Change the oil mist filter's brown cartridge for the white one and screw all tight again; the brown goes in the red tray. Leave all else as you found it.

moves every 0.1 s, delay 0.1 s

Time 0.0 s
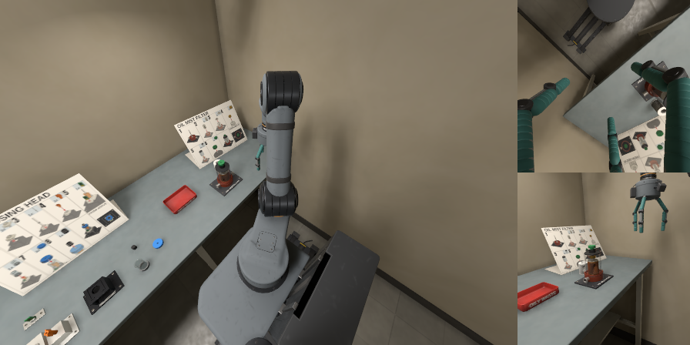C550 R512656399499600500437499422128e515548350

hold
B500496500
B500485500
B500471500
B500458500
B500448500
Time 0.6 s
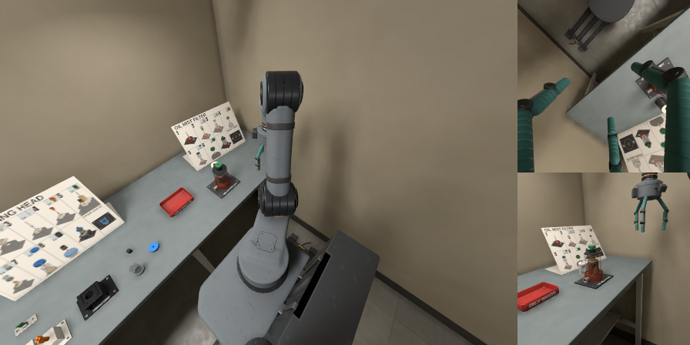C549 R513655399500600500437500422128e516548351

B500443500
B500441500
B500442500
B500448501
B500458501
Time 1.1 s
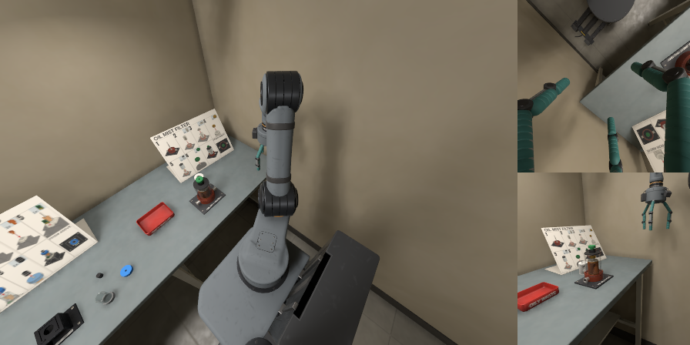C550 R512656398499600499437499422128e514548349

B500469500
B500482500
hold
hold
hold
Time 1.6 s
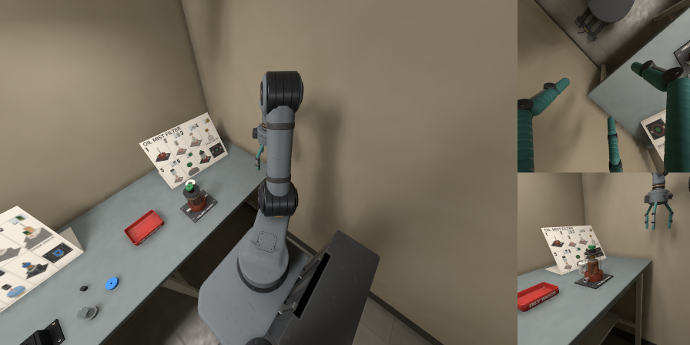C550 R512656399499600499437499422128e515548350

hold
hold
R491500498500506500460 B500500500
R479500493501514499460
R463500488501527499460
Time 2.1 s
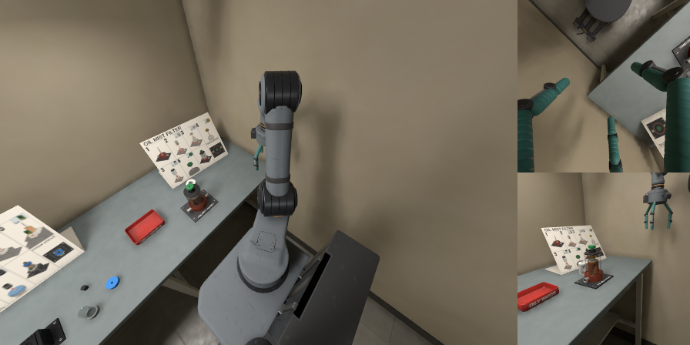C550 R508656397500600500430500429124e512547349

R452499486500538500460
R447499485500544500460
R446500483500545500460
R444500482500544501460
R444500483500544501463
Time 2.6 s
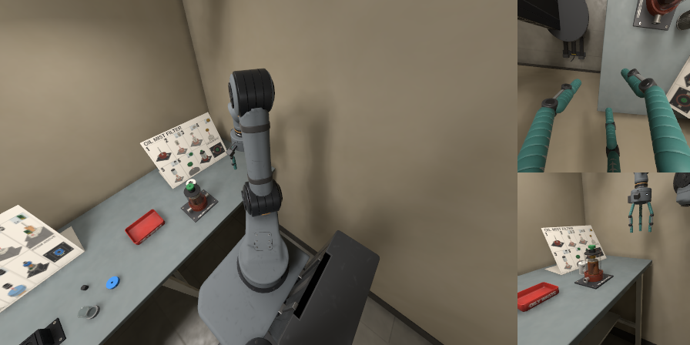C549 R477655388500600500400500508077e494545344

R444500483500544501500
R444500483500544501500
R444499483501544500500
R445499483501544500500
R445500483500544501500
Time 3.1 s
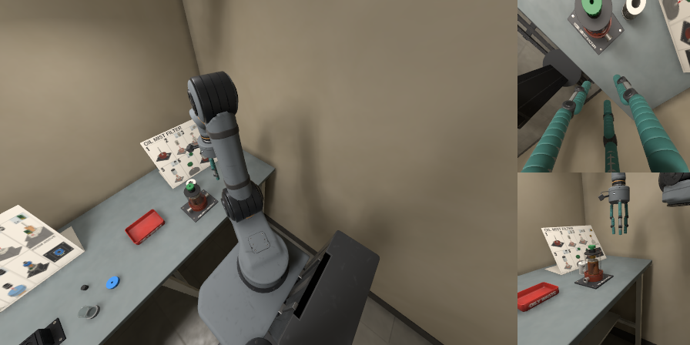C550 R450655379501600500433500574054e474546339

R445500483500544501500
R448500484501545501500
R452499485501544501500
R464499489501544501500
R476500493500542501500
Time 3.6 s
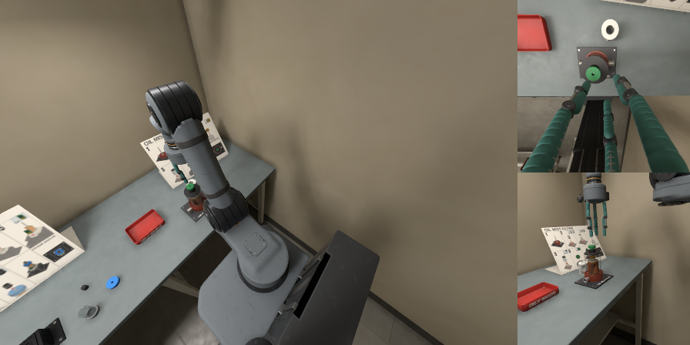C549 R424655371500600500511500599054e456549334

R486500497500532501500
R492500498500520500500
R497500499500509500500
hold
hold
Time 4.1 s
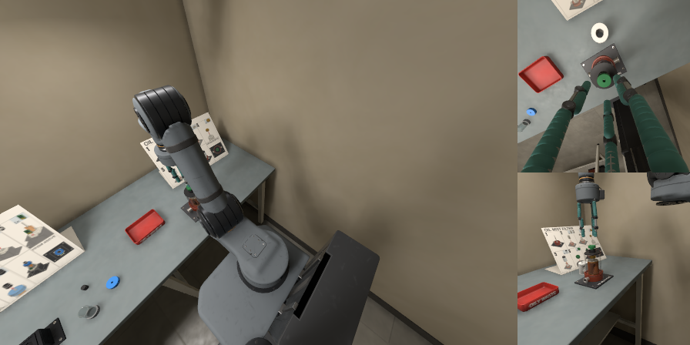C550 R419655370500600500544500590054e452550333

R500507499
R499515498
R498524499
R499528500
R500524500501500501500
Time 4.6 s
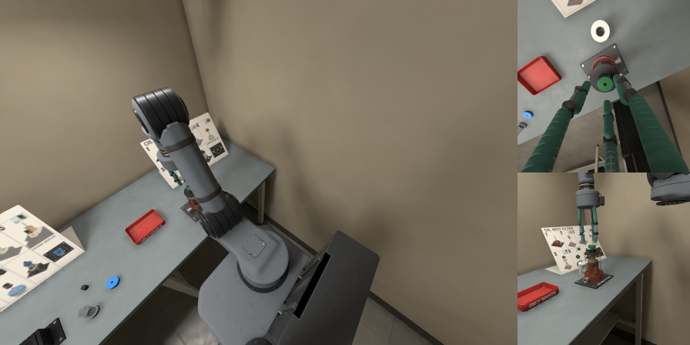C550 R419665370500600499544500590054e449553336

R501517500501500501471
R500510500
R500506500
hold
hold
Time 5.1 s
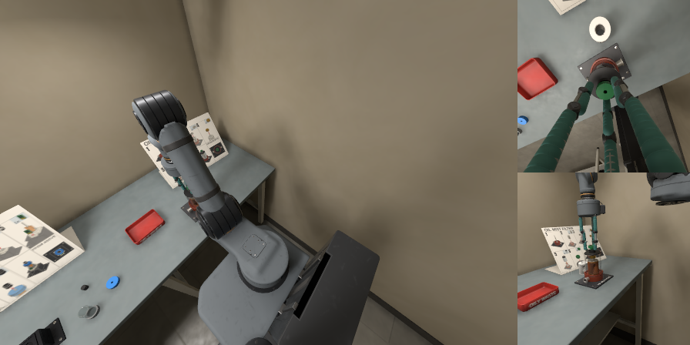C550 R419670370500600500544500590036e447554338

hold
hold
hold
R499500499500475500500
R500500500500451499500e506499507
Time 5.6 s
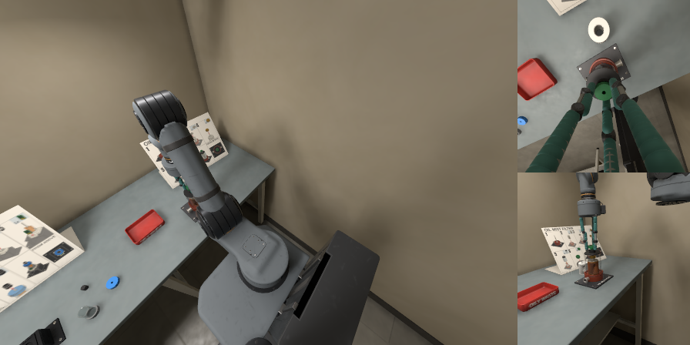C550 R419670370500600500530500595033e447554338

R500500501500443499500
R500500500500442499500
R500500500500442499500
R500500500500442499500
R500500500500442499500
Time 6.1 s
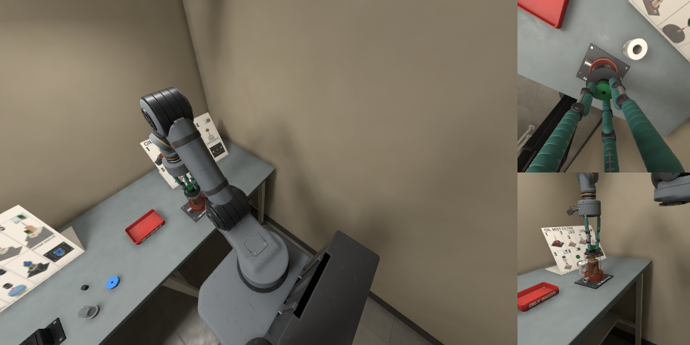C550 R419670370499600500429499571033e450554341

R500500500500442499500
R500500500500442499500
R500500500501442499500
R500500500501442499500
R500500500501443499500
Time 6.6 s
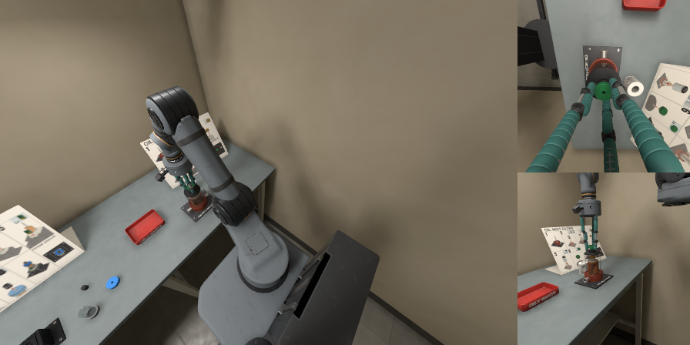C550 R419670370499600500405499470033e453555343

R500500500501442499500
R500500500501442499500
R500500499501442499500
R500500499501442499500
R500500500501442499500
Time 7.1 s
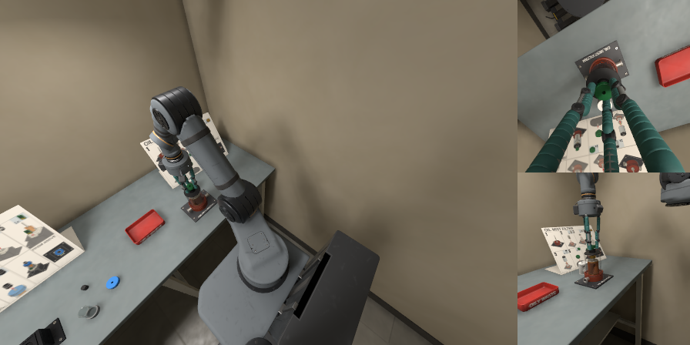C550 R419670370499600499483499401033e454556344

R500500500501442499500
R500499500501443499500
R500499500501443499500
R500499500502443500500
R500499500502442500500
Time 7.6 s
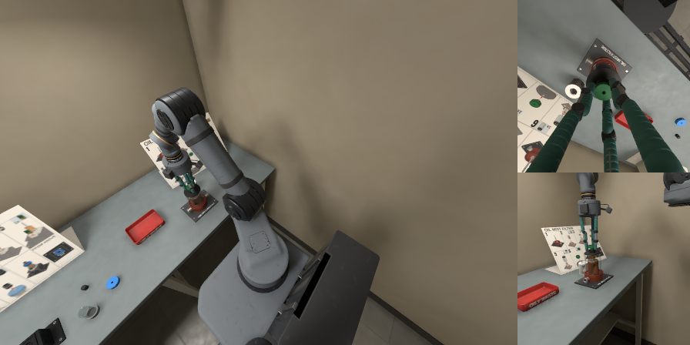C550 R419670370500600499580500440033e456556345

R500499500501442499500
R500499500501446499510
R500499500502466500509
hold
hold
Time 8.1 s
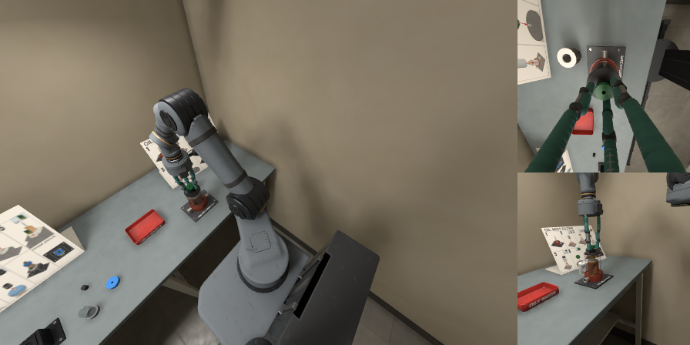C550 R419670370499600500600501510042e457557345

R500501500500504499500
R500501500500525500500
R500500500500548501500
R500500500500558501500
R500500500499559500500
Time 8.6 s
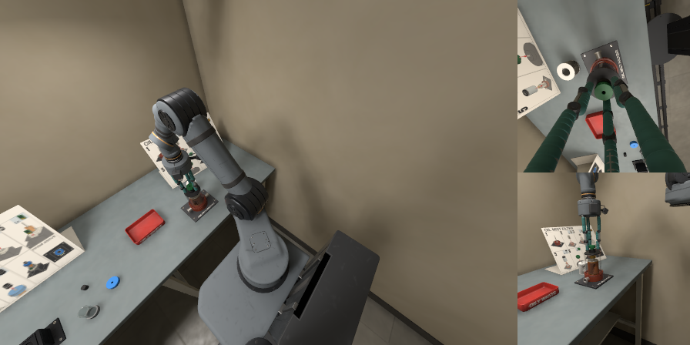C550 R419670370499600501588501452042e456556345

R500500500499559500500
R500500500500559501500
R500500500500560501500
R500500500500559500500
R500500500500559500500
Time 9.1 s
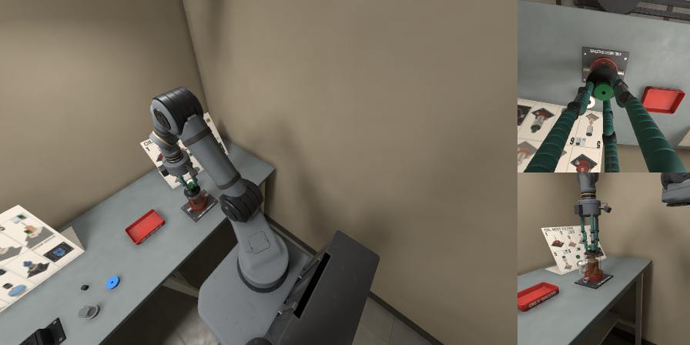C550 R419670370500600500495500400042e454555344

R500500500500559500500
R500500500500559501500
R500500500500559501500e500500499
R500500500500559500500
R501500500500558500500
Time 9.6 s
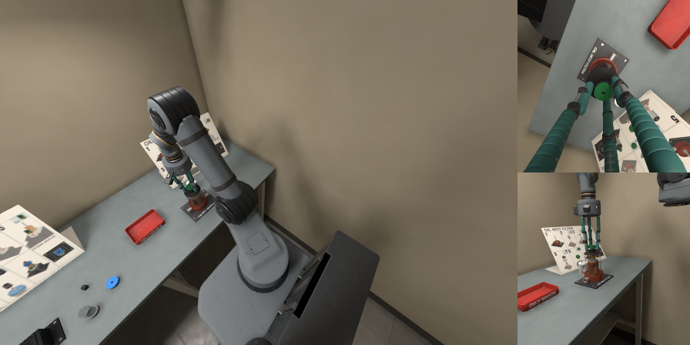C550 R419670370500600500408500461042e452555343

R500500500500559500500
R500500500500559500500
R500500500501559501500
R500500500501558501500
R500500500500559500500
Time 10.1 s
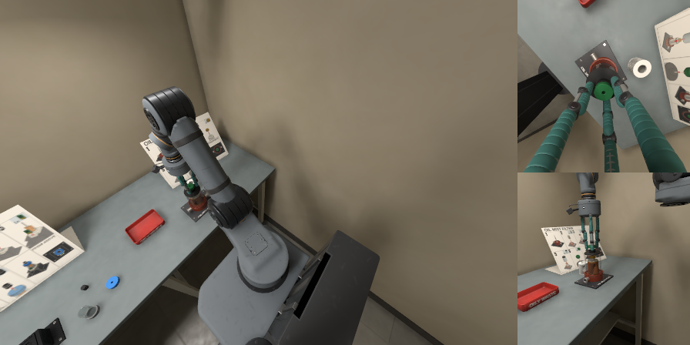C550 R419670370499600500425499566042e450554341

R500500500500559500500
R499500500500559500500
R500500500500559500500
R500500500501559500500
R500500500501555500482
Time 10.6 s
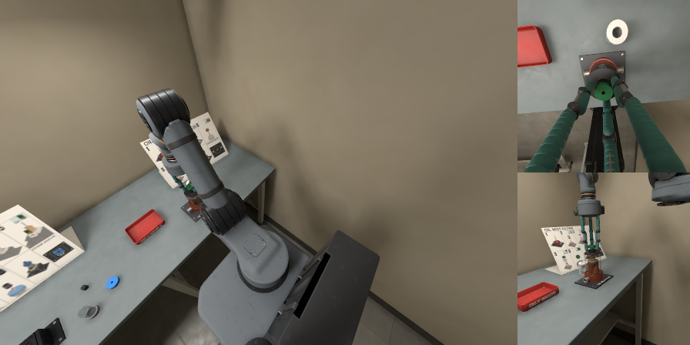C550 R419670370500600500527500596042e448554339

R500500500500534500500
R500500500
R500500500500501500500
hold
hold
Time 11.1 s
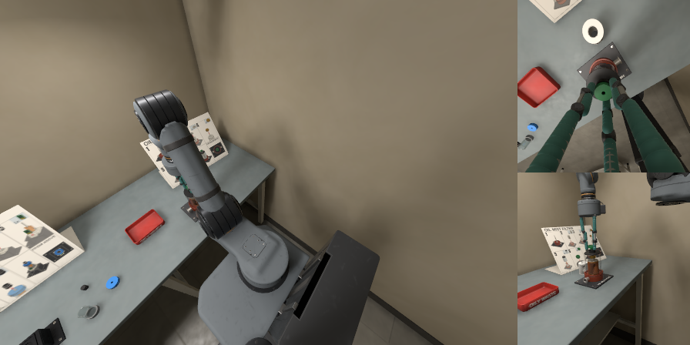C550 R419670370500600500555500584034e447554338

hold
hold
R500500500500496500500
R500500500500475500500
R500500500500453500500
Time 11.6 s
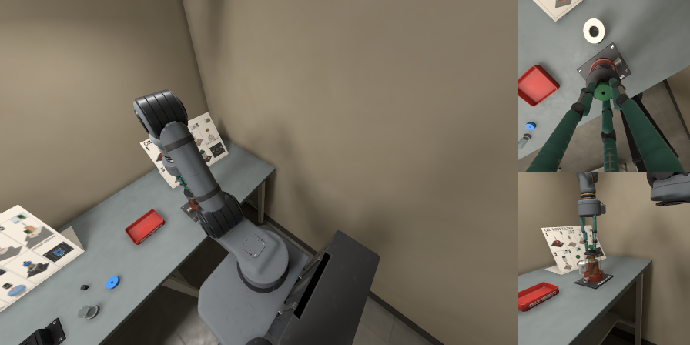C550 R419670370500600500540500592033e448554339

R500500500500443499500
R500500500501441499500
R500499500501441499500e506499505
R500499500501441499500
R500499500500441499500
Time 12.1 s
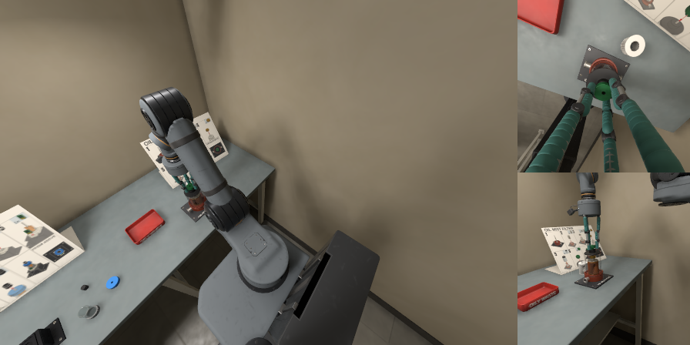C550 R419670370499600500428500569033e450554341

R500499500500441499500
R500499500501441499500
R500499500501441499500
R500499500501441499500
R500499500501441499500
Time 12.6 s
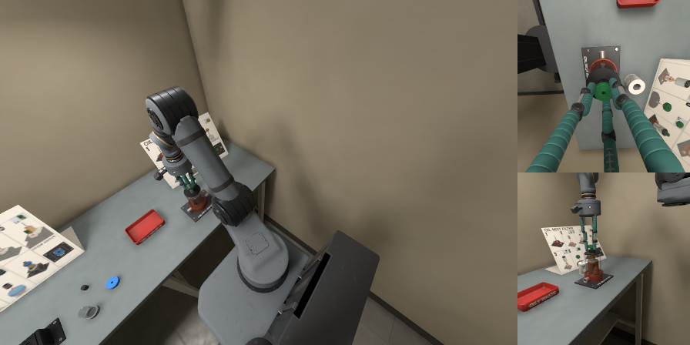C550 R419670370499600499403499477033e452555343

R500499500501441499500
R500499500501441499500
R500499500502440499500
R500499500502441499500
R500499500501441499500
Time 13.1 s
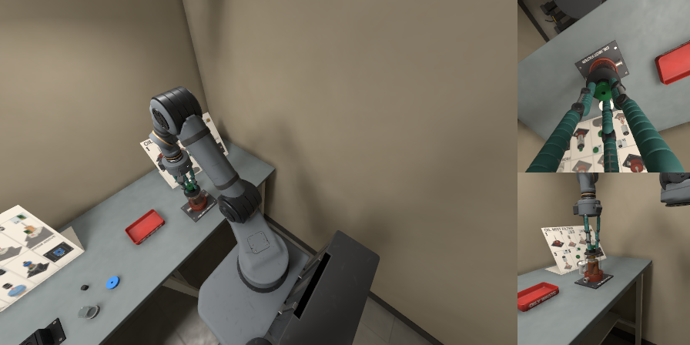C550 R419670370500600499479499402033e454555344

R500499500501441499500
R500499500501441499500
R500499500501441499500
R500499500501441500500
R500499500501441500500
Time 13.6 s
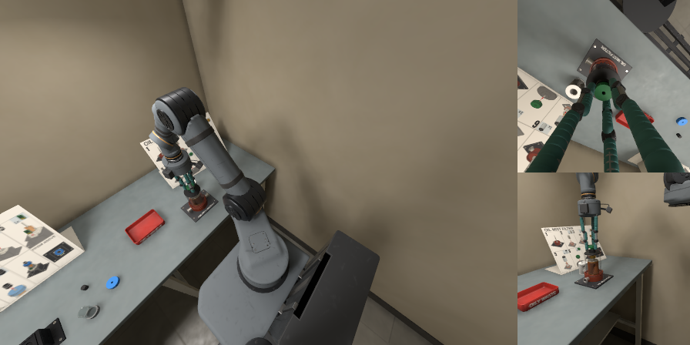C550 R420670370500600499579500438033e456556345

R500499500501440500500
R500499500502445500510
R500499500502466500509
R500499500501488500500
R500500500
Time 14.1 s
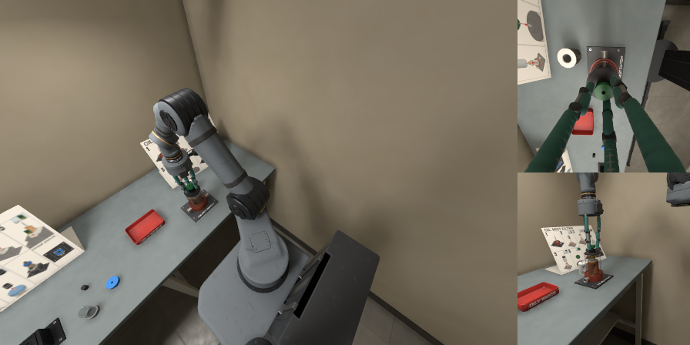C549 R419670370500600500600500510042e457557345

hold
hold
hold
R500500500500525500500
R500500500500550500500
R500500500500559501500
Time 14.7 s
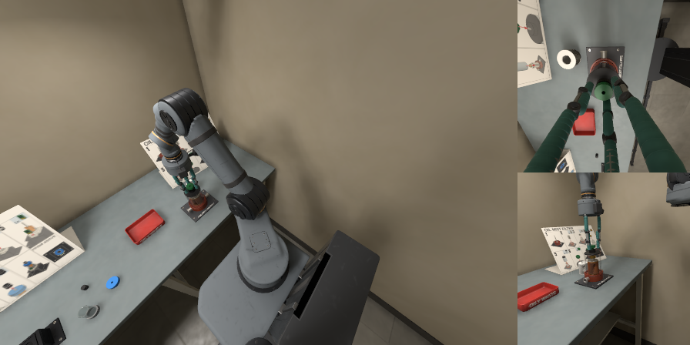C550 R419670370500600500599500484042e456556345

R500501500500559501500
R500500500500559501500
R500500500500559500500
R500500500500559500500
R500500500500559501500
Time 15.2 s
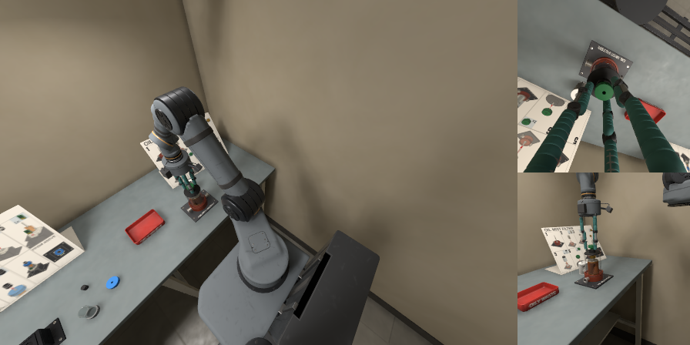C550 R419670370500600500529500404042e454555344

R500500500500559501500
R500500500500559501500
R500500500500559501500
R500500500500559500500e499500500
R500500500500558500500
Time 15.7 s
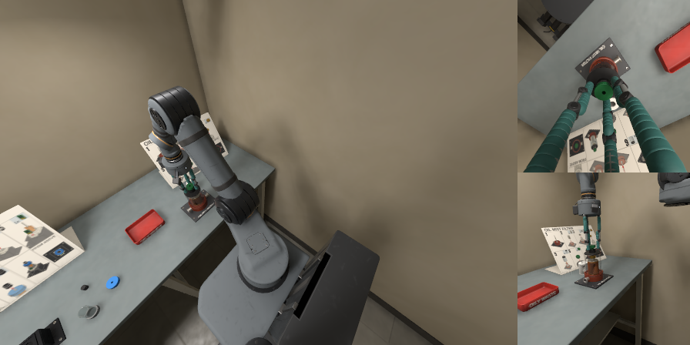C550 R419670370500600500426500433042e453555343

R501500500500559501500
R500500499500559501500
R499500499500559501500
R500500500500559500500
R500500501500559500500
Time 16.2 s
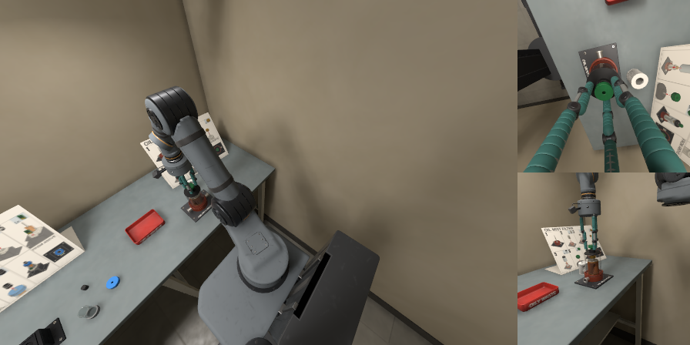C550 R419670370500600500407500538042e451554342

R500500501500559500500
R500500500501559500500
R500500499501559500500
R500499499500559501500
R500500500500558501500
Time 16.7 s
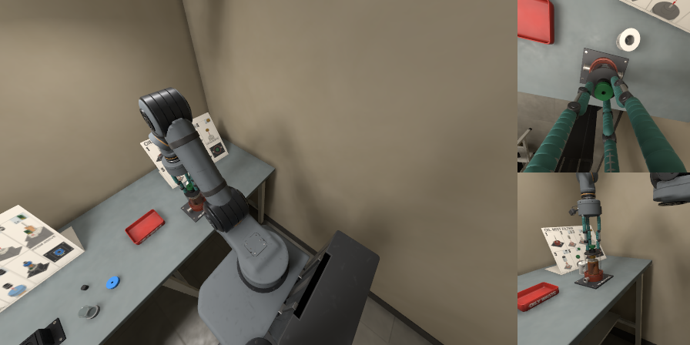C549 R420670370499600500505500600042e449554340

R500500501500555500482
R500500500500534499500
R500500500501512499500
hold
R500500500500499500500
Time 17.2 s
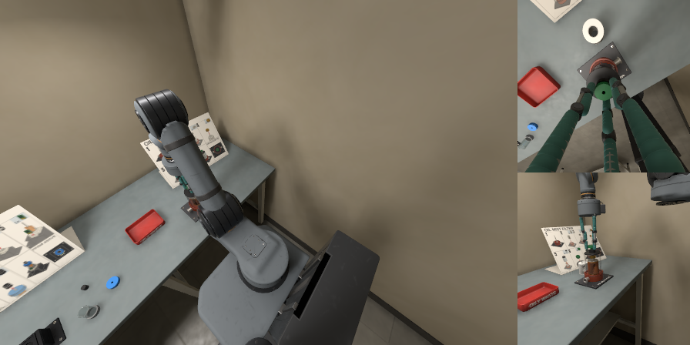C550 R419670370500600500555500584034e448554338

hold
hold
hold
R501500500500496500500
R501500500500475500500
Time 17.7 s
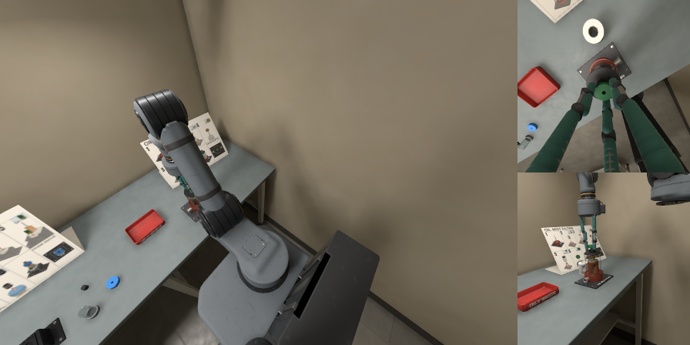C550 R419670370500600500552500585033e448554338

R500500500500453500500
R500500500500443499500
R500500500500442499500
R500500500500441499500
R500500500500441499500
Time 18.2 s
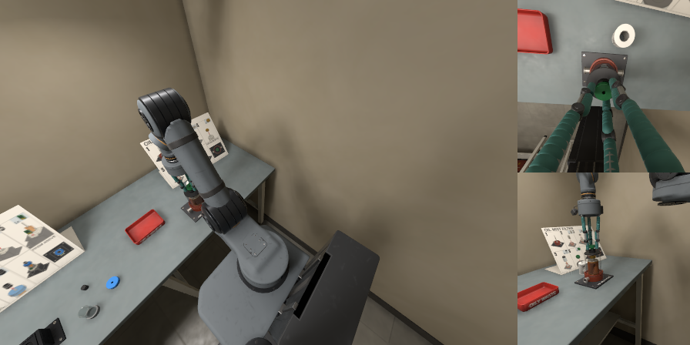C550 R419670370499600500455500589033e449554340

R500500500501441499500
R500500500501441499500
R500500500501441499500
R500500500501441499500
R500500500501441499500
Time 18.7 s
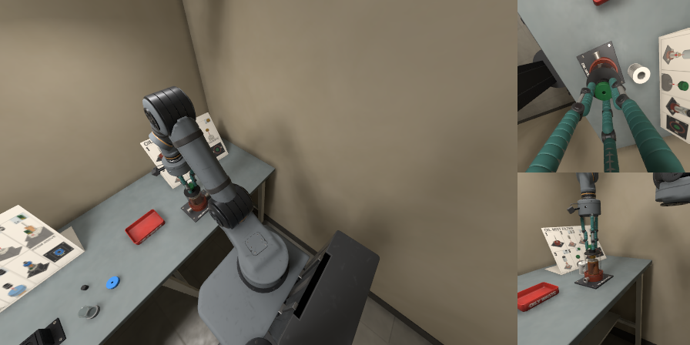C550 R419670370500600500401500510033e452554342

R500500500501440499500
R500500500500440499500
R500500500501441499500
R500500500501441499500
R500500500501441499500
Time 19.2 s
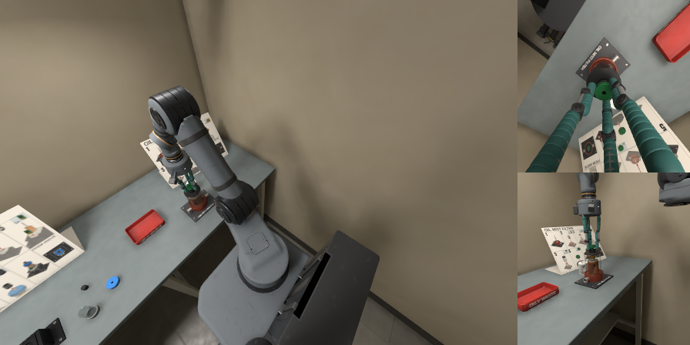C550 R419670370499600500458499409033e454555343

R500500500501441499500
R500500500501441499500
R500500500501441499500
R500500500501441499500
R500500500502441499500
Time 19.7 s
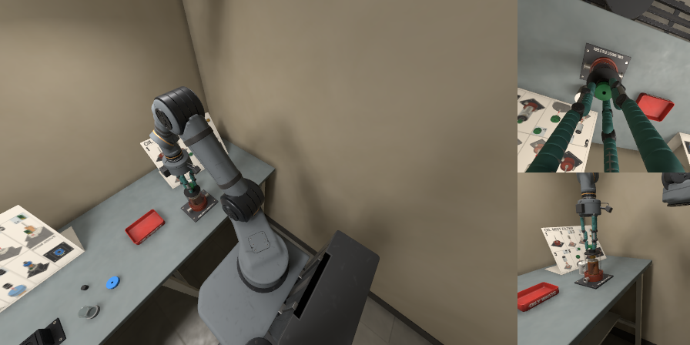C550 R419670370499600499554500416033e456556345

R500500499502441499500
R500500499502441499500
R500500500501444499510
R500500500501466500509
R500500500501488500500
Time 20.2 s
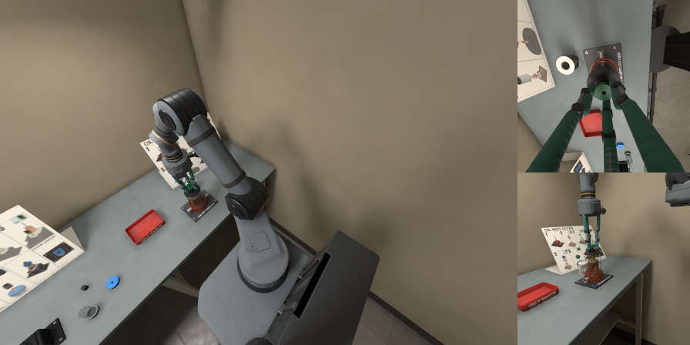C550 R419670370500600499600500508038e457557345

hold
R500500500501505500500
R500500500501526500500
R500500500500547500500e501500500
R500500500500557501500
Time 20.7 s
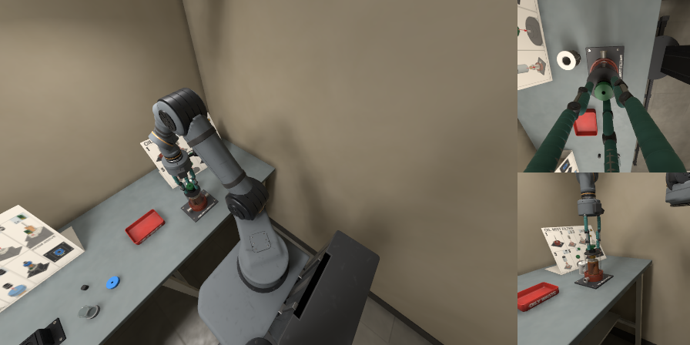C550 R419670370500600500599500483042e456557345

R501500500500559501500
R500500500500559501500
R499500500500559501500
R499500500500560501500
R501500500499559500500
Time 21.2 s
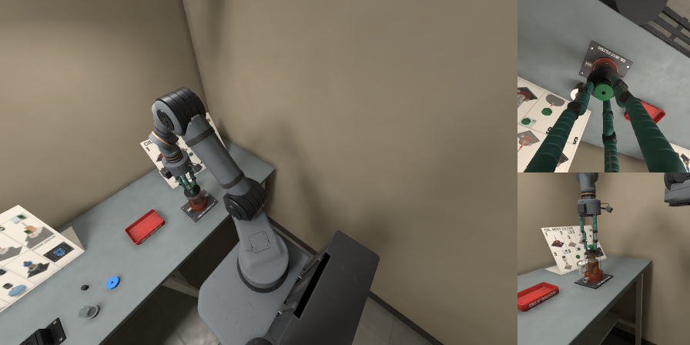C550 R419670370500600501528501404042e455556344

R501500500499559500500
R499500500500559501500
R499500500501559501500
R500500500500558500500
R501500500500559500500
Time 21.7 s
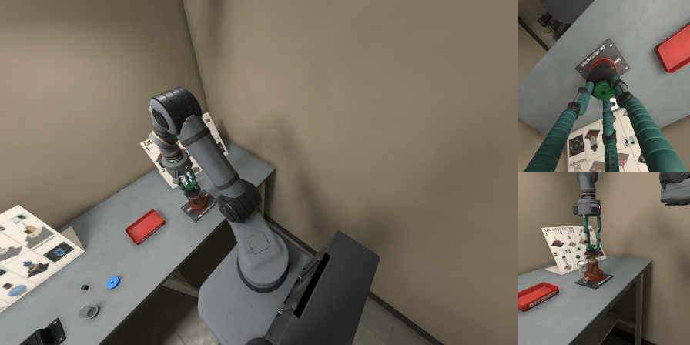C549 R419670370500600500419500442042e453555344

R500500500500559501500
R500500500500558501500
R500500500500559500500
R500500500500560500500
R500500500501559500500
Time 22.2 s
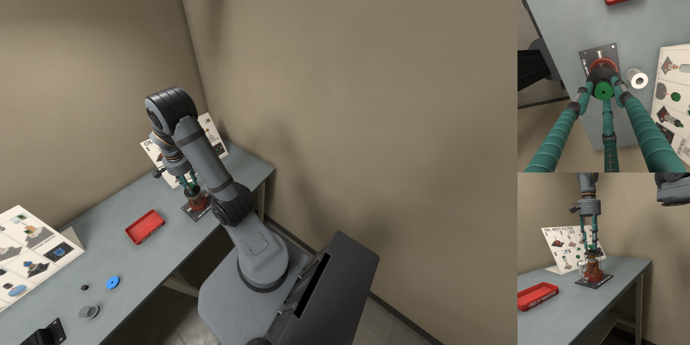C550 R419670370500600500407500538042e451554342

R500500500501559500500
R500499500500558500500
R500500500500558501500
R500500500500559500500
R500500500500559500500
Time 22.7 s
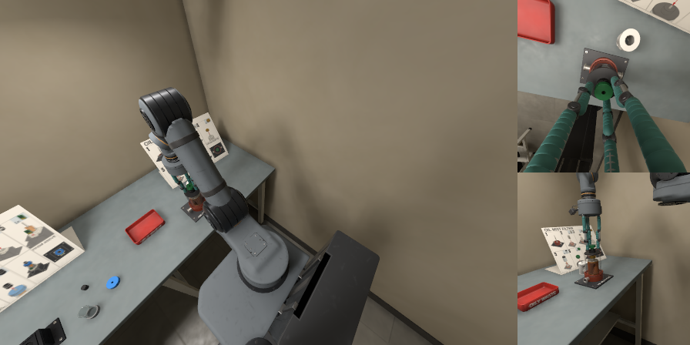C550 R420670370500600500505500600042e449554340

R499500500501555500482
R500500499501534500500
hold
R500500501500501500500
hold
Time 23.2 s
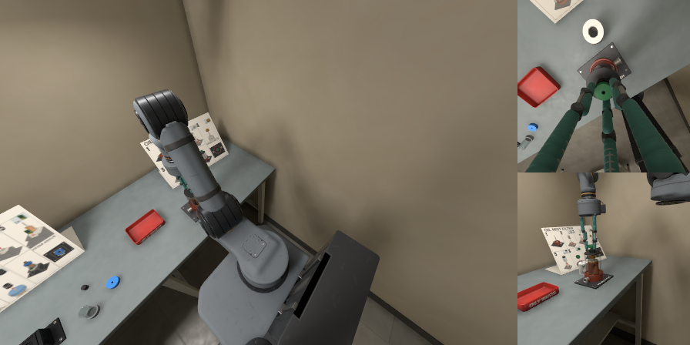C550 R419670370500600500555500584034e447554338

hold
hold
hold
hold
hold
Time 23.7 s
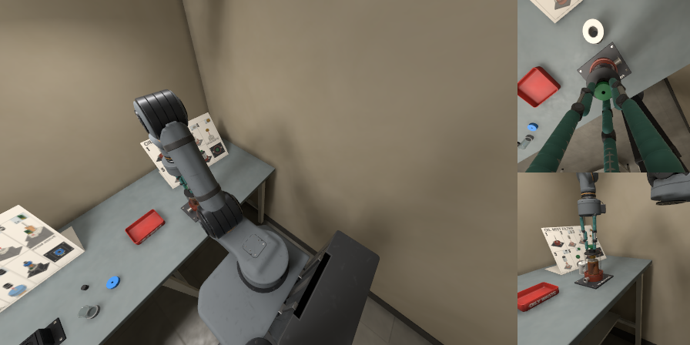C549 R419670370500600500555500584033e447554338

R500500500500475500500
R500500500500450499500
R500500500500442499500
R500500500500441499500e507500506
R500500500500441499500
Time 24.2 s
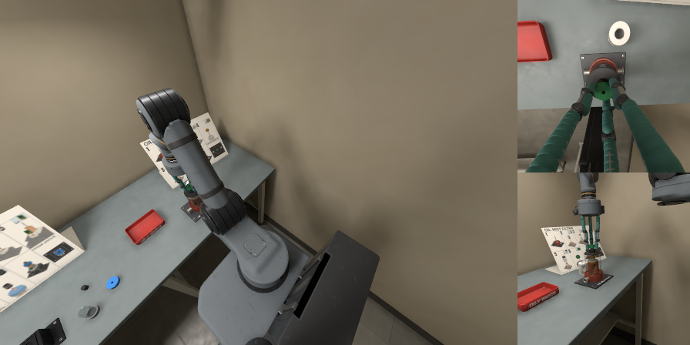C549 R420670370499600500476500597033e450554341

R500500500501441499500
R500500500501441499500
R500500500501441499500
R500500500501441499500
R500500500501441499500
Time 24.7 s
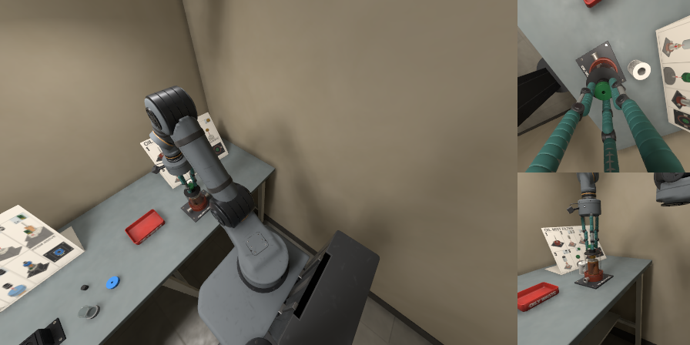C550 R419669370499600499402499521033e452554342

R500500499501441499500
R501500499502441499500
R501500499502441499500
R501500499501440499500
R501500499501441499500
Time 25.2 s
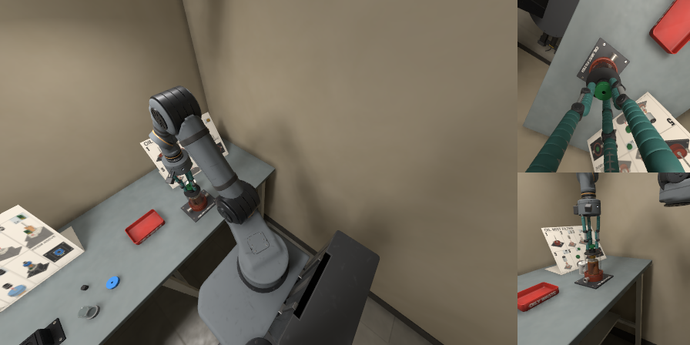C550 R419669370499600499439499421033e454555344

R501500499501441499500
R501500499501440499500
R501500500501441499500
R501500500501441499500
R501500500501441499500
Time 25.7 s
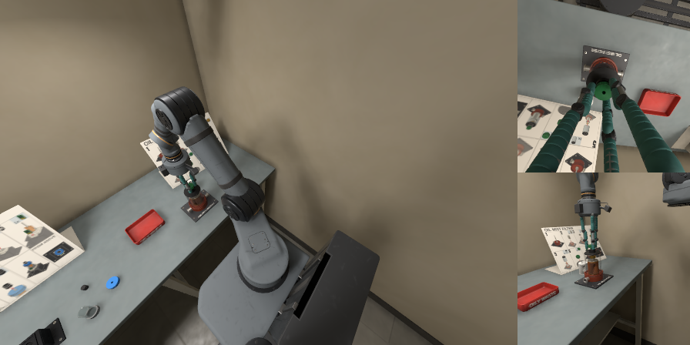C550 R419669370499600499544499410033e456556345

R501500500501441499500
R501500500502441499500
R501500500502441500500
R501500500501445500510
R501500500501466500509
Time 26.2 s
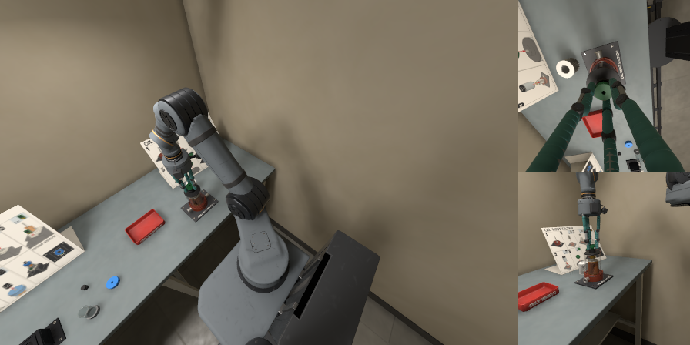C550 R420669370500600499600500499035e457557345

R501499500501488500500
hold
R499500501501504500500
R499501501501525500500
R500500500500547500500
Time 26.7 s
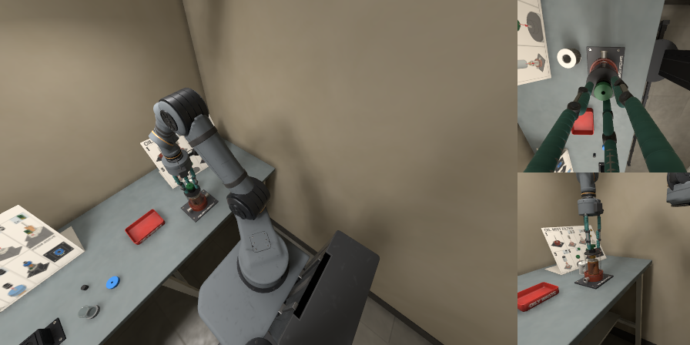C550 R420669370500600500600500494042e457556345

R500500499500557501500
R500500500500558501500
R500500500500558501500
R500500500500558500500
R500500500500557500500
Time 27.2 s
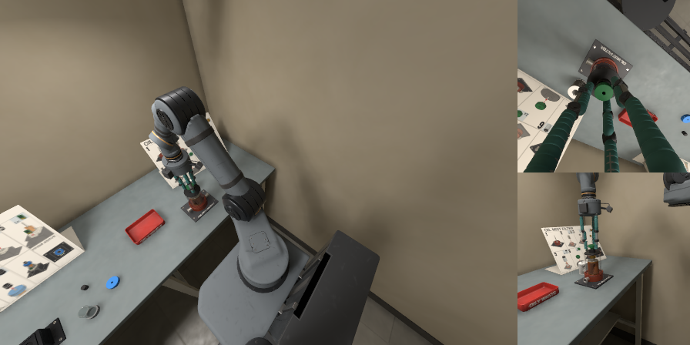C550 R420669370500600500541500409042e455555344

R500500500500558501500
R500500500500558501500
R500500500500558501500
R500500500500558501500e499500500
R500500500500557500500
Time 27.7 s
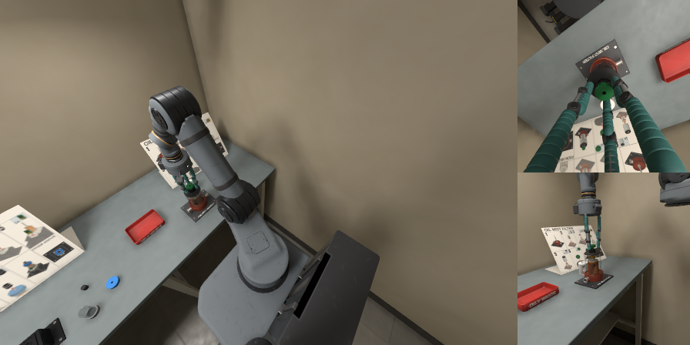C549 R420669370500600500437500422042e454555343

R500500500500558500500
R500500500500558501500
R499500500500558501500
R500500500500557501500
R501500500500558500500
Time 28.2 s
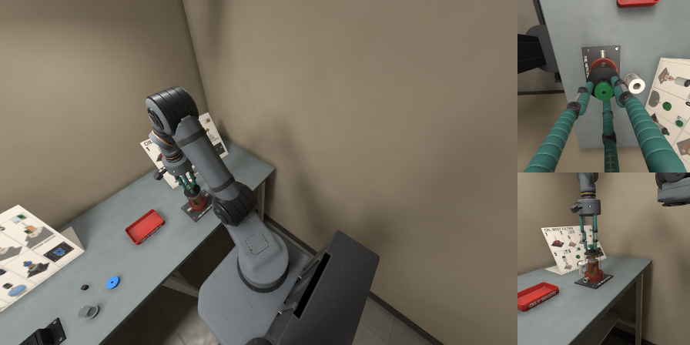C550 R420669370499600500402500520042e452554342

R500500500500558500500
R499500500501557500500
R500500500501558500500
R500499500500558500500
R500500500500554501482
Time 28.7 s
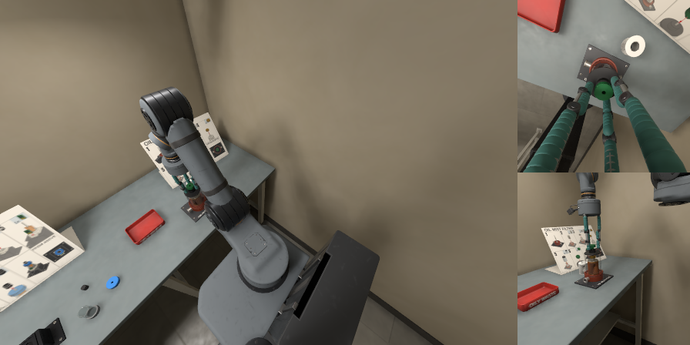C550 R420669370500600500474500597042e449554340

R500500500500533500500
R500500500500512500500
hold
R501500500
hold
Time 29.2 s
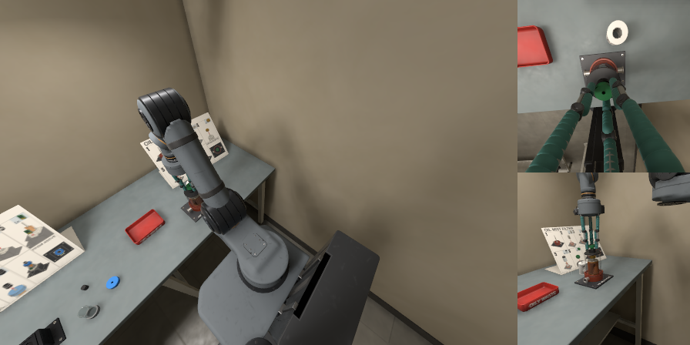C550 R419669370499600500504500600034e449554340

hold
hold
R501500500500496499500
R501500500501475499500
R501500500501453499500
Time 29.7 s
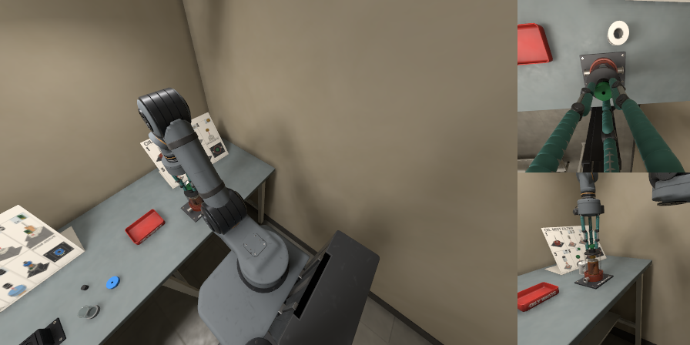C550 R419669370499600500488500599033e449554340

R501500500500443499500
R501499500501442499500
R501499500501441499500
R501499500501442499500
R501499500501442499500
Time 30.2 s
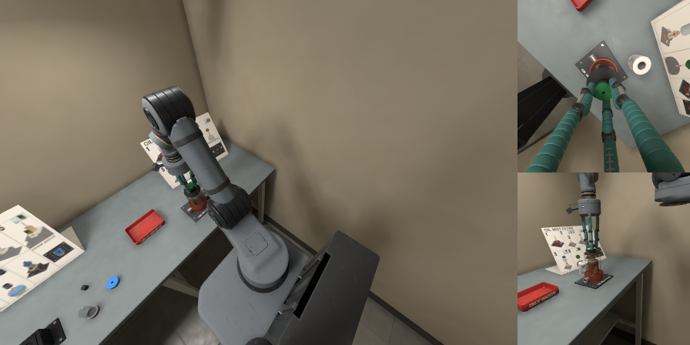C550 R419669370499600500407499536033e452554341

R501499500501442499500
R501499500501441499500
R501499500501442499500
R501499500501442499500
R501498500502442499500
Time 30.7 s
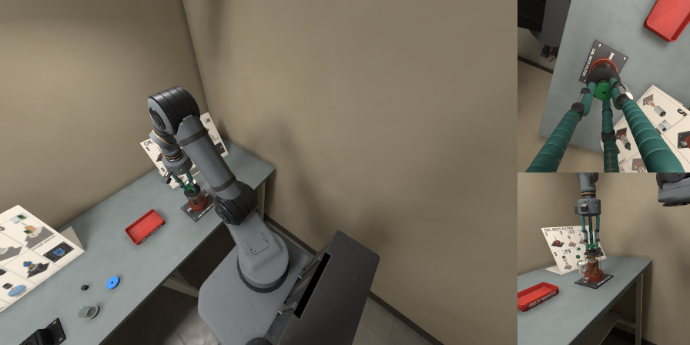C550 R420669370499600499426499433033e454555343

R501498500502442499500
R500498500501441499500
R500498500501441499500
R500498500501442500500
R500498500501443500500
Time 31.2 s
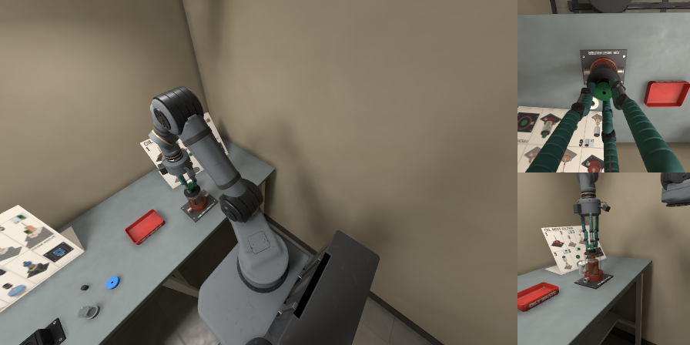C550 R420669370500600499526499403033e455555344

R500498500501442499500
R500497500501442499500
R500497500501442500500
R500497500501441500500
R501497499501446500500
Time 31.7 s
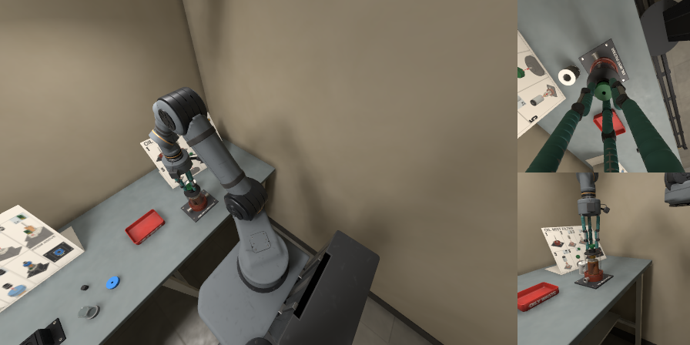C550 R419668370500600500598500479033e457556345

R501500499501467499500
R500501500500488500500
R499501500500498500500
hold
hold
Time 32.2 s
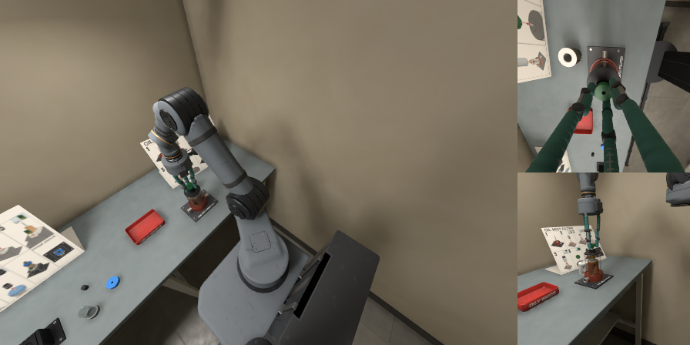C550 R419669370500600500600500509033e457556344

R501495500
R502491501500501500500
R511487502500507500500
R523487503500517500500
R538497505499532500500e528492502
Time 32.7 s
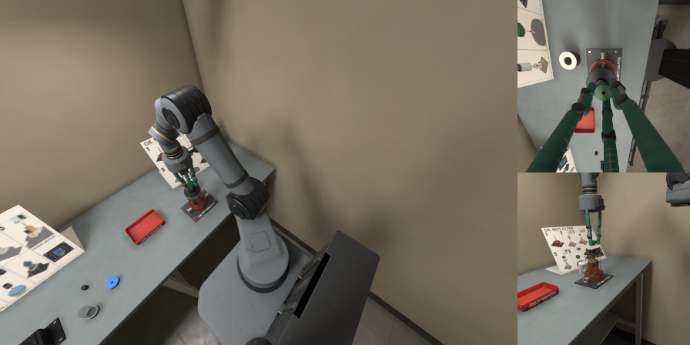C550 R424664371500600501600501497033e463553343

R548510507499545500500
R550522508499550500500
R545530508499551500500
R540536506500551500500
R536540505500552500500
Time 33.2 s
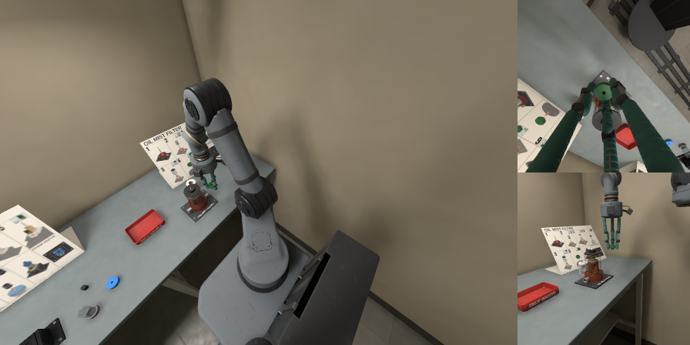C550 R449676375500600500558500419033e473553350

R530545504500552500500
R524549504500549500500
R515548502501537500500
R507544501501523500500
R502534500500511501500
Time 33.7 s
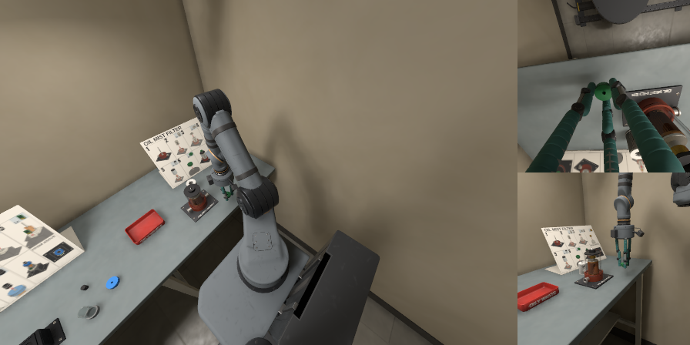C550 R461702376500600500485500401033e467570367

R500522500
R499512500e503512499
R500507500501500500515e507509494
R502503500e504504497
Re499501502
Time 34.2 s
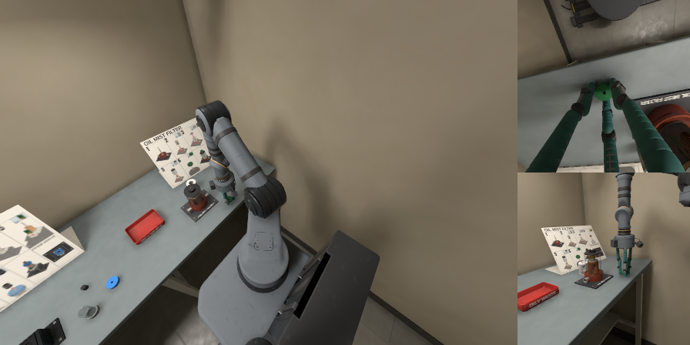C549 R460709377500600501482501402038e467576369

hold
hold
hold
hold
hold
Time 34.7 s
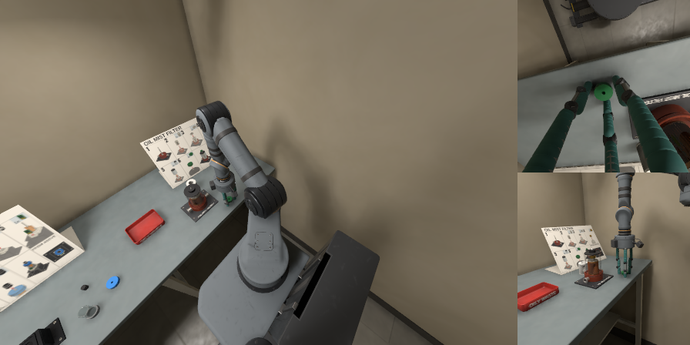C550 R461709377500600500482500402048e467577369

hold
R500490500
R501480501
R499479501e493479503
R498485500e490484502
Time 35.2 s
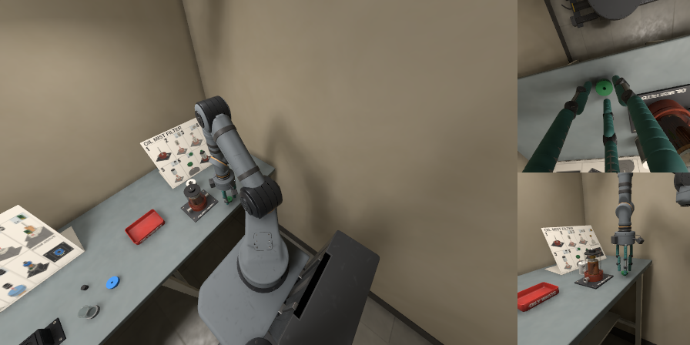C549 R461703377499600501482501402048e466570369

R498487499500502499500e494487495
R499485500e500487490
R500484501500502499500e504487489
R499486501499502500500
R497488500499502500500
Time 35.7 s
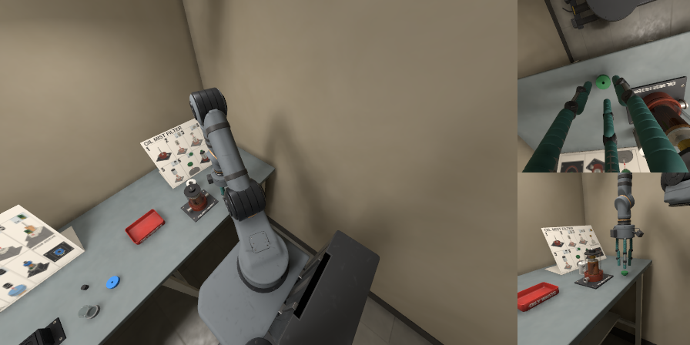C550 R460695377500600500479500402048e467564365

R497489499500502500500
R496485499500504500500
R490470498500512500500
R482457497500520500500
R473455495500524500500
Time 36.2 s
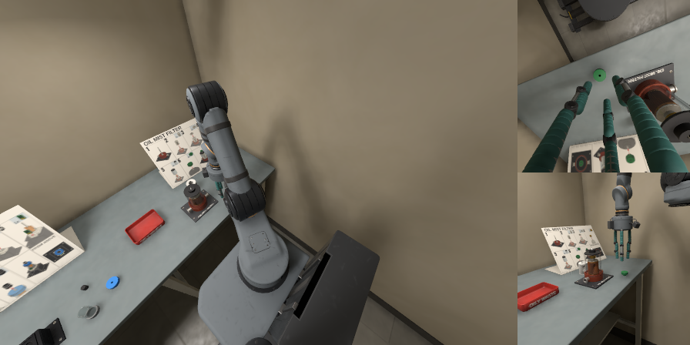C550 R455682376499600501462500408048e469554353

R466459494500524500500
R459465494499524499500
R454471494499524499500
R450480493500524500500
R450490492500523500500
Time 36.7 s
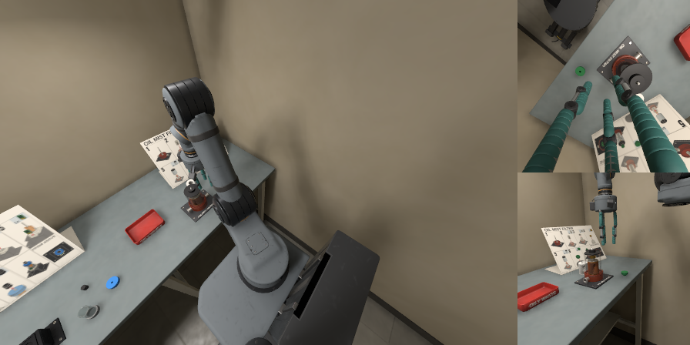C550 R433664372500600500425500434048e461549339

R459504493500517500500
R471516496500510501500
R486522499500504501500
R496521500500501501474
R500515500
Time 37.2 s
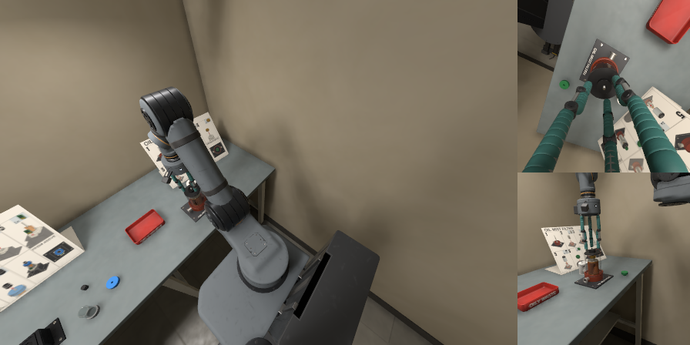C550 R420671370501600499414500448048e449555341

R500508500501500501500
R500504500
hold
hold
hold
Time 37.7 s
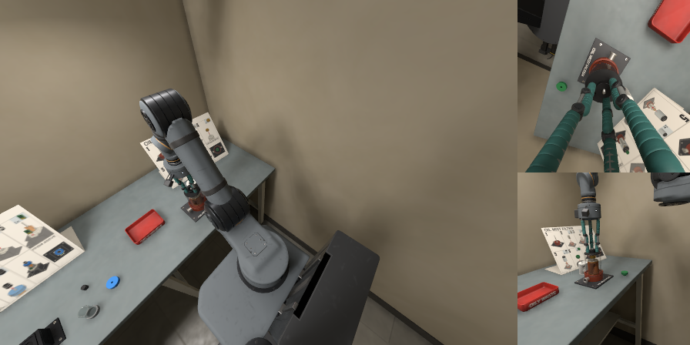C550 R419673370500600500414500448033e448555342

hold
R500492500
R500482500
R500469500
R501458500
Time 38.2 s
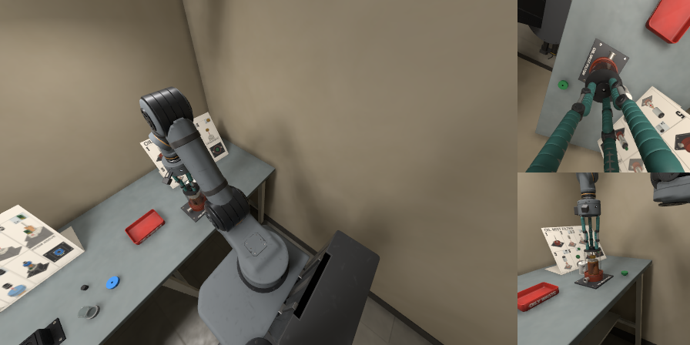C550 R420666370500600500414500448032e452552339

R501451500
R501450500
R500455500
R501462502500502499500
R509470511500506499500
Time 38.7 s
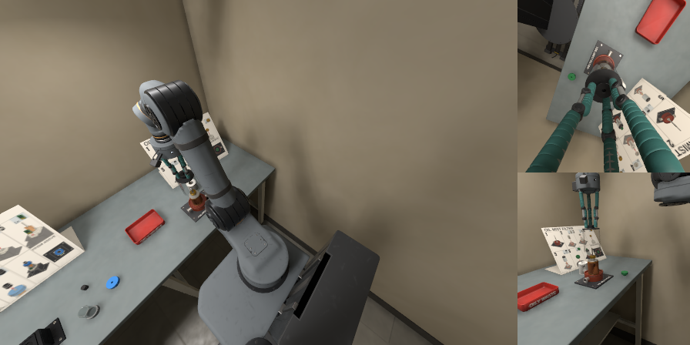C550 R420641370500600500414500449032e460546331

R518480521500513500500
R528492533500526500500
R534504540500537500500
R534517540500541500500
R531527537501541500500
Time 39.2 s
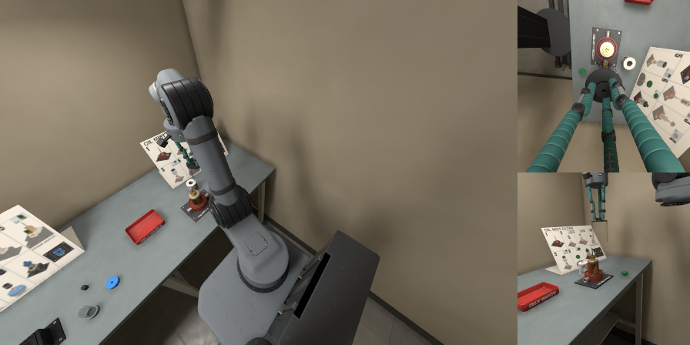C550 R434639387500600499400500499032e465548340

R525537530501541500500
R520544524501541500500
R515550518502541500500
R510553512502540500500
R505551507501530500500
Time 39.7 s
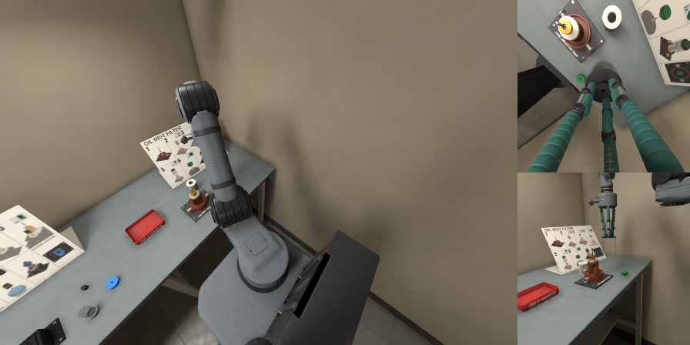C550 R445664399500600499429501570032e464557355

R501546503501518500500
R500535501501508500500
R499523499
R499512499
R500507499500500500514
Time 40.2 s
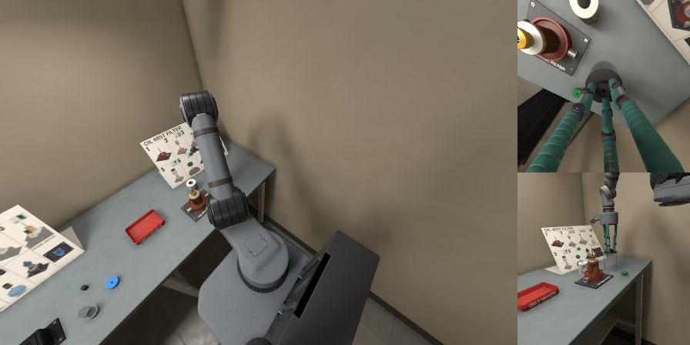C550 R446681400500600500441500581032e461565362

R500503500
hold
hold
hold
hold
R500492499
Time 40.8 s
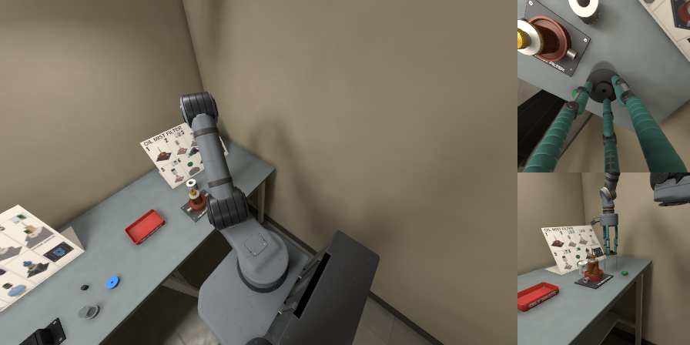C550 R446682401500600500441500581046e460566362

R499482498500501500500
R493476492501506500500
R487476484500513500500
R479477476500526500500
R474479471500537500500
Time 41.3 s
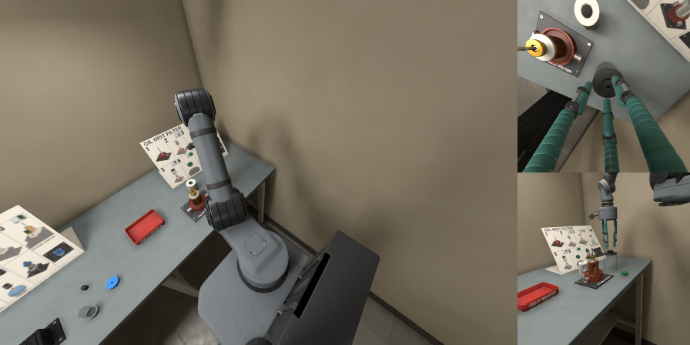C550 R442672396500600500454500589046e459558353

R471482466500542500500
R471485465500543500500
R470489465499544500500
R470494466499541501500
R475504472500531500500
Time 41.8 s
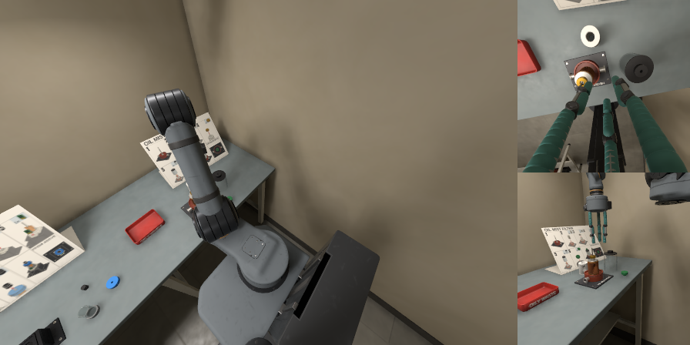C550 R424663376499600500539500592046e449553335

R483515480500519500500
R491527490499509500500
R497533498
R500530500
R500520500501500501472
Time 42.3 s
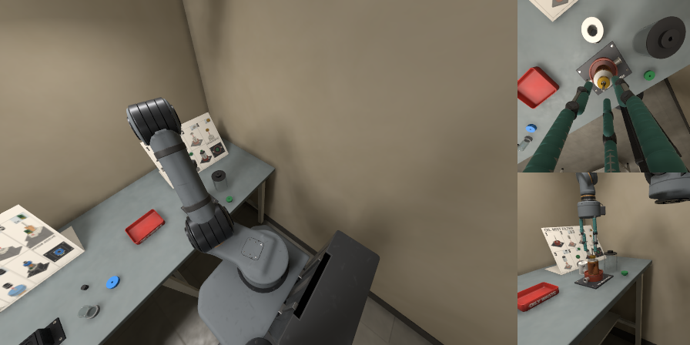C550 R419675370500600499555500584046e442559337

R500511499501500501500
R500506500
R500503501
R500502501
hold
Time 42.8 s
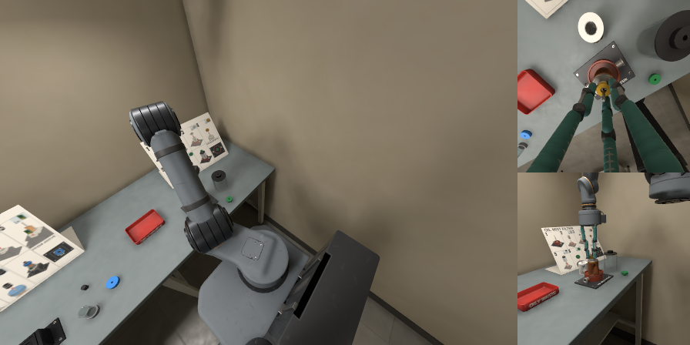C550 R419680370500600500555500584029e441561338

hold
hold
hold
R500501499500475499500
R500501499500450499500
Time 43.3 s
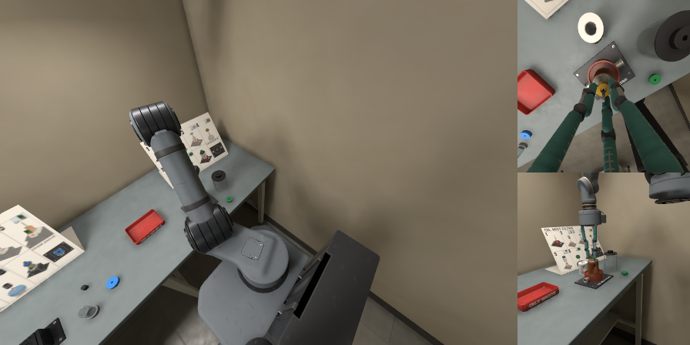C550 R419680370500600500551500586028e441561339

R500501500500439499500
R500501499499439499500
R500501499499440499500
R500501499500440499500
R500501499500441499500
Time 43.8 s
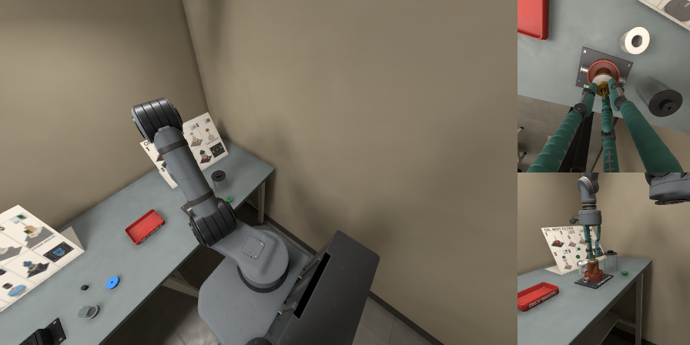C550 R419680370500600500446499584028e442559341

R500501499500441499500
R500501499500440499500
R500501499500440499500
R500501499500441499500
R501501499500441499500
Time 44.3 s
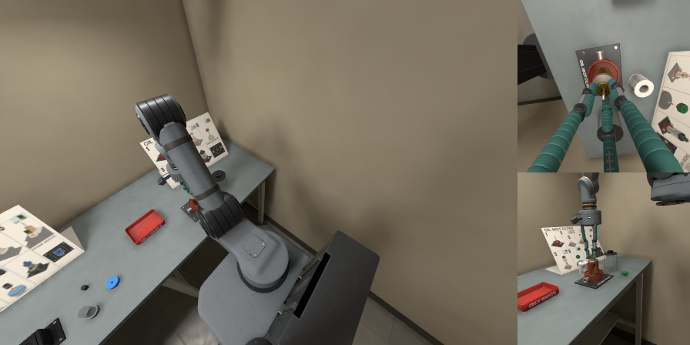C550 R419680370499600500403499477028e444559344

R501501499501440499500
R501501499501440499500
R501501499500440499500
R501501499500440499500
R501501499501441499500
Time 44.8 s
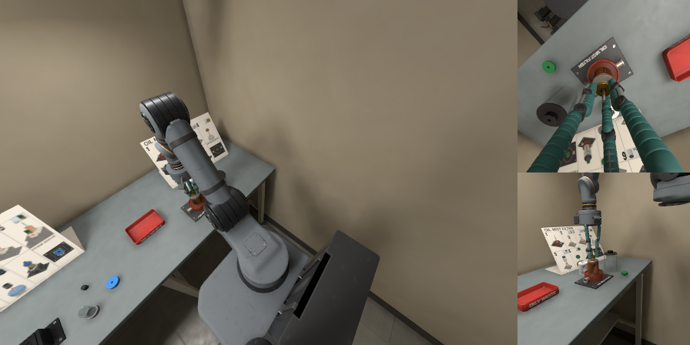C550 R419680370499600500468500405028e446559345

R501501499501441499500
R501501499500440499500
R501500499500441498500
R501500499501441499500
R501500500501441499500
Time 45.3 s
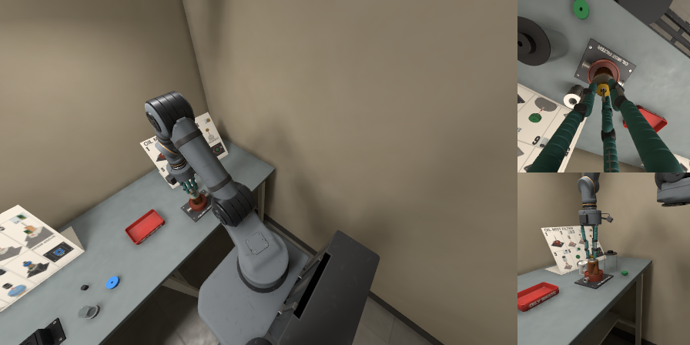C550 R419680370499600500571500430028e448559347

R500500500501441499500
R500500500501444499510
R500500500501466499508
R500501500501488500500
R500500500
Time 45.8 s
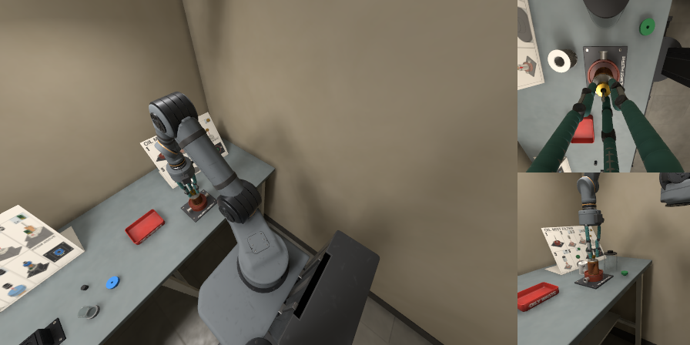C550 R419680370500600500600500509036e449560347

R500500500500505500500
R500500500500526500500
R500500500500547500500
R500500500500557500500
R500500500500559500500
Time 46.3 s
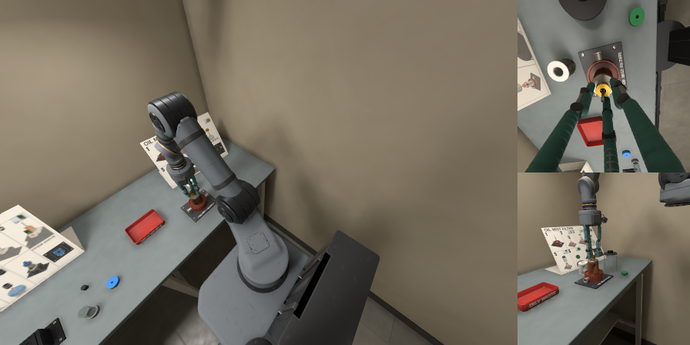C550 R420680370500600500593500462036e448559347

R500500500500559500500
R500500500500559501500
R500500500500559501500
R500500500500559500500
R500500500500559500500
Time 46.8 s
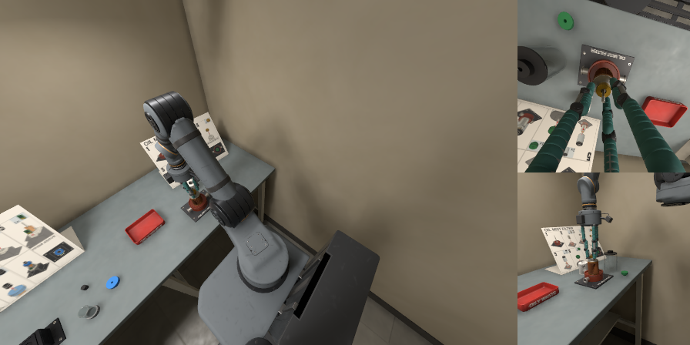C550 R420680370500600500506500400036e446559346

R499500500500559500500
R500500500500559501500
R500500500500559501500
R500500500500559500500
R500500500500559500500
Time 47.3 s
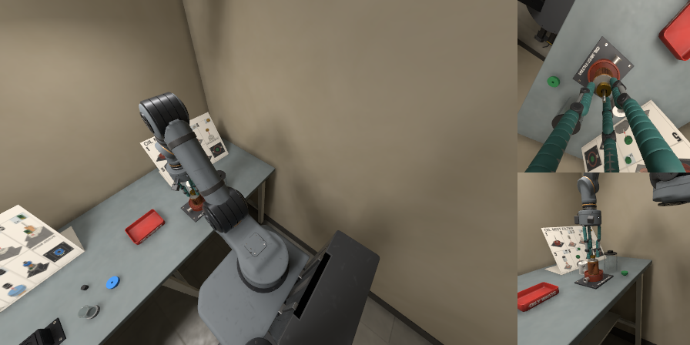C550 R420680370499600500413499451036e444559344

R500500500500559500500
R500500500500559500500
R500500500501559500500
R500500500501559500500
R500500500500559500500
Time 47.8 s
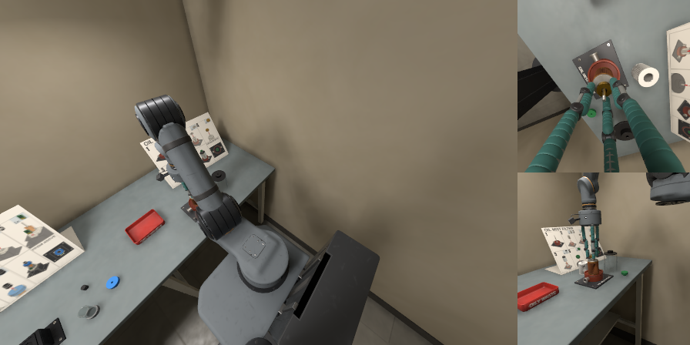C550 R420680370500600500425500566036e443559342

R500500500500559500500
R500500500500559500500
R500500500500558500500
R500500500501559500500
R500500500501555500482
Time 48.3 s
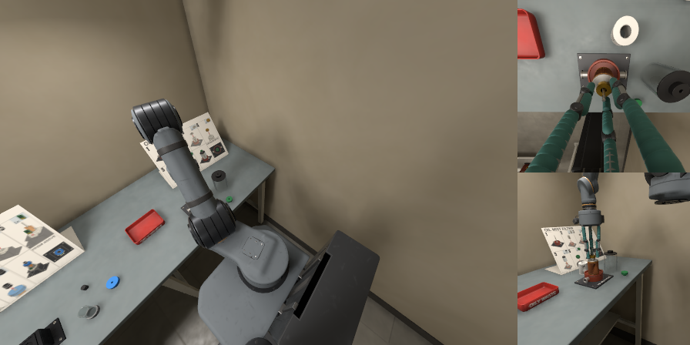C550 R420680370500600499516501599036e441560339

R500500500500534500500
R500500500500512500500
hold
hold
hold
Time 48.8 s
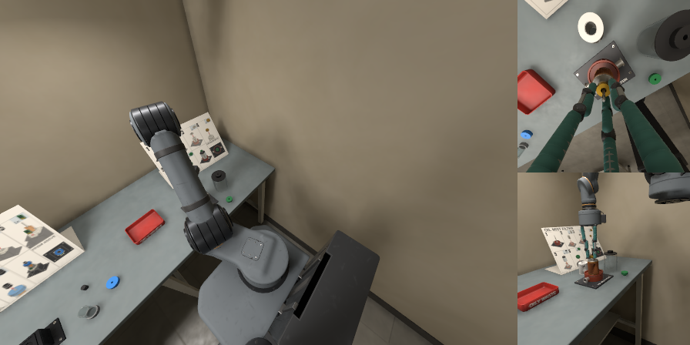C550 R419680370500600500555500584029e441561338

hold
hold
R501500499500496500500
R501500499500475500500
R501500499500453499500
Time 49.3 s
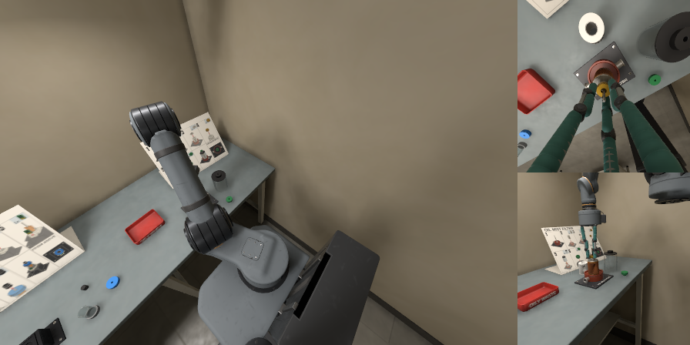C550 R420680370499600500548500588028e442561339

R501500499500442499500
R501500499500440499500
R501500499500440499500
R501500499500440499500
R501500499500441499500
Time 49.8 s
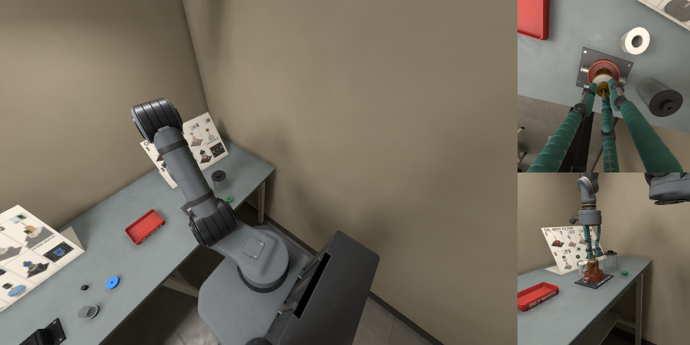C550 R419680370499600500437500577028e443559341

R501500499500441499500
R501500499500440499500
R501500500500441499500
R501500500501441499500
R501500500501441499500
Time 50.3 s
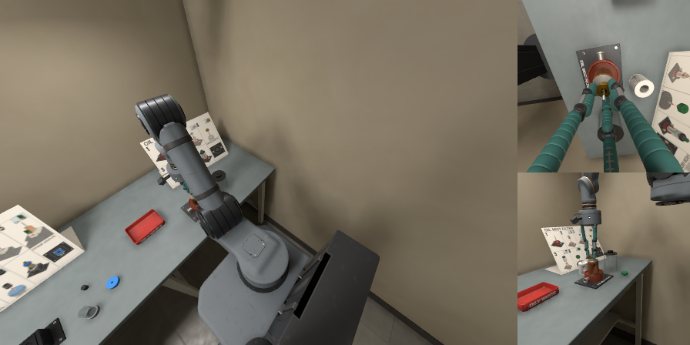C550 R420680370499600500401499488028e444559343

R500500500501440499500
R500500500500440499500
R500500500501441499500
R500500500501441499500
R500500500500441499500
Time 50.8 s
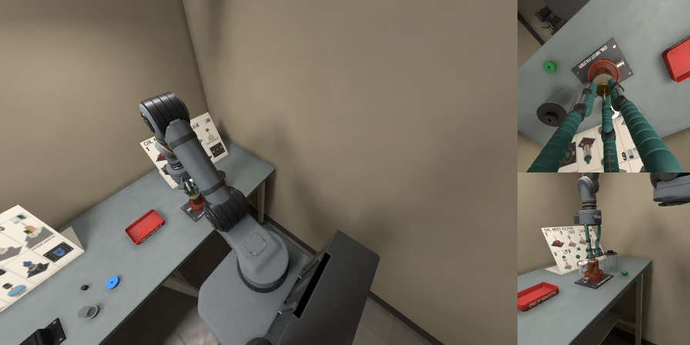C550 R420680370500600500469500405028e446559345

R500500500500441499500
R500500499501441499500
R500500499501442499500
R500500499500441499500
R500500499500441499500
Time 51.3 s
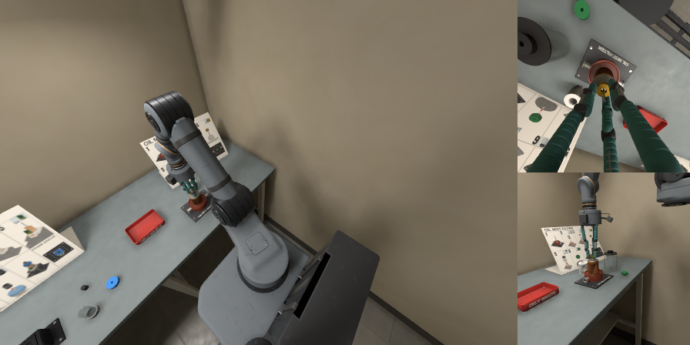C550 R420680370500600500572500430028e448559346

R500500499500441499500
R500500499500445499510
R500500499501466499508
R500500499501488500500
hold
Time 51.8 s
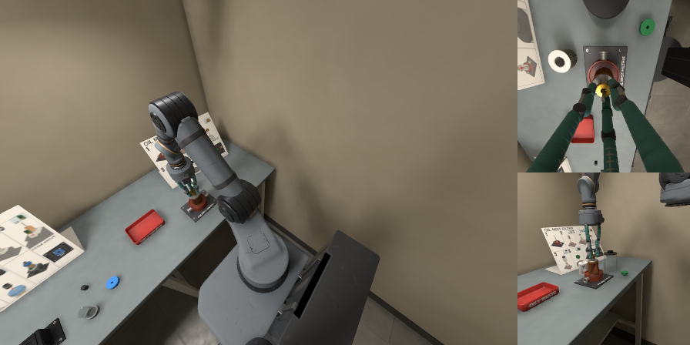C550 R419680370500600500600500509036e449560347

hold
hold
hold
R500500500500525500500
R500500500500550500500
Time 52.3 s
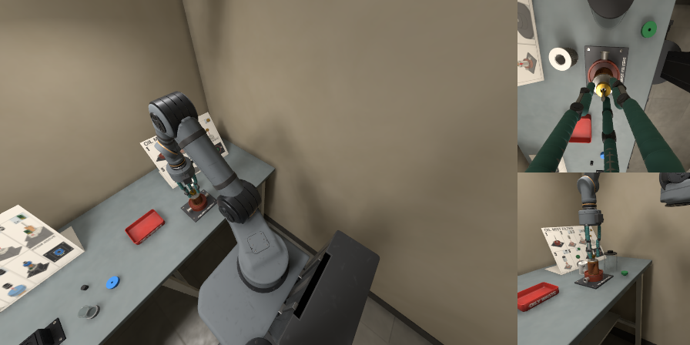C550 R420680370499600500600501505036e449559347

R500500500499559500500
R500500500499559500500
R500500500500559500500
R500500500500559500500
R500500499500558501500
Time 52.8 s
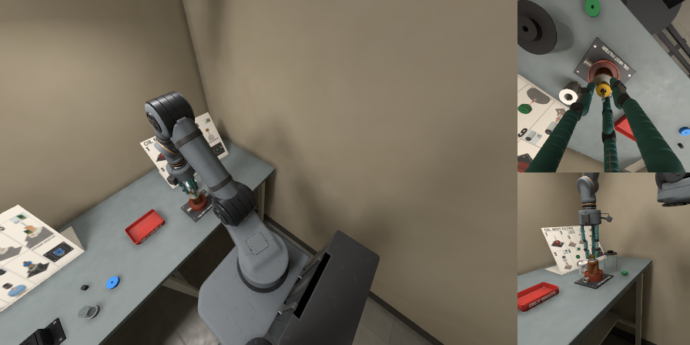C550 R420680370500600500549500413036e447559346

R500500500500559500500
R500500500500559500500
R500500500500559500500
R500500500500559500500
R500500500501559500500
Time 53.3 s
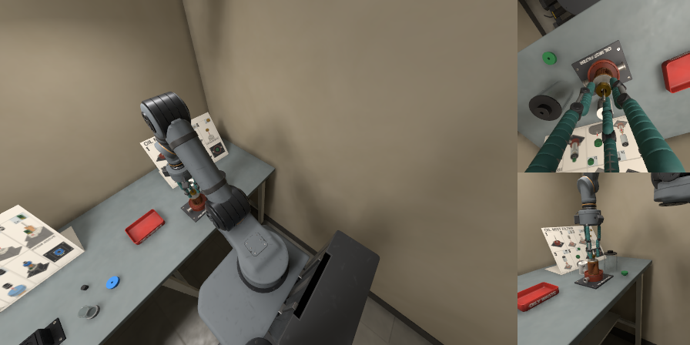C550 R420680370500600499442499418036e445559345

R500500500501559500500
R500500500500559500500
R500500500500559501500
R500500500500558501500
R500500500500559500500
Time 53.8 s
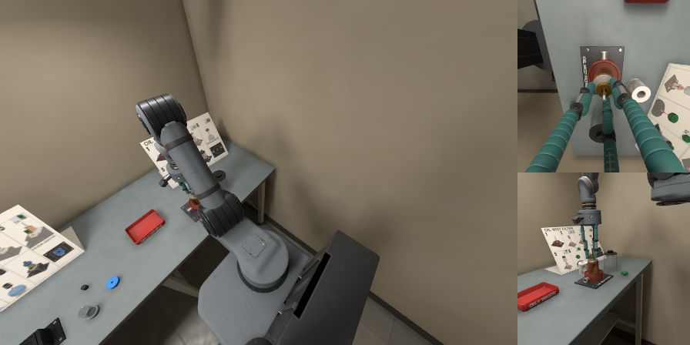C550 R420680370499600500401499516036e444559343

R500500500500559500500
R500500500501558500500
R500500500501559500500
R500500500500559500500
R500500500500558500500
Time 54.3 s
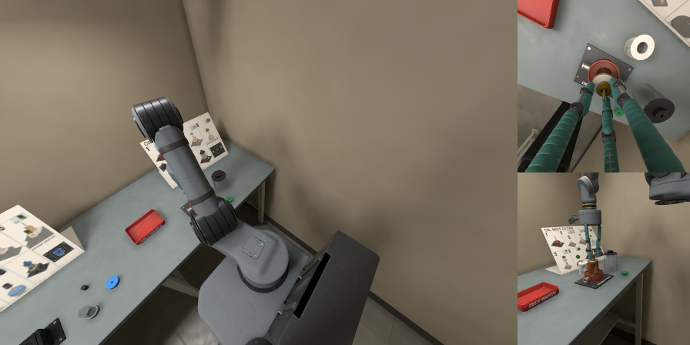C550 R420680370499600500472500596036e442560340

R500500500500559500500
R500499500500555500482
R500499500500534500500
R500500500500512500500
hold
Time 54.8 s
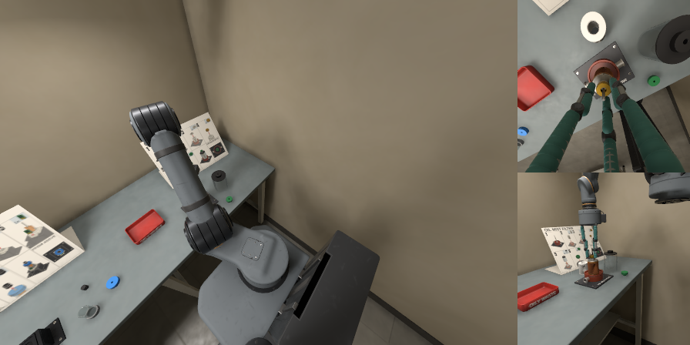C549 R420679370499600500554500584030e441561338

hold
hold
hold
hold
R501501500500495499500
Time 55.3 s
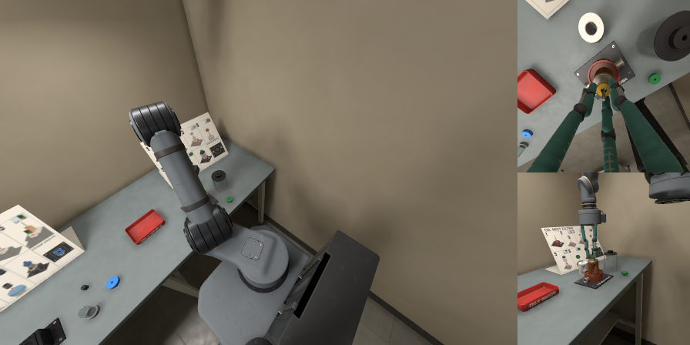C550 R419679370499600500555500584028e441561338

R501501500500475499500
R500501500500453499500
R500501500500442499500
R500501500500440500500
R500501500500441500500
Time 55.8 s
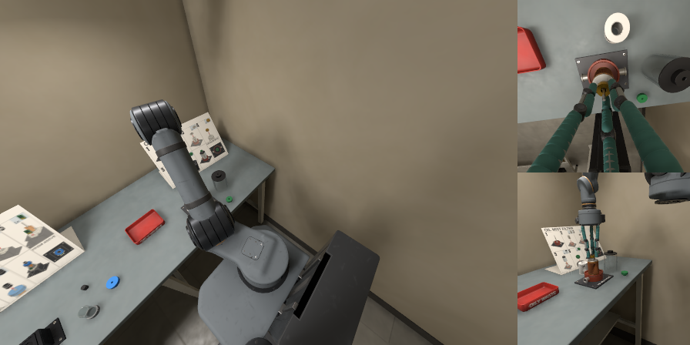C550 R419679370500600500487500599028e442560340

R500501500500441499500
R500501500500440499500
R500501499500440500500
R500501499500440500500
R500501499500440499500
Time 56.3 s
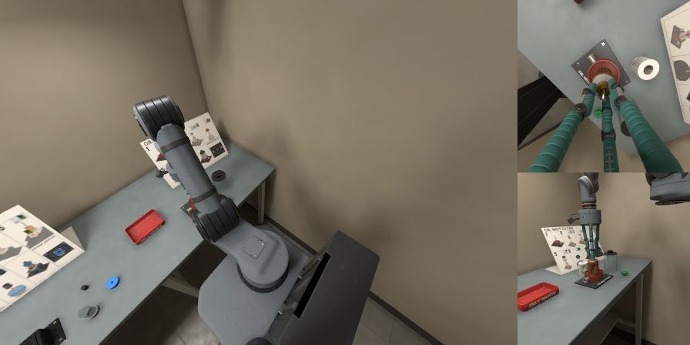C550 R420679370499600500402500521028e443559342

R500501499500440499500
R500501499501440499500
R500501499501440499500
R500501499500440499500
R500501499500440499500
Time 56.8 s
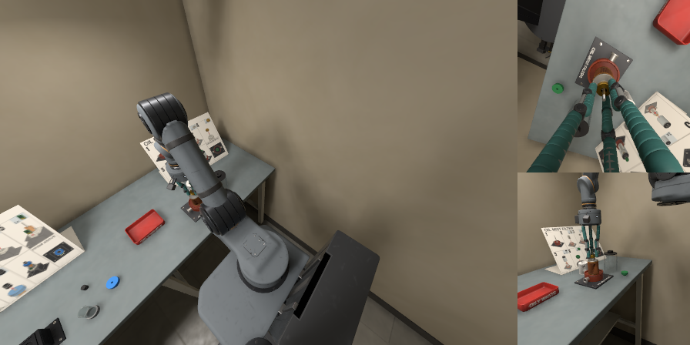C550 R419679370500600500430500429028e445558344

R500501499500440499500
R500501499500441499500
R501501499500440499500
R501501499500440499500
R501501499501440499500
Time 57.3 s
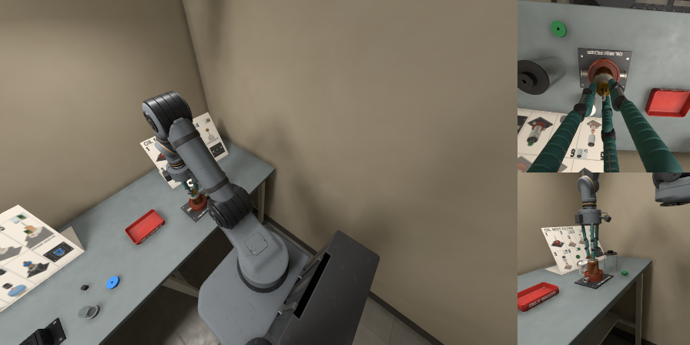C550 R419679370499600500534500406028e448559346

R501501499501440499500
R501501499501440499500
R501501499501441499500
R501501499501445499510
R501501499501465499508
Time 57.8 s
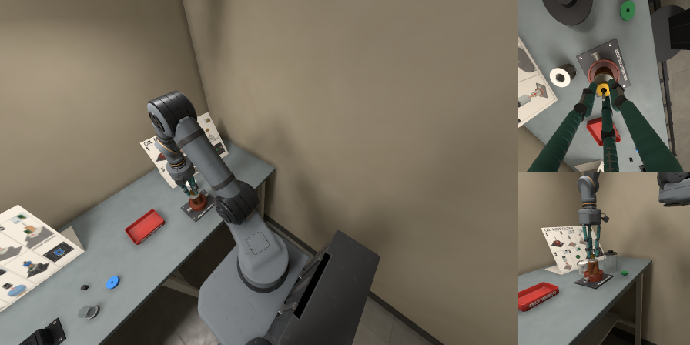C550 R419679370499600500599501488028e450559347

R501500499501487499500
R499500500
R499500500500504500500
R500500501500525501500
R500500501500547501500
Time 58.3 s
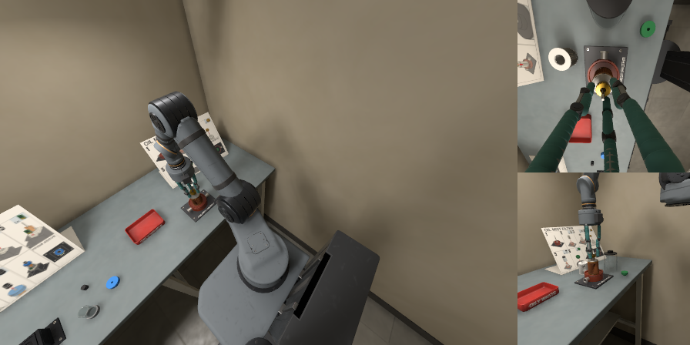C550 R420679370500600500600500502036e449559347

R500500500500557500500
R500500499500559500500
R500500500500560500500
R500500500500560501500
R500500500500559501500
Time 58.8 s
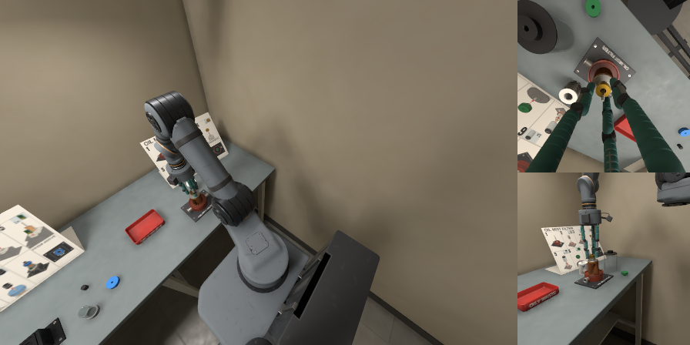C550 R420679370500600500549500413036e447559346

R500500500500559500500
R499500500500559500500
R499500500500559500500
R500500500500559501500
R500500500500559501500
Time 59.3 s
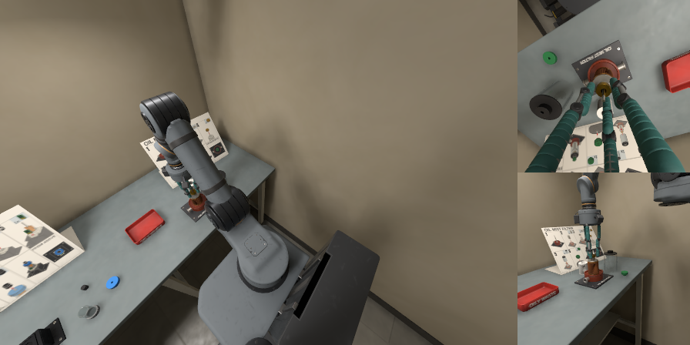C550 R420679370500600500443500418036e445558344

R500500500500559500500
R500500500500559500500
R500500500500559500500
R500500500500559500500
R500500500501559500500
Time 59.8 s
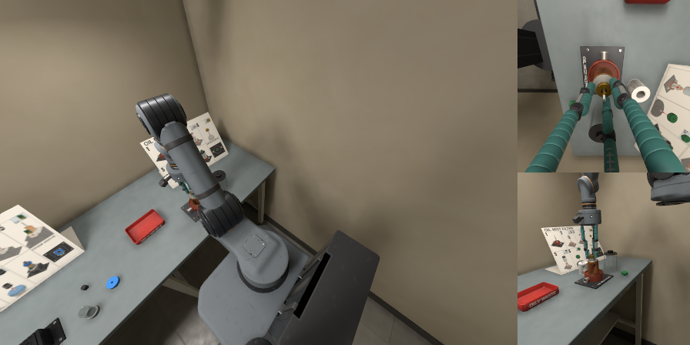C550 R420679370500600499401500516036e444559342

R500500500501559500500
R500500500500559500500
R500500500500559500500
R500500500500559500500
R500500500500559500500
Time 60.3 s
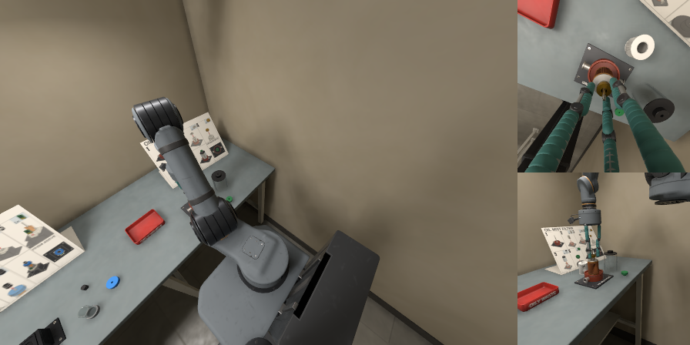C550 R419679370500600500471500596036e442560340

R500500500501559500500
R500500500501555500483
R500500500500534500500
R500500500500512500500
hold
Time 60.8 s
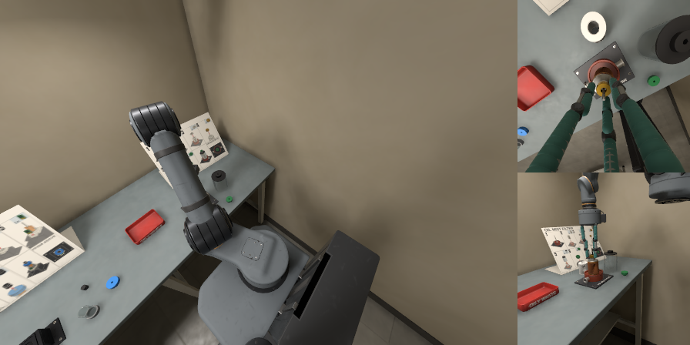C549 R420679370500600500554500584029e441561338

hold
hold
hold
hold
hold
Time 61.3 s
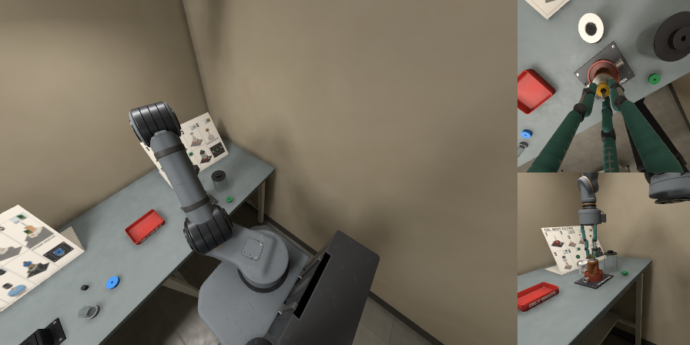C550 R420679370500600500555500584028e441561338

hold
R500500499500475500500
R500500499500450499500
R500500499500441499500
R500500499500441499500
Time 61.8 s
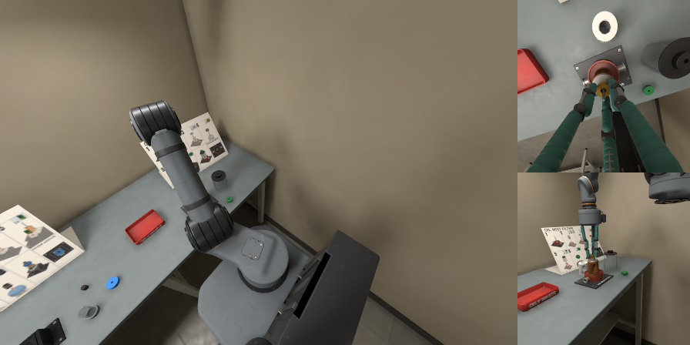C550 R419679370500600500510500600028e442560339

R500500499500441499500
R501500499500441499500
R501500499500441499500
R501500499500441499500
R501500499500441499500
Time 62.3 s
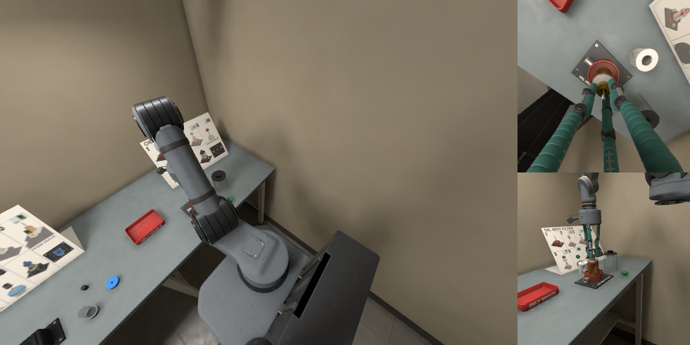C550 R420679370499600500415499552028e443559341

R501500499500441499500
R501500499501441499500
R501500499501440499500
R501500499500441499500
R501500500500441499500
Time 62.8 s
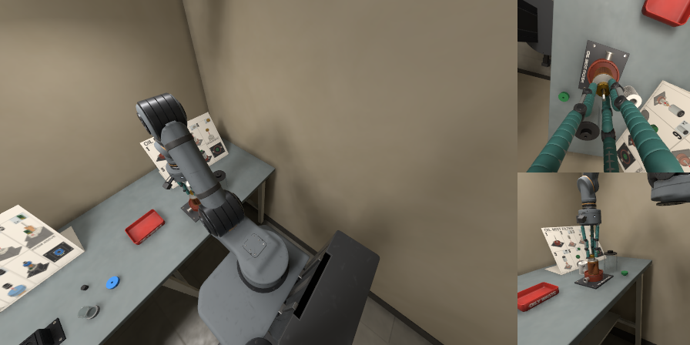C550 R419679370499600500416499445028e445558344

R501500500500441499500
R501500500501441499500
R501500500501441499500
R501500500501441499500
R501500500501441499500
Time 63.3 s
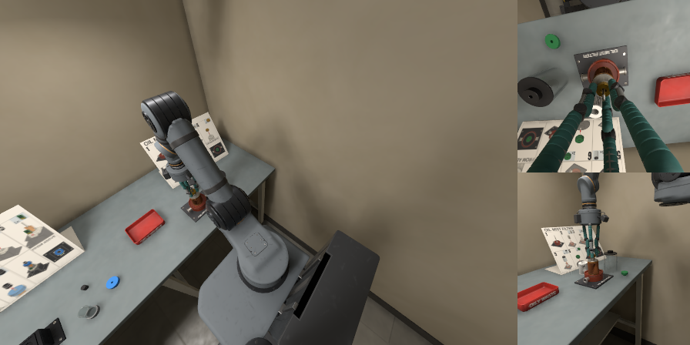C550 R420679370499600500513500401028e447558345

R500500500501441499500
R500500500501441499500
R500500500501441499500
R500500500501441499500
R500500500501444499510
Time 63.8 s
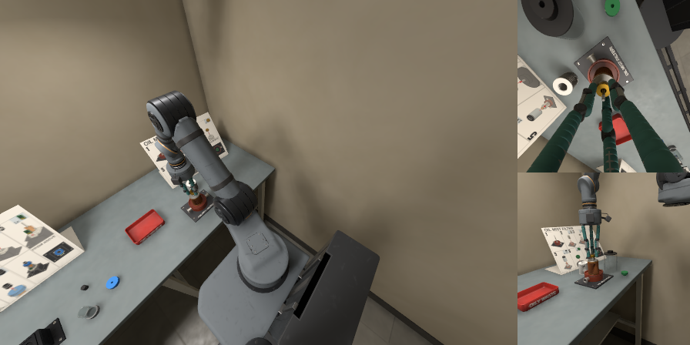C550 R420679370499600499595500468028e449559347

R500500500501466499508
R500500500501488500500
hold
R500500500500504500500
R500500500500524500500
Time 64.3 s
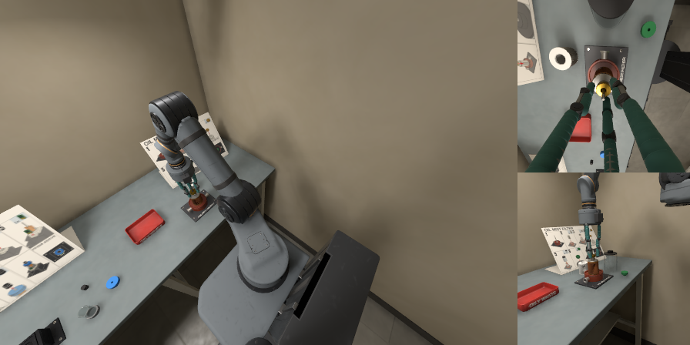C550 R420679370500600500600500509036e450559347

R500500500500546500500
R500500500500555500500
R500500500500556500500
R500500500500556500500
R500500500500557500500
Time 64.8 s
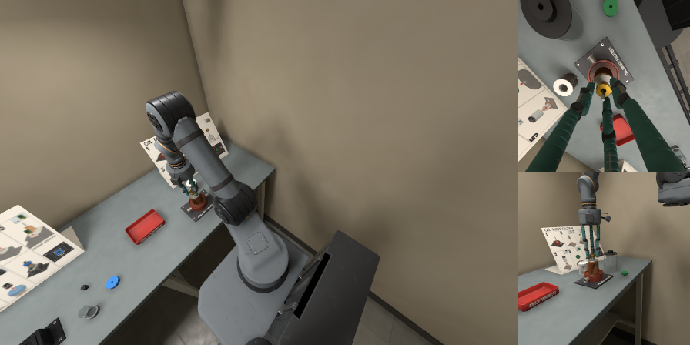C550 R420679370500600500570500429036e448559346

R500500500500557500500
R500500500501556501500
R500500500501556501500
R500499500500556500500
R500500500499556500500
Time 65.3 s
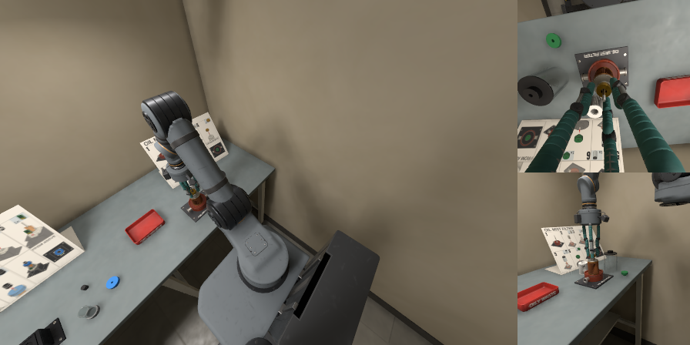C550 R420679370500600500461500408036e446558345

R500500500500556500500
R500500500500556500500
R500500500500556500500
R500500500501556500500
R499500500501556500500
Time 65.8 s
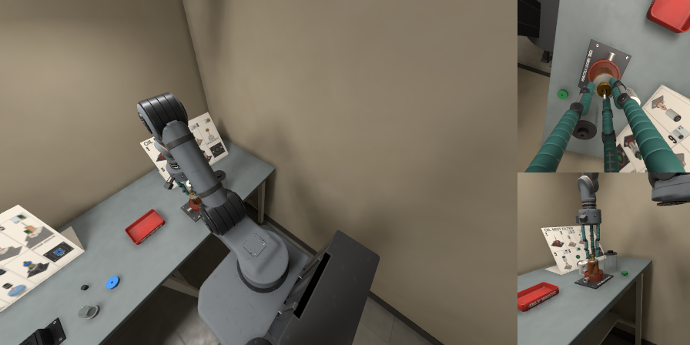C550 R420679370500600499402500479036e444558343

R499500500500557501500
R500500500500556501500
R501500500500556500500
R500500500500556500500
R500500500501556500500
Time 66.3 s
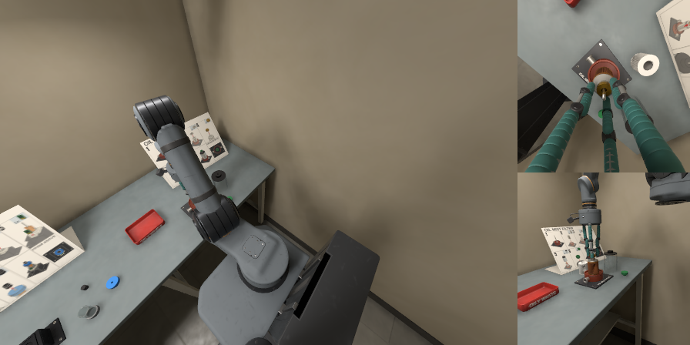C550 R420679370499600500444500583036e443559341

R500500500500552500483
R500500500500533500500
R500500500
hold
R501500500500500499500
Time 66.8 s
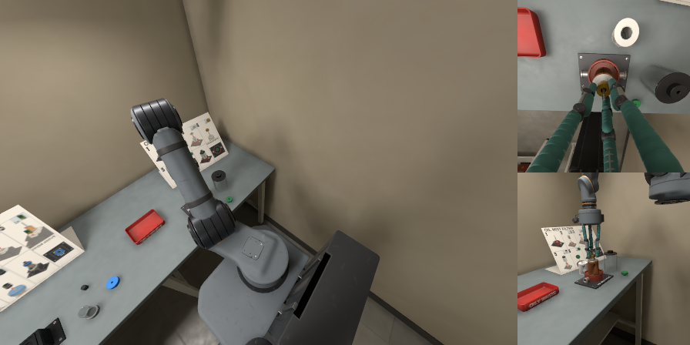C550 R420679370499600500491500600029e442560339

hold
hold
hold
R501500500500496500500
R501500500500476500500
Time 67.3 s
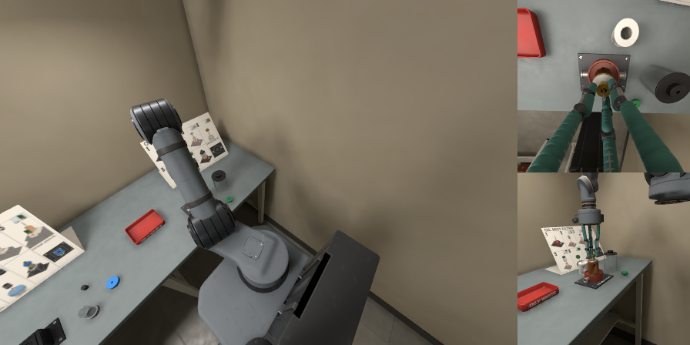C550 R420679370500600500490500600028e442560339

R501500500500455499500
R501499500500445499500
R501499500500443499500
R501499500500443499500
R501499500500443499500
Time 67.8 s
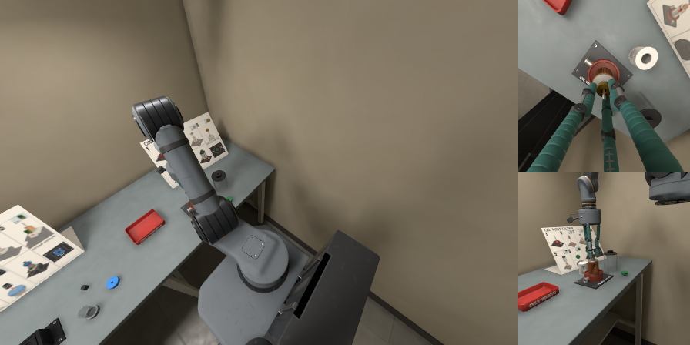C550 R420679370500600500417500556028e443559341

R501499500500443499500
R501499500500443499500
R501499500500444499500
R501499500501444499500
R500498500501443499500
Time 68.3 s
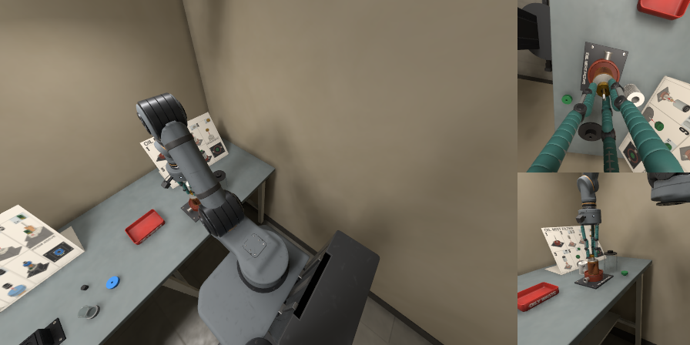C550 R420679370499600500416500445028e445558343

R500498500500443499500
R500498500500444499500
R500498500501444499500
R500498500501444499500
R500498500500444499500
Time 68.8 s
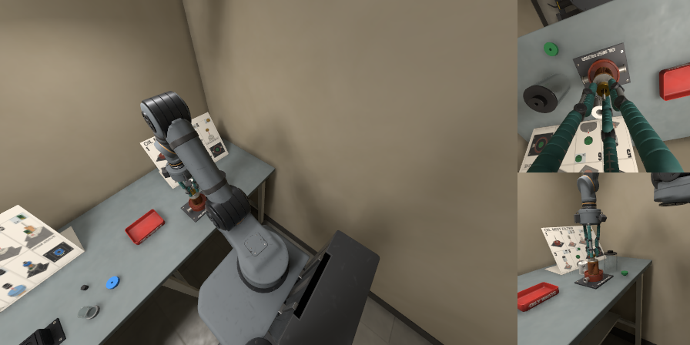C550 R420679370500600500508500400028e447558345

R500498500500444499500
R500498499501443500500
R500497499501443499500
R500497499501443499500
R500497499500444500500
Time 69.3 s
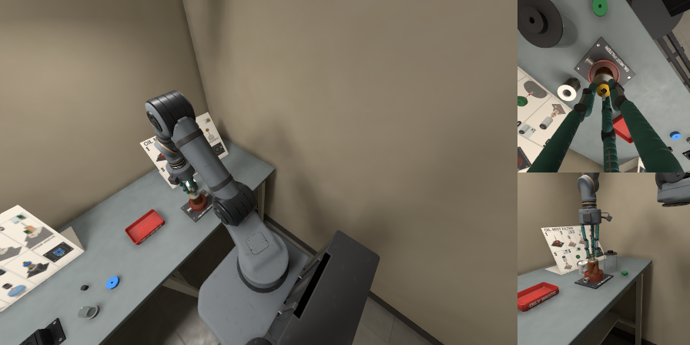C550 R420679370500600500587500450028e449559346

R501498499500448499500
R500500500500467500500
R500500501500488500500
hold
hold
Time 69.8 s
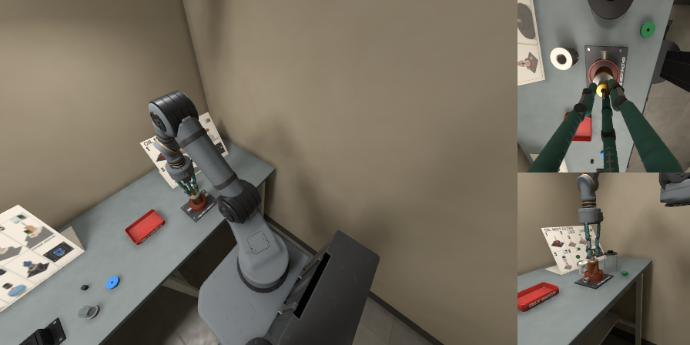C550 R420678370500600500600500510028e450559346

R500492500
R500483500
R501474500
R501470498
R500475488500502500500
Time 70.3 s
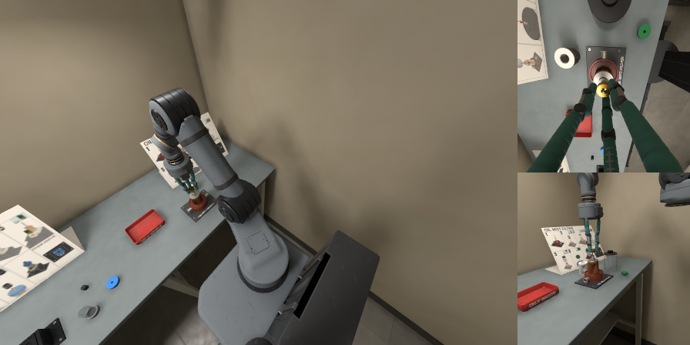C550 R420669370500600500600500509028e455554343

R500486476500505500500
R499499462500509500500
R499510452499512499500
R499520449499514499500
R499527452499514500500
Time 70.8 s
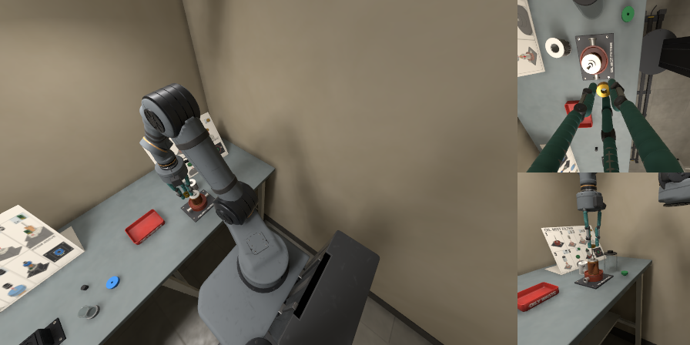C550 R419667352500600500600500494028e453550331

R499534458499514500500
R500540462499514500500
R500545470499514501500
R499548477499514501500e461533501
R499548486499510500500e467538503
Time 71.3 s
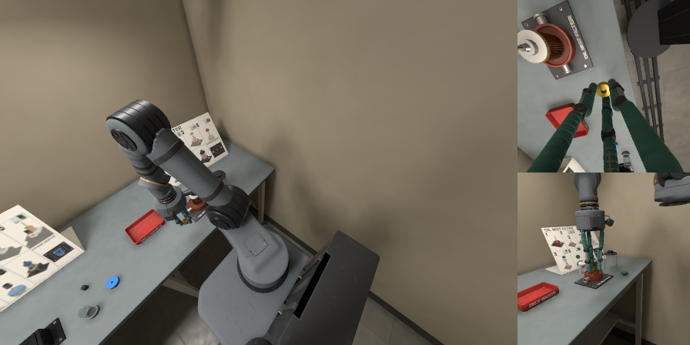C549 R420689332500600500595500468028e433560327

R501544494500506500500e472540504
R500533498500503501500
R498521500
R500513500
R500508500500500500514
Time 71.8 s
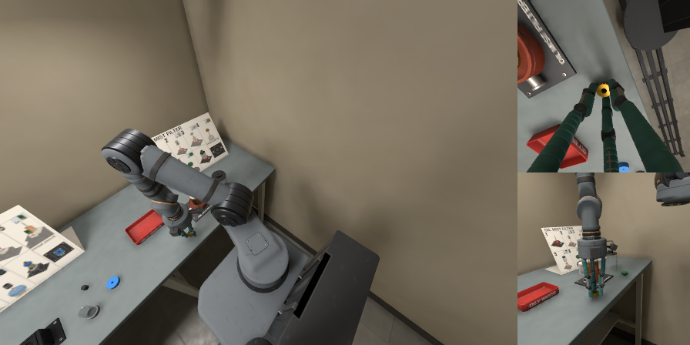C550 R419708329500600500592500460028e423575329

hold
hold
hold
hold
hold
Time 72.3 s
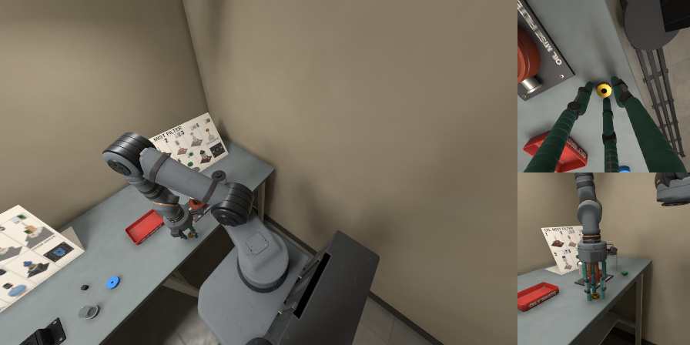C550 R419709329500600500592500460042e423576329

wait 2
R500492500
R500481501500501500497
R500466502e525470496
R501455505500503500500e536461496
R502449510500505500500e542459498
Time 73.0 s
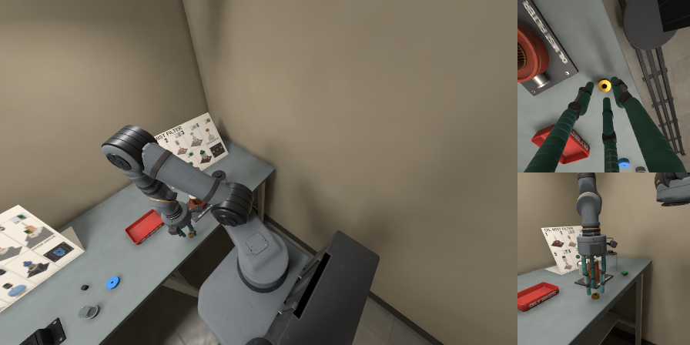C550 R419698329500600500591500459039e433563327

R501448516500507500500e544464500
R500450525500509499500e543471504
R500454533500509499500
R501462541500509499500
R501470547500509499500
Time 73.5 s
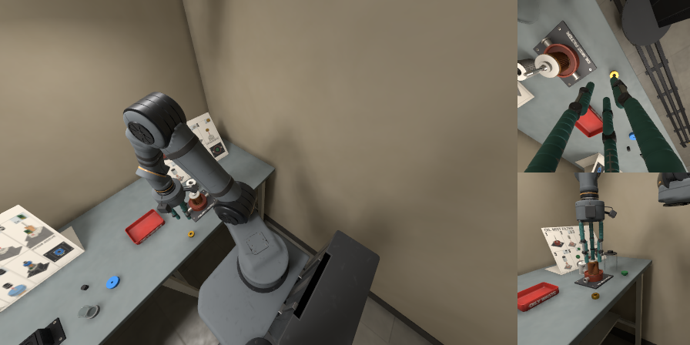C550 R419671342499600500584501446039e454550330

R500479553500509499500
R500488555501508500500
R500502546501506500500
R500514534501504500500
R499527518501502500500
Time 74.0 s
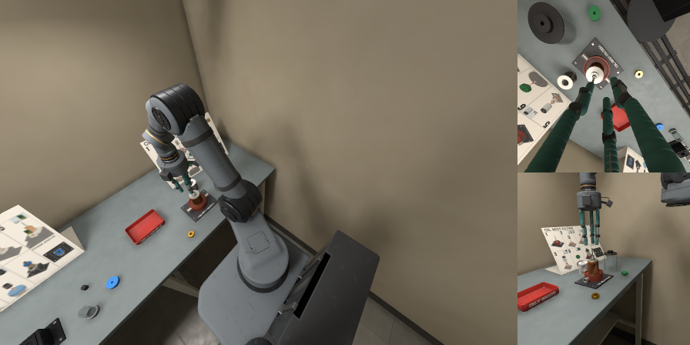C550 R419665367500600499576500435039e456554342

R499536506
R500534501
R500527499501500500473
R500517499
R499509500
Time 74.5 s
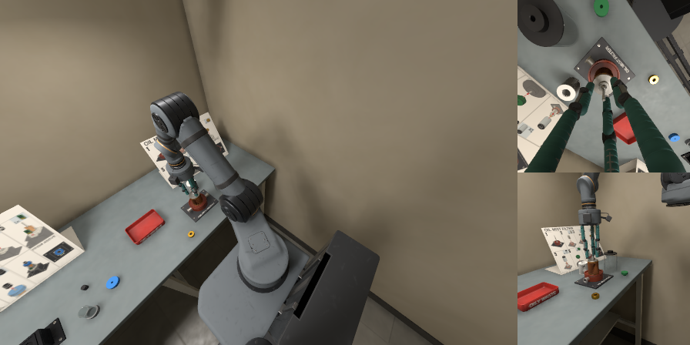C550 R420681370501600500575500434037e449561348

R500504500500500501500
hold
hold
hold
hold
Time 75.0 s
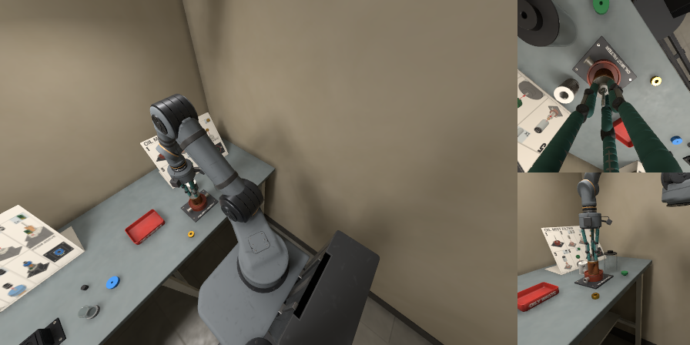C550 R420683370500600500575500434022e449562348

hold
R500489500
R500476500
R501461500
R500454498
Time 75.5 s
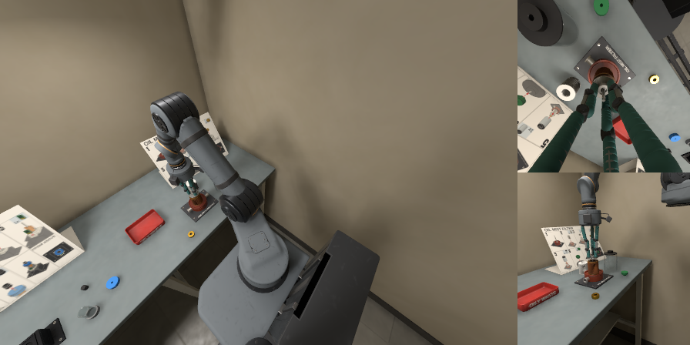C550 R420676370499600500575500434022e454556345

R495463491500499499500
R489480483500497499500
R481499471500495499500
R477513462500492499500
R477523460500491500500
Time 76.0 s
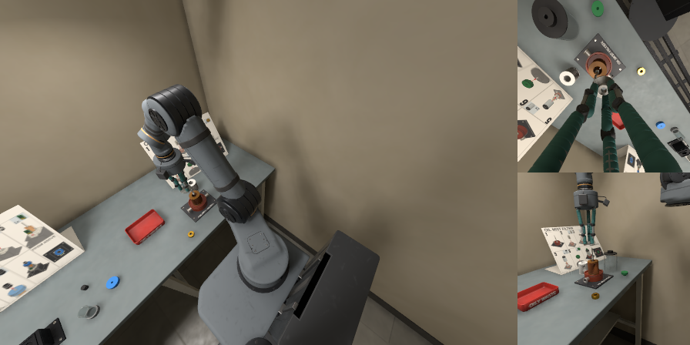C550 R414664360500600500579500439022e451553335

R478530462499491501500
R481536467499491501500
R483541472500491501500
R486545476500492501500
R489547482500492501500
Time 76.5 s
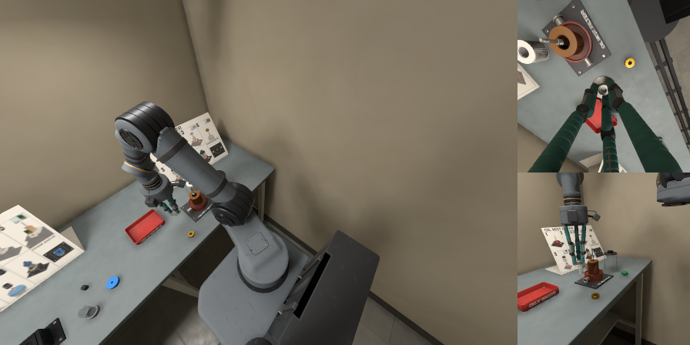C550 R403683342500600500588500453022e434562330

R492546489499494501500
R496543495499496501500
R498532498500498501500
R499522500
R500513500
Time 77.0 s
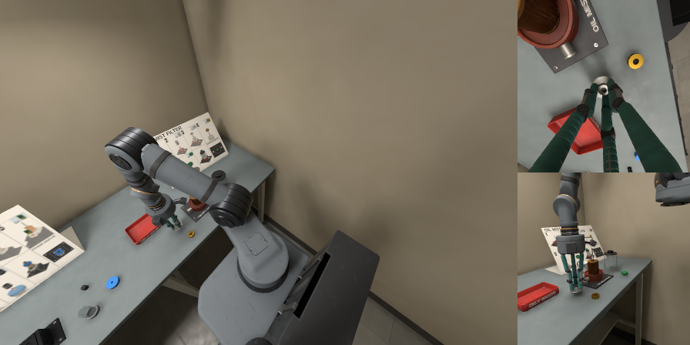C550 R401705337500600500592500461022e422577331

R501508501500500500512
hold
hold
R500500500
hold
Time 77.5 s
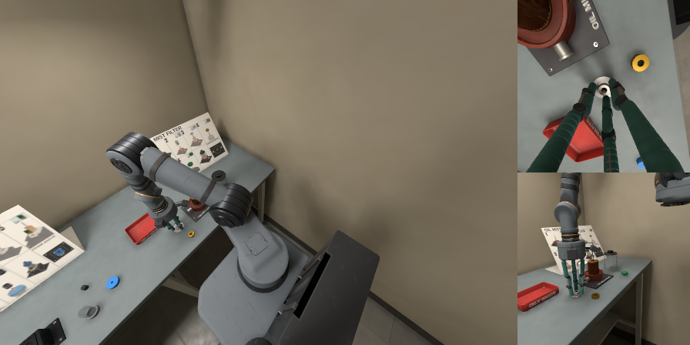C550 R401708338500600500592500461034e421579332

hold
R500493500
R500483500500500500536
R501468501500501500500
R503456502500503500500
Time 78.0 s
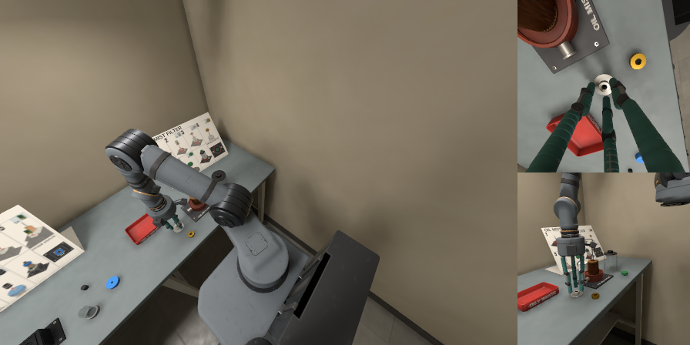C550 R401700338500600500592500460039e425573331

R504450506500506500500
R507447511500508500500
R510448517500509499500
R514451522500509499500
R518458530500509499500
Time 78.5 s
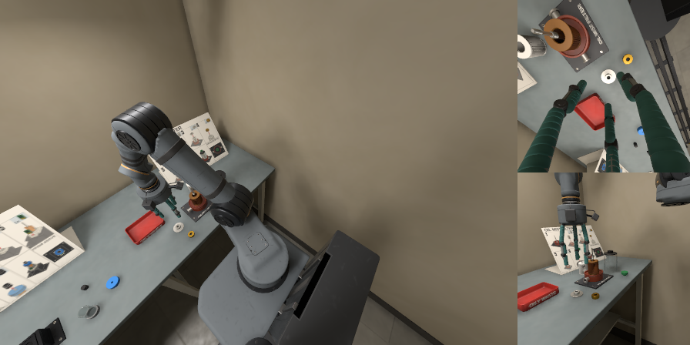C550 R405673345499600501585501448070e443555330

R522466538500509499500
R525479544500509499500
R526492546499509499500
R523506540500507499500
R517517530500504500500
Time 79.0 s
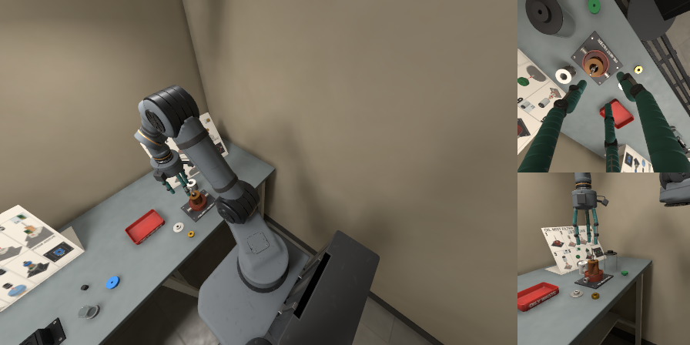C550 R417664366500600500576500436070e455553340

R508528515
R502535504
R499540500
R499539499
R500530500
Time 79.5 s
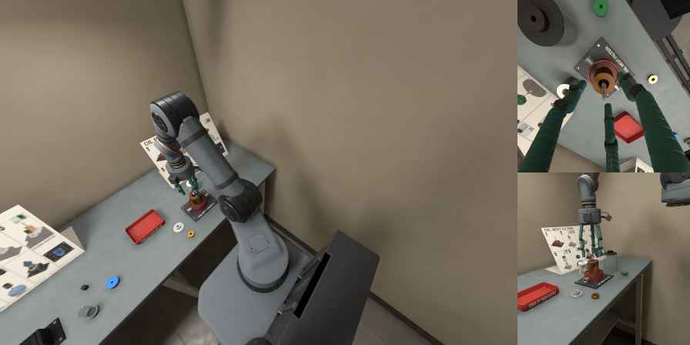C550 R420683370500600499576499435070e449562349

R500520500501500501472
R500512499
R500507499500500500500
hold
hold
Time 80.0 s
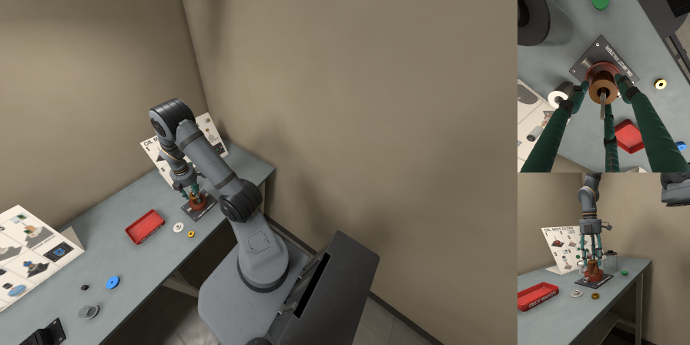C550 R420689370500600500576500434053e446566351

hold
hold
hold
R500493500
R500484500
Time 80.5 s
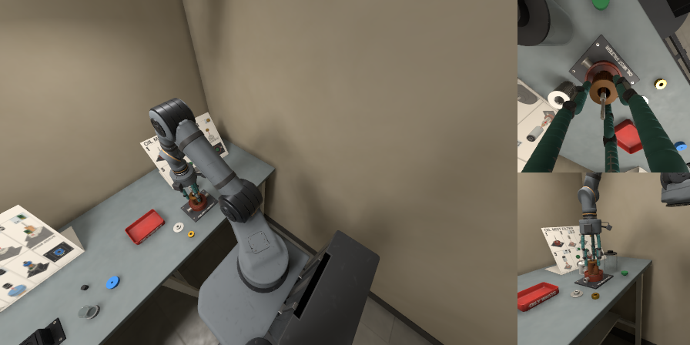C550 R420688370500600500576500435052e446565350

R501471500
R501462500
R501456500
R500452500
R500452500
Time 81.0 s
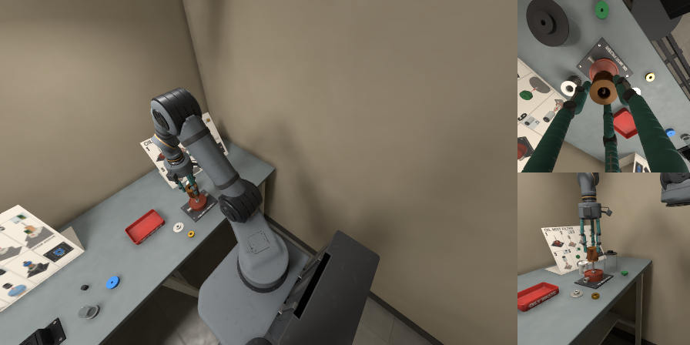C550 R420667370499600500576501435052e456554343

R498455499500500499500
R490466495
R479479490
R464497484500498499500
R454511479500497500500
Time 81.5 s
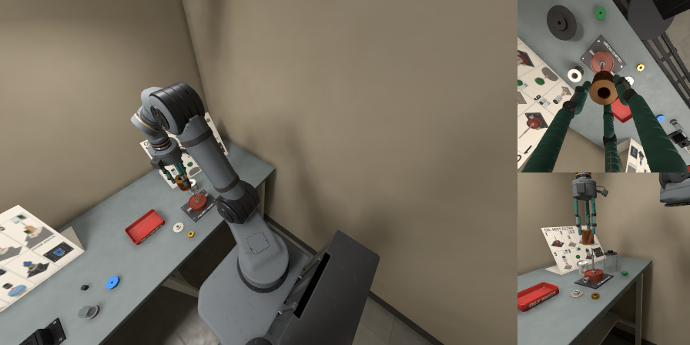C550 R411653366500600500576500436052e454551337

R451521477500497501500
R452525477501497501500
R453528477501497501500
R454530477500497501500
R455532478500497502500
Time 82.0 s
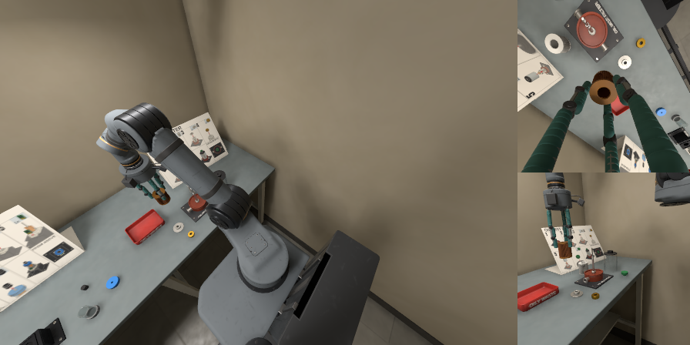C550 R386666353501600500580499440052e432563333

R456533480500497502500
R459534481500497502500
R463534483
R473529488501498501500
R484521493
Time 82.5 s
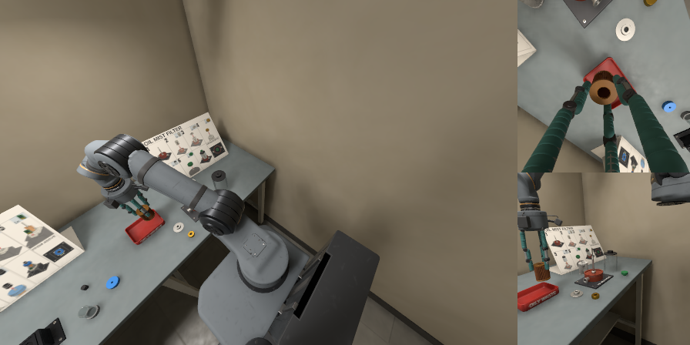C550 R366684343501600500583499444052e414581328

R493510498
R498502500
hold
hold
R500509500
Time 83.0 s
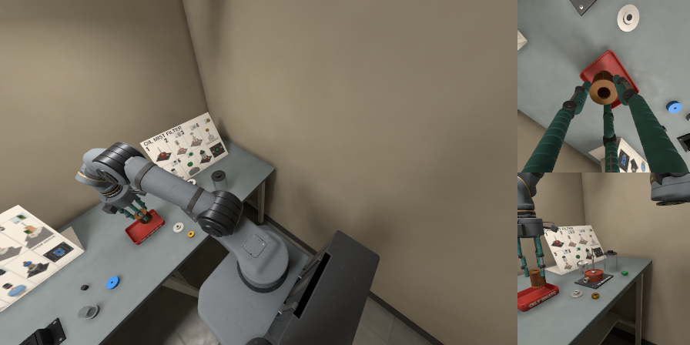C550 R364687343500600500583500444052e412583327

R500518501
R500521501
R500518500
R500513499
R500507500500500501516
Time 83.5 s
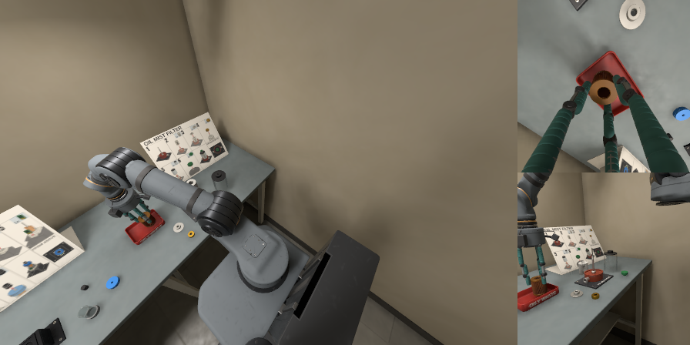C550 R364697343500600500583500444052e410589328

R500503500
hold
R500500500
hold
hold
hold
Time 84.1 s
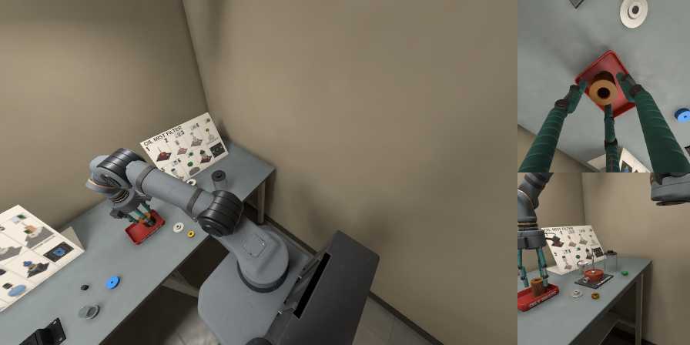C550 R364697343500600500583501444068e410589328

R500487500
R502475502500500500506
R508474509500501500500
R516480518500503499500
R524488530500505499500
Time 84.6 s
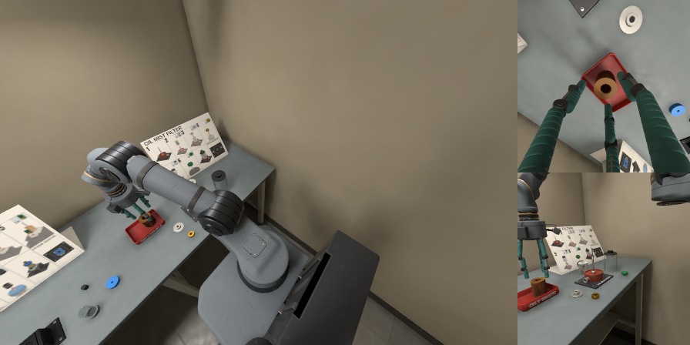C549 R367687347500600501582501442074e415581330

R530495539499507500500
R534499542499509500500
R535501543500509500500
R534503542500509500500
R533504542500509499500
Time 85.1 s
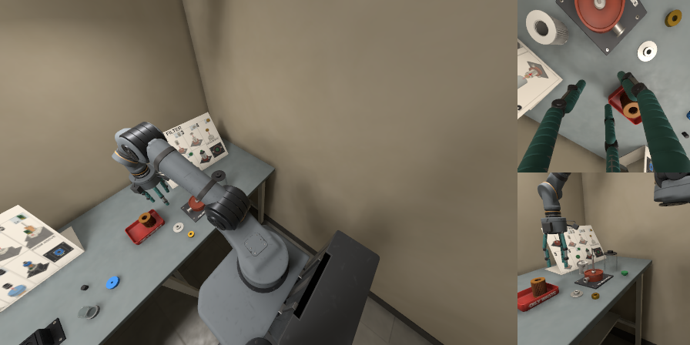C550 R385686369499600500572501430074e427577345

R533505542500509499500
R534506542500509500500
R532506539500509500500
R527506534500508500500
R519504525501508500500
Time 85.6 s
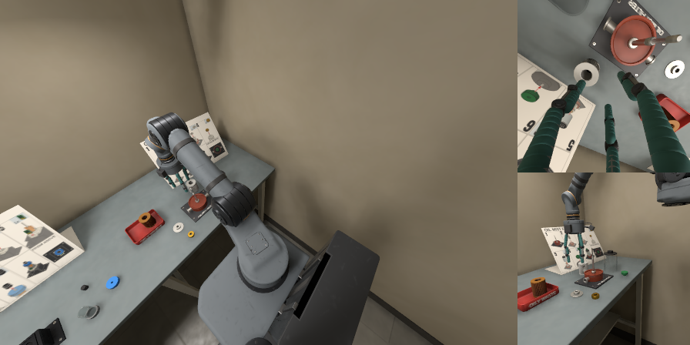C550 R402690391500600499559500419074e437580359

R513503516501508500500
R508502509501507499500
R505501506500504500500
R501500502500502500500
hold
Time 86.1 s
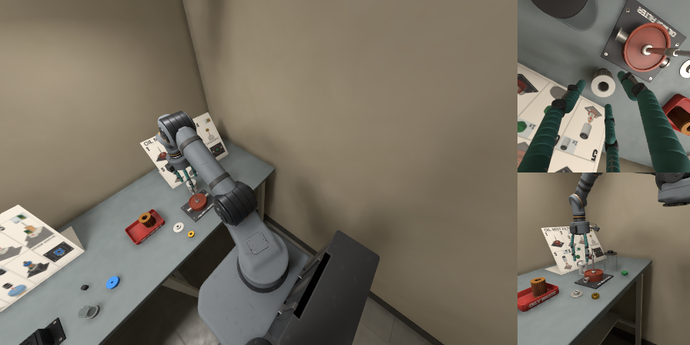C550 R407691396500600500550500414074e440581362

hold
hold
R500500500
R500501500
R499507500
R498513500
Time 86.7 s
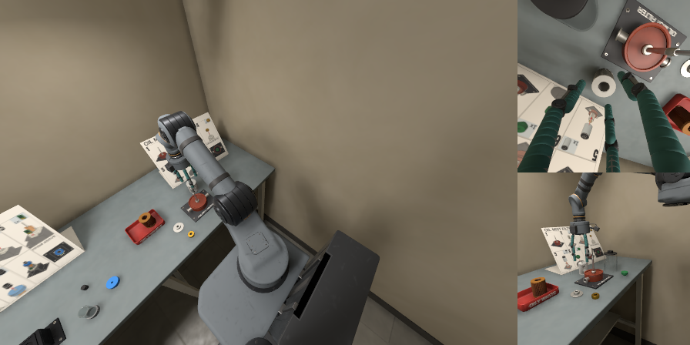C550 R406691396500600500550500414074e439582362

R498515500
R499514500500500500469
R500510500
R500506500
R500503501
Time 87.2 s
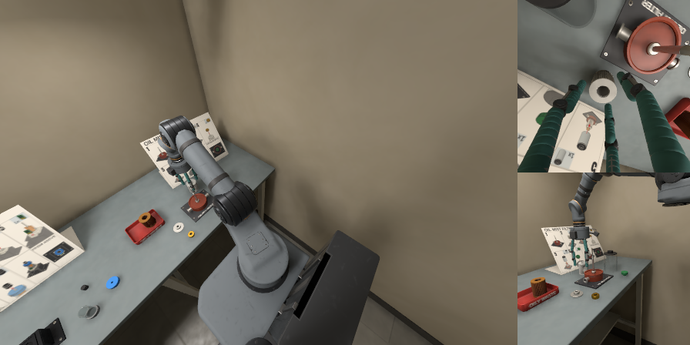C550 R406698396500600500550500414065e438586363

hold
hold
hold
hold
R500492500
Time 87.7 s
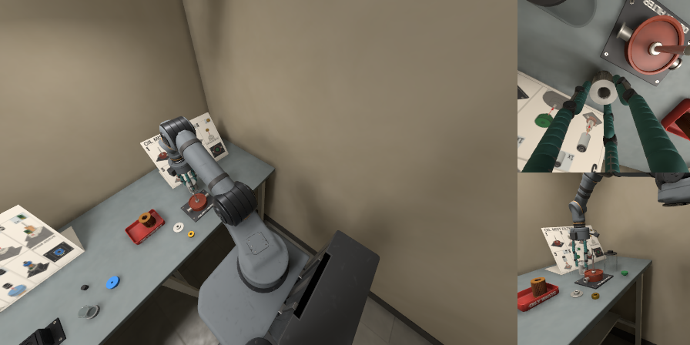C550 R406698396500600500550500414052e438586364

R500481500
R501464498
R503450496500499500500
R504443492
R507441488499498499500
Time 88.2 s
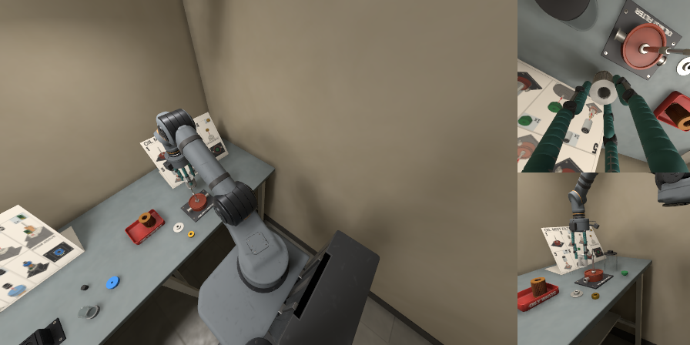C550 R406681395499600501551501414051e443572358

R511444480
R516450471499498499500
R521463460499498499500
R524478454499498499500
R521493461
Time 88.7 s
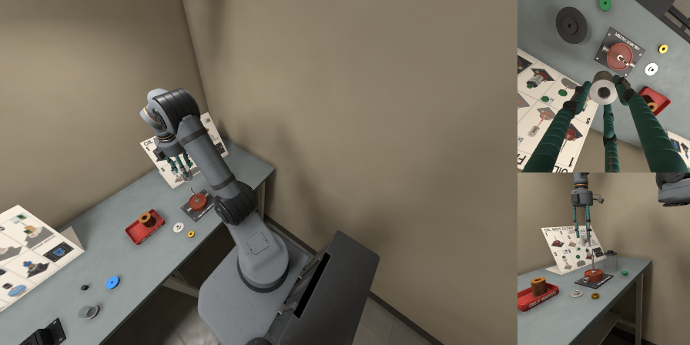C550 R414655380499600501554502416051e456552342

R515502473
R507504486498499499500
hold
hold
hold
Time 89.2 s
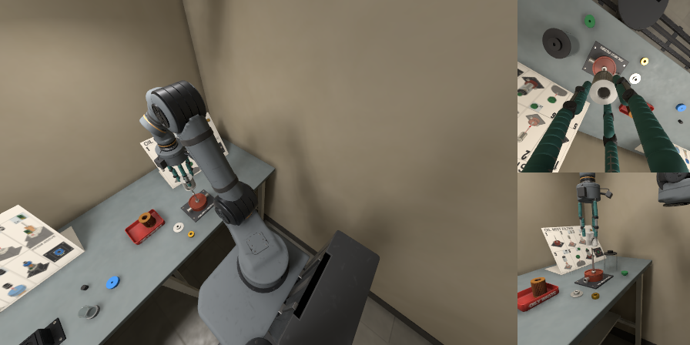C550 R420655370500600500555500417051e459550338

R500510500
R500522500
R499537500
R499548500
R499553500
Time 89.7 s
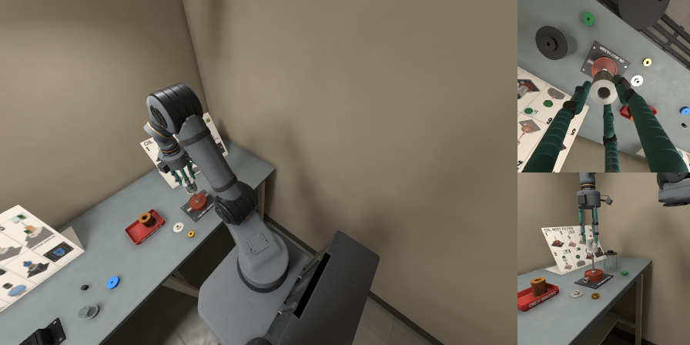C550 R419667370500600500555500417051e452555343

R499549500
R500538499
R500526499
R500515500
R500508500
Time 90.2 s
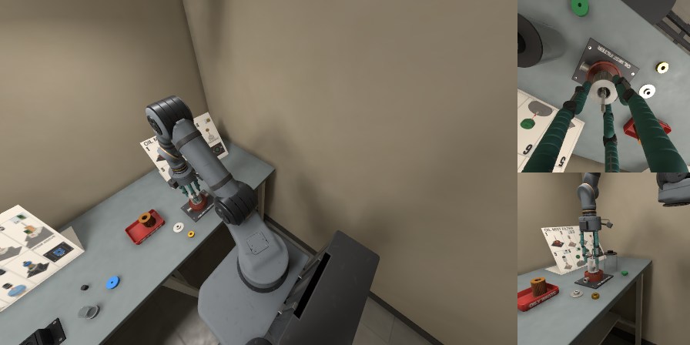C550 R420689370500600500555500417051e444565350

hold
hold
R500501500500500500514
hold
hold
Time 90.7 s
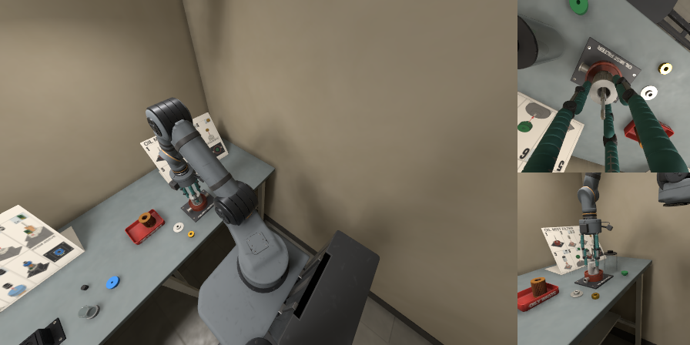C550 R419689370500600500555500417053e444565350

hold
hold
hold
hold
hold
R500493500
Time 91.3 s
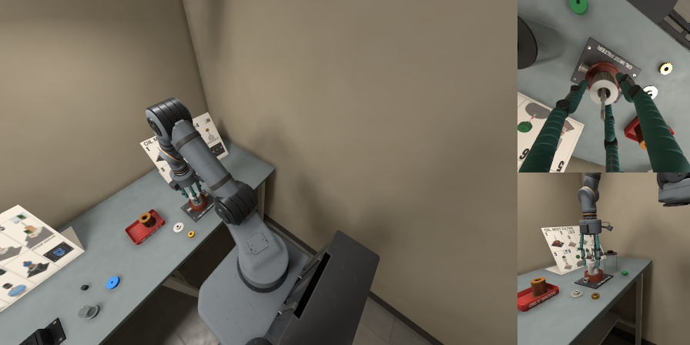C550 R420689370500600500555500417066e444565350

R500484500
R501472500
R501462500
R501458500
R499459498500500499478
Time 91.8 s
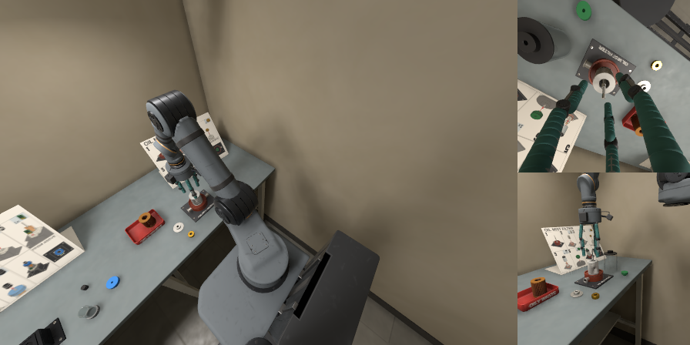C550 R420673370499600501555501417066e451556344

R493465488499498499500
R485475476499496500500
R477492463500492500500e493496480
R473509455500488499500
R474525456500487499500
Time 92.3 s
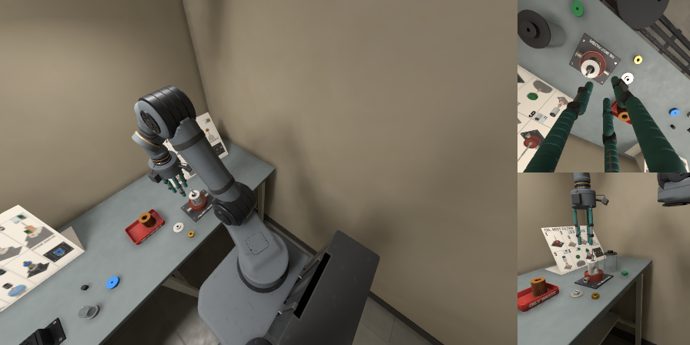C549 R411664356500600500565500424044e450552333

R476536460499487500500
R481544468499486501500
R486550476499486501500
R490552483500487501500
R493550489500487501500
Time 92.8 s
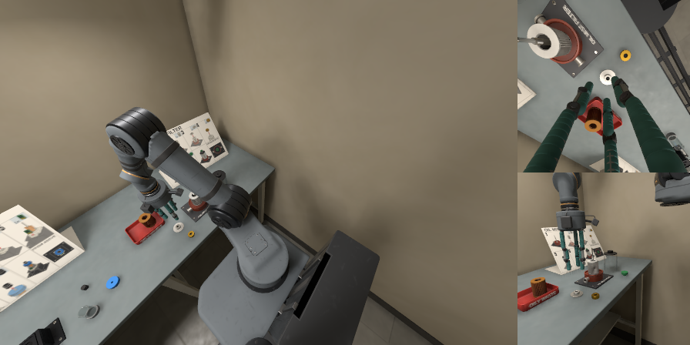C550 R402689339501600500582500442044e430564330

R496540494500486501500
R499528498500487501500
R500517500500491501500
R500510501500494501500
hold
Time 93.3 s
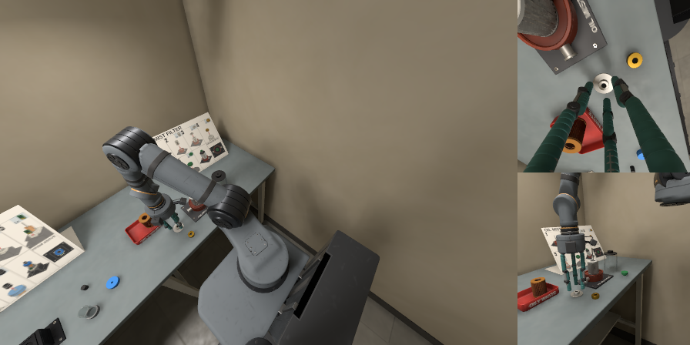C550 R401703338500600500592500460044e423574331

R500501500
hold
hold
R500507500
R500513500499500500469
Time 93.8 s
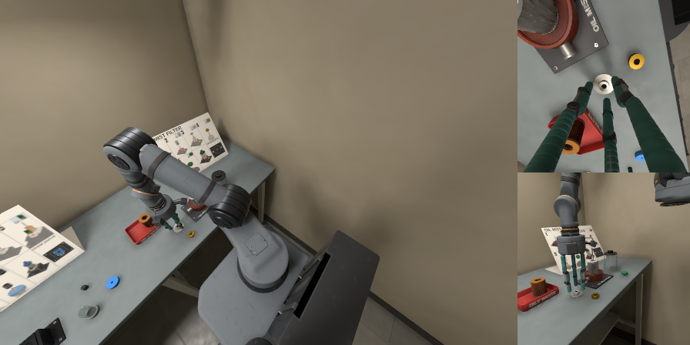C550 R401704338500600500592500460044e422575331

R499512500
R499507501500500500500
R500503500
hold
hold
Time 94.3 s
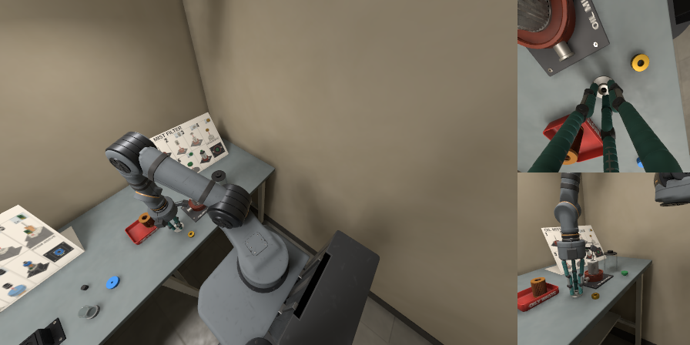C550 R401708338500600500592500460023e421578332

hold
hold
hold
R500498500
R500492500
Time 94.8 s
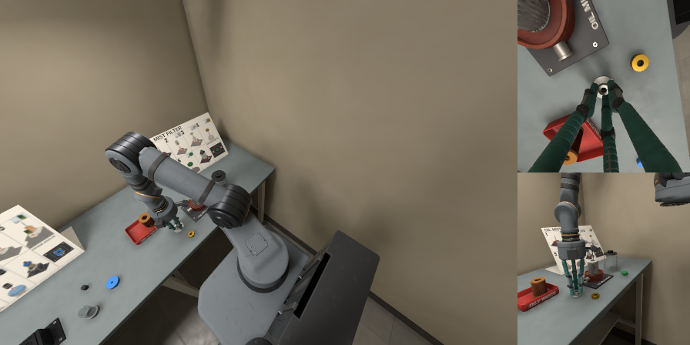C550 R401708338500600500592500460022e421578332

R501478501500501500500
R502463503500503500500
R505452508500505500500
R509447514500508499500
R513447521500509499500
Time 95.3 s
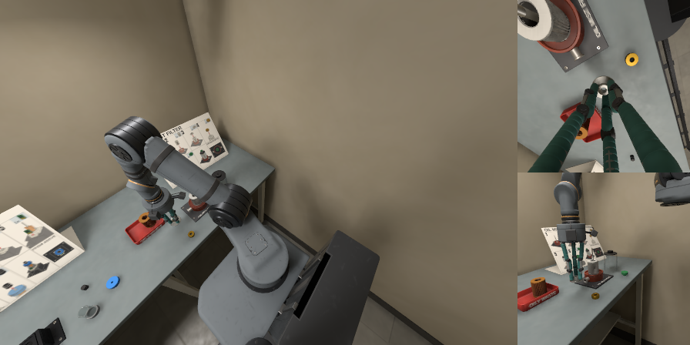C549 R403687341499600500589501453022e433563331

R516450528500509499500
R520456534500509499500
R523463539500509499500
R525472543500509499500
R525482544500508499500
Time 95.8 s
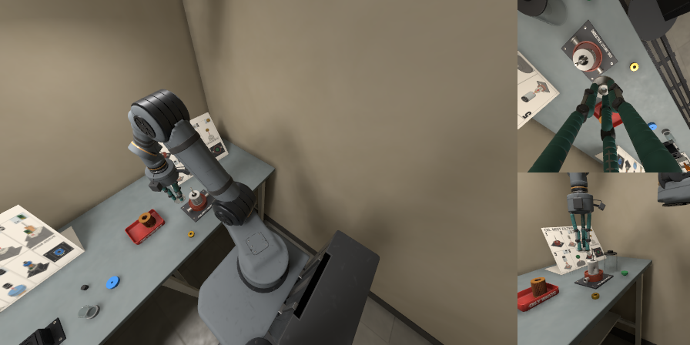C550 R413665359499600500580500440022e452552336

R520496535500506499500
R512506523500504500500
R505506510501502500500
R501502503
hold
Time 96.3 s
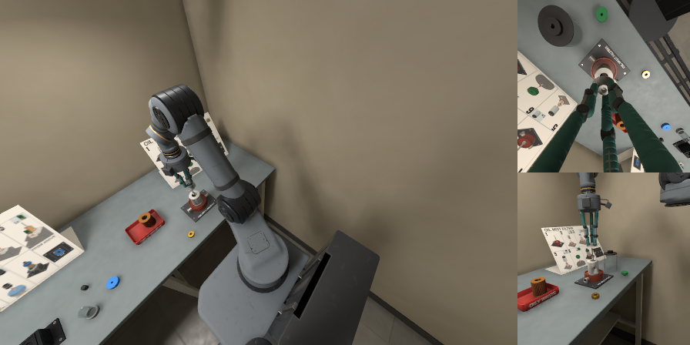C550 R420665370500600500576500434022e456553342

hold
R500506500
R500513500
R500519499
R500523499
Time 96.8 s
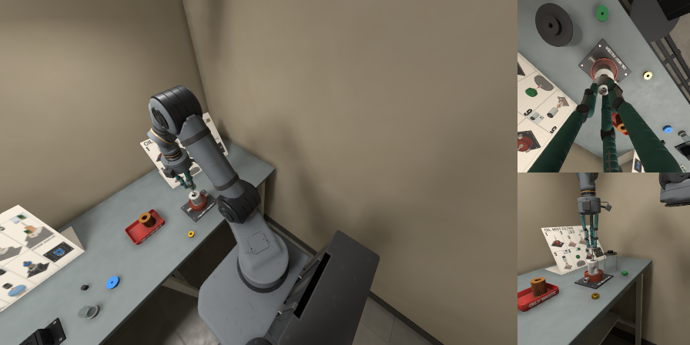C550 R420670370500600500576500434022e454555344

R500524500
R500521501
R500518500
R500516499
R500511500
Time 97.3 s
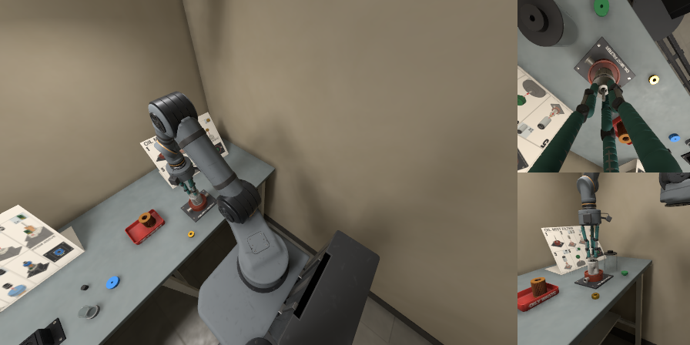C550 R420681370500600500575500434022e449560348

R500506500
R500503500
hold
hold
R500500500500500500512
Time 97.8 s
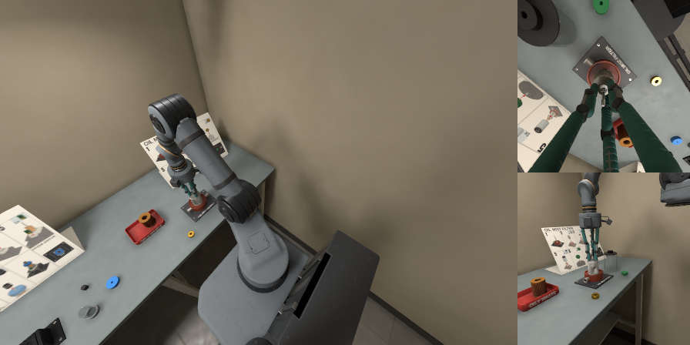C550 R420683370500600500575500434022e448561348

hold
hold
hold
hold
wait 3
R500489500
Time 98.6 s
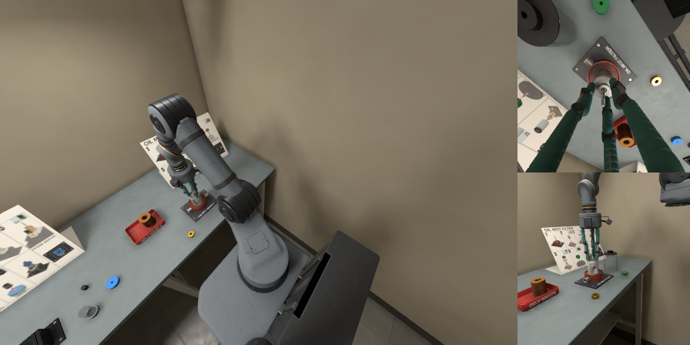C550 R420683370500600500575500434034e448561348

R500476500
R500464500
R501460498500500499516
R501467486500499499500
R500480471500497500500
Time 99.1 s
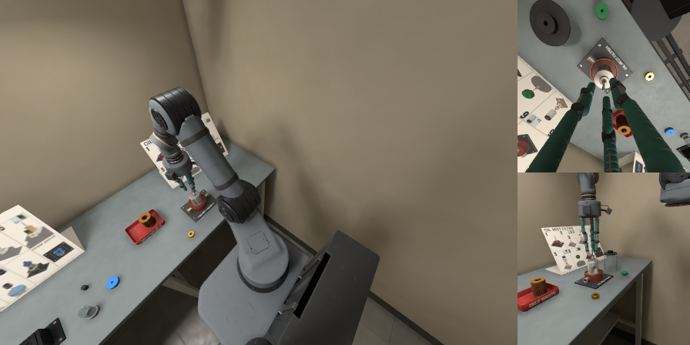C550 R420667369500600501576501435039e456553340

R499495455499493500500
R499508446499491499500
R499521445499490499500
R499532449499489500500
R500542457499489500500
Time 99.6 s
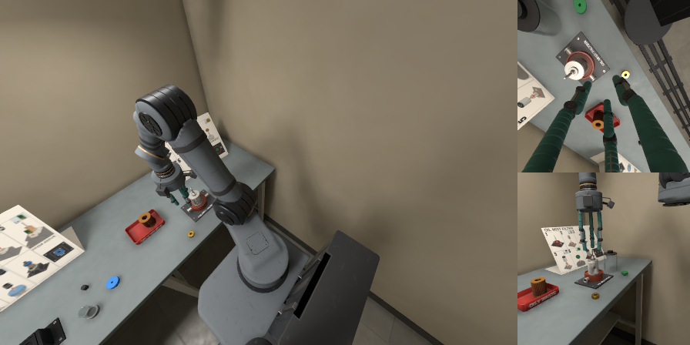C549 R419670344500600500584500446050e451550328

R500548466499489500500
R499552476499489500500
R499551484499489500500e461537502
R500542491500490500500
R501529497500490501500
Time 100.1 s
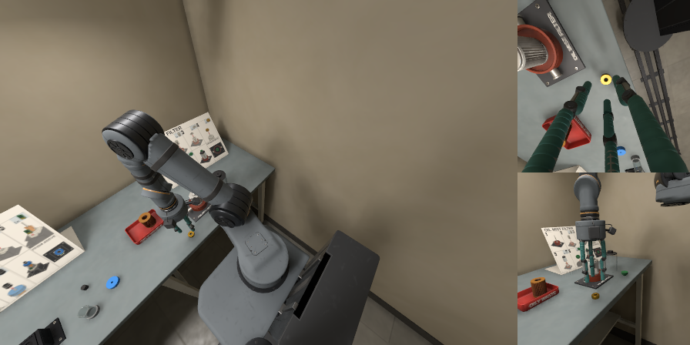C550 R420696329501600500594499465050e430565327

R500518499500492501500
R500511500500495501500
Re507505500
hold
hold
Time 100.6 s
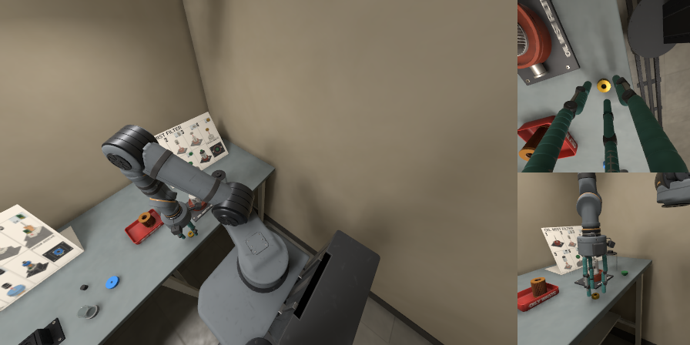C550 R419703329500600500597500475050e429570327

hold
hold
hold
R501507500
R500514500500500500468
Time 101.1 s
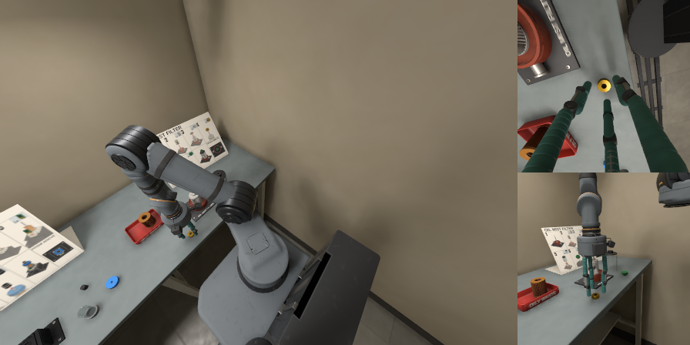C550 R419703329500600500597500475050e428571328

R499514500
R499508500
R501503500
R501501500
hold
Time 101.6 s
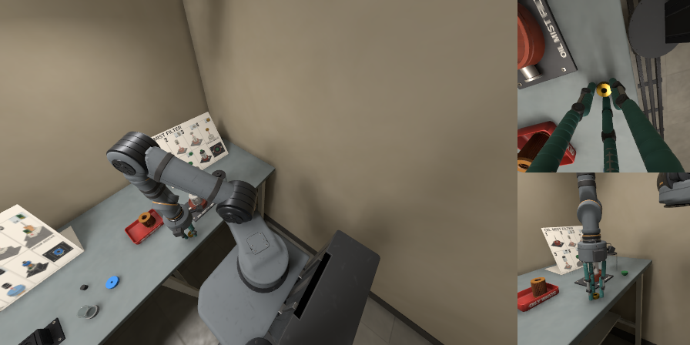C550 R419708329500600500597500475029e426575328

hold
hold
hold
R500498500
R500492501
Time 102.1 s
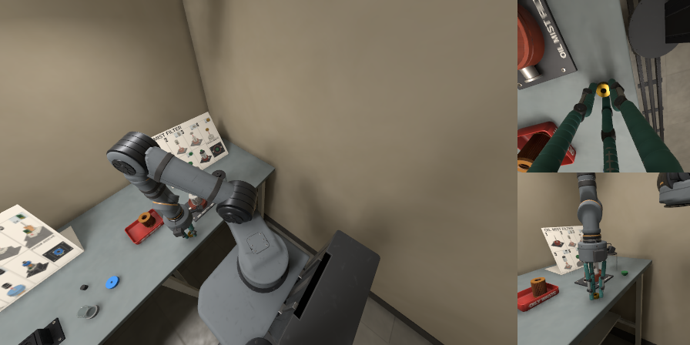C550 R419708329500600500597500475028e426575328

R500477503500499500500
R500462506500497500500
R501451513500494499500e540463503
R501446522500492499500
R501446531500490500500
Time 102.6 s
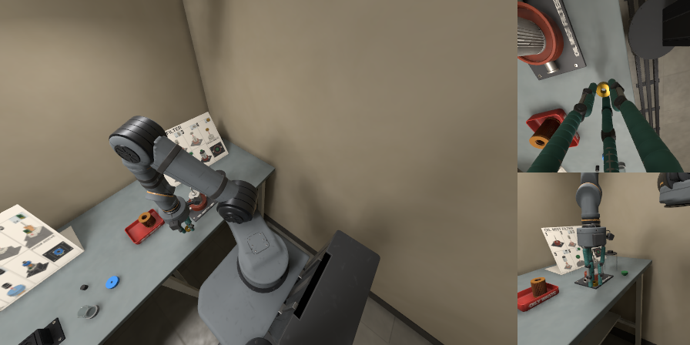C549 R419690333500600500598500481028e443559329

R501451538500490499500
R500456544501490499500
R500462549501490499500
R501471553501491499500
R501480553501491500500
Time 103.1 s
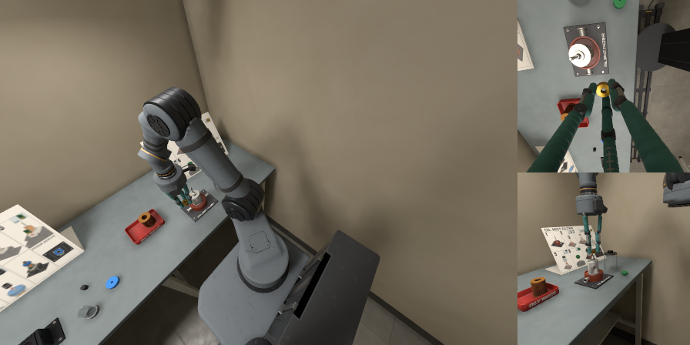C549 R419666355500600500600500500028e459551337

R500496540500493500500
R500508525501496500500
R499508511501498500500
hold
hold
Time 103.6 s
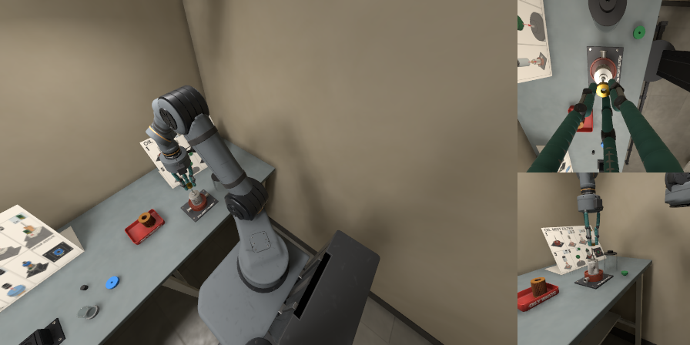C550 R420665370500600500600500509028e458555344

hold
R500506500
R500513500
R500519500
R500522500
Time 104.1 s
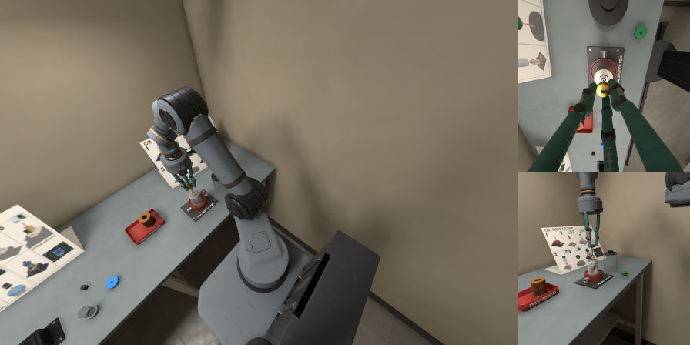C550 R420669370500600500600500509028e456557345

R500521500
R500517500
R500511500
R500507499
hold
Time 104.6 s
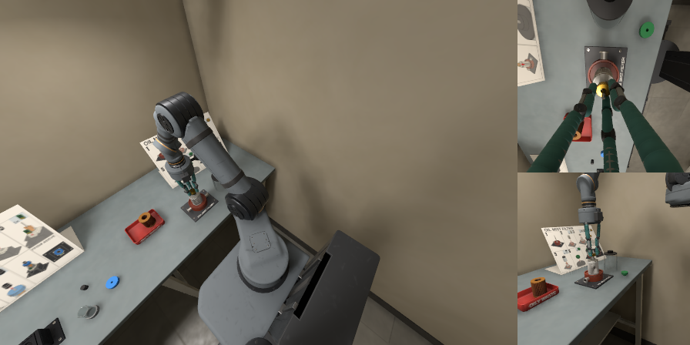C550 R420678370500600500600500509028e453561348

hold
R500501500500525500500
R500501500500550500500
R500501500500559501500
R500501500500558501500
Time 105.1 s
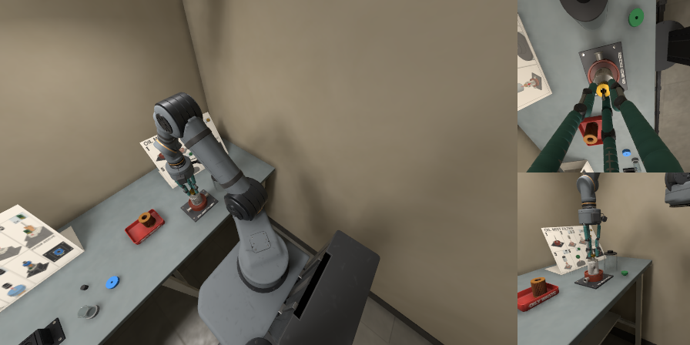C549 R420678370500600500592500462028e452560348

R500501500500559500500
R500501500500559500500
R500501500500559501500
R500501500500560501500
R500501500500559501500
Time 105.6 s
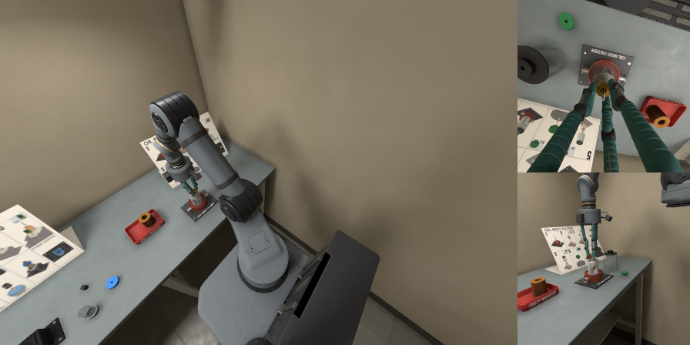C550 R420678370500600500506500400028e450559347

R500501500500559501500
R500501500500559501500
R500501500501559501500
R500501500501559501500
R500500500500559501500
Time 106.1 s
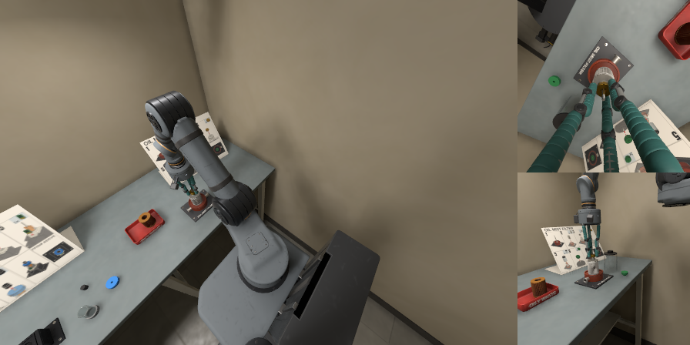C550 R419678370500600500408500461028e448558346

R501500500500559500500
R501500500500559500500
R501500500500560501500
R501500500501560501500
R500500500501559500500
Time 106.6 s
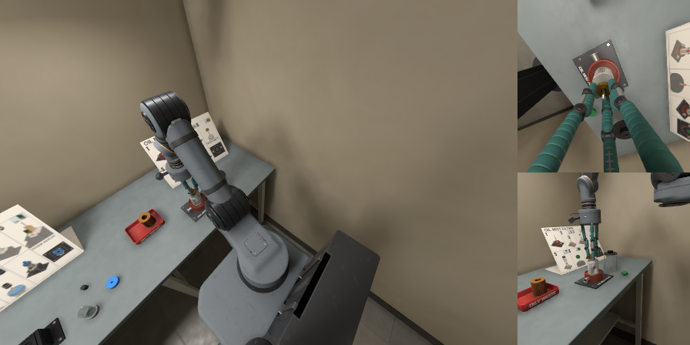C550 R420678370500600500418500557028e446558344

R500500500500559500500
R500500500500559501500
R500500500500559500500
R500500500500559501500
R500500500500555501510
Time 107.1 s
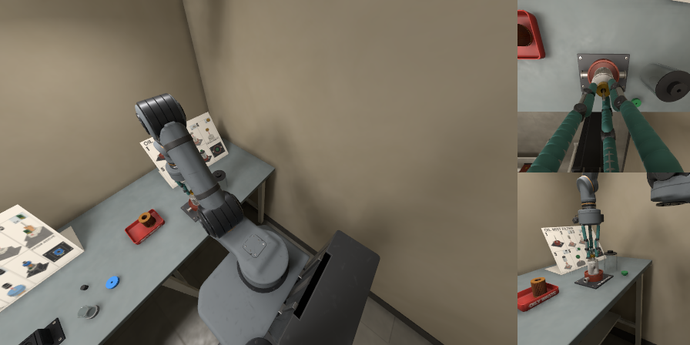C550 R419679370500600500515500599028e444558342

R500500499500535500508
hold
R500500500
R500500501500496500500
R500500500500475500500
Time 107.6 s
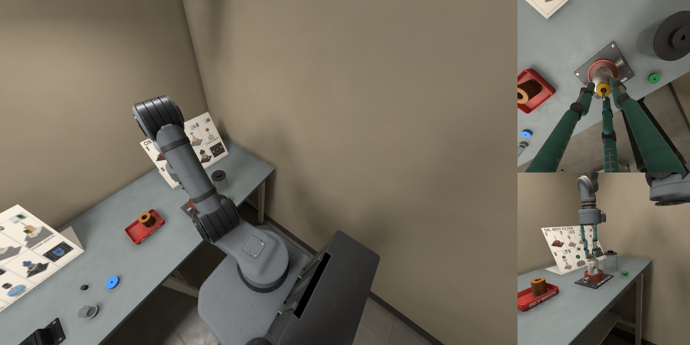C550 R420679370500600500554500584036e443559341

R500500500500453500500
R500500500500442500500
R500500500500441500500
R500500500500441500500
R500500500500441500500e507500506
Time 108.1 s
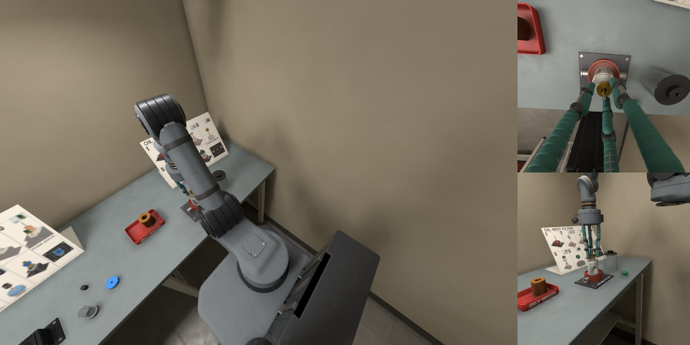C550 R419679370500600500465500594036e444558343

R500500500500442500500
R501500501500441500500
R500500500500441500500
R500500500499441499500
R500500500499441499500
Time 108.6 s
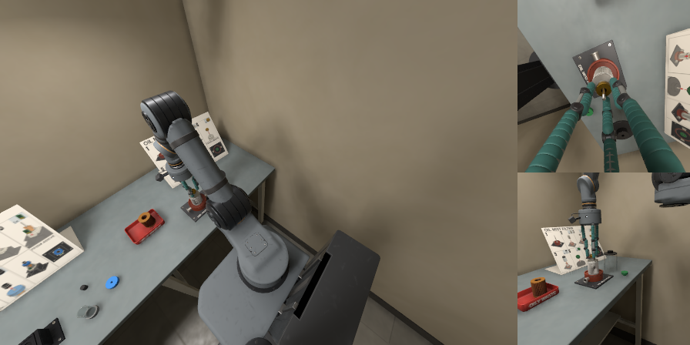C550 R420678370500600501400500510036e447558345

R500500501500442500500
R500500500500442500500
R500500499500441500500
R500500500500441499500
R500500500500440499500
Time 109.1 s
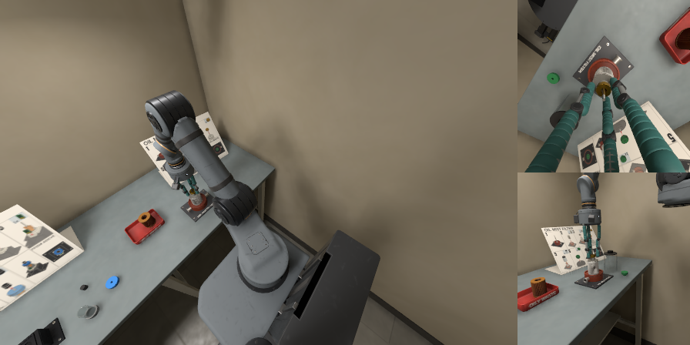C550 R420678370500600501447500415036e449559346

R500500500499441499500
R500500500499442500500
R500500500500441500500
R500500500500441500500
R500500500500441499500
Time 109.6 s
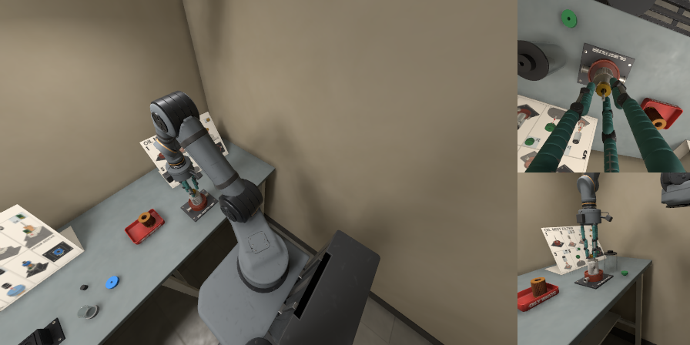C550 R420678370500600500554500416036e451559347

R500501500500441499500
R500501500500441500500
R500500501500445500483
R500499500500466500500
R500500500500488500500
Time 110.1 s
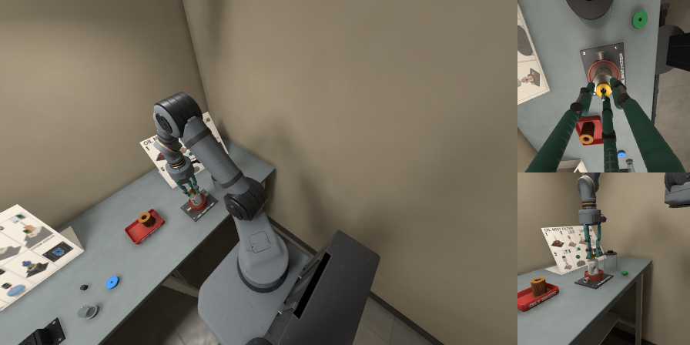C550 R420678370500600500600500505033e452560347

R500500500
hold
hold
hold
hold
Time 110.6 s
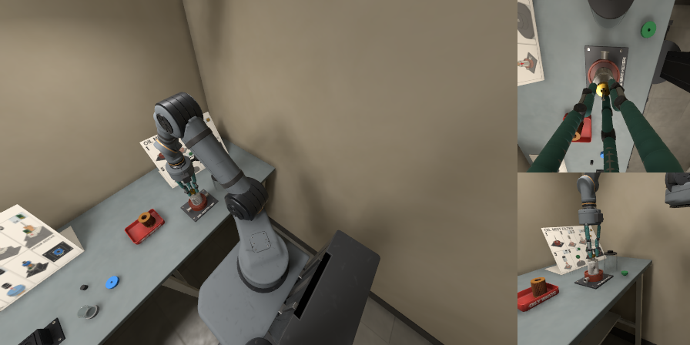C550 R420678370500600500600500509028e453560347

R500500500500505500500
R500500500500525500500
R500500500500547500500
R500500500500557500500
R500500500500559501500
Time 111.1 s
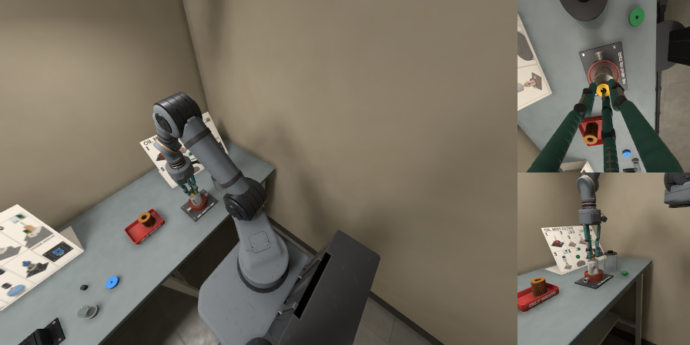C550 R420678370500600500588500452028e452560347

R500500500500559501500
R501500500500559501500
R501500500500559501500
R501500500500559501500
R501500500500559501500
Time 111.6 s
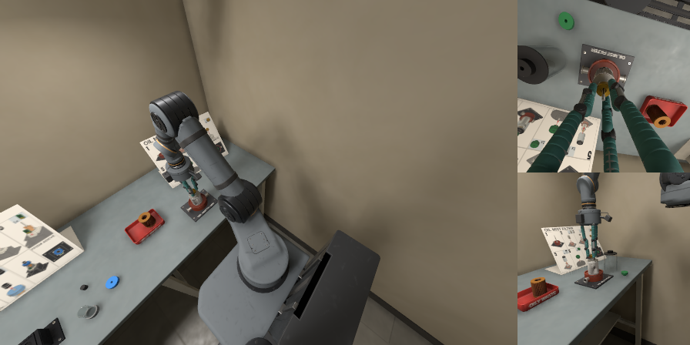C550 R420678370500600500506500400028e450559346

R500500500500559501500
R500500500500559501500
R500500499500559501500
R500500499500559501500
R500500499500559501500
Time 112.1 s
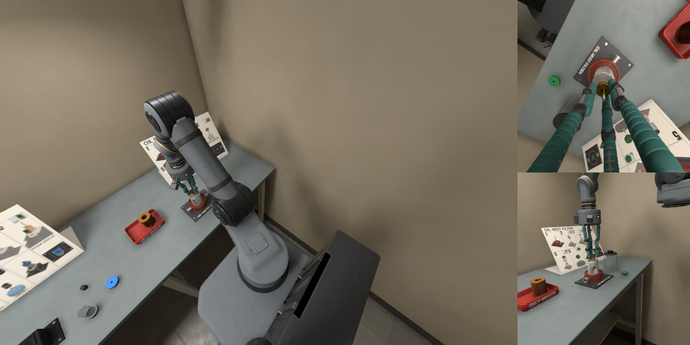C550 R419678370500600500413500451028e447558345

R500500500500559501500
R500500500500559501500
R500500499500559501500
R500500499500559501500
R500500500500559501500
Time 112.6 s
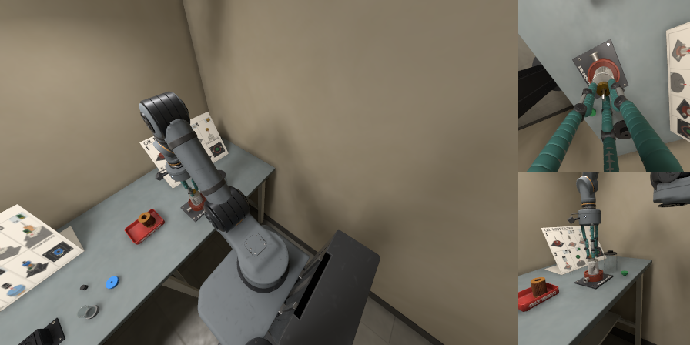C550 R420678370500600500418501558028e445558344

R500500500501559501500e499499499
R500500500501559501500
R500500500500559501500
R500500500500559501500
R500500500500555500510
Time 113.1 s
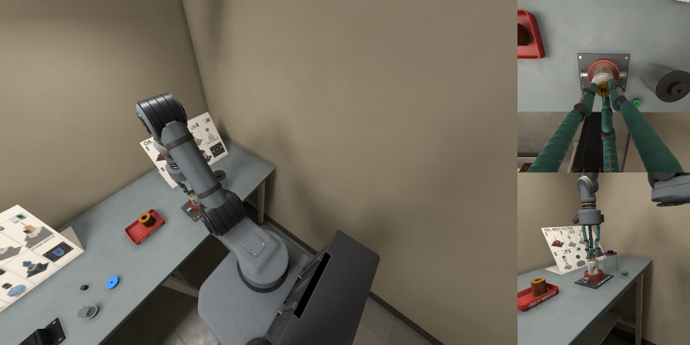C550 R420679370500600500516500599028e444558343

R500500500500534500508
R500500500501512500500
hold
hold
hold
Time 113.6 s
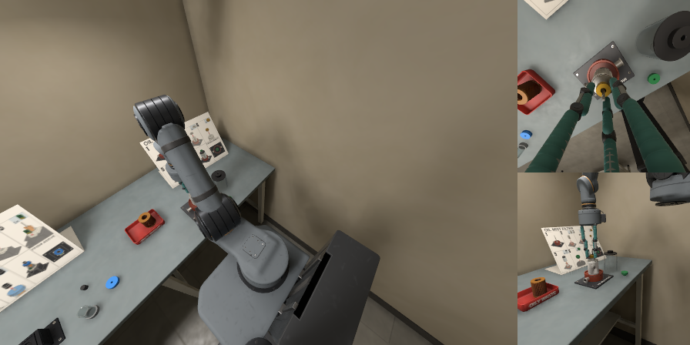C550 R420679370500600500555500584036e443559342

R500500500500475500500
R500500500500450500500
R500500500499441500500
R500500500499441500500
R500500500500441500500
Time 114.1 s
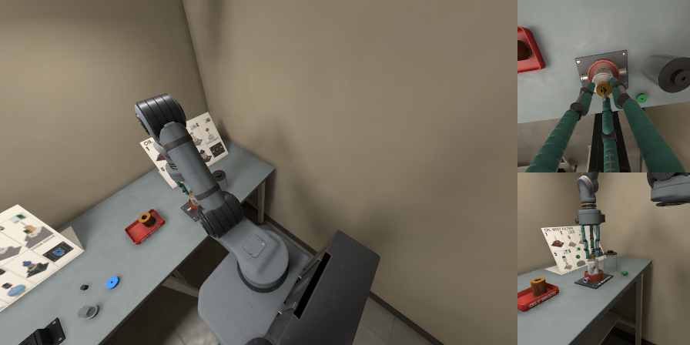C550 R420679370500600500488500599036e444558343

R500500500500441500500
R500500500500441500500
R500500500500441500500
R500500500500441499500
R500500500500441499500
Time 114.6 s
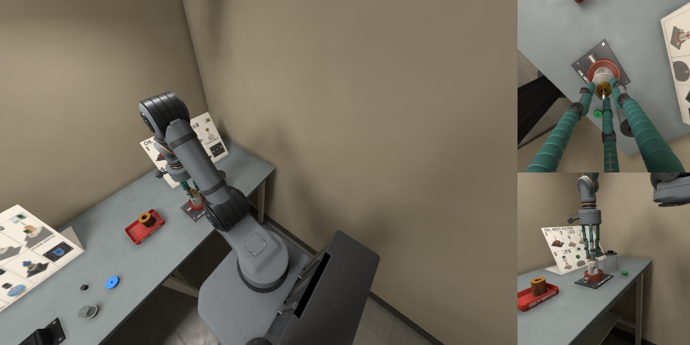C550 R420679370500600501405500532036e446558344

R500500500499441500500
R500500500499441500500
R500500501500441500500
R500500500500441500500
R500500500500441499500
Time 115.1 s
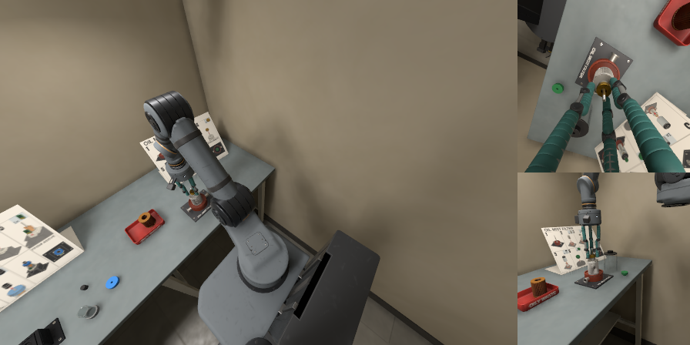C550 R419679370500600500430500429036e448559346

R500500500500441499500
R500500500500441499500
R500500500499441500500
R500500500499441500500
R500500500500442499500
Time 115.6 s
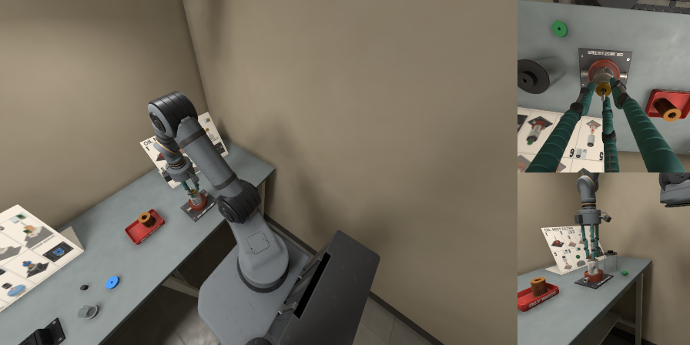C550 R420679370500600500534500406036e450560347

R500500500500441499500
R500500500500441500500
R500500500500441500500
R500500500500445500482
R500500500500466500500
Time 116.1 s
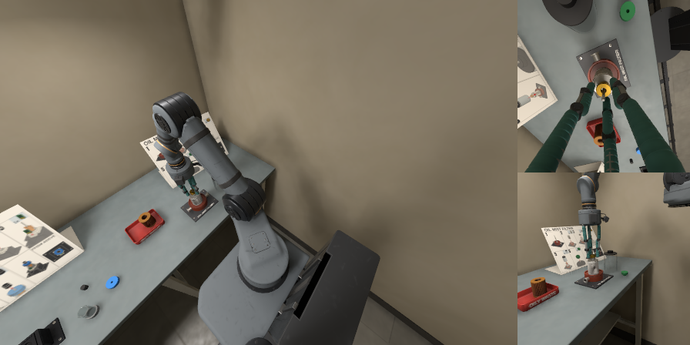C550 R419679370500600500599500489036e452560347

R500500500500488500500
hold
hold
hold
hold
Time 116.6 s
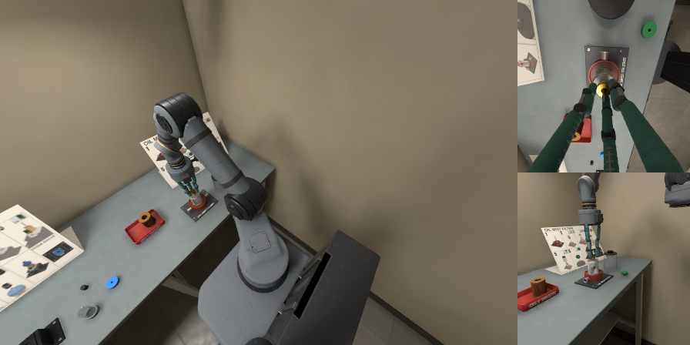C550 R419679370500600500600500510028e452560348

hold
R500500499500505500500
R500500499500525500500
R500500499500547500500
R500500499500558500500
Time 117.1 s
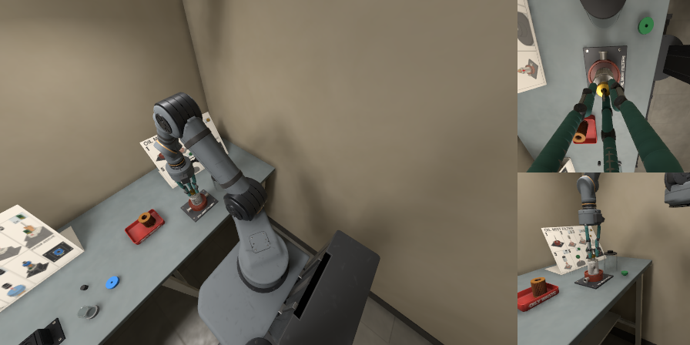C550 R419679370500600500596500473028e451560347

R500500499500559501500
R500500499500559501500
R500500499500560501500
R500500499500560501500
R500500499500560501500
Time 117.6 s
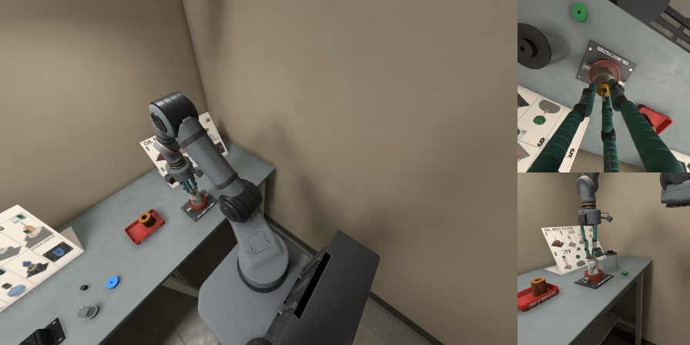C550 R420679370501600500529500404028e449559346

R500500499500560501500
R500500499500560501500
R500500500500559502500e501499500
R500500500501559501500
R500500500501560501500
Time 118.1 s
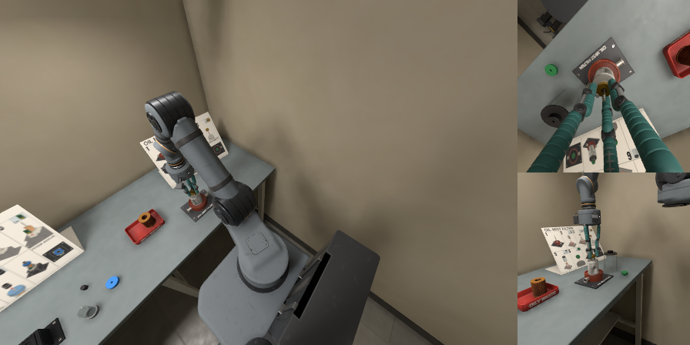C550 R419679370501600500419500442028e448559346

R500500500501559501500
R500500500501559501500
R500500500501559501500
R500500500501559501500
R500500500500559501500
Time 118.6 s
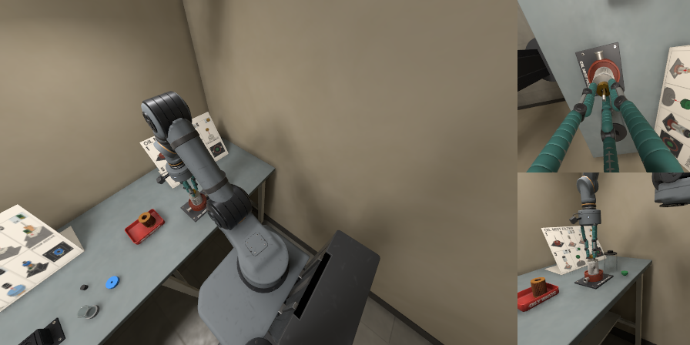C550 R420679370500600500407500537028e446558345

R500500500500560501500
R500500500501559500500
R500500500501559500500
R500500500501559500500
R500500500500559500500
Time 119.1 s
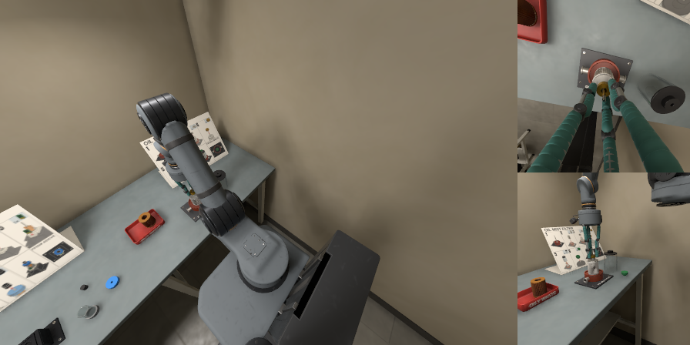C550 R419679370500600500505500600028e444559343

R501500500501555500510
R501500500501534500508
hold
hold
R499500500500496500500
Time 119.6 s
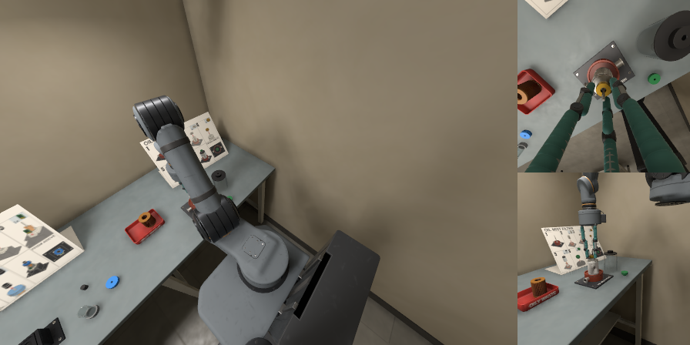C550 R420679370500600500555500584036e443559341

R499500500500475500500
R500500500500453500500
R501500500500443500500e505499507
R500500500500441500500
R500500501500441499500
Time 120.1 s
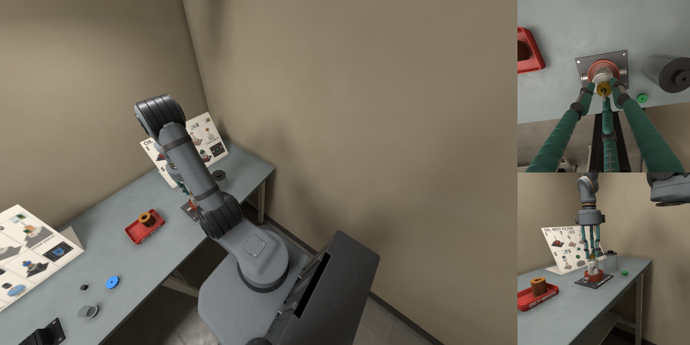C550 R420679370500600500488500599036e445558343

R500500500500440499500
R500500499499441500500
R500500500499441500500
R500500501500441500500
R500500500500441500500
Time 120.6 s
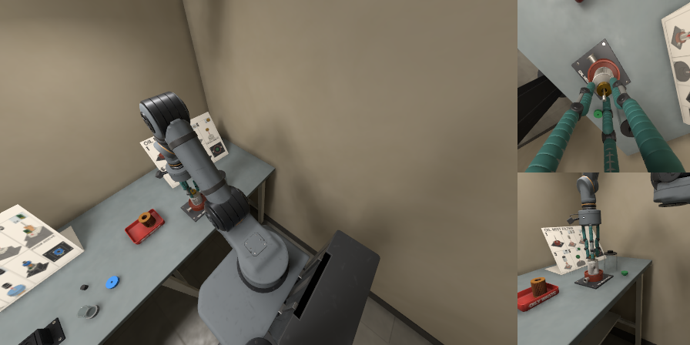C550 R419679370500600500405500532036e446558345

R500500499499441499500
R500500500499442499500
R500500501500442500500
R500500500500441500500
R500500500500441500500
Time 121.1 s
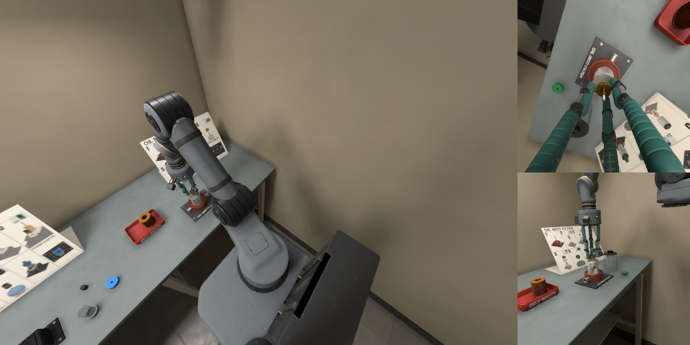C550 R420679370500600501430500429036e448559346

R500500500499441500500
R500500500499441499500
R500500500500441499500
R500501500500441500500
R500500500500441500500
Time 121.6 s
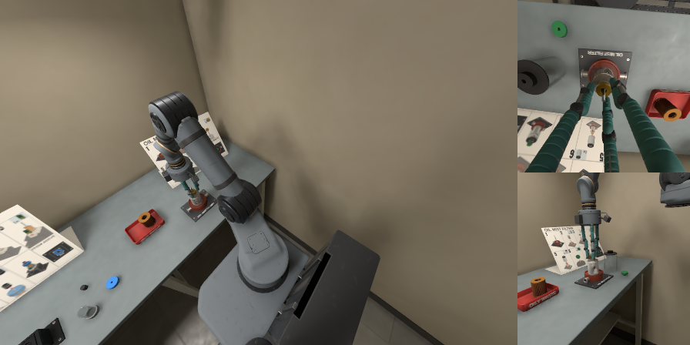C550 R420679370500600500534500406036e450560347

R500500500500441500500
R500500500500441500500
R500500500500441499500
R500500500500445499483
R500500500500466500500
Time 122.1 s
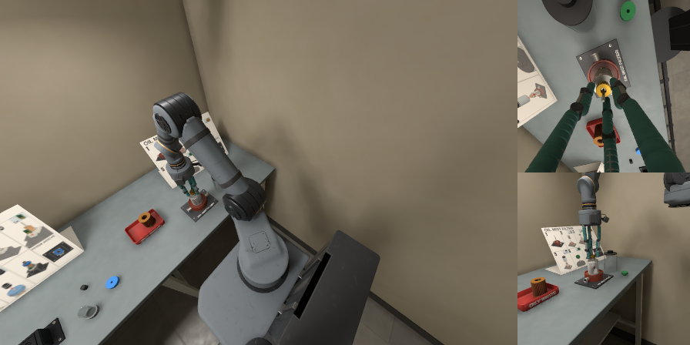C550 R419679370500600500599500489036e452561348

R500500500500489500500
hold
R500500500500500500500
hold
hold
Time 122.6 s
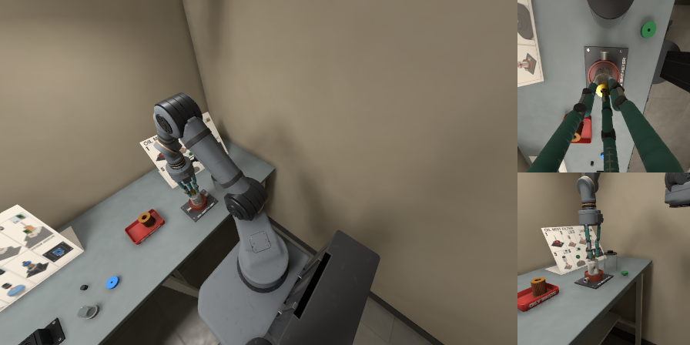C550 R420679370500600500600500509028e452561348

hold
hold
hold
R500500500500525500500
R500500500500550501500
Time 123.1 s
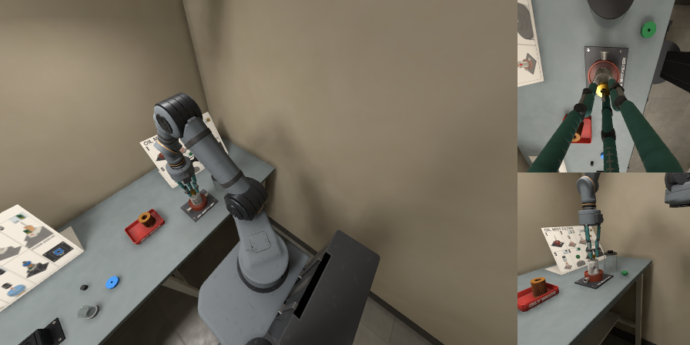C550 R420679370500600500600500494028e452561348

R500500500500559501500
R500500500500559501500
R500500500500559501500
R500500500500559501500
R500500500500559501500
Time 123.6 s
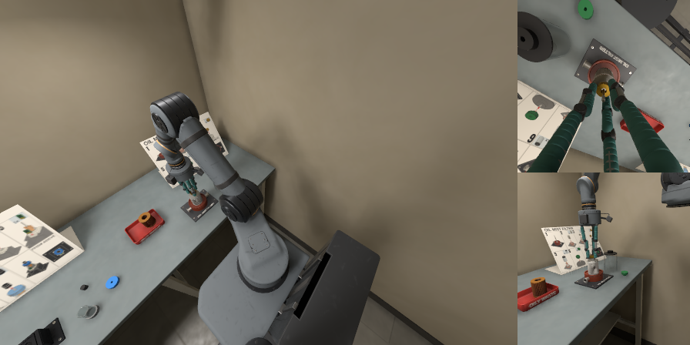C550 R420679370501600500538500408028e450560347

R500500500500559501500
R500500500500559501500
R500500500501559501500
R500500500501559501500
R500500500500559501500
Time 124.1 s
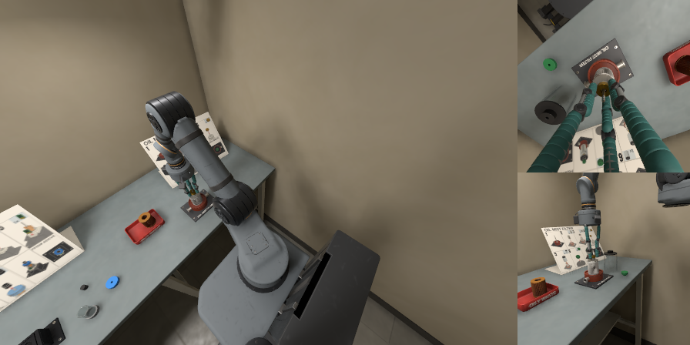C550 R420679370500600500434500425028e448559346

R500500500500559501500e501500500
R501500500501559501500
R501500500501559501500
R501500500501559501500
R501500500500559501500
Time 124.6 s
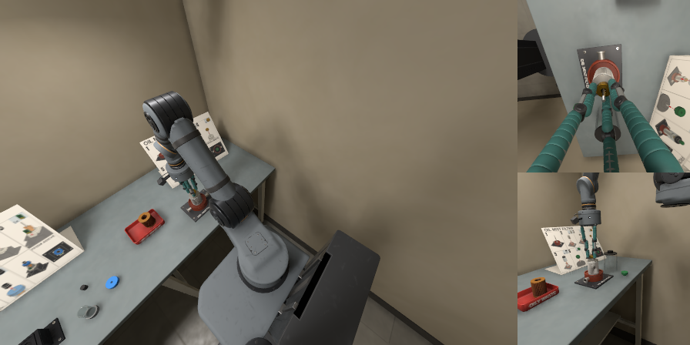C550 R420679370500600500404500527028e447559346

R501500500500559500500
R501500500500559500500
R501500500500559500500
R501500500500559500500
R501500500500559500500
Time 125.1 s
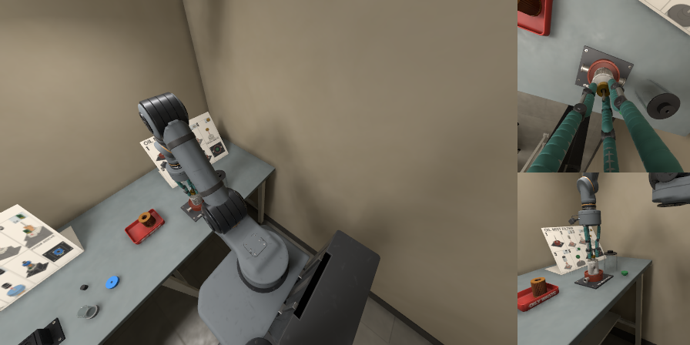C550 R420679370500600500483500598028e445559344

R500500500500559500500
R500500500501555500510
R500500500501534500508
R500500500500512500500
hold
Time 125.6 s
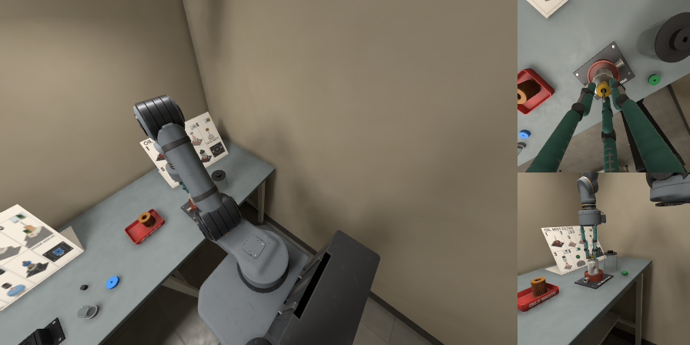C549 R420679370500600500555500583036e443559342

R500500500500495500500
R500500500500475500500
R500500500500454500500
R500500500500445500500
R500500500500444500500
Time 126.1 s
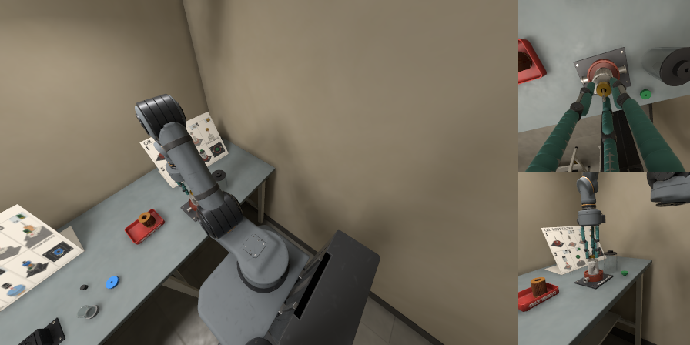C550 R420679370500600500500500600036e444559343

R500500500500443500500
R500500500500443500500
R500500500500443500500
R500500500500443499500
R500500500500443499500
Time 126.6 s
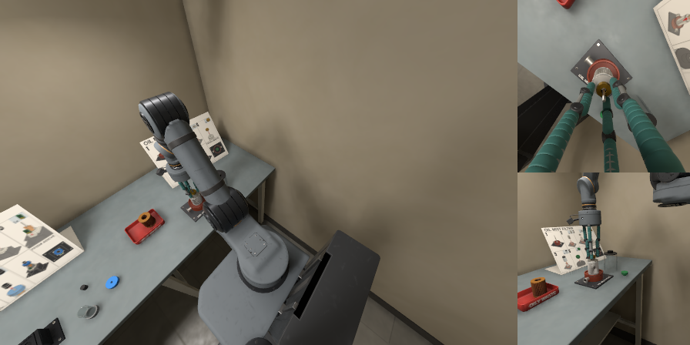C550 R420679370500600501412500547036e445558344

R500500500499442500500
R500500500499442500500
R500500500500443500500
R500500500500444500500
R500500500500443499500
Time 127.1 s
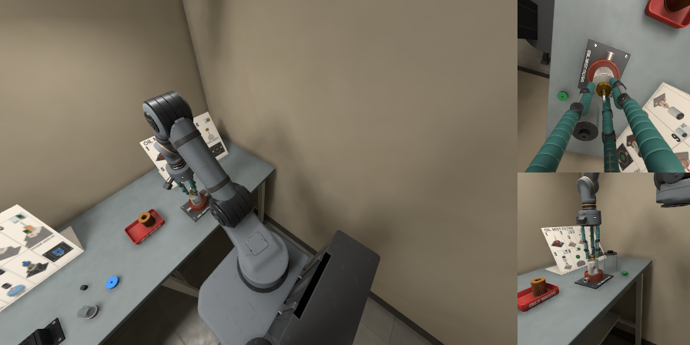C550 R420679370500600501417500444036e448559346

R500500500500443499500
R500500500499443499500
R500500500499443500500
R500500500500443500500
R500500500500442500500
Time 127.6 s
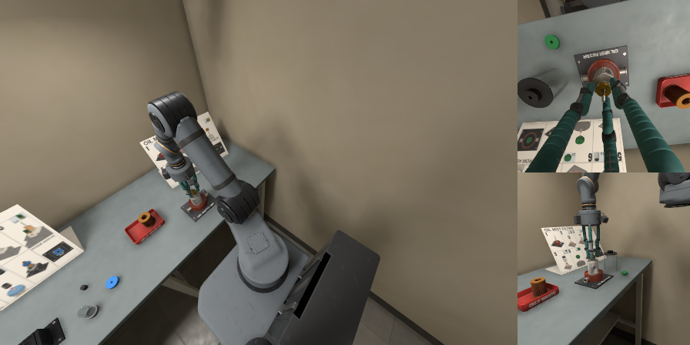C550 R420679370500600500511500401036e450559347

R500500500500442499500
R501500500500443499500
R500500500500444500500
R499500500500443500500
R500500501500446499483
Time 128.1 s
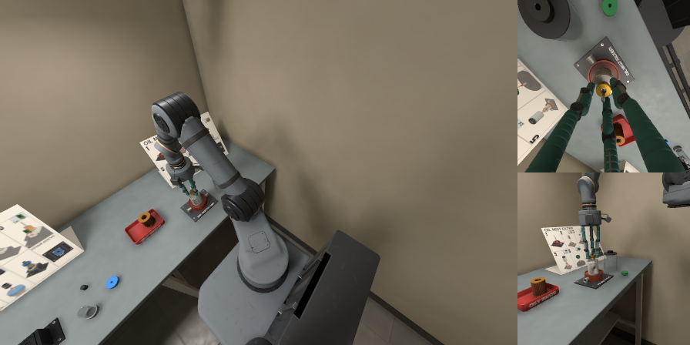C550 R419679370500600500593500463036e451560347

R500500500500467499500
R500500500500489500500
R500500500
hold
hold
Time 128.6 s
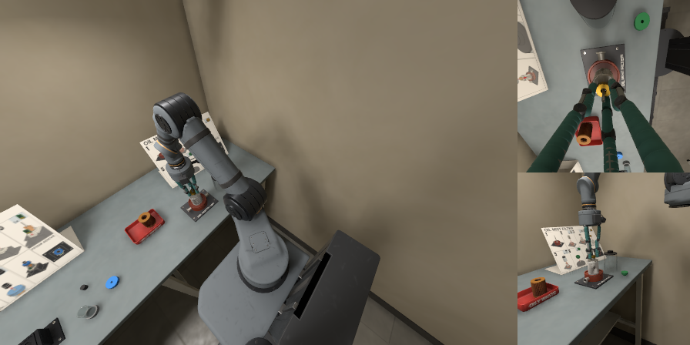C550 R420679370500600500600500493028e452561348

hold
hold
R500500500500504500500
R500500500500524500500
R500500500500546501500
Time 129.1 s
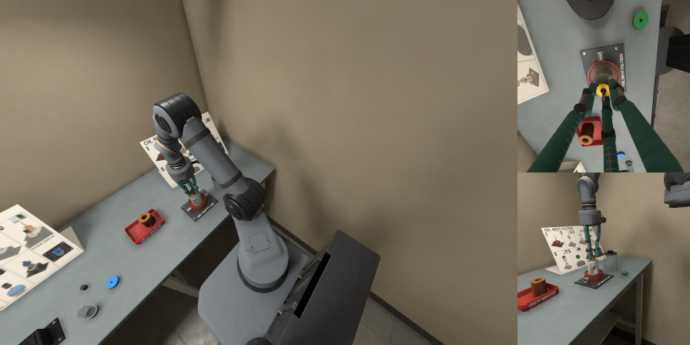C550 R420679370500600500597500477028e451560348

R500500500500555501500
R500500500500556501500
R500500500500557501500
R500500500500558501500
R500500500500558501500
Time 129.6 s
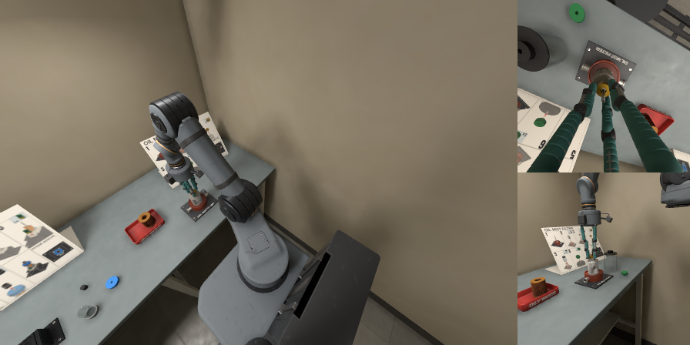C550 R420679370501600500527500404028e449560347

R500500500500558501500
R500500500501557501500e501499500
R500500500501557501500
R501500500501557502500
R501500500500557501500
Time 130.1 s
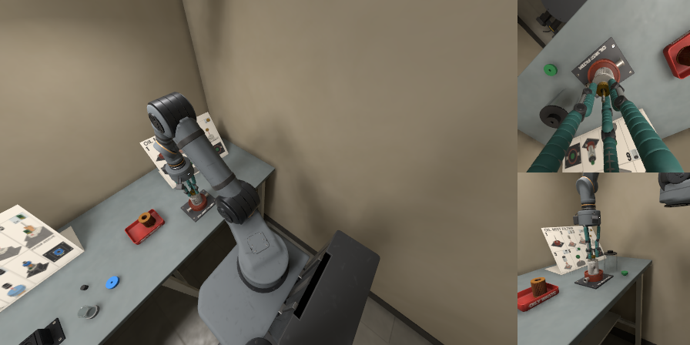C550 R419680370500600500427500432028e448560347

R501500500500557501500
R501500500500557501500
R501500500500557501500
R501500500500558501500
R501500500500558500500
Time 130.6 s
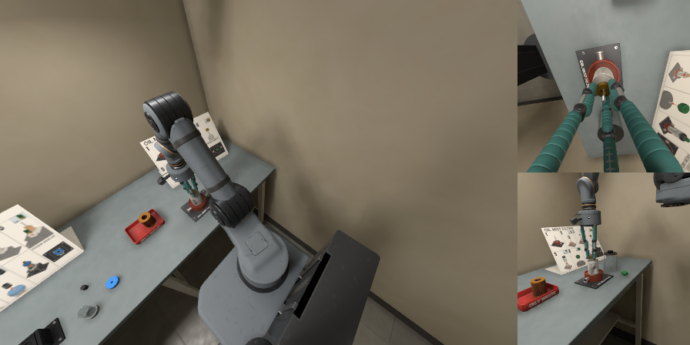C550 R420680370500600500405500532028e447559346

R501500500500557500500
R501500500500557500500
R501500500500558501500
R500500500500558501500
R500500500500557500500
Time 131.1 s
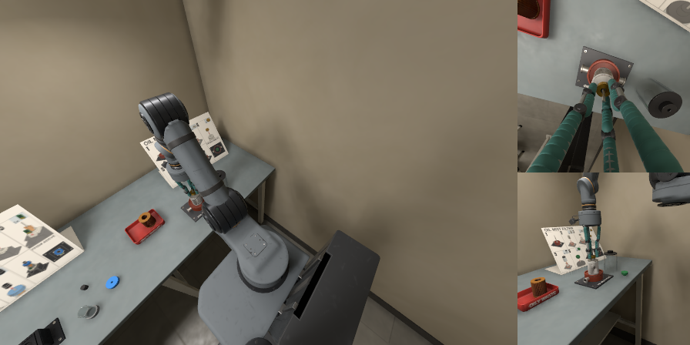C550 R420680370500600500485500599028e445559344

R500500500500557500500
R500500500500555500500
R500500501500536500500
R500500501500515500500
hold
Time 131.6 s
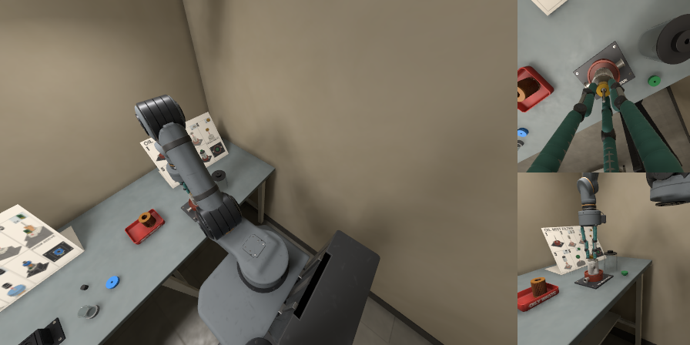C550 R420680370500600500554500584028e443559343

hold
R500500500500501500514
hold
hold
R500500500
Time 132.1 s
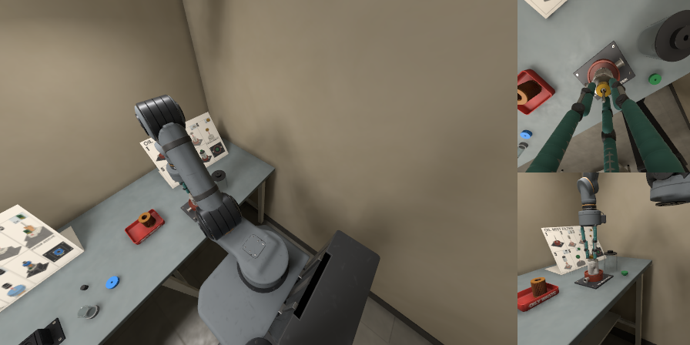C550 R420680370500600500555500584040e443559343

hold
hold
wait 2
R500492500
R500482500
R501470500
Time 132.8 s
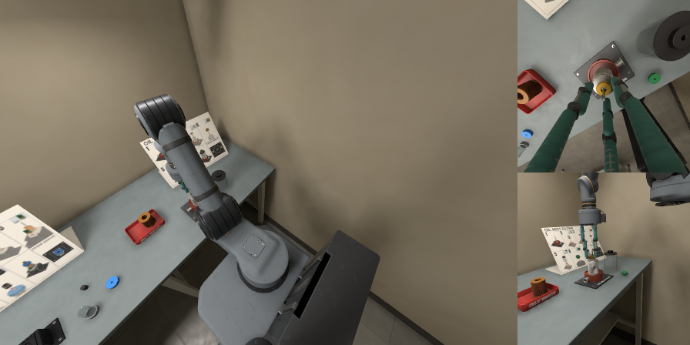C550 R420676370500600500555500583042e445557341

R502464501500499500512
R507468509500495499500
R515478518500490499500
R525493529500483500500
R532504538500475500500
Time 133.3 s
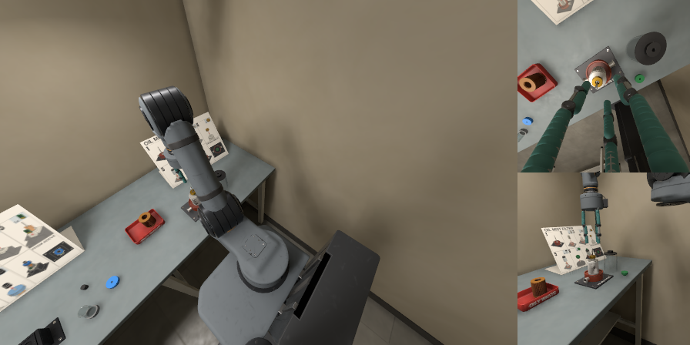C549 R426663378500600500542500591054e454552340

R535511541499471499500
R533516539500471499500
R529519534500471500500
R525520529500470500500
R518518521501470500500
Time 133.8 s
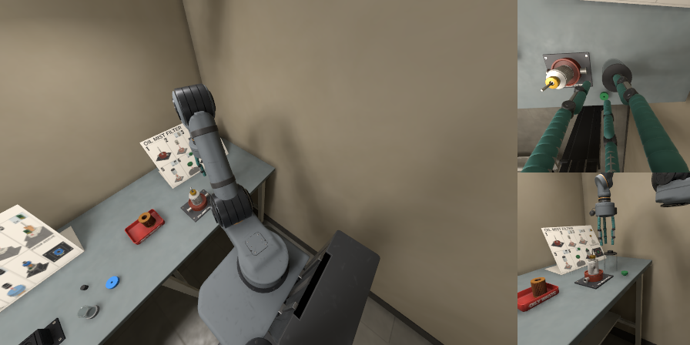C550 R443671397500600499487501599054e462559357

R511514512501473500500
R504509505501480500500
R501505502500487500500
R500502501500494500500
R500501501
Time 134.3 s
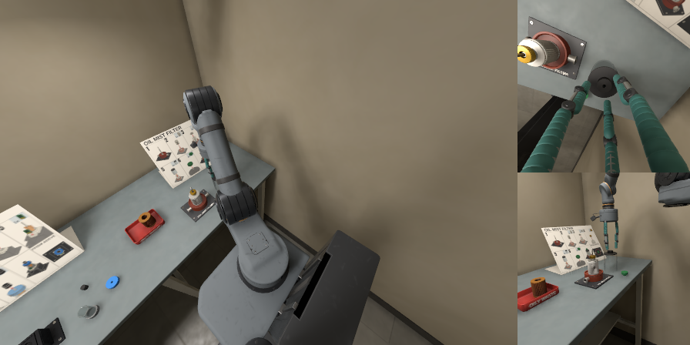C550 R446676401500600500455500590054e464562362

hold
hold
R500507500
R500515500500500500468
R500515500
R500509500
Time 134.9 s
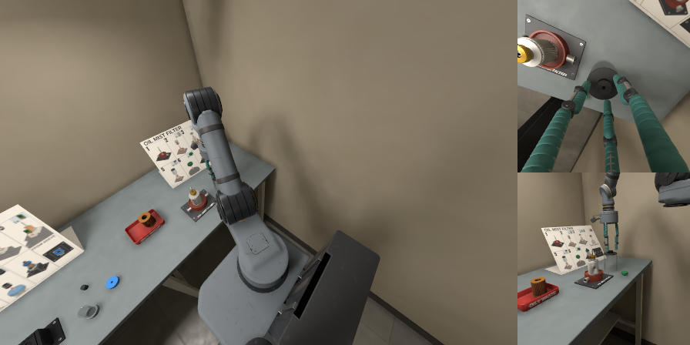C550 R446680401500600500456501590054e463564364

R500504499
hold
hold
hold
hold
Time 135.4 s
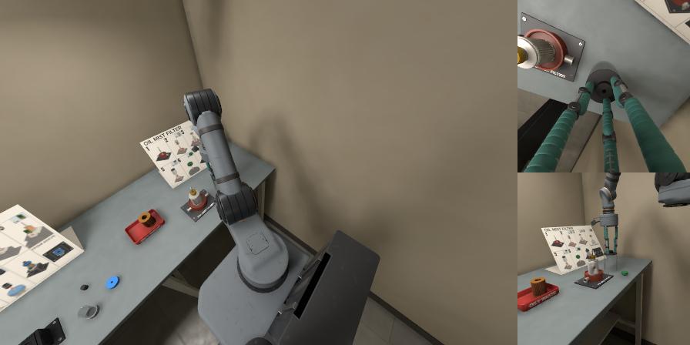C550 R446682401500600500456500590034e463565364

hold
R500497500
R500492500500499500500
R500480500500494500500
R500468499500488500500
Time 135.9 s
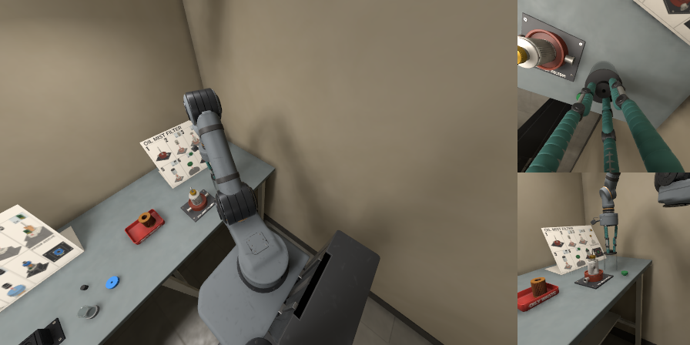C550 R446678400500600500452500588032e464562362

R497456496500477500500
R495450493500467500500
R491448489500463500500
R487450485499462499500
R482455479499462499500e506488478
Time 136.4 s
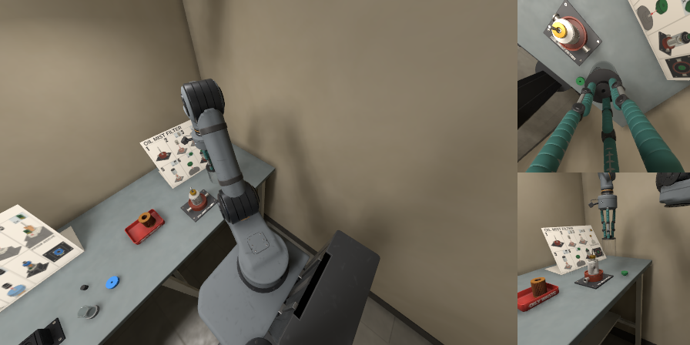C550 R442654397499600501415499553032e468551349

R477460473499462499500
R473468468499462500500
R468476464499461500500
R467488463499461499500
R469496465499463499500
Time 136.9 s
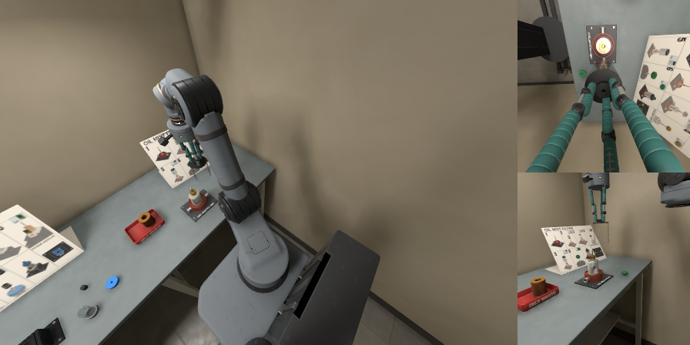C550 R428636381500600501402500483032e467547337

R477504474499473500500
R486507483500484501500
R494505492500492501500
hold
hold
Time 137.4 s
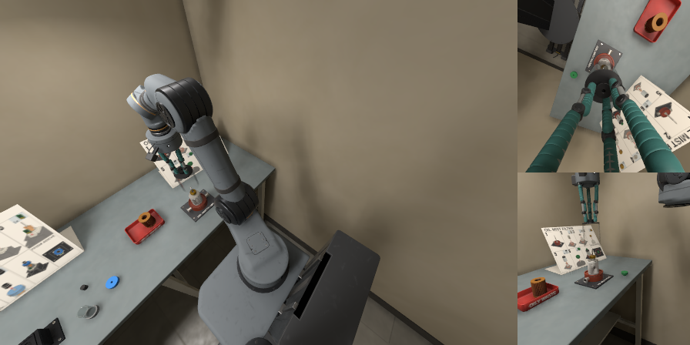C550 R420638370500600501415500448032e464547334

hold
R500509500
R500521500
R499536500
R499545500
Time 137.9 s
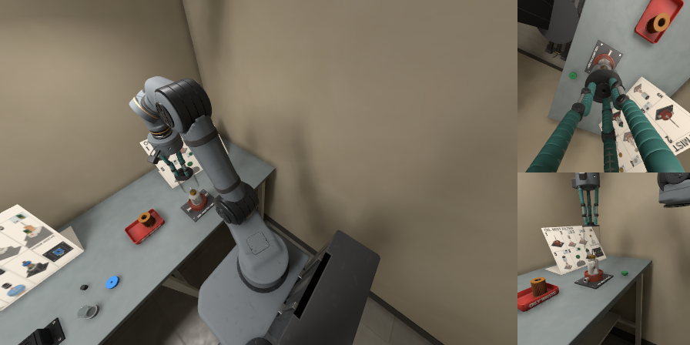C550 R420645370500600500414500448032e461548336

R500546500
R500541500
R500531500
R500521500
R500516499499500500500
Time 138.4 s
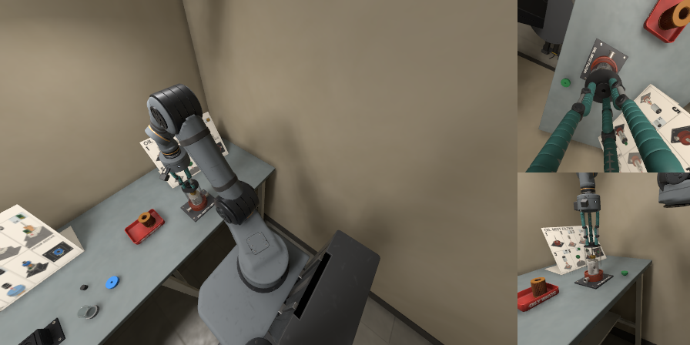C550 R420667370500600501414500449032e454554342

R500515499
R500512500
R500508500
hold
hold
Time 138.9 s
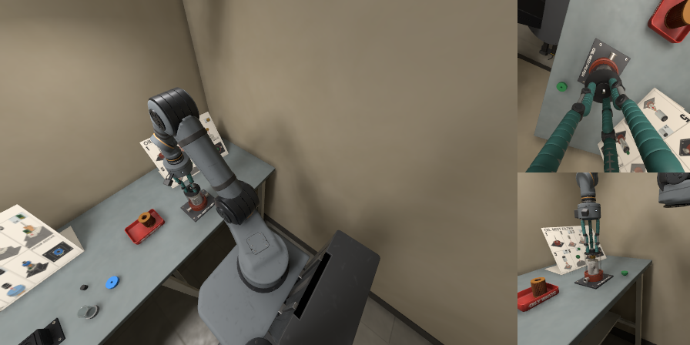C550 R419673370500600500414500449032e452556344

hold
hold
R500501500500500500514
hold
hold
hold
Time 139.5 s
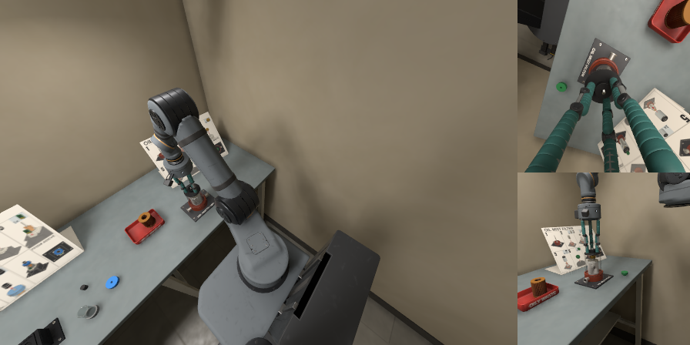C550 R419673370500600500414500449044e452556344

hold
hold
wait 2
R500487500
R503474500500499500510
R515473502501496500500
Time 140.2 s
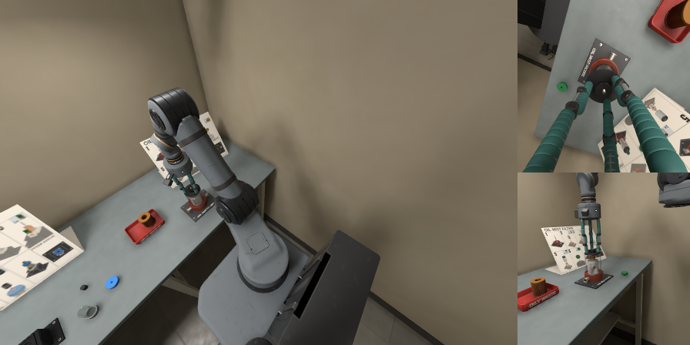C550 R420669370500600500414500449046e455554342

R529480505500493500500
R544493507499486499500
R554505509500480499500
R555518509500477500500
R550529507499477500500
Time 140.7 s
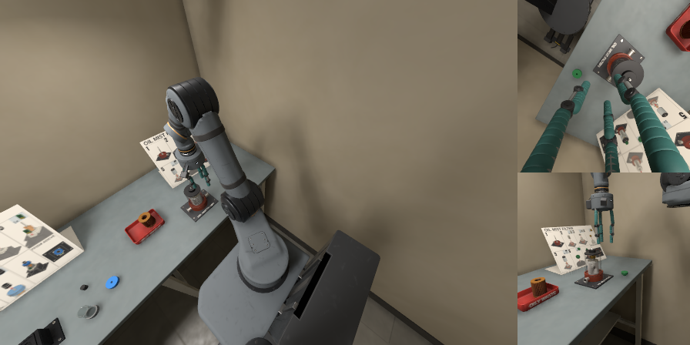C550 R440665374499600501430500429056e471549343

R542540506499476499500
R534547505500476499500
R524551503500477499500
R515550502500477500500
R507541501500477500500
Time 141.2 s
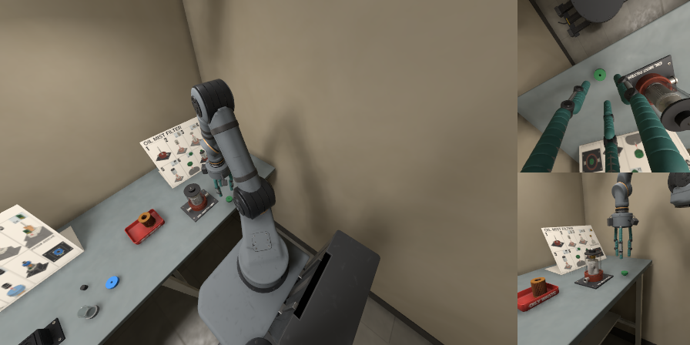C550 R459689376500600499467500405056e471561362

R503529501501478500500
R501517500501483500500
R500509500500490500500
R499504500500495500500
hold
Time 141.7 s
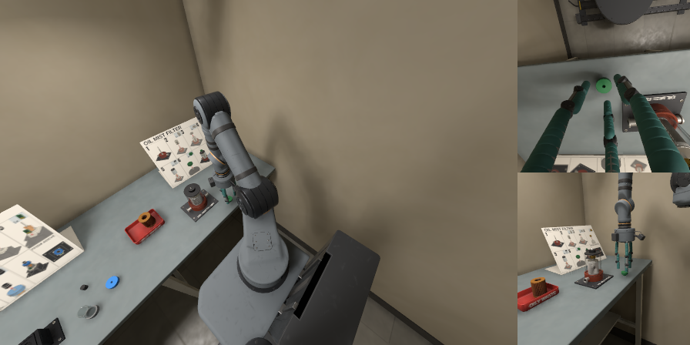C550 R461701377500600500498500400056e468569367

hold
hold
R500507500
R500513500
R500514500
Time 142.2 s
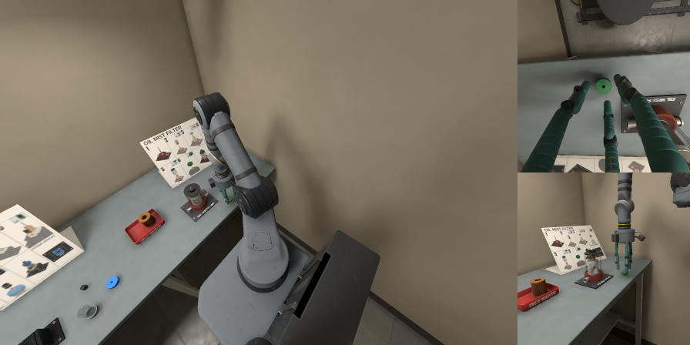C549 R461703377500600500499500400056e467571369

R500512500500501500468
R500509501
R500506500
hold
Re504500497
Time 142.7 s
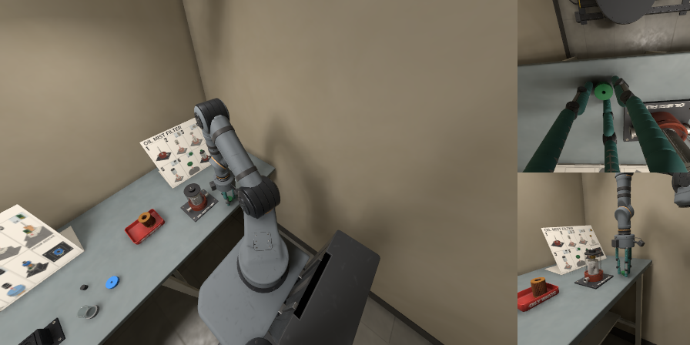C550 R461708376500600499498499400037e466575371

hold
hold
hold
R500497500
R500492500500499500500
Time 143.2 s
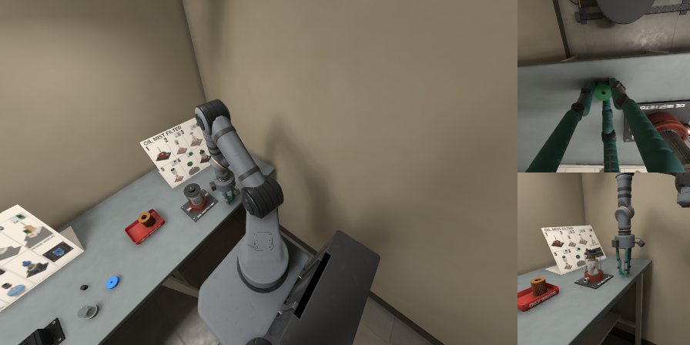C550 R461708377500600500498500400033e467575369

R500480500500495500500e513484487
R498468499500489500500
R495457498500480500500
R490452498500472500500
R483450498500467499500
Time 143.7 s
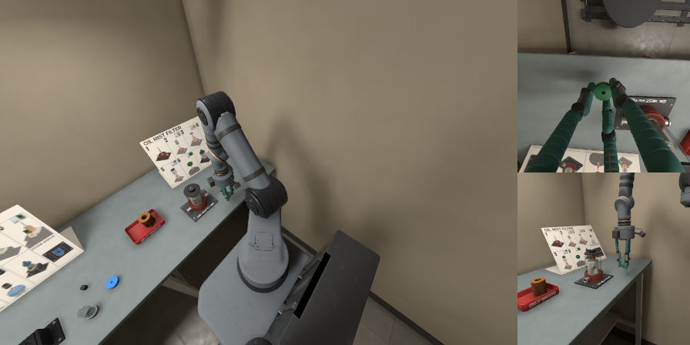C550 R459692376499600501520501402033e474561358

R477451497500466499500
R470456495500467499500
R462462494499467499500
R455470494499467499500
R451478493500466500500
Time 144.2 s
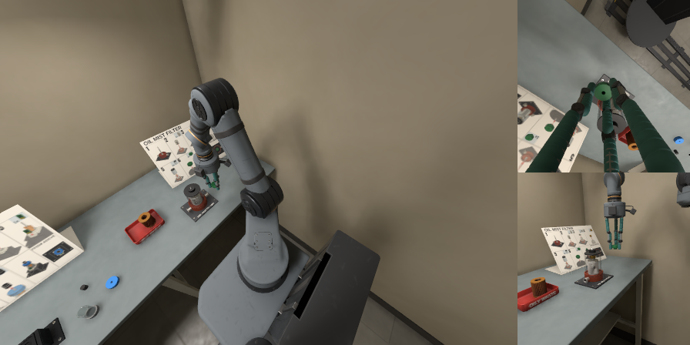C549 R444668374500600500574500433033e473552346

R452487493500466500500
R456494493500467500500
R467500495500467500500
R478503497500468501500
R489504499500476501500
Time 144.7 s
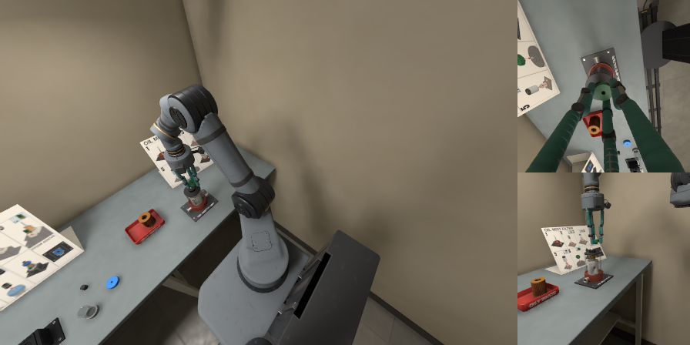C550 R422663371501600500599499490033e462555344

R495503499500486501500
R497502500500493500500
R499501500500498500500
hold
hold
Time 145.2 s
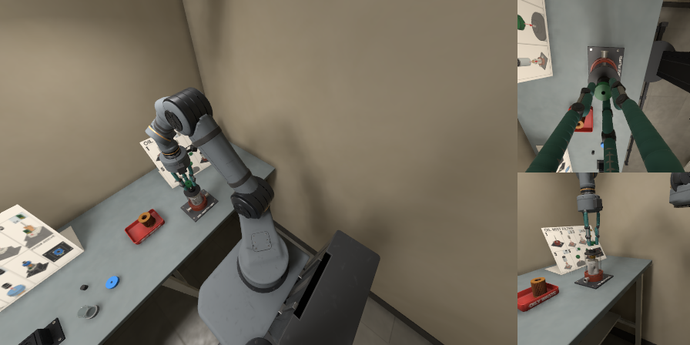C550 R420665370500600500600500509033e460556344

hold
hold
R500504500
R500508500
R500509500
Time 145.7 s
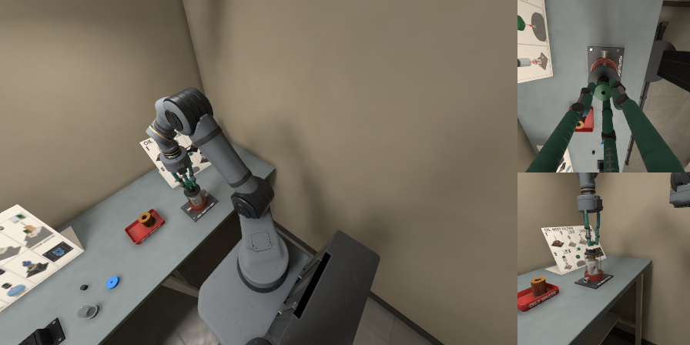C550 R420666370500600500600500509033e460557345

R500507500
R500504500
hold
hold
R500501500500525500500
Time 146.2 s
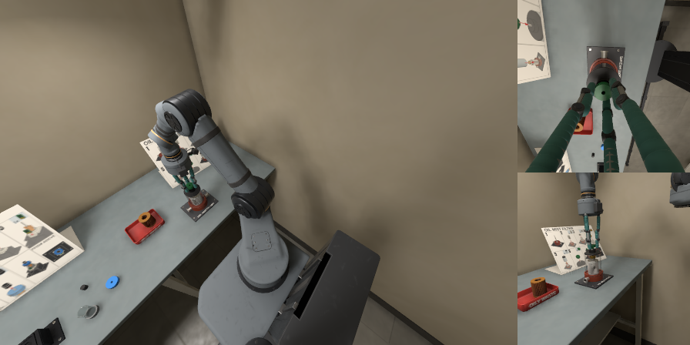C550 R420668370500600500600500509033e459558345

R500501500500550501500
R500501500500558501500
R500501501500559501500
R500501501500559501500
R500501501500559501500
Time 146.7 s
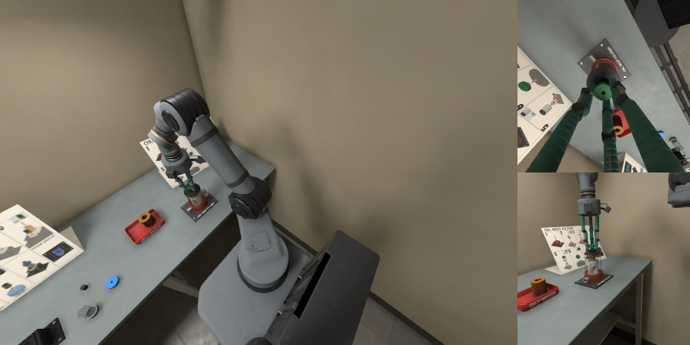C549 R419668370500600500567500426033e457557345

R500501501501560501500
R501501501501559501500
R501501501500559501500e501500501
R501501501501559501500
R501501501501559501500
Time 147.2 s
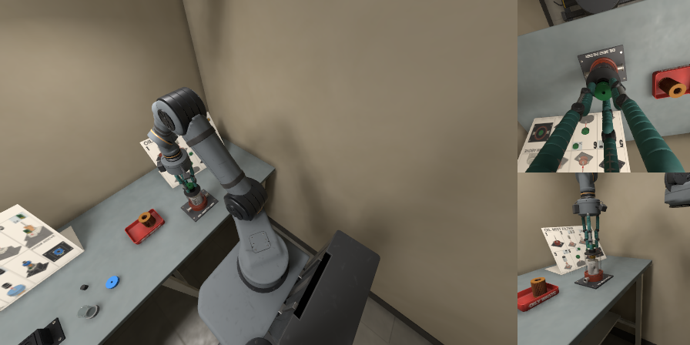C549 R420668370500600499462500407033e456556345

R501500500501559501500
R501500500501560501500
R501500500501560501500
R501500500501559501500
R501500500501559501500
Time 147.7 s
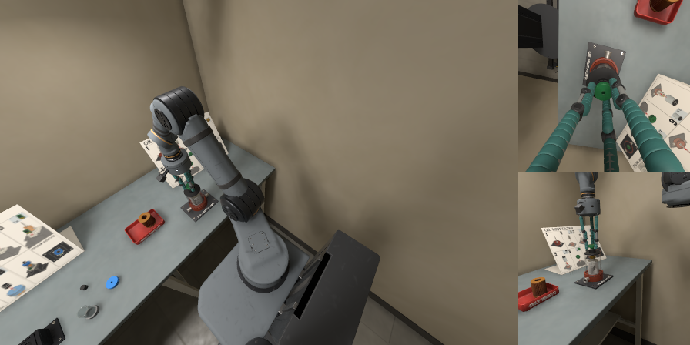C550 R419668370500600499400500494033e455555344

R501500500501560501500
R501500500501559501500
R501500500501559500500
R501500500501559500500
R501500500501559500500
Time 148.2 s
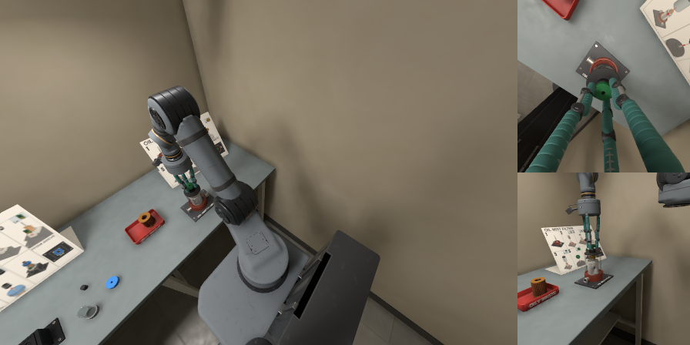C550 R419669370500600499461501592033e453554342

R501500500501559500500e498499497
R501500500501559500500
R501500500501555500510
R500500500501534500509
R500500500501512500500
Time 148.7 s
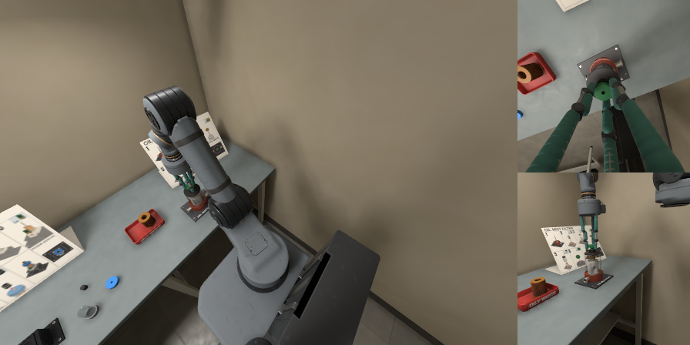C550 R420669370500600500551501586035e451554341

hold
R500500500500496500500
R500500500500475499500
R500500500500452499500
R500500500500443500500
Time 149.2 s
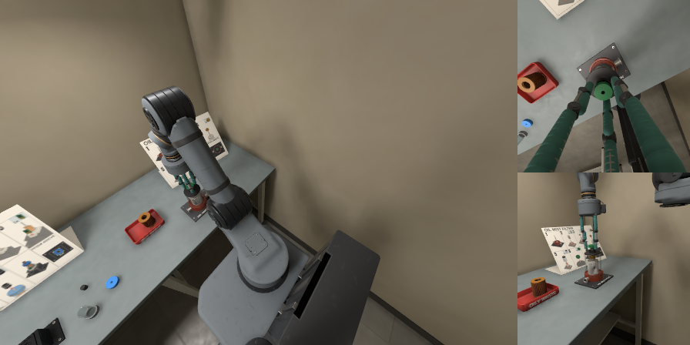C550 R420668370500600500531500595042e451554341

R500500500500442500500
R500500500500440500500
R500500500500441499500
R500500500500441499500
R500500500499441500500
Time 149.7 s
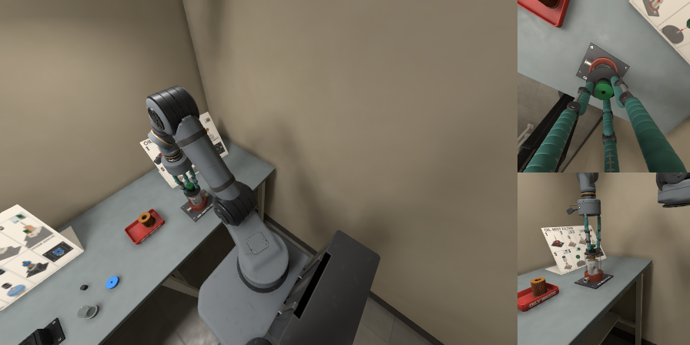C550 R420669370500600501429500570042e453554342

R500500500499441500500
R500500500500442500500
R500500500500441499500
R500500500500441499500
R499500500499441500500
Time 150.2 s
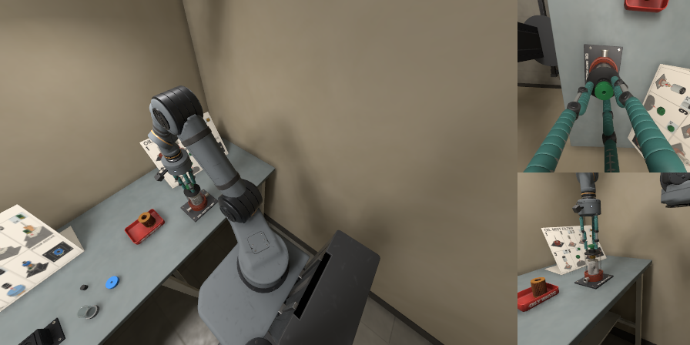C550 R420668370500600501406500466042e455555343

R500500500499441500500
R501500500500441499500
R500500500500441499500
R499500500500441500500e506504503
R500500500500441500500
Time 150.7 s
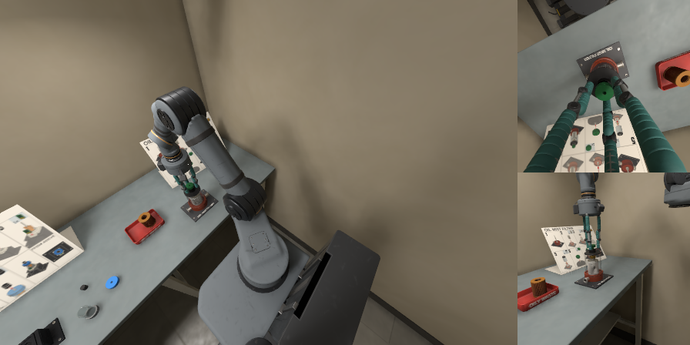C549 R420668370500600500490500401042e457556345

R501500501500441499500
R500500500500441499500
R499500499500441499500
R500500500500441499500
R500500501500441500500
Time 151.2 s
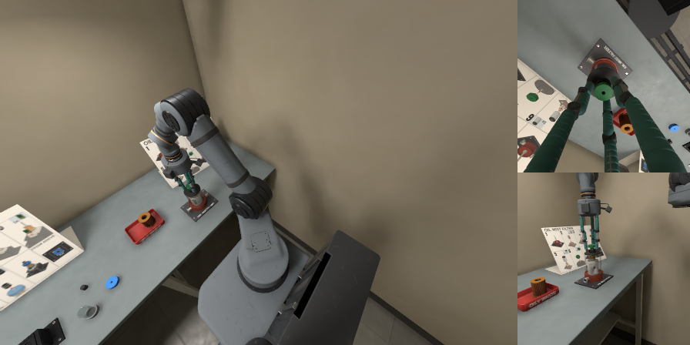C550 R420668370500600500590500457042e458557345

R500500501499445500482
R500500500500466499500
R500500500500488500500
hold
hold
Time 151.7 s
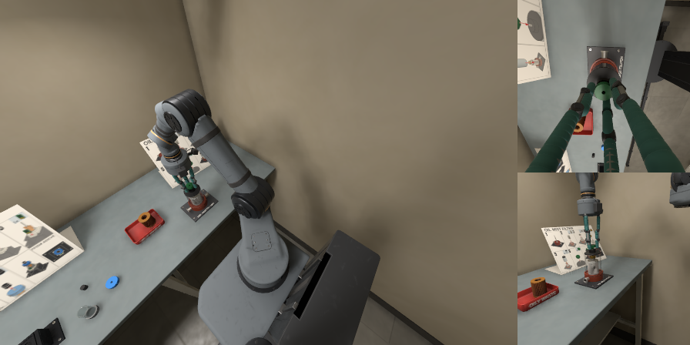C549 R420668370500600500600500509034e459557346

R501500500
hold
hold
R501500500500504500500
R501500500500525500500
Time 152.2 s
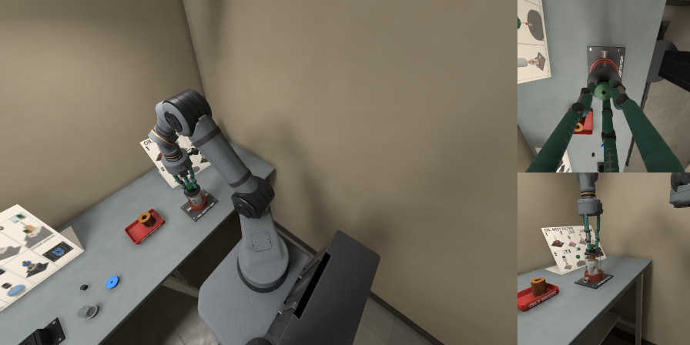C550 R419668370500600500600500508033e459557345

R501500500500548500500
R501500500500558500500
R501500500500558501500
R501500500500559501500
R501500500500559501500
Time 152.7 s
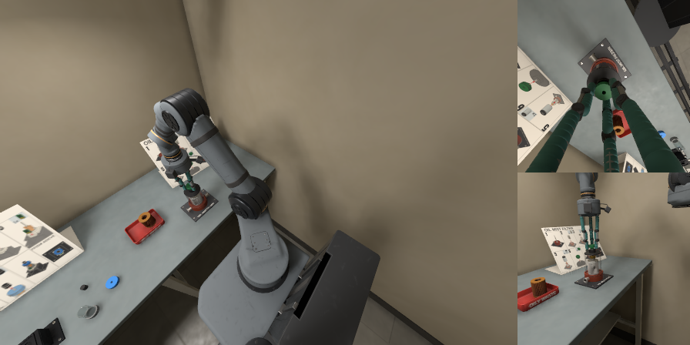C550 R420668370500600500567500426033e458557345

R501500500500559501500
R501500500500559501500
R501500500501559501500e501500500
R501500500501559501500
R501500500501559501500
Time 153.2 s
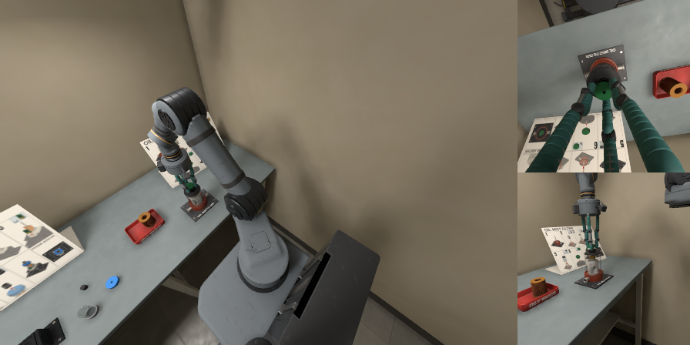C550 R420669370501600500462500407033e457556345

R500500500501559501500
R500500500501559501500
R500500500501560501500
R500500500501560501500
R500500500502559501500
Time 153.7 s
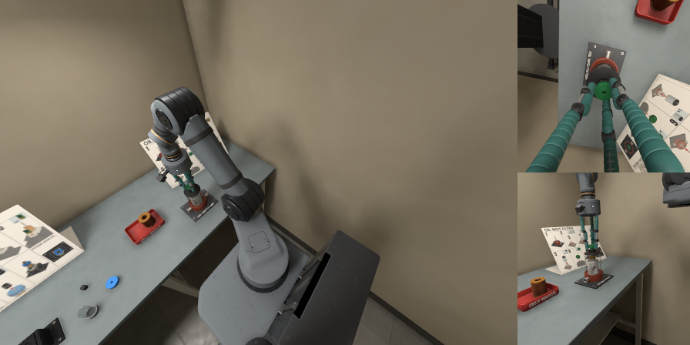C550 R420669370501600499400500494033e455555344

R500500500502558501500
R500500500501559500500
R500500500501559500500
R500500501501559500500
R500500501501559500500
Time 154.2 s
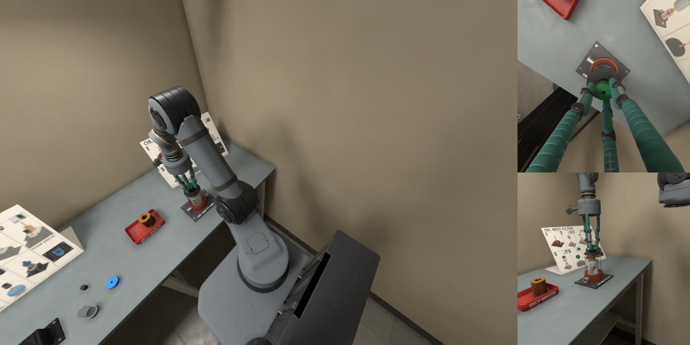C550 R419669370500600499451501587033e453554343

R500500501501559500500
R501500501501560500500
R501500501501555500510
R501500501501534500509
hold
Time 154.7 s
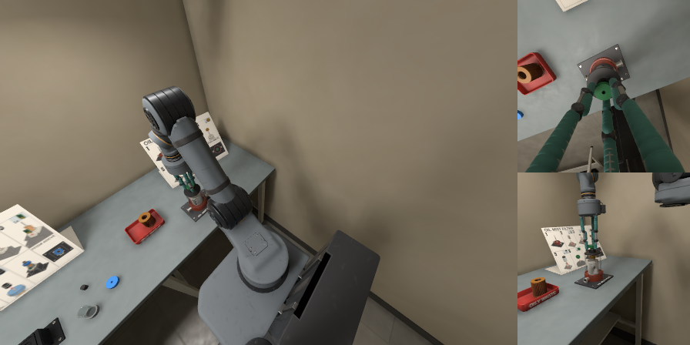C549 R420669370500600500551500586039e451554341

hold
R499500499500500500500
hold
hold
hold
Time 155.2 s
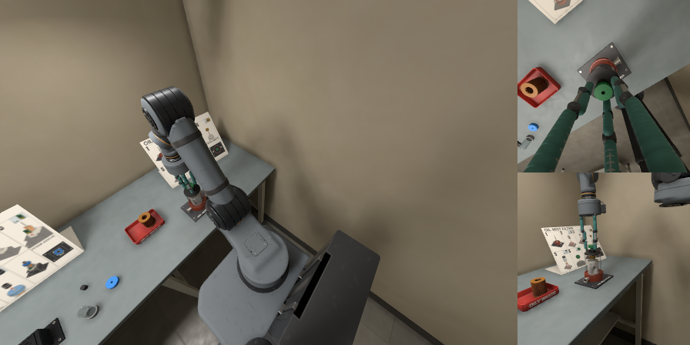C550 R420669370500600500555500583042e451554341

R500500500500475499500
R500500500500450499500
R500500501500442500500e507502506
R500500500500441500500
R501500500500441500500
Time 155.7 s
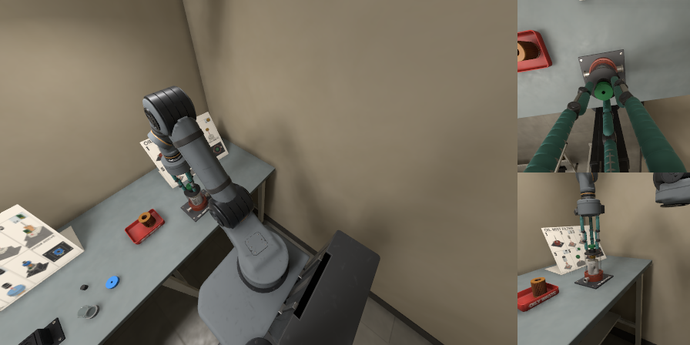C550 R420669370500600500477500597042e452554342

R500500500499441500500
R499500500499441499500
R500500500500441500500
R500500500500442500500
R501500500500441500500
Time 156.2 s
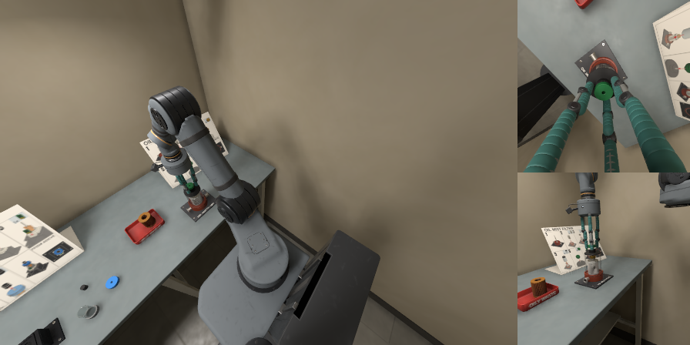C550 R419669370500600500402500522042e454555343

R500500500500441499500
R500500500500442499500
R499500500499441499500
R500500500499441500500
R500500500500441500500
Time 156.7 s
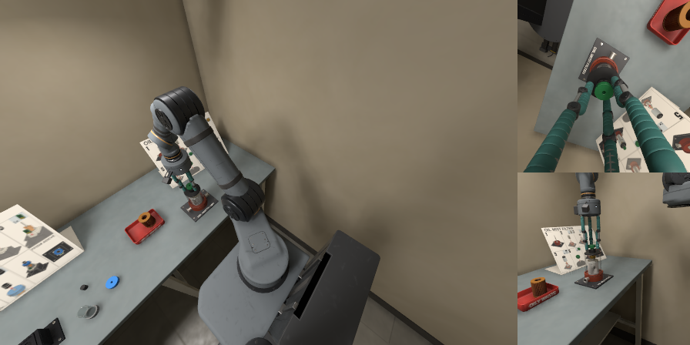C550 R419669370500600500430500429042e456556344

R500500500500441500500
R500500500500441499500
R500500500500441499500
R500500500500441499500
R500500500500441499500
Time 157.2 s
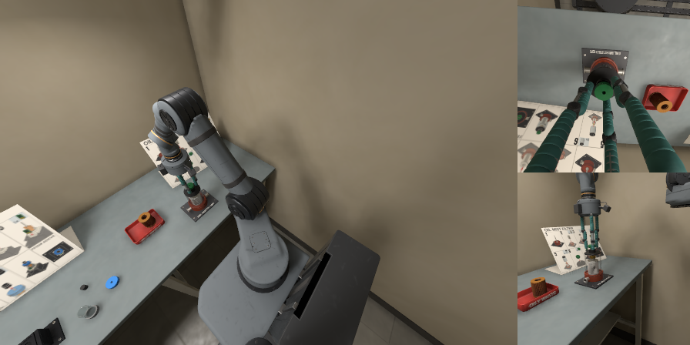C550 R420669370500600500534500406042e457556345

R500500500500441499500
R501500500500441499500
R500500500500441500500
R500500501499445500482
R500500500500466500500
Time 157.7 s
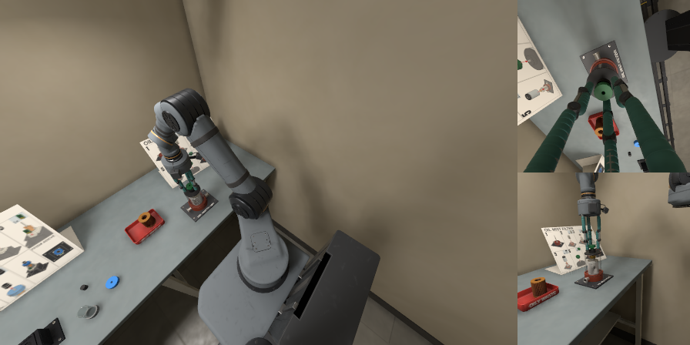C550 R420669370500600500599500489042e459557345

R500500500500488500500
hold
hold
hold
hold
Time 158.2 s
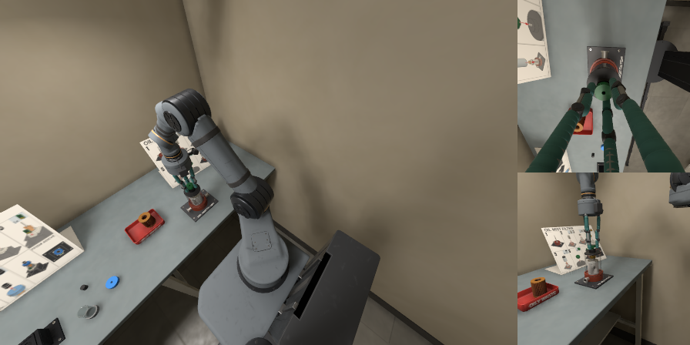C550 R420669370500600500600500509034e459557345

hold
R500500500500504500500
R500500500500525500500
R500500500500547500500e501501500
R500500500500557500500
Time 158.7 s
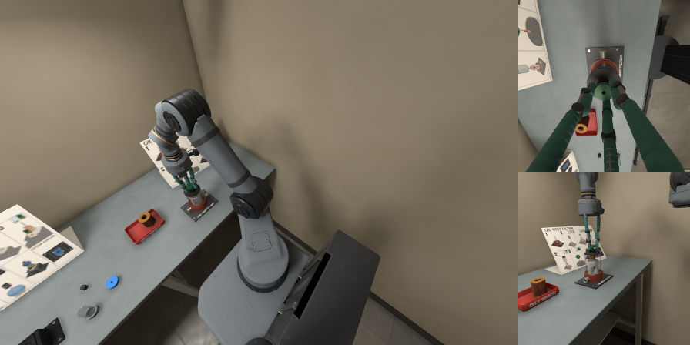C550 R420669370500600500599500483033e459557345

R500500500500559501500
R500500500500559501500
R500500500500559501500
R500500500500559501500
R500500500500559501500
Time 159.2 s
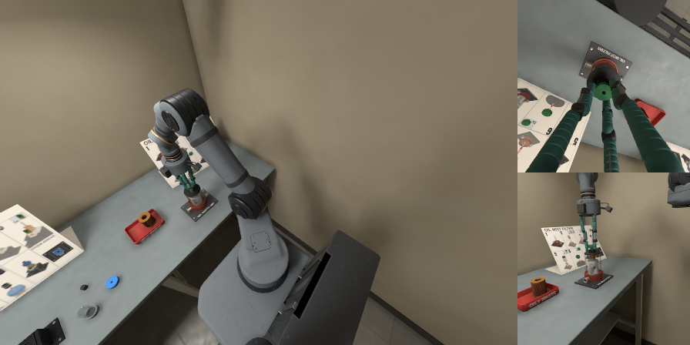C550 R420669370501600500528500404033e457557345

R500500500501559501500
R500500500501559501500
R500500501501559501500
R500500501501560501500
R500500501501559501500
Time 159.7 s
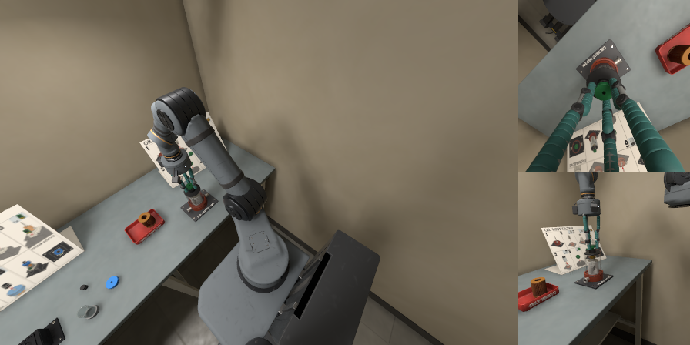C549 R419669370501600499426500433033e455556345

R501500501501559501500
R501500501502559501500
R501500501502559501500
R501500501502559500500
R501500500501559500500e499499498
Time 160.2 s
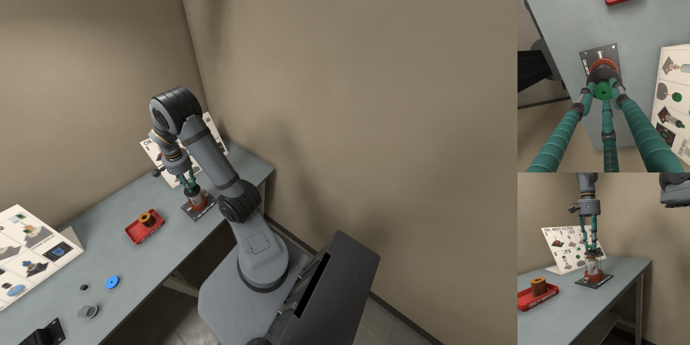C550 R419669370500600499407500538033e454555343

R501500500501559500500
R501500500501559500500
R501500500501559500500
R501501500501559500500
R501501500501559500500
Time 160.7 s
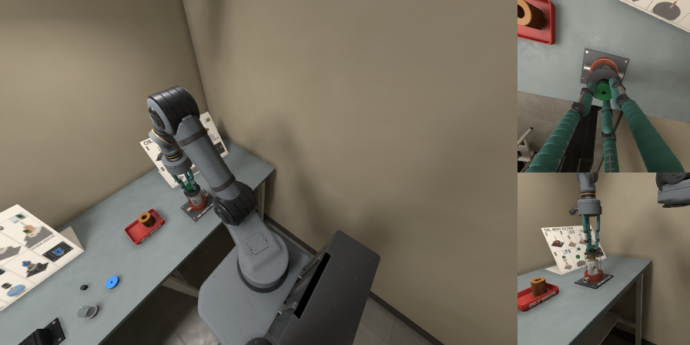C550 R419669370499600499494501600033e452554342

R501501500501555500510
R501501500501534500509
hold
hold
R500499500500496499500
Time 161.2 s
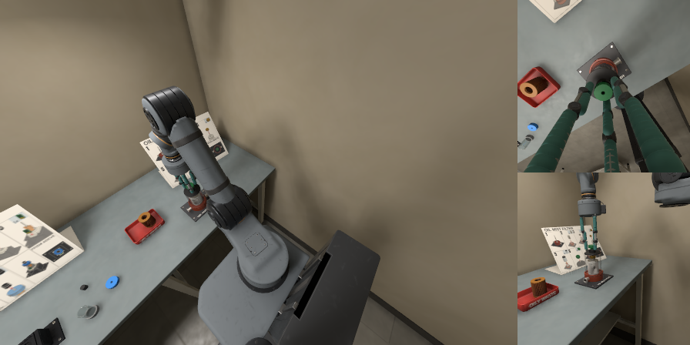C550 R420669370499600500555500584042e451554341

R499499500500475499500
R499500500500453500500
R500500500500442500500
R501500500500441500500
R500500500500441500500
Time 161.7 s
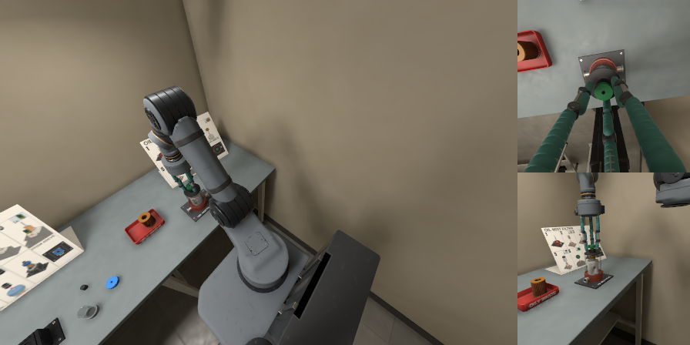C550 R419669370500600500487500599042e452554342

R500500500500441499500
R500500500500441499500
R500500500499441500500
R500500500499441500500e507503505
R500500500500441500500
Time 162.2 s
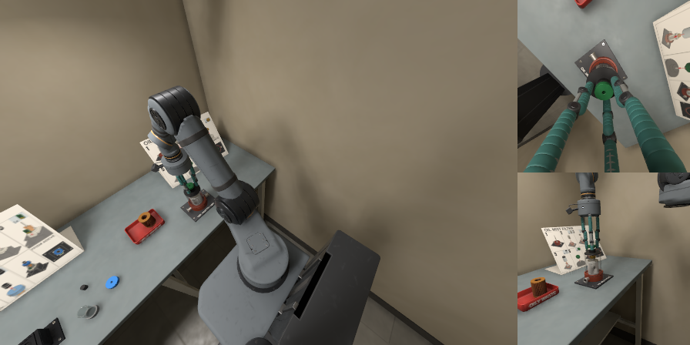C550 R420669370500600500405500532042e455555344

R500500500500441500500
R499500500500441500500
R500500500500441499500
R500500500500441499500
R500500500499441499500
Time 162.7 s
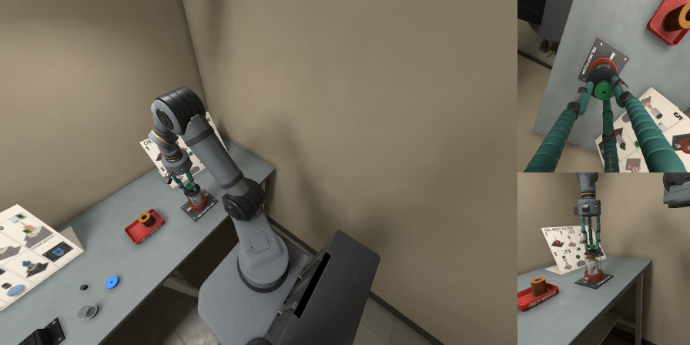C550 R420669370500600501430500429042e456556344

R500500500499441499500
R500500500500441500500
R500500500500441500500
R501500500500441499500
R500500500500441499500
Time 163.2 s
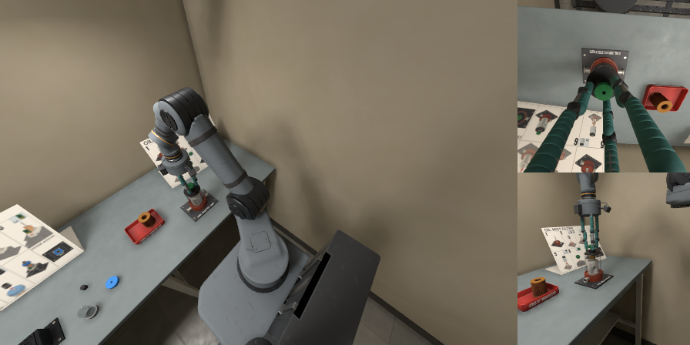C550 R419669370500600500534500406042e457557345

R500500500500442499500
R500500500500441500500
R500500501500441500500
R500500500500445499482
R500500500500466499500
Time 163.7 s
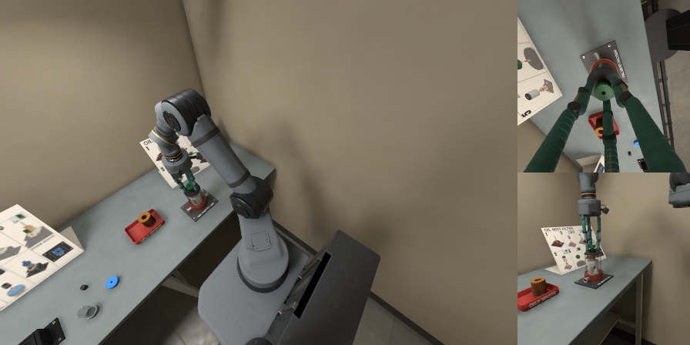C550 R419669370500600500600500498042e458557345

R500500500500488500500
hold
hold
hold
hold
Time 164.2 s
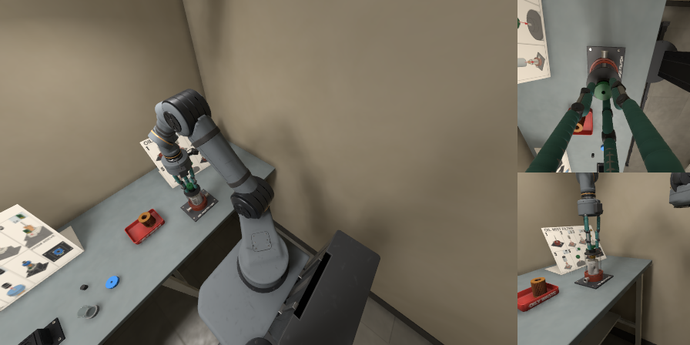C550 R420669370500600500600500509034e459557345

hold
hold
hold
R500500501500525500500
R500500501500550500500
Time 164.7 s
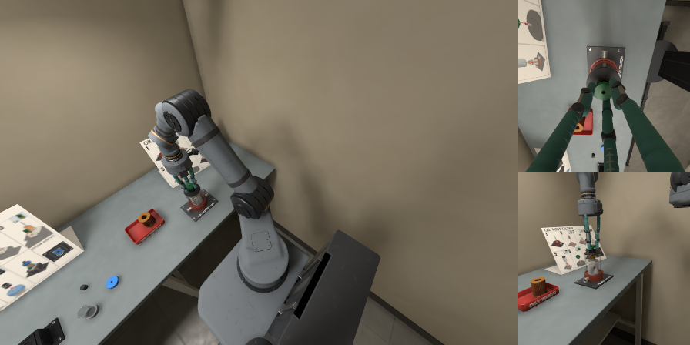C550 R420669370500600500600500504033e458557345

R501500501500558501500
R501500501500559501500e502500501
R501500501500560501500
R501500500500559501500
R501500500500559501500
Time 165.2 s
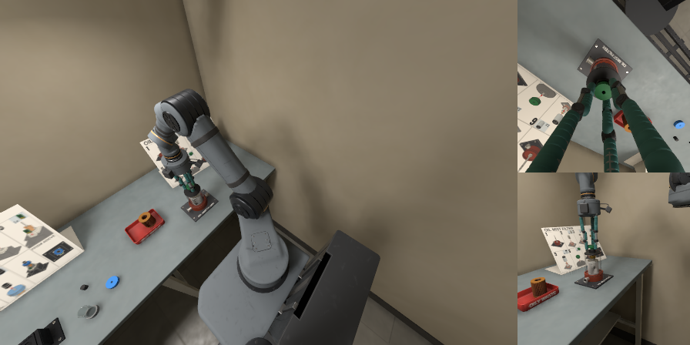C550 R419669370501600500548500412033e457557345

R501500500500559501500
R501500500501559501500
R501500500501559501500
R501500500501559501500
R501500500501559501500
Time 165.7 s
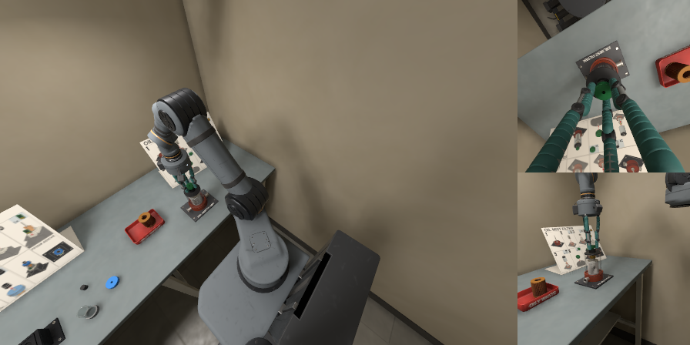C550 R419669370501600499443500418033e456556345

R501500500501560501500
R501500500501559501500
R501500500501559501500
R501500500501559501500
R500500500502559501500
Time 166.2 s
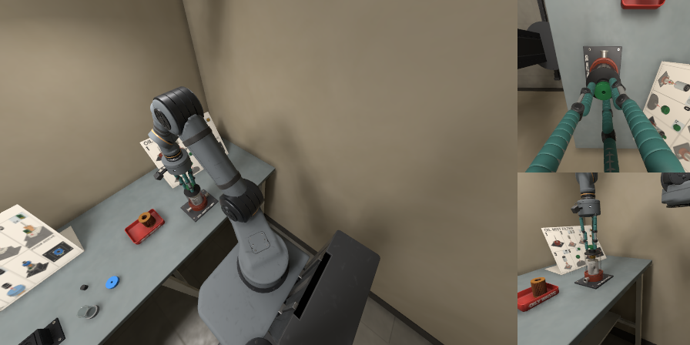C550 R420669370500600499401500516033e454555344

R500500500502560500500
R500500500501559500500
R500500500501558500500e499499498
R500500500501559500500
R500500500501560500500
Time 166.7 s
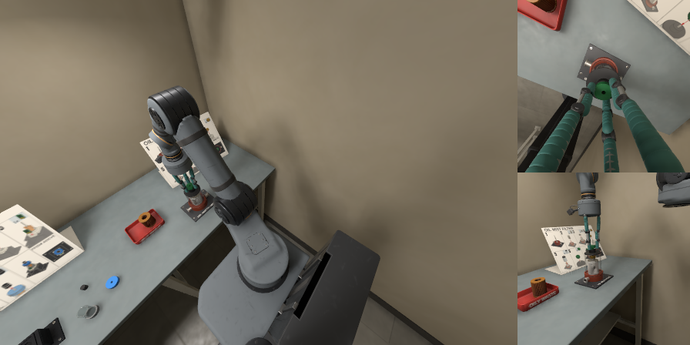C550 R420669370500600499471501596033e453554343

R500500500501559500500
R500500500501555500510
R500500500501534500509
R500500500501512500500
hold
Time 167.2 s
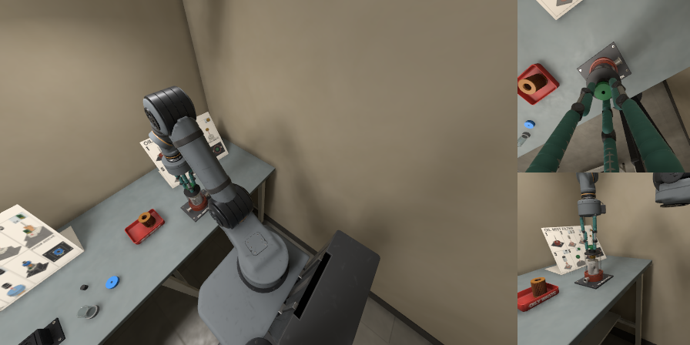C550 R420669370500600499554501584033e451554342

hold
hold
hold
hold
R500500500500496500500
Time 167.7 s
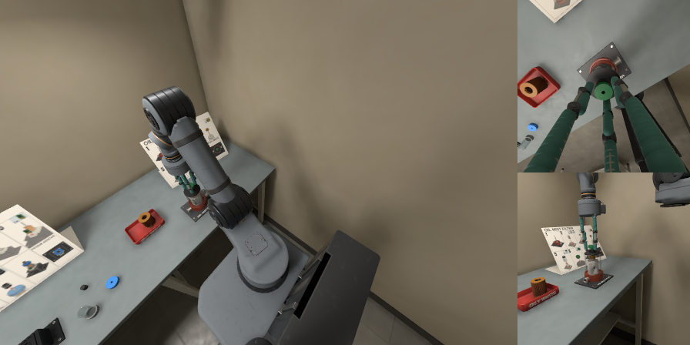C550 R420669370500600500555500584042e451554341

R500500500500475500500
R500500501500453499500
R500500501500443499500
R500500500500442500500
R500500499500441500500
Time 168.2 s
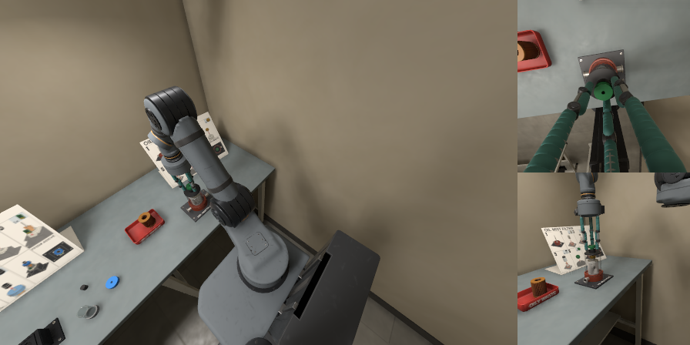C550 R419669370500600500488500599042e452554342

R500500500500441500500
R500500500499441499500
R500500500499442499500
R500500500500441500500
R500500500500442500500
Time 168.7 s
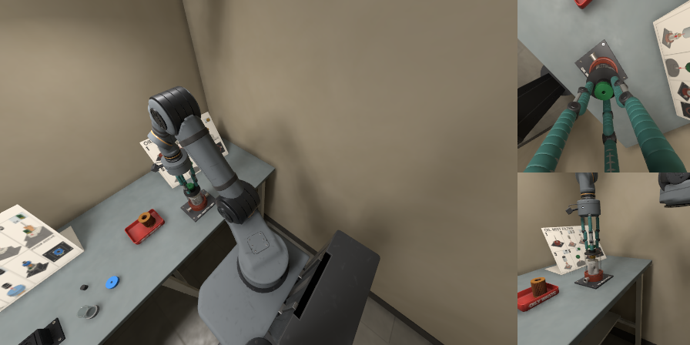C550 R420669370500600500406500533042e454555343

R501500500500441500500
R500501500499441499500
R500501500499441499500
R499500500500441500500
R500499500500441500500
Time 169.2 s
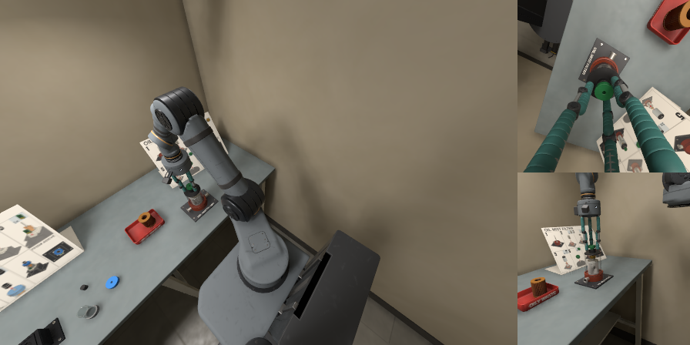C550 R420669370500600500429500429042e456556344

R501499500500442499500e506504503
R500500500500442499500
R500501500499441500500
R499500500499441500500
R500500500500441499500
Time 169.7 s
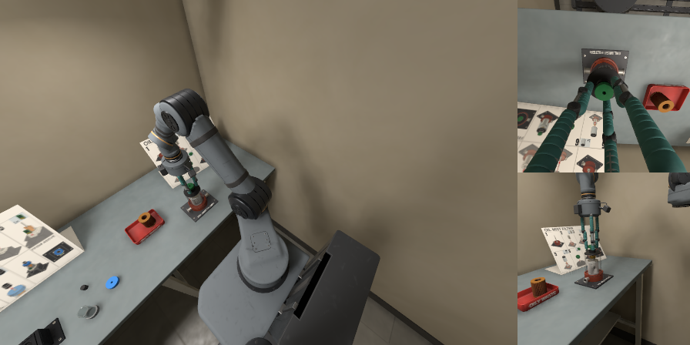C550 R419669370500600500532500405042e458557345

R500500500500441499500
R500500500500446500482
R500500500500466500500
R501500500500488500500
hold
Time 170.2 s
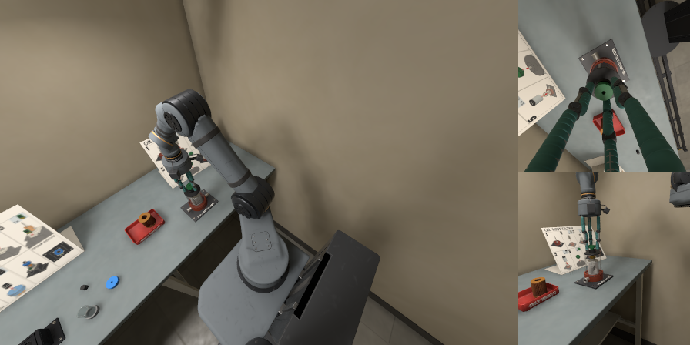C550 R419669370500600500593500463035e459558345

hold
hold
hold
hold
R500500500500504500500
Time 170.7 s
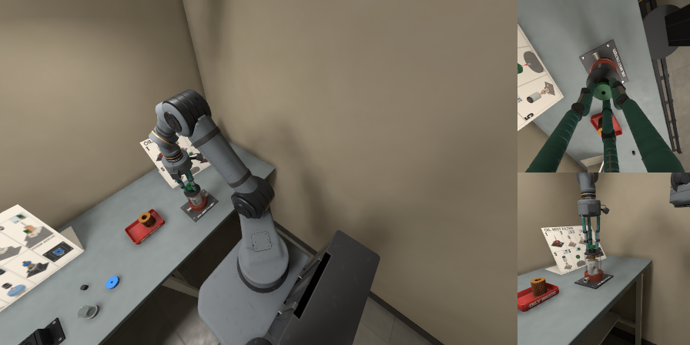C550 R420669370500600500593500463033e459558345

R500500500500525500500
R500500500500547500500
R500500500500557501500
R500500501500558501500
R500500501500559501500
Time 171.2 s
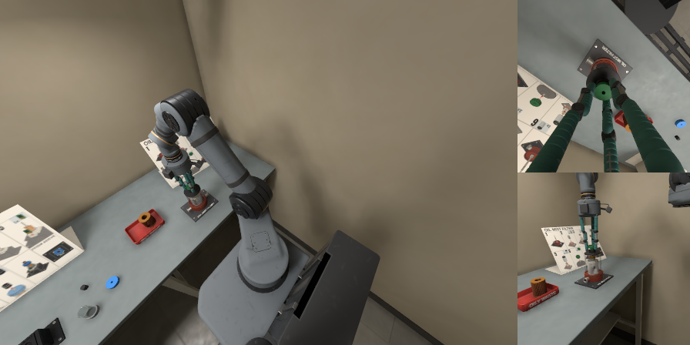C550 R420669370500600500548500412033e457557345

R501500501500560501500
R501500500500559501500
R501500500501558501500
R501500500501558501500
R501500500501559501500
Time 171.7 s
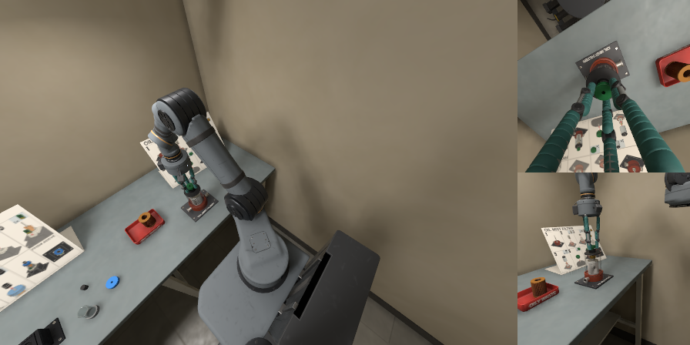C550 R419669370501600499442500419033e456556345

R501500500501559501500
R501500500501559501500e501499498
R501500500501560501500
R501500500501559501500
R501500500501559500500
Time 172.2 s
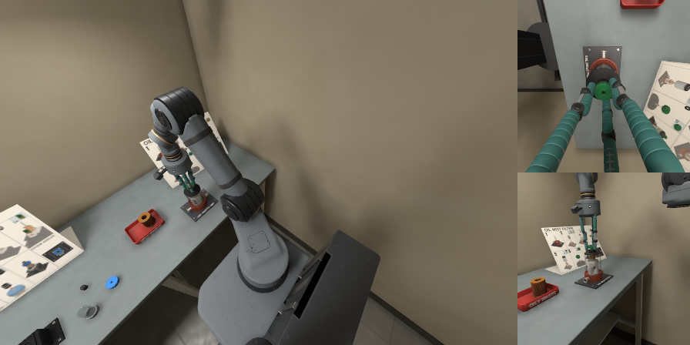C550 R419669370500600499402500517033e454555344

R501500500501559500500
R501500500501559500500
R501500500501558500500
R501500500501559500500
R500501500501559500500
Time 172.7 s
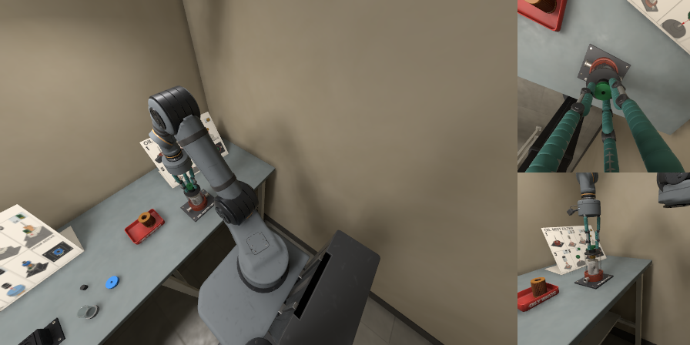C550 R420669370500600499471501596033e453554343

R500501500501560500500
R500501500501556500500
R500501500501536500500
hold
hold
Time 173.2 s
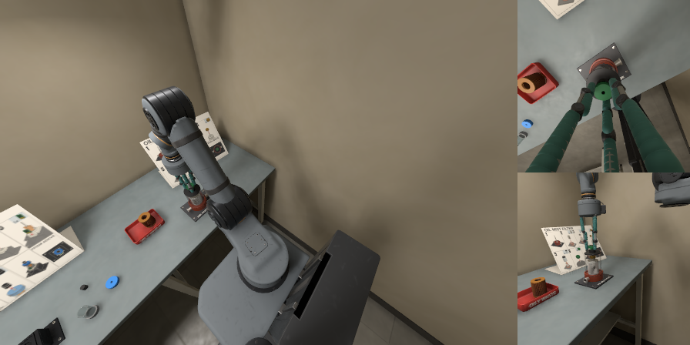C549 R420669370500600500552500585033e451554341

hold
R500500500500502500517
hold
hold
R500500500
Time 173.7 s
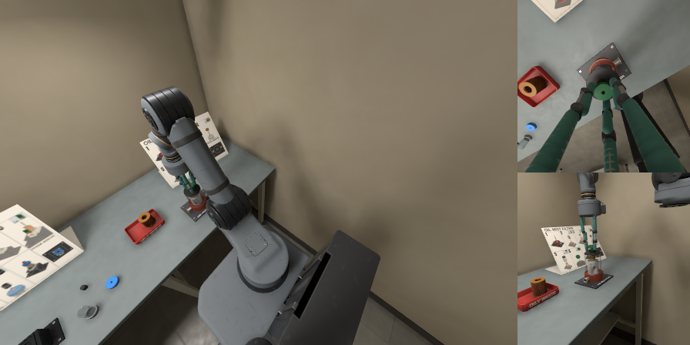C550 R420669370500600500554500584042e451554341

hold
hold
R500495500e505499501
R500485500
R501470500500501500540
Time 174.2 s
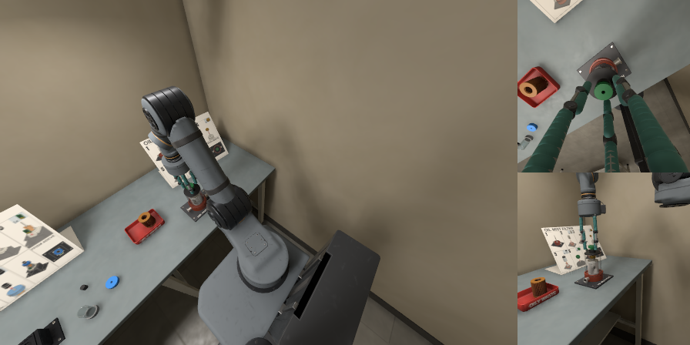C550 R420667370500600500554500584050e453553340

R500457500499501500540
R500456500500500500540
R500466500500500499540
R500479500499500499540
R499491500499500499540
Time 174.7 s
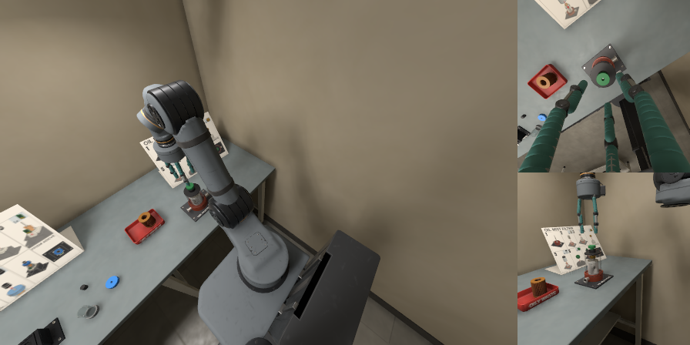C549 R419648370500600501555500583076e459548334

R500499500500500500540
R500501500500500500539
hold
hold
hold
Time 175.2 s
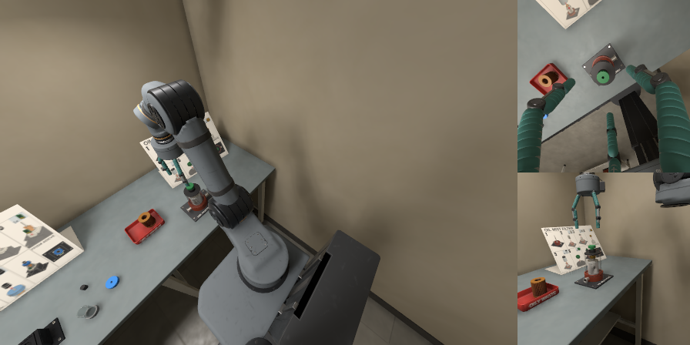C550 R420647370500600500555500583125e459548334

hold
hold
hold
hold
hold
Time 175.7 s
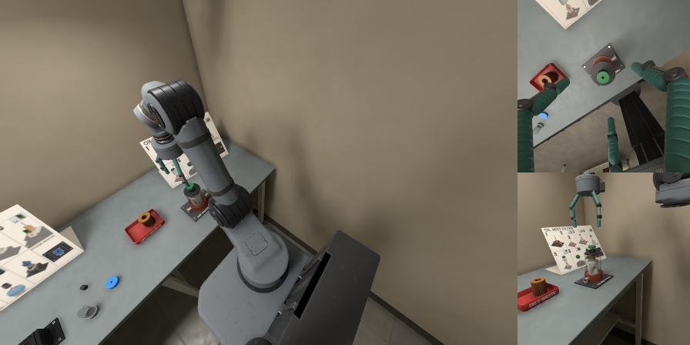C550 R420647370500600500555500583128e459548334

hold
hold
hold
hold
hold
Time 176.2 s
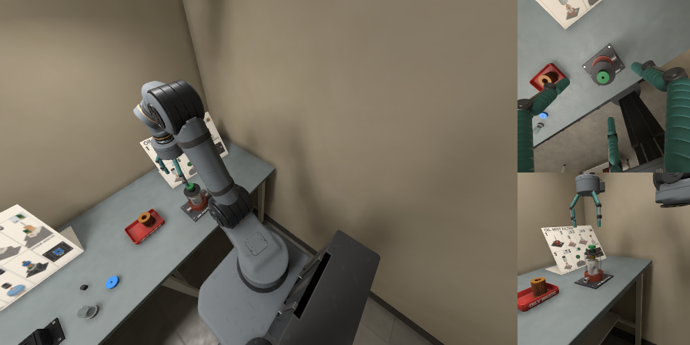C550 R420647370500600500555500583128e459548334

done
